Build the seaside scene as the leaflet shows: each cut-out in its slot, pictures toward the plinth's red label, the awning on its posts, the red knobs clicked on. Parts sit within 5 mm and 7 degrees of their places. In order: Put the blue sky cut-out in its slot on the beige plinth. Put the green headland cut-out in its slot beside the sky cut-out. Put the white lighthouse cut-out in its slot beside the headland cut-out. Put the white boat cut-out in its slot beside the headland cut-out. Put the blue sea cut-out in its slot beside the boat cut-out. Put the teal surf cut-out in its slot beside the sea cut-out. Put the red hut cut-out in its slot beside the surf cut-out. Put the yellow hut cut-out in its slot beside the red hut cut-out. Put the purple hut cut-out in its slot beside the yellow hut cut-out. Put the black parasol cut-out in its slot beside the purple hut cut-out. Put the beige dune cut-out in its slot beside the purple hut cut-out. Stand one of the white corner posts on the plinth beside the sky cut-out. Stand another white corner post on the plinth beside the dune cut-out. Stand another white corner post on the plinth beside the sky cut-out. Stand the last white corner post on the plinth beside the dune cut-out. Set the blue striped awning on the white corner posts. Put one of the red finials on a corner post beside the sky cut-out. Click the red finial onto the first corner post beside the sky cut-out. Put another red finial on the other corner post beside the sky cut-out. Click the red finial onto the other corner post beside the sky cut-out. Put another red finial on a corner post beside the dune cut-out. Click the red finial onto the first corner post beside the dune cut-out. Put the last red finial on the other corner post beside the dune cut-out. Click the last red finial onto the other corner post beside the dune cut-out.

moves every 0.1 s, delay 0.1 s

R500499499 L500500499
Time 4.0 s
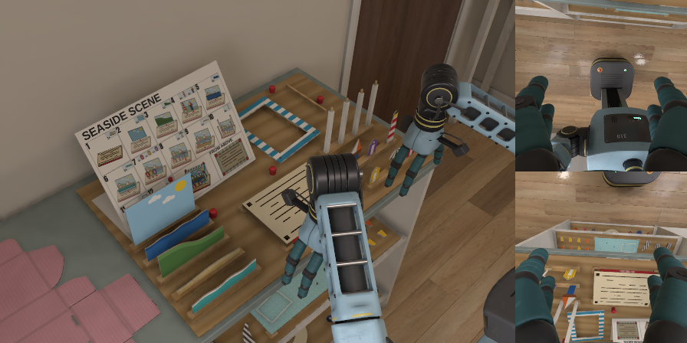C545 R582693446500600500429500430112t519434631i519566631m481566631r481434631e646675424 L525686382500600500571500570112t519566631i519434631m481434631r481566631e536669316

R501500499
hold
Re502497501 Le499497498
hold
Re504493503 L501500498e497491495
R500500498e505492504 Le497489494
Re506490505 Le496487493
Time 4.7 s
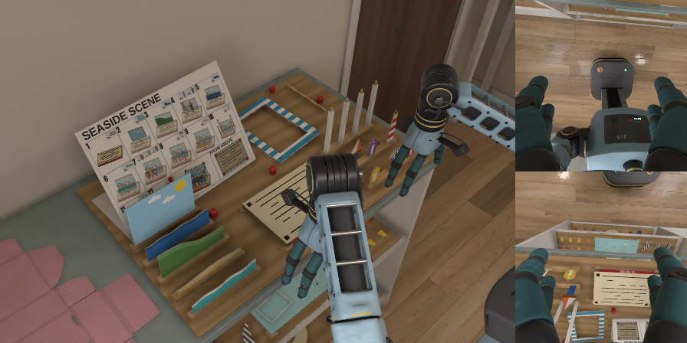C545 R583693446500600500429500430112t519434631i519566631m481566631r481434631e646674424 L525686382500600500571500570112t519566631i519434631m481434631r481566631e536668316

Re506489505 Le496486493
Re507488505 Le495485493
Re507486505 Le495483492
Re508485505 Le495481492
Re508484506 Le495480492
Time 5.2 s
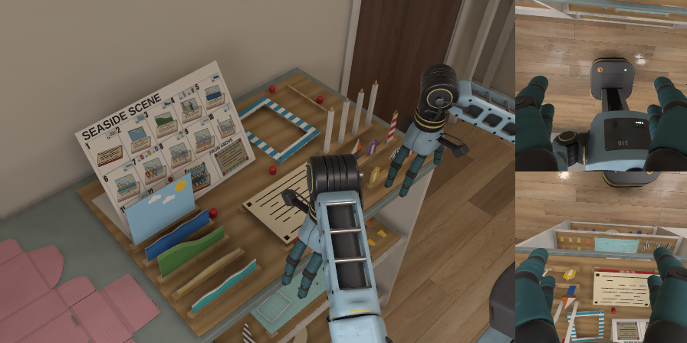C545 R582693445500600500429500430112t519434631i519566631m481566631r481434631e649669426 L525686382500600500571500570112t519566631i519434631m481434631r481566631e534662312

Re508483506 Le494479492
Re508482507 Le494478492
Re508481507 Le494476493
Re507480507 Le494475493
Re507479507 L501500499e494475494
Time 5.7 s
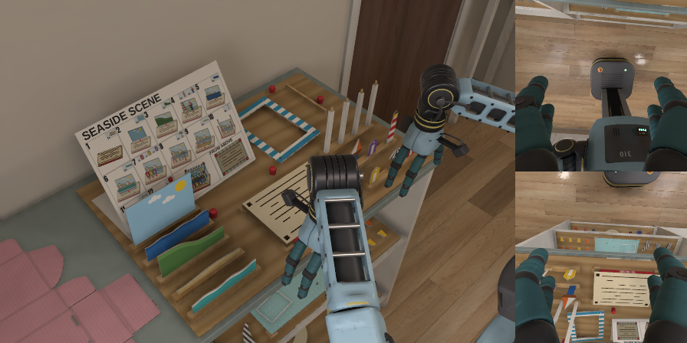C545 R582693445500600500429500430112t519434631i519566631m481566631r481434631e653662428 L525686382500600500571500570112t519566631i519434631m481434631r481566631e532653309

Re506479507 Le494475495
Re506480507 Le494475495
Re505480507 Le494476496
Re504480506 Le494476497
Re504480506 Le494476498
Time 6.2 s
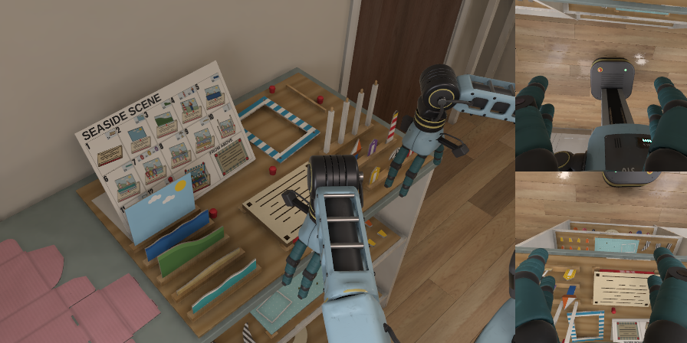C545 R582693445500600500429500430112t519434631i519566631m481566631r481434631e656653431 L525686382500600500571500570112t519566631i519434631m481434631r481566631e530642306

Re503480506 Le494476498
Re503480506 Le494476499
Re502480506 Le494476500
Re502480506 Le494476500
Re501479506 Le495476501
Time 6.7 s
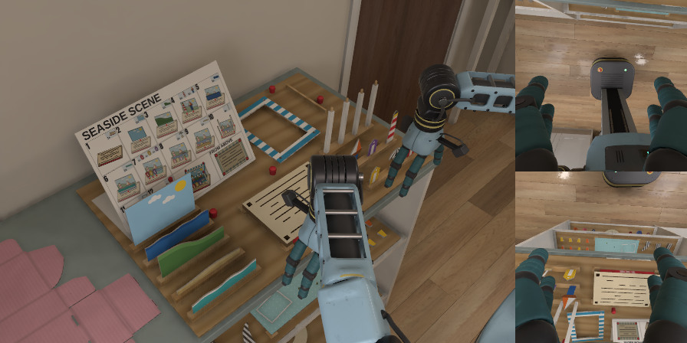C545 R582693445500600500429500430112t519434631i519566631m481566631r481434631e658645433 L525687382500600500571500570112t519566631i519434631m481434631r481566631e528632305

Re501479506 Le495476501
Re500479506 Le495476502
Re500479506 Le495476503
Re499479506 Le495476504
Re499479506 Le495476504
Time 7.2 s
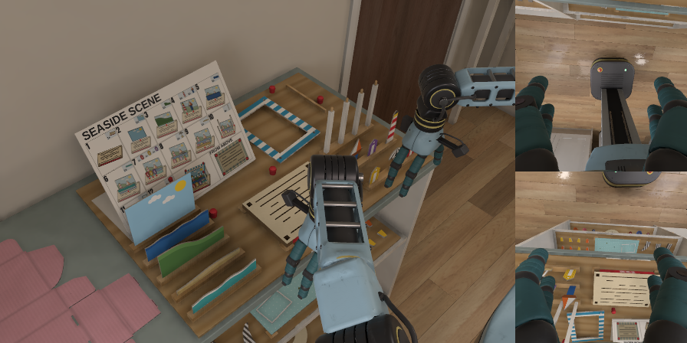C545 R582693446500600500429500430112t519434631i519566631m481566631r481434631e658636436 L525686382500600500571500570112t519566631i519434631m481434631r481566631e526622306

Re498479506 Le495476505
R501499499e498479505 Le495476505
Re498480505 L500498499e496478506
Re497483504 Le496481505
Re497485504 Le497484505
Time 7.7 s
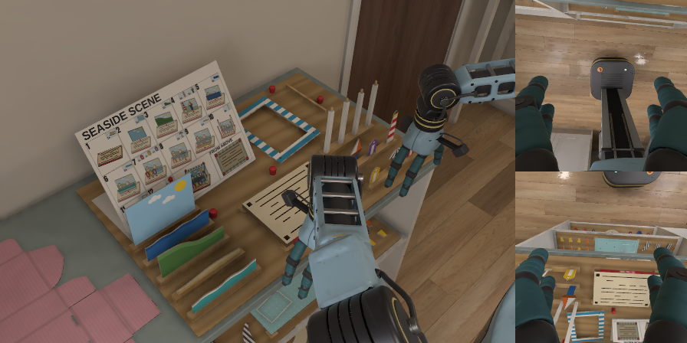C545 R582693446500600500429500430112t519434631i519566631m481566631r481434631e658628438 L525686382500600499571500571112t519566631i519434631m481434631r481566631e524612308

Re497487503 L501499498e497486504
Re497489503 Le498488504
R500498499e498491503 Le498490504
Re498493502
hold
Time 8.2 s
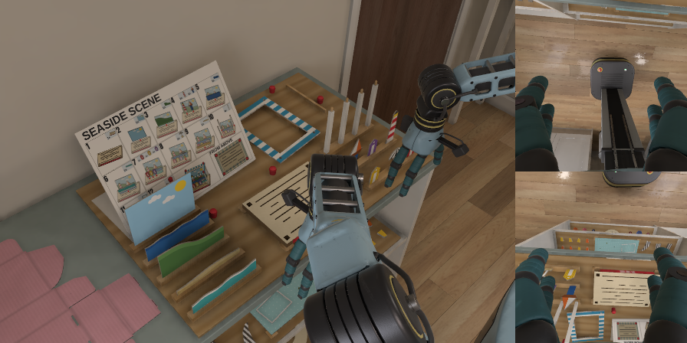C545 R582693446500600500429500430112t519434631i519566631m481566631r481434631e657622439 L525686382500600500571500570112t519566631i519434631m481434631r481566631e523606309

Re498495501 Le499496502
hold
hold
hold
hold
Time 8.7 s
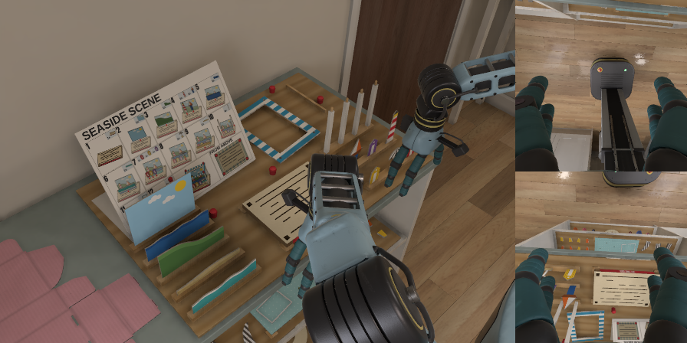C545 R582693446500600500429500430112t519434631i519566631m481566631r481434631e657621439 L525686382500600500571500570112t519566631i519434631m481434631r481566631e523604310

B501500500
B506500499
B516501497
B528502495
B538503493
B545503491
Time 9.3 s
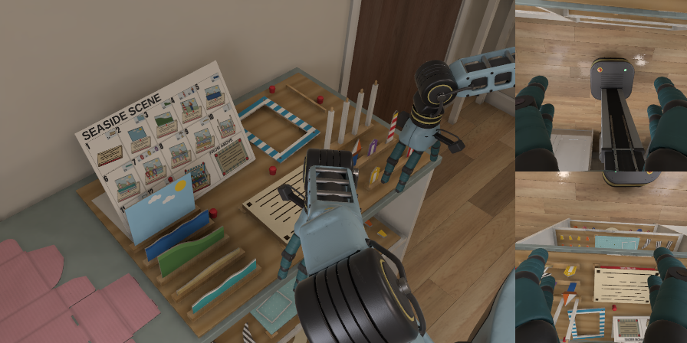C545 R580692449500600500428500430112t519434631i519566631m481566631r481434631e653621443 L522686385500600500571500570112t519566631i519434631m481434631r481566631e518604315

B551504490
B554504490
B554504490
B551503490
B547503491
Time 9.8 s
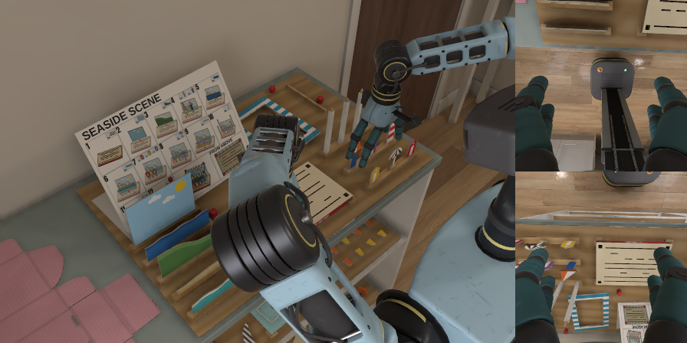C545 R563693469500600500426500433112t519434631i519566631m481566631r481434631e637621459 L503686407500600500574500567112t519566631i519434631m481434631r481566631e498604335

B540503492
B532503494
B521502496
B510500499
hold
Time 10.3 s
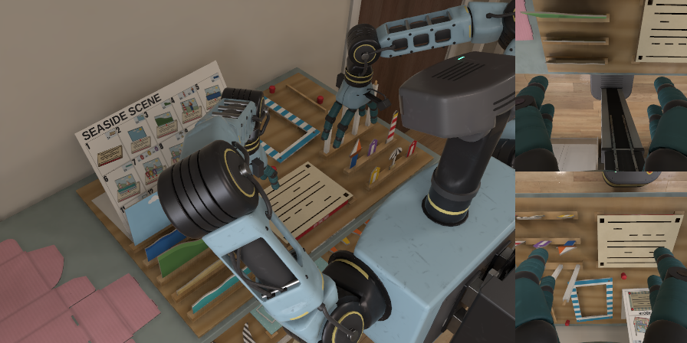C545 R552693483500600500424500435112t519434631i519566631m481566631r481434631e627621471 L491686423500600499576500566112t519566631i519434631m481434631r481566631e484604350

hold
hold
hold
hold
hold
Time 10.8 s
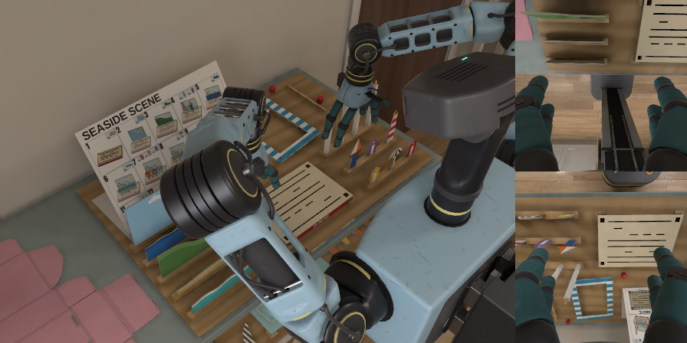C545 R553693482500600500424500435112t519434631i519566631m481566631r481434631e626621471 L492686422500600500576500566112t519566631i519434631m481434631r481566631e484604351

hold
hold
hold
hold
hold
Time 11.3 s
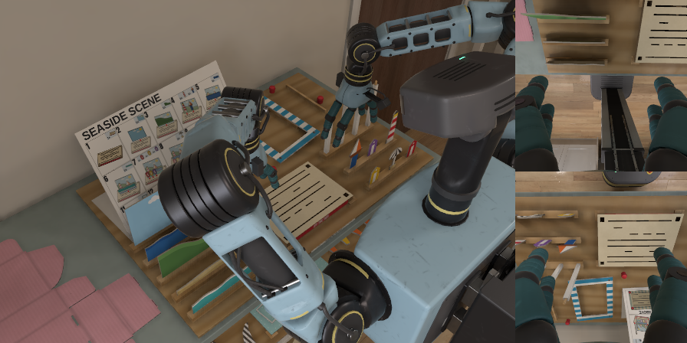C545 R553693483500600500424500435112t519434631i519566631m481566631r481434631e626621471 L491686423500600500576500566112t519566631i519434631m481434631r481566631e484604351

R507503506500493500500t500511500i500490500m500490500r500510500e507510506 L490503501500493499500t500489500i500511500m500511500r500489500e492506502
R514505514500486500500t500512500i500488500m500488500r500512500e515521510 L481505503500486498500t500488500i500512500m500512500r500488500e483512503
R521508521500480500500t500511500i500489500m500489500r500511500e522533514 L472508506500480496500t500489500i500511500m500511500r500489500e475520503
R523510525500477500500t500510499i500490499m500490499r500510499e523538514 L467509508500478496500t500489499i500510499m500510499r500489499e471524503
R524511527500476500500t500511500i500489500m500489500r500511500e523539512 L465510508500476496500t500489500i500511500m500511500r500489500e470527502
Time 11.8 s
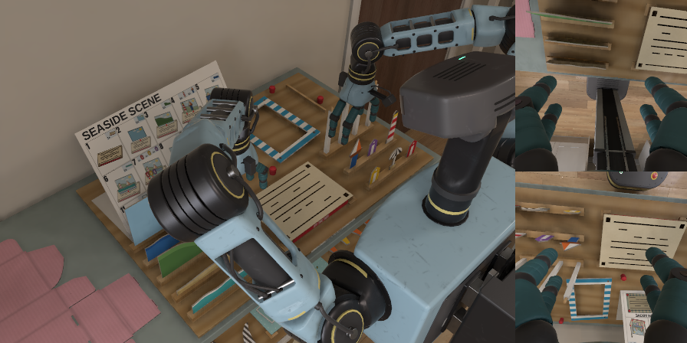C545 R556694486500600500433500426094t519446631i519555632m481555632r481445632e630626474 L486687424502600500567499574094t519555631i519445631m481445631r481555631e479607352

R525511527501476500500t500511500i500489500m500489500r500511500e521538509 L464510507500476496500t500488500i500511500m500511500r500489500e471529502
R525511527501476500500t500512500i500488500m500489500r500512500e519536506 L465510506500475496500t500488500i500512500m500512500r500488500e474530502
R526511526501475499500t500512500i500489500m500489500r500511500e517533504 L465509507500476496500t500488500i500511500m500511500r500488500e476530502
R526510527501475499500t500512500i500489500m500489500r500511500e515529502 L465510507500476496500t500488500i500511500m500511500r500488500e478530503
R525510527501475499500t500512500i500489500m500489500r500511500 L464510508500476496500t500488500i500512500m500512500r500488500e480530504
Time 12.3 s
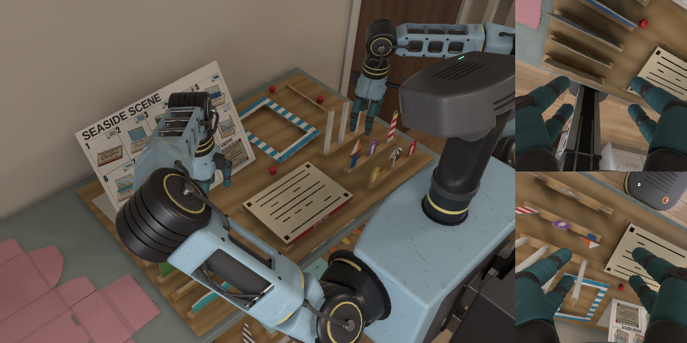C545 R566699498499600499462499407062t519462631i519540631m481541631r481460631e640642477 L472692428509600501538496593061t519537631i519460631m481460631r481540631e468619352

R525511527501475500500t500512500i500488500m500488500r500512500 L465510507500476496500t500488500i500512500m500512500r500488500e482530504
R525511527501475500500t500512500i500488500m500488500r500512500e510516498 L465510507500475496500t500488500i500512500m500512500r500488500e484531504
R525510527501475500500t500512500i500487500m500487500r500513500 L465510507500475496500t500488500i500513500m500513500r500487500e487528505
R525510526501475499500t500506500i500487500m500487500r500513500 L465510507500475496500t500495500i500513500m500513500r500488500
R525510527501476499500t500505500i500494500m500494500r500506500 L465510507500476496500t500496500i500506500m500506500r500494500
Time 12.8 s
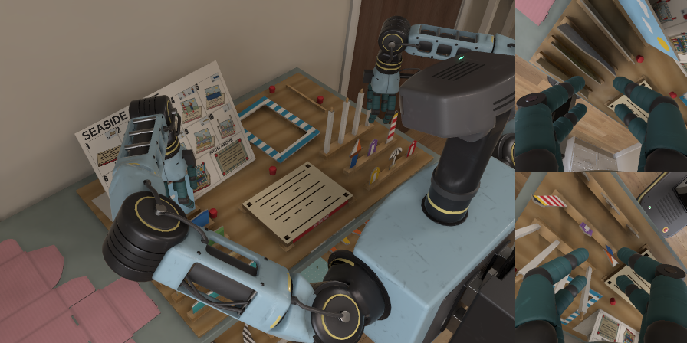C545 R576704509499600499498499400027t519481631i519524632m481524632r481476632e646650476 L457696432515599504503495600027t519519631i519476631m481476631r481523631e460632354

R525511527501476499500i500494500m500494500r500506500 L465510507500476496500t500499500i500503500m500503500
R525510527501475500500t500507498i500492497m500492497r500508497 L465510507500476497500t500493498i500507497m500507497r500492497
R525510526500475500500t500501500i500498500m500497500r500502500 L466510507500476497500t500499499i500502499m500502499r500498499
R525510526500475500500 L466509507500476497500t500500501i500502500m500502500r500499500
R525511526501475500500i500502501r500498501 L466509507501476496500t500502501i500499501m500499501e498519516
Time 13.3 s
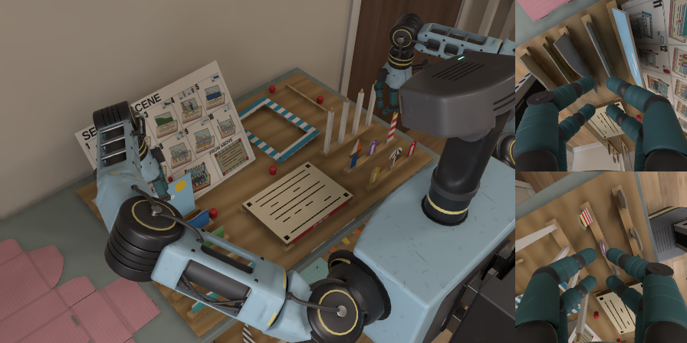C545 R587708521500600500533500406009t519488630i519513630m481513630r481487630e649654475 L443700436519598509468497595010t519512630i519486630m481486630r481513630e459638359

R524512526501476500500m500501500 L466512507501476496500e498522518
R522514525501477500500t500499500 L468515507500477496500
R517517518501483499500 L476520506500482498500
R511520511501489499500 L485523505500488499500
R505520504 L495524503500494500500
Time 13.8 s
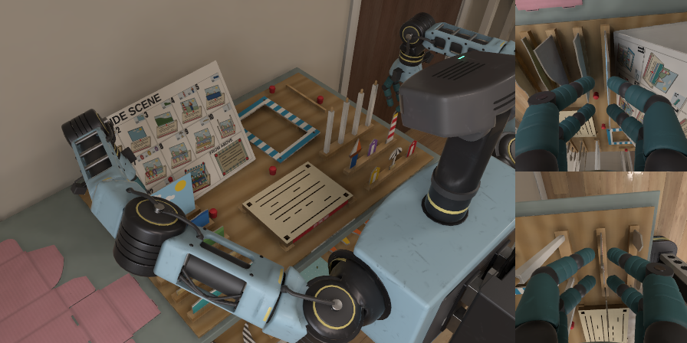C545 R596714532500600499562499422013t519486631i519514631m481514631r481486631e648655475 L429706440521597515439500579013t519514631i519485631m481485631r481515631e459646366

R502517500 L500523501
L502520501
R500504498 L502517500
R500501498 L502511500
hold
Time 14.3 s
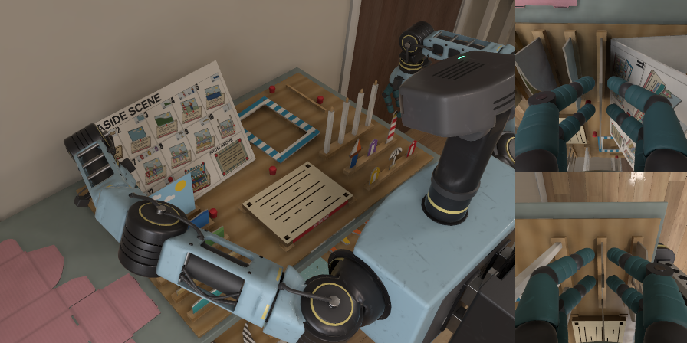C545 R598720533500600500565500424013t519485631i519515631m481514631r481485631e648656476 L428715441520597516435501576013t519514631i519485631m481485631r481515631e459651368

hold
hold
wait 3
R500498498 L501499497
hold
hold
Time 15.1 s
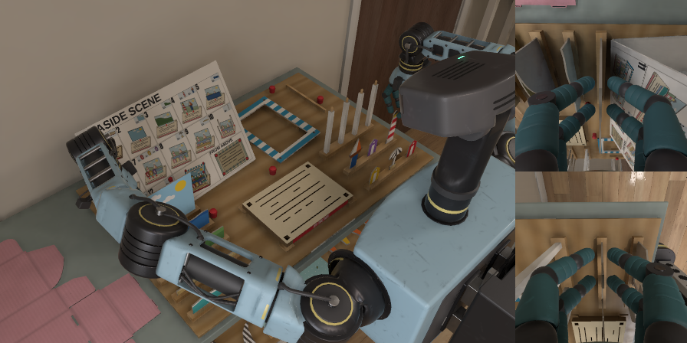C545 R598721533500600500565500424013t519485631i519515631m481514631r481485631e648656476 L428716441520597516435500576013t519514631i519485631m481485631r481515631e458651368

hold
R500499498
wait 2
Lt500495500i500505500m500505500r500495500
hold
Lt500495500i500505500m500505500r500495500
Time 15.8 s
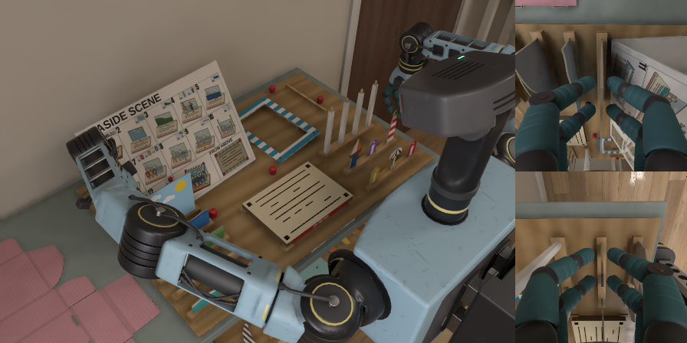C545 R598720533500600500565500424013t519485631i519515631m481514631r481485631e648656475 L428716441520597516435500576009t519512631i519487631m481487631r481513631e458651368

Lt500495500i500505500m500505500r500495500
Lt500495500i500505500m500505500r500495500
Lt500497500i500505500m500505500r500495500
Lt500494497i500509496m500509496r500492496
Lt500483490i500525485m500525485r500476485
Lt500474482i500536471m500536471r500464471
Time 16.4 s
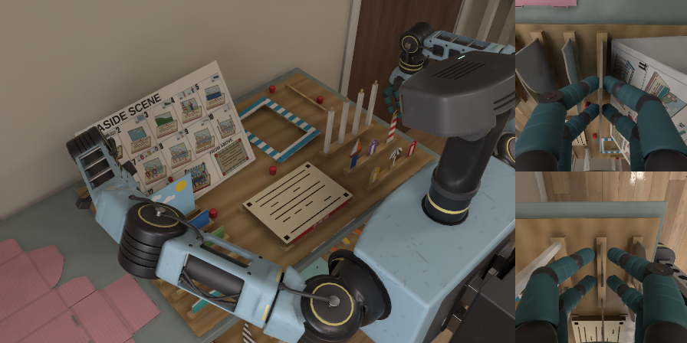C545 R598720533500600500565500424013t519485631i519515631m481514631r481485631e648656475 L428716441520597516435500576000t519507631i519492632m481492632r481507631e458651368

Lt500473481i500538468m500538468r500462469
L499498497502499499500
L496495495504499497500
L494492493505500495500
L493489492506500494500
L494485494506500494500
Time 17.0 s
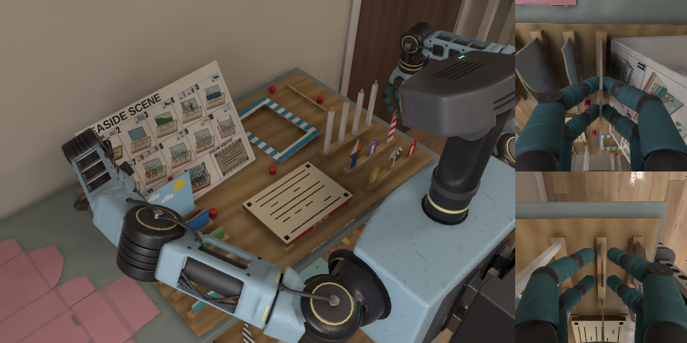C545 R598720533500600500565500424013t519485631i519515631m481514631r481485631e648656475 L427715440522596519435500576000t519506630i519494631m481494631r481506630e458651366

L497479496505500495500
L507479503503500496500
L522484513
L537490524501500499500
L548494532
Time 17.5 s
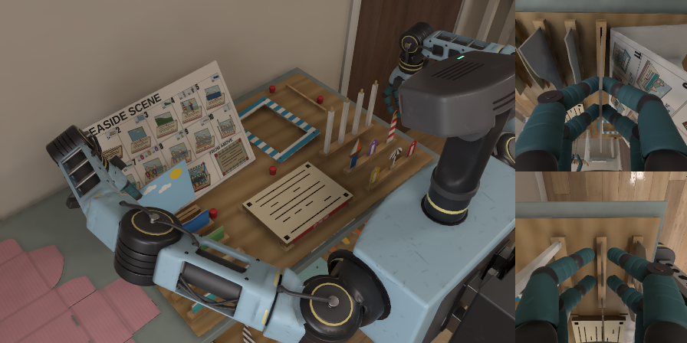C545 R597720533500600500565500424013t519485631i519515631m481514631r481485631e648656475 L428708441529593525435500576000t519506630i519494631m481494631r481506630e457650365

L554495536
L557496537e510490519
L559496536
L562496532
L564497528
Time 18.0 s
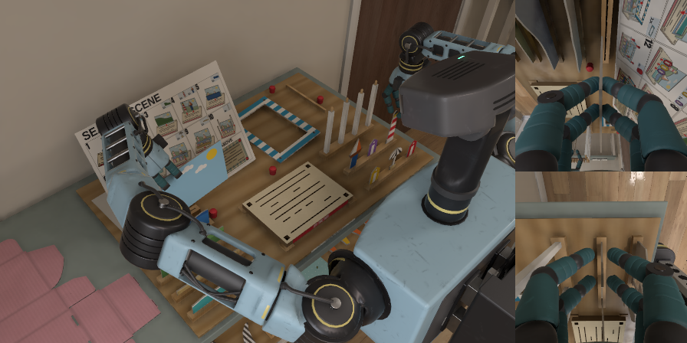C545 R598720533500600500565500424013t519485631i519515631m481514631r481485631e648656475 L450706455528593525435500576000t519506630i519494631m481494631r481506630e460646370

L566498523
L567498518t500475483
L568498515
L566498512e515487516
L562499510
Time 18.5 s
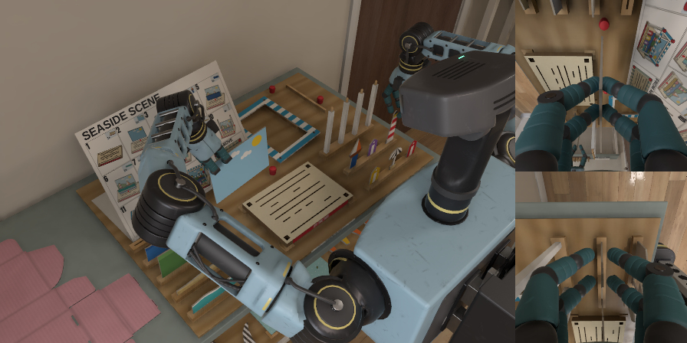C545 R598720533500600500565500424013t519485631i519515631m481514631r481485631e648656475 L477706466528593525435500576000t519506630i519494631m481494631r481506630e465641376

L552502509
L539506510
L524510510
L512513509
L504512506
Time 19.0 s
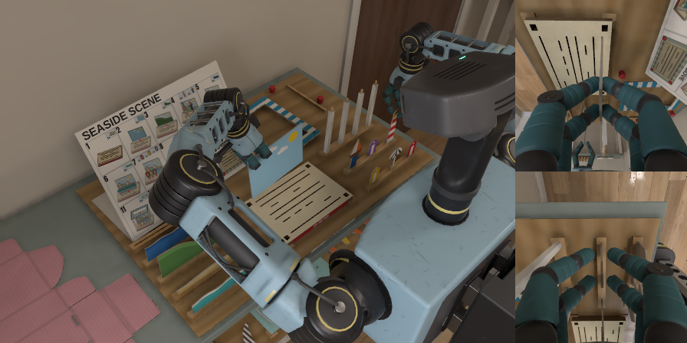C545 R598720533500600500565500424013t519485631i519515631m481514631r481485631e648656475 L497708470528593525435500576000t519506630i519494631m481494631r481506630e471638382

hold
hold
hold
hold
hold
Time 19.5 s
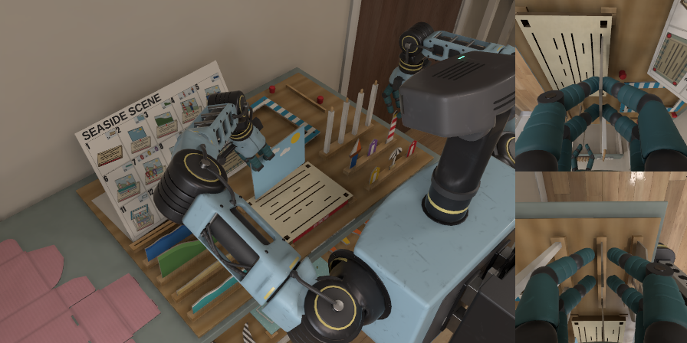C545 R598720533500600500565500424013t519485631i519515631m481514631r481485631e648656475 L498711472529592525435500576000t519506630i519494631m481494631r481506630e472640385

hold
hold
L500500498500501499500
L500500498499501498500
hold
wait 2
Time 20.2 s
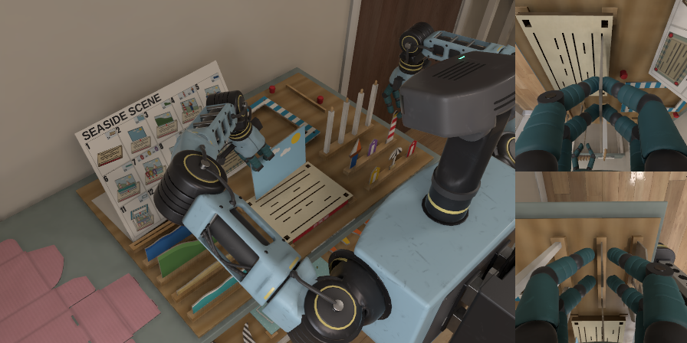C545 R598720533500600500565500424013t519485631i519515631m481514631r481485631e648656475 L498711472530592524435501576000t519506630i519494631m481494631r481506630e472641385

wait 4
L500500498
L500501498
L500502498
L500502498
L500502498
L500502498
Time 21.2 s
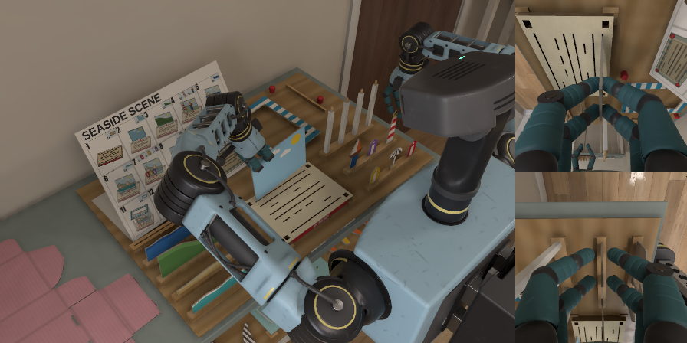C545 R598720533500600500565500424013t519485631i519515631m481514631r481485631e648656475 L499712472530592524435502576000t519506630i519494631m481494631r481506630e472642385

L500502498
L500503498500501500500t500475484i500538468m500538468
L500503498
L500503499499500501500
L501503500499500502500
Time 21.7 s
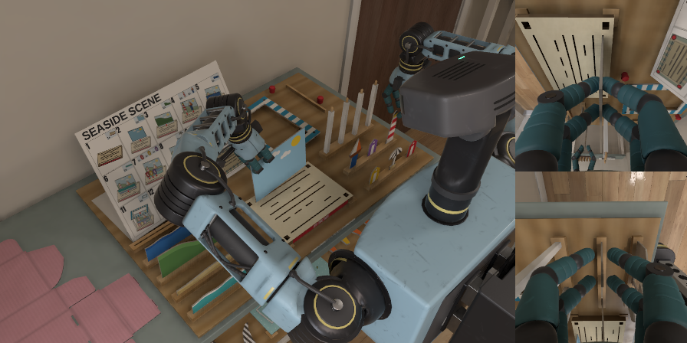C545 R598720533500600500565500424013t519485631i519515631m481514631r481485631e648656475 L499713472531592523436502577000t519506630i519494631m481494631r481506630e472642385

L503503501498500503500
L504502502497500504500
L506501502496500505500
L505501503496500505500
L506501502496500505500
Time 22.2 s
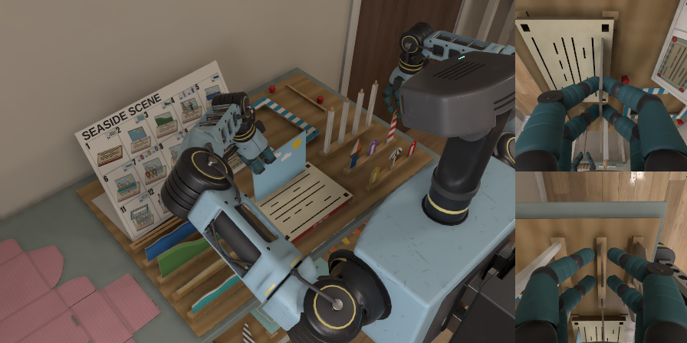C545 R598720533500600500565500424013t519485631i519515631m481514631r481485631e648656475 L499714473526594520436502577000t519506630i519494631m481494631r481506630e475642388

L504502502496500504500
L504502501497500504500
hold
hold
hold
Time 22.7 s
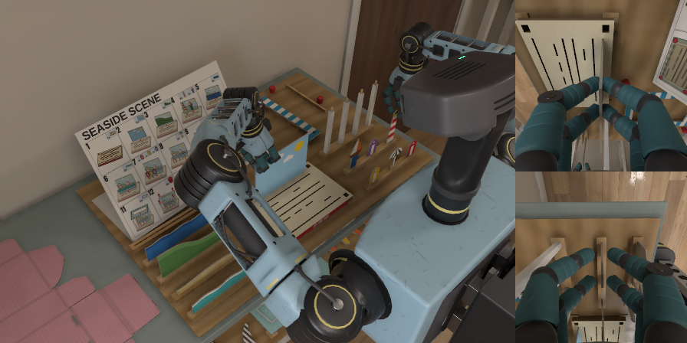C545 R598720533500600500565500424013t519485631i519515631m481514631r481485631e648656475 L501715474521597515436502577000t519506630i519494631m481494631r481506630e479642392

hold
hold
hold
L499500498
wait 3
Lt500483491i500528481m500528481r500473482
Lt500496498i500507497m500507497r500493497
Lt500502500i500498500m500498500r500502500
Lt500503500i500497500m500496500r500503500
Lt500506500i500494500m500494500r500506500
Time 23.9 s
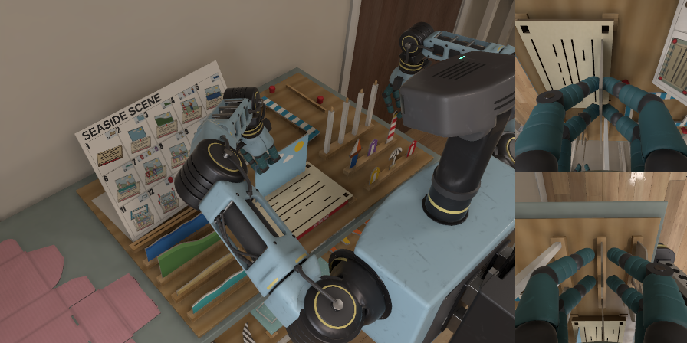C545 R598720533500600500565500424013t519485631i519515631m481514631r481485631e648656475 L501716474521597515436502577000t519508631i519491631m481492631r481508631e479642392

Lt500506500i500494500m500494500r500507500
Lr500505500
Lm500498500
L500498498i500499500
L500494498
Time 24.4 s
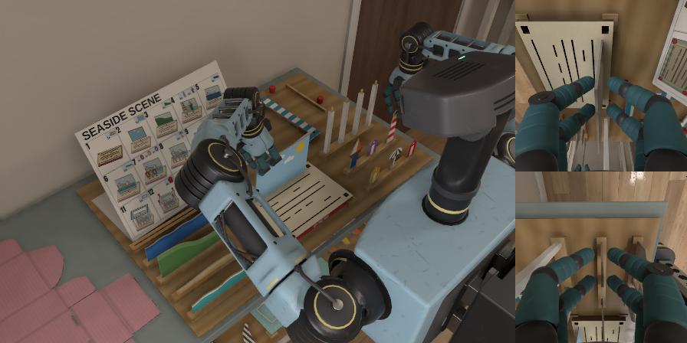C545 R598720533500600500565500424013t519485631i519515631m481514631r481485631e648656475 L501716474520597515436502577013t519514631i519485631m481486631r481514631e479642392

L499488497
L498482496
L495480493500500499500
L486483484501500498500
L475489473503500496500
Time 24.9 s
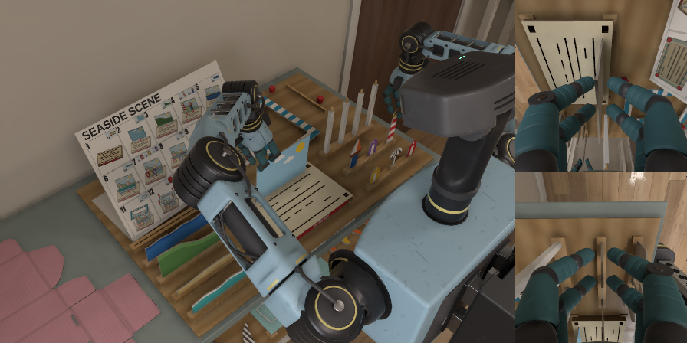C545 R598720533500600500565500424013t519485631i519515631m481514631r481485631e648656475 L500710473521597515436502577013t519514631i519485631m481486631r481514631e479640391

L464495461505500494500
L456498452506499493500e461497446
L452499447507499492500e462502440
L451500446507500492500
L451500446507500492500
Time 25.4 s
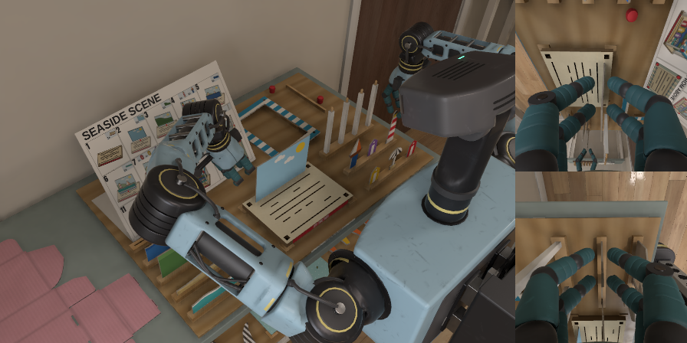C545 R597720533500600500565500424013t519485631i519515631m481514631r481485631e648656475 L484708457529593523435501576013t519514631i519485631m481486631r481514631e465637373

L451501446507500492500
L450501445507500492500
L450502445507500492500
L450501445507500492500
L451503445507500492500e497520452
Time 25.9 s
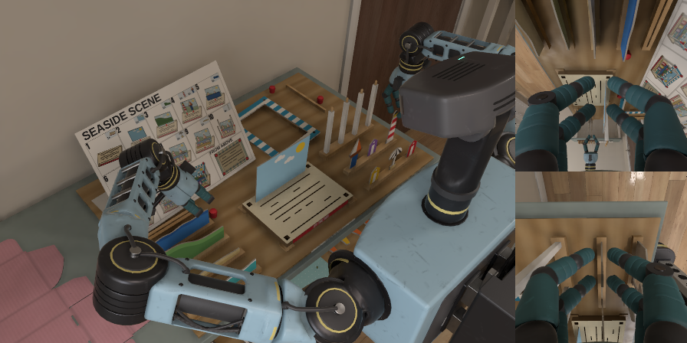C545 R598720533500600500565500424013t519485631i519515631m481514631r481485631e648656475 L464708436539586533435500576013t519514631i519485631m481486631r481514631e454644346

L451507445507500491500e500520458
L454515449507500491500e501520468
L462530458508500491500
L473543470507500492500
L486548483506500493500
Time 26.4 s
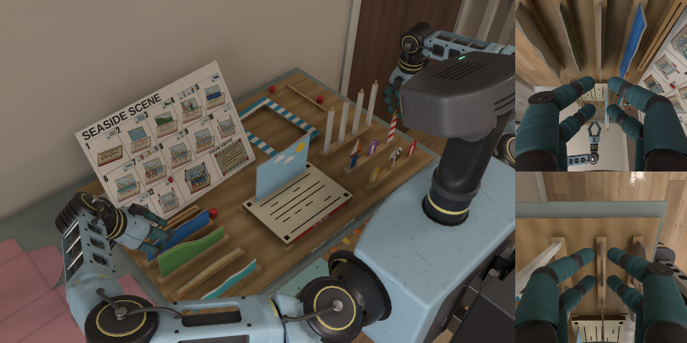C545 R598720533500600500565500424013t519485631i519515631m481514631r481485631e648656476 L445714417549576542435500576013t519514631i519485631m481486631r481514631e454653328

L496545494505500495500
L503537500
L506528503
L507521504
L507515504
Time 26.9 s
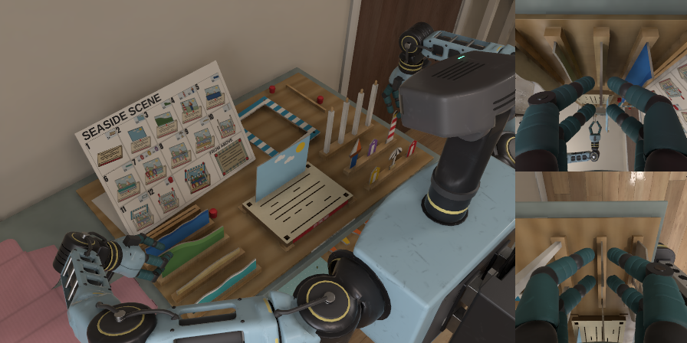C545 R597720533500600500565500424013t519485631i519515631m481514631r481485631e648656476 L444730415554570546435500576013t519514631i519485631m481486631r481514631e453661330

hold
hold
hold
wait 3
L501500500
hold
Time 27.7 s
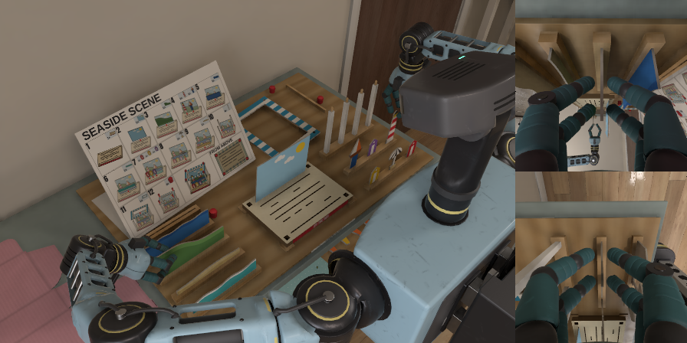C545 R598720533500600500565500424013t519485631i519515631m481514631r481485631e648656476 L445733416554571546435500576013t519514631i519485631m481486631r481514631e453662332

L501499500
hold
hold
hold
Lt500499500i500503500m500502500r500499500
Lt500496500i500505500m500505500r500496500
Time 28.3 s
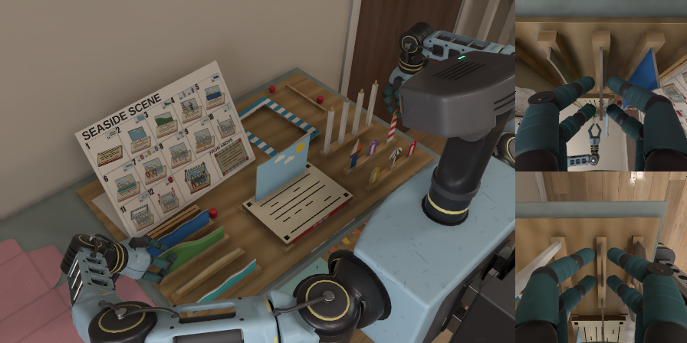C545 R598720533500600500565500424013t519485631i519515631m481514631r481485631e648656476 L446733417554571546435500576013t519514631i519485631m481486631r481514631e453662332

Li500505500
Lt500496500i500505500m500505500r500496500
Lt500496500i500505500m500505500r500496500
Lt500496500i500505500m500505500r500496500
Lt500496500i500505500m500504500r500496500
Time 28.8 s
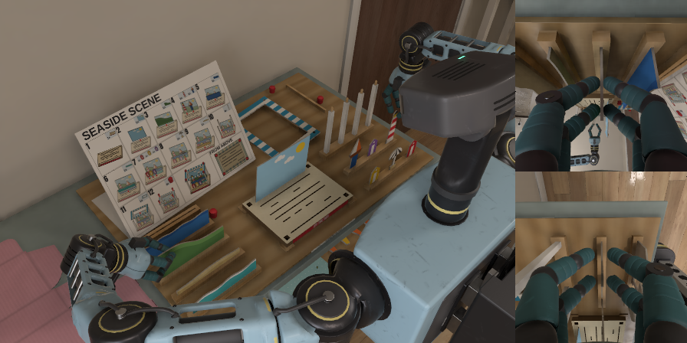C545 R598720533500600500565500424013t519485631i519515631m481514631r481485631e648656476 L446733417554571546435500576001t519509631i519492631m481492631r481510631e453662332

Lt500494497i500511495m500510495r500490496
Lt500484491i500526483m500526484r500475485
Lt500475483i500538469m500537470r500463471
Lt500474482i500538467m500538468r500462469
Lt500475483i500538468m500537469r500463470
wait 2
Lt500477486m500514491r500485491
Lm500493499r500509500
Lr500517504
Lm500493499r500517504
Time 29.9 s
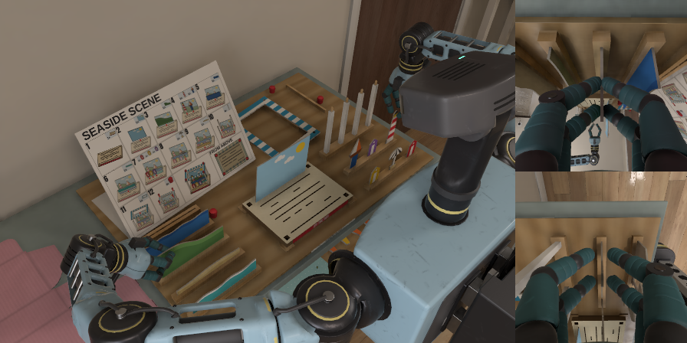C545 R598720533500600500565500424013t519485631i519515631m481514631r481485631e648656476 L446733416554571546435500576000t519507630i519495631m481492630r481510630e453662332

Lm500490500r500517503
Lm500488502r500518502
Lm500491502r500518501
Lm500495502r500518500
Lr500516498
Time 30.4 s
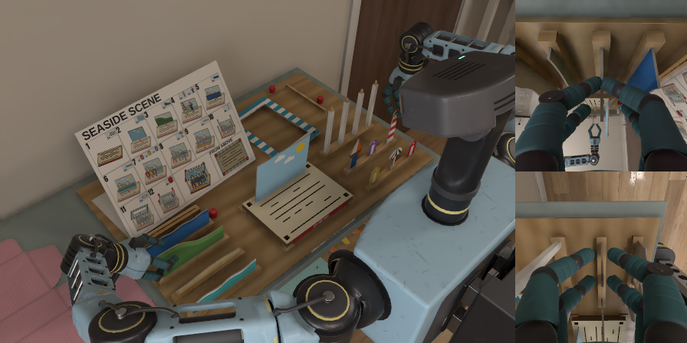C545 R598720533500600500565500424013t519485631i519515631m481514631r481485631e648656476 L446733416554571546435500576000t519507630i519495631m481479631r481536635e453662332

hold
hold
L499499498505500494500
L497498497510500489500
L495495495513499485500
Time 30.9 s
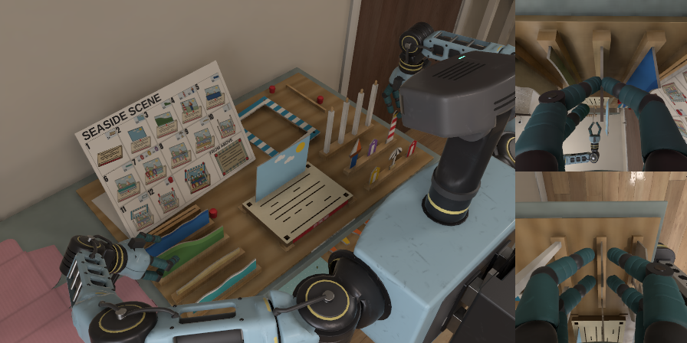C545 R598720533500600500565500424013t519485631i519515631m481514631r481485631e648656476 L446733416556568547435500576000t519507630i519495631m481478632r481549633e453663332

L495491495513499486500
L497485495510500489500
L500481498507500492500
L510481507505500495500
L521485517e499493502
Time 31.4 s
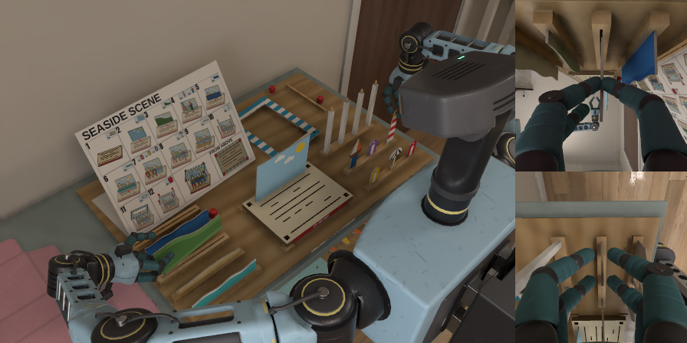C545 R597720533500600500565500424013t519485631i519515631m481514631r481485631e648656476 L444728415566550556435500576000t519507630i519495631m481478632r481549633e453667332

L534490528502500499500
L542494536
L548497541502500500500
L550498543
L552498543
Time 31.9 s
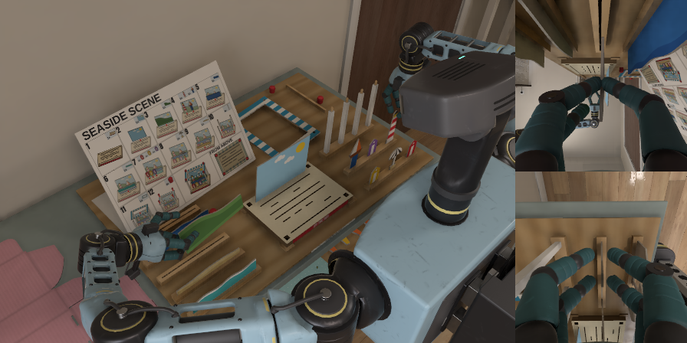C545 R598720533500600500565500424013t519485631i519515631m481514631r481485631e648656476 L459725429566548557435499576000t519507630i519495631m481478632r481550633e453665334

L552497543502500500500
L552497544e499500532
L552498544
L552498544502499500500
L551498543
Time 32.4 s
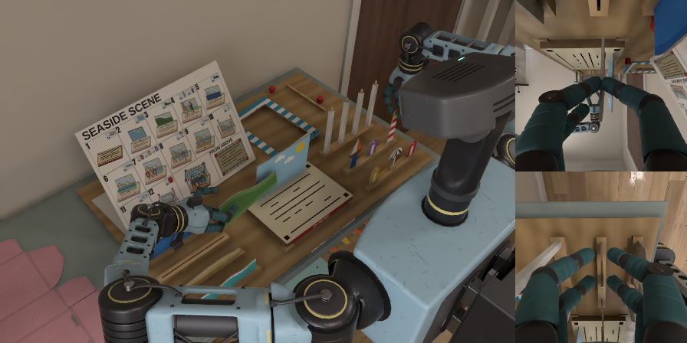C545 R598720533500600500565500424013t519485631i519515631m481514631r481485631e648657476 L481724447567547558435498576000t519507630i519495631m481478632r481550633e452665344

L548497540
L543498537502500500500
L533503530
L523508524
L512512517
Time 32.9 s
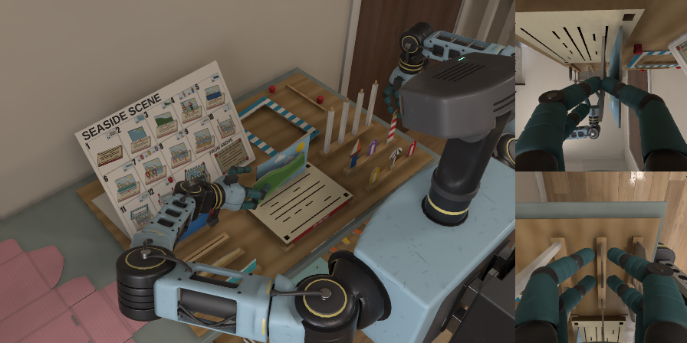C545 R598720533500600500565500424013t519485631i519515631m481514631r481485631e648657475 L499724463567546559435497576000t519507630i519494631m481478632r481550633e455667359

L505513511
L501509506
hold
hold
hold
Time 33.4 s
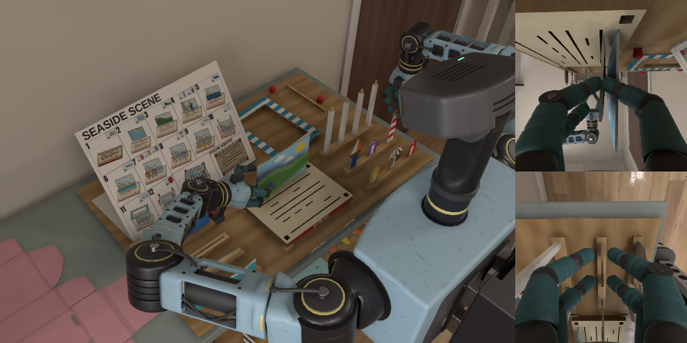C545 R598720533500600500565500424013t519485631i519515631m481514631r481485631e648657475 L501728467567545559435497576000t519507630i519494631m481478632r481550633e457671365

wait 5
L499499498
hold
hold
hold
L500500498498503499500
L501500498497505499500
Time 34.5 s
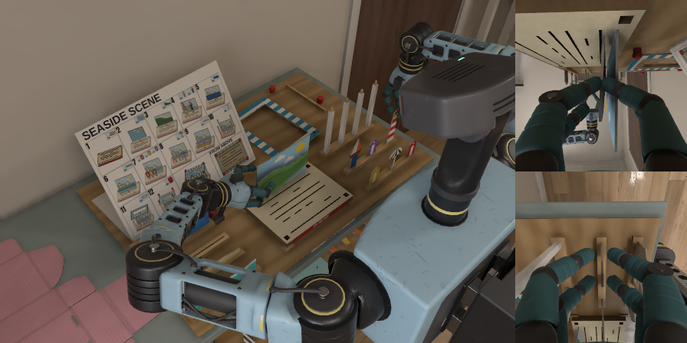C545 R598720533500600500565500424013t519485631i519515631m481514631r481485631e648657475 L500728467567545559435497576000t519507630i519494631m481478632r481550633e457671365

L501500499497505499500
hold
hold
L500499498
hold
hold
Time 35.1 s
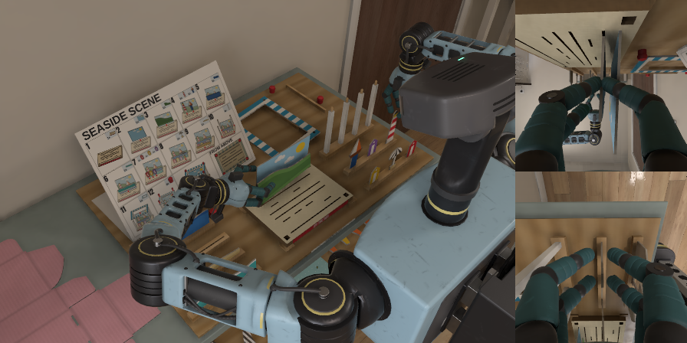C545 R598720533500600500565500424013t519485631i519515631m481514631r481485631e648657475 L501728467570547554439500579000t519507630i519494631m481478632r481550633e458670367

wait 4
L501499498501501500500
L501500498
L501501498502501500500
L500502498502500500500
L500502497502500500500
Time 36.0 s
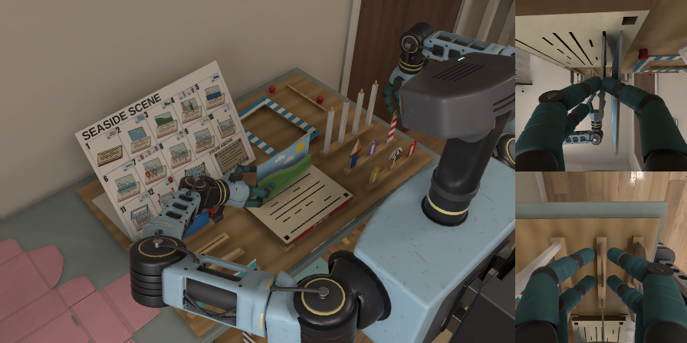C545 R598720533500600500565500424013t519485631i519515631m481514631r481485631e648657475 L501728467571546554440499580000t519507630i519494631m481478632r481550633e458671367

L500502497502500500500
L500503497
L500503497502500500500
L500503497
L500503498501500501500
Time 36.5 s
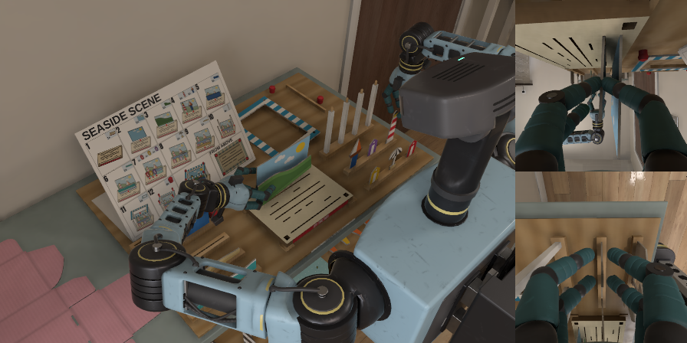C545 R598720533500600500565500424013t519485631i519515631m481514631r481485631e648657475 L501730466570545555440497580000t519507630i519494631m481478632r481550633e458673366

L501503499499500502500
L502503500496500505500
L504502502493500507500
L505500503492500509500
L504501502492500509500e506474519
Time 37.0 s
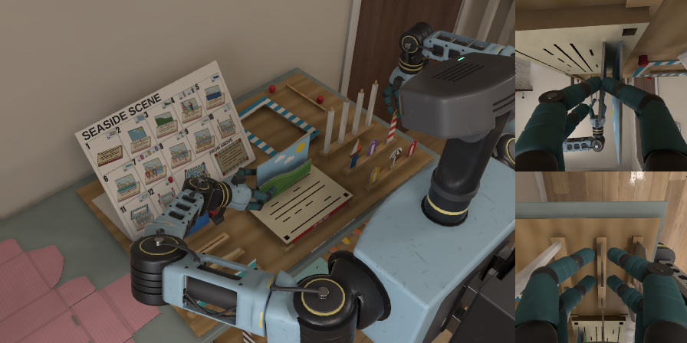C545 R598720533500600500565500424013t519485631i519515631m481514631r481485631e648657475 L502731467568551553440497580000t519507630i519495631m481478632r481550633e458671368

L504501502493500508500e507476518
L503501501494500508500e506479515
L502501501495500506500
hold
hold
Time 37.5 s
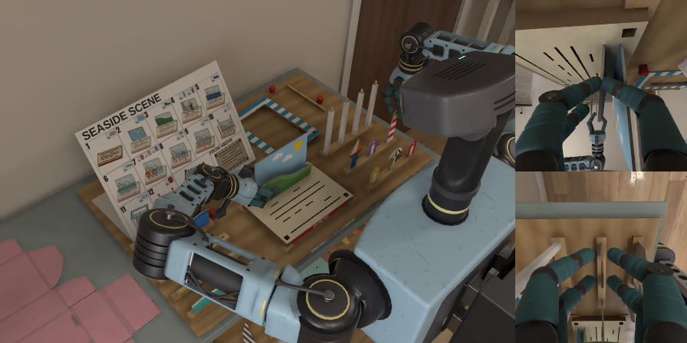C545 R598720533500600500565500424013t519485631i519515631m481514631r481485631e648656476 L503732468562563548440497580000t518507630i519495631m481478632r481550633e460662374

L500499498501500499500
hold
hold
hold
hold
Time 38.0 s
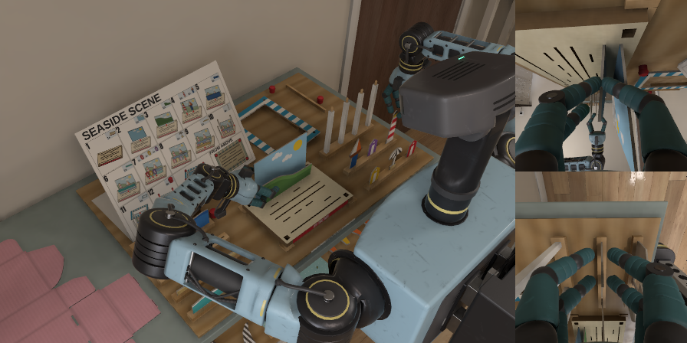C545 R598720533500600500565500424013t519485631i519515631m481514631r481485631e648656475 L503732468562562548440497580000t519507630i519495631m481478632r481550633e460661374

hold
Lt499500500i500508495r500506499
Lt499500500i500491500
Lt500499500i500493499
Li500493499r500503499
L500500498i500492501
Li500496501
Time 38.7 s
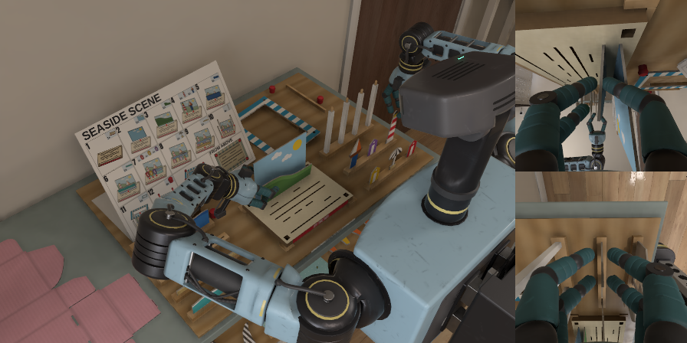C545 R598720533500600500565500424013t519485631i519515631m481514631r481485631e648656475 L503732468562562548440497580005t518508630i519487630m481478632r481555631e460661374

Li500499502
hold
hold
Rt500505500i500495500m500490498r500510498
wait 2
Rm500495499r500505499
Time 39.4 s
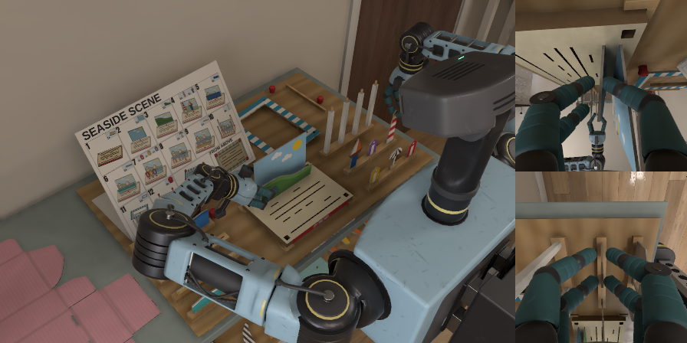C545 R598720533500600500565500424007t519489631i519512631m481509630r481491630e648656475 L503732468562562548440497580007t518508630i519485632m481478632r481556631e460662374

Rm500493498r500508497
Rm500490496r500510495
Rm500487495r500513494
Rm500485493r500514493
Rm500484492r500515492
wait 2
R500494498 L499495497
R500488497 L497491496
R500481497 L494485494
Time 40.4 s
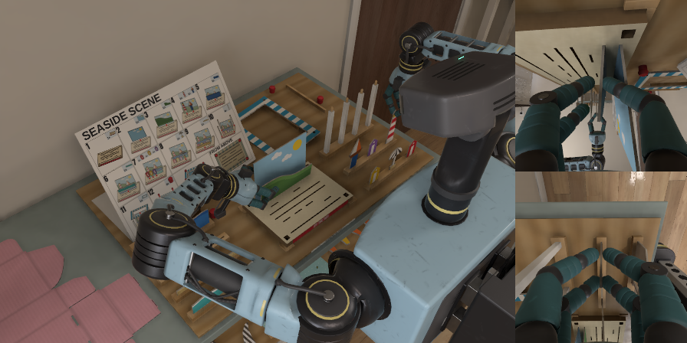C545 R598720533500600500565500424003t519490631i519510631m481507630r481493630e648656475 L503732468562562548440497580007t518508630i519485632m481478632r481556631e460661374

R497478496 L491482491
R484481491 L483483486
R469486485 L473486480499499501500
R453490479 L460491474498499501500r500501500
R443493475 L450493469497498502500
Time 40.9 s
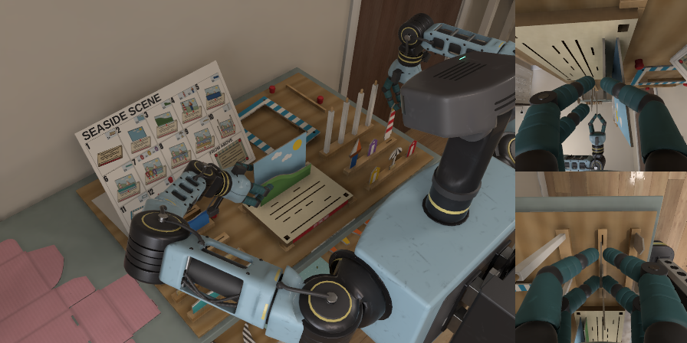C545 R594713531500600500565500424003t519490631i519510631m481507630r481493630e647655476 L498726464561562548440497580005t518506630i519485632m481478632r481556631e458657368

R439495470501500501500e470485513 L445495465497499502500i500499499
R438495466e468484512 L442495463497499502500m500499500r500501500
R441496461e469485510 L442495462497499502500
R443497457e465487510 L441495462497498502500
R446498454e466488508 L441496462497498503500
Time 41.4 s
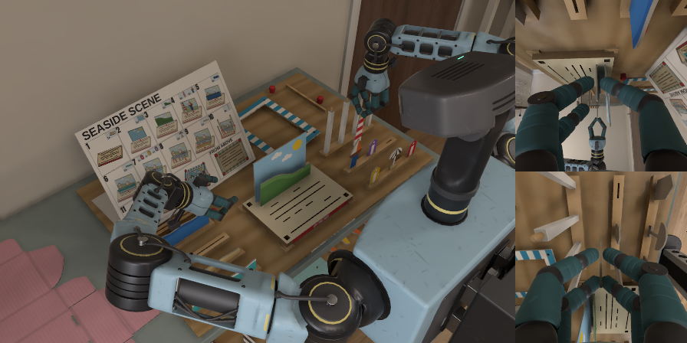C545 R569711519500600501565501424003t519490631i519510631m481507630r481493630e636649481 L475724451559566548438499578006t518506630i519485631m481478632r481557631e454655355

R447499451 L441498462
R449499449500500501500 L441500462497499503500
R449500449 L442503463497499502500
R450500449 L446506465497499502500
R450500448500500502500e454489500 L452509469497499502500
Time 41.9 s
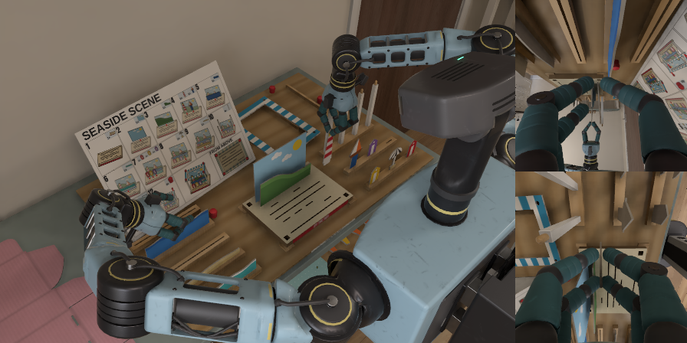C545 R547711500500600502565501424003t519490631i519510631m481507630r481493630e621644484 L450723436555569547436499577006t518506630i519484631m481477632r481557631e453656347

R450500448 L461509475498499502500
R451499449 L470508480498499502500
R454499452 L482505487
R458500457500500501500
R465504466
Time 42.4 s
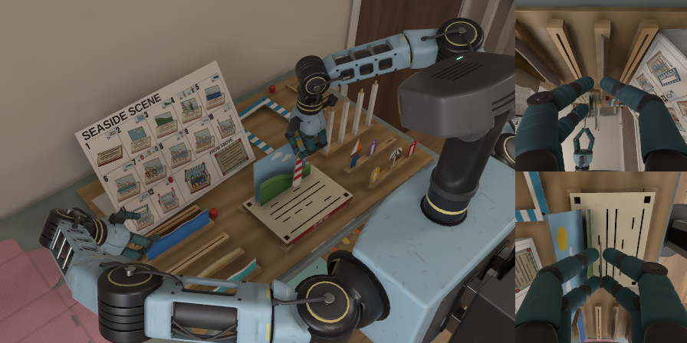C545 R525711480500600502565502424003t519490631i519510631m481507630r481493630e601640483 L434727426553571545435500576006t518506630i519484631m481477632r481557631e452660347

R472509476 L501499500
R481512488
R488514496
R495510500
hold
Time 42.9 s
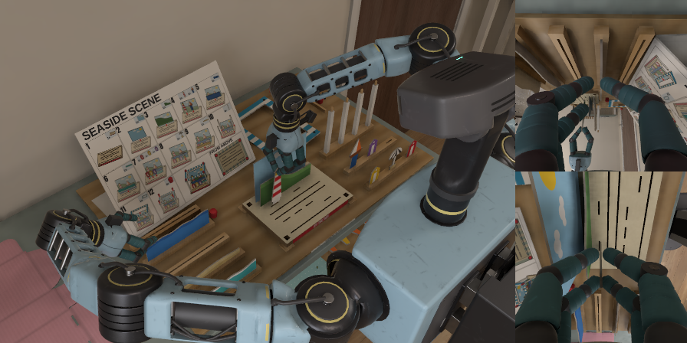C545 R513714470499600502565502424003t519490631i519510631m481507630r481493630e588642480 L433727426553572545435500576006t518506630i519484631m481477632r481557631e452660347

hold
hold
hold
hold
R502499501 L502499500
L503499501
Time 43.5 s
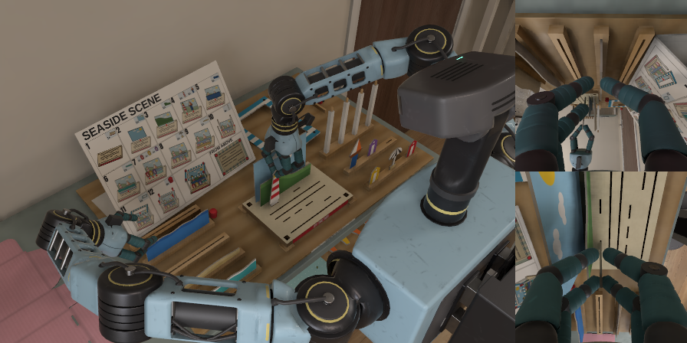C545 R513716471499600502565502424003t519490631i519510631m481507630r481493630e587643480 L433727426553572545435500576006t518506630i519484631m481477632r481557631e452660347

R503500501
R502500501
hold
hold
hold
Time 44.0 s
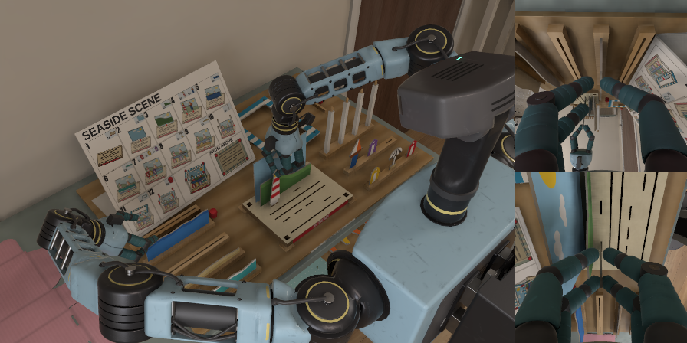C545 R513716471499600502565502424003t519490631i519510631m481507630r481493630e588643481 L433727426553572545435500576006t518506630i519484631m481477632r481557631e452660347

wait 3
R502499499
hold
hold
R502501499
R501502500
R501503500499500500500
R501503500
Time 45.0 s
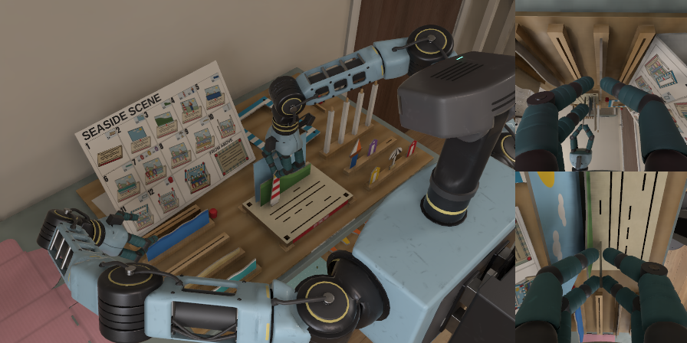C545 R513716471499600502565503424003t519490631i519510631m481507630r481493630e588643481 L433727426553572545435500576006t518506630i519484631m481477632r481557631e452660347

R502503500
R502503500
R502503500
R501503500
R501504500
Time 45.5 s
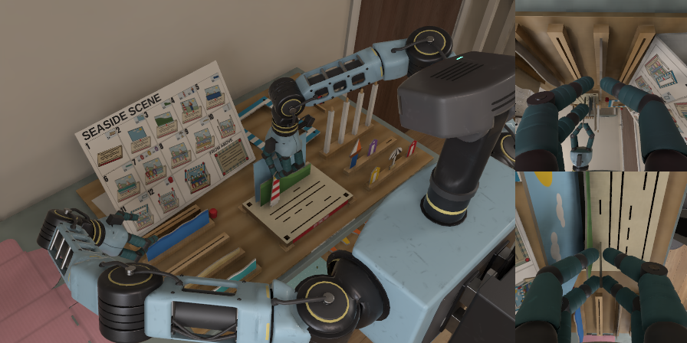C545 R513718471499600501565502424003t519490631i519510631m481507630r481493630e588644481 L433727426553572545435500576006t518506630i519484631m481477632r481557631e452660347

R501504500
R502505500
R502504499
hold
hold
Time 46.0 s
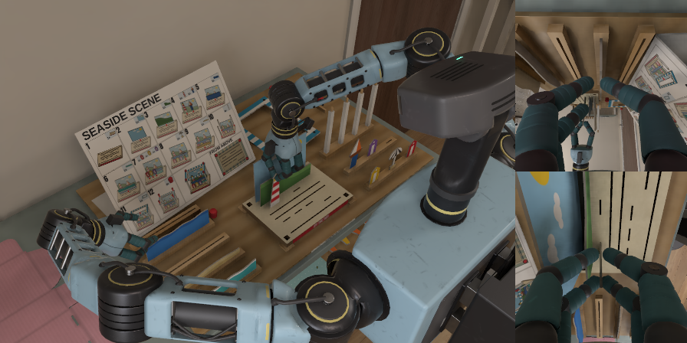C545 R513720471499600501565502424003t519490631i519510631m481507630r481493630e587645481 L433727426553572545435500576006t518506630i519484631m481477632r481557631e452660347

hold
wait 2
Rm500508500r500504498
Rm500507499r500506497
Rm500507499r500508496
Rm500507498r500508496
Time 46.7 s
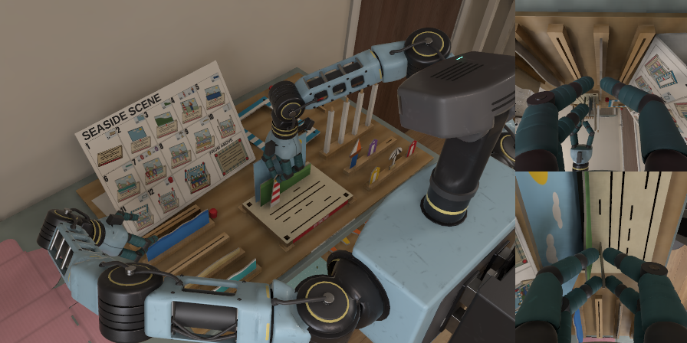C545 R513720471499600501565502424003t519490631i519510631m481513630r481495629e587645481 L433727426553572545435500576006t518506630i519484631m481477632r481557631e452660347

Rm500507499
Rm500503500r500504498
Rm500498501r500502500
Rr500499501
Rm500496501r500497502
Rr500496502
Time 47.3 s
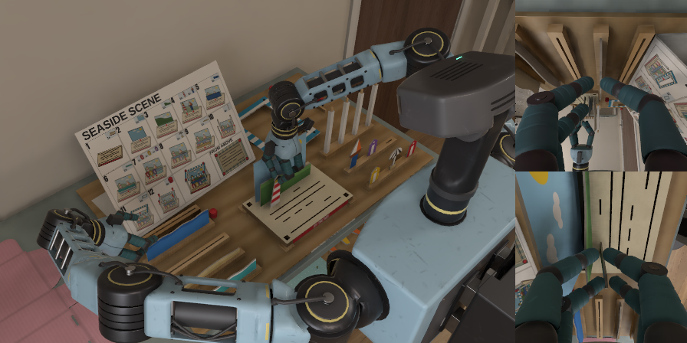C545 R513720471499600501565502424003t519490631i519510631m481516630r481497628e587645481 L433727426553572545435500576006t518506630i519484631m481477632r481557631e452660347

Rr500495502
Rr500496501
Rr500500499
Rm500500501r500502499
R501498500m500501501r500503499 L503502500t500508501i500501500m500506499r500488500
R501494500 L505507502
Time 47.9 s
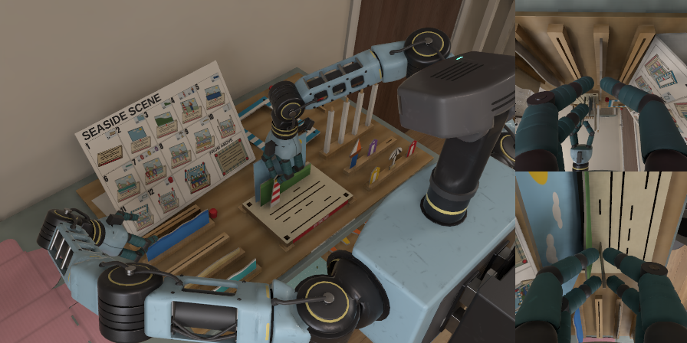C545 R513720471499600501565502424003t519490631i519510631m481514630r481493630e587645481 L433727426553572545435500576006t518506630i519484631m481477632r481557631e452660347

R501491500 L507511504m500506500r500488500
R502489500 L508513505m500505500r500489500
R502486500 L507512505r500488500
R502482500 L507511504r500488500
R502483500 L505509502r500488500
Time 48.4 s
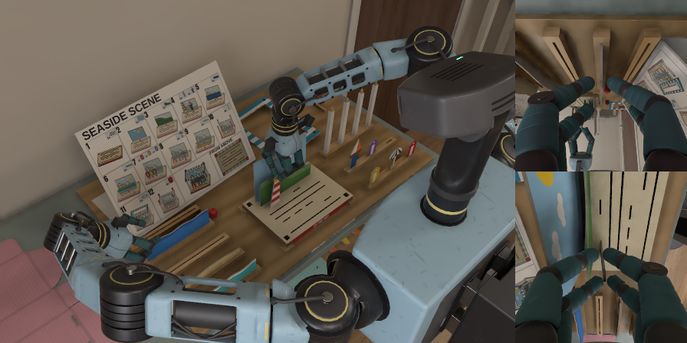C545 R513717471499600501565502424003t519490631i519510631m481515631r481495629e588643481 L435731427553572545435500576013t518514631i519485631m481484631r481541631e453662348

L504505501r500488500
R502495499 Lr500488500
Re498497498 Lr500488500
Lr500487500
Lt500496499i500507498m500507498r500495498
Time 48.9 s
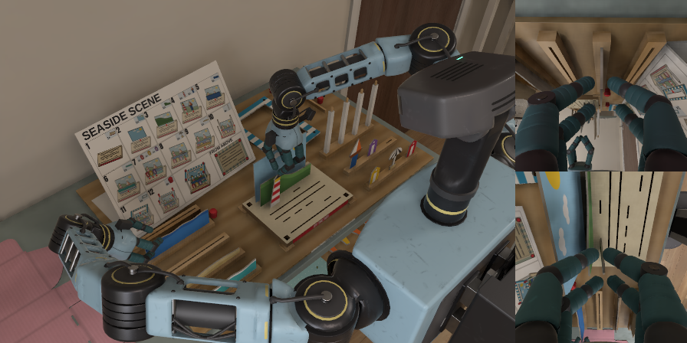C545 R513712471499600501565502424003t519490631i519510631m481515631r481495629e588641480 L436734428553572545435500576013t518514631i519485631m481485631r481524631e453663349

Lt500500501i500500501m500500501r500496500
R503499501t500495500i500505500r500490502 Lt500501500i500499500m500499500r500497500
R510498506 Li500497501
R519497512 Lt500501500
R530496519
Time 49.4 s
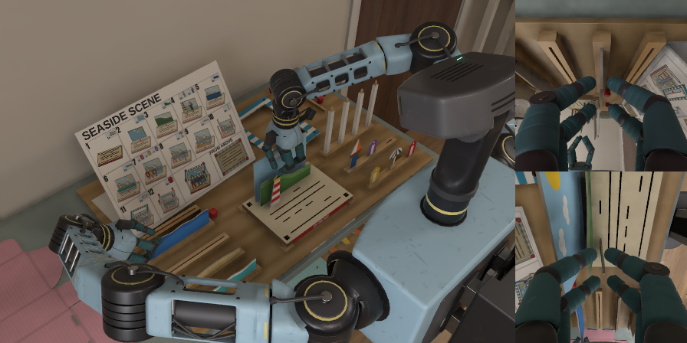C545 R514712471499600501565502424009t519487631i519512631m481515631r481489631e589641480 L436734428553572545435500576012t518514631i519486631m481486631r481516631e453663349

R539495525
R548494531
R554494534499500499500
R557496536
R558499537e553507501
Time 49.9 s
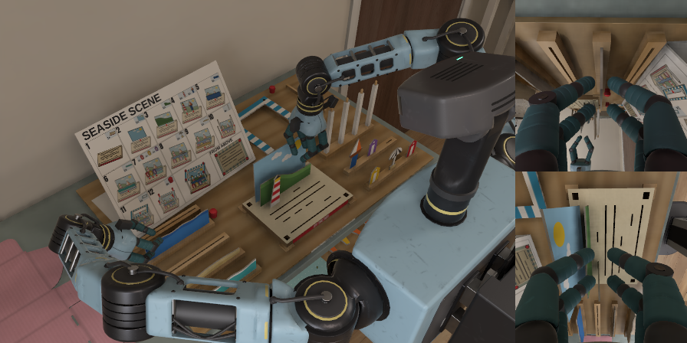C545 R529710482498600501565502424013t519485631i519514631m481515631r481485631e606641484 L436734428553572545435500576013t518515631i519486631m481485631r481515631e453663349

R558503538
R558506538
R557508537
R554510535500500498500
R547512530
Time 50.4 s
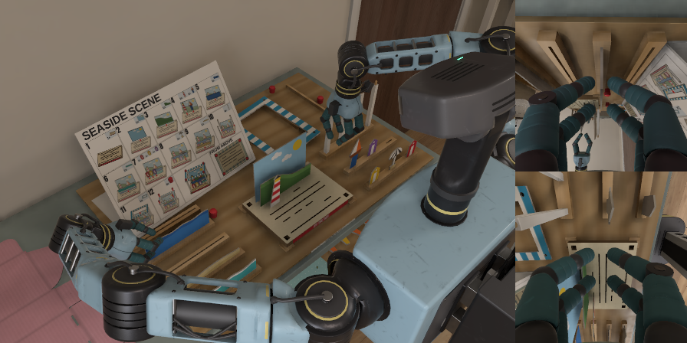C545 R553711497498600500565501424013t519485631i519514631m481515631r481485631e629646483 L436734428553572545435500576013t518515631i519486631m481485631r481515631e453663349

R538514524
R525517515500500499500
R514519508
R506519503
R503516501
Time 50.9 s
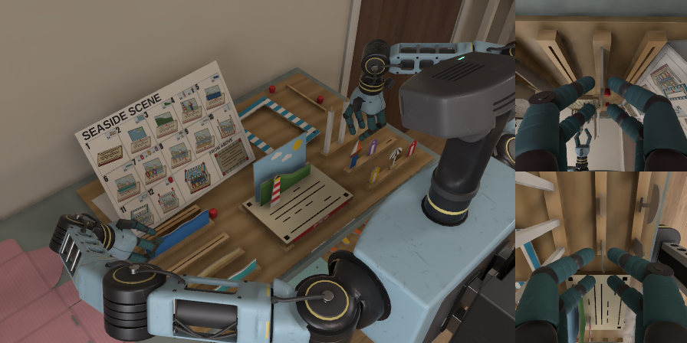C545 R567718506500600500565500424013t519485631i519515631m481515631r481485631e639652480 L436734428553572545435500576013t518515631i519486631m481485631r481515631e453663349

R502510500
R501505499
hold
hold
hold
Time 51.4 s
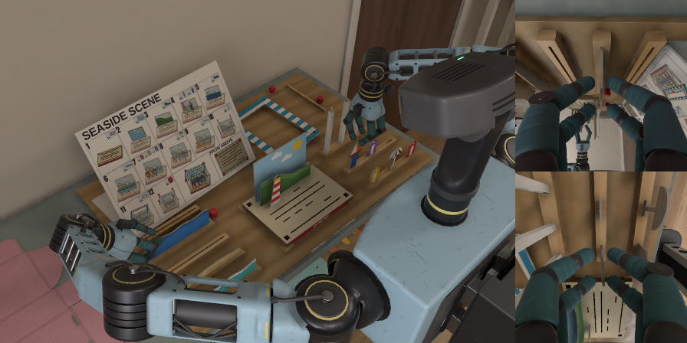C545 R568722507500600500565500424013t519485631i519515631m481515631r481485631e639653480 L436734428553572545435500576013t518515631i519486631m481485631r481515631e453663349

hold
hold
R500499499
R500499498
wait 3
Rt500505500i500495500m500491499r500508499
Rm500490498r500510498
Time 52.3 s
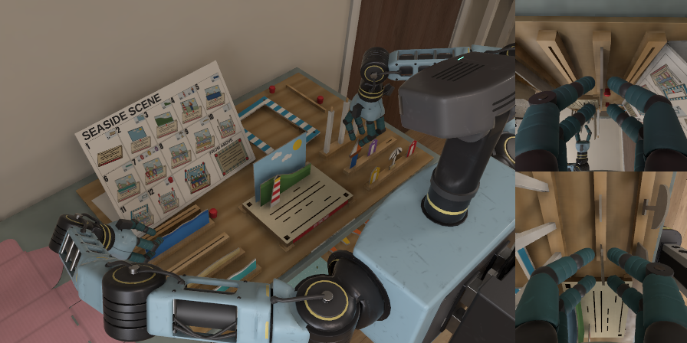C545 R568722506500600500565500424013t519485631i519514631m481515631r481485631e639653480 L436734428553572545435500576013t518515631i519486631m481485631r481515631e453663349

hold
hold
Rm500494498r500507497
Rm500490496r500510496
Rm500488495r500512494
Rm500485493r500514493
Rm500484492r500515492
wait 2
R501494499e498494500
R500489499
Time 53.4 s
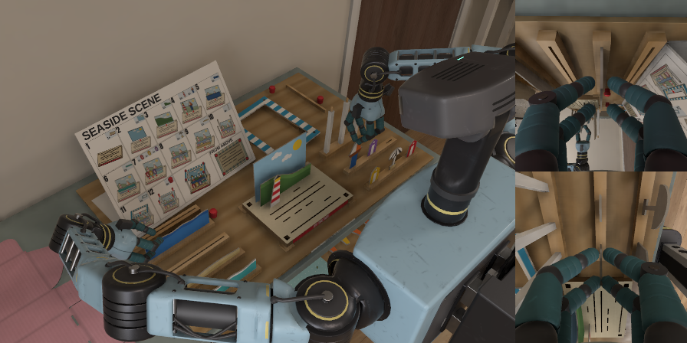C545 R568722506500600500565500424003t519490631i519510631m481507630r481493630e639653480 L436734428553572545435500576013t518515631i519486631m481485631r481515631e453663349

R500482499
R497479497
R487482490
R474487482501500501500
R461492473
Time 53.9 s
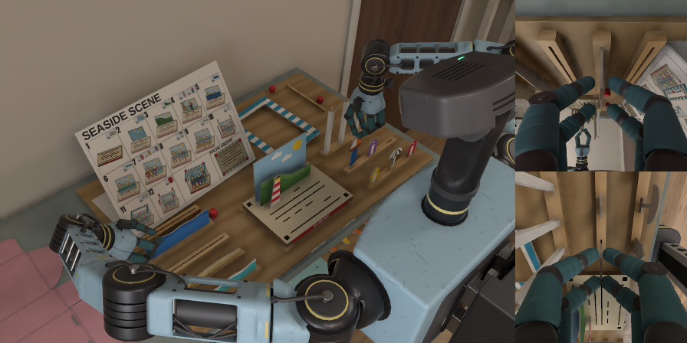C545 R566716506500600500565500424003t519490631i519510631m481507630r481493630e638650480 L436734428553572545435500576013t518515631i519486631m481485631r481515631e453663349

R451494467
R446495462501500501500
R444496460501500502500e449483506
R447496462e450485503
R452497466501500502500
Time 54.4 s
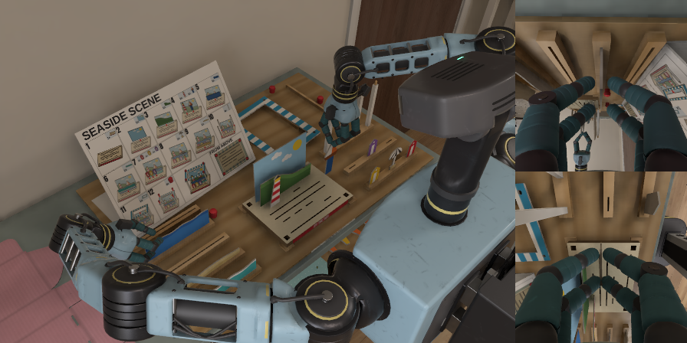C545 R547713493499600502565502424003t519490631i519510631m481507630r481493630e622645484 L436734428553572545435500576013t518515631i519486631m481485631r481515631e453663349

R461502474501500502500
R469507482
R479512491
R487513497
R494510500
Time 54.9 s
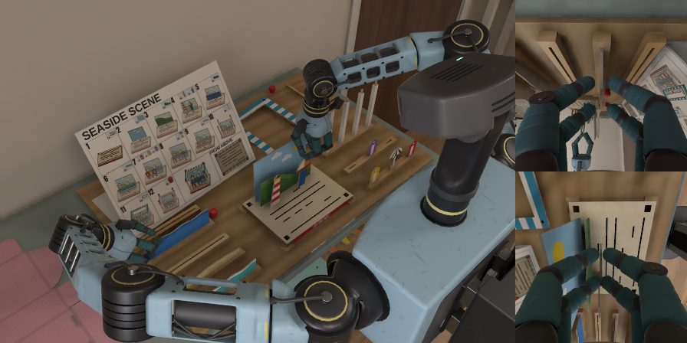C545 R530715483498600503565504424003t519490631i519510631m481507630r481493630e606642484 L436734428553572545435500576013t518515631i519486631m481485631r481515631e453663349

hold
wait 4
R502500500
hold
hold
hold
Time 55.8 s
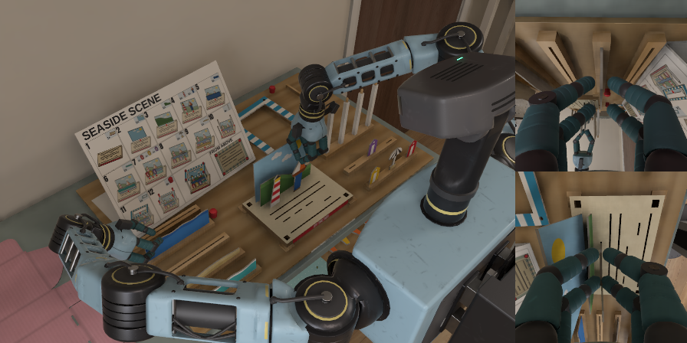C545 R528717484497600503565504424003t519490631i519510631m481507630r481493630e605643484 L436734428553572545435500576013t518515631i519486631m481485631r481515631e453663349

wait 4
R502500500
hold
R502501500
R501502500
R501503500
R501503500
R501503500
R501502500
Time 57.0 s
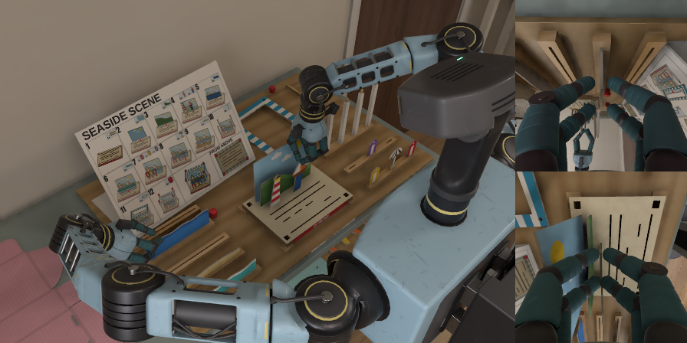C545 R529718484497600503565504424003t519490631i519510631m481507630r481493630e604644485 L436734428553572545435500576013t518515631i519486631m481485631r481515631e453663349

R501502500
R501503500
R501504499
R501505499
R501505499
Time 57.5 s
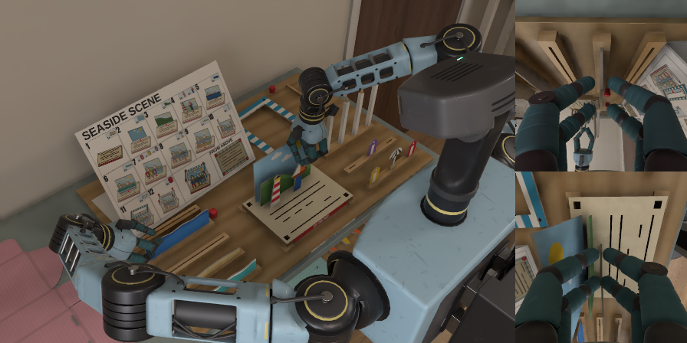C545 R529720484497600503565504424003t519490631i519510631m481507630r481493630e604645485 L436734428553572545435500576013t518515631i519486631m481485631r481515631e453663349

hold
R501502500
hold
hold
hold
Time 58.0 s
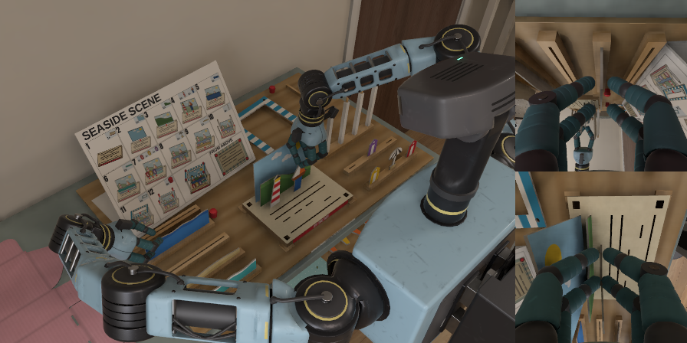C545 R528721484497600503565504424003t519490631i519510631m481507630r481493630e604645485 L436734428553572545435500576013t518515631i519486631m481485631r481515631e453663349

Rm500508500r500504498
Rm500507499r500506497
Rm500507499r500508496
Rm500507498r500508496
Rm500507499
Rm500502500r500504498
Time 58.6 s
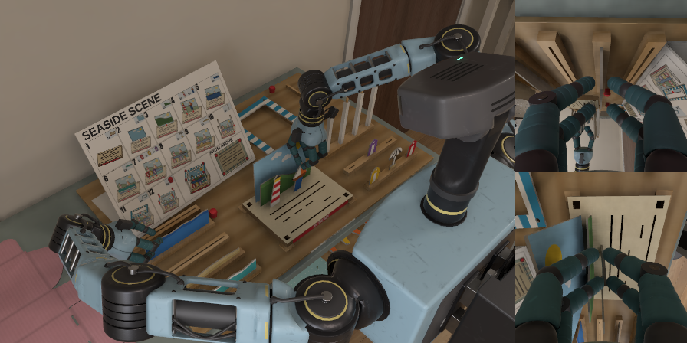C545 R528721484497600503565504424003t519490631i519510631m481515629r481497628e604645485 L436734428553572545435500576013t518515631i519486631m481485631r481515631e453663349

Rm500498501r500502500
Rm500496501r500500501
Rr500498502
Rr500497502
Rr500496502
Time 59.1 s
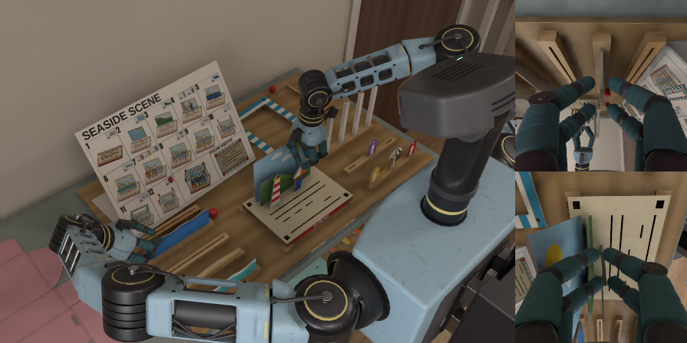C545 R528721484497600503565504424003t519490631i519510631m481515630r481496629e604645485 L436734428553572545435500576013t518515631i519486631m481485631r481515631e453663349

Rr500497500
Rr500499499
Rm500500501r500501499
Rr500502499
Lt500495500i500505500m500505500r500495500
hold
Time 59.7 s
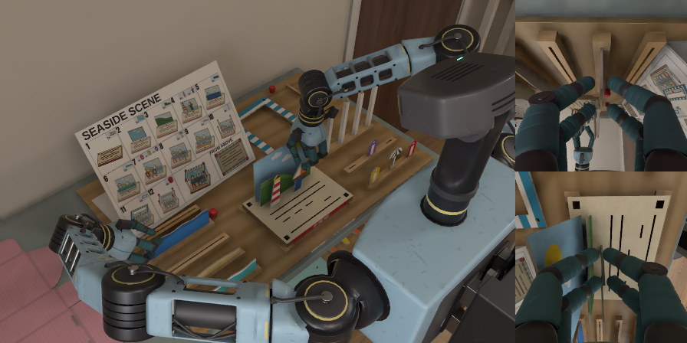C545 R528721484497600503565504424003t519490631i519510631m481515630r481494630e604645485 L436734428553572545435500576013t518514631i519486631m481485631r481515631e453663349

Lt500495500i500505500r500495500
Lt500495500i500505500m500505500r500495500
Lt500495500i500505500m500505500r500495500
Lt500495500i500505500r500495500
Lt500496498i500506497m500504498r500496498
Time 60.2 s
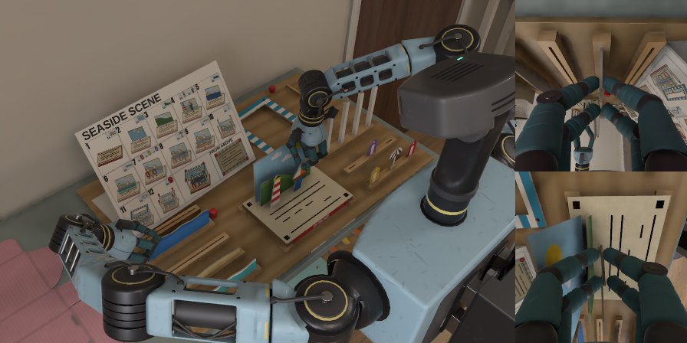C545 R528721484497600503565504424003t519490631i519510631m481515631r481494629e604645485 L436734428553572545435500576000t518508632i519491632m481493631r481508631e453663349

Lt500486492i500523487m500519489r500480488
Lt500477484i500536473m500533476r500467475
Lt500473481i500540467m500537469r500463469
Lm500536470
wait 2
Lt500475485m500510494r500490493
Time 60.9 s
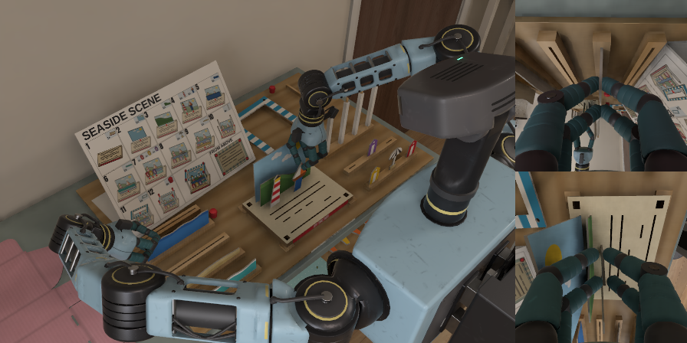C545 R528721484497600503565504424003t519490631i519510631m481515631r481494629e604645485 L436734428553572545435500576000t518505630i519493631m481495630r481505630e453663349

Lm500491501r500490494
hold
Lm500490501r500489494
Lm500490501r500492494
Lm500492500r500494495
Lr500495495
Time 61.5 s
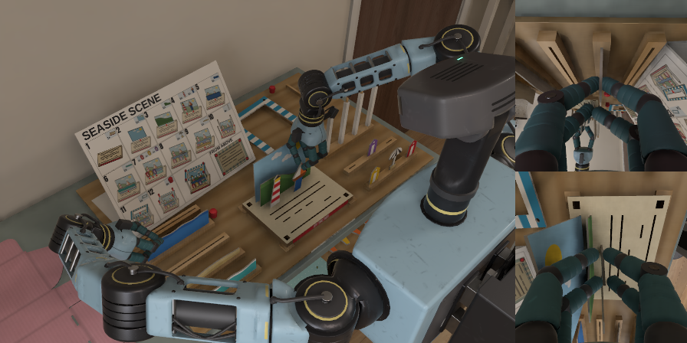C545 R528721484497600503565504424003t519490631i519510631m481515631r481494629e604645485 L436734428553572545435500576000t518505630i519493631m481483631r481496624e453663349

hold
hold
R502495499 L499496498504500496500
R502490499 L498493497507500492500
R502483499 L497488496509500490500
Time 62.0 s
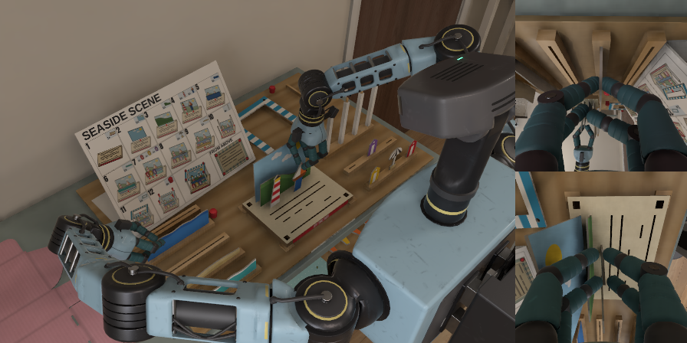C545 R528721484497600503565504424003t519490631i519510631m481515631r481494629e604645485 L436733428554570546435500576000t518505630i519493631m481477631r481491620e453663349

R504480500499500499500 L499483496508500492500
R515482505 L507480497506500494500
R529487512 L518479498
R544493518m500501501 L535482500
R555497523e551504498 L550485500
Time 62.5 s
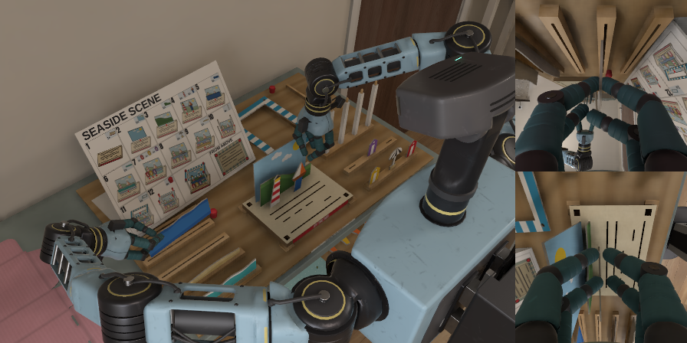C545 R534714486498600502565503424003t519490631i519510631m481515631r481495629e609643485 L438726427561560552435500576000t518505630i519493631m481477631r481491619e452665346

R562499526 L561488499501500500500
R565500527 L567490499
R565502528499500499500 L569491501
R565504528 L570492506e502492487
R565508528499500498500 L569494514501500499500e500492501
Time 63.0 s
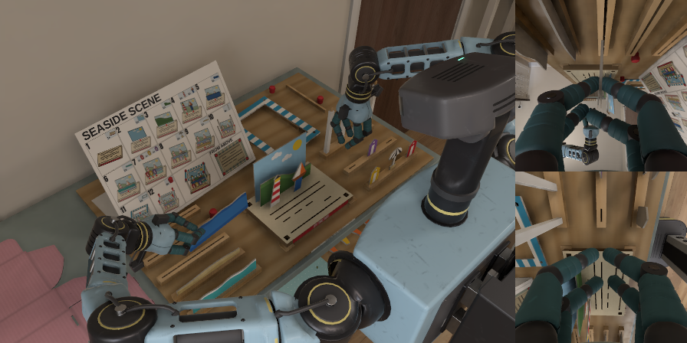C545 R562714498497600501565503424003t519490631i519510631m481516632r481495629e637649480 L466722428560560553435499576000t518505630i519493631m481477631r481491619e453659331

R565511527 L567496522e498493515
R564515527e541528478 L562500531e497494529
R563517527500500498500 L557502539
R563519527 L553504545501501500500
R562519526 L550505548
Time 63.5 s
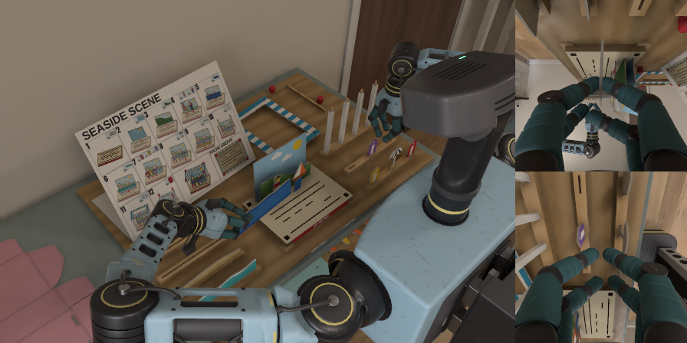C545 R585719508498600500565502424003t519490631i519510631m481516632r481495629e652658473 L489722439561559553435499576000t518505630i519493631m481477631r481491619e452657338

R557518524 L546505546
R552517521 L540505542
R542514517500500498500 L531508535501499500500
R533510513 L521511528
R520505508 L512514519
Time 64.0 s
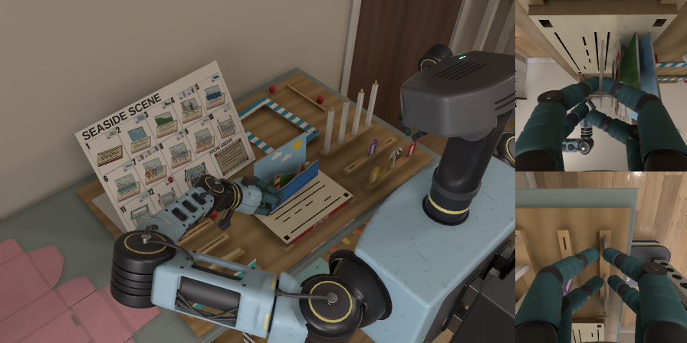C545 R607726517499600500565501424003t519490631i519510631m481516632r481495629e662665464 L506724456561559553435499576000t518505630i519493631m481477631r481491619e455657359

R510502503 L505515512
L502511506
hold
L500501500501500500500
hold
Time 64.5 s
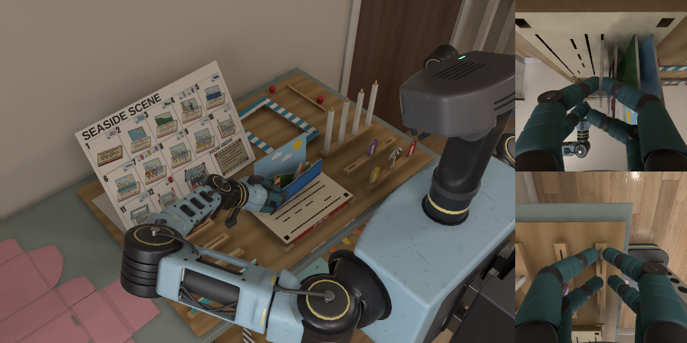C545 R611728519500600500565500424003t519490631i519510631m481516632r481495629e663666463 L508729461561559553435499576000t518505630i519493631m481477631r481491619e457661366

hold
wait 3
R498498498 L498500498
hold
hold
L499499498
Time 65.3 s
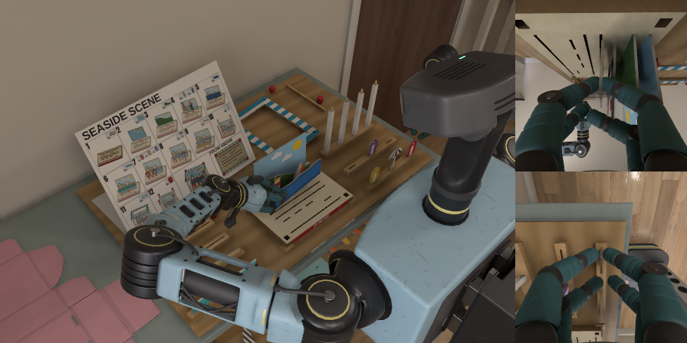C545 R610727519500600500565500424003t519490631i519510631m481516632r481495629e663665463 L508729461561558554435498576000t518505630i519493631m481477631r481491619e456662365

R500499498
L500499498
hold
L500499499499500499500
L500499499497501498500
L500499499497502497500
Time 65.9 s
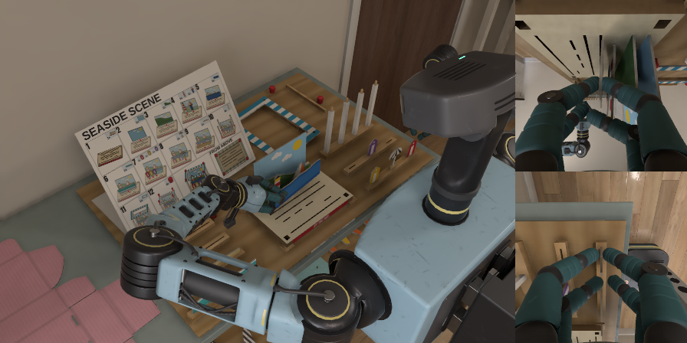C545 R610727518500600500565500424003t519490631i519510631m481516632r481495629e663665463 L507729461561559553435499576000t518505630i519493631m481477631r481491619e456662365

hold
L500499499499501499500
hold
hold
hold
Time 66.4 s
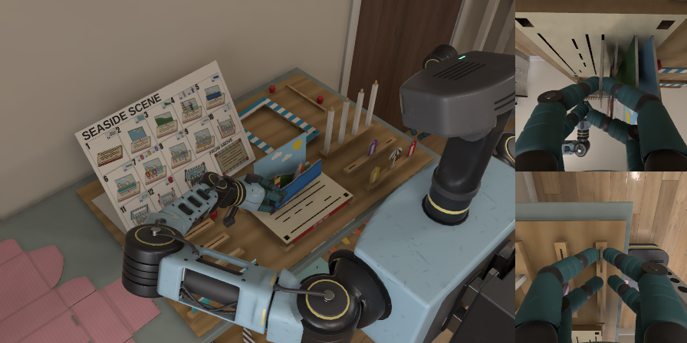C545 R610727518500600500565500424003t519490631i519510631m481516632r481495629e663665463 L507729461563559550436503577000t518505630i519493631m481477631r481491619e457662366

hold
L500500498
L500501498
L500502498
L500502498
L500502499
L500502499
L500503499
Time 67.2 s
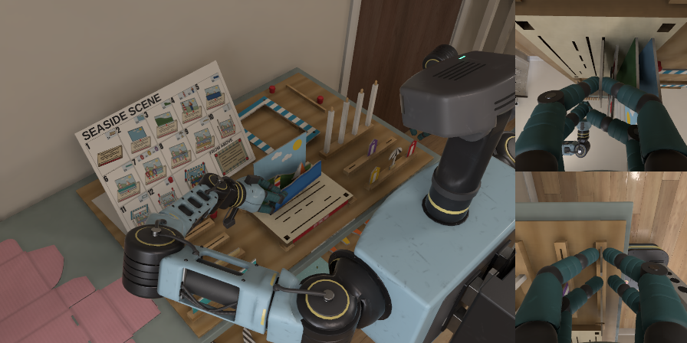C545 R610727518500600500565500424003t519490631i519510631m481516632r481495629e663665463 L507730461563559550436502577000t518505630i519493631m481477631r481491619e457662366

L500503498
L500503498
L500502498499500501500
L500503499498500502500
L502503500497500504500
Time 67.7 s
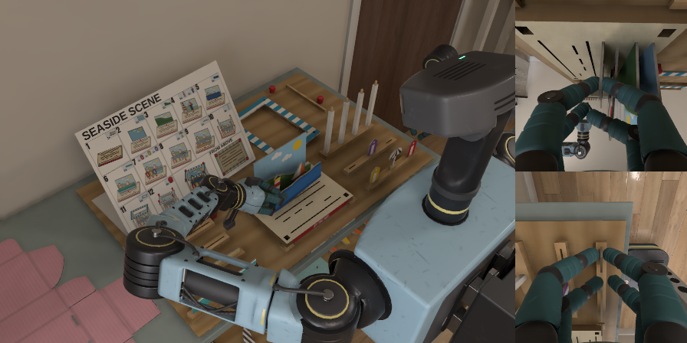C545 R610727518500600500565500424003t519490631i519510631m481516632r481495629e663665463 L507731461563559550436503577000t518505630i519493631m481477631r481491619e457663367

L503503501496500505500
L504502502495499506500
L503501502494500506500
L503501501495500506500
L502502500495500505500
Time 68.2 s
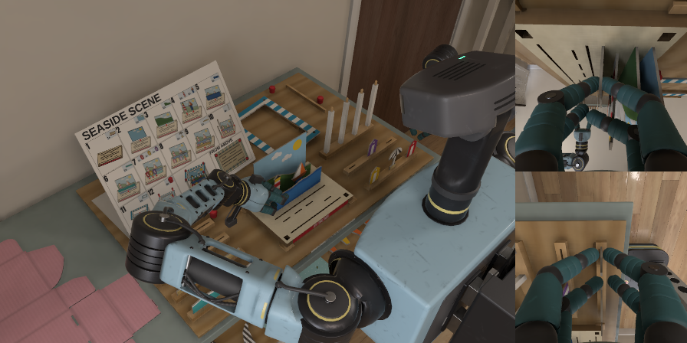C545 R610727518500600500565500424003t519490631i519510631m481516632r481495629e663665463 L508732462559566547436503577000t518505630i519493631m481477631r481491619e459658371

L502502500496499504500
L501501500498500503500
L500500499499500502500
hold
hold
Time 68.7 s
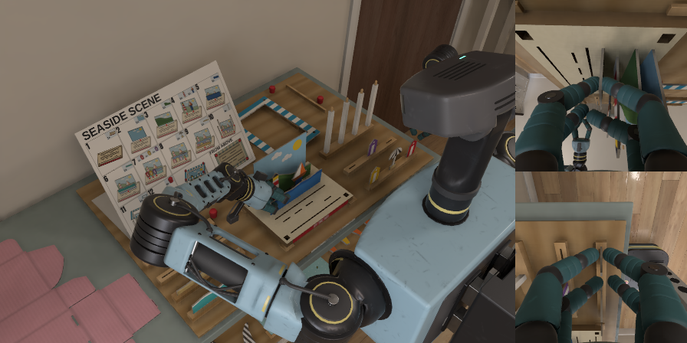C545 R610727518500600500565500424003t519490631i519510631m481516632r481495629e663665463 L509733462555571544436503577000t518505630i519493631m481477631r481491619e461654375

hold
Lt501500500i500511493r500497495
Lt501500500i500493499
Lt500499500
Li500493499r500498495
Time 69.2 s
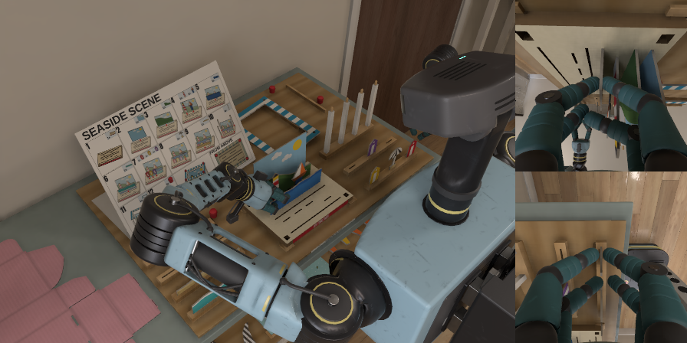C545 R610727518500600500565500424003t519490631i519510631m481516632r481495629e663665463 L509733462555572543436503576001t519507631i519490630m481477631r481489616e461654375

Li500492499
Li500497501
Li500500501
hold
hold
hold
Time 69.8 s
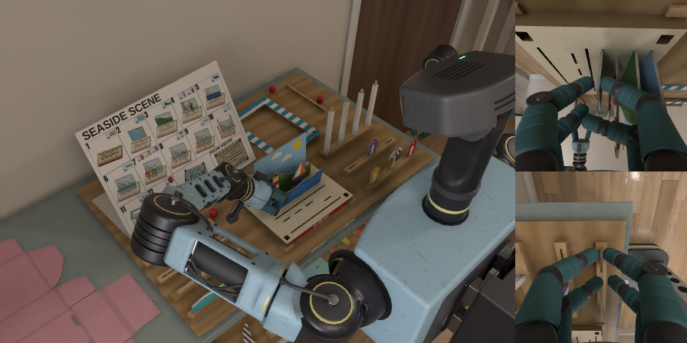C545 R610727518500600500565500424003t519490631i519510631m481516632r481495629e663665463 L509733462555572543436503576005t518506631i519485631m481477631r481487611e461654375

hold
L501499498
L502499498
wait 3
R500505498t500495500i500505500m500499500r500491502 L500497498
R500510498 L498494497
R500515498 L497491496t500499499i500501500
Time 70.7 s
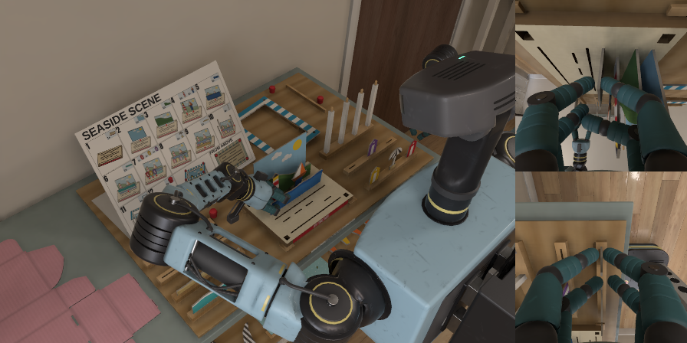C545 R610728518500600500565500424005t519489631i519510631m481516632r481494629e663665463 L509733462555572543436503576005t518506631i519485631m481477631r481487611e461653375

R501515498 L495488495
R500514498 L494485493
R500511498 L494484493
R500507498r500499500 L495487494
Li500499500
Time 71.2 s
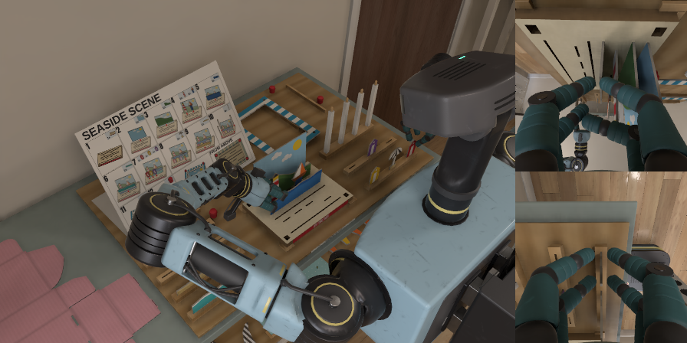C545 R610734518500600500565500424013t519485631i519514631m481515632r481486631e662665463 L507728461554572544436503576003t518505630i519486631m481477631r481487611e460650372

hold
hold
R500499499
hold
L497500494501500499500t500509501m500508500r500527520
L492500485e495499488
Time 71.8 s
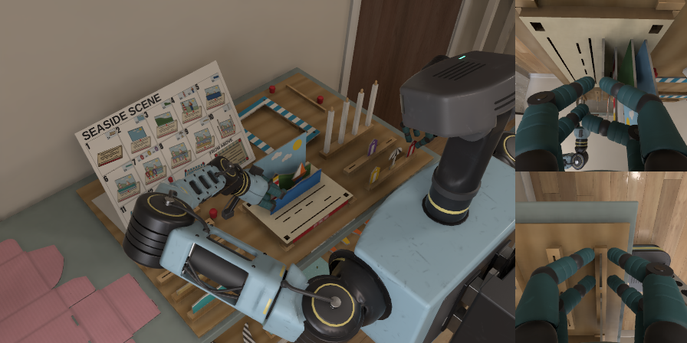C545 R610735518500600500565500424013t519485631i519514631m481515632r481485631e662665463 L507727460555572543436503576004t518505630i519485631m481477631r481487611e460649371

L484500473502500499500
L477499461502500499500
R500499498 L470499452502500498500
L466499444503500497500
L463500440503500497500e488522427
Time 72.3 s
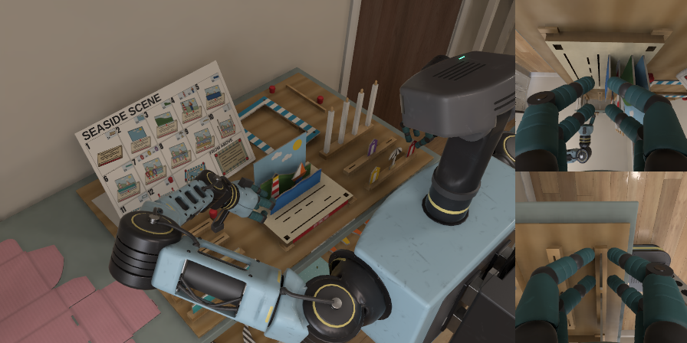C545 R610735518500600500565500424013t519485631i519514631m481515632r481485631e662665463 L500726449555570545435502576013t518514631i519485631m481485631r481513631e456649359

L462500438503500497500r500501500e494528423
L461501437503500497500e502529423
L460501436e509523429
L461502436502501497500e515518435
L461501436502501497500e519513442
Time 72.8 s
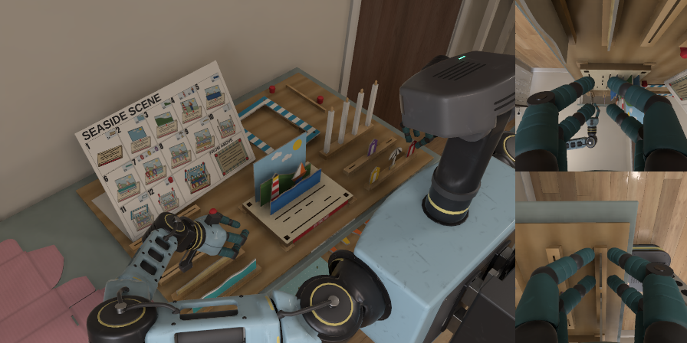C545 R610735518500600500565500424013t519485631i519514631m481515632r481485631e662665463 L484726425558565549435501576013t518514631i519485631m481485631r481514631e453659328

L462502437503501497500e521511450
L462503438503500497500
L466508443
L471514451502500498500
L481518466
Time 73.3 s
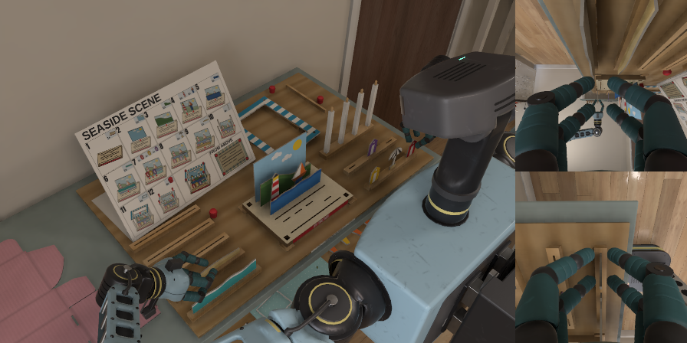C545 R610735518500600500565500424013t519485631i519514631m481515632r481485631e662665464 L468727400560561552434500575013t518514631i519485631m481485631r481515631e462663306

L492521482501501499500
L501521495
L506518502
L506513503
hold
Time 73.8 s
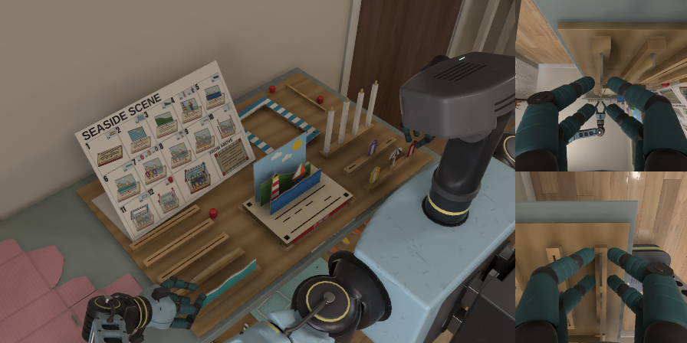C545 R610735518500600500565500424013t519485631i519514631m481515632r481485631e662665464 L464735392561559553435500576013t518514631i519485631m481485631r481515631e462665305

hold
hold
hold
L501500500
Lt500495500i500504501m500505500r500495500
L500500500
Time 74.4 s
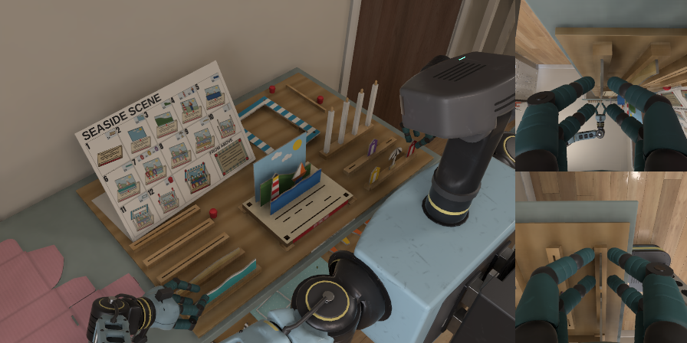C545 R610735518500600500565500424013t519485631i519514631m481515632r481485631e662665464 L465737393561559553435500576013t518514631i519485631m481485631r481514631e462665306

L500499500t500495500i500504500m500505500r500495500
L499499500t500495500i500506500m500505500r500495500
Lt500495500i500506500m500505500r500495500
Lt500495500m500505500r500495500
Lt500495497i500508496m500508496r500492496
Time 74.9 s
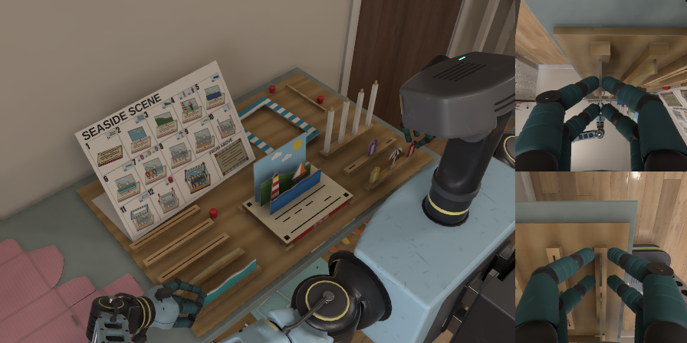C545 R610735518500600500565500424013t519485631i519514631m481515632r481485631e662665464 L464737393561559553435500576000t518507632i519491632m481492631r481507631e462665307

Lt500484491i500525485m500523486r500477486
Lt500476483i500537471m500535472r500465472
Lt500473482i500539468m500537469r500463469
Lt500474482i500539468m500537469r500463469
L500498498502500497500
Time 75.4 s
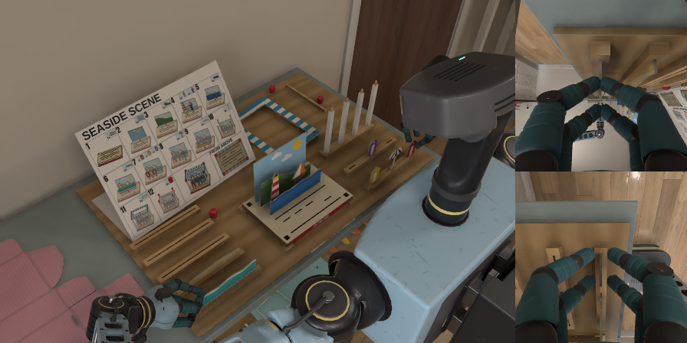C545 R610735518500600500565500424013t519485631i519514631m481515632r481485631e662665464 L464737393561559553435500576000t518505630i519493631m481495630r481505630e462665307

L499496497506500492500
L498492496509500489500
L497486496509500490500
L501482501507500493500
L508480510505500496500
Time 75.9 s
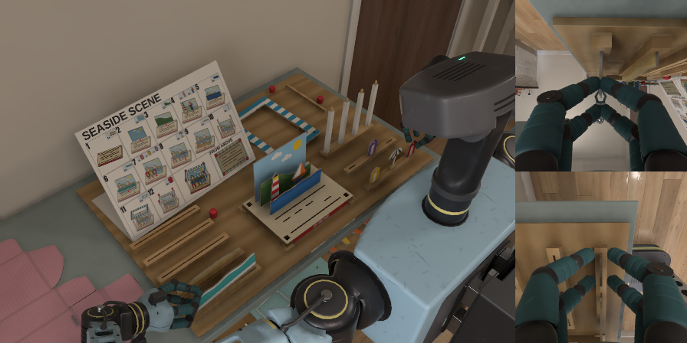C545 R610735518500600500565500424013t519485631i519514631m481515632r481485631e662665464 L464734393567547557435500576000t518505630i519493631m481495630r481505630e461665307

L518484523
L528489536
L536494546
L540497553501500500500
L543498555
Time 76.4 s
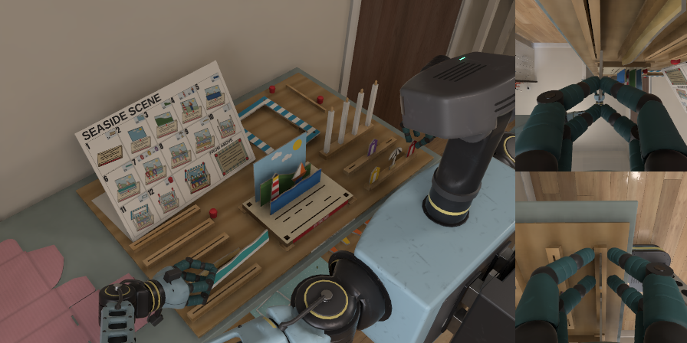C545 R610735518500600500565500424013t519485631i519514631m481515632r481485631e662665464 L473729405568544558435500576000t518505630i519493631m481495630r481505630e460665310

L544498556501499501500e485501540
L544497556e486501545
L544497556501499501500e487499551
L544498557501499501500e490501554
L544498557
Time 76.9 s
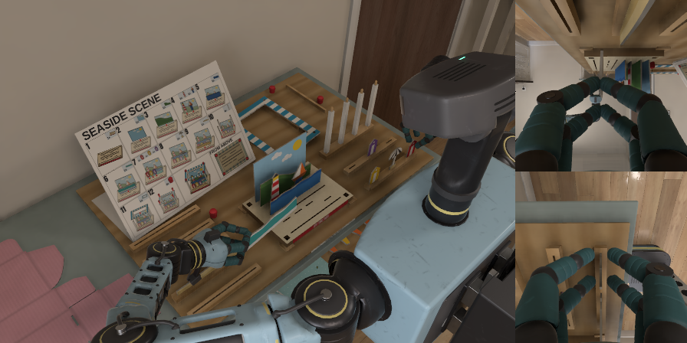C545 R610735518500600500565500424013t519485631i519514631m481515632r481485631e662665464 L491728429568544559435499576000t518505630i519493631m481495630r481505630e454666328

L542497555501499501500
L540497551
L534501544
L526505536501499501500
L516510526
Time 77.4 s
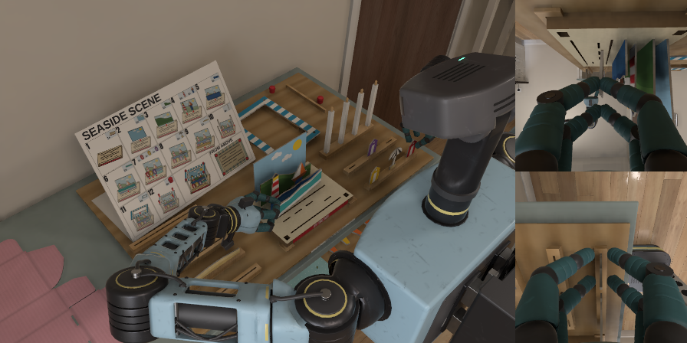C545 R610735518500600500565500424013t519485631i519514631m481515632r481485631e662666463 L508728450568544559435498576000t518505630i519493631m481495630r481505630e453667350

L507513518
L502512510
L500508504501500500500t501475484i500539467
hold
hold
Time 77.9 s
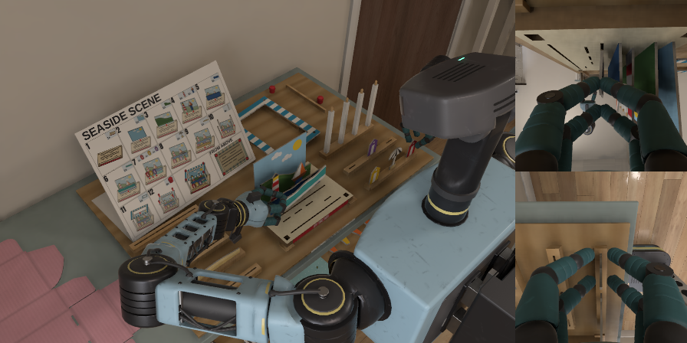C545 R610735518500600500565500424013t519485631i519514631m481515632r481485631e662666463 L510732457567544559435497576000t519505630i519493631m481495630r481505630e455671359

hold
hold
hold
L499499499
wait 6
L500500499498502500500
L499500500496505499500
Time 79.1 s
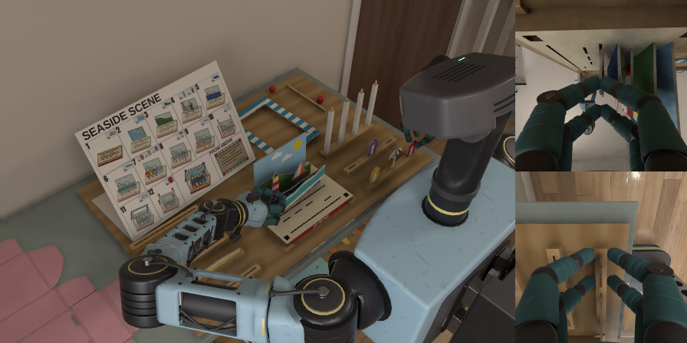C545 R610735518500600500565500424013t519485631i519514631m481515632r481485631e662666463 L510732457567544559435497576000t519505630i519493631m481495630r481505630e455672359

hold
hold
hold
L500499498
hold
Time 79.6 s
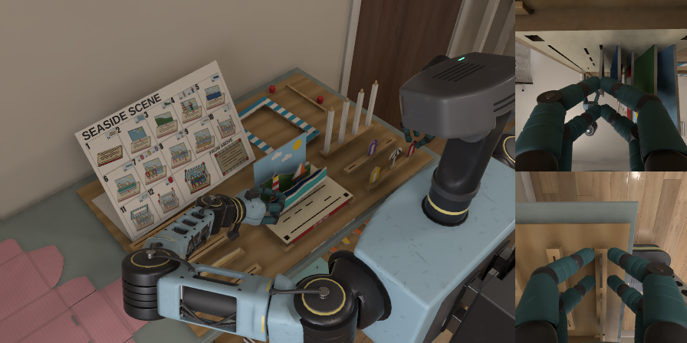C545 R610735518500600500565500424013t519485631i519514631m481515632r481485631e662666463 L510733457570545555439500579000t519505630i519493631m481495630r481505630e456671361

Lt500475484i500540466
hold
hold
hold
L500500498
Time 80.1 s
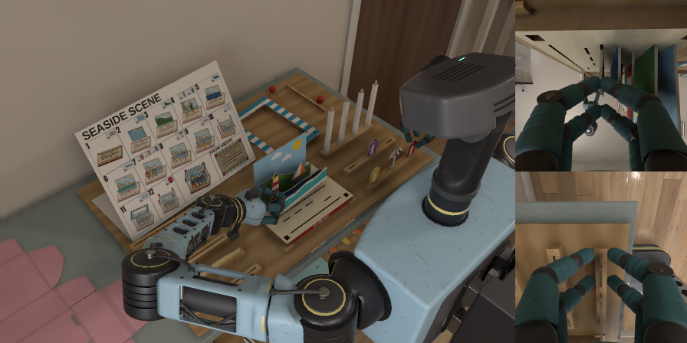C545 R610735518500600500565500424013t519485631i519514631m481515632r481485631e662666463 L510732457570545555439500579000t519505630i519493631m481495630r481505630e456671361

L500501498
L500502498
L500502498500501501500
L500502498
L500502498
L500503499
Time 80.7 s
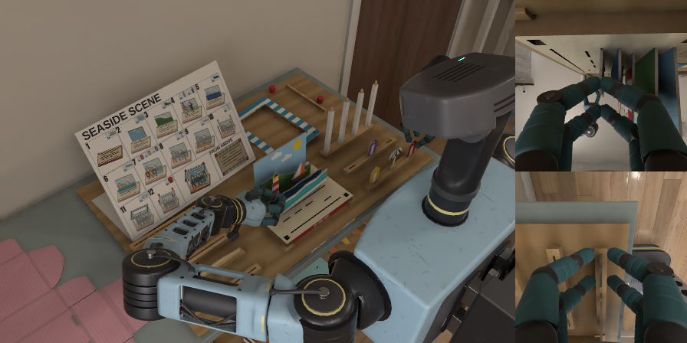C545 R610735518500600500565500424013t519485631i519514631m481515632r481485631e662666463 L510733457570546554439500579000t519505630i519493631m481495630r481505630e456671361

L500503499
L500503499499500500500
L500503498498500501500
L501503499497500503500
L502502500496500505500
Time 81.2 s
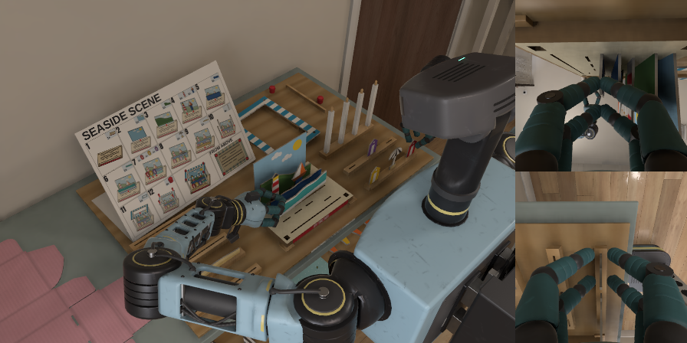C545 R610735518500600500565500424013t519485631i519514631m481515632r481485631e662666463 L510735457570547553439500579000t519505630i519493631m481495630r481505630e456671362

L503501501495500506500
L502501501495500506500
L502501500496500505500t500476484i501540465
L502502500496499505500
hold
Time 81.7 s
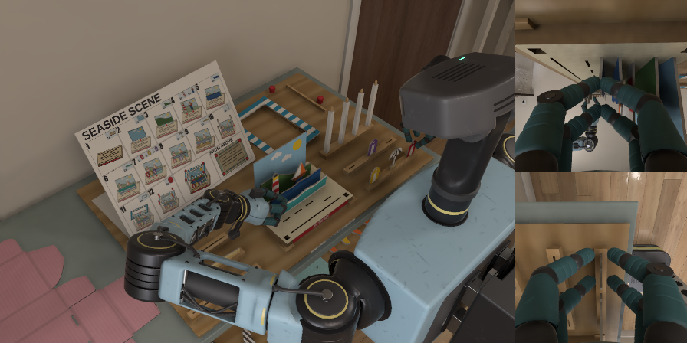C545 R610735518500600500565500424013t519485631i519514631m481515632r481485631e662666463 L511736457566556550439501579000t519505630i519493631m481495630r481505630e457666366

hold
hold
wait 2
Lt500479487i501537469m500534473r500466473
Lt500501500i500504496m500501500r500501500
Lt500499500i500493499m500501500r500499500
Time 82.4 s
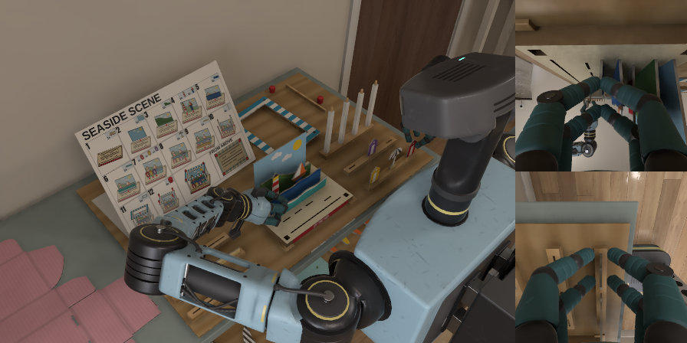C545 R610735518500600500565500424013t519485631i519514631m481515632r481485631e662666463 L511737458564558550438501579000t518505630i519493631m481495630r481505630e458663368

Lt500499500m500501500r500499500
Li500493498m500501499r500498499
Li500493500
Li500498501
hold
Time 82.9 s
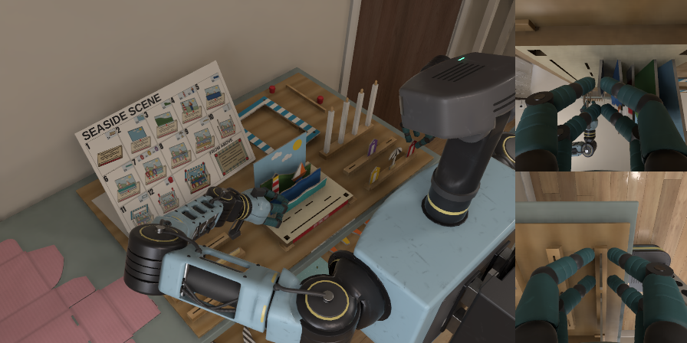C545 R610735518500600500565500424013t519485631i519514631m481515632r481485631e662666463 L511737458564558550438501579005t518506630i519485629m481493631r481507631e458663368

Li500502501
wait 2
Rt500502500i500498500m500490498r500510498
hold
Rm500491498
Rm500495498r500505499
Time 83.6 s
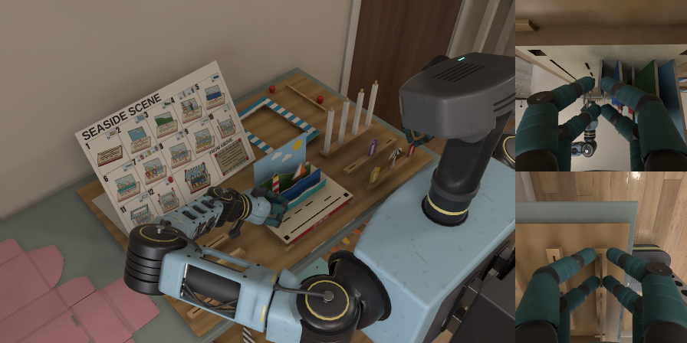C545 R610735518500600500565500424010t519487631i519513631m481508630r481492630e662666463 L511737458564558550438501579005t518506630i519485630m481493631r481507631e457663368

Rm500492497r500507498
Rm500489495r500510496
Rm500487493r500513494
Rm500486493r500515493
Rm500484492r500516492
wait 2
R500494499 L498496497
R500488499 L496492496
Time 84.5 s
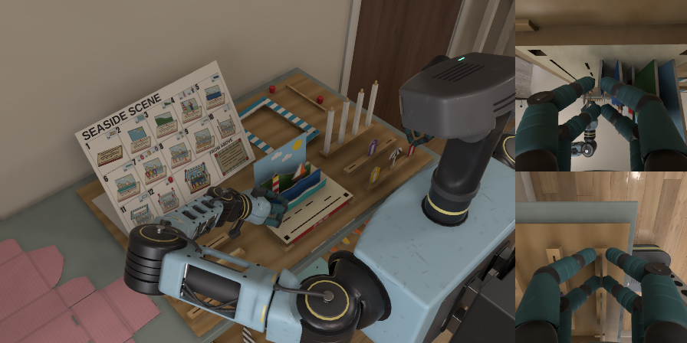C545 R610735518500600500565500424009t519487631i519513631m481507630r481493630e662666463 L511737458564558550438501579005t518506630i519485630m481493631r481507631e458663368

R499481498 L494487493
R498477494 L491484490
R492478483 L484485483
R486480470 L476488476499500501500
R479482457 L467493467
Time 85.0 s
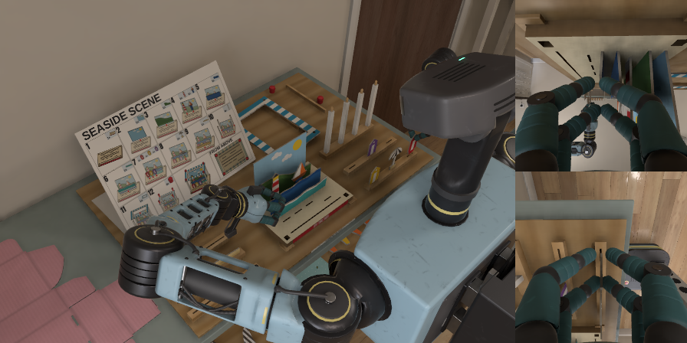C545 R609728517500600500565500424009t519487631i519513631m481507630r481493630e663666462 L508732455564558550438501579004t518505630i519485630m481493631r481507631e456660364

R474482447 L460496460499500502500e492491461
R470483442 L454499455499499502500i500499501
R466484441e498500502 L452499453e495500451
R460488444 L451500452498499501500e498508446
R454491449e481489523 L451500451498499502500e501511448
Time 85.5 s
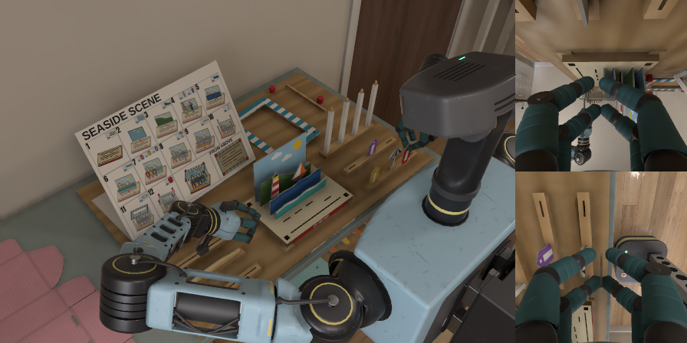C545 R599721497500600501565501424009t519487631i519513631m481507630r481493630e665667459 L492730440562560550437500578004t518505630i519485631m481493631r481507631e452657347

R448496456 L451501451e503513451
R443499461 L450502451498499502500
R439503466 L451505451498499502500
R437505469 L451506452498499502500
R436506471 L455508455498499502500
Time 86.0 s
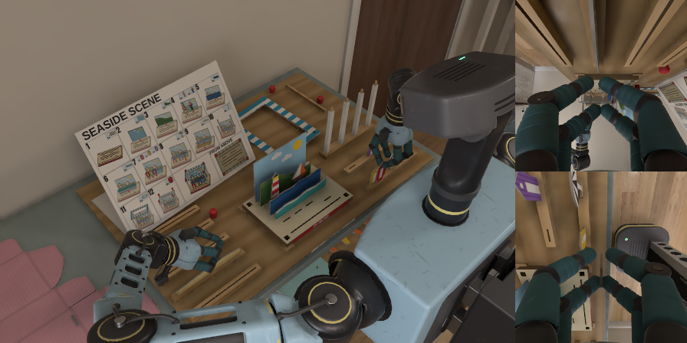C545 R577719480501600501565500424009t519487631i519513631m481507630r481493630e652659473 L471731420560563550436500577005t518505630i519484631m481493631r481507631e454661326

R436507472e428477529 L460508459498500502500
R436507473e424480521 L467508467498500502500
R436507473 L475507474
R436507473 L485504484
R436506472
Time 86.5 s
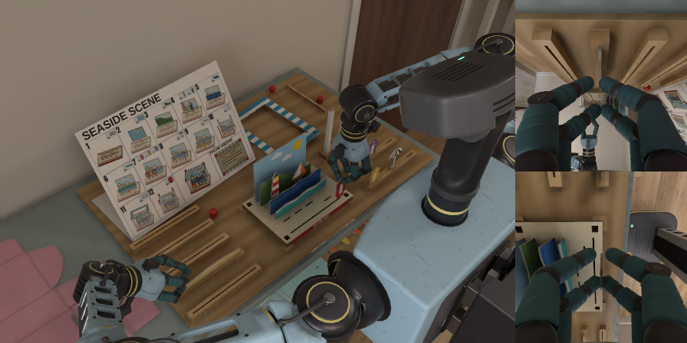C545 R550722469502600501565499424009t519487631i519513631m481507630r481493630e622649485 L454734405558565549435500576005t518505630i519484631m481493631r481507631e456663318

R440506474 L499500497
R446506476
R456509483
R467512489
R478515495
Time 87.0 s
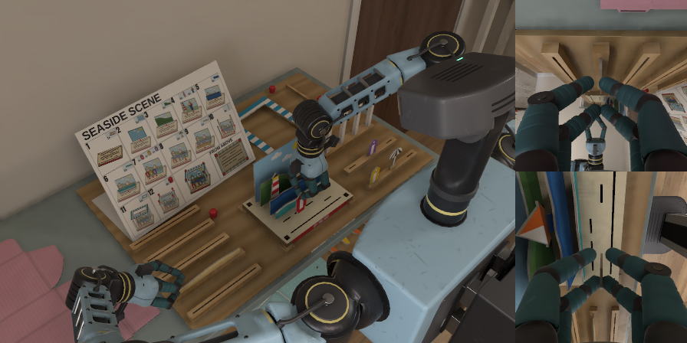C545 R526725460502600500565499424009t519487631i519513631m481507630r481493630e595649484 L452735403558566549435500576005t518505630i519484631m481493631r481507631e456663318

R487515499
R494511501
L501499500
hold
R501500500500500501500
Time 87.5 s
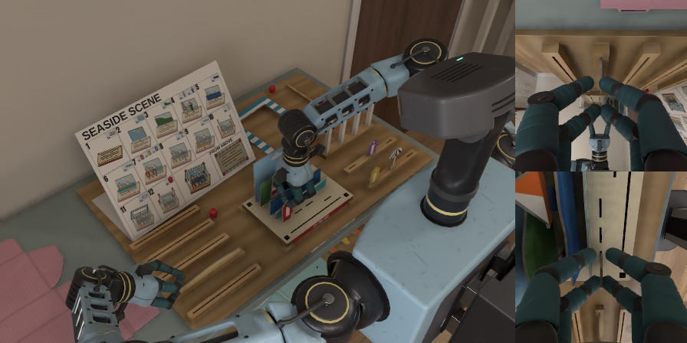C545 R520730459501600500565500424009t519487631i519513631m481507630r481493630e589652483 L452735403558566549435500576005t518505630i519484631m481493631r481507631e456663318

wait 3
L502499500
R503500501 L503499501
hold
L503499501
hold
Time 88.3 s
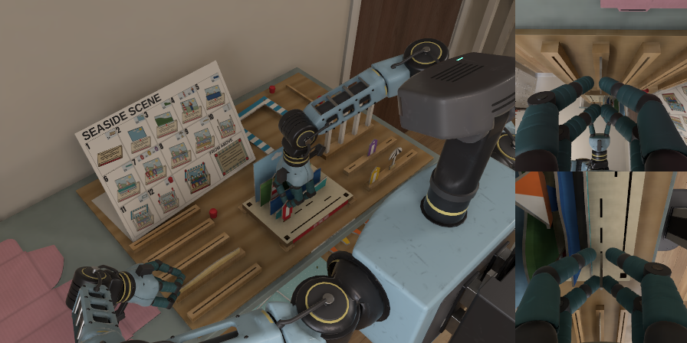C545 R520730459500600500565500424009t519487631i519513631m481507630r481493630e589652483 L453735403558566549435500576005t518505630i519484631m481493631r481507631e456663318

hold
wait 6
R502500500
R502501499501500501500
R502502499
R502503499
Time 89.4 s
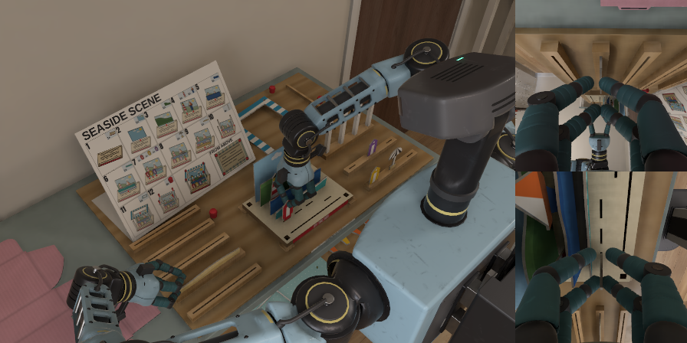C545 R520731459500600501565501424009t519487631i519513631m481507630r481493630e589652483 L453735403558566549435500576005t518505630i519484631m481493631r481507631e456663318

R502503500501500501500
R502503500
R502503500
R502503499
R502503499
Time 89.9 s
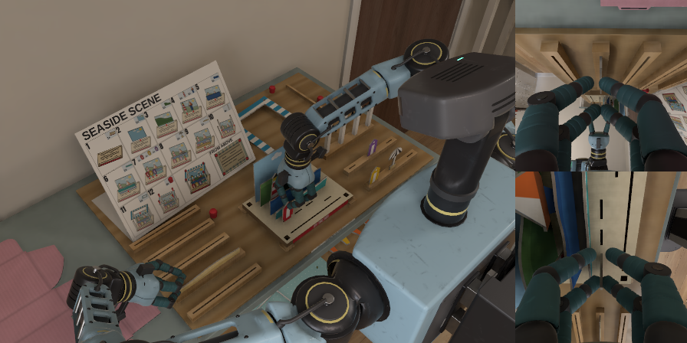C545 R520732459499600502565502424009t519487631i519513631m481507630r481493630e589653483 L453735403558566549435500576005t518505630i519484631m481493631r481507631e456663318

R501504499e497499499
R501505500
R501505500
hold
R502502500
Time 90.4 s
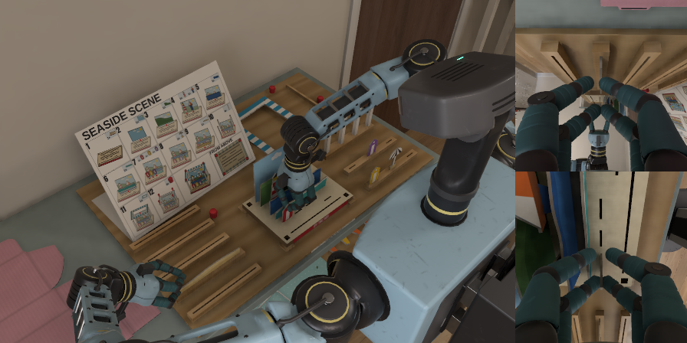C545 R520734459499600502565502424009t519487631i519513631m481507630r481493630e589653483 L453735403558566549435500576005t518505630i519484631m481493631r481507631e456663318

hold
hold
hold
Rm500498499r500502499 Lt500509501i500501500m500492501r500508501
Rm500499500r500501500
Rt500499500i500501500m500501500r500499500 Lt500508501
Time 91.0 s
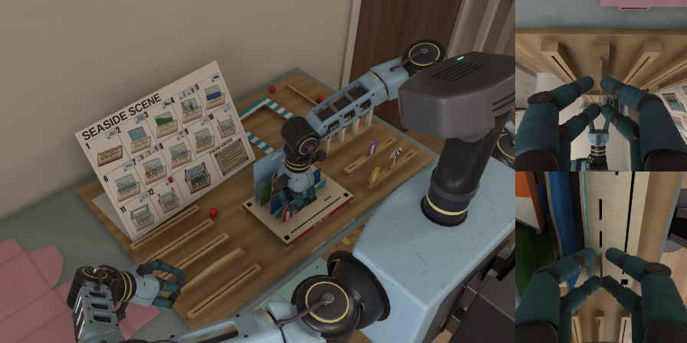C545 R520734459499600502565502424009t519487631i519513631m481508630r481493630e589653483 L453735403558566549435500576008t518509631i519485631m481490631r481509631e456663318

Rt500496500i500504500m500502500r500497500 Lm500497500r500503500
Rt500495500i500505500m500504500r500496500
Rt500497500i500504500
Ri500502500m500505500r500495500
Rm500505500r500495500
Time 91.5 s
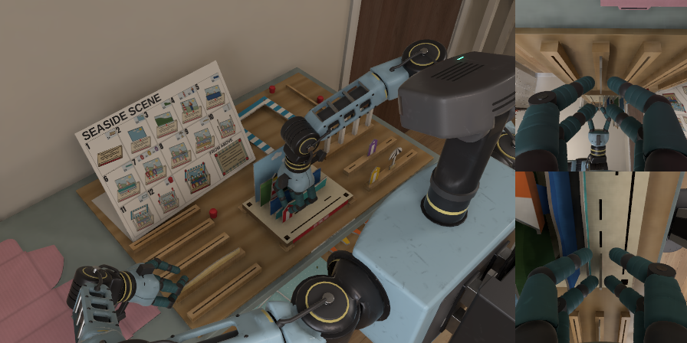C545 R520734459499600502565502424018t519483631i519517631m481512631r481489631e589653483 L453735403558566549435500576013t518514631i519485631m481486631r481514631e456663318

R501499500
R501495500r500497500 L503504501
R501490500 L506508503
R502484500 L507512505
R504481501 L508513506
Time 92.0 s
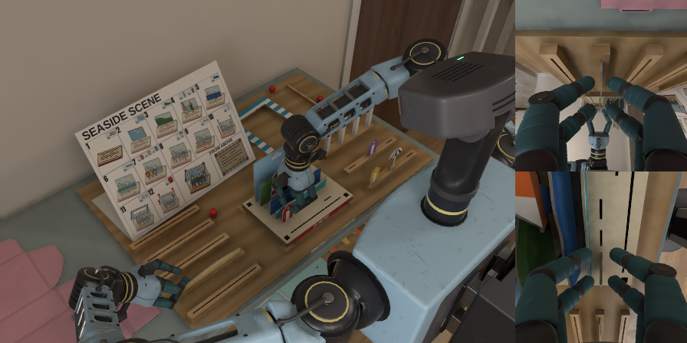C545 R520733459499600502565502424018t519483631i519517631m481516631r481484631e589652483 L454736404558566549435500576013t518514631i519485631m481486631r481514631e456663318

R513483506 L507512505
R524487513 L506510504
R539493521 L505506502
R549497527
R556499531
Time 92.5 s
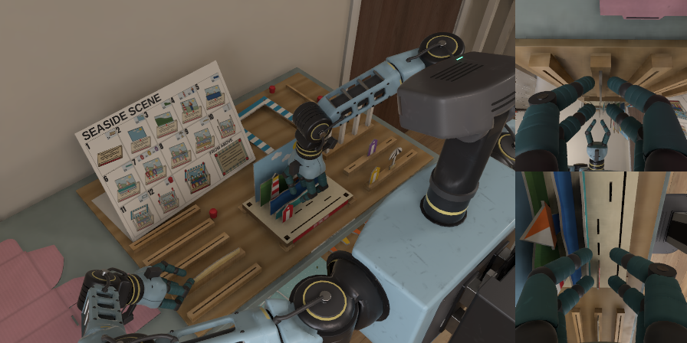C545 R528727464498600502565503424018t519483631i519517631m481516631r481483631e597650485 L456741405558565549435500576013t518514631i519485631m481486631r481514631e455665321

R559500533e564504502
R561501534499501499500e564505496
R560501534
R560501533499500498500
R560500533 L501499500
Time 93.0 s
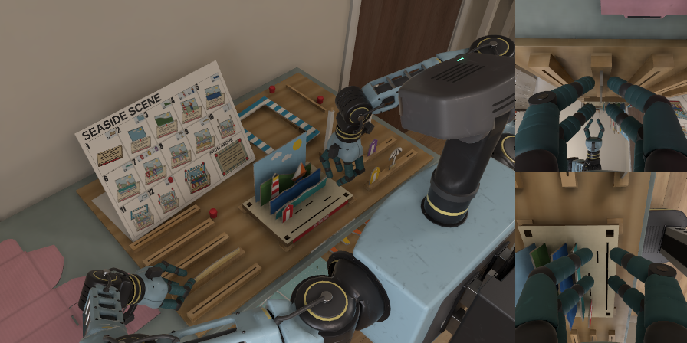C545 R552727477498600501565502424018t519483631i519517631m481516631r481483631e624651485 L456741406558566549435500576013t518514631i519485631m481486631r481514631e455665321

R559501532
R556501531
R549504527
R540507522
R527512514500500498500
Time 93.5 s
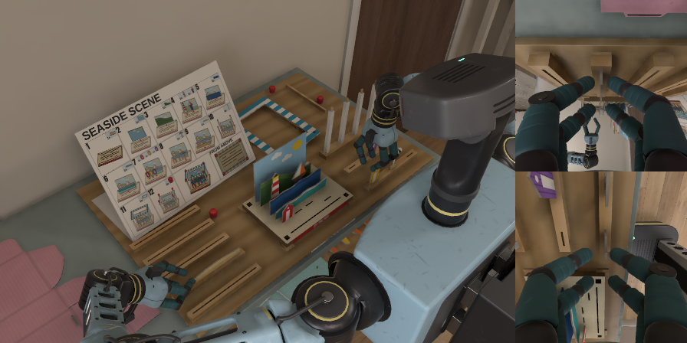C545 R575728490498600500565501424018t519483631i519517631m481516631r481483631e648659476 L456741406558566549435500576013t518514631i519485631m481486631r481514631e455665321

R515516508
R506518503
R503516500
R501510499
R501505499
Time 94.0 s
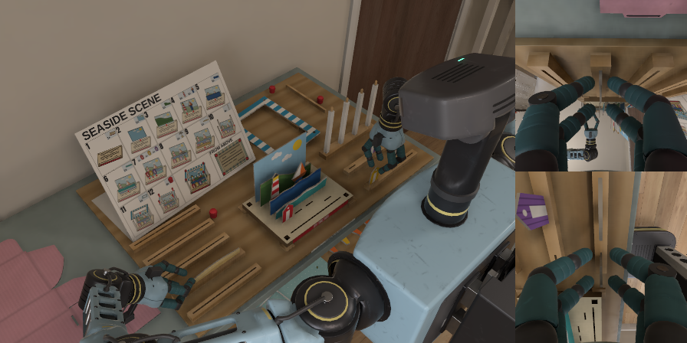C545 R580734492500600500565500424018t519483631i519517631m481516631r481483631e652661473 L456741406558566549435500576013t518514631i519485631m481486631r481514631e455665321

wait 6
R500499499 L500500499
hold
hold
hold
Rt500505500i500495500m500492500r500508500 L501499499
Rm500489499r500511499
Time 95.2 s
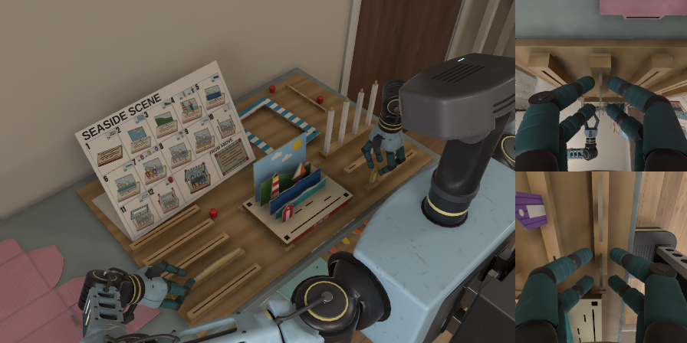C545 R580735492500600500565500424018t519483631i519517631m481516631r481483631e652661473 L456741406558566549435500576013t518514631i519485631m481486631r481514631e455665321

Rm500490498r500511498
Rt500501500
Rm500495498r500506498
Rm500492497r500509497
Rm500489496r500512495
Rm500487495r500514494
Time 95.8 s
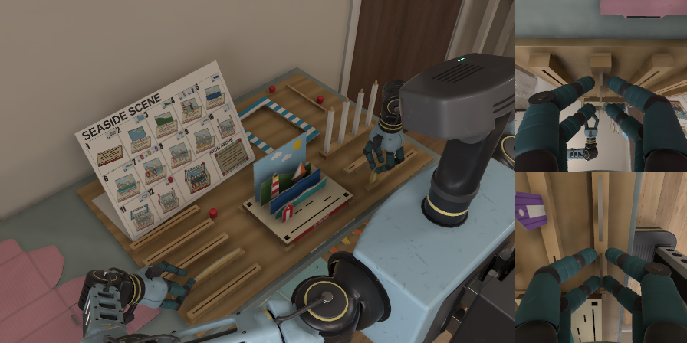C545 R580735492500600500565500424009t519488631i519512631m481508630r481492630e652661473 L456741406557566549435500576013t518514631i519485631m481486631r481514631e455665321

Rm500486494r500515492
Rm500485492r500516492
hold
hold
R501495499
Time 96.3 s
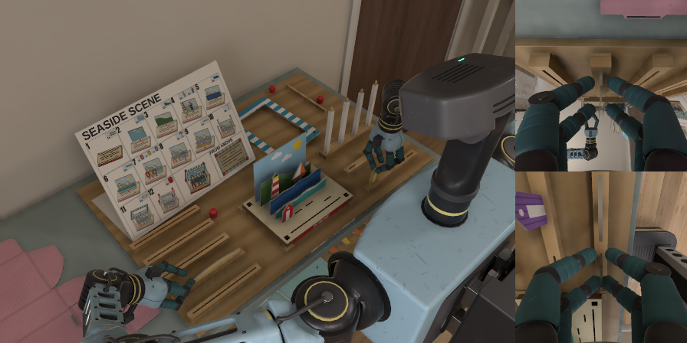C545 R580735492500600500565500424009t519488631i519512631m481507630r481493630e652661473 L456741406557566549435500576013t518514631i519485631m481486631r481514631e455665321

R501489499
R500482499
R497479497
R485482491
R471487483
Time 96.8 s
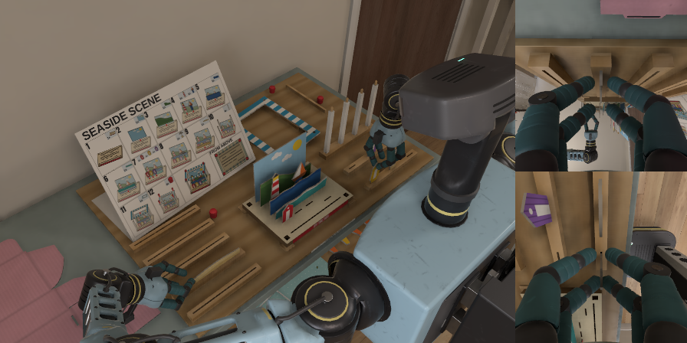C545 R580730492500600500565500424009t519488631i519512631m481507630r481493630e652661473 L456741406558566549435500576013t518514631i519485631m481486631r481514631e455665321

R457492475e462481523
R448495469
R442496466
R440497464
R439497463
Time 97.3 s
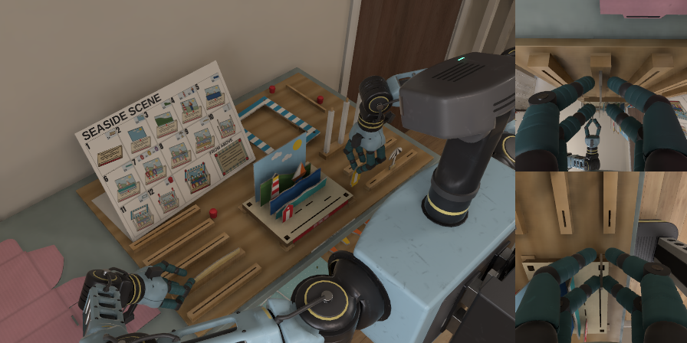C545 R563727483501600501565500424009t519488631i519512631m481507630r481493630e637654481 L456741406557566549435500576013t518514631i519485631m481486631r481514631e455665321

R440496464
R443497465e435491505
R448498469e440493500
R457502476e449497497
R466507484
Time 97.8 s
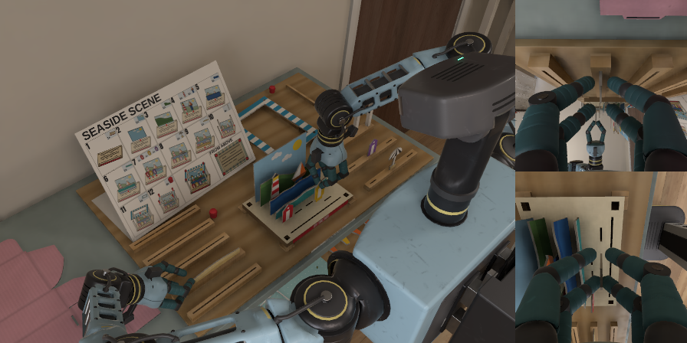C545 R538726469501600500565499424009t519488631i519512631m481507630r481493630e609650486 L456741406557566549435500576013t518514631i519485631m481486631r481514631e455665321

R477512492
R486514498
R494510501
hold
hold
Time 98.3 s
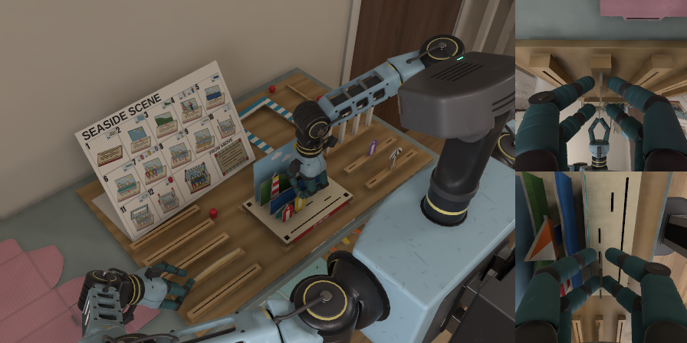C545 R528730466501600500565499424009t519488631i519512631m481507630r481493630e598652485 L456741405557566549435500576013t518514631i519485631m481486631r481514631e455665321

R501500500500500501500
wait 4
R502500500
R502501500
R502502500
R501503500
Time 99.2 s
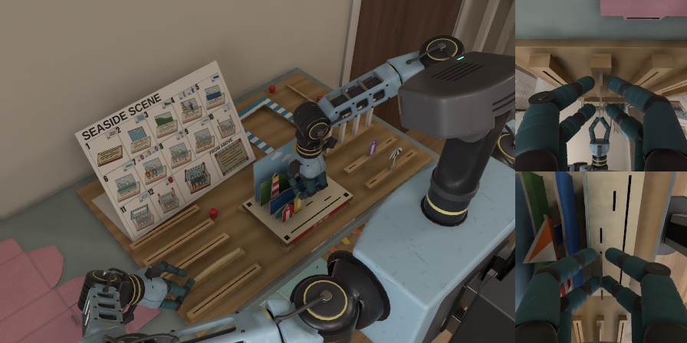C545 R527730466500600500565500424009t519488631i519512631m481507630r481493630e598652485 L456741405558566549435500576013t518514631i519485631m481486631r481514631e455665321

R501503500
R501503500
R502503500
R502503500
R502503500
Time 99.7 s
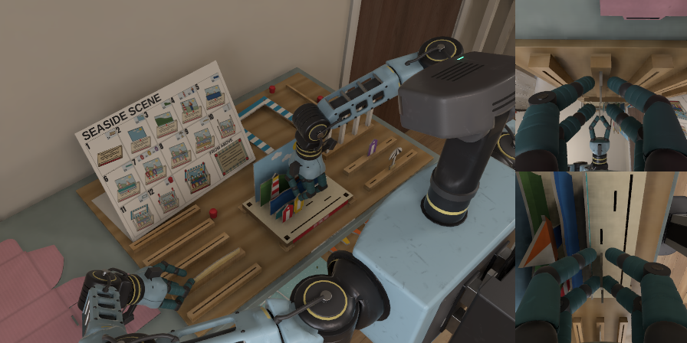C545 R527732466500600500565500424009t519488631i519512631m481507630r481493630e598652485 L456741405558566549435500576013t518514631i519485631m481486631r481514631e455665321

R501504499
R501505499
R501505500
R501504500
hold
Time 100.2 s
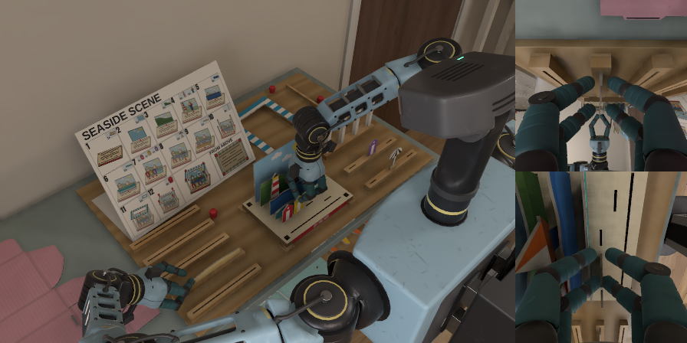C545 R527734466500600500565500424009t519488631i519512631m481507630r481493630e597653485 L456741405558566549435500576013t518514631i519485631m481486631r481514631e455665321

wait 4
R502499500
hold
hold
R502500500m500499499r500501499
Rm500500501r500499500
R502500500t500498500i500502500m500502500r500498500
Rt500495500i500505500m500503500r500497500
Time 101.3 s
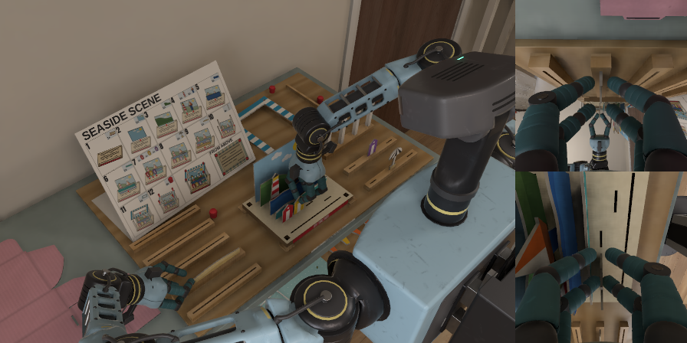C545 R528734466500600500565500424009t519487631i519512631m481508631r481492631e597654485 L456741405558566549435500576013t518514631i519485631m481486631r481514631e455665321

Rt500495500i500505500m500508500r500492500
Rm500508500r500492500
hold
hold
R501497500
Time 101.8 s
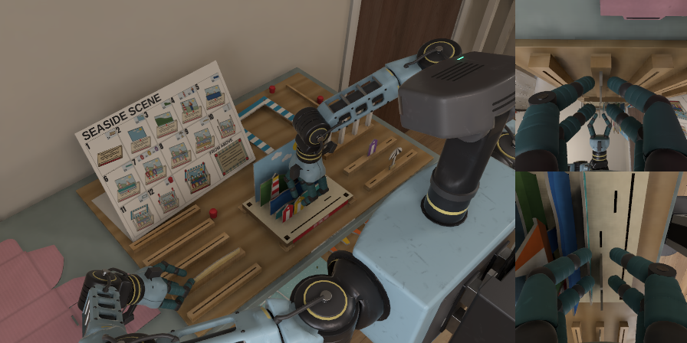C545 R528734466500600500565500424019t519482631i519517631m481517631r481484631e597654485 L456741405558566549435500576013t518514631i519485631m481486631r481514631e455665321

R501492500
R502486500
R502480501
R508477506
R518477516
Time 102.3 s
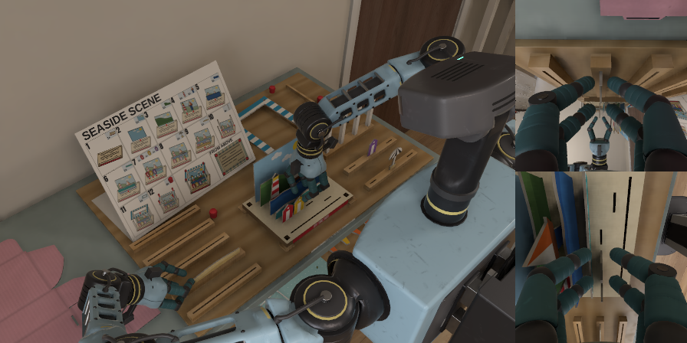C545 R528730466500600500565500424019t519482631i519517631m481517631r481483631e598652485 L456741405558566549435500576013t518514631i519485631m481486631r481514631e455665321

R530481528
R542489540
R549496547e554502500
R553501550e555506497
R553503551e551508494
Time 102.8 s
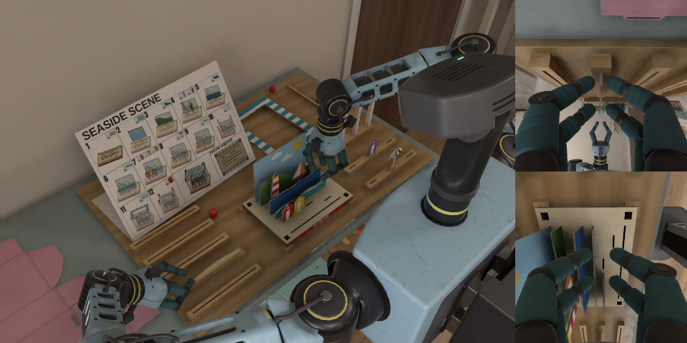C545 R542724480499600500565500424019t519482631i519517631m481517631r481483631e614651486 L456741405558566549435500576013t518514631i519485631m481486631r481514631e455665321

R553504551e549508491
R553505552
R553505552
R553505551
R553505550
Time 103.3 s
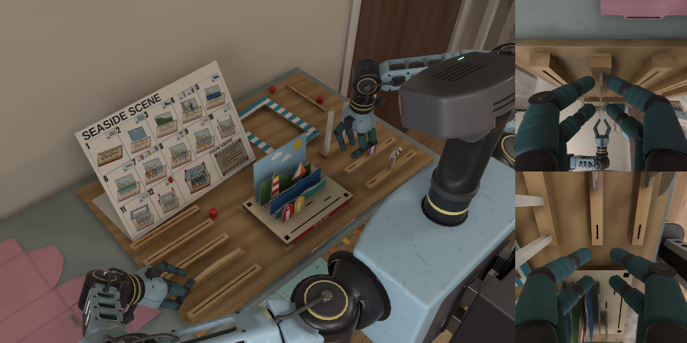C545 R563726501499600499565500424019t519482631i519517631m481517631r481483631e635654482 L456741405558566549435500576013t518514631i519485631m481486631r481514631e455665321

R549506547
R543507542
R533510532
R522515520
R511518510
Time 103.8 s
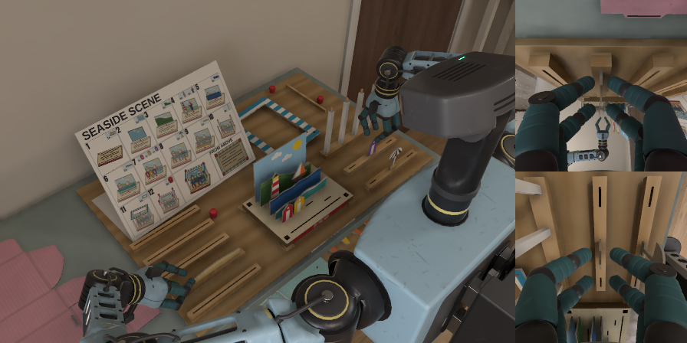C545 R581729518499600499565500424019t519482631i519517631m481517631r481483631e645658478 L456741406557566549435500576013t518514631i519485631m481486631r481514631e455665321

R505519503
R502515500
hold
hold
hold
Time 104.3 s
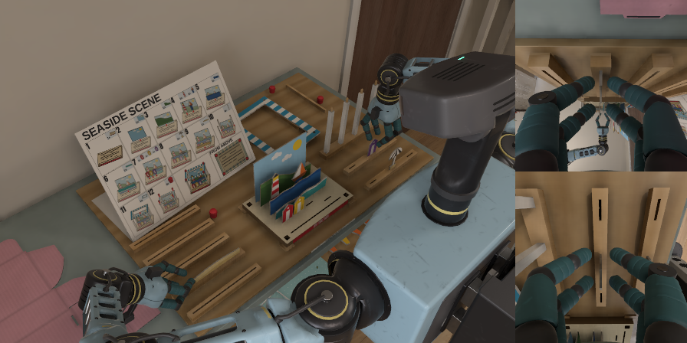C545 R583735520500600500565500424019t519482631i519517631m481517631r481483631e644660478 L456741406557566549435500576013t518514631i519485631m481486631r481514631e455665321

hold
hold
hold
R500499499
R499499499
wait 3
R501500499t500505500i500495500m500492501r500508501
Rm500489499r500510499
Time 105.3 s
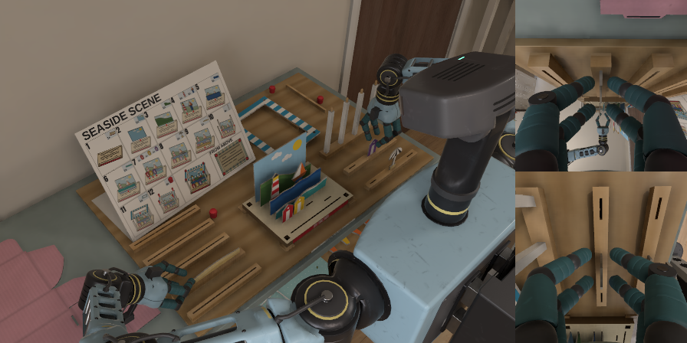C545 R583735520500600500565500424019t519482631i519517631m481517631r481483631e644660478 L456741406557566549435500576013t518514631i519485631m481486631r481514631e455665321

Rm500489498r500511498
Rm500492498r500508498
hold
Rm500493498r500508498
Rm500490496r500510496
Rm500487494r500513495
Rm500486493r500515493
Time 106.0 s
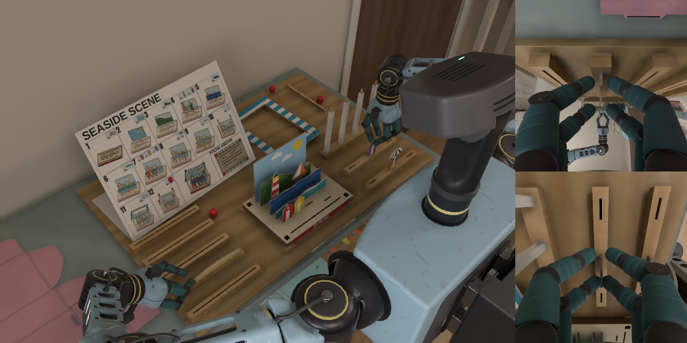C545 R583735520500600500565500424009t519487631i519512631m481508631r481493630e644660478 L456741406557566549435500576013t518514631i519485631m481486631r481514631e455665321

Rm500485492r500515492
Rm500484492r500515492
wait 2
R501494499
R501489499
R500482499
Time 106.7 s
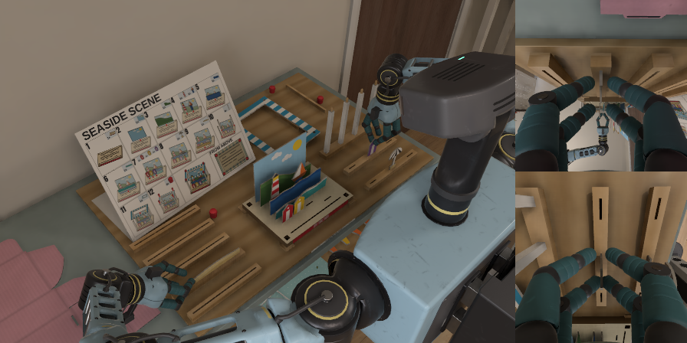C545 R583734520500600500565500424009t519487631i519512631m481507630r481494630e644660478 L456741406557566549435500576013t518514631i519485631m481486631r481514631e455665321

R498480497
R490481488e497493501
R480487477e494493503
R469492465e488492506
R461495456e481492509
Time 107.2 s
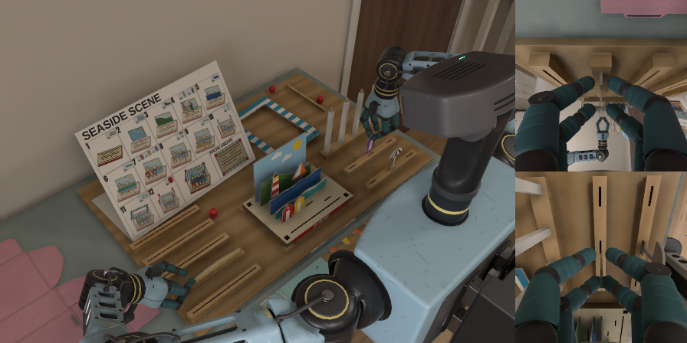C545 R579728515500600500565500424009t519487631i519512631m481507630r481494630e645658478 L456741406557566549435500576013t518514631i519485631m481486631r481514631e455665321

R456496451
R455497449
R454497448
R454497447
R454497447
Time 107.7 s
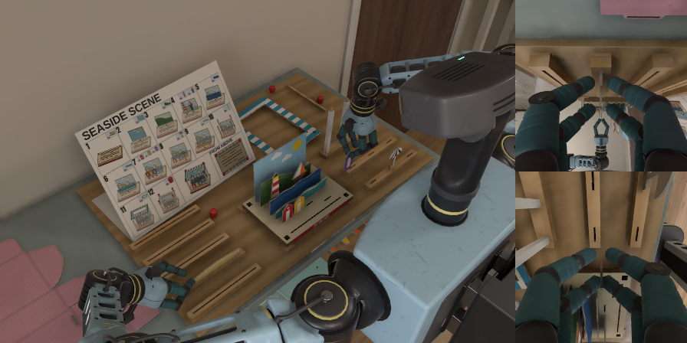C545 R560726496500600501565500424009t519487631i519512631m481507630r481494630e635655482 L456741406558566549435500576013t518514631i519485631m481486631r481514631e455665321

R455497448e452489509
R457498451
R461499456
R467503465
R474508476
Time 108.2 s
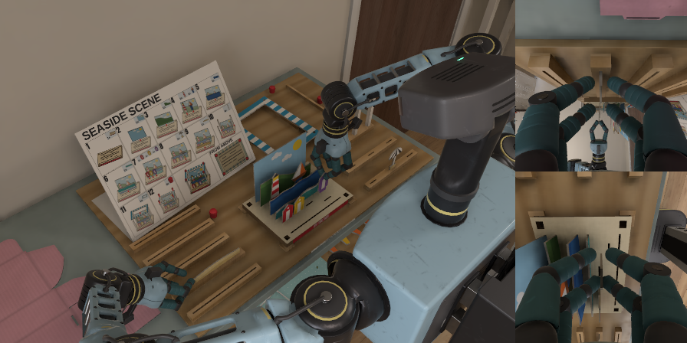C545 R542726476501600501565500424009t519487631i519512631m481507630r481494630e617651486 L456741405558566549435500576013t518514631i519485631m481486631r481514631e455665321

R482512488
R489513496
R495510500
hold
hold
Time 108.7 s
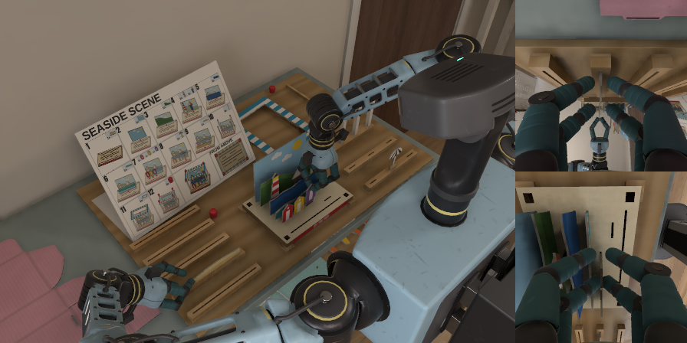C545 R535730472500600500565500424009t519487631i519512631m481507630r481494630e607652486 L456741406558566549435500576013t518514631i519485631m481486631r481514631e455665321

hold
hold
hold
hold
R502499500
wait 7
R502501500
hold
R502502500
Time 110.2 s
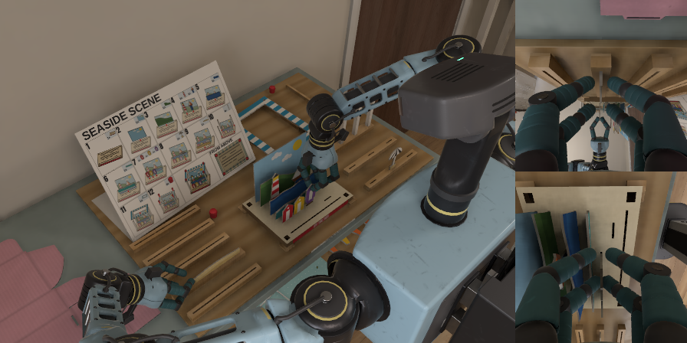C545 R535730473500600500565500424009t519487631i519512631m481507630r481494630e607652486 L456741405558566549435500576013t518514631i519485631m481486631r481514631e455665321

R501502500499500500500
R501503500
R501503500
R501503499
R501503500500500499500
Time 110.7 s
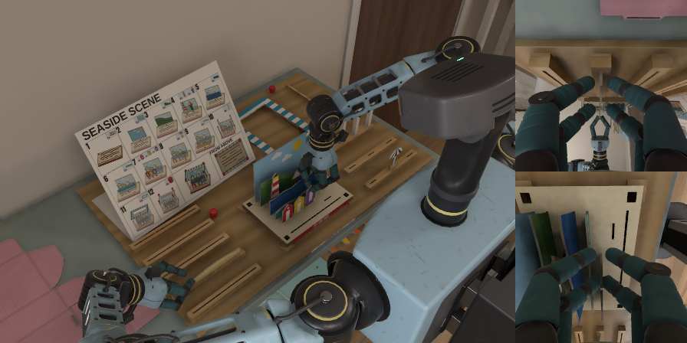C545 R535731473500600499565499424009t519487631i519512631m481507630r481494630e607653486 L456741405558566549435500576013t518514631i519485631m481486631r481514631e455665321

R501503500
R501503500
R501504500
R501504500
R501505500
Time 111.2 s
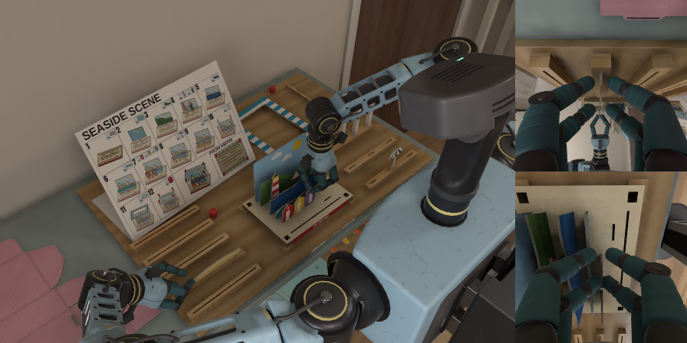C545 R535733473501600499565498424009t519487631i519512631m481507630r481494630e606653486 L456741405558566549435500576013t518514631i519485631m481486631r481514631e455665321

hold
hold
hold
R502500499
hold
hold
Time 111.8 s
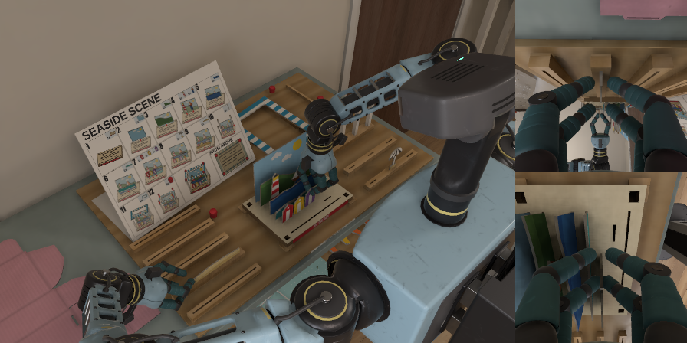C545 R535734473501600499565499424009t519487631i519512631m481507630r481494630e606654487 L456741405558566549435500576013t518514631i519485631m481486631r481514631e455665321

Rm500498499r500502499
R501500500m500499500r500501500
Rt500499500i500501500m500501500r500499500
Rt500496500i500504500m500503500r500498500
Rt500494500i500506500m500505500r500496500
Rm500510500r500490500
Rt500498500m500508500
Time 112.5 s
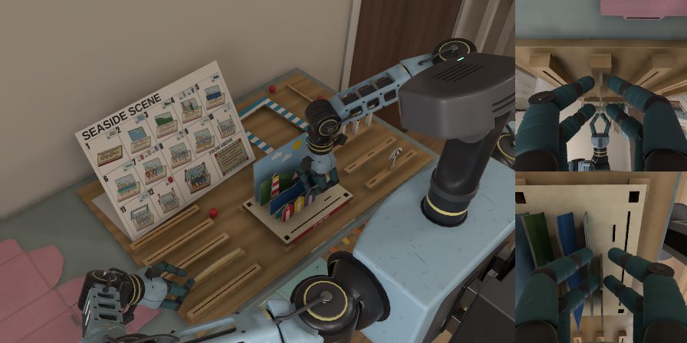C545 R535734473501600499565499424017t519483631i519516631m481512631r481490631e606654487 L456741405558566549435500576013t518514631i519485631m481486631r481514631e455665321

Rm500505500
R501499499r500497500
R501495500
R501490500
R502484500
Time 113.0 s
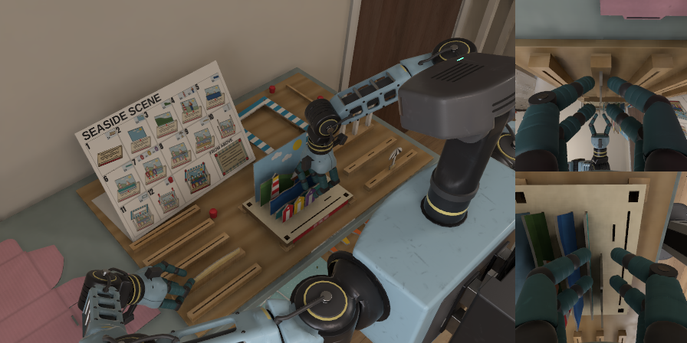C545 R535734473501600499565499424020t519482631i519518631m481518631r481482631e606654487 L456741405558566549435500576013t518514631i519485631m481486631r481514631e455665321

R504481501
R513480506
R524482512
R538484521e542495498
R548486527e552498495
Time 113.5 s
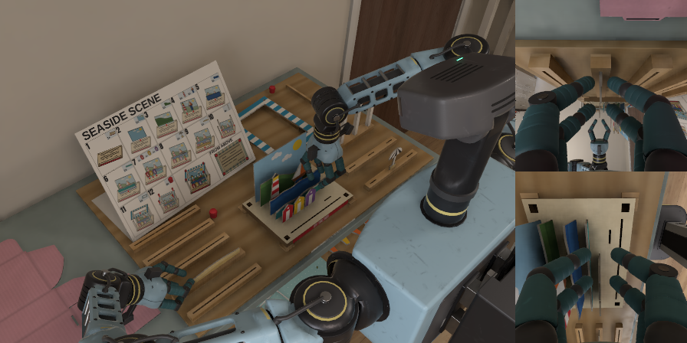C545 R540726475501600499565499424020t519482631i519518631m481518631r481482631e611652486 L455741405558565549435500576013t518514631i519485631m481486631r481514631e455665321

R556488531500500500500e558503491
R559490532e561509487
R561493532e561512482
R561496532e558514478
R561499533
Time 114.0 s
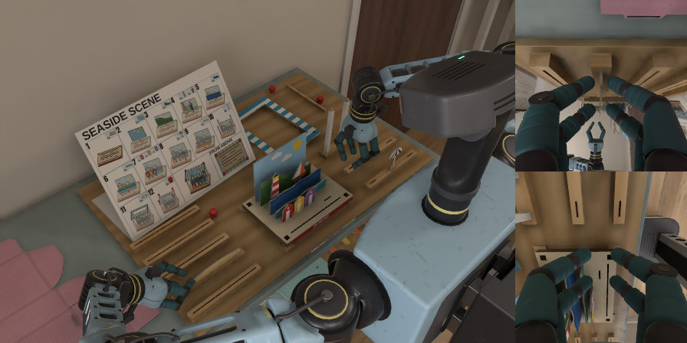C545 R562722487500600499565499424020t519482631i519518631m481518631r481482631e635653482 L456741406558566549435500576013t518514631i519485631m481486631r481514631e455664321

R560502533501500499500
R559504532
R556506531
R549509526
R541512522
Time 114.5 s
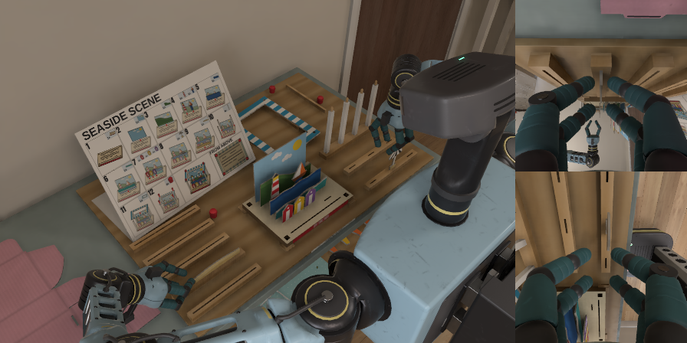C545 R586723501499600499565500424020t519482631i519518631m481518631r481482631e655661471 L456741406558566549435500576013t518514631i519485631m481486631r481514631e455665321

R527515514501500500500
R515517508
R506518502
R503516500
R501510499
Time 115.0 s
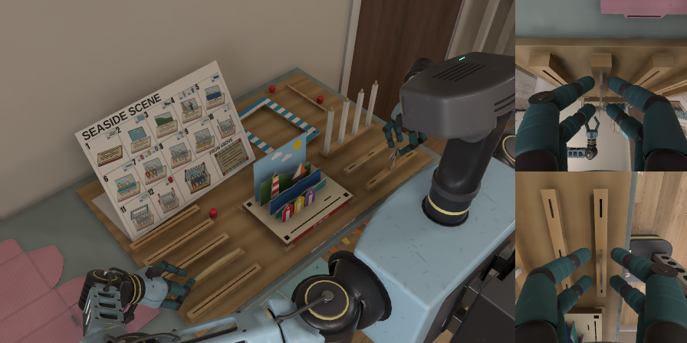C545 R595730505499600500565500424020t519482631i519518631m481518631r481482631e660664466 L456741406557566549435500576013t518514631i519485631m481486631r481514631e455665321

R501505499
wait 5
R500499499
hold
hold
Rt500506500i500494500m500489499r500511499
hold
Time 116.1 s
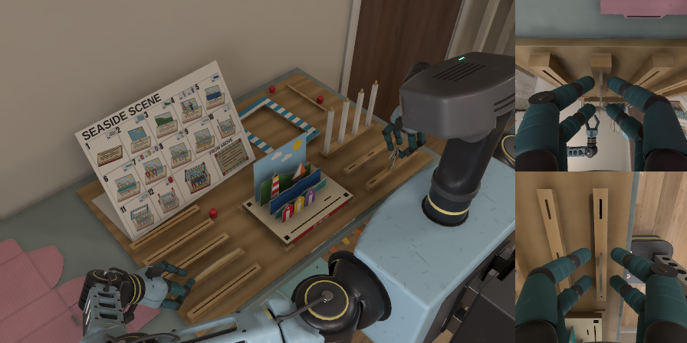C545 R595732505500600500565500424020t519482631i519518631m481518631r481482631e660664466 L456741406557566549435500576013t518514631i519485631m481486631r481514631e455665321

Rm500489499r500511499
Rm500493499r500507499
Rm500495499r500505499
Rm500492497r500508497
Rm500490495r500511495
Rm500488494r500513493
Rr500514493
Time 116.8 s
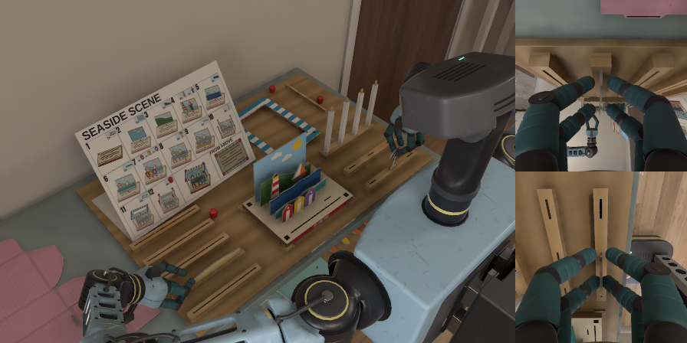C545 R595732505500600500565500424009t519488631i519512631m481507630r481493630e660664466 L456741406557566549435500576013t518514631i519485631m481486631r481514631e455665321

Rm500486493r500515492
Rr500515492
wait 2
R500495499
R500489499
R500482499
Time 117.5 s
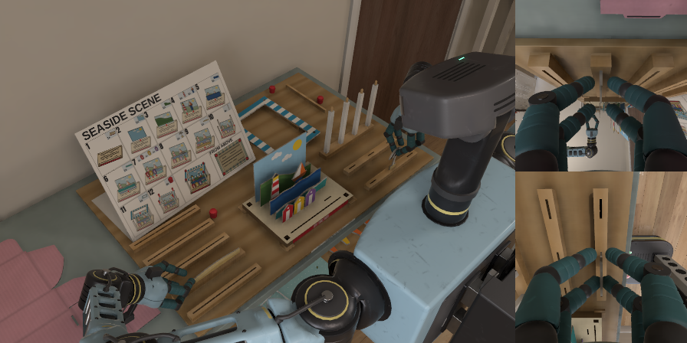C545 R595731505500600500565500424009t519488631i519512631m481507630r481493630e660664466 L456741406557566549435500576013t518514631i519485631m481486631r481514631e455665321

R498480498
R488482491
R475487482
R461492473
R452495467
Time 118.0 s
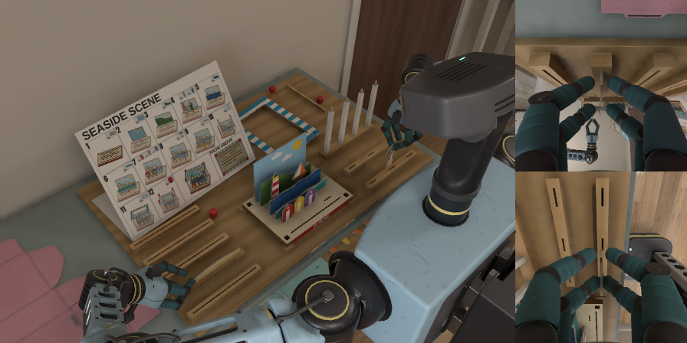C545 R590724502500600500565501424009t519488631i519512631m481507630r481493630e659663467 L456741406557566549435500576013t518514631i519485631m481486631r481514631e455665321

R447496463e464482527 Le499500501
R445496461
R445496461
R445497461
R448497463
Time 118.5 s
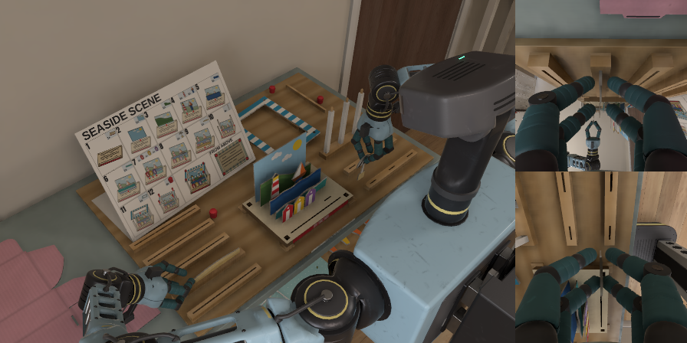C545 R568723488500600501565500424009t519488631i519512631m481507630r481493630e645656478 L456741406557566549435500576013t518514631i519485631m481486631r481514631e455665321

R452498466e448483516
R461502474e455487511
R470507483e465494508
R480512492e474500505
R488513498e485505504
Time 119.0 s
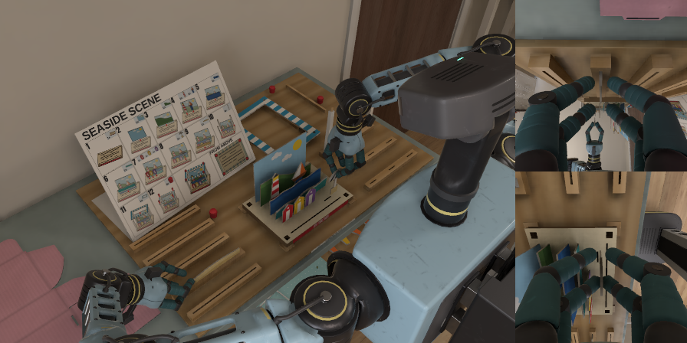C545 R550723477501600501565500424009t519488631i519512631m481507630r481493630e625650485 L455741405558566549435500576013t518514631i519485631m481486631r481514631e455665321

R495510500e492504502
R499505501e497503501
R501502500e498500500
hold
hold
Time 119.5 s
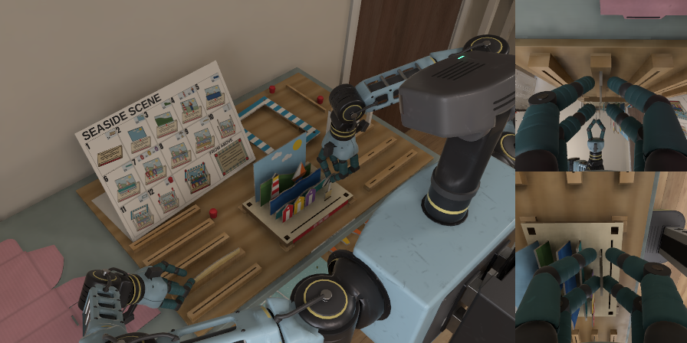C545 R548727477500600500565500424009t519488631i519512631m481507630r481493630e621652486 L456741406558566549435500576013t518514631i519485631m481486631r481514631e455665321

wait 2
R502500499499500500500
R502500498
R501501499499500499500
R501502499
R500503500
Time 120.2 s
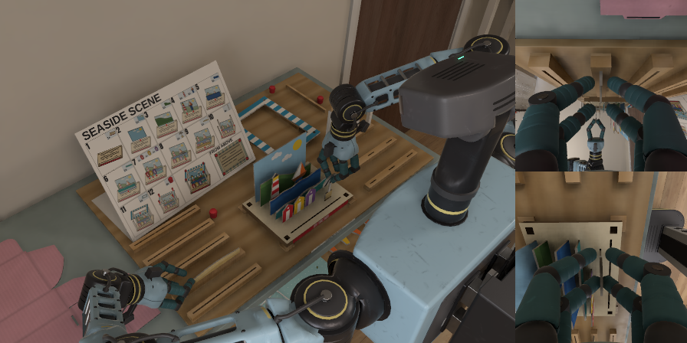C545 R548727476500600499565499424009t519488631i519512631m481507630r481493630e621651486 L456741406558566549435500576013t518514631i519485631m481486631r481514631e455665321

R501503500
R501503500499500499500
R501503500
R501503500
R500503500
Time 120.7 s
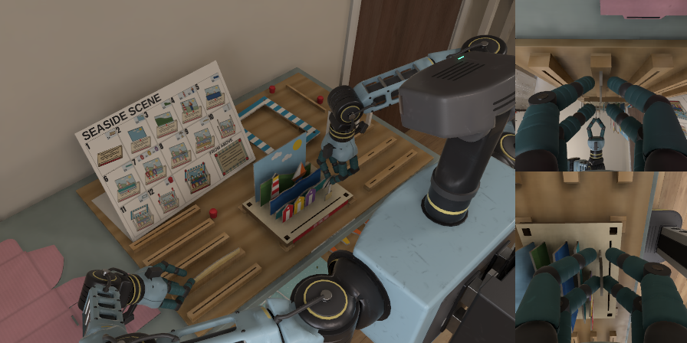C545 R548728477502600498565498424009t519488631i519512631m481507630r481493630e620652486 L456741405558566549435500576013t518514631i519485631m481486631r481514631e455665321

R501504500
R501504500
R501505500
R501504499
hold
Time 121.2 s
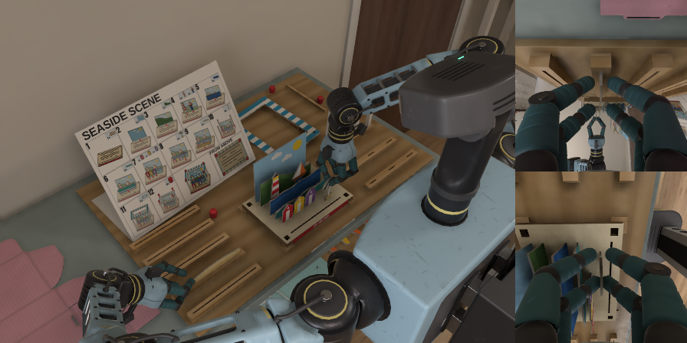C545 R547730477502600498565497424009t519488631i519512631m481507630r481493630e619653486 L456741405558566549435500576013t518514631i519485631m481486631r481514631e455665321

hold
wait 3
R502500500
hold
hold
hold
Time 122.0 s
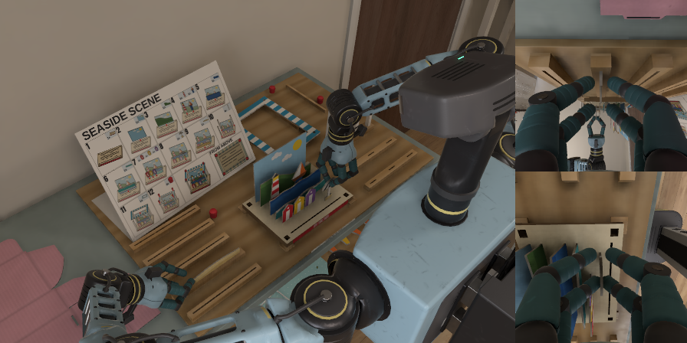C545 R548731477502600498565498424009t519488631i519512631m481507630r481493630e619653486 L456741405558566549435500576013t518514631i519485631m481486631r481514631e455665321

Rm500498499r500502499 Lt500494500i500506500m500505500r500494500
Rm500499500r500501500
Rt500499500i500501500m500501500r500499500 Lt500494500i500506500m500505500
Rt500496500i500504500m500503500r500497500 Lt500494500i500506500m500505500r500494500
Rt500494500i500506500m500505500r500495500 Li500506500m500505500r500495500
Rt500494500i500506500m500511500r500490500 Lt500498499i500502499m500501499r500498499
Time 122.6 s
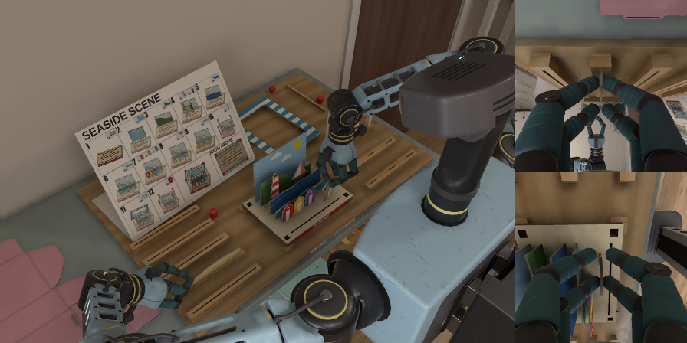C545 R548731477502600498565498424011t519487631i519513631m481509631r481491630e619653486 L456741405558566549435500576001t518508632i519491632m481491631r481508631e455665321

Rm500509500 Lt500489493i500518490m500516491r500484491
Rm500506500 Lt500478486i500533477m500530479r500470478
Rr500497501 Lt500472480i500540466m500538469r500462468
Lt500473482i500539467r500464469
R501499500 L501499499501500499500
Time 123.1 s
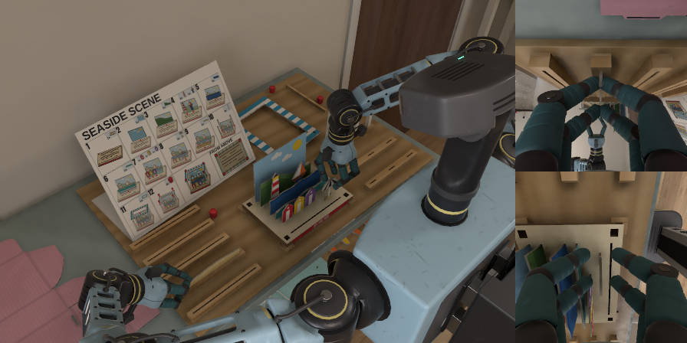C545 R548731477502600498565497424022t519481631i519519631m481519631r481482631e619653486 L456741405558566549435500576000t518505630i519493631m481494630r481504630e455665321

R501495500 L500497498504500495500t500474483i500539468
R501490500 L499493497508499491500
R501484499 L498487497509499490500
R501480501 L500483499508499492500
R502474508 L508480504506500495500
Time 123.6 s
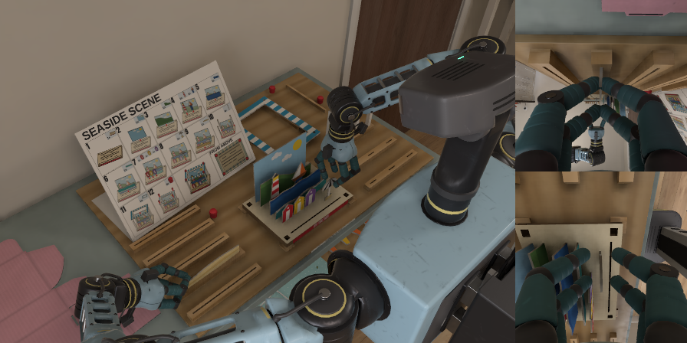C545 R548728477502600498565497424022t519481631i519519631m481519631r481481631e620652486 L455739405562558553435500576000t518505630i519493631m481495630r481504630e455666321

R503469518501500499500 L519481510
R503463529 L533486520
R503459538502500498500 L545492527500500499500
R503457546503500498500 L554496533
R503459551503500498500 L559497536
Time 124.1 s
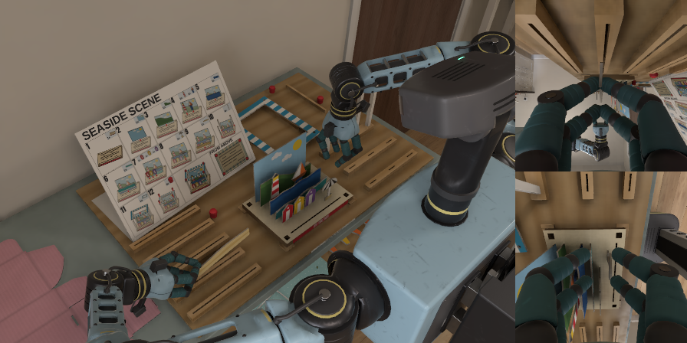C545 R548715485502600499565498424022t519481631i519519631m481519631r481481631e623649485 L464733410564552556435500576000t518505630i519493631m481495630r481504630e456666319

R504465556504500498500e493488498 L561497537
R504473559 L562497537
R505483560504500498500 L563497537e492498534
R504493557 L563497537e493499541
R504504546503500498500 L562497537e494497546
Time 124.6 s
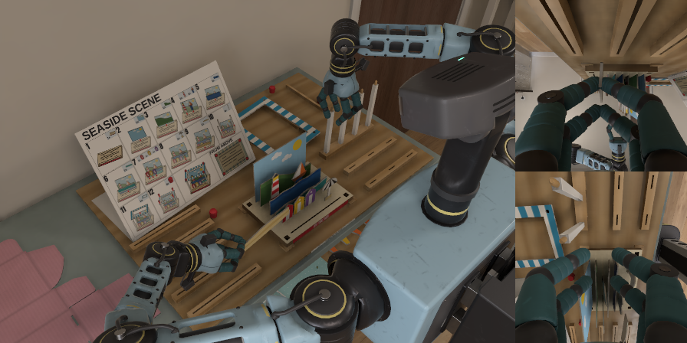C545 R550702508505600502565499424022t519481631i519519631m481519631r481481631e621645484 L488732425565552555435500576000t518505630i519493631m481495630r481504630e454666328

R503513533503500499500 L562497536
R503518519 L559498534
R502520509 L553498531
R502519502 L542502526
R501516500 L530507522
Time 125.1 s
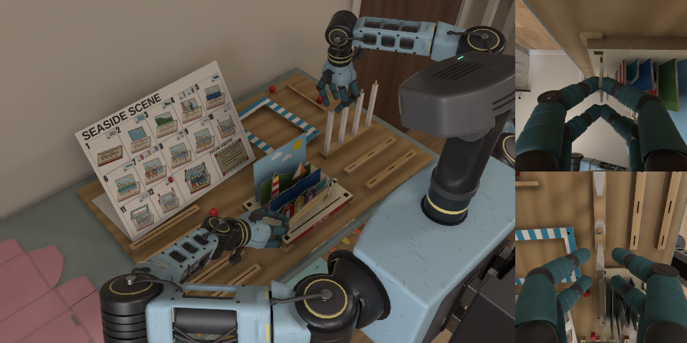C545 R551706522507600505565499424022t519481631i519519631m481519631r481481631e616647485 L513732440565552555435501576000t518505630i519493631m481495630r481504630e453665348

R501510499 L517512516
L508513512i500539467
R500501498 L502510507
hold
hold
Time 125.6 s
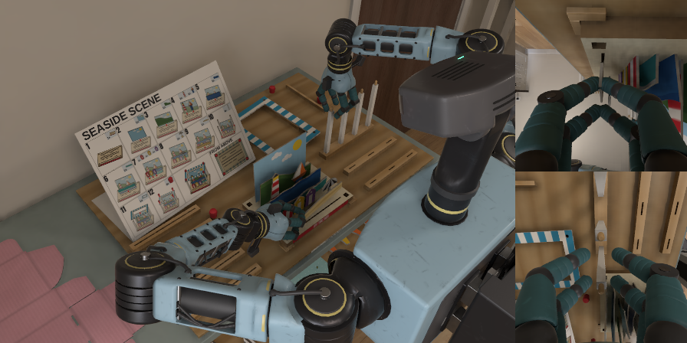C545 R551711522506600505565500424022t519481631i519519631m481519631r481481631e617648486 L521736447565552555435500576000t518505630i519493631m481495630r481504630e455668358

hold
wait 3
Lt501475484
R500499498
hold
hold
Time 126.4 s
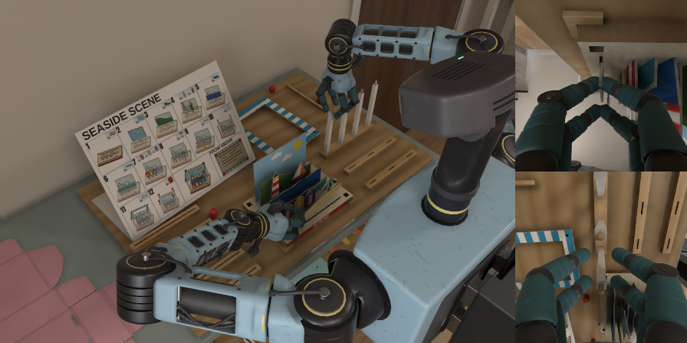C545 R551711522506600505565500424022t519481631i519519631m481519631r481481631e617648486 L521736448565552556435500576000t519505630i519493631m481495630r481504630e455668358

R500499499
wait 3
L500500499498503500500
L500500499495505499500
L500500500495505499500
Lt500475484i500539466
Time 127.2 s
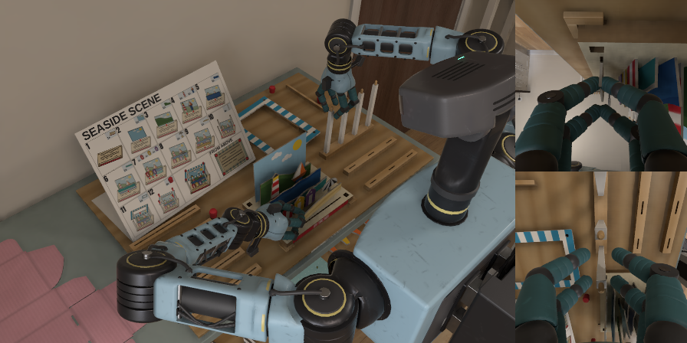C545 R551711522506600506565500424022t519481631i519519631m481519631r481481631e616648486 L521736447566553553437502577000t519505630i519493631m481495630r481504630e455668359

hold
hold
hold
hold
L500499499
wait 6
L500500498
L500501498
L500502498
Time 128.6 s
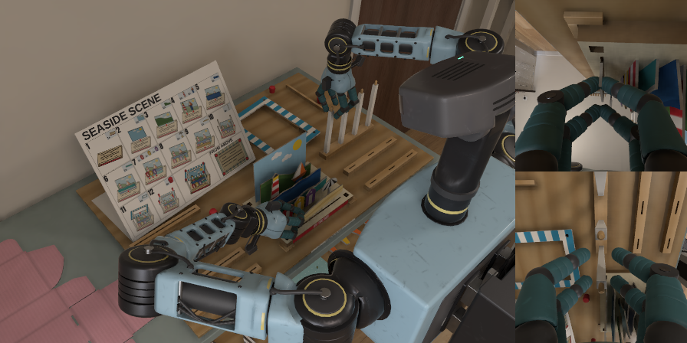C545 R551711522506600505565500424022t519481631i519519631m481519631r481481631e616648486 L521736448568554550439505579000t519505630i519493631m481495630r481504630e455667361

L500503499
L500503499500500501500
L500503499
L500503498
L500503498
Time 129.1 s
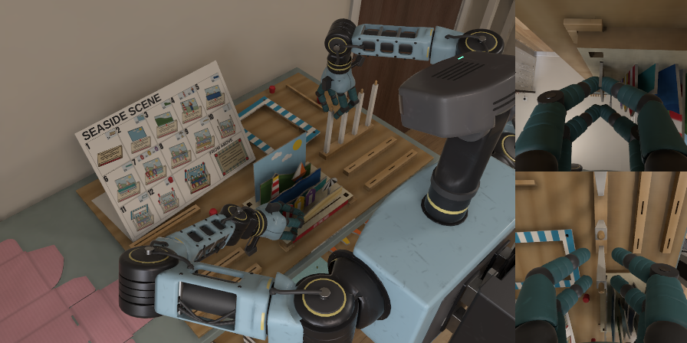C545 R551711522506600505565500424022t519481631i519519631m481519631r481481631e616648486 L521738448567555550439504579000t519505630i519493631m481495630r481504630e455668361

L501503499499500501500
L501503499498500502500
L502503500497500504500i500540465
L501502500496500505500
L502501500496500505500
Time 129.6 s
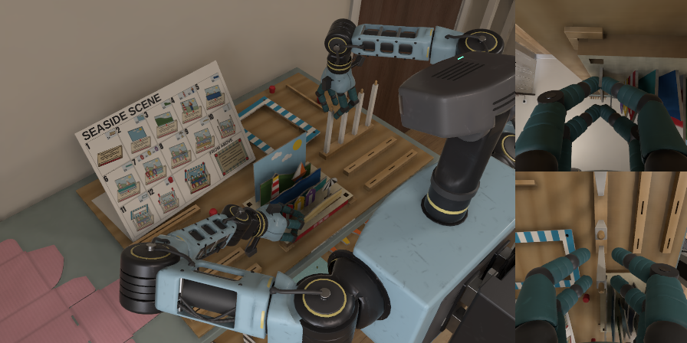C545 R551711522506600506565500424022t519481631i519519631m481519631r481481631e616648486 L521739447566557549438504579000t519505630i519493631m481495630r481504630e456667362

L501501500496500505500
L502502500496500505500
L501502500496500504500
hold
hold
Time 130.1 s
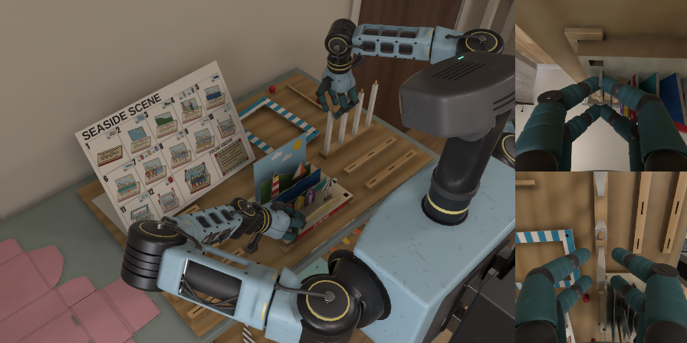C545 R551711522506600506565500424022t519481631i519519631m481519631r481481631e616648486 L521740448562564545438505578000t519505630i519493631m481495630r481504630e458660368

L500500499500500501500
hold
hold
hold
Lt499500500i500508494m500499500r500499500
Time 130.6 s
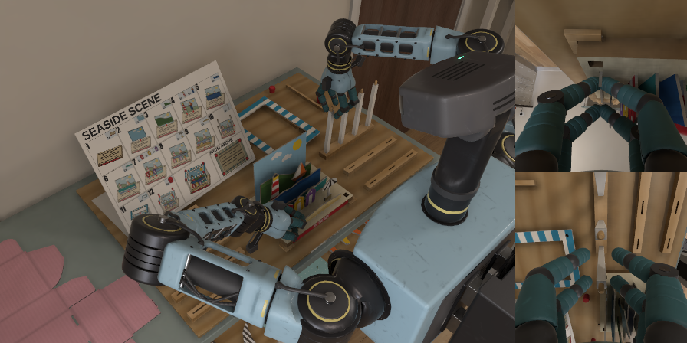C545 R551711522506600506565500424022t519481631i519519631m481519631r481481631e616648486 L521741448561565545438504578000t519505630i519493631m481495630r481504630e458659369

Lt499500500i500493499m500499500r500499500
Lt500499500m500501500r500499500
Li500493498m500502499r500499499
Li500492500
Li500497501
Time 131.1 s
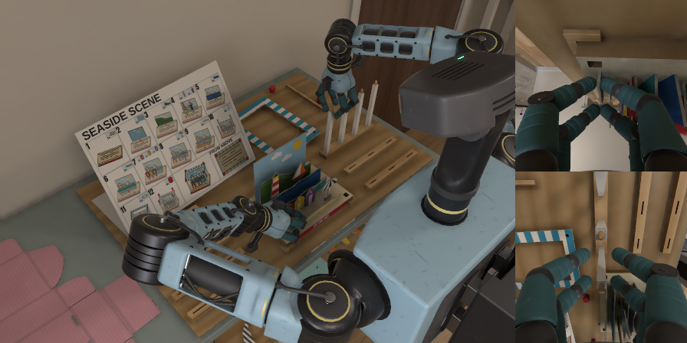C545 R551711522506600505565500424022t519481631i519519631m481519631r481481631e616648486 L521741448561565545438504578004t518506630i519486629m481492630r481506631e458659369

Li500500501
Li500503501
hold
hold
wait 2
L501500497
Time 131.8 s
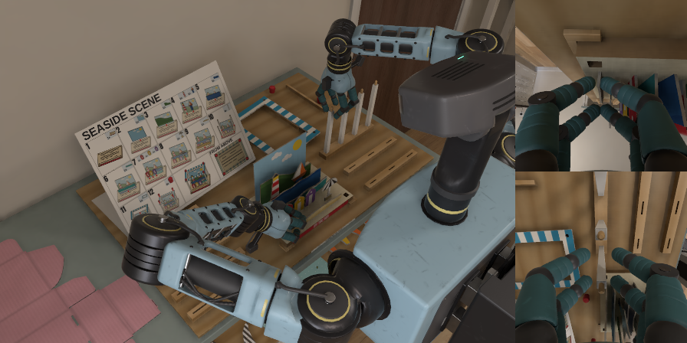C545 R551711522506600505565500424022t519481631i519519631m481519631r481481631e617648486 L521741448561565545438504578004t518506631i519486631m481493630r481506630e458659369

hold
hold
L501499498t500499499
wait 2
Rt500503500i500497500m500491501r500509500
hold
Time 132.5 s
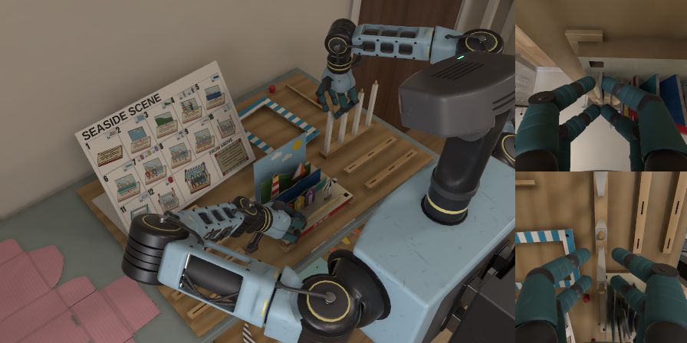C545 R551711522506600505565500424022t519481631i519519631m481519631r481481631e617648486 L521741448561565545438504578005t518507631i519486631m481493630r481506630e458659369

Rt500502500i500498500m500492500
hold
Rm500494498r500506499
Rm500491497r500509497
Rm500488496r500512496
Rm500486495r500513495
Rm500484494r500515494
Rm500484493r500515493
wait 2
R500494498 L499496497
R500489498 L496491496
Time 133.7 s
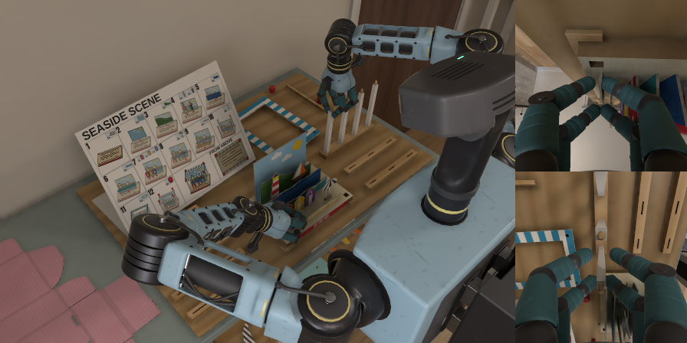C545 R551711522506600505565500424018t519483631i519517631m481511632r481489632e617648486 L521741448561565545438504578005t518507630i519486631m481493630r481506630e458659369

R500482498 L494486494
R498479496 L491482492
R488481489 L486478488498500503500
R477486481 L480476485495500506500i500499500
R464492471 L476474483492500509500
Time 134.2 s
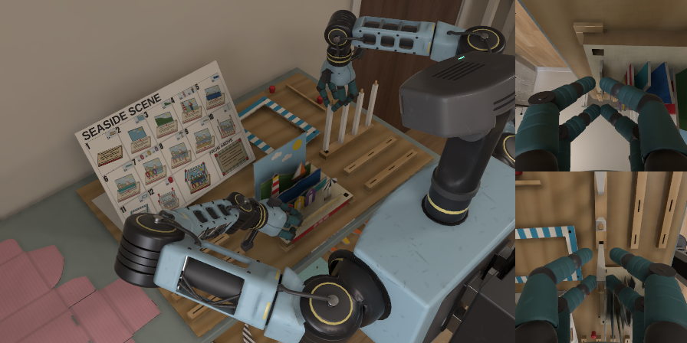C545 R549704520506600506565500424018t519483631i519517631m481511632r481489632e616646485 L518734445560567544438504578003t518506630i519486631m481493630r481506630e457654365

R455496464 L473474482491500511500
R450497460 L472474481490500512500
R448497458e454493493 L472474480490500513500
R447497457 L472474480490500513500e513463486
R447497456 L473474480490500513500e509472483
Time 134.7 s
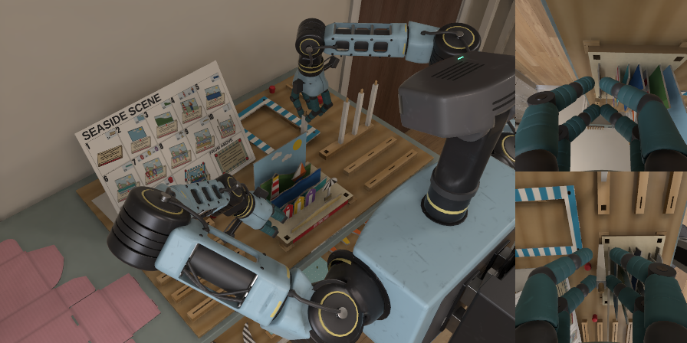C545 R530702506507600506565500424018t519483631i519517631m481511632r481489632e602644484 L506724438548580535437504577004t518506630i519485631m481493630r481506630e461635361

R447497457 L472475480490500513500e506481481
R446497457 L472475481490500513500e503486480
R447497458 L472475481490500513500e502491481
R448497458 L472475481490500513500e500495481
R453498462 L472475481489500514500e498499483
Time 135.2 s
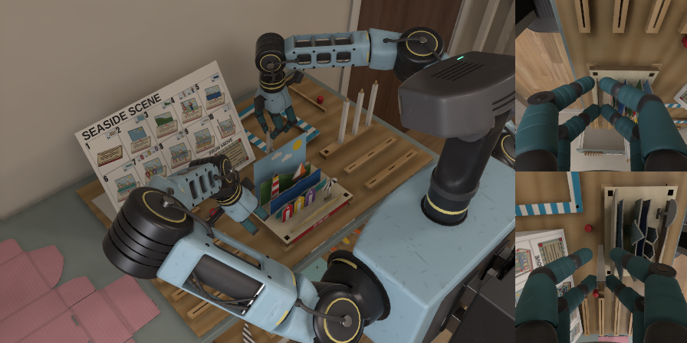C545 R507701489507600505565499424018t519483631i519517631m481511632r481489632e581642478 L494714430533591524436503577004t518506630i519485631m481493630r481506630e463626352

R460500466 L472474481490499514500e497502484
R473504472 L472475481490499514500e496505486
R485509478 L472475482490499513500e496506488
R496512484 L473475482489500513500e495508491
R502512488 L474475483490500513500e495509493
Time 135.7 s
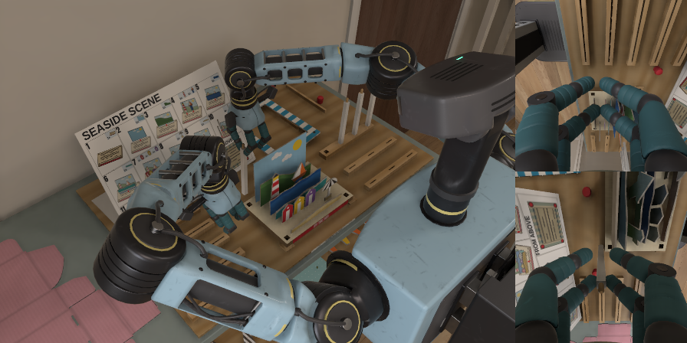C545 R493703477507600506565500424018t519483631i519517631m481511632r481489632e566644468 L481704422515598512435501576004t518506630i519485631m481493630r481506630e462626344

R505509493 L476478484490500512500e496507495
L480481486492500510500e499503498
L487487490494500507500
hold
hold
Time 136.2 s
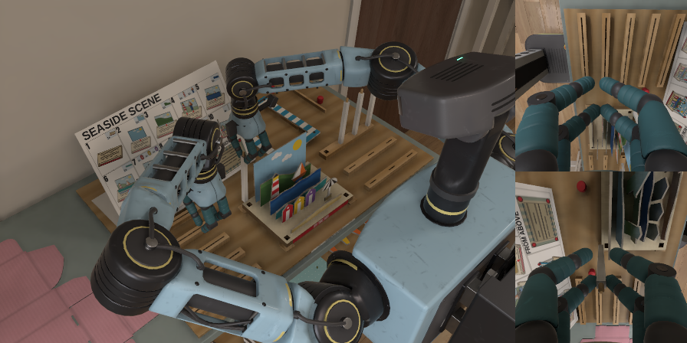C545 R493706474506600506565500424018t519483631i519517631m481511632r481489632e567645469 L472696416501600501435500576004t518506630i519485631m481493630r481506630e461628340

hold
hold
L501500500
hold
R502499501 L501500501
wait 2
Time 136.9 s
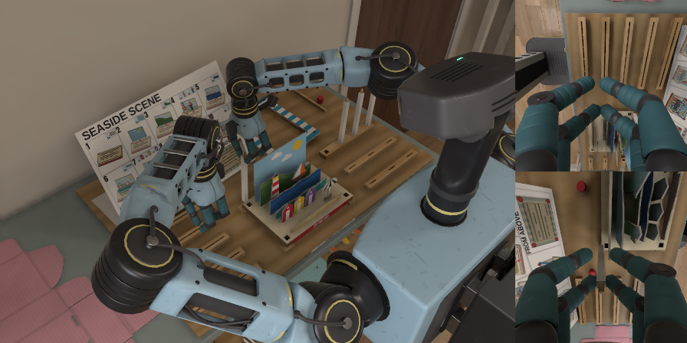C545 R493706474506600506565500424018t519483631i519517631m481511632r481489632e567645469 L472696416500600500435500576004t518506630i519485631m481493630r481506630e461628341

hold
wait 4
R503500499
R505499497
R506499495
R507499494
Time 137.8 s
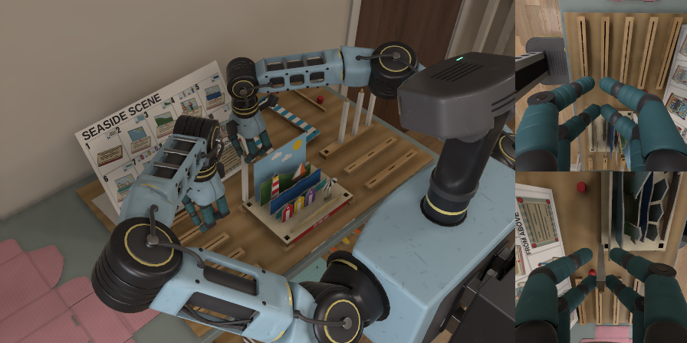C545 R494706475506600506565500424018t519483631i519517631m481511632r481489632e567645469 L472696416500600500435500576004t518506630i519485631m481493630r481506630e461628341

R507499494
R507499494
R506499494
R505500496
R503501498
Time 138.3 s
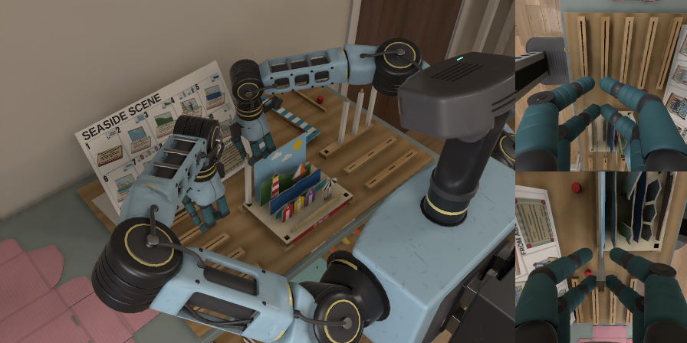C545 R496706472506600506565500424018t519483631i519517631m481511632r481489632e569644471 L472696416500600500435500576004t518506630i519485631m481493630r481506630e461628341

R502502499
hold
R501502500499500499500
R501503500
R501503500
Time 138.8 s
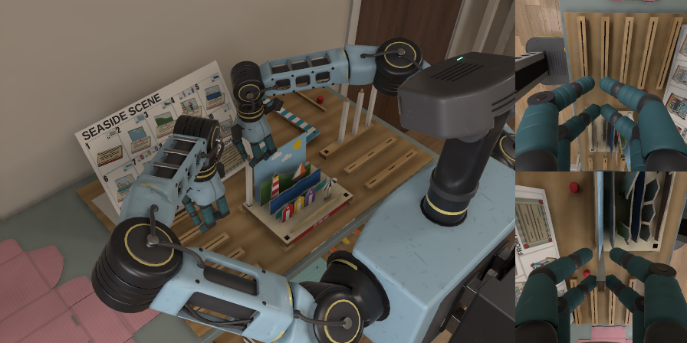C545 R496706472507600505565500424018t519483631i519517631m481511632r481489632e569644471 L472696416500600500435500576004t518506630i519485631m481493630r481506630e461628341

R501503500
R501502500
R502503500
R502503500
R502504500
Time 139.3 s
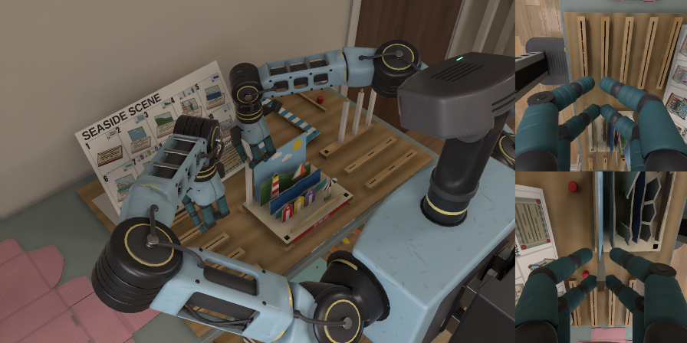C545 R496708472507600505565499424018t519483631i519517631m481511632r481489632e569646471 L472696416500600500435500576004t518506630i519485631m481493630r481506630e461628341

R501504500
R501505500
hold
hold
R502500499
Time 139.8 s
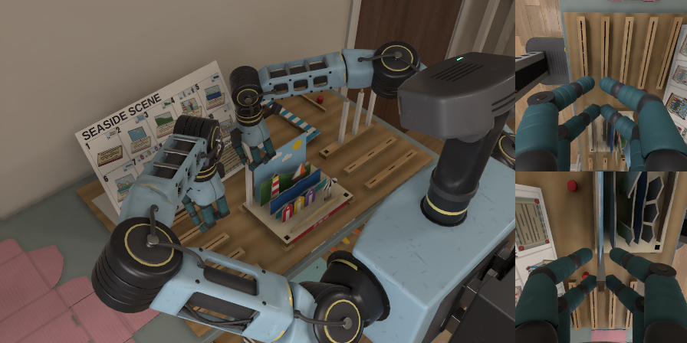C545 R496710472507600505565499424018t519483631i519517631m481511632r481489632e569646471 L472696416500600500435500576004t518506630i519485631m481493630r481506630e461628341

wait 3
Rm500499500r500501500
Rm500499500r500501500
Rt500498500i500502500m500502500r500498500
Rt500495500i500505500m500504499r500497499
Rt500494500i500506500m500510499r500490499
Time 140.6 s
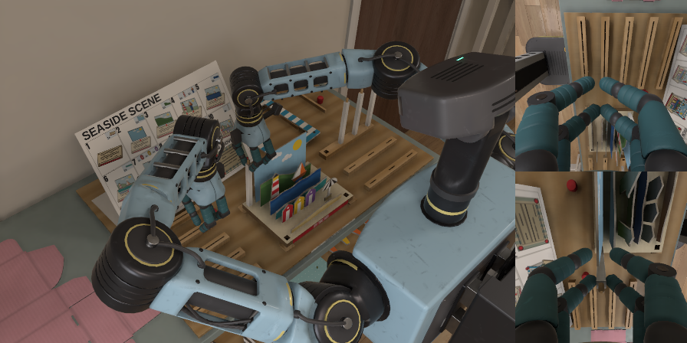C545 R496710472507600505565499424019t519482631i519518631m481513633r481487632e569646471 L472696416500600500435500576004t518506630i519485631m481493630r481506630e461628341

Rt500497500i500503500
Rm500506500r500494500
Rt500501500i500499500m500502500
R502497500
R501493500
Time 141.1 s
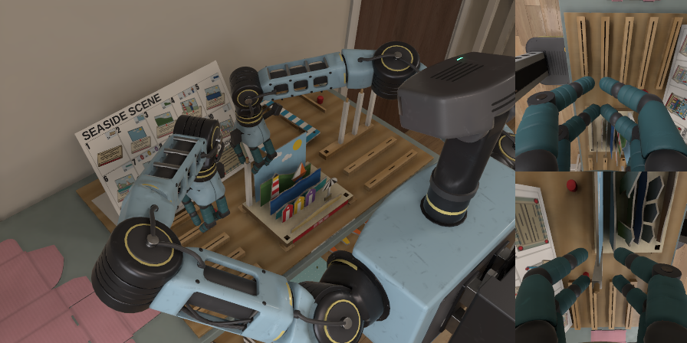C545 R496710472507600505565499424027t519479631i519521631m481522632r481478632e569646471 L472696416500600500435500576004t518506630i519485631m481493630r481506630e461628341

R501487499m500499500
R501481499
R504478502r500501500
R512477509
R523482519
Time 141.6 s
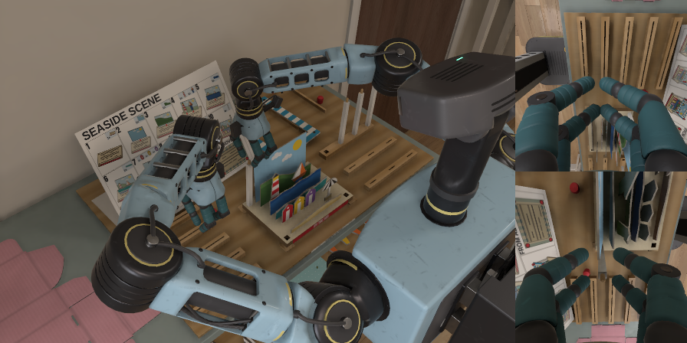C545 R496704472507600505565499424026t519479631i519521631m481521632r481479632e569644470 L472696416500600500435500576004t518506630i519485631m481493630r481506630e461628341

R535488531
R545495540
R551499545500500500500
R553500547
R553500547
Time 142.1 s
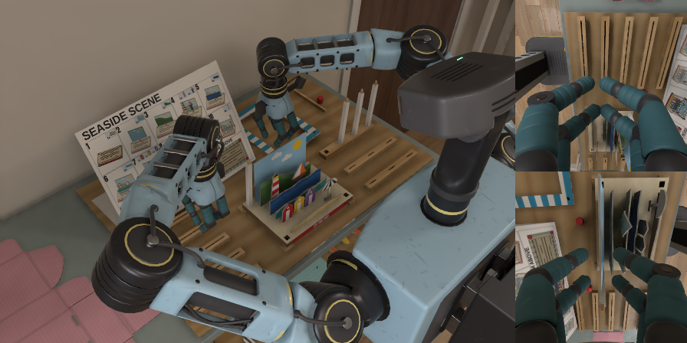C545 R512700486506600505565500424026t519479631i519521631m481521632r481479632e583641478 L472696416500600500435500576004t518506630i519485631m481493630r481506630e461628341

R553501547
R553501547
R553501547e542504508
R553500547e539503505
R553500547501500500500e537503503
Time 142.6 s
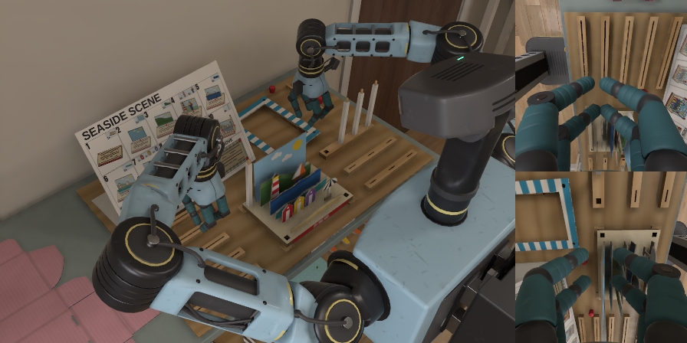C545 R534701506506600505565499424026t519479631i519521631m481521632r481479632e603643484 L472696416500600500435500576004t518506630i519485631m481493630r481506630e461628341

R552500547
R551501546
R548500544
R542503538
R533509529
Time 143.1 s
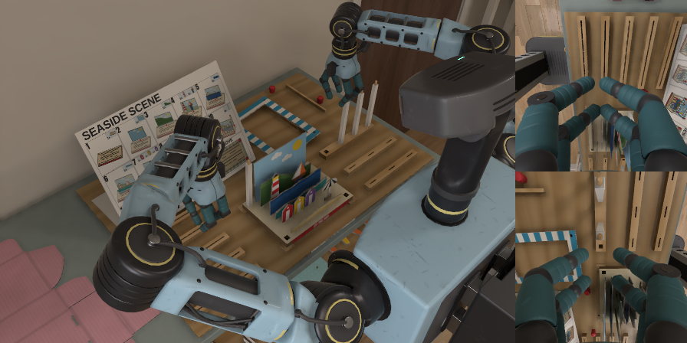C545 R555701525506600505565500424026t519479631i519521631m481521632r481479632e618645485 L472696416500600500435500576004t518506630i519485631m481493630r481506630e461628341

R523515519
R513519510
R506519504 L500500499
R502517501
R501514499
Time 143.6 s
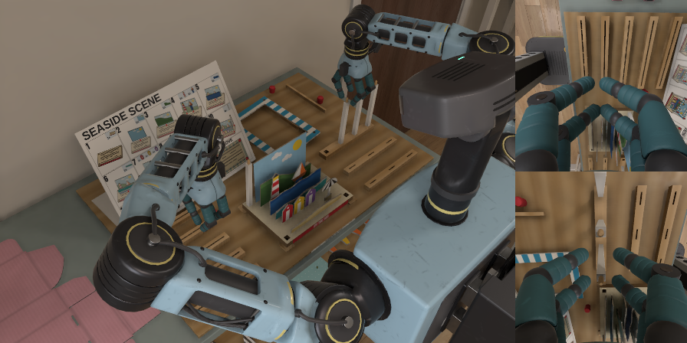C545 R563708532506600505565500424026t519479631i519521631m481521632r481479632e622649485 L472696416500600500435500576004t518506630i519485631m481493630r481506630e461628341

hold
hold
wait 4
R499499498
hold
hold
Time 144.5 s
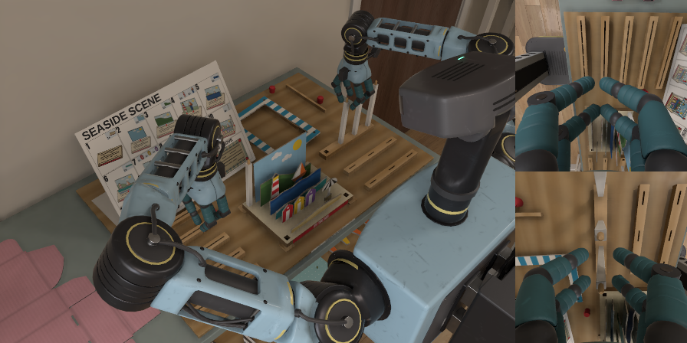C545 R563711532506600505565500424026t519479631i519521631m481521632r481479632e622650485 L472696416500600500435500576004t518506630i519485631m481493630r481506630e461628341

hold
hold
Rt500504500i500496500m500490500r500510500
hold
Rm500490500r500510500
Rm500495499r500505499
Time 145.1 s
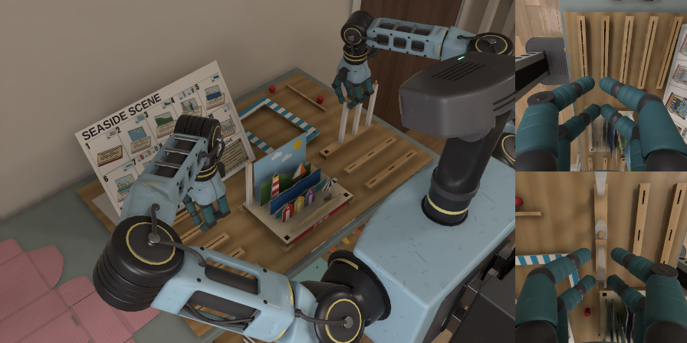C545 R562711532506600505565500424020t519482631i519518631m481513632r481487632e622650485 L472696416500600500435500576004t518506630i519485631m481493630r481506630e461628341

Rm500495499r500505499
Rm500492497r500508497
Rm500490496r500511496
Rm500487494r500513495
Rm500486494r500514494
Rm500485493r500516493
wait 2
R500494498
R500488498
R500481498
R499477495
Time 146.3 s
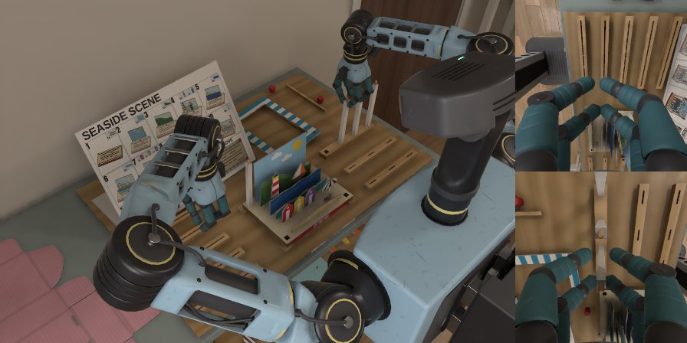C545 R562709532506600505565500424018t519483631i519517631m481511632r481489632e622650485 L472696416500600500435500576004t518506630i519485631m481493630r481506630e461628341

R494477484
R488479470e499488498
R481479455
R476479445
R474479438
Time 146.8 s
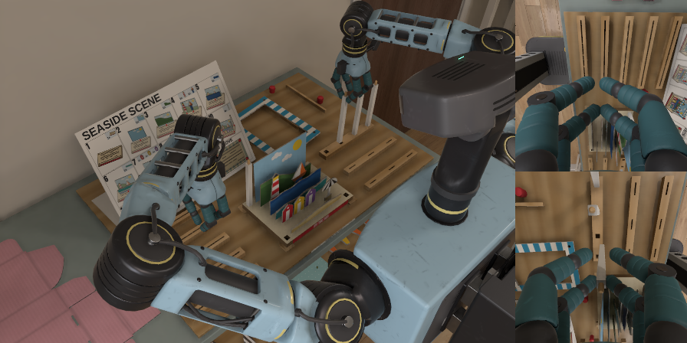C545 R559701524506600506565500424018t519483631i519517631m481511632r481488632e623646484 L472696416500600500435500576004t518506630i519485631m481493630r481506630e461628341

R473479436
R473479436
R473478436
R472478436e476482496
R472479435e472480495
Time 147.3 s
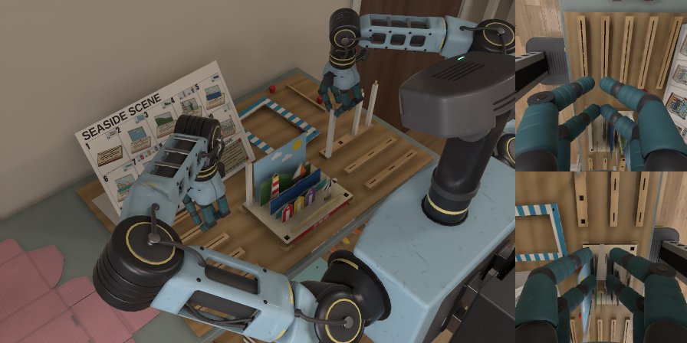C545 R547692499506600507565501424018t519483631i519517631m481511632r481488632e619641483 L472696416500600500435500576004t518506630i519485631m481493630r481506630e461628341

R472481434e469479493
R472484434
R473493434
R472503435
R474517437
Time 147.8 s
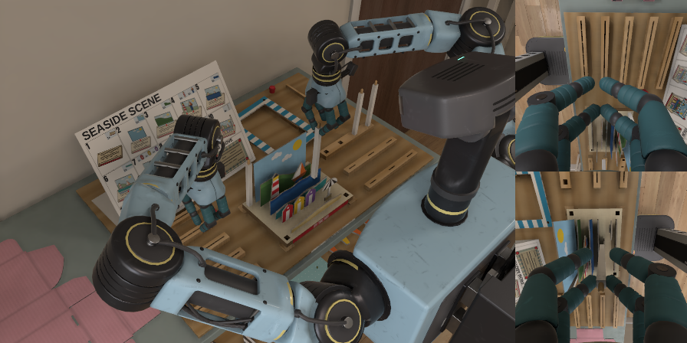C545 R535685473507600507565501424018t519483631i519517631m481511632r481488632e607633481 L472696416500600500435500576004t518506630i519485631m481493630r481506630e461628341

R475528440
R478535446
R481537454
R484534466
R486530478
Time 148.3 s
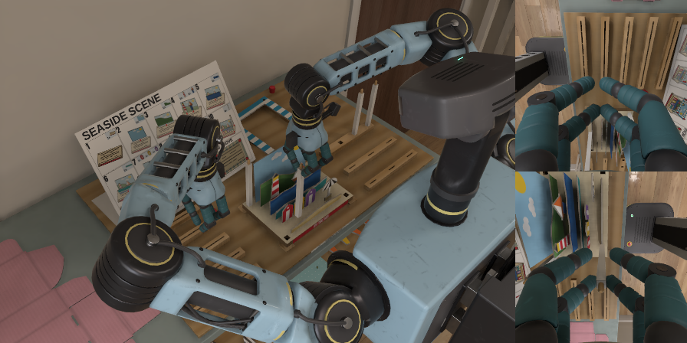C545 R524695450507600506565500424018t519483631i519517631m481511632r481488632e590632477 L472696416500600500435500576004t518506630i519485631m481493630r481506630e461628341

R489525489
R492519496
R496512500
hold
hold
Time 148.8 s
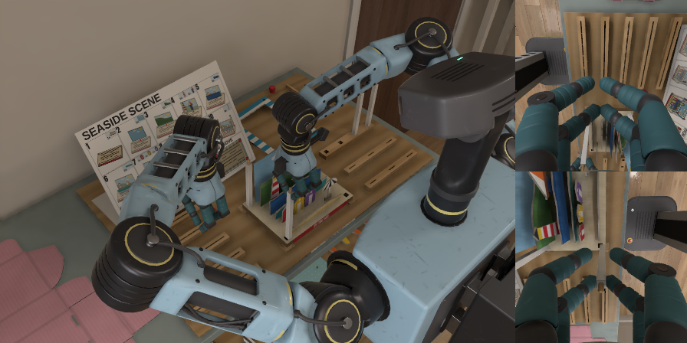C545 R519705444507600506565500424018t519483631i519517631m481511632r481488632e582636476 L472696416500600500435500576004t518506630i519485631m481493630r481506630e461628341

hold
hold
hold
R501500500
hold
R502500501
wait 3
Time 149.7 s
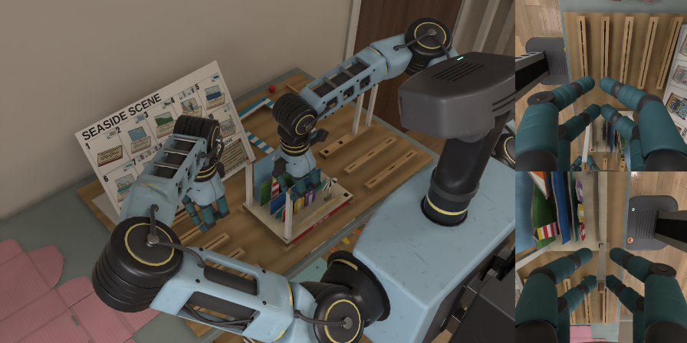C545 R519706445506600506565500424018t519483631i519517631m481511632r481488632e583636476 L472696416500600500435500576004t518506630i519485631m481493630r481506630e461628341

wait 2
R500500500
hold
R501501500501500501500
R502502499
R502503499
R502503498
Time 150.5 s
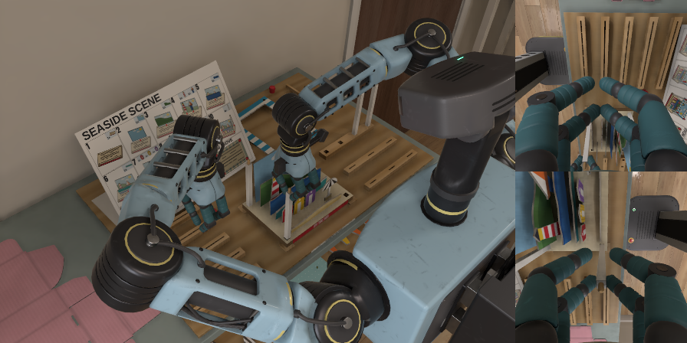C545 R519706445506600506565501424018t519483631i519517631m481511632r481488632e583636476 L472696416500600500435500576004t518506630i519485631m481493630r481506630e461628341

R502503498
R502503499501500500500
R502503499
R502503499
R502504499
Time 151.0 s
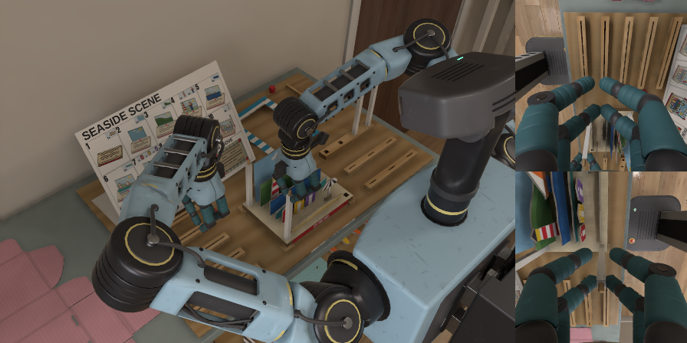C545 R519708445506600507565502424018t519483631i519517631m481511632r481488632e582637476 L472696416500600500435500576004t518506630i519485631m481493630r481506630e461628341

R501505500500500501500e499499499
R501505500
R501504500
hold
hold
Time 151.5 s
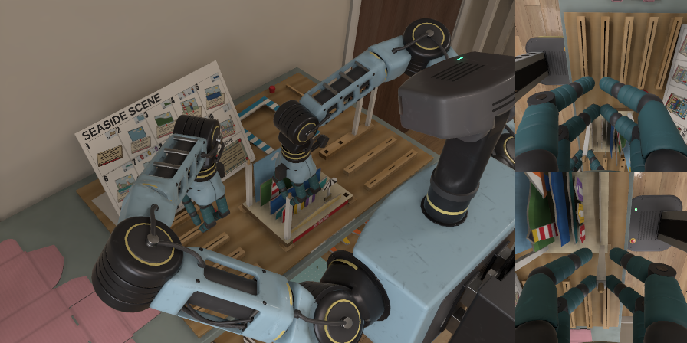C545 R519710445505600507565502424018t519483631i519517631m481511632r481488632e582636476 L472696416500600500435500576004t518506630i519485631m481493630r481506630e461628341

hold
Rm500498500r500502500
Rm500499500r500501500
Rt500499500i500501500m500501500r500499500
Rt500496500i500504500m500503499r500497499
Rt500494500i500506500m500505499r500495499
Rt500496500i500504500m500511499r500489499
Rm500508500r500492500
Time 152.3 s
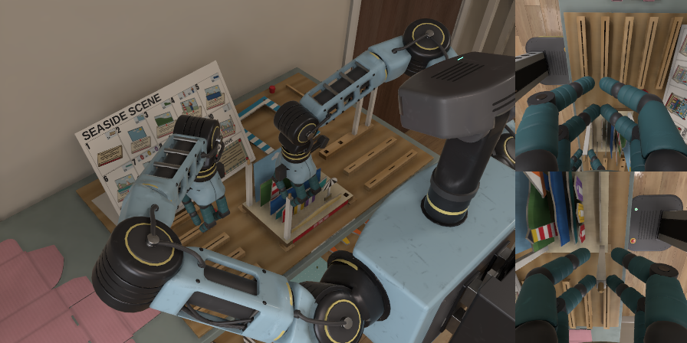C545 R519710445505600507565502424026t519479631i519521631m481516631r481484632e582637476 L472696416500600500435500576004t518506630i519485631m481493630r481506630e461628341

Rm500505500r500495500
R502498500m500501500
R501495499t500501500
R501490499
R500484499r500501500
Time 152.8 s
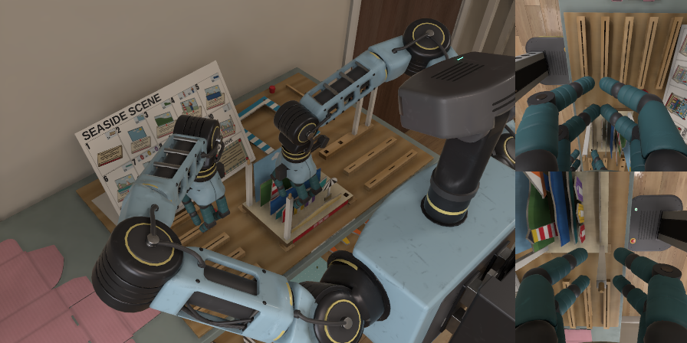C545 R519710445505600507565502424028t519478631i519522631m481522631r481478632e582636476 L472696416500600500435500576004t518506630i519485631m481493630r481506630e461628341

R501479500
R505477508
R511479518
R520485534
R527492547
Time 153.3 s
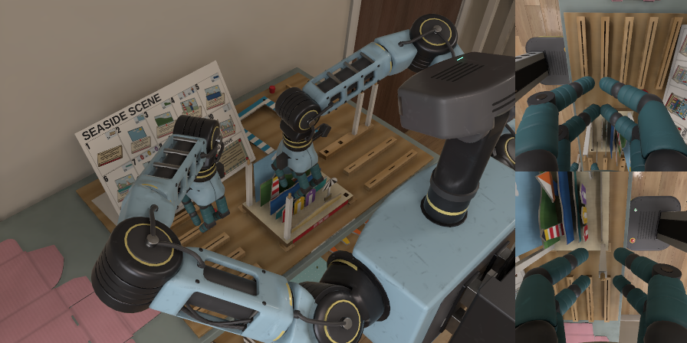C545 R520702447505600507565502424027t519479631i519522631m481522631r481479632e585634476 L472696416500600500435500576004t518506630i519485631m481493630r481506630e461628341

R532498556500500499500
R534500559500500499500
R535501560
R535501560
R535501561e541510505
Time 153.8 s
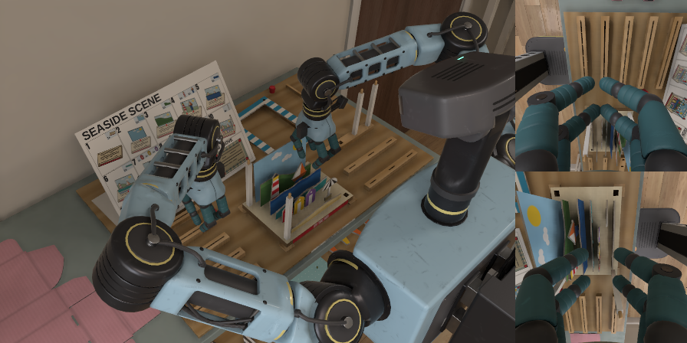C545 R532700468505600506565502424027t519479631i519522631m481522631r481479632e604637482 L472696416500600500435500576004t518506630i519485631m481493630r481506630e461628341

R535501561e537508502
R534500561
R534500561500500499500
R535501561
R535501561
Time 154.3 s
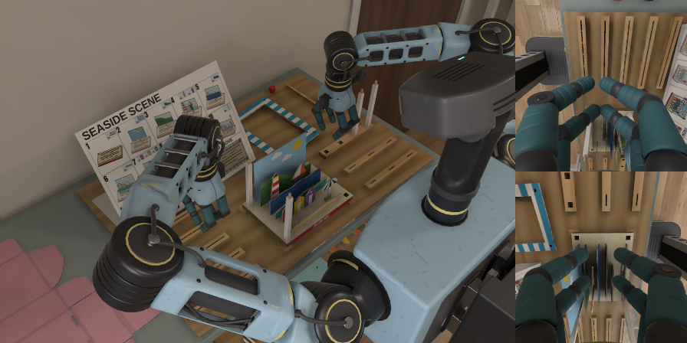C545 R547700493505600506565501424027t519479631i519522631m481522631r481479632e620641483 L472696416500600500435500576004t518506630i519485631m481493630r481506630e461628341

R534501561
R534500561
R534501561
R534501560501500499500
R533501558e495502502
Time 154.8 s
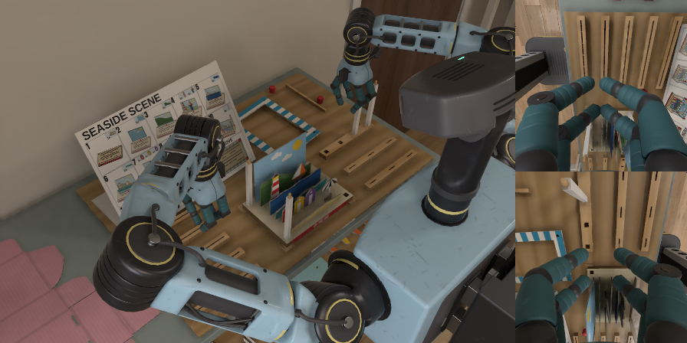C545 R561701519505600505565500424027t519479631i519522631m481522631r481479632e627646483 L472696416500600500435500576004t518506630i519485631m481493630r481506630e461628341

R530501552
R524506542
R518512531
R510517518
R505519508
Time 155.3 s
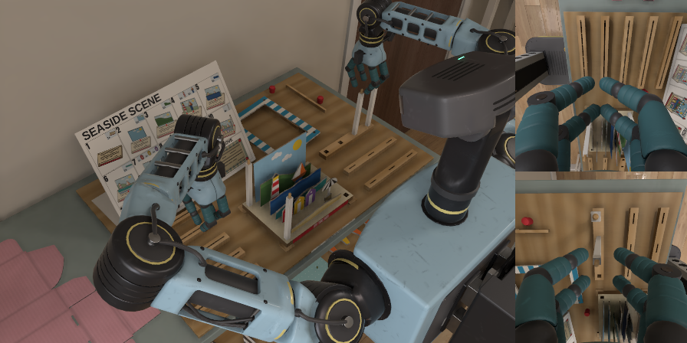C545 R572703539506600504565500424027t519479631i519522631m481522631r481479632e626647484 L472696416500600500435500576004t518506630i519485631m481493630r481506630e461628341

R502518502
R501516500
R501511499
hold
hold
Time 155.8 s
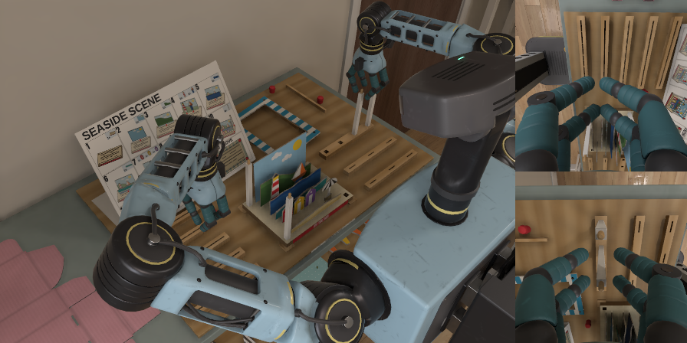C545 R574710542506600505565500424027t519479631i519522631m481522631r481479632e625650485 L472696416500600500435500576004t518506630i519485631m481493630r481506630e461628341

hold
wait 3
R499498498
hold
hold
hold
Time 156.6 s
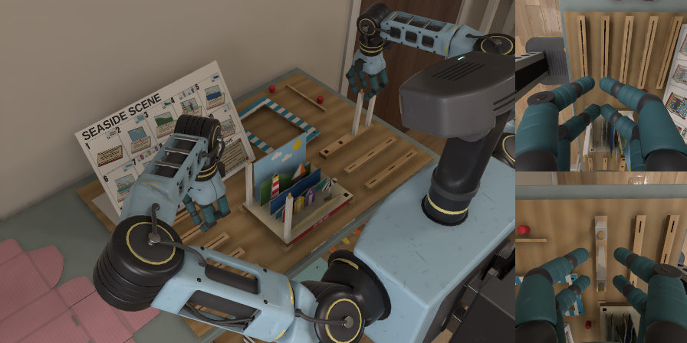C545 R574710541506600506565500424027t519479631i519522631m481522631r481479632e625650485 L472696416500600500435500576004t518506630i519485631m481493630r481506630e461628341

hold
Rt500505500i500495500m500491501r500510500
hold
Rt500504500m500490500r500510500
Rm500493499r500506499
Rm500495499
Rm500492498r500506499
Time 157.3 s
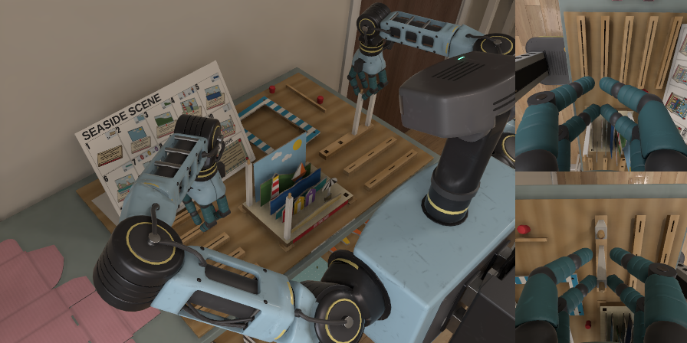C545 R574710541506600506565500424017t519483631i519517631m481513632r481488632e625650485 L472696416500600500435500576004t518506630i519485631m481493630r481506630e461628341

Rm500489497r500508498
Rm500487495r500510497
Rm500485494r500513495
Rr500514494
Rr500515494
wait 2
R501495498
R501489498
R500483498
R499480497
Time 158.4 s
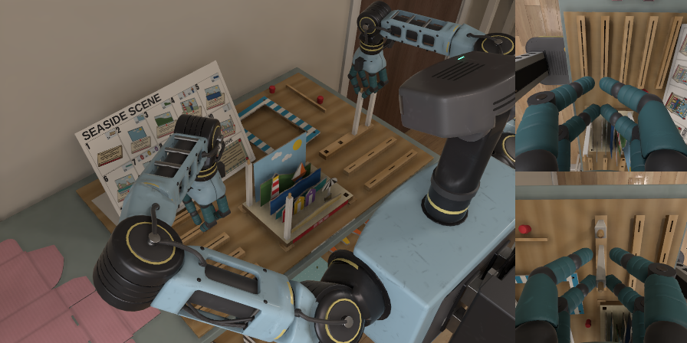C545 R574709541506600506565500424017t519484631i519517631m481511632r481488632e625650484 L472696416500600500435500576004t518506630i519485631m481493630r481506630e461628341

R491482491
R482485482
R469490472
R461493464e484491501
R455495458
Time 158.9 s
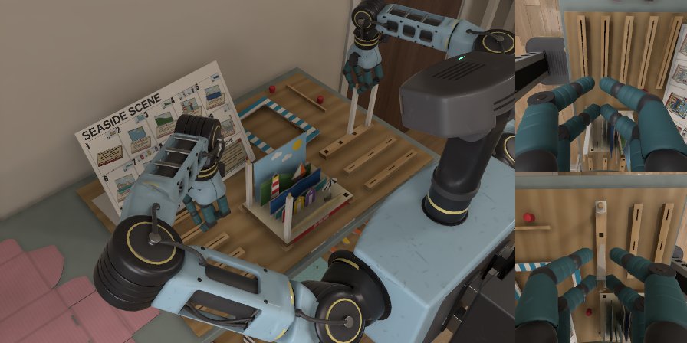C545 R567703536506600506565500424017t519484631i519517631m481511632r481488632e624648484 L472696416500600500435500576004t518506630i519485631m481493630r481506630e461628341

R453496455
R452496455
R453497456
R456497458
R461498462
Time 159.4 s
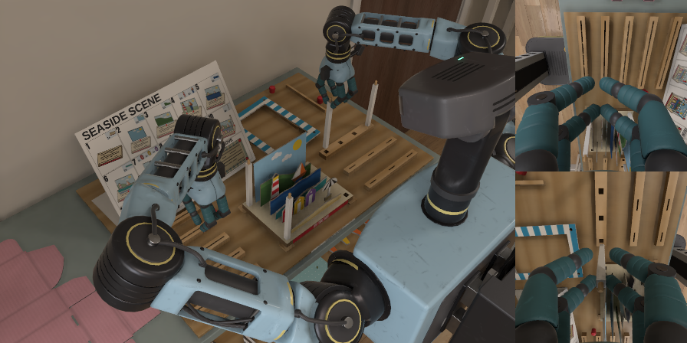C545 R547701519507600506565500424017t519484631i519517631m481511632r481488632e615644485 L472696416500600500435500576004t518506630i519485631m481493630r481506630e461628341

R470502468
R480508475
R490512482
R497513488e496500500
R501509493e498499500
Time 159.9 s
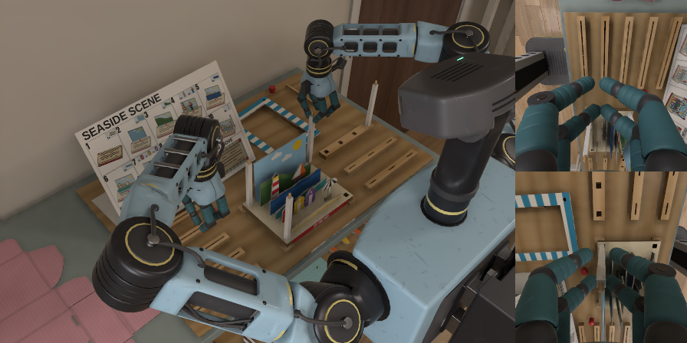C545 R536704507507600506565500424017t519484631i519517631m481511632r481488632e607643485 L472696416500600500435500576004t518506630i519485631m481493630r481506630e461628341

Re499499500
R501501498
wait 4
R501500500
hold
hold
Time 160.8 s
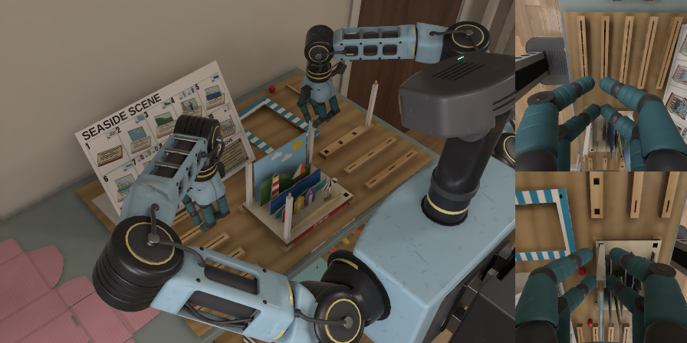C545 R537706506506600506565500424017t519484631i519517631m481511632r481488632e607643485 L472696416500600500435500576004t518506630i519485631m481493630r481506630e461628341

hold
R501499499
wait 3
R501500500
hold
R501501499
R501502499
R501503498
R501503498501500500500
R501503498
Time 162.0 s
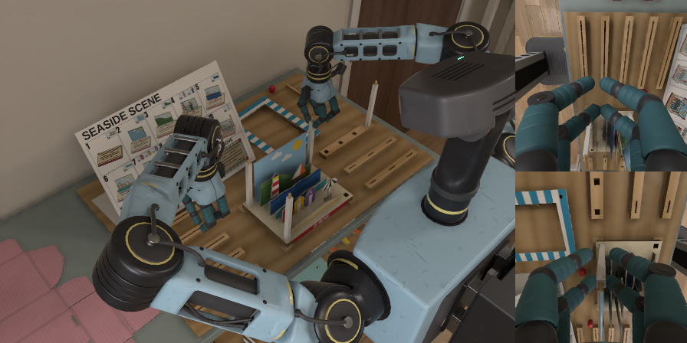C545 R537707507506600506565500424017t519484631i519517631m481511632r481488632e607644485 L472696416500600500435500576004t518506630i519485631m481493630r481506630e461628341

R501503499
R501504499
R501499500
R501499500
hold
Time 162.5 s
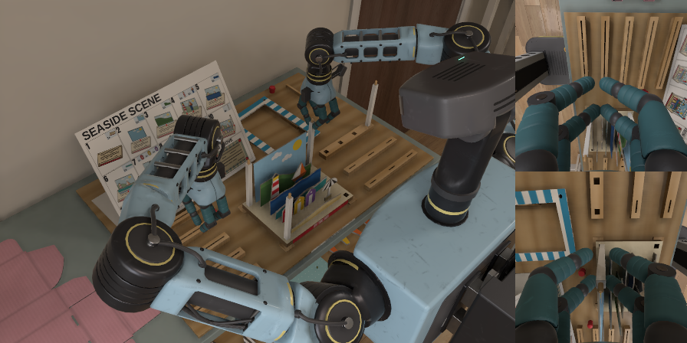C545 R537707506506600506565501424017t519484631i519517631m481511632r481488632e607644485 L472696416500600500435500576004t518506630i519485631m481493630r481506630e461628341

hold
hold
hold
R501498499
R501497499
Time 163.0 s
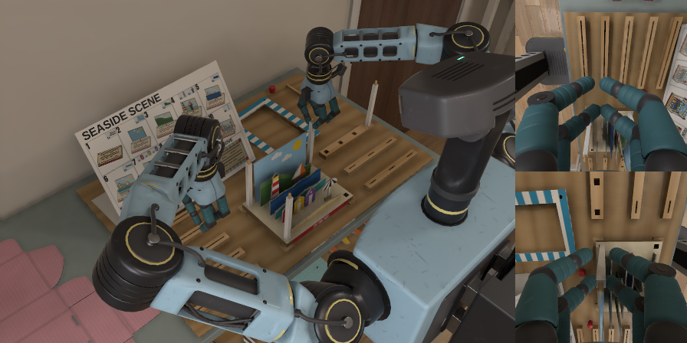C545 R537707506506600506565501424017t519484631i519517631m481511632r481488632e608644485 L472696416500600500435500576004t518506630i519485631m481493630r481506630e461628341

R501496499
hold
hold
hold
hold
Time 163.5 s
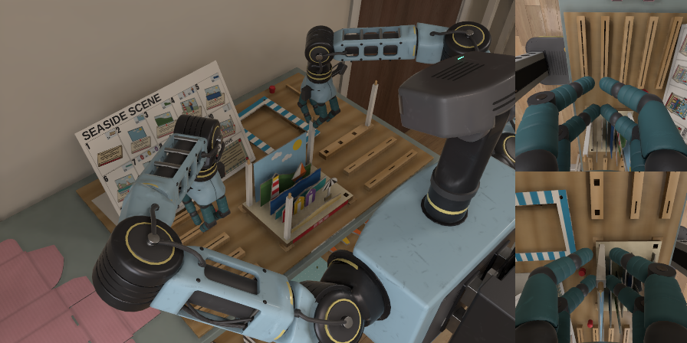C545 R537706506506600507565501424017t519484631i519517631m481511632r481488632e608643485 L472696416500600500435500576004t518506630i519485631m481493630r481506630e461628341

R500500499500500501500
R500499499
R500500499
hold
R501502499
R501502499
R501503499
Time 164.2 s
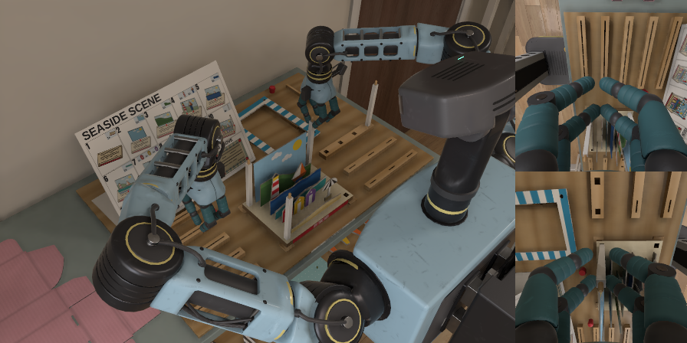C545 R537706506506600506565501424017t519484631i519517631m481511632r481488632e608643485 L472696416500600500435500576004t518506630i519485631m481493630r481506630e461628341

R501503499
R501503499
R501503499
R501503499
R501504499
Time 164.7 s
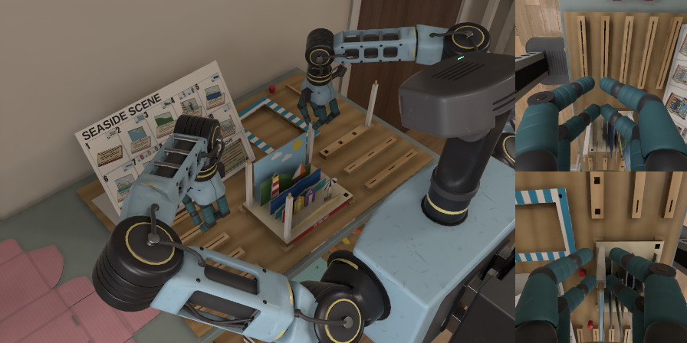C545 R537708506506600506565501424017t519484631i519517631m481511632r481488632e608644485 L472696416500600500435500576004t518506630i519485631m481493630r481506630e461628341

R501504499
R501504499
R501503499
R501502499
hold
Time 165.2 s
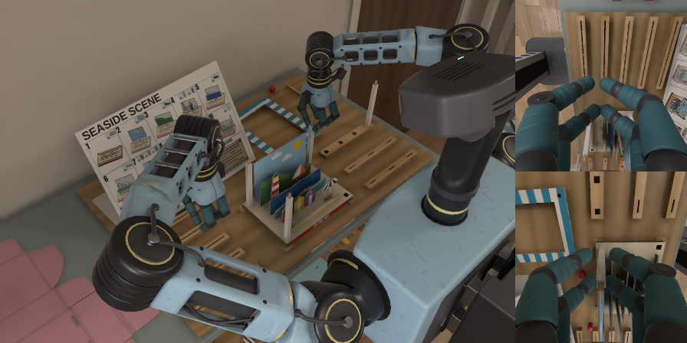C545 R537710506506600506565501424017t519484631i519517631m481511632r481488632e608645485 L472696416500600500435500576004t518506630i519485631m481493630r481506630e461628341

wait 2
Rm500499499r500501499
Rm500499500r500501500
Rt500498500i500502500m500502500r500498500
Rt500495500i500505500m500504500r500496500
Rt500494500i500506500m500511499r500490499
Rt500497500i500503500m500509499
Rm500506499r500495499
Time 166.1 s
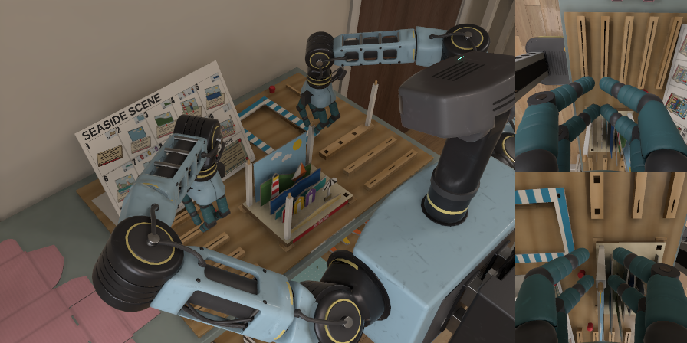C545 R537710506506600506565501424027t519478631i519522631m481520632r481480632e608645485 L472696416500600500435500576004t518506630i519485631m481493630r481506630e461628341

Rt500501500i500499500m500501499r500499499
R500497499
R500493499
R500486498
R500481498
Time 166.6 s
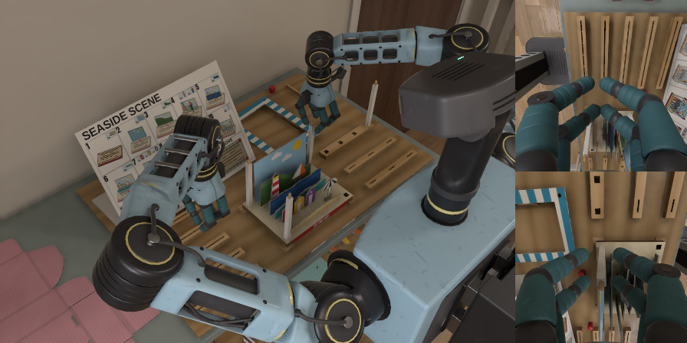C545 R537709506506600506565501424026t519479631i519521631m481521631r481479631e608645485 L472696416500600500435500576004t518506630i519485631m481493630r481506630e461628341

R505477502
R512478509
R523482521
R535490532
R545496541
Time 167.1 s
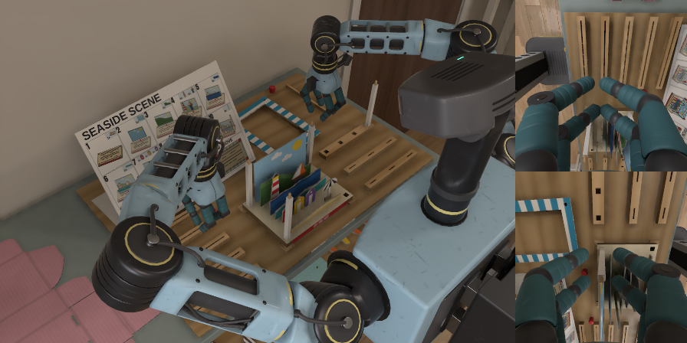C545 R541701510505600507565501424025t519479631i519521631m481521631r481479631e611642484 L472696416500600500435500576004t518506630i519485631m481493630r481506630e461628341

R550500546
R552501547e525506499
R552501547e521504498
R552501547
R551500547
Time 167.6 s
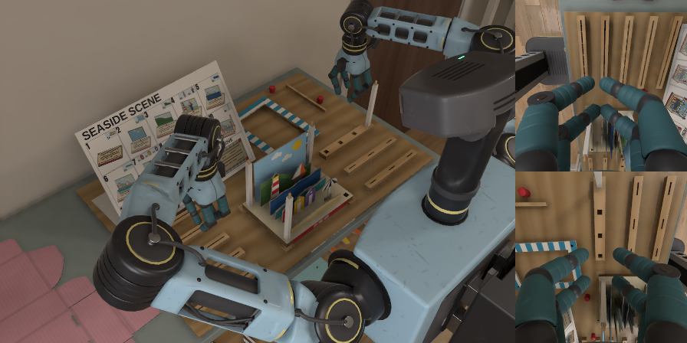C545 R561701529505600506565501424025t519479631i519521631m481521631r481479631e622645484 L472696416500600500435500576004t518506630i519485631m481493630r481506630e461628341

R550501546
R548501544
R541504537
R532510529501500499500
R521515519
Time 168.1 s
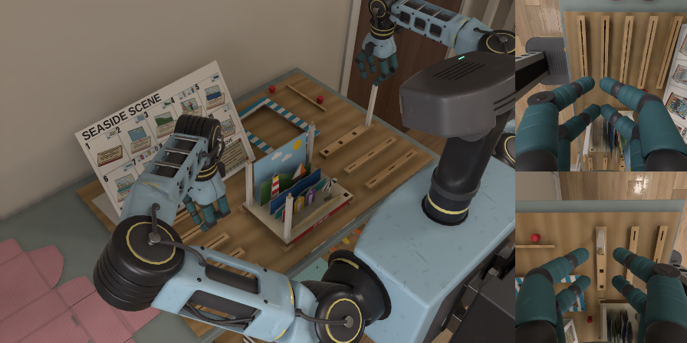C545 R581702547505600505565501424025t519479631i519521631m481521631r481479631e626648484 L472696416500600500435500576004t518506630i519485631m481493630r481506630e461628341

R512519510
R505519503
R502518500
R501513499
hold
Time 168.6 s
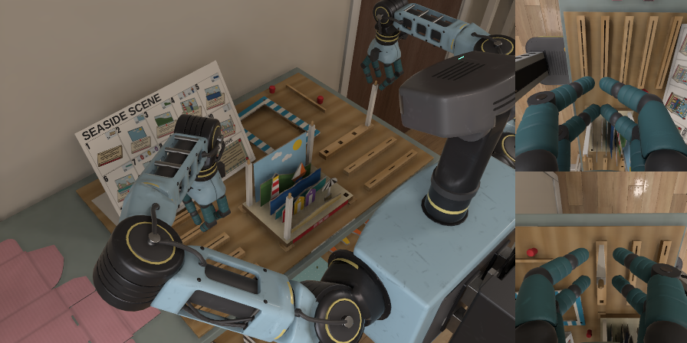C545 R585709551506600506565501424025t519479631i519521631m481521631r481479631e626651485 L472696416500600500435500576004t518506630i519485631m481493630r481506630e461628341

hold
R500500498
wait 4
R499499498
hold
hold
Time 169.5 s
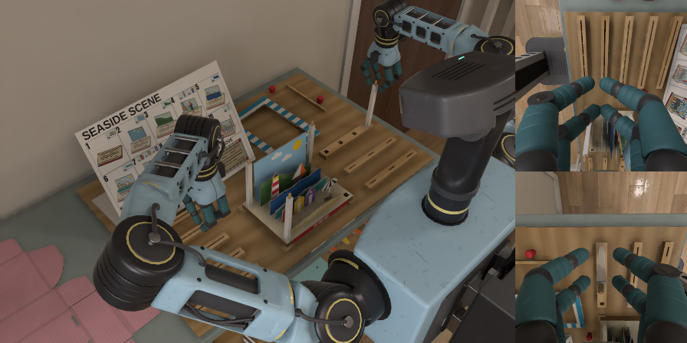C545 R585711551506600506565501424025t519479631i519521631m481521631r481479631e626652485 L472696416500600500435500576004t518506630i519485631m481493630r481506630e461628341

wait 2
Rt500504500i500496500m500492501r500509501
hold
Rm500491500r500509500
Rm500493500r500506500
Rr500504499
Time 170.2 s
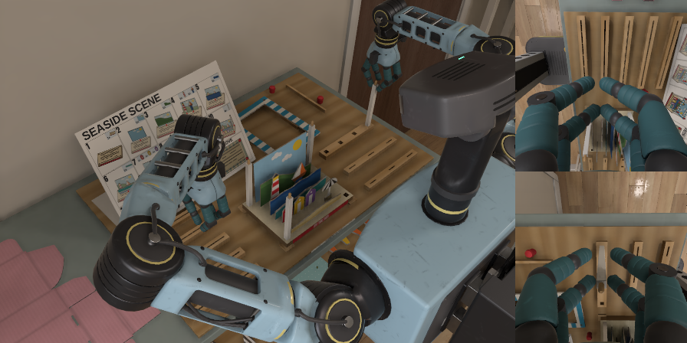C545 R585711551506600506565501424018t519483631i519517631m481514632r481487632e626652485 L472696416500600500435500576004t518506630i519485631m481493630r481506630e461628341

Rm500493499r500506499
Rm500491497r500509497
Rm500489496r500512496
Rm500488495r500514494
Rm500487494r500515493
Rr500516493
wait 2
R500494498
R501488498499501499500
R500482497
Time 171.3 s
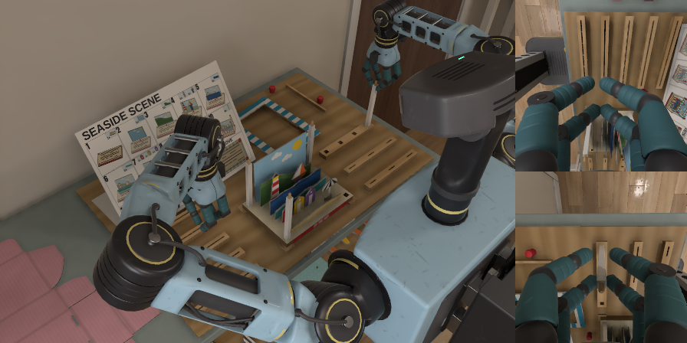C545 R585711551506600506565501424018t519483631i519517631m481512632r481489632e626652485 L472696416500600500435500576004t518506630i519485631m481493630r481506630e461628341

R499479495
R496482484
R492486471
R488491456
R484494445e526497491
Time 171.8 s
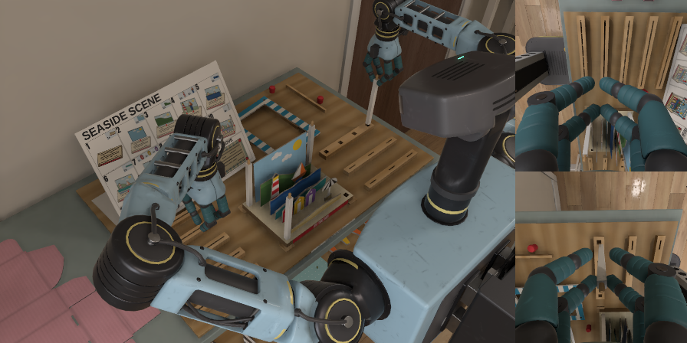C545 R584704547507600506565500424017t519483631i519517631m481512632r481489632e628649484 L472696416500600500435500576004t518506630i519485631m481493630r481506630e461628341

R481496439e522497492
R480498435
R480498434
R480498434
R480498434
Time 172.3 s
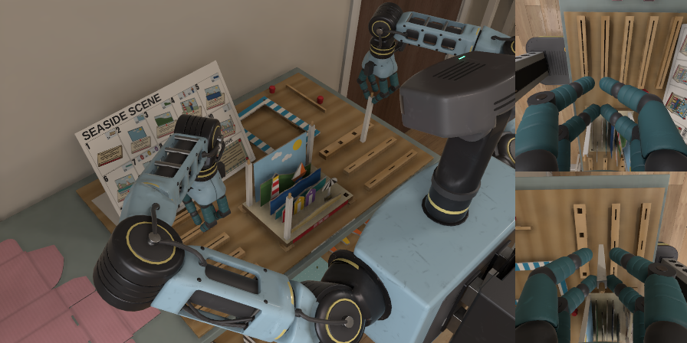C545 R576702524507600507565501424017t519483631i519517631m481512632r481489632e638649480 L472696416500600500435500576004t518506630i519485631m481493630r481506630e461628341

R480498433
R480497433
R480497434e493493502
R482498438e489489502
R483499443
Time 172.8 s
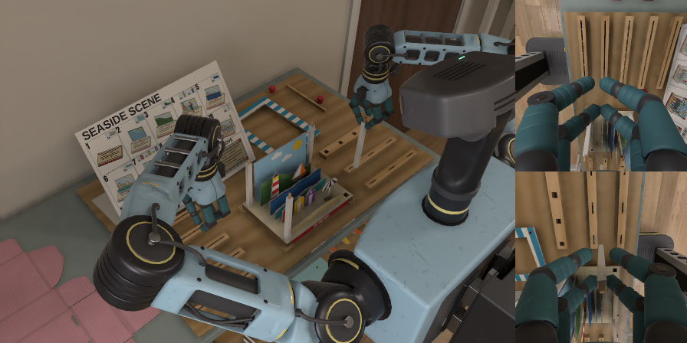C545 R567701497507600507565501424017t519483631i519517631m481512632r481489632e639648480 L472696416500600500435500576004t518506630i519485631m481493630r481506630e461628342

R485503454
R487508466
R490512480
R493514490
R496510497
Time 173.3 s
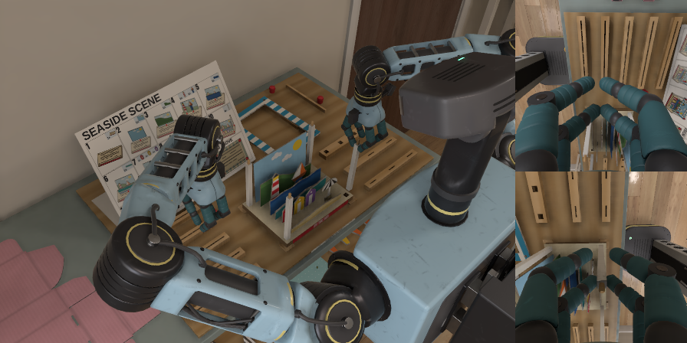C545 R561703480507600506565500424017t519483631i519517631m481512632r481489632e633645481 L472696416500600500435500576004t518506630i519485631m481493630r481506630e461628342

R499506499500500501500
R500501499
hold
hold
hold
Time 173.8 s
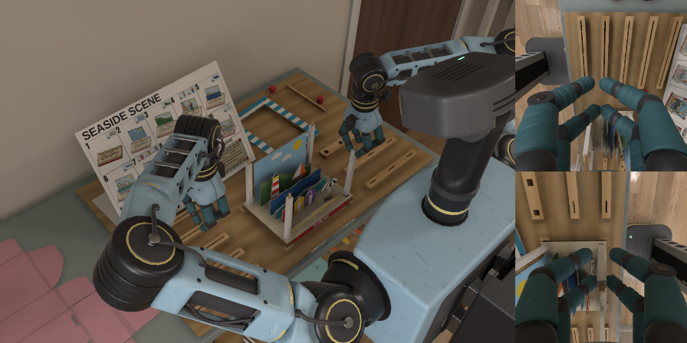C545 R560706479507600506565500424017t519483631i519517631m481512632r481489632e632646481 L472696416500600500435500576004t518506630i519485631m481493630r481506630e461628341

hold
R501500499
R501501499500499500500
hold
R501502500
R500502500499500499500
R500503500
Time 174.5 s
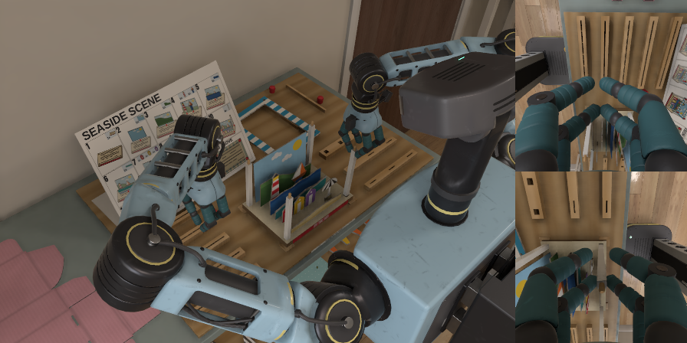C545 R560706479506600506565500424017t519483631i519517631m481512632r481489632e632646482 L472696416500600500435500576004t518506630i519485631m481493630r481506630e461628341

R500503499
R500503499
R500503499
R500503499
R501504499
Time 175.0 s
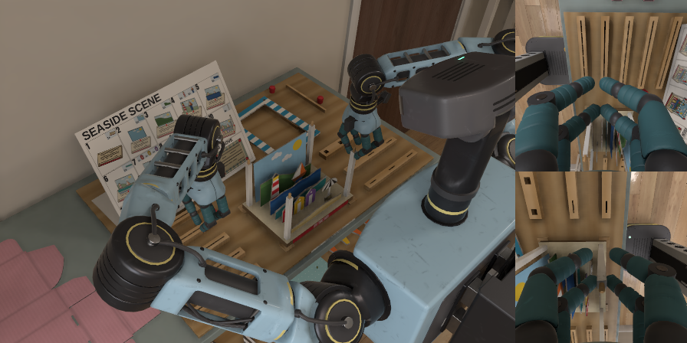C545 R559708480507600505565499424017t519483631i519517631m481512632r481489632e632646482 L472696416500600500435500576004t518506630i519485631m481493630r481506630e461628341

R501504499
R501505499
hold
R501502499
hold
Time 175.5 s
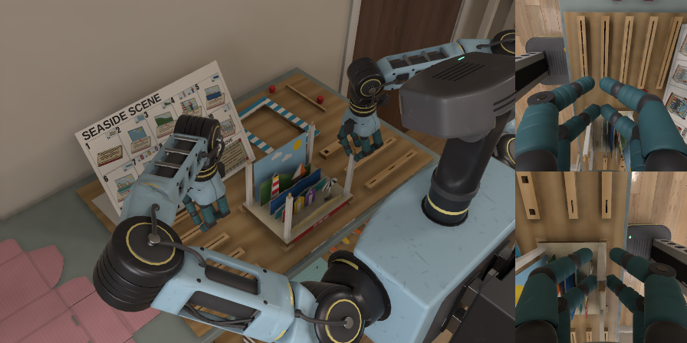C545 R560710480507600505565499424017t519483631i519517631m481512632r481489632e631647482 L472696416500600500435500576004t518506630i519485631m481493630r481506630e461628341

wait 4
R501500500
hold
hold
hold
Rm500498499r500501499
R500500499m500499500r500501500
Rt500499500i500501500m500501500r500499500
Rt500496500i500504500m500503500r500498500
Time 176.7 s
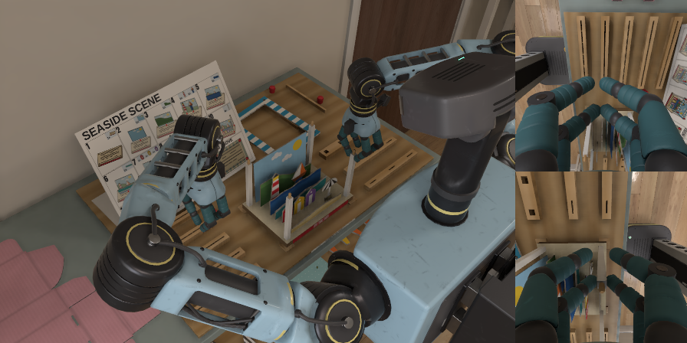C545 R560710480507600505565499424017t519483631i519517631m481513632r481488632e632647482 L472696416500600500435500576004t518506630i519485631m481493630r481506630e461628341

Rt500494500i500506500m500505500r500495500
Rt500491500i500509500m500515499r500484499
Rt500494500i500506500m500512499r500487499
Rm500508499r500491499
Rm500502499
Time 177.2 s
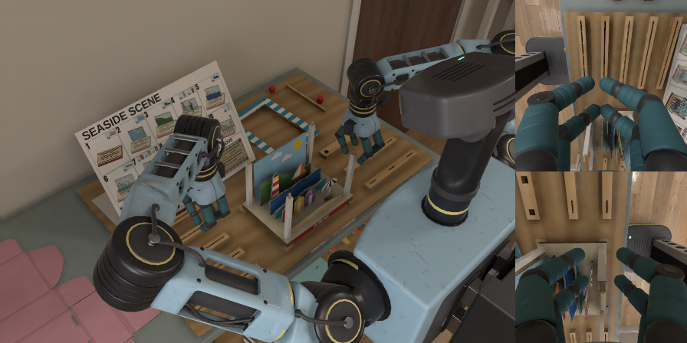C545 R560710480507600505565499424034t519474631i519525631m481525632r481475632e632647482 L472696416500600500435500576004t518506630i519485631m481493630r481506630e461628341

hold
R501499499
R501496499
R501492499r500501500
R500488499
R500485498
R499481498
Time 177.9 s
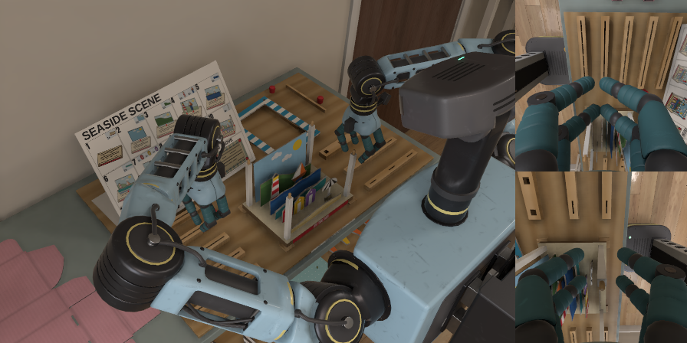C545 R560708480507600505565499424035t519474631i519525631m481526631r481474631e632646482 L472696416500600500435500576004t518506630i519485631m481493630r481506630e461628341

R499476498
R500473498
R500473499
R501481499
hold
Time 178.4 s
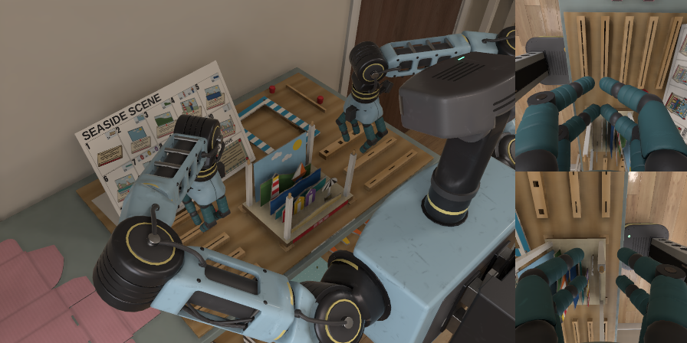C545 R559699479507600505565499424035t519474631i519525631m481526631r481475631e632644481 L472696416500600500435500576004t518506630i519485631m481493630r481506630e461628341

hold
hold
hold
B500497503
B501486512
B503472526
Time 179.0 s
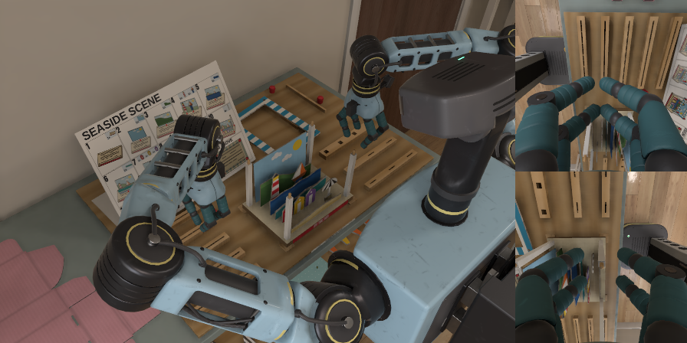C545 R559696480507600505565499424035t519474631i519525631m481526631r481475631e632643481 L472696416500600500435500576004t518506630i519485631m481493630r481506630e461628341

B505458538
B506449547
B507444551
B507444551
B506449547
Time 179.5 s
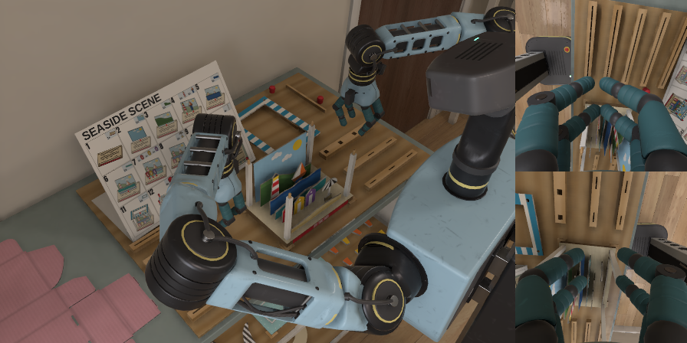C545 R559697493506600506575499434035t519474631i519525631m481526631r481475631e630643504 L481696418500600500425500566004t518506630i519485631m481493630r481506630e480628343

B505458539
B504471527
B502486514
hold
hold
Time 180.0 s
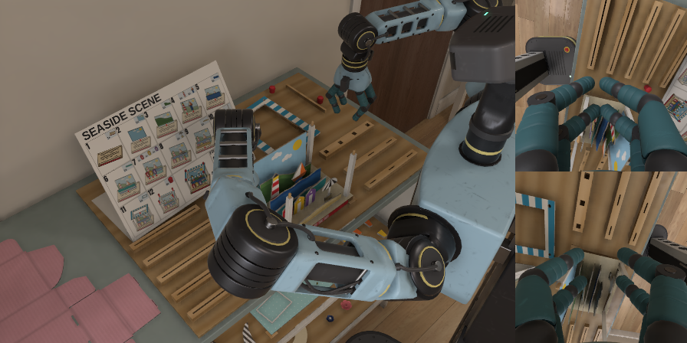C545 R556697505506600506583499444035t519474631i519525631m481526631r481475631e625643524 L488696421500600499418500557004t518506630i519485631m481493630r481506630e496628344

hold
hold
hold
hold
hold
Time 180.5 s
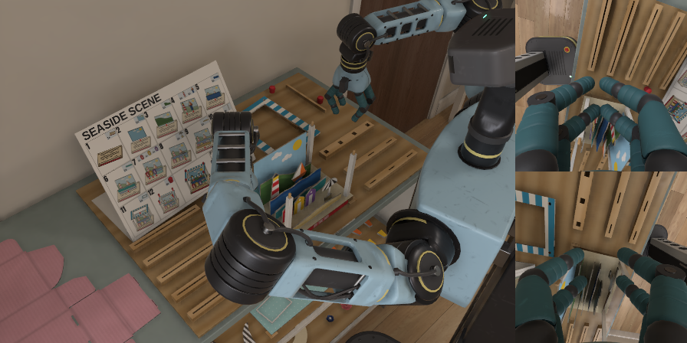C545 R555697503506600506583499444035t519474631i519525631m481526631r481475631e625643523 L487696420500600500418500557004t518506630i519485631m481493630r481506630e496628345

hold
R496505503500501500500t500497500i500503500m500503500r500497500
R491513510500502500500t500496500i500505500m500504500r500495500
R485522518500504500500
R481528524500505500500
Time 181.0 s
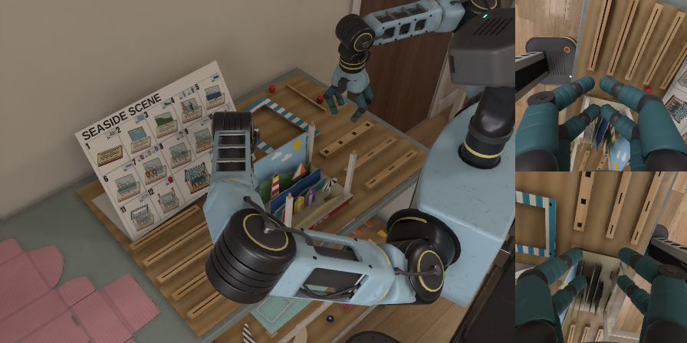C545 R554698505506600506582499443040t519472631i519527631m481528631r481473631e624644524 L487696419500600500418500557004t518506630i519485631m481493630r481506630e496628345

R476533529501507501500
R474538532501508501500
R471541534501508501500
R470542536501508502500
R470543536501508502500
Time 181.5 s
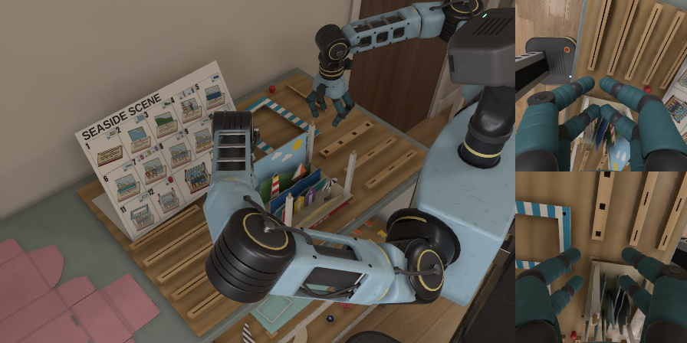C545 R544712517507600505576498435044t519470631i519530631m481530631r481470631e616647525 L487696420500600500418500557004t518506630i519485631m481493630r481506630e496628345

R472542534502508502500e470514497
R478541527502506502500e471513496
R484539520502504502500
R491535512
R496529505501501501500
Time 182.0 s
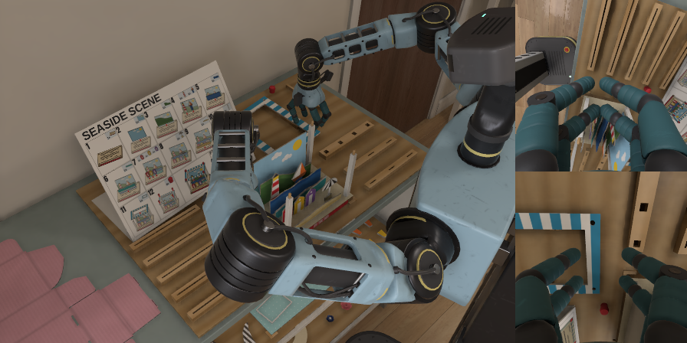C545 R534730530507600505570499428044t519470631i519530631m481530631r481470631e604653524 L487696420500600500418500557004t518506630i519485631m481493630r481506630e496628345

R499518502
R500509500
hold
hold
hold
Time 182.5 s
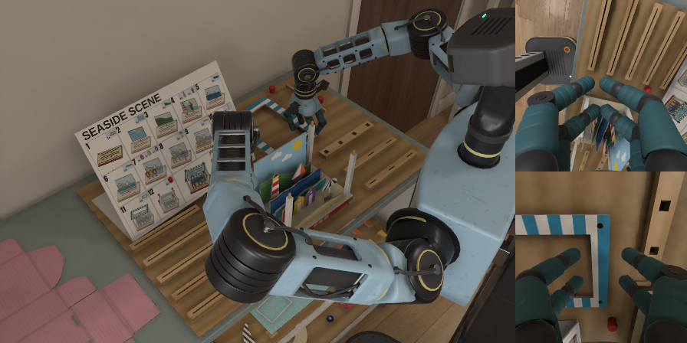C545 R532737531506600506569500428044t519470631i519530631m481530631r481470631e601657523 L487696420500600500418500557004t518506630i519485631m481493630r481506630e496628345

R501508499
R501517500500501501500
R500523500
R500523500
R501519500
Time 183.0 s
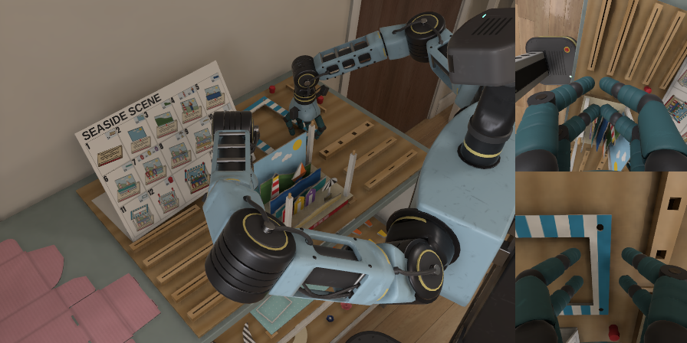C545 R532743532506600506568500427044t519470631i519530631m481530631r481470631e600659523 L487696420500600500418500557004t518506630i519485631m481493630r481506630e496628345

R501515499
R501509499
R501504499500500500500
R501501499
hold
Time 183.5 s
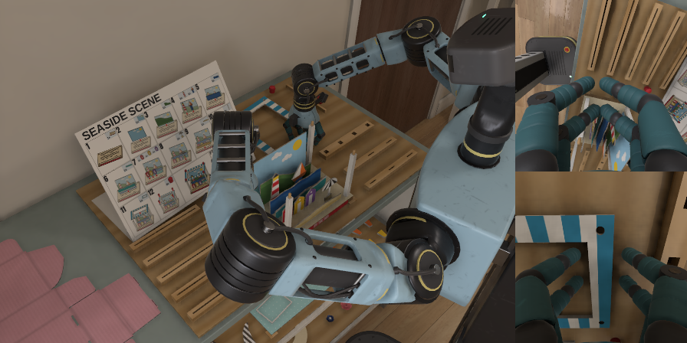C545 R532748532506600506568500427044t519470631i519530631m481530631r481470631e599661523 L487696420500600500418500557004t518506630i519485631m481493630r481506630e496628345

hold
Rt500506500i500494500m500495500r500505500
hold
Rt500506500m500495500r500505500
Rt500506500i500494500m500495500r500505500
Rt500506500i500494500m500495500r500505500
Rt500506500i500494500m500495500r500505500
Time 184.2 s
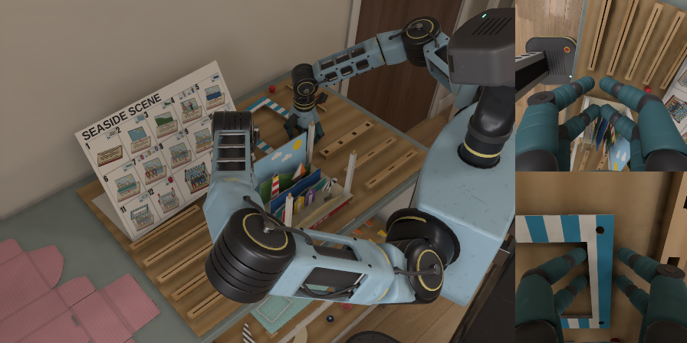C545 R532748532506600506568500427031t519477631i519524631m481525631r481475631e599661523 L487696420500600500418500557004t518506630i519485631m481493630r481506630e496628345

Rt500506500i500494500m500495500r500505500
Rt500501500i500499500m500495500r500505500
Rm500499500r500505500
Rt500503499i500496499m500498500r500501500
Rt500510496i500486495m500489496r500510496
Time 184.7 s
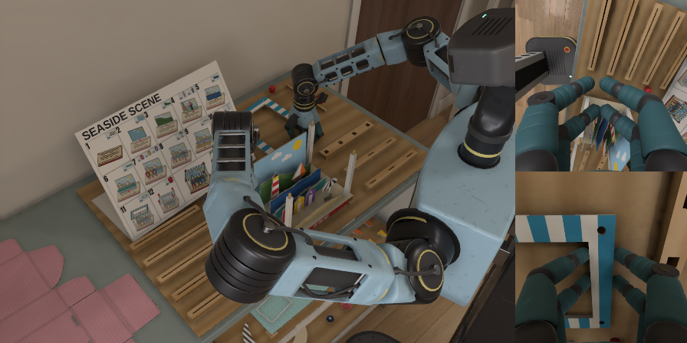C545 R532748532506600506568500427022t519482631i519520632m481520631r481481631e599661523 L487696420500600500418500557004t518506630i519485631m481493630r481506630e496628345

Rt500516494i500477491m500479492r500519492
Rt500520492i500471487m500473488r500526488
Rt500519492r500524489
R501497499m500474488
R501493500i500472487
R501487500
R500481499
R502472498
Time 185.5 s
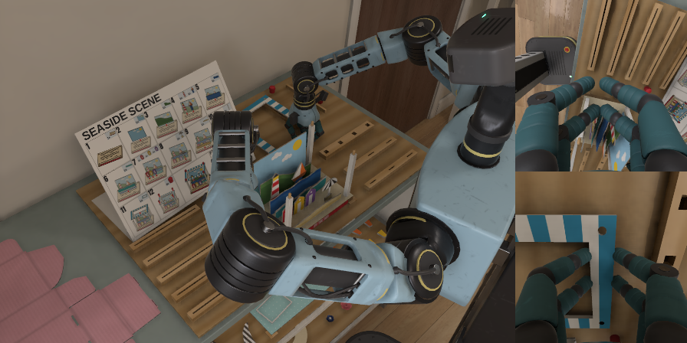C545 R532746532506600506568500427020t519483631i519519631m481519631r481483631e599661523 L487696420500600500418500557004t518506630i519485631m481493630r481506630e496628345

R505462497
R509453496
R514444493
R518438492e523474502
R520434490
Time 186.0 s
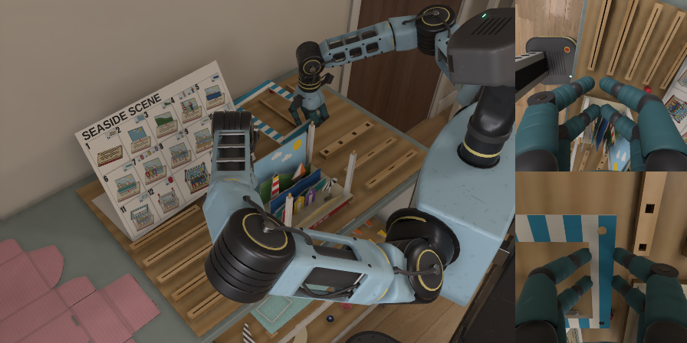C545 R535728530505600506568501427020t519483631i519519631m481519631r481483631e605654524 L487696420500600500418500557004t518506630i519485631m481493630r481506630e496628345

R521432490
R521432489
R521432489
R520432488
R518435483500496499500
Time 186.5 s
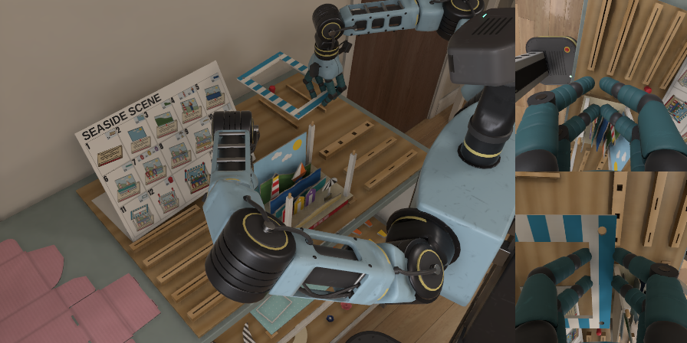C545 R543701526505600506568501427020t519483631i519519631m481519631r481483631e616645524 L487696420500600500418500557004t518506630i519485631m481493630r481506630e496628345

R515441476499491499500
R509455469499486499500
R503472465499483499500e495486495
R497489466499481499500
R495499469498480499500
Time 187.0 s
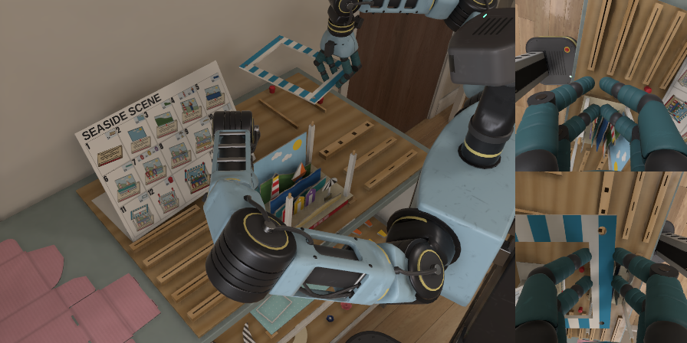C545 R547681516504600506579500438020t519483631i519519631m481519631r481483631e620639522 L487696420500600500418500557004t518506630i519485631m481493630r481506630e496628345

R494505474498479499500
R495507478498479500500
R496508482498480500500
R497508484498480501500t500517493
R497508487499480501500
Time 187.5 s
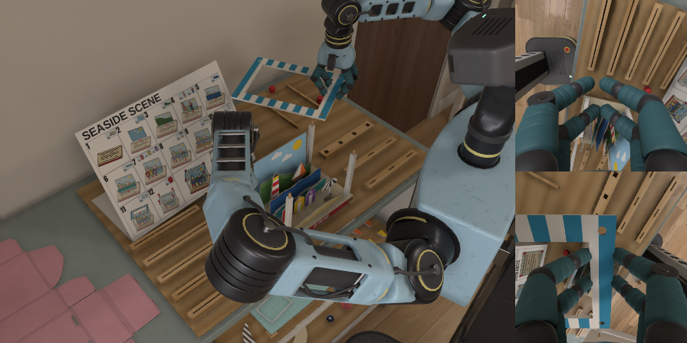C545 R544683506504600505593498464020t519483631i519519631m481519631r481483631e616638522 L487696420500600500418500557004t518506630i519485631m481493630r481506630e496628345

R497509488499480501500
R497509489499480500500
R498509491498480500500
R498509492498480500500
R498509493498480501500e498501500
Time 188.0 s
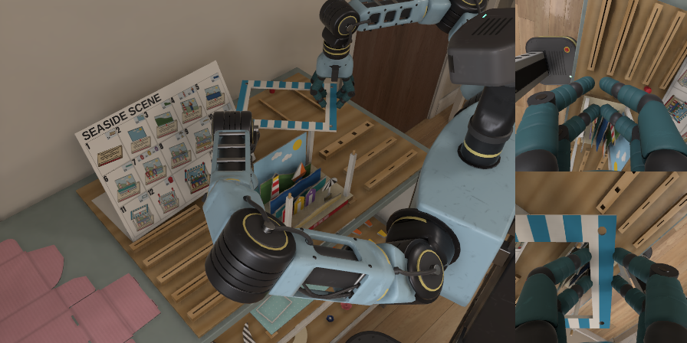C545 R543687501502600504600498492020t519483631i519519631m481519631r481483631e614639522 L487696420500600500418500557004t518506630i519485631m481493630r481506630e496628345

R499509493499480501500e498501500
R499509493499480501500
R499509493499480501500
R499509494499480500500
R499509494499480500500
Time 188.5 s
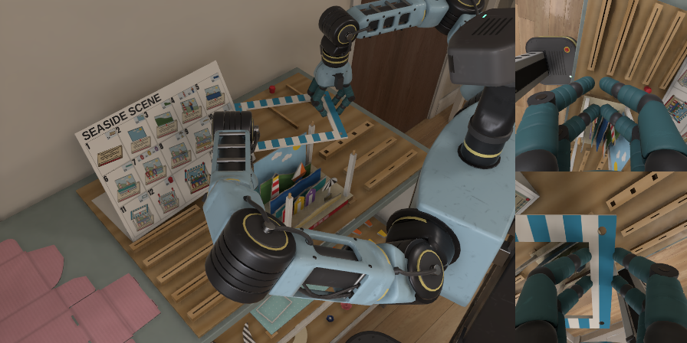C545 R542692499501600503598499521020t519483631i519519631m481519631r481483631e614641523 L487696420500600500418500557004t518506630i519485631m481493630r481506630e496628345

R498509494499480501500
R498509494498480501500
R498509494498480501500
R499510495498480500500
R499513494499480500500
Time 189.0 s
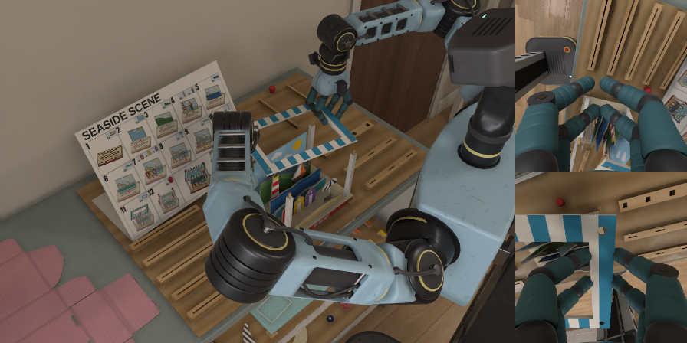C545 R541696497500600501587499549020t519483631i519519631m481519631r481483631e612643523 L487696420500600500418500557004t518506630i519485631m481493630r481506630e496628345

R499516495499483500500
R499518496499488501500
R500516498
hold
R502504499500499500500
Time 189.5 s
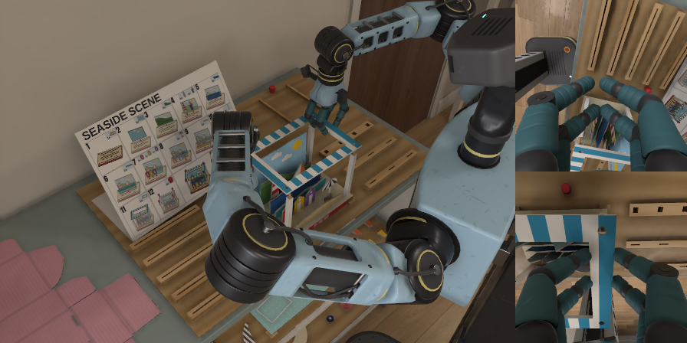C545 R540702495500600500576500564020t519483631i519519631m481519631r481483631e611646524 L487696420500600500418500557004t518506630i519485631m481493630r481506630e496628345

hold
hold
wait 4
R501500499
R502502499500499501500
R502505498499499501500
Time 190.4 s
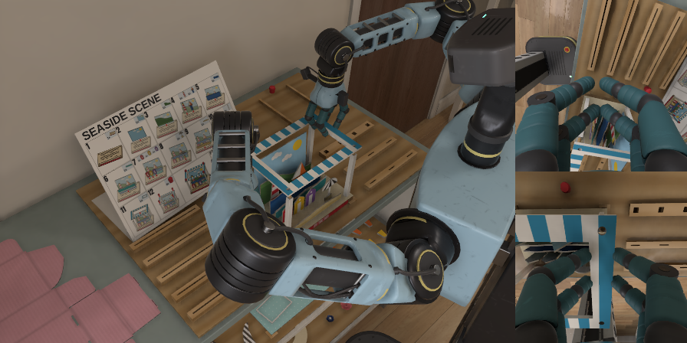C545 R540703495500600500576500565020t519483631i519519631m481519631r481483631e611646524 L487696420500600500418500557004t518506630i519485631m481493630r481506630e496628345

R502506499
R502505499
R501505499
R501505499
R501505499
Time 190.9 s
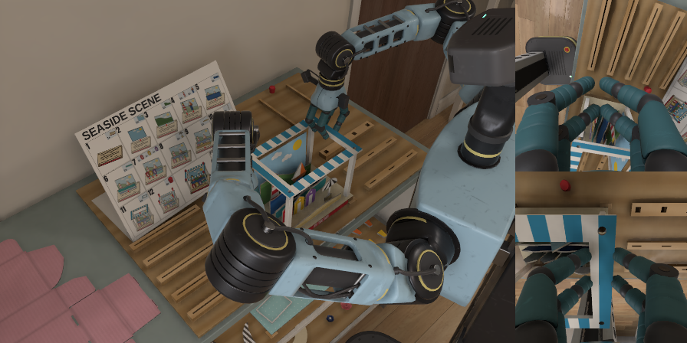C545 R540705495499600499575501566020t519483631i519519631m481519631r481483631e612647524 L487696420500600500418500557004t518506630i519485631m481493630r481506630e496628345

R501505500
R501506500e500499500
R501506500
R501504499
hold
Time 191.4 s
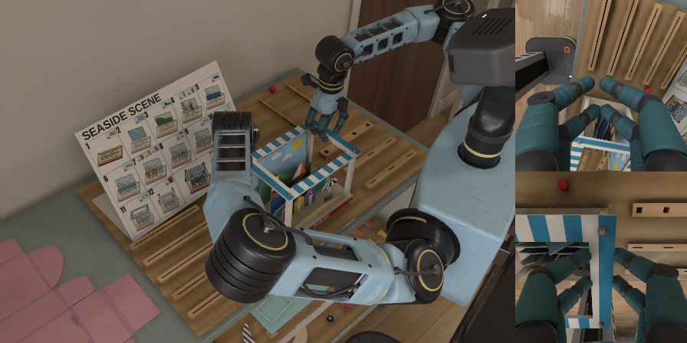C545 R540708495499600499576501566020t519483631i519519631m481519631r481483631e612648524 L487696420500600500418500557004t518506630i519485631m481493630r481506630e496628345

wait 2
Rt500509497i500485495m500486495r500513495
Rt500499500i500499500m500501500r500501500
Rt500498500i500502500m500502500r500498500
Rt500496500i500504500m500504500r500496500
Rt500493500i500506500m500506500r500493500
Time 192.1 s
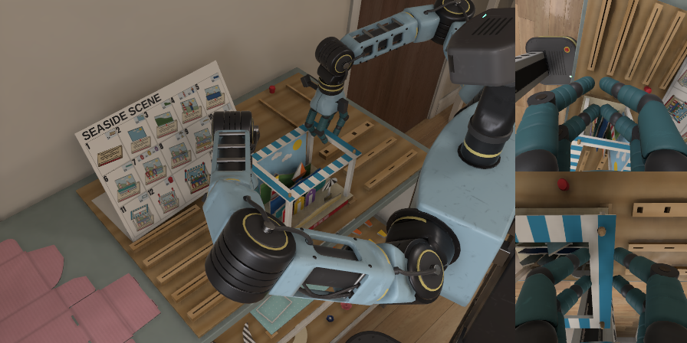C545 R540708495499600499576501566023t519481631i519521632m481521631r481481631e612647524 L487696420500600500418500557004t518506630i519485631m481493630r481506630e496628345

Rt500493500i500506499m500506500r500493500
Rt500496500i500503499m500503500r500496500
hold
R501497499
R501492499
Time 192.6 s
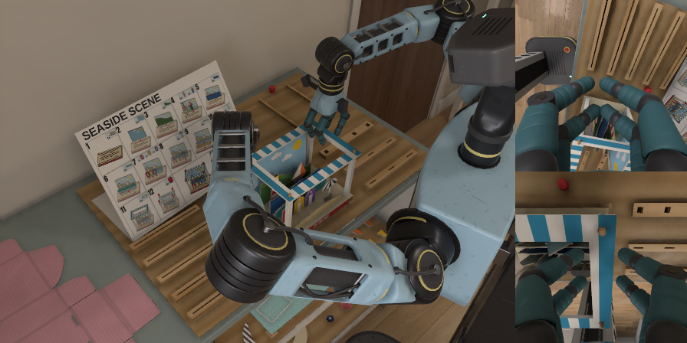C545 R540708495499600499576501566036t519474631i519526631m481526631r481474631e612648524 L487696420500600500418500557004t518506630i519485631m481493630r481506630e496628345

R501485499
R501478500
R495476503500497500500
R484476509500493500500
R470481517500488500500
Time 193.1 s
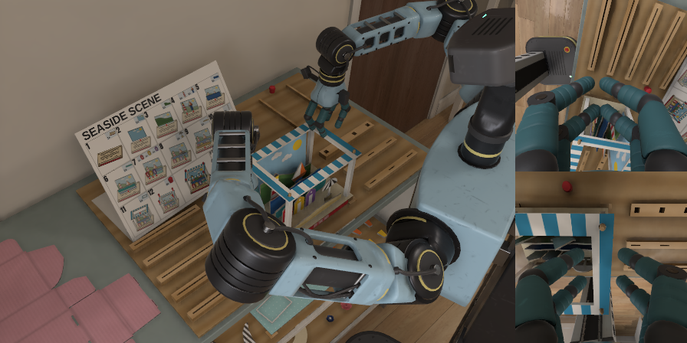C545 R539700496499600499574502568036t519474631i519526631m481526631r481474631e611645524 L487696420500600500418500557004t518506630i519485631m481493630r481506630e496628345

R457486524501483500500
R447490529501479500500
R442492533501477500500e452498483
R442494533501477501500
R444496531501477501500
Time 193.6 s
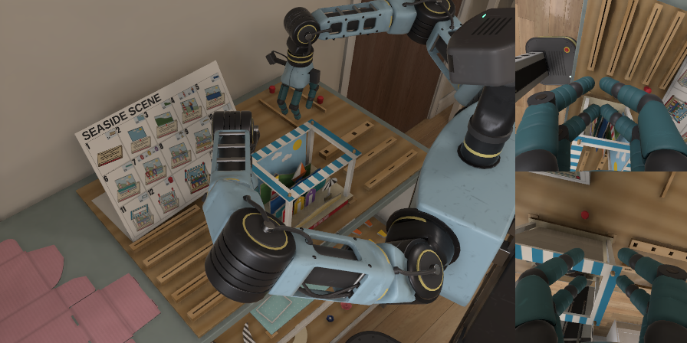C545 R520696507501600498555501584036t519474631i519526631m481526631r481474631e598644520 L487696420500600500418500557004t518506630i519485631m481493630r481506630e496628345

R450503525501476502500
R458513517502476502500
R469524508502477502500
R481532499502480502500
R491535492501483501500
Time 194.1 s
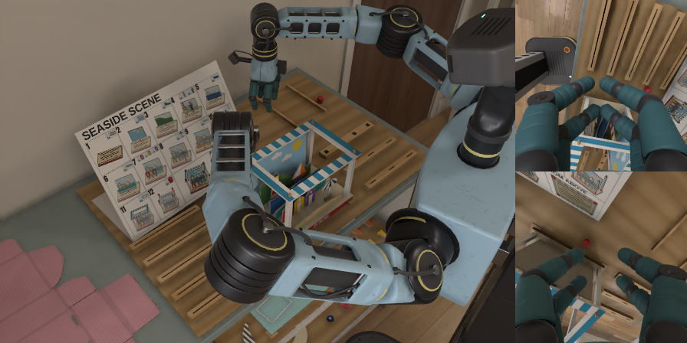C545 R502700515501600499525501597036t519474631i519526631m481526631r481474631e579647511 L487696420500600500418500557004t518506630i519485631m481493630r481506630e496628345

R499535489501486501500
R503534487501488501500
R505533486501490501500
R505532485500490501500
R505531485500490500500
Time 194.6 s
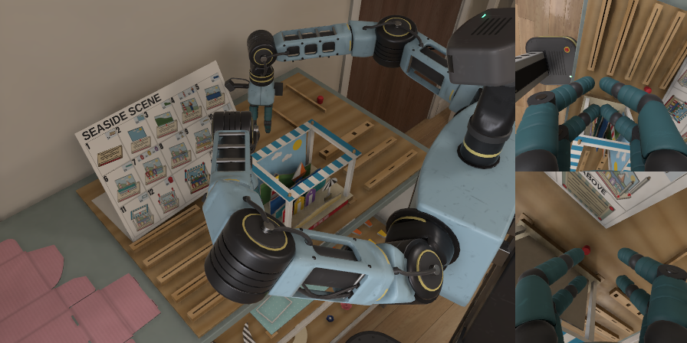C545 R501715511500600500506500600036t519474631i519526631m481526631r481474631e578654511 L487696420500600500418500557004t518506630i519485631m481493630r481506630e496628344

R505532485500490500500
R506532485500491500500
R506532485500491500500
R506531486500490501500
R506530486499491500500
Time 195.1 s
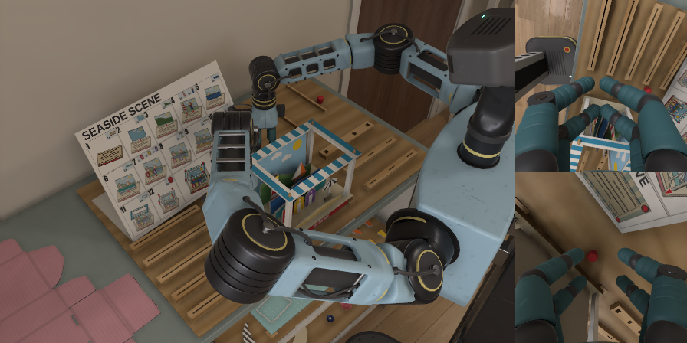C545 R503728505500600500492500600036t519474631i519526631m481526631r481474631e578659511 L487696420500600500418500557004t518506630i519485631m481493630r481506630e496628345

R505528487500491500500
R504522490500493500500
R503513494
hold
hold
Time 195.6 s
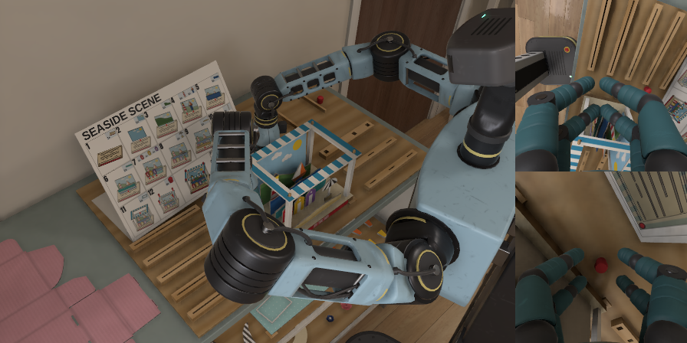C545 R504738500500600501482500598036t519474631i519526631m481526631r481474631e577664511 L487696420500600500418500557004t518506630i519485631m481493630r481506630e496628345

hold
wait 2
R501505500
R501510500e497502497
R502515500
R502516500
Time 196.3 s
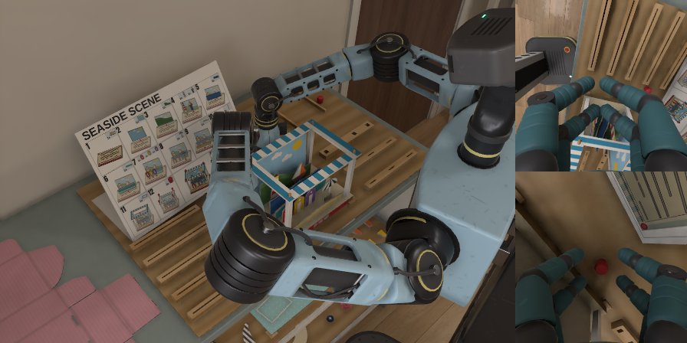C545 R504739500500600500481500598036t519474631i519526631m481526631r481474631e577664511 L487696420500600500418500557004t518506630i519485631m481493630r481506630e496628345

R502516500
R502516500
R501511500
hold
hold
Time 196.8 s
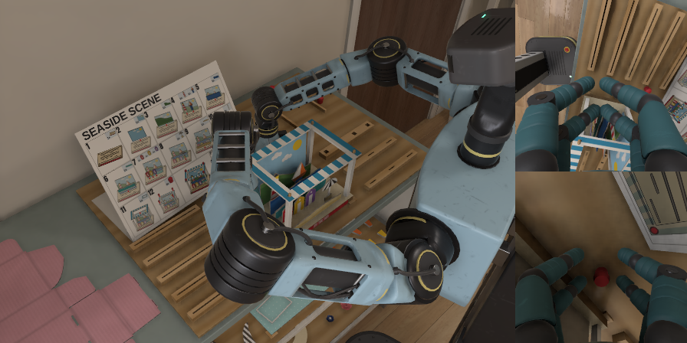C545 R504746500500600500481500598036t519474631i519526631m481526631r481474631e576667510 L487696420500600500418500557004t518506630i519485631m481493630r481506630e496628345

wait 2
Rm500496501r500504501
hold
Rm500496501
Rm500496501r500504501
Rm500495501r500505501
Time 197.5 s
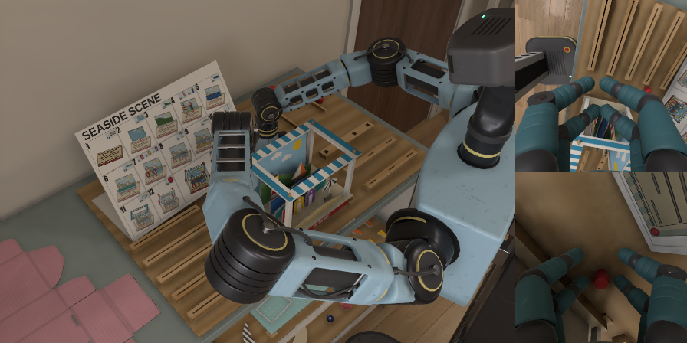C545 R504746501500600500482500598036t519474631i519526631m481523632r481478632e576667510 L487696420500600500418500557004t518506630i519485631m481493630r481506630e496628345

Rm500495500r500505500
Rm500494500r500506500
Rm500493499r500507499
Rm500493499
Rm500492499r500507499
hold
Rm500493498r500507498
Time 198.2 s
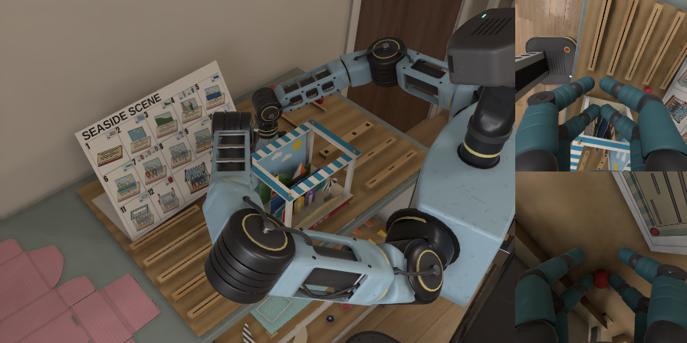C545 R504746501500600501482500598036t519474631i519526631m481517634r481483633e576667510 L487696420500600500418500557004t518506630i519485631m481493630r481506630e496628345

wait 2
R502494500
R501487500
R500475500499501501500
R497465499499503501500
R490455499500508500500
R483447499500513500500
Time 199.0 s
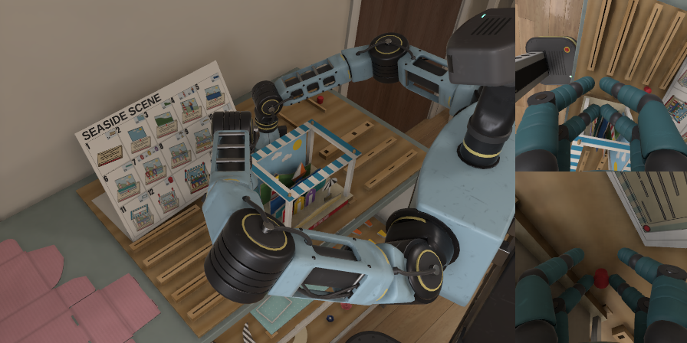C545 R504740500499600500483500598036t519474631i519526631m481517633r481484633e577664511 L487696420500600500418500557004t518506630i519485631m481493630r481506630e496628345

R476441498500517499500
R473438498500519500500
R472436497500521500500
R473436495500522500500
R477440488500522500500
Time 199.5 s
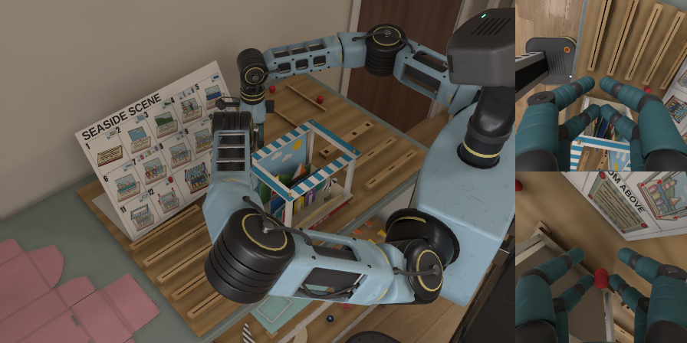C545 R494716500500600500506500600036t519474631i519526631m481517633r481484633e571655505 L487696420500600500418500557004t518506630i519485631m481493630r481506630e496628345

R481447478500523500500
R490459463501523500500
R498471451501523500500
R505484445501521500500
R509494445500519500500
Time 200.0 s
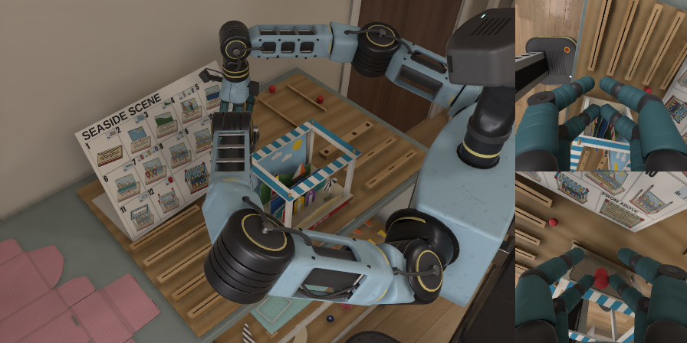C545 R486696490500600500538500593036t519474631i519526631m481517633r481484633e563647493 L487696419500600500418500557004t518506630i519485631m481493630r481506630e496628345

R510503454500515500500
R509510465499510500500
R506514480499506500500
R504515490
R502511497
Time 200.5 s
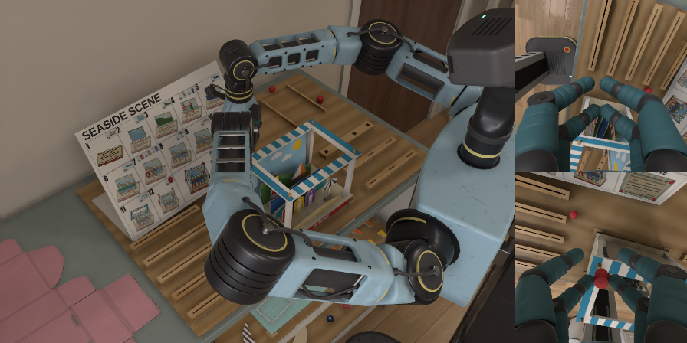C545 R488697472500600500556500583036t519474631i519526631m481517633r481484633e563646492 L487696419500600500418500557004t518506630i519485631m481493630r481506630e496628345

R502506500
hold
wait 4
R502499501
R503499501
hold
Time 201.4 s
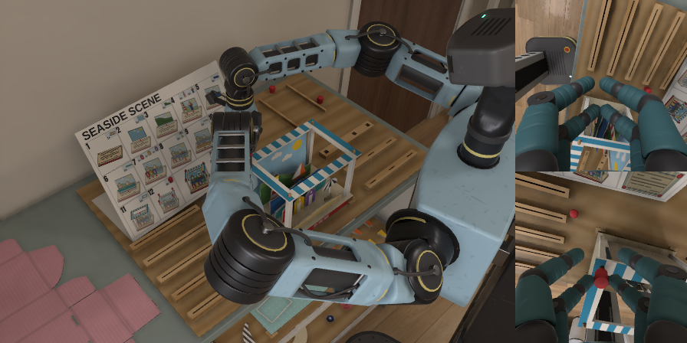C545 R489700471500600500556500583036t519474631i519526631m481517633r481484633e563647492 L487696419500600500418500557004t518506630i519485631m481493630r481506630e496628345

hold
hold
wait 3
R501501501
R501502502
R501503502
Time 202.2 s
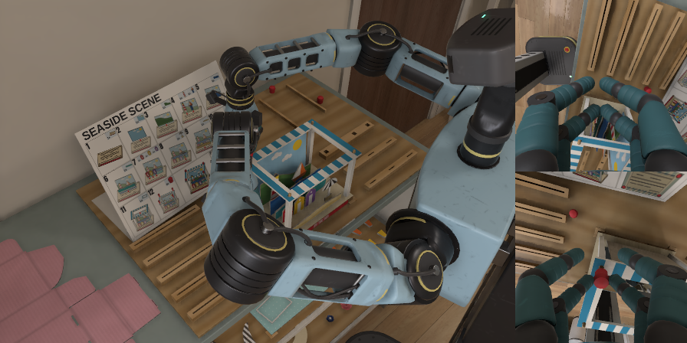C545 R489700472500600500556500583036t519474631i519526631m481517633r481484633e563647492 L487696419500600500418500557004t518506630i519485631m481493630r481506630e496628345

R501503501
R502504500
R502504500
R502504500
R502503500
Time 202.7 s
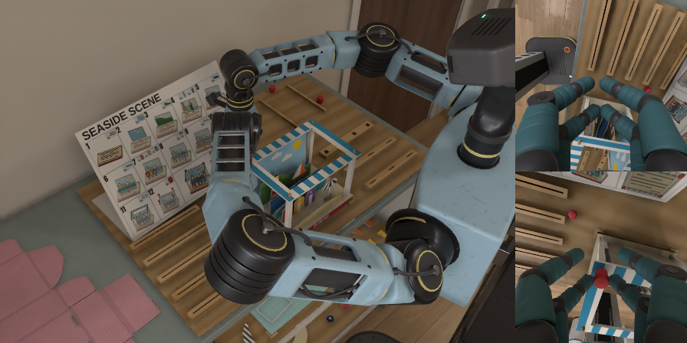C545 R489701472500600500556500583036t519474631i519526631m481517633r481484633e563648492 L487696419500600500418500557004t518506630i519485631m481493630r481506630e496628345

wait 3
Rm500495498r500505498
Rm500498500r500502500
Rt500499500i500501500m500501500r500499500
Rt500496500i500504500m500503500r500497500
Rt500494500i500506500m500505499r500495499
Rt500494500i500507500m500516498r500484498
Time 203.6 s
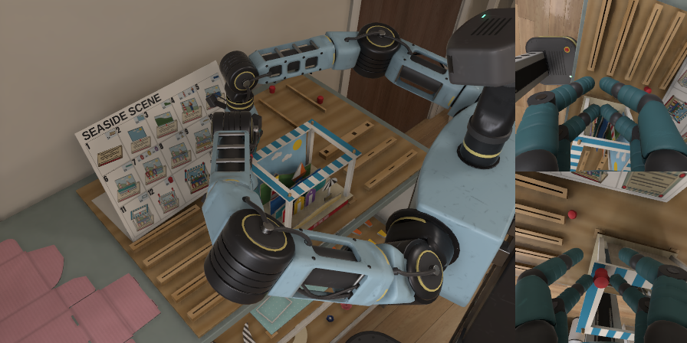C545 R489702472500600500556500583039t519472631i519528631m481519633r481482633e563648493 L487696419500600500418500557004t518506630i519485631m481493630r481506630e496628345

Rt500499500i500502500m500513498r500487498
Ri500499501m500508499r500491499
Ri500498500m500502499r500498499
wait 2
R502496500m500499500
R502493500
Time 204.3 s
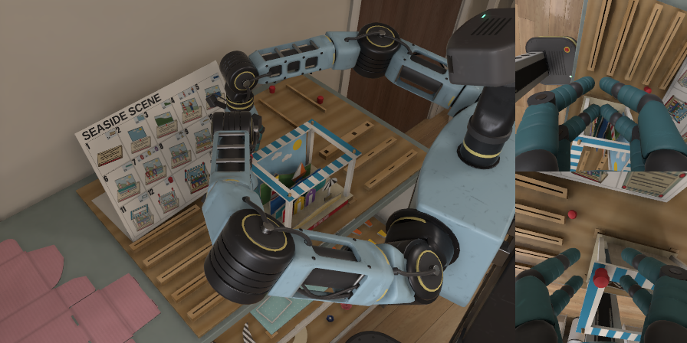C545 R489702472500600500556500583044t519470631i519530631m481531631r481470631e563648493 L487696419500600500418500557004t518506630i519485631m481493630r481506630e496628345

R502490500
R503490500
hold
R502496500
hold
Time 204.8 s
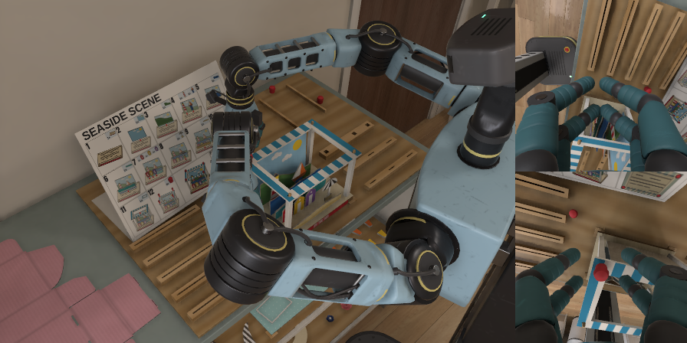C545 R489699472500600500556500583044t519470631i519530631m481530631r481470631e563647492 L487696419500600500418500557004t518506630i519485631m481493630r481506630e496628345

hold
hold
Rt500505500i500495501m500494500r500505500
hold
Rt500505500i500495500m500494500r500505500
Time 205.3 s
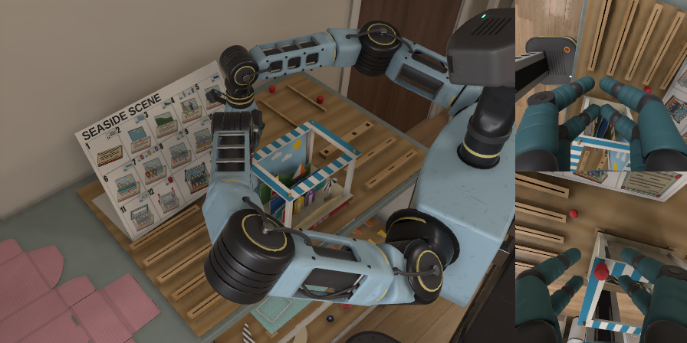C545 R489699472500600500556500583040t519472631i519528631m481528632r481471631e563647492 L487696419500600500418500557004t518506630i519485631m481493630r481506630e496628345

Rt500505500i500494500m500494500r500505500
Rt500505500i500494500m500494500r500505500
Rt500505500i500494500m500494500r500505500
Rt500505500i500494500m500494500r500505500
Rt500505500i500494500m500494500r500505500
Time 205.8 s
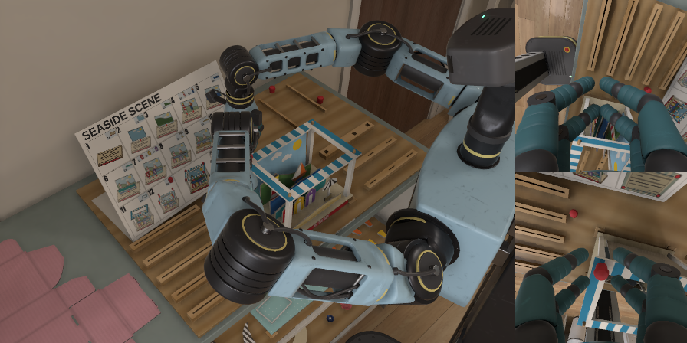C545 R489699472500600500556500583024t519480631i519520631m481519631r481478631e563647492 L487696419500600500418500557004t518506630i519485631m481493630r481506630e496628345

Rt500505500i500494500m500494500r500505500
Rt500506500i500494500m500494500r500505500
Rt500506500i500494500m500494500r500505500
Rt500506500i500494500m500494500r500505500
Rt500506500i500494500m500494500r500505500
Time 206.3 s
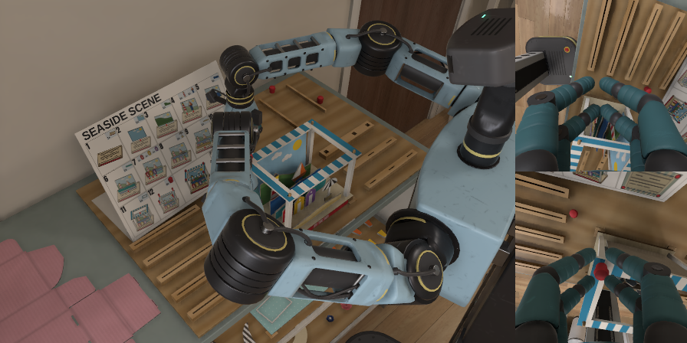C545 R489699472500600500556500583008t519488631i519512631m481511632r481485631e563647492 L487696419500600500418500557004t518506630i519485631m481493630r481506630e496628345

Rt500506500i500494500m500494500r500505500
Rt500505500i500495500r500505500
R502502500r500505500
R502505500i500497499r500505500
R502507500t500504499i500494498m500496498r500503499e499501499
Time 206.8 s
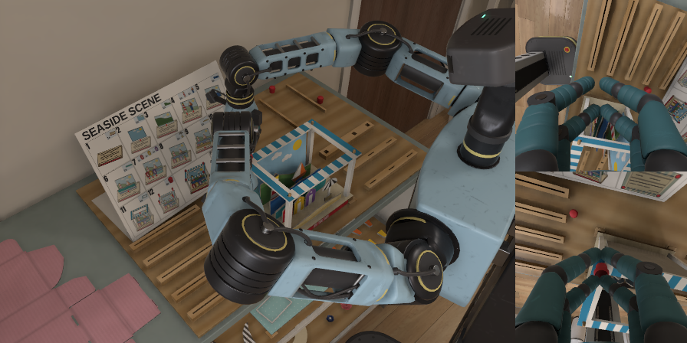C545 R489699472500600500556500583000t519494632i519507632m481505632r481491632e563647492 L487696419500600500418500557004t518506630i519485631m481493630r481506630e496628345

R502508500t500505498i500493497m500495497r500504498
R502510500m500495498
R501512501m500495498r500505498
Rt500505498i500493497m500494498r500506498
hold
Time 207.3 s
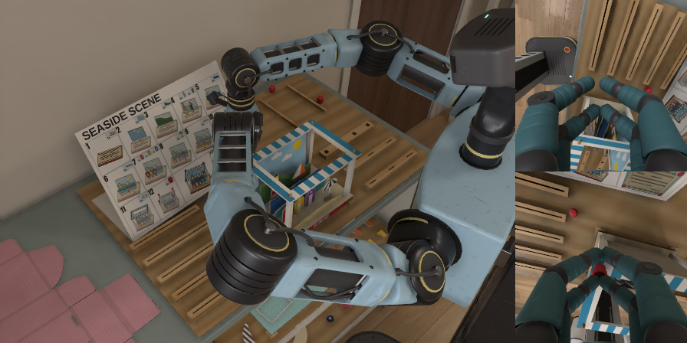C545 R489700471500600499556501583000t519494632i519507632m481505631r481491631e563647492 L487696419500600500418500557004t518506630i519485631m481493630r481506630e496628345

R500507501t500504498
R500504501
R500499500
R501495500
Ri500494497
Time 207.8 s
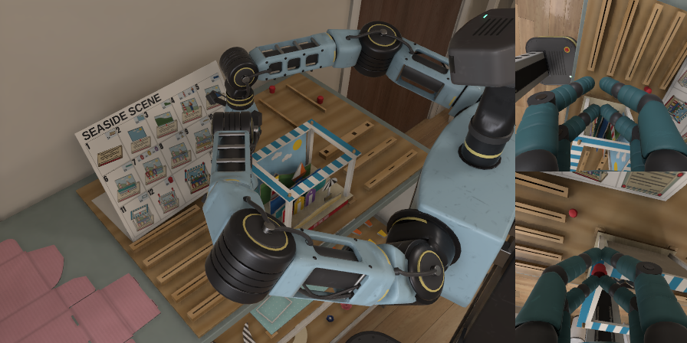C545 R489700472501600499556500583000t519494632i519506632m481505631r481491631e563647492 L487696420500600500418500557004t518506630i519485631m481493630r481506630e496628345

Rt500503498
R503497500
hold
Ri500495497
hold
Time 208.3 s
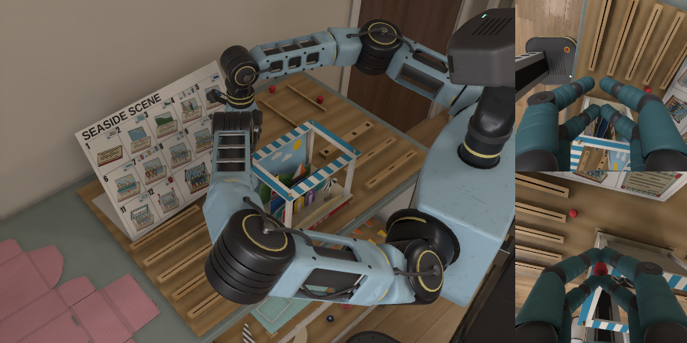C545 R489699472500600500556500583000t519494631i519506632m481504631r481492631e563646492 L487696419500600500418500557004t518506630i519485631m481493630r481506630e496628344

hold
Rm500495498r500505498
R502495502t500500499i500498498m500498498r500503498 L500503504t500516501i500493500m500486501r500515501
R503486505501500501500t500491500i500507500m500508500r500494500 L497509510499500501500t500520501i500489500m500482501r500519501
R505484515502501503500t500481500i500518500m500518500r500485500 L494515516497500502500
R508489530505502505500t500480500i500521500m500521500r500483500 L492519520497500503500
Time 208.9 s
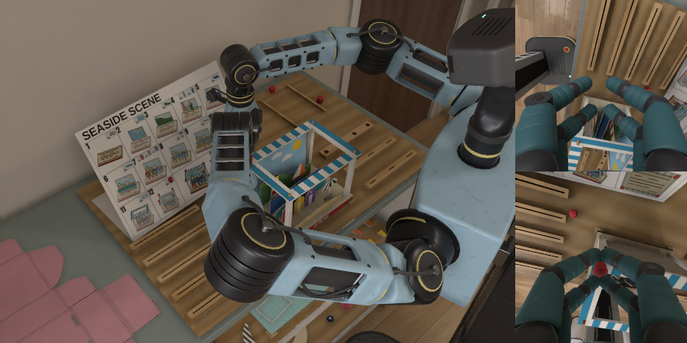C545 R489698472500600500556500583000t519492631i519507631m481506631r481491631e563645492 L487697420500600500418500557021t518517631i519481631m481484631r481515631e495628346

R510498543506503507500i500516500m500516500 L492522523497500503500
R512506550507503508500t500495500i500508500 L492522524497500503500
R512511549507503508500i500502500 L491522524497500503500
R511513544507502508500m500501500 L491522523497500503500
R510513540506502507500 L490523523497500503500
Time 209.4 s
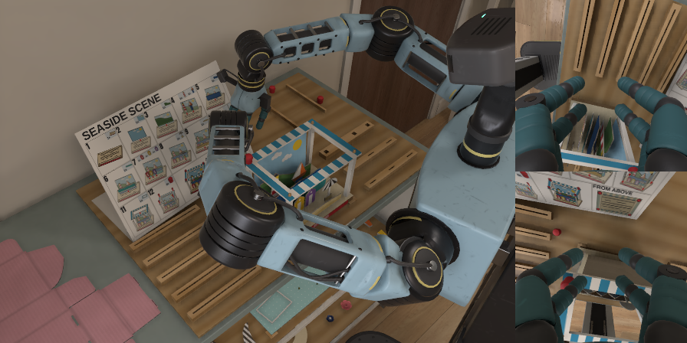C545 R492697488491599508559499580038t519473631i519527631m481526631r481474631e572643503 L482706429497600494418501557035t518526631i519474631m481475631r481525631e493629359

R509513536506502506500 L490523522497500503500
R509512534505502506500t500501500i500499500 L490522522497500503500
R508513533506502506500 L491522523497500503500
R508513533505502506500 L490522523497500503500
R508513533506502506500 L490522523497500503500
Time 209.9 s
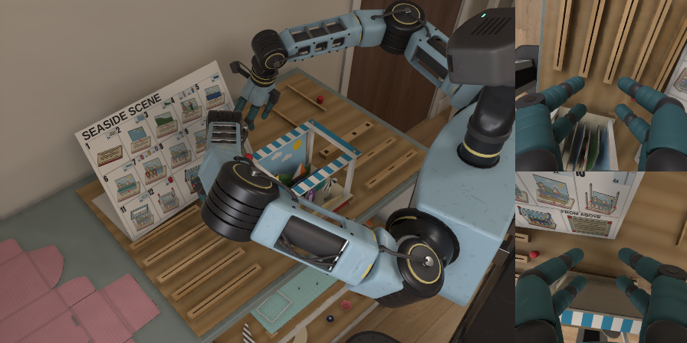C545 R495702504482597517562498579036t519474631i519526631m481526631r481474631e581645511 L478716439494599489417501556035t518526631i519474631m481475631r481525631e492634374

R508512533505502506500e515503511 L490522522498500503500
R508512532505502506500 L490522522498500503500e503524531
R508512532505502506500 L490523522498500503500e504527530
R508512532506502506500 L490523522497500503500e506530532
R508513533506502506500 L489523522497500504500
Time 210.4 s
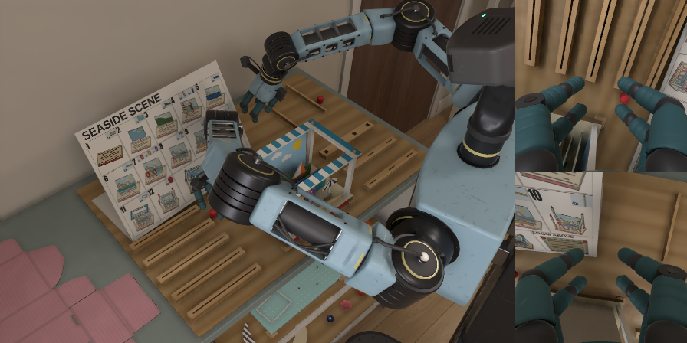C545 R498708518474593525564498577036t519474631i519526631m481526631r481474631e588646516 L473725449490598485417501556035t518526631i519474631m481475631r481525631e493643387

R508513533506502506500 L489523522497500504500
R508513533505502506500 L490522521497500503500
R508512533505502506500 L491520520498500503500
R508512532505502506500 L493516515498500503500
R508513532506502506500
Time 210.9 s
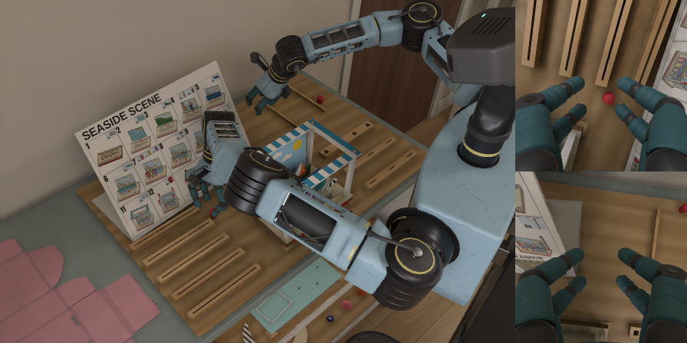C545 R501713533467589532567497575036t519474631i519526631m481526631r481474631e595649520 L469734458487597480417501556035t518526631i519474631m481475631r481525631e498655400

R507512532506502506500
R507512532506502506500
R507512531505502506500
R508513532505502506500
R508512532506502506500
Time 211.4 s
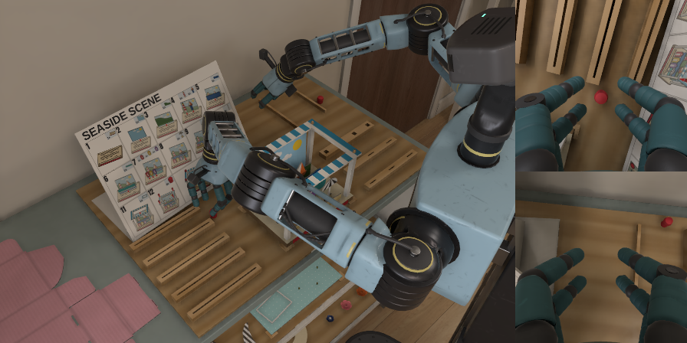C545 R504719547461583540569497572036t519474631i519526631m481526631r481474631e600653522 L468737461485597478417500556035t518526631i519474631m481475631r481525631e501658404

R508513532506502506500
R507512532506502506500
R507513532506502506500
R507513532506502506500
R507512532506502507500e502510501
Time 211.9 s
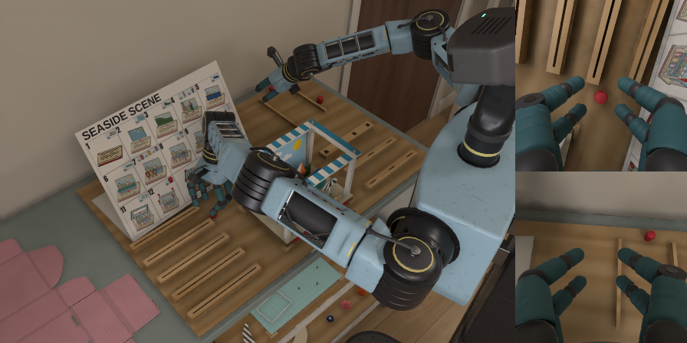C545 R507724561456576547571497570036t519474631i519526631m481526631r481474631e603658524 L468737461485597479417500556035t518526631i519474631m481475631r481525631e501658404

R508512532505502507500e501510501
R508512532505502506500e498509500
R508513532505502506500
R507512532506502506500
R507512531506502506500
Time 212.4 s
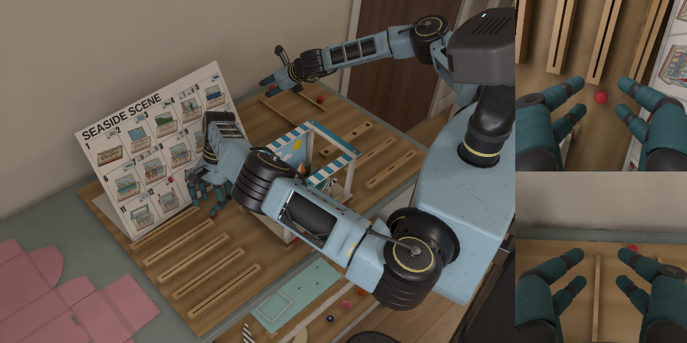C545 R510730575451569554573499568036t519474631i519526631m481526631r481474631e604662524 L468737461485597479417500556035t518526631i519474631m481475631r481525631e501658404

R507512531506502506500
R507512530506502506500
R507511529505502506500
R505508522504502505500
R504504512
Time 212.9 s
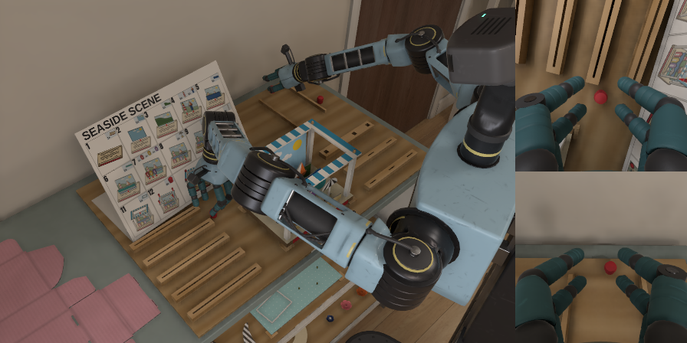C545 R512735589447560560575500566036t519474631i519526631m481526631r481474631e603668524 L468737461485597479417500556035t518526631i519474631m481475631r481525631e501658404

hold
R501499500501500500500
hold
hold
hold
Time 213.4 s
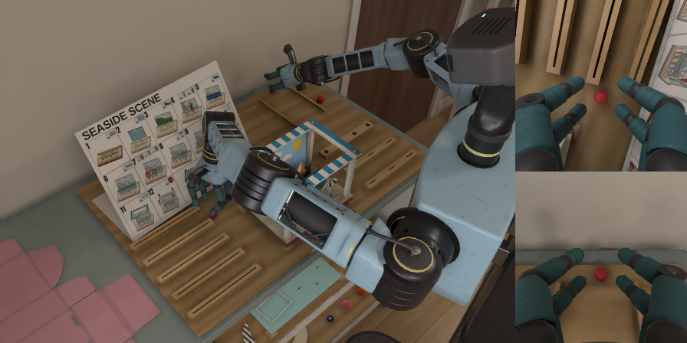C545 R513736592447558562576500565036t519474631i519526631m481526631r481474631e602670523 L468737461485597479417500556035t518526631i519474631m481475631r481525631e501658404

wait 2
R500498497
R500498495 L501499496
hold
R500498496
hold
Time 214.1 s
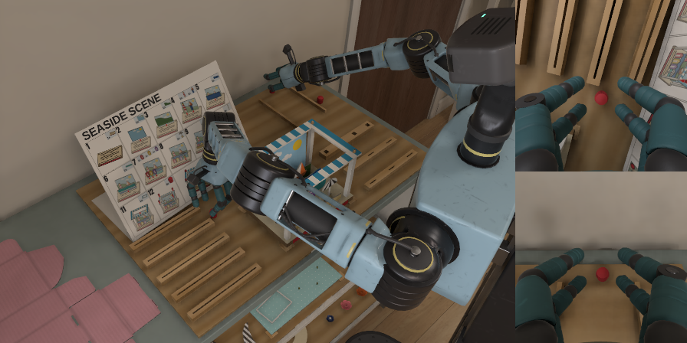C545 R513736592447558562576500565036t519474631i519526631m481526631r481474631e602670523 L468737460485597479417500556035t518526631i519474631m481475631r481525631e500658403

hold
R499503501
R497508504
R496512506
R495513506 L500499498
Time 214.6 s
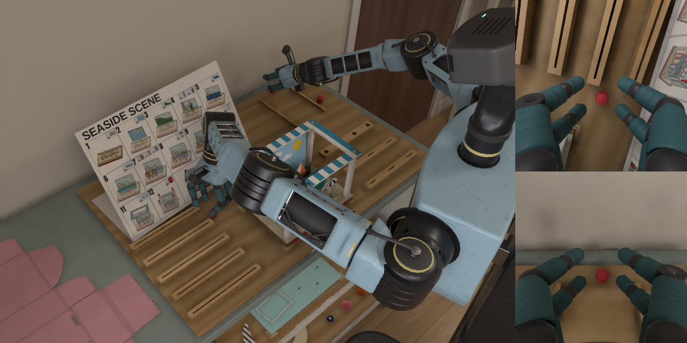C545 R512738593447558562576500565036t519474631i519526631m481526631r481474631e601671523 L468737460485597479417500556035t518526631i519474631m481475631r481525631e500658403

R495514505
R496512505
R498508503
hold
hold
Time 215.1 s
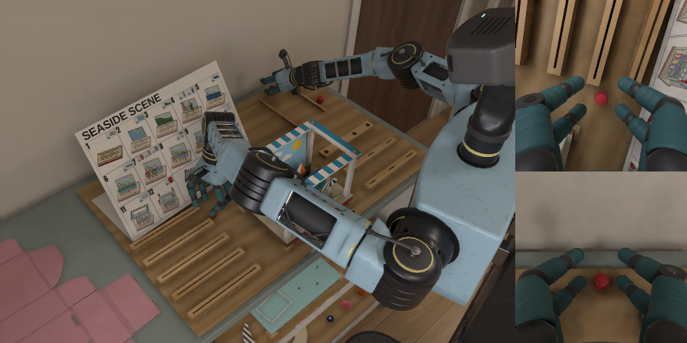C545 R510743596447558562576500565036t519474631i519526631m481526631r481474631e594676519 L468737460485597479417500556035t518526631i519474631m481475631r481525631e500658403

hold
R501498497
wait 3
R502498496
hold
hold
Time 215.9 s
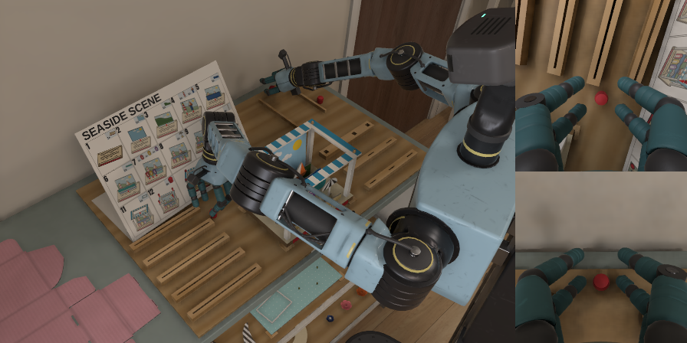C545 R510743596447558562576500565036t519474631i519526631m481526631r481474631e593676519 L468737460485597479417500556035t518526631i519474631m481475631r481525631e500658403

hold
hold
Rm500496501r500504501
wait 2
Rm500496501r500504501
Rm500495501r500504501
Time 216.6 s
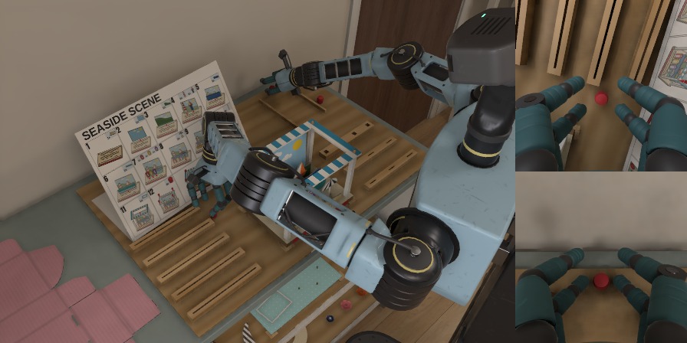C545 R510743596447558562576500565036t519474631i519526631m481522632r481478632e594676519 L468737460485597479417500556035t518526631i519474631m481475631r481525631e500658403

Rm500495500r500505501
Rm500494500r500506500
Rm500493499r500506499
Rm500493499r500507499
Rm500492498r500507499
hold
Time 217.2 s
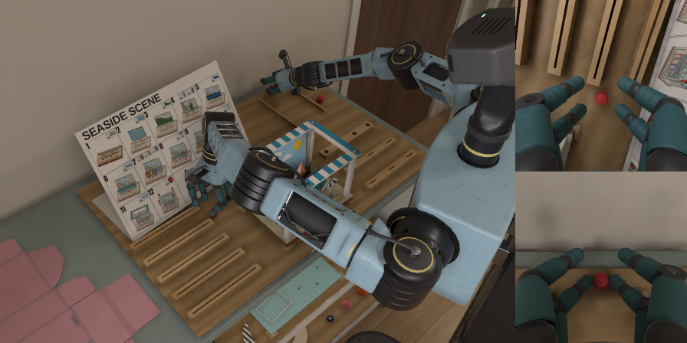C545 R510743596447558562576500565036t519474631i519526631m481517633r481483633e594676519 L468737460485597479417500556035t518526631i519474631m481475631r481525631e500658403

hold
R503493496r500507498
R505487493
R510479486500498500500
R514473476500495501500
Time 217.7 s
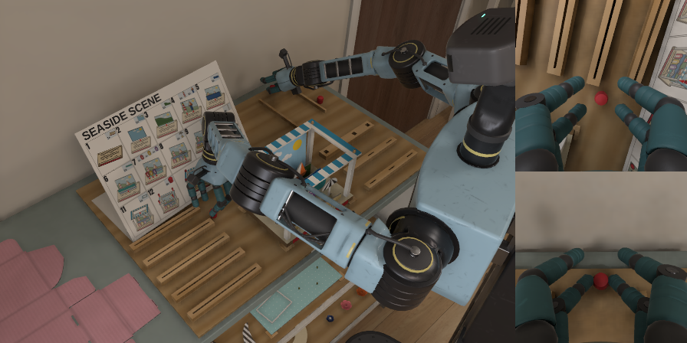C545 R511742595447558562576500565036t519474631i519526631m481516633r481483633e595675520 L468737460485597479417500556035t518526631i519474631m481475631r481525631e500658403

R515470465500488501500
R515471457500482501500
R513473452500477500500
R513475450500475500500
R512475449499474500500
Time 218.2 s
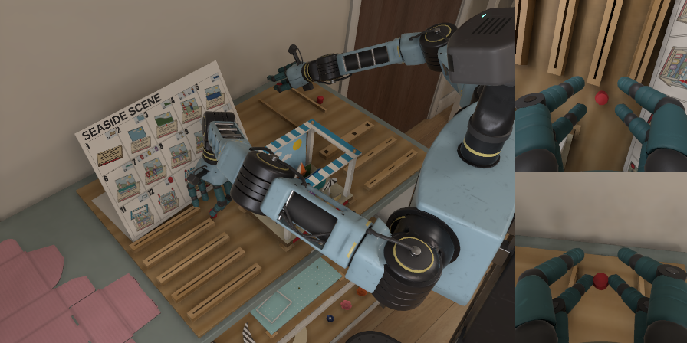C545 R516731582437557553564500577036t519474631i519526631m481516633r481483633e614666526 L468737460485597478417500556035t518526631i519474631m481475631r481525631e500658403

R513475449499474500500e536480499
R512475449499474500500e533484497
R512475449499474500500e532491496
R511475449500474500500e530496495
R511474448500473500500
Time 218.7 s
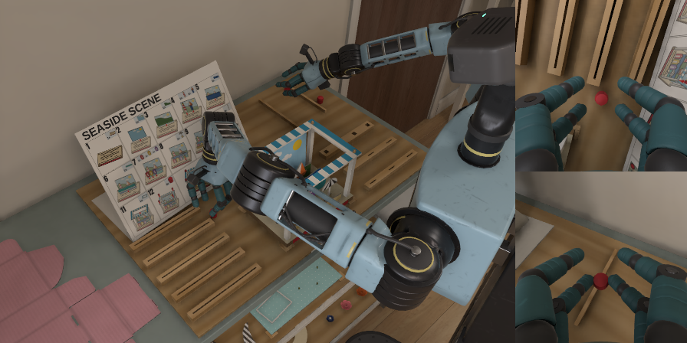C545 R520721562423558527533500594036t519474631i519526631m481516633r481483633e631659525 L468737460485597479417500556035t518526631i519474631m481475631r481525631e500658403

R511474448500473501500
R510473447499473501500
R510473448499473501500
R511473448499473500500
R511473449500473500500
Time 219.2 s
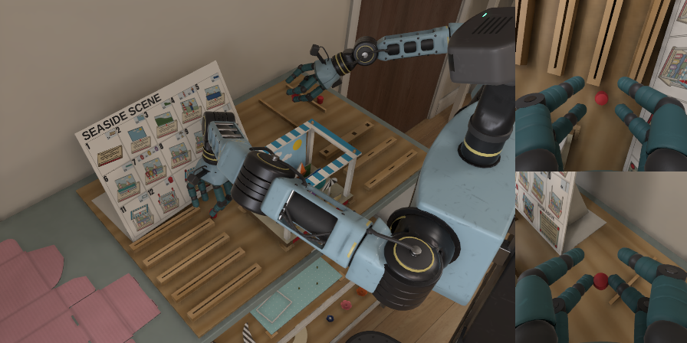C545 R525711541418557498498500600036t519474631i519526631m481516633r481483633e642660523 L468737460485597479417500556035t518526631i519474631m481475631r481525631e500658403

R511473449500473500500
R511473449499474500500
R511473449499474500500
R511474449499474500500
R510475451499474500500
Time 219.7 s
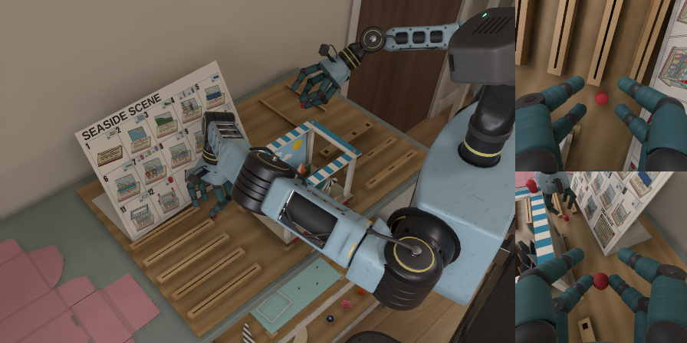C545 R529700520424558469462500593036t519474631i519526631m481516633r481483633e645660521 L468737460485597479417500556035t518526631i519474631m481475631r481525631e500658403

R509482457499477500500
R507490464499481500500
R504502476500487500500
R502509487
R501510494
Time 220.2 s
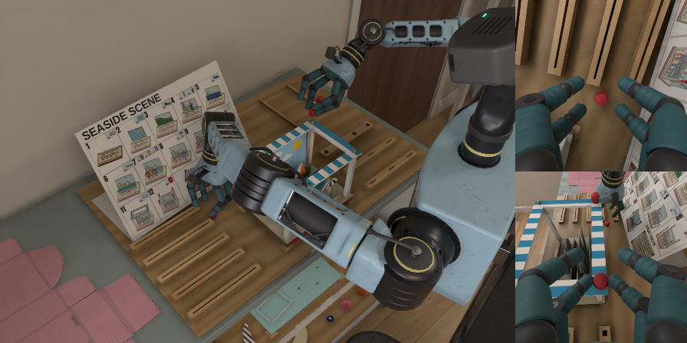C545 R532694504437558448437500577036t519474631i519526631m481516633r481483633e643659522 L468737460485597479417500556035t518526631i519474631m481475631r481525631e501658403

hold
hold
hold
hold
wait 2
R500500500
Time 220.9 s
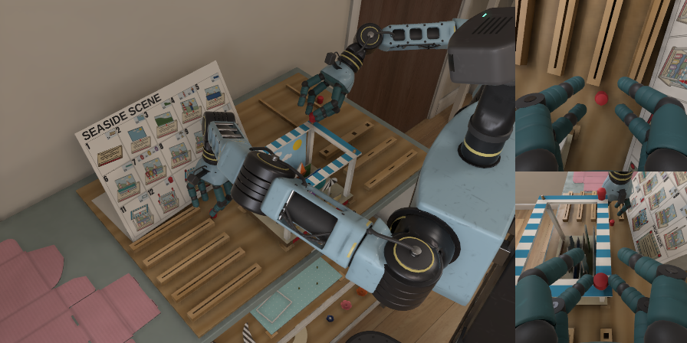C545 R532697502438558447435500576036t519474631i519526631m481516633r481483633e643660522 L468737460485597479417500556035t518526631i519474631m481475631r481525631e500658403

hold
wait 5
R500500499
R500501500
R500502500
R501503499
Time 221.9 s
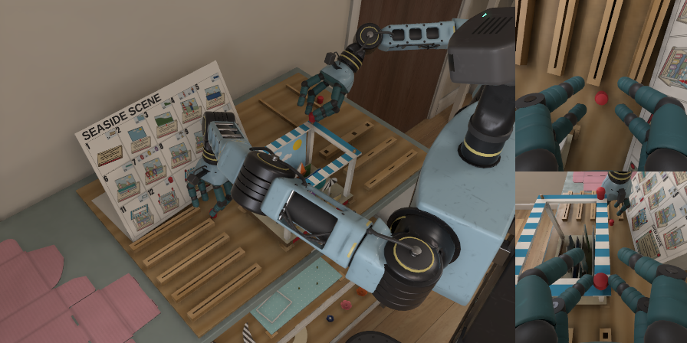C545 R532697503438558447435500576036t519474631i519526631m481516633r481483633e642660522 L468737460485597479417500556035t518526631i519474631m481475631r481525631e500658403

R501504499
R501504499
R500503499
R500502498
R500501498
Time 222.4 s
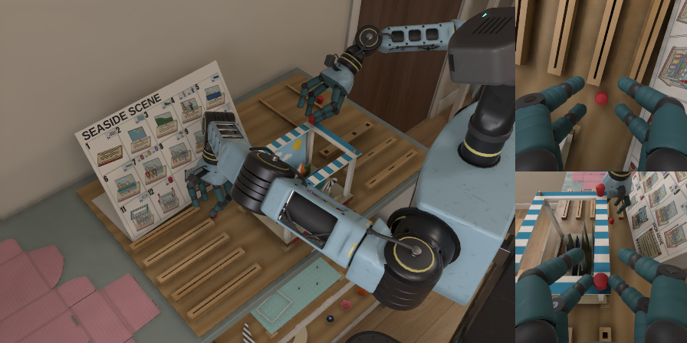C545 R532699503438558447435500576036t519474631i519526631m481516633r481483633e642660522 L468737460485597479417500556035t518526631i519474631m481475631r481525631e500658403

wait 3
Rm500496499r500504499
R500500499m500499500r500499500
Rt500498500i500502500m500502500r500498500
Rt500495500i500505500m500504500r500496500
Rt500492500i500508500m500514498r500487498
Rt500496500i500504500m500515498r500486498
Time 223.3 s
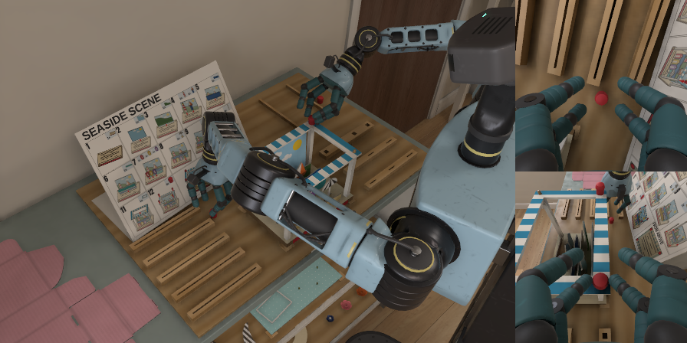C545 R532699503438558447435500576039t519472631i519527631m481518633r481481634e642660523 L468737460485597479417500556035t518526631i519474631m481475631r481525631e500658403

Rt500501500i500501500m500511498r500490498
Rt500502500i500498500m500504499r500497499
hold
Ri500499500
R501497498
R501493498
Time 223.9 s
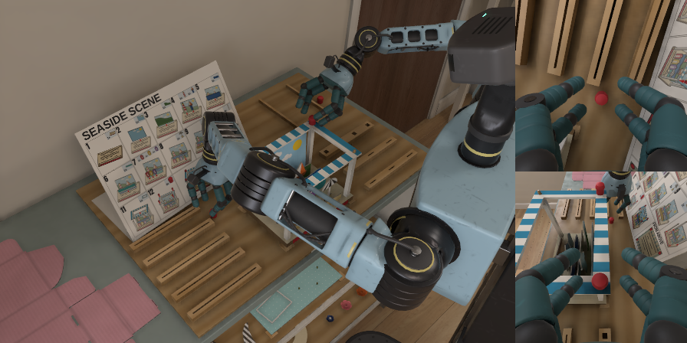C545 R532699503438558447435500576044t519470631i519530631m481531631r481469632e642660523 L468737460485597479417500556035t518526631i519474631m481475631r481525631e500658403

R501490498
R500489497
R499490497
hold
R500497498
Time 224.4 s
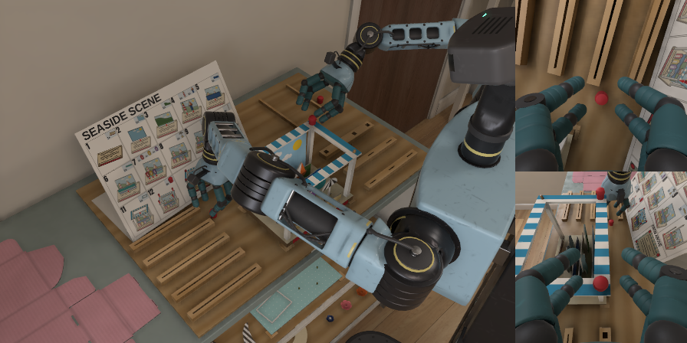C545 R532696503438558447435500576044t519470631i519530631m481531631r481469632e642660522 L468737460485597479417500556035t518526631i519474631m481475631r481525631e500658403

hold
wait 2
Rt500505500i500495500m500495500r500506500
hold
Rt500505500i500495500m500495500r500506500
Rt500505500i500495500m500495500r500506500
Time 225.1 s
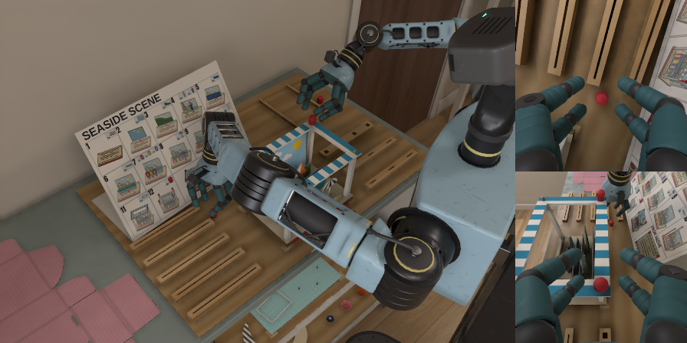C545 R532696503438558447435500576038t519473631i519527631m481528631r481473632e642659522 L468737460485597479417500556035t518526631i519474631m481475631r481525631e501658403

Rt500505500i500495500m500495500r500506500
Rt500505500i500495500m500495500r500506500
Rt500505500i500495500m500495500r500506500
Rt500505500i500495500m500495500r500506500
Rt500505500i500495500m500495500r500506500
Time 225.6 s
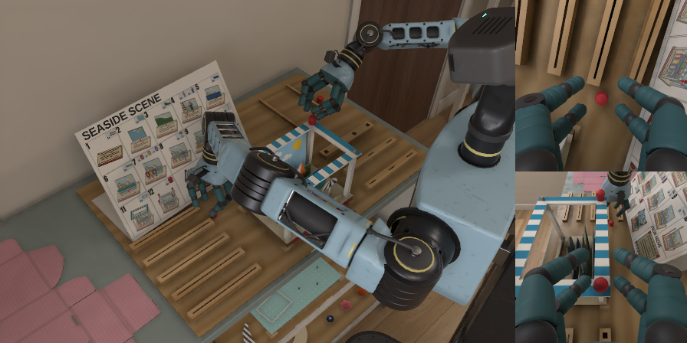C545 R532696503438558447435500576024t519480631i519521631m481521631r481481632e642659522 L468737460485597479417500556035t518526631i519474631m481475631r481525631e500658403

Rt500505500i500495500m500495500r500506500
Rt500505500i500495500m500495500r500506500
Rt500505500i500495500m500495500r500506499
Rt500505500i500495500m500495500r500506499
Rt500505500i500495500m500495500r500506500
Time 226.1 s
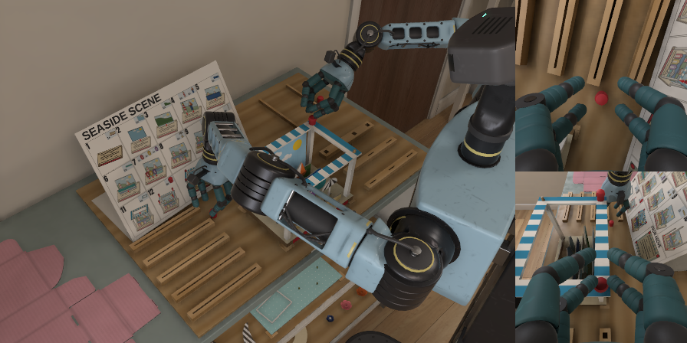C545 R532696503438558447435500576010t519488631i519514631m481514631r481489631e642659522 L468737460485597479417500556035t518526631i519474631m481475631r481525631e500658403

Rt500505500i500495500m500495500r500505500
Rt500505500i500495500m500495500
Ri500495500m500495500
R500502498t500503499i500495498m500495498r500506498
R500505498t500513493i500481490m500481490r500519489
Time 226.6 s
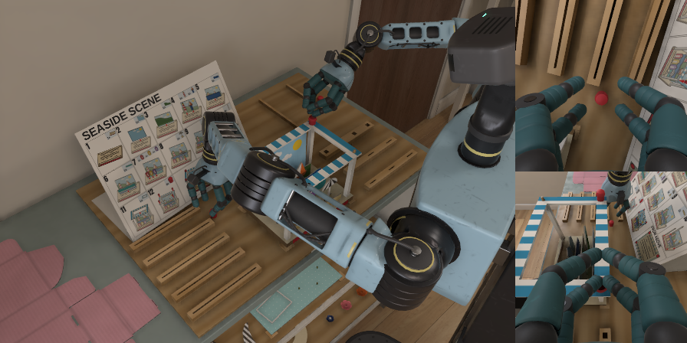C545 R532696503438558447435500576000t519494632i519508632m481508632r481494632e642659522 L468737460485597479417500556035t518526631i519474631m481475631r481525631e500658403

R500507498t500508496i500488494m500488494r500512494
R501507498t500504499i500495498m500495498r500506498
R501509498500500500500t500503499r500504498
R500510499t500503499i500496498m500495498
R500510500t500503498
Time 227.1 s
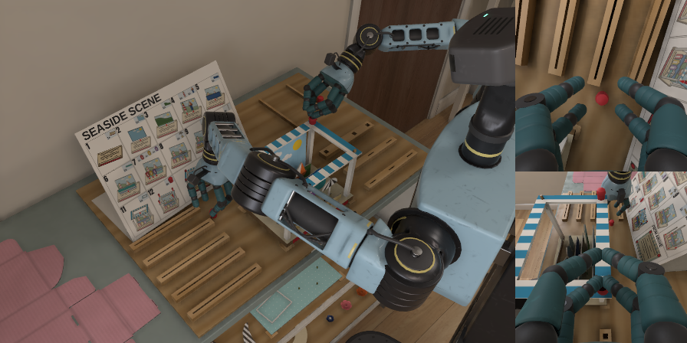C545 R532697503438557447435500576000t519495631i519507631m481508631r481496631e642660523 L468736460485597479417500556035t518526631i519474631m481475631r481525631e501658403

R500509500m500495498
R500505500r500506498
R499501499t500502499
R499497499
R499493499i500496498
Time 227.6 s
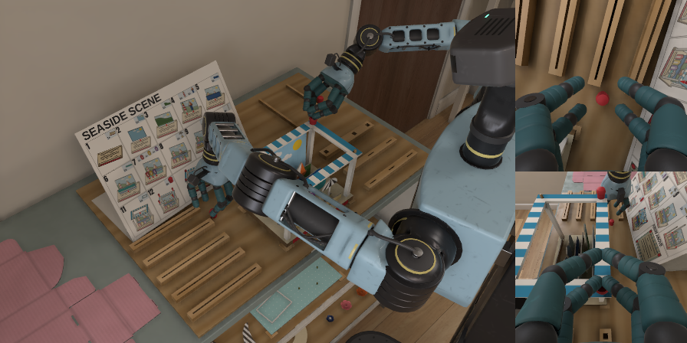C545 R532697503438557447435500576000t519495631i519507631m481508631r481495631e642660523 L468737460485597479417500556035t518526631i519474631m481475631r481525631e501658404

R500493498
Rr500505498
hold
R501498498
Rr500504498
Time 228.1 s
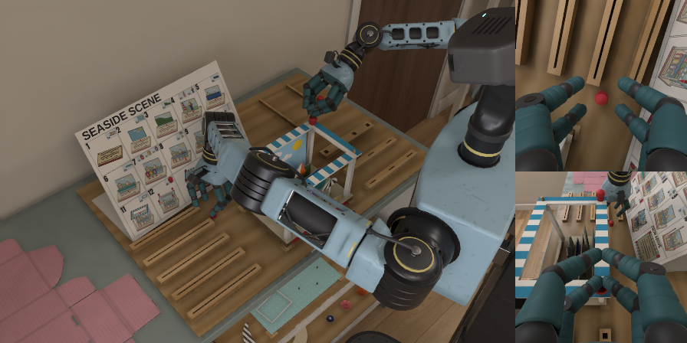C545 R532696503438558447435500576000t519495631i519507631m481508631r481495631e642660522 L468737460485597479417500556035t518526631i519474631m481475631r481525631e500658403

Rm500496498
Rt500502499
L501502498
L500507498
L500512497
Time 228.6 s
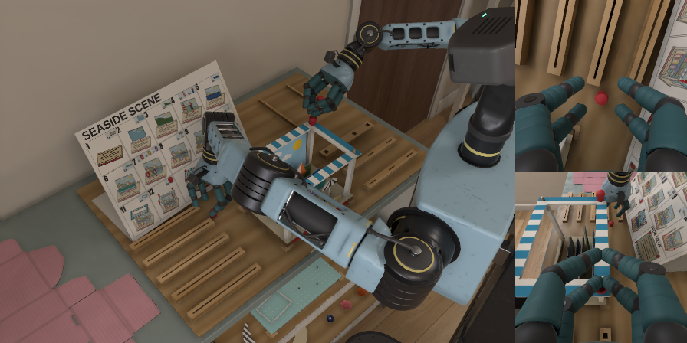C545 R532696503438557447435500576000t519494631i519507631m481508631r481495631e642660522 L468737460485597479417500556035t518526631i519474631m481475631r481525631e501658403

Ri500497498 L499515497
L499516497
Rt500502499 L499516497e501518501
L500514497
Rr500503498 L499508497501500500500
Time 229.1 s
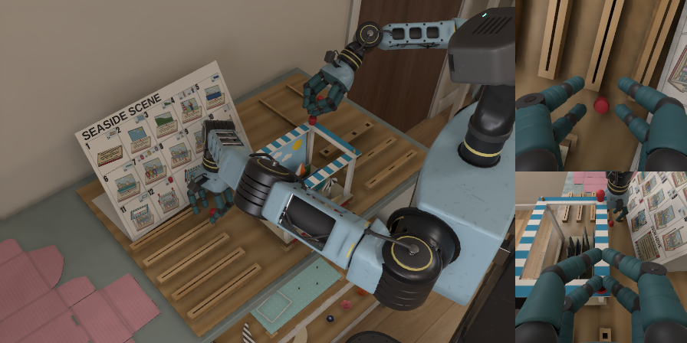C545 R532696503438557447435500576000t519495631i519508630m481508631r481495631e642660522 L467743460485597478417500556035t518526631i519474631m481475631r481525631e501662404

L500503498
hold
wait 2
Lm500504501r500496501
hold
Rm500497498 Lr500496501
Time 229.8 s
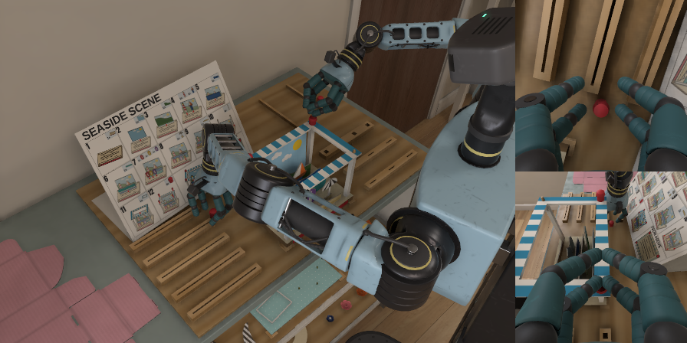C545 R532696503438557447435500576000t519495631i519508630m481508631r481495630e642660522 L467745460485597479417500556035t518526631i519474631m481475631r481525632e501665404

Lm500504501r500495501
Lm500505500r500495500
Lm500505500r500494500
Lm500506499r500493499
Lm500506499r500493499
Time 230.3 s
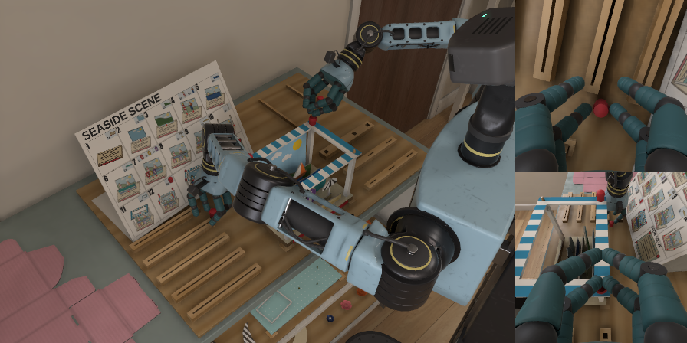C545 R532696503438557447435500576000t519495631i519508630m481508630r481495630e642660522 L467745460485597479417500556035t518526631i519474631m481482632r481518633e501665404

Lm500506500r500493499
Lm500505500
Lr500493498
hold
hold
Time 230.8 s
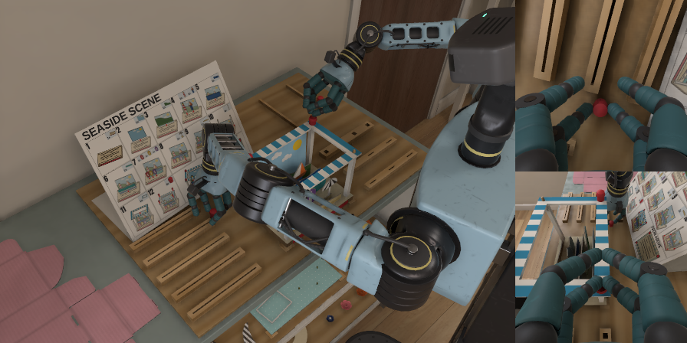C545 R532696503438557447435500576000t519495631i519508630m481508630r481495630e642660522 L467745460485597479417500556035t518526631i519474631m481483633r481516633e501665404

R501491501499503500500t500499499i500499499m500499499r500501499 L501494498m500506499
R502484505499506499500t500490501i500507501m500507501r500491501 L501486499
R504484512497512497500t500481501i500517501m500516501r500481501 L503475500500502500500
R506491517496517495500t500480501i500519501m500518501r500479501 L506464501500504500500
R507499521495521494500t500487500i500514500 L510454498500510500500
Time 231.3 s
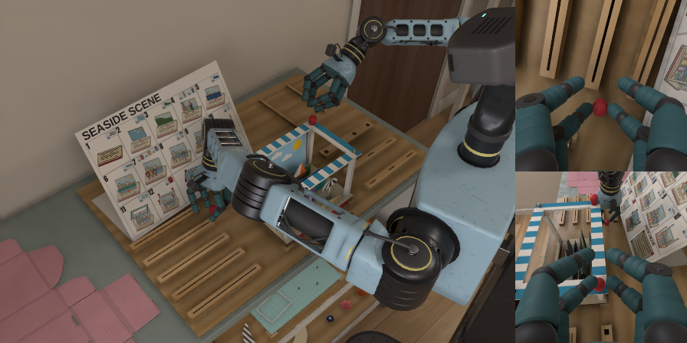C545 R533692506435558451441503581019t519482631i519517631m481517631r481485631e644659522 L468740460485597479418500557035t518526631i519474631m481482634r481515633e500662403

R507505522495523494500i500507500m500507500 L513445495500516500500r500495499
R506509522494523494500t500499500i500502500r500497500 L515440492500521500500
R506511521494523494500 L516437491500524500500
R505511521495523493500 L517438491499524499500
R506512521495523493500t500501500m500499500 L519440490499524499500
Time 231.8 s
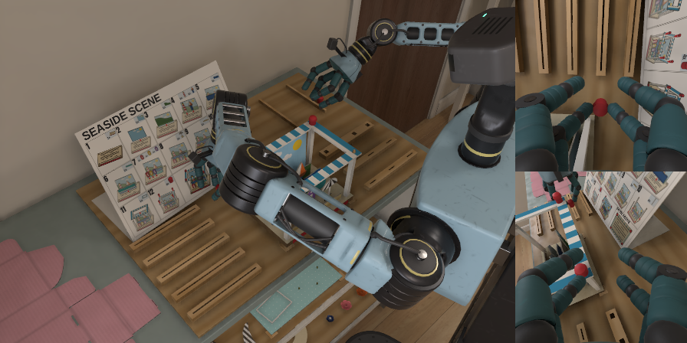C545 R535695517426561470474516595037t519473631i519526631m481527631r481473631e651661519 L473715458479597485438499578035t518526631i519474631m481483634r481516633e496643392

R506513521495523493500i500499500r500501500 L523445489499524499500
R506513521495524494500 L528452486499525500500e502469475
R505513521495524494500 L535461484499525500500e503472475
R505513520495524494500 L541471481499525500500
R505513521495523494500 L548481478499524499500
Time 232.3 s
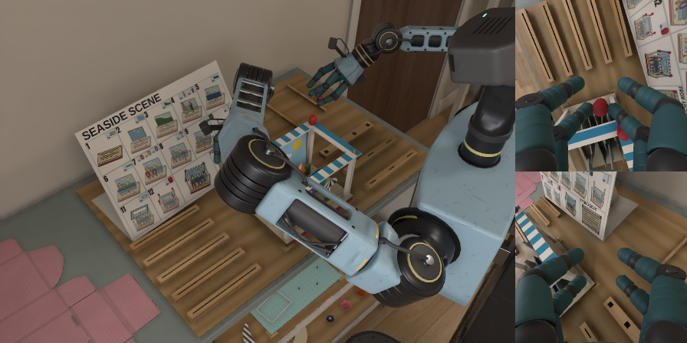C545 R537701526425565488505524597035t519474631i519526631m481526631r481474631e654662517 L484697454475596492465499594035t518526631i519474631m481483634r481516633e496632384

R505514521495523493500 L553489476499524499500
R505514521495523493500 L555495475499523499500
R505514521495524493500 L554499476499522499500
R505513521495524494500 L546504480500518499500
R504513521495524494500 L535510484500514499500
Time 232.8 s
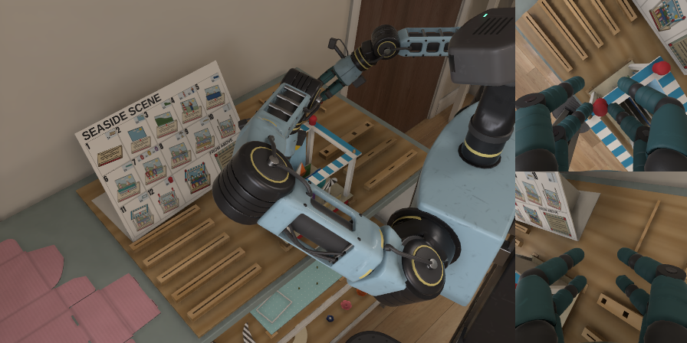C545 R540707535431572506538529588035t519474631i519526631m481526631r481474631e653662518 L505693445473596500498499600035t518526631i519474631m481483634r481516633e496626373

R504513521495523493500 L521514490e500500499
R504513521495523493500 L510516494499504499500
R504513521495523493500e485495507 L504512497e499502503
R505513521495524493500
R505513521495524493500 L501501498500500499500
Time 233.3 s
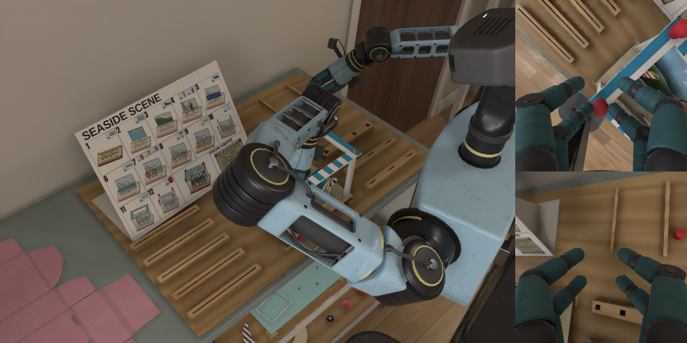C545 R542713545443579521567531567035t519474631i519526631m481526631r481474631e649662520 L512698442474596502508500600035t518526631i519474631m481483634r481516633e496626372

R505514521495524493500 L501500498
R505513521495523494500
R504513521495523494500
R504513522495523493500
R504514522495523493500
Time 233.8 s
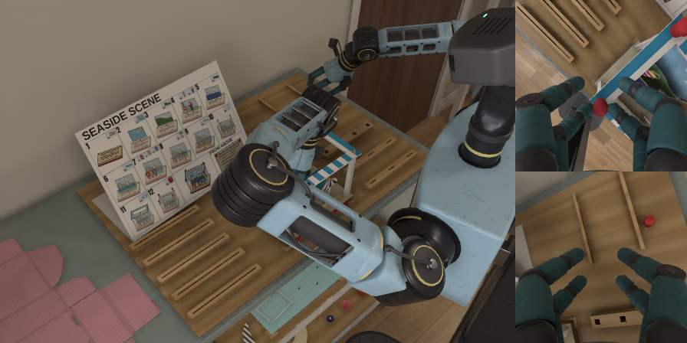C545 R544719555459586531588528538035t519474631i519526631m481526631r481474631e642660523 L512698442474597502508500600035t518526631i519474631m481483634r481516633e496626373

R504513521495524493500
R504513521495524493500
R504513521495523493500e471495504
R504513522495523493500
R504513522496523494500
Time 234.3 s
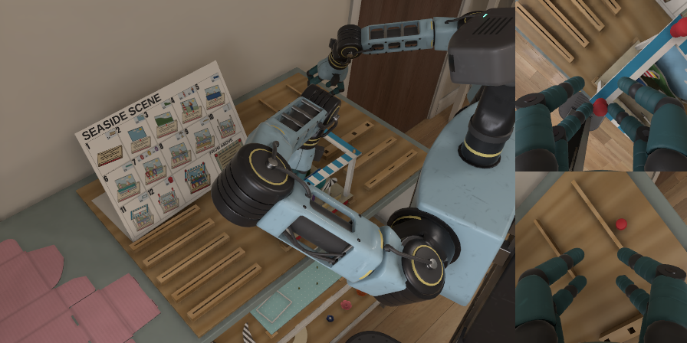C545 R546726564479592534598521505035t519474631i519526631m481526631r481474631e631659525 L512698442474597502508500600035t518526631i519474631m481483634r481516633e496626373

R504513522496523494500
R505514521495523494500
R504513522495523493500
R505513522495523493500
R504513523495523493500
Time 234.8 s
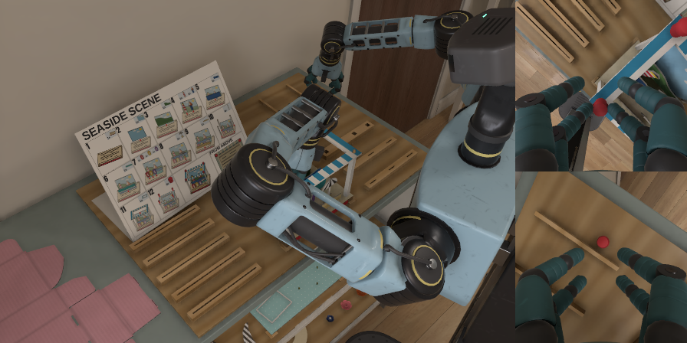C545 R548732574499595530595510471035t519474631i519526631m481526631r481474631e618659526 L512698442474597502508500600035t518526631i519474631m481483634r481516633e496626373

R504513522496523494500
R504512520496521494500
R503508513497515496500
hold
hold
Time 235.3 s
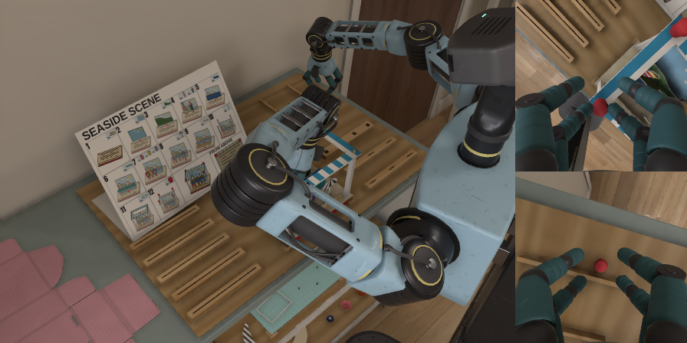C545 R550737583514597521583500444035t519474631i519526631m481526631r481474631e601664523 L512698442474597502508500600035t518526631i519474631m481483634r481516633e496626372

hold
R501499498501500500500
hold
R500499498
hold
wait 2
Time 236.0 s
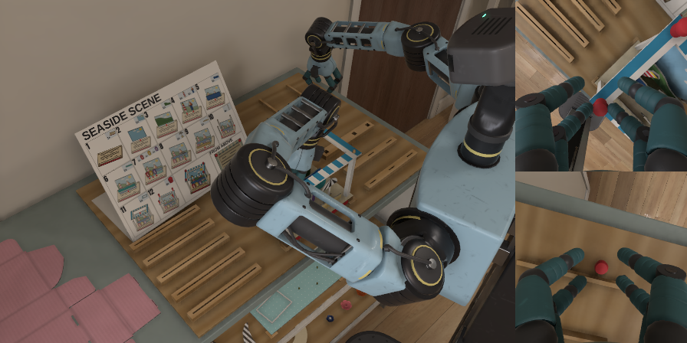C545 R550737583515597521583500444035t519474631i519526631m481526631r481474631e599665523 L512698442474597502508500600035t518526631i519474631m481483634r481516633e496626373

R501498498
hold
R501498498
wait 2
L500500499
L500502500
L500503500
L500504499
L500504498
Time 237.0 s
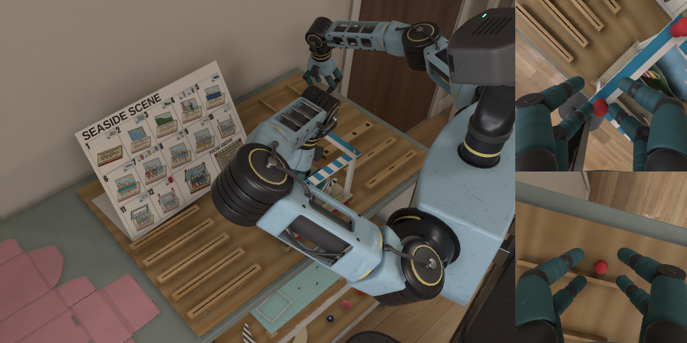C545 R550737583514597521583500444035t519474631i519526631m481526631r481474631e600665523 L512699442474597502508500600035t518526631i519474631m481483634r481516633e496626373

L500504498
L500504498
L500503499
hold
hold
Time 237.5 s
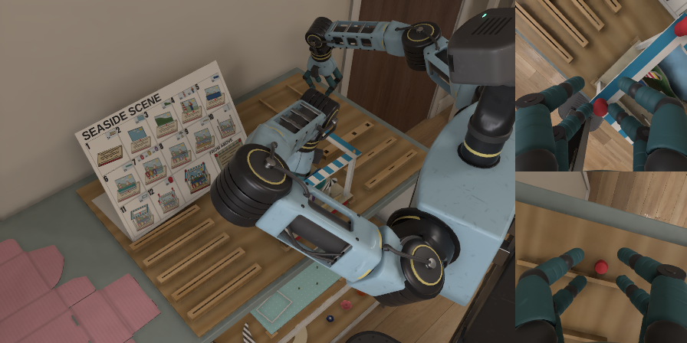C545 R550737583514597521583500444035t519474631i519526631m481526631r481474631e600665523 L512701442474597502508500600035t518526631i519474631m481483634r481516633e496627373

hold
L501500498m500504499r500496499
Lm500501500r500499500
Lt500501500i500499500m500499500r500501500
Lt500504500i500496500m500497500r500503500
Lt500506500i500494500m500495499r500505499
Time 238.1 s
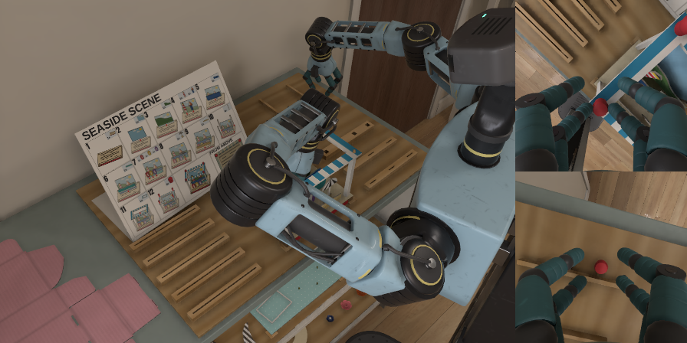C545 R550737583514597521583500444035t519474631i519526631m481526631r481474631e600665523 L512701442474597502508500600036t518526631i519474631m481482634r481517634e496627373

Lt500506500i500494500m500483497r500517498
Lt500501500i500498500m500487497r500513498
Li500501500m500492498r500509498
Lm500499499r500502499
hold
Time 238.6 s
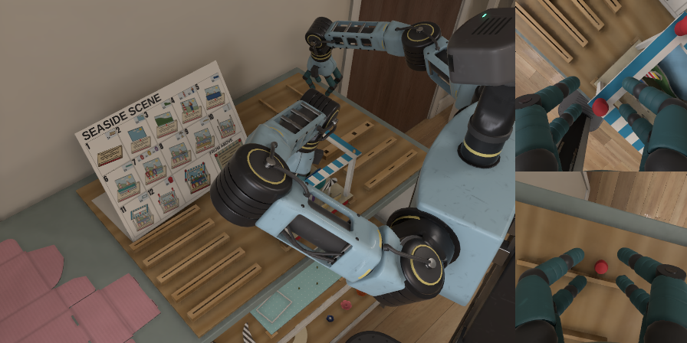C545 R550737583514597521583500444035t519474631i519526631m481526631r481474631e599665523 L512701442474597502508500600044t518530631i519470631m481469631r481530631e496627373

hold
L500496498m500501500
L500493498
L500490499
L499490499
hold
L500496499
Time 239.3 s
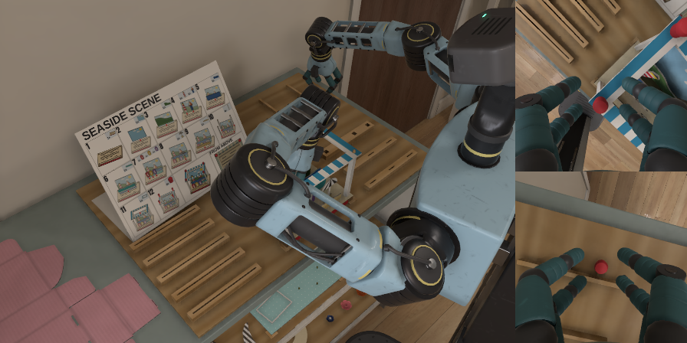C545 R550737583514597521583500444035t519474631i519526631m481526631r481474631e600665523 L511698442474597502508500600044t518530631i519470631m481470631r481530631e496626373

hold
hold
hold
Lt500495500i500505500m500505500r500494500
hold
Lm500505500
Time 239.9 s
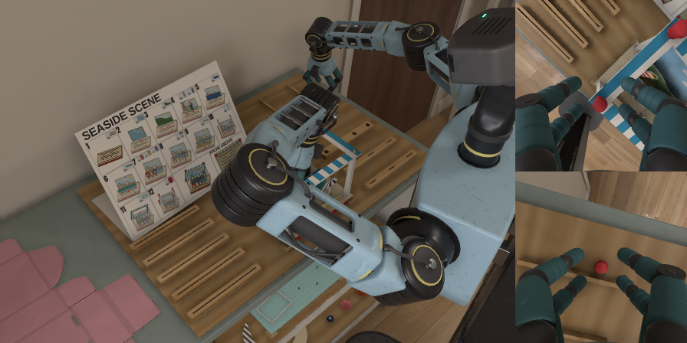C545 R550737583514597521583500444035t519474631i519526631m481526631r481474631e599665523 L511698442474597502508500600039t518528631i519472631m481472631r481528631e496626373

Lt500495500i500504500m500506500r500494500
Lt500495500i500504500m500506499r500494499
Li500504500m500506500r500494500
Lt500495500i500504500m500505500r500494500
Lt500496500i500504500m500505500r500495500
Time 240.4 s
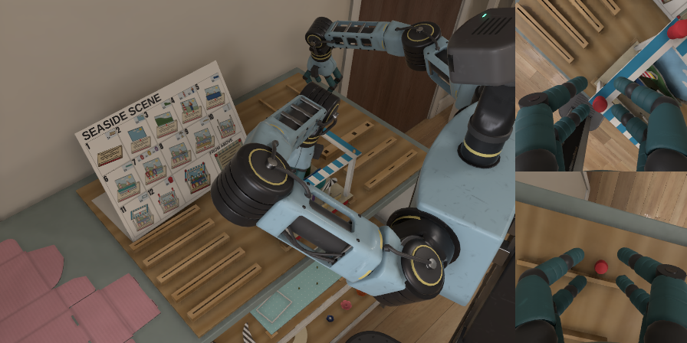C545 R550737583514597521583500444035t519474631i519526631m481526631r481474631e599665523 L511698442474597502508500600027t518521631i519478631m481480631r481520631e496626373

Lt500495500i500504500m500505500r500495500
Lt500495500i500504500m500505500r500495500
Lt500496500i500504500m500505500r500495500
Lt500495500i500504500m500505500r500495500
Lt500495500i500504500m500505500r500495500
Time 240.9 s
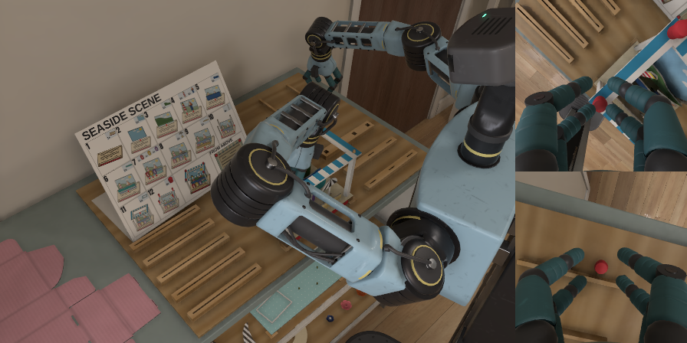C545 R550737583514597521583500444035t519474631i519526631m481526631r481474631e599665523 L511698442474597502508500600014t518514631i519484631m481486631r481513631e496626373

Li500498500m500505500r500495500
Lt500495500m500505500r500495500
Lt500495500m500505500r500495500
Lt500495500m500505500r500496500
Lt500497499i500506499m500506498r500494498
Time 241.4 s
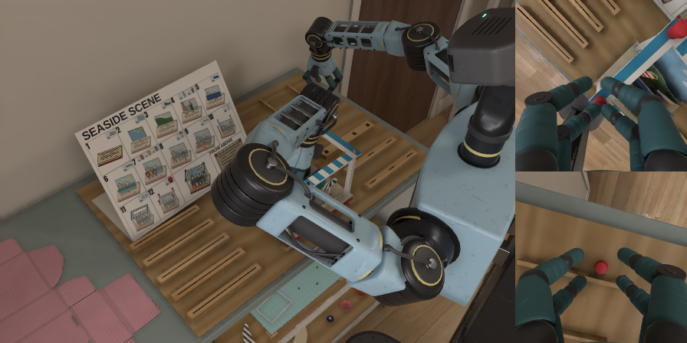C545 R550737583514597521583500444035t519474631i519526631m481526631r481474631e599665523 L511698442474597502508500600008t518507631i519483631m481493631r481507632e496626373

L500501498t500489494i500521492m500520489r500480489
L500503498t500480487i500535481m500533477r500466476
L500506498t500476483i500538473m500539467r500460466
L500508498t500483488i500528481m500533475r500467474
L500510498t500489493i500520488m500524483r500475482
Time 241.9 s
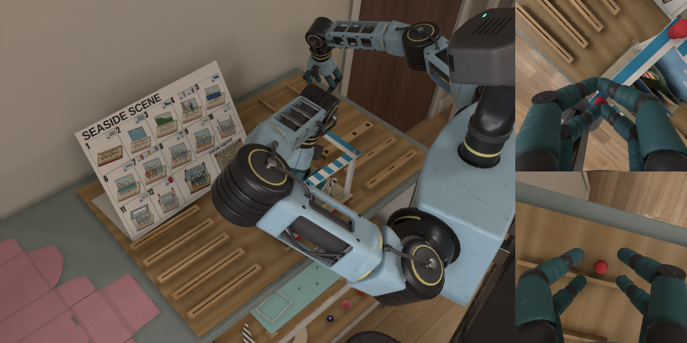C545 R550737583514597521583500444035t519474631i519526631m481526631r481474631e599665523 L511698442474597502508500600000t518501628i519492629m481495631r481505631e496626373

L500512498t500496497i500510494m500515490r500484490
L499512499t500502500i500500499m500505496r500494496
L499512499t500504501i500496501m500501499r500498499
L499509499i500496501m500501500r500499500
L499505498
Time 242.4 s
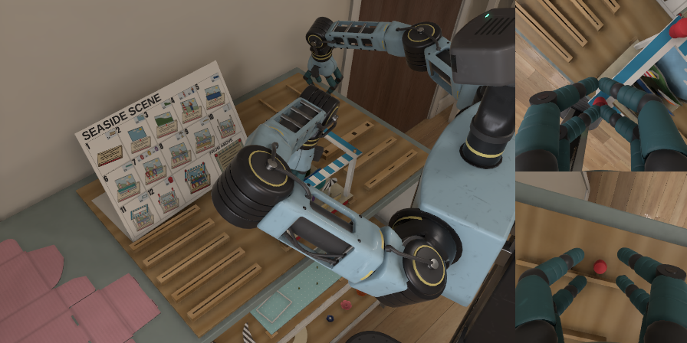C545 R551737582514597521583500444035t519474631i519526631m481526631r481474631e599665523 L512699442475597503508499600000t518505629i519489629m481493628r481505629e496627373

L499501498t500491495i500514493m500515492r500485491
L499496498t500480488i500529482m500528480r500472479
L499494498t500477484i500534475m500534471r500466470
Lt500484490i500526483m500528479r500473479
Lt500490494i500517490m500519487r500481487
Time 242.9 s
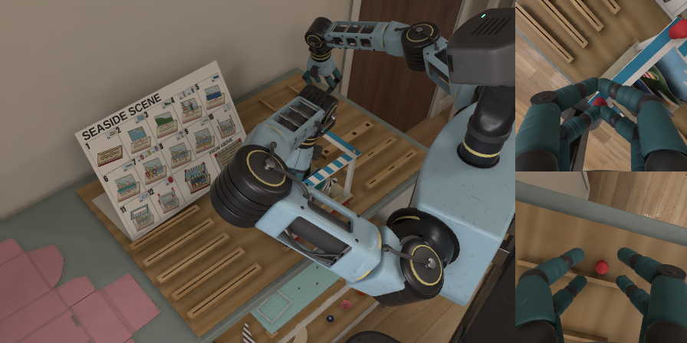C545 R550737583515597521583500444035t519474631i519526631m481526631r481474631e599665523 L511698442475597502508500600000t518502627i519492627m481495627r481504628e496627373

Lt500507504i500494503m500490503r500509503
Lt500508504i500493504r500510504
Lm500490503r500510503
Lt500502501i500497502r500505502
Li500501500m500497501
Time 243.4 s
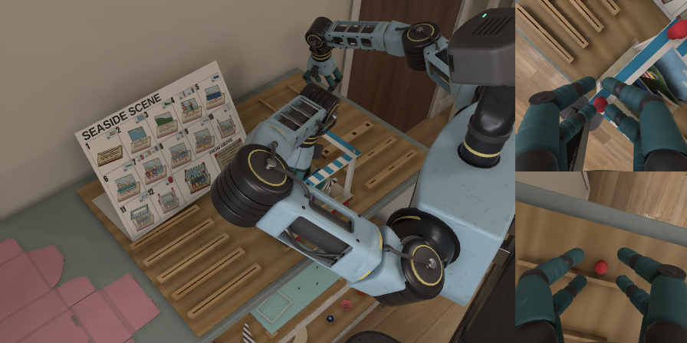C545 R550737583514597521583500444035t519474631i519526631m481526631r481474631e599665523 L511698442474597502508500600007t518509631i519486631m481486630r481513631e496627373

Lt500502500i500498500m500495501r500504500
Lt500492496i500515493m500513494r500487493
Lt500481489i500530482m500529483r500471482
L500500499t501474482i500538471m500539472r500462471
Lt500481487i500529479m500526481r500474481
Lt500488492i500520486m500517489r500483489
Lt500494496i500512493m500508495r500492495
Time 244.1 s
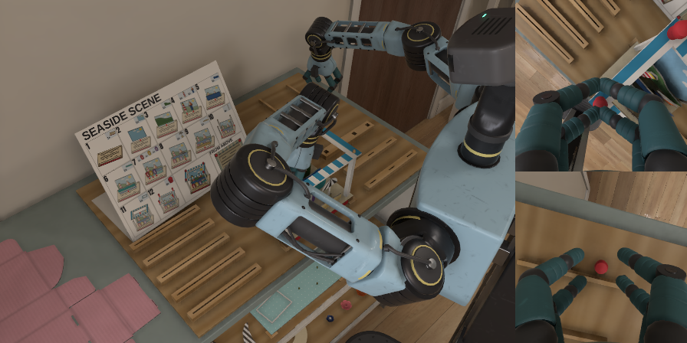C545 R550737583514597521583500444035t519474631i519526631m481526631r481474631e600665523 L511698442474597502508500600000t518504627i519494627m481494626r481504626e496627373

Lt500501500i500502498m500499500r500501500
R501500498 Lt500506502i500493502m500490503r500510503
R501505499 Li500493502r500509503
R502510500 Lm500494503r500506503
R502514501 Lt500490496i500514493m500515494r500486494
R503515501 Lt500479488i500530481m500531481r500470481
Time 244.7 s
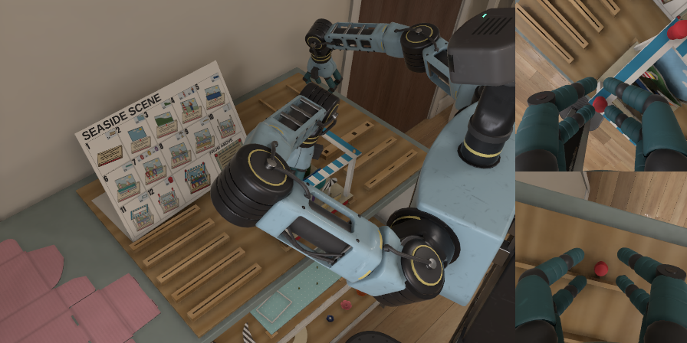C545 R550739583514597521583500444035t519474631i519526631m481526631r481474631e599666523 L511698442474597502508500600006t518510629i519488629m481485629r481512629e496627373

R503516501 Lt500476485i500534475m500535475r500466475
R503514501 Lt500483489i500526482m500524483r500476483
R502510500 Lt500489493i500517489m500516490r500484490
Lt500495497i500509495m500507496r500493496
Lt500502501i500499500m500498501r500502501
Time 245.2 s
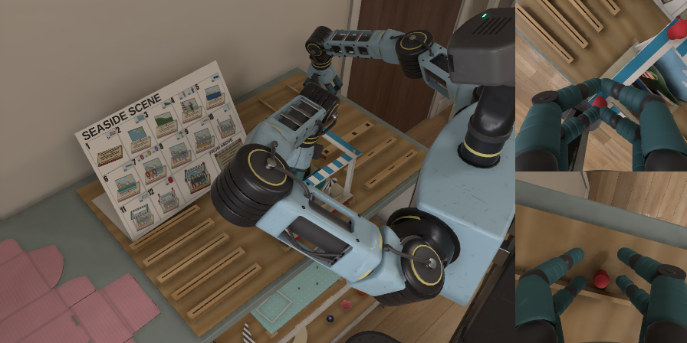C545 R551745584514597521583500444035t519474631i519526631m481526631r481474631e597669521 L511698442474597502508500600000t518505627i519495626m481494626r481504625e496627373

Lt500507503i500491503m500490504r500510504
hold
Lt500502501i500496502m500496502r500505502
Rm500496501r500504501 Lt500488494i500516492m500517492r500484492
Lt500477486i500532479m500532479r500468479
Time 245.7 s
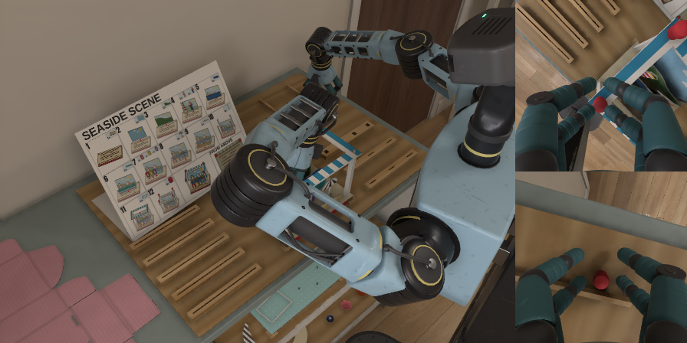C545 R551745584514597521583500444035t519474631i519526631m481526631r481474631e597670521 L511698442474597502508500600007t518510630i519488629m481486629r481512629e496627373

Rm500496501r500504501 Lt500476485i500534475m500534475r500466475
Rm500496501r500505501 Lt500483489i500526481m500525482r500475482
Rm500495501r500505501 Lt501489494i500518489m500517490r500484489
Rm500494500r500506500 Lt501495497i500509495m500508495r500492495
Rm500493500r500507499 Lt500501501i500501500m500499500r500501500
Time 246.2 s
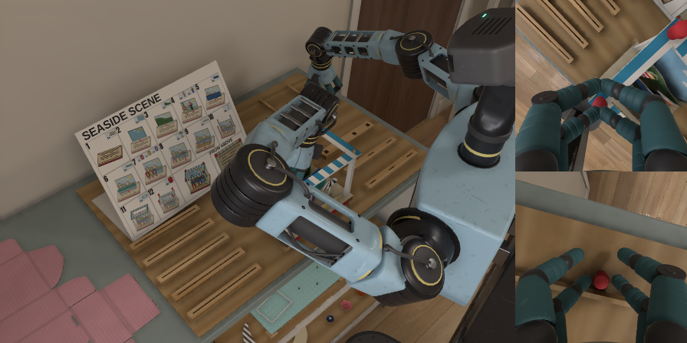C545 R551745584514597521583500444035t519474631i519526631m481520633r481481633e597670521 L511698442474597502508500600000t518505627i519495626m481494626r481504626e496627373

Rm500493499r500508499 Lt500507503i500491504m500490504r500510504
Rm500492499r500508498
Lm500493503r500507503
Rm500493498 Lt500491496i500512494m500513494r500487494
Lt500479488i500529481m500530481r500470481
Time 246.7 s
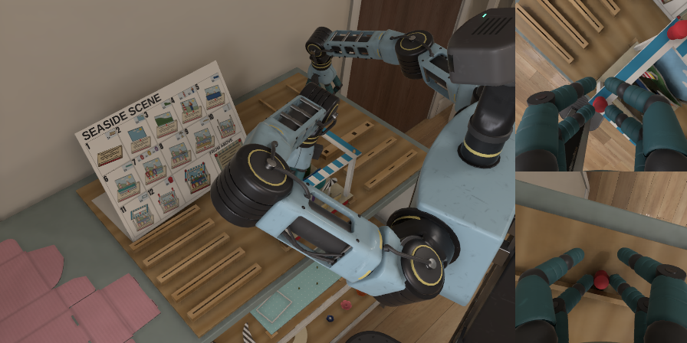C545 R551745584514597521583500444035t519474631i519526631m481517634r481483633e597670521 L511698442474597502508500600008t519511630i519487629m481485630r481512629e496627373

Lt500475484i500535473m500536474r500465474
Lt500483489i500526481m500525482r500476482
Lt500489494i500517489m500517490r500484490
Lt500495498i500509496m500508496r500492496
R500495498 L499495497t500498499i500505497m500505497r500495497
R500489497 L498487495t500509502i500493501m500494501r500508501
R500480493500501500500 L492485489t500522504i500479504m500481504r500522505
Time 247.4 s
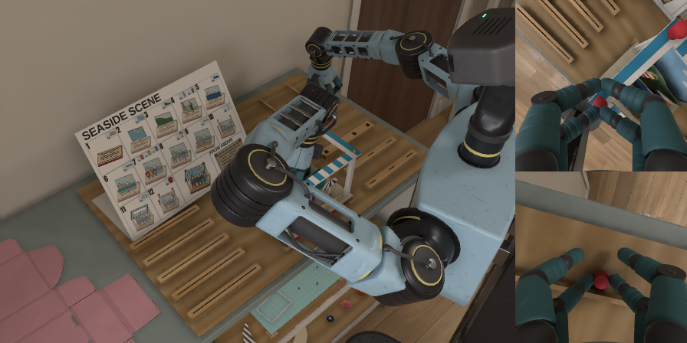C545 R551745584514597521583500444035t519474631i519526631m481517633r481483633e597670521 L511698442474597502508500600000t519505627i519494626m481493626r481504626e496627373

R500471486500502500500 L484489481t500525504i500475505m500477505r500526505e498498476
R501467474500506500500 L477496474t500517502i500481504m500482504r500520504
R503468457500511500500 L473500470t500506501i500491502m500491502r500509502
R505470444500515500500 L472502468i500498500m500498500
R507471435500518500500e530478505 L472502468t500498500i500501500m500501500r500499500
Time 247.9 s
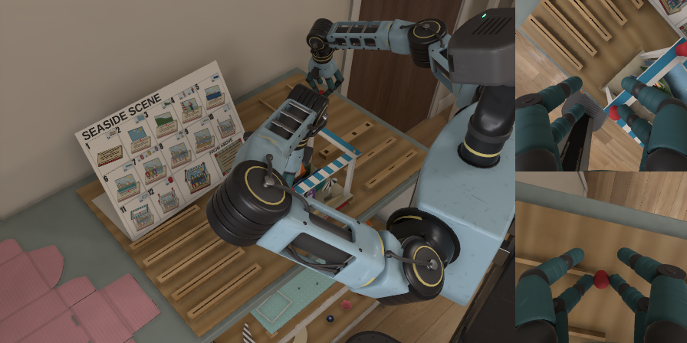C545 R551735577515597521579501439035t519474631i519526631m481517633r481483633e604662524 L504694435475597502508499600043t519530631i519471631m481472631r481528631e495627362

R508471432499519500500 L472502468
R508471431499519499500 L472503469t500498500i500502500
R509472431498520499500 L472503469m500501500r500499500
R508472431498520499500 L472503469t500499500m500501500r500499500
R508472431498520499500 L474502470t500499500m500501500
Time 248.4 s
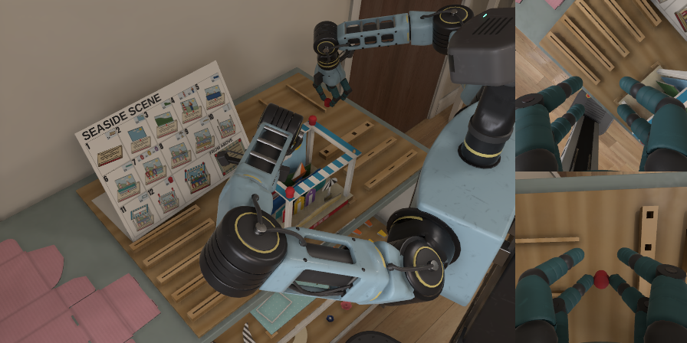C545 R553723550519597517561502421035t519474631i519526631m481517633r481483633e616655526 L492695423475597503508499600039t519527631i519472631m481472631r481528631e493632347

R508471431498519499500 L477502473i500501500m500501500r500499500
R508472431498519499500 L483502480t500499500m500501500r500499500
R508472431498520499500e496487498 L490501488t500499500i500501500m500501500
R509472432499520499500 Lm500501500r500499500
R509472432499520499500
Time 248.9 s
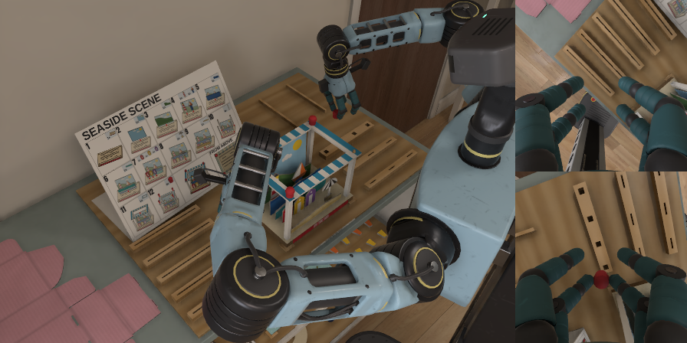C545 R556712522523597511537501407035t519474631i519526631m481517633r481483633e619651525 L483696413475597503508499600037t519526631i519473631m481473631r481527631e494637336

R509471432499519499500
R508472431498520499500
R508472433498519499500
R508474436498518499500
R507479444498516499500e481483492
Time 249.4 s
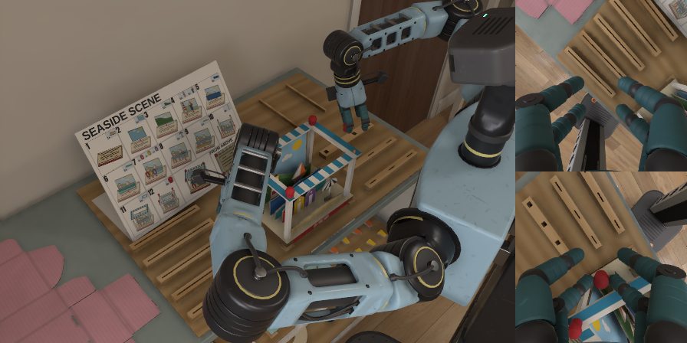C545 R559700494525597504510502401035t519474631i519526631m481517633r481483633e614645524 L483696413475597502508500600036t519526631i519474631m481474631r481526631e494637336

R506488454498513499500e484486493
R505498468498510499500 Le501497501
R503508481
R502511491
hold
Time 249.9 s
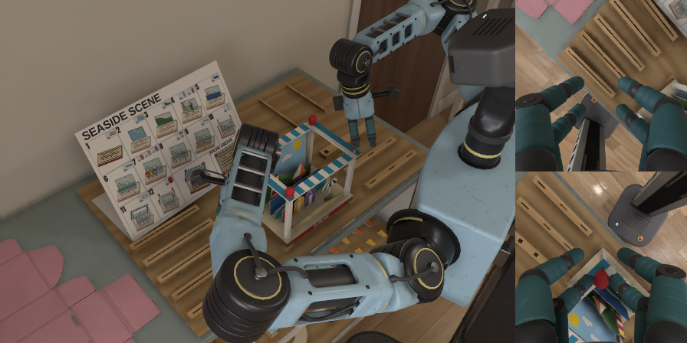C545 R560696477526597499493501400035t519474631i519526631m481517633r481483633e609640522 L483696413475597502508500600036t519526631i519474631m481474631r481526631e494637336

hold
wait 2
R501500500
hold
R501500500
L502499501
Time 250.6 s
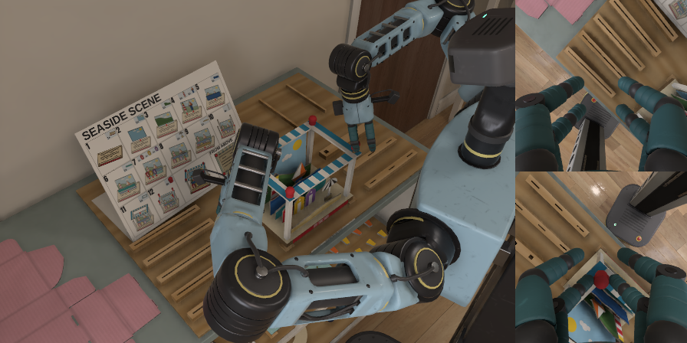C545 R560698476526597498492500400035t519474631i519526631m481517633r481483633e608641522 L483696413475597502508500600036t519526631i519474631m481474631r481526631e494637336

hold
hold
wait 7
R501501501
hold
hold
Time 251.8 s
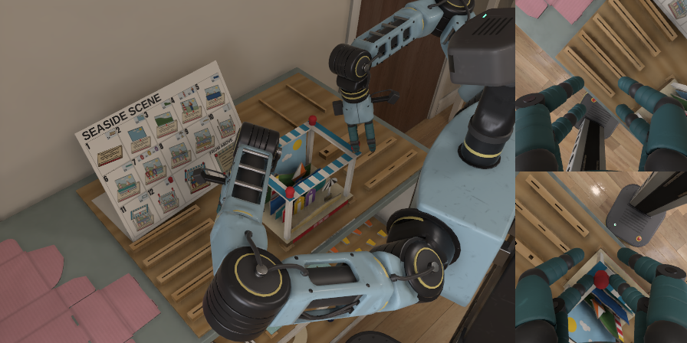C545 R560698476526597498492500400035t519474631i519526631m481517633r481483633e608641522 L483696413475597502508500600036t519526631i519474631m481474631r481526631e494636336

hold
R501501501
R501502502
R501503502
R501504501
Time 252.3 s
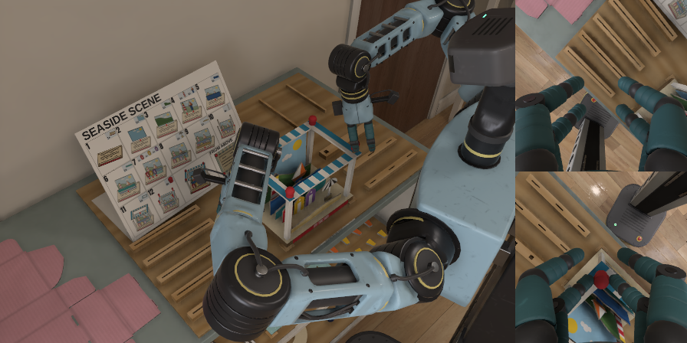C545 R560699477526597498492500400035t519474631i519526631m481517633r481483633e608641522 L483696413475597502508500600036t519526631i519474631m481474631r481526631e494636336

R501504500
R501504499
R501504499
R501504499
hold
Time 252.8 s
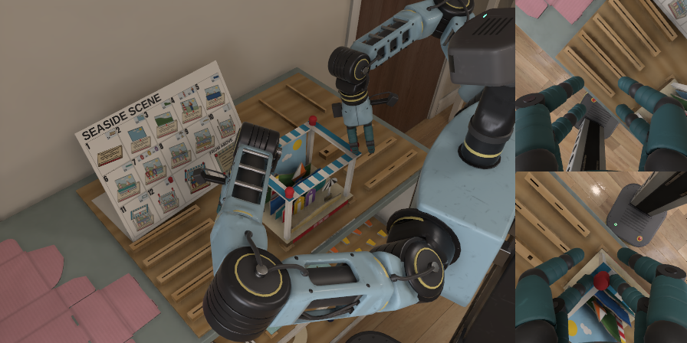C545 R560701477526597498492500400035t519474631i519526631m481517633r481484633e608642522 L483696413475597502508500600036t519526631i519474631m481474631r481526631e494636336

R501501500
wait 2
Rm500497499r500503499
Rm500501500r500501500
Rt500498500i500502500m500502500r500498500
Rt500495500i500505500m500504500r500496500
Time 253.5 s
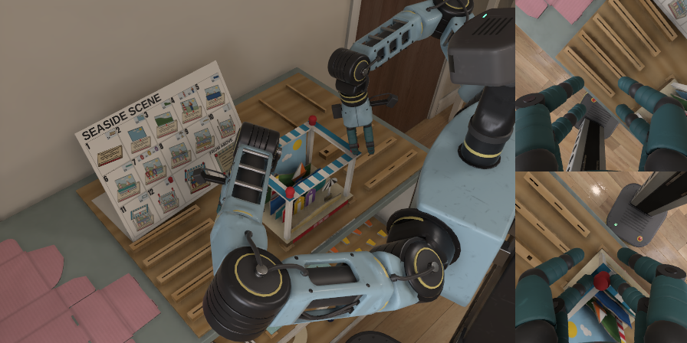C545 R560701477526597498492500400035t519474631i519526631m481518633r481483633e608642522 L483696413475597502508500600036t519526631i519474631m481474631r481526631e494636336

Rt500492500i500509500m500513499r500486499
Rt500496500i500504500m500514498r500486498
Rt500500499i500501500m500510498r500490498
Rt500502500i500498500m500504499
Rm500500499r500499499
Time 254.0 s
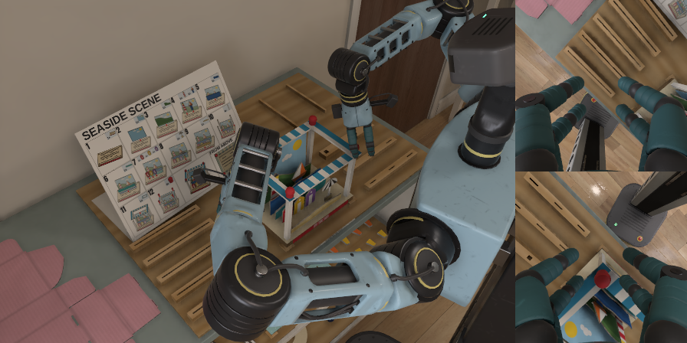C545 R560701477526597498492500400046t519469631i519531631m481531632r481470631e608642522 L483696413475597502508500600036t519526631i519474631m481474631r481526631e494636336

hold
R501498499r500501500
R502494499
R501491499
R501489500
R501491500
hold
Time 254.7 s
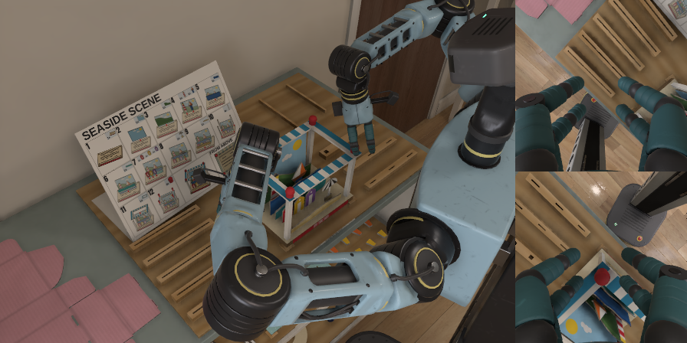C545 R560699477526597498492500400044t519470631i519530631m481530631r481470631e609642522 L483696413475597502508500600036t519526631i519474631m481474631r481526631e494636336

hold
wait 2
Rt500505500i500495500m500495500r500505500
hold
Rt500505500i500495500m500495500r500505500
Rt500506500i500495500m500495500r500505500
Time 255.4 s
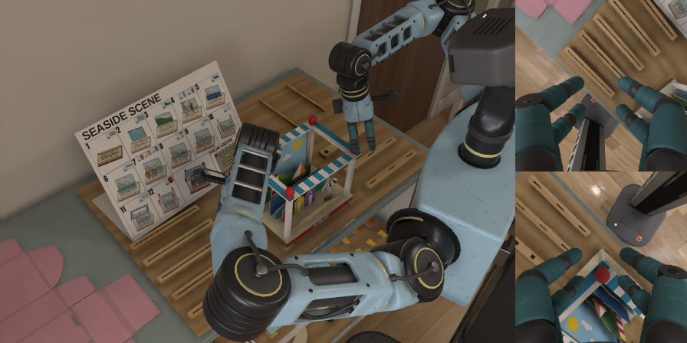C545 R560698477526597498492500400038t519473631i519527631m481527631r481473631e609641522 L483696413475597502508500600036t519526631i519474631m481474631r481526631e494636336

Rt500506500i500495500m500495500r500505500
Rt500506500i500495500m500495500r500505500
Rt500506500i500495500m500495500r500505500
Rt500506500i500495500m500495500r500505500
Rt500506500i500495500m500495500r500505500
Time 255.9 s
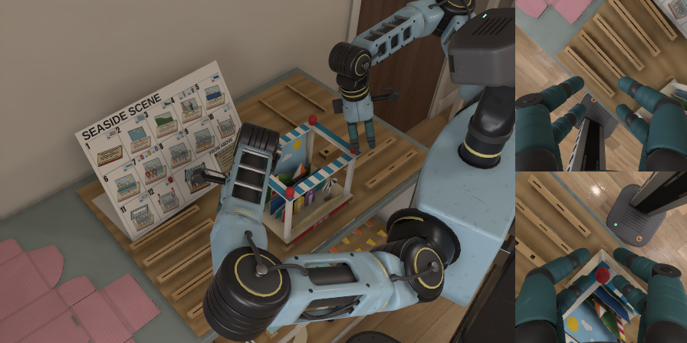C545 R560698477526597498492500400023t519481631i519520631m481521631r481480631e609641522 L483696413475597502508500600036t519526631i519474631m481474631r481526631e494636336

Rt500506500i500495500m500495500r500505500
Rt500506500i500495500m500495500r500505500
Rt500506500i500495500m500495500r500505500
Rt500506500i500495500m500495500r500505500
Rt500505500i500495500m500495500r500505500
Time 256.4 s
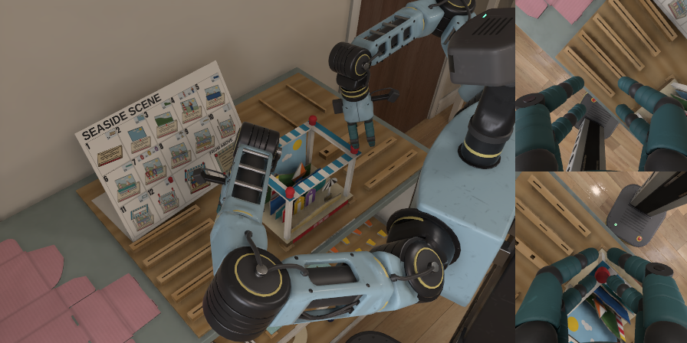C545 R560698477526597498492500400007t519491631i519513631m481514631r481487631e609641522 L483696413475597502508500600036t519526631i519474631m481474631r481526631e494636336

Ri500495500m500495500r500505500
Ri500495500m500495500r500505500
R501501499i500494500m500495500r500505500
R501503499t500505498i500494497m500495498r500505498
R501506499t500507497i500490495m500491496r500509496
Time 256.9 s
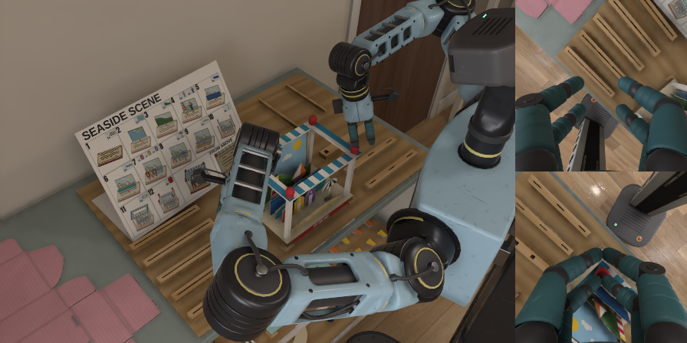C545 R560698477526597498492500400000t519495632i519508632m481507631r481493631e609641522 L483696413475597502508500600036t519526631i519474631m481474631r481526631e494636336

R501507499t500504498i500495497m500496498r500504498
R502509499t500504498i500494498m500495498r500505498
R502511500
R502512500m500495498
R502512501500500499500t500503498i500494497
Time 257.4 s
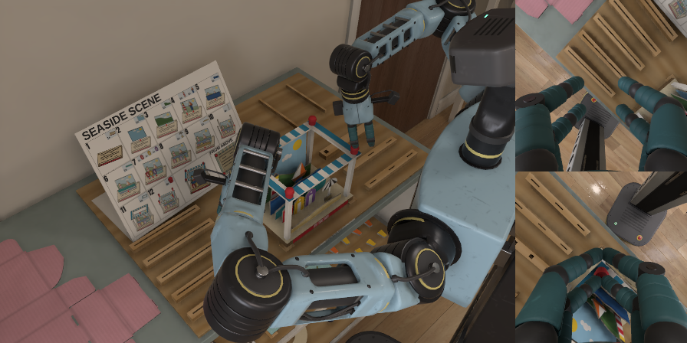C545 R560699476525597498492500400000t519496631i519508632m481507630r481493631e609642522 L483696413474597502508500600036t519526631i519474631m481474631r481526631e494636336

R502510501i500495497
R502506501
R502502501
R502497501t500503499
R502495500
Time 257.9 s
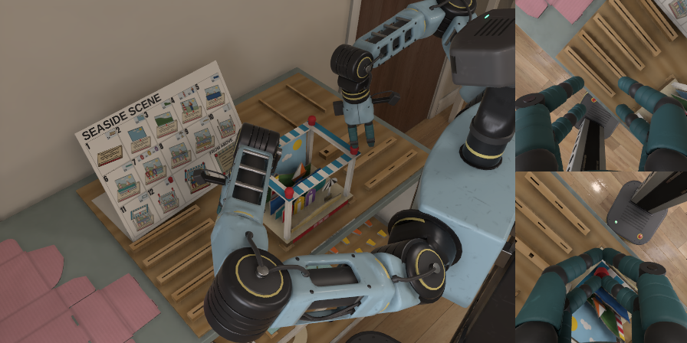C545 R560699477524597498492500400000t519495631i519508631m481507630r481493630e609642522 L483696413475597502508500600036t519526631i519474631m481474631r481526631e494636336

hold
hold
Ri500496498
Rt500502498
hold
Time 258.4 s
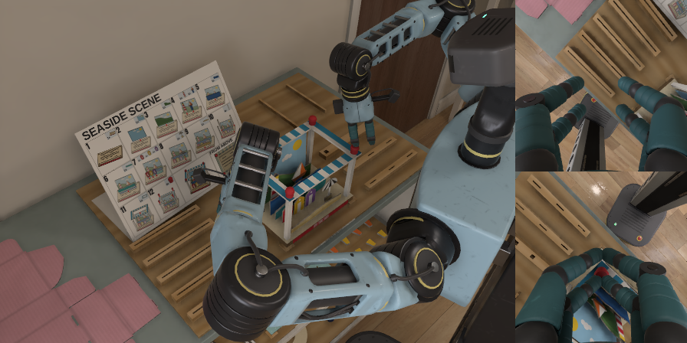C545 R560698477526597498492500400000t519495631i519508631m481507631r481494631e609641522 L483696413474597502508500600036t519526631i519474631m481474631r481526631e494636336

R501499501t500502499m500496498r500504498
R502492502t500496500i500502499m500501499r500498499
R504485504t500486501i500512500m500512500r500488500
R508483512t500479501i500519501m500518501r500482501
R513486521m500517501r500483501
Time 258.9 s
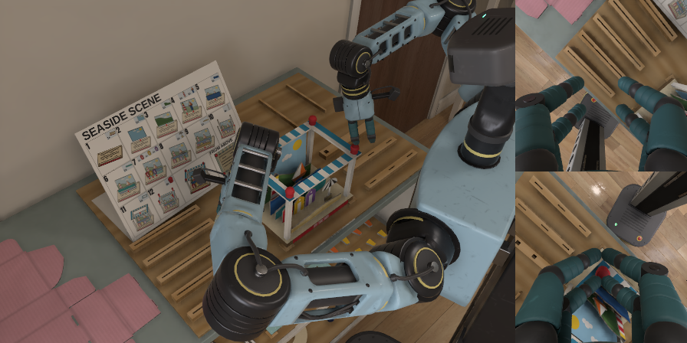C545 R561696477526597498492500400003t519491631i519510630m481509630r481491631e609641522 L483696413475597502508500600036t519526631i519474631m481474631r481526631e494636336

R516491529t500490500r500489500
R518494532
R518495533
R518495533
R518495533t500501500i500499500
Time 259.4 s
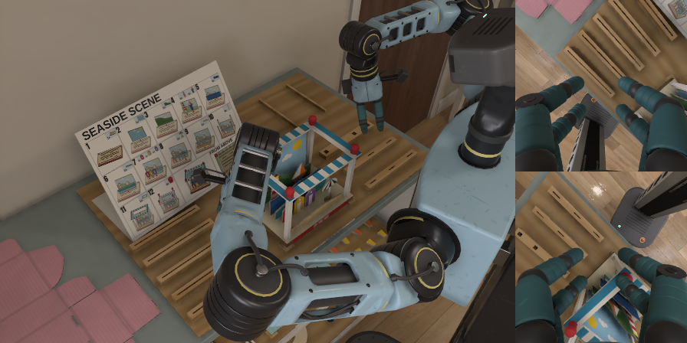C545 R567692488525597497492499400037t519473631i519526631m481526631r481475631e621643524 L483696414475597502508500600036t519526631i519474631m481474631r481526631e494636336

R518495532
R517496528
R514497524
R509498515
hold
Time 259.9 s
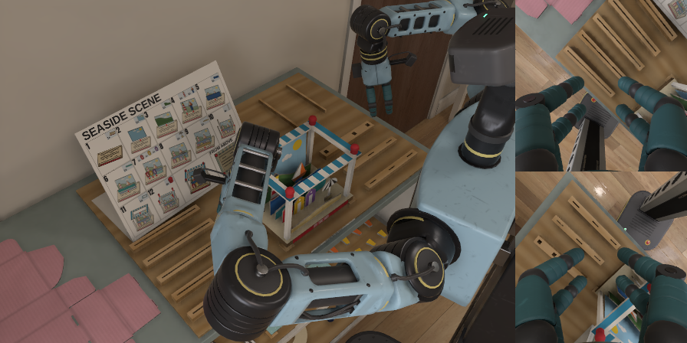C545 R574690501525597497492499400035t519474631i519526631m481526631r481475631e632648524 L483696414475597502508500600036t519526631i519474631m481474631r481526631e494636336

hold
hold
hold
hold
hold
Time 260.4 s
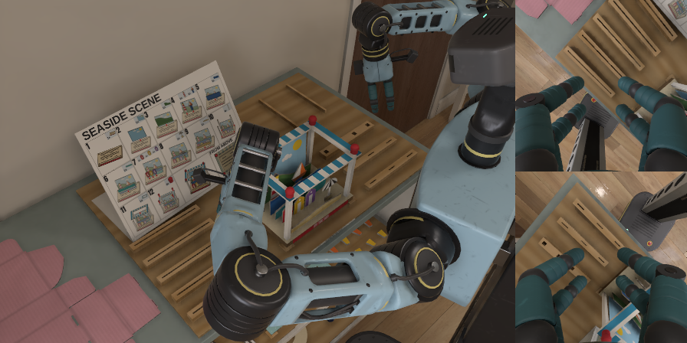C545 R574690503526597498492500400035t519474631i519526631m481526631r481475631e633649524 L483696413475597502508500600036t519526631i519474631m481474631r481526631e494636336

hold
hold
hold
hold
hold
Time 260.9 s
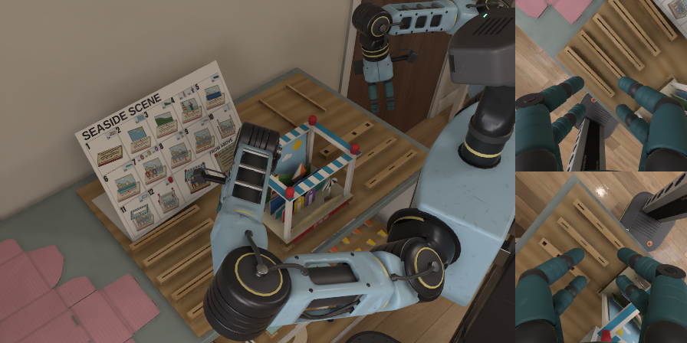C545 R574690503526597498492500400035t519474631i519526631m481526631r481475631e633649524 L483696414475597502508500600036t519526631i519474631m481474631r481526631e494636336

hold
hold
hold
hold
hold
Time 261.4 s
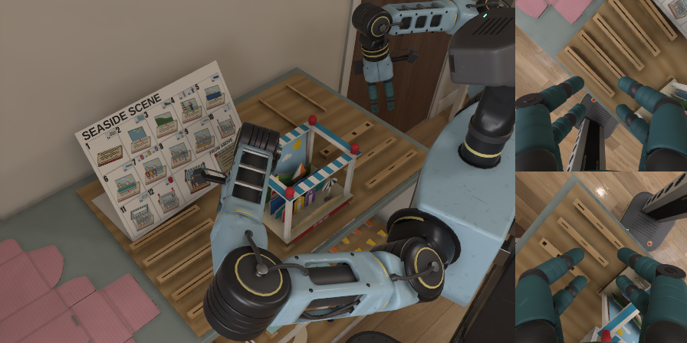C545 R574690503526597498492500400035t519474631i519526631m481526631r481475631e633649524 L483696414475597502508500600036t519526631i519474631m481474631r481526631e494636336

done
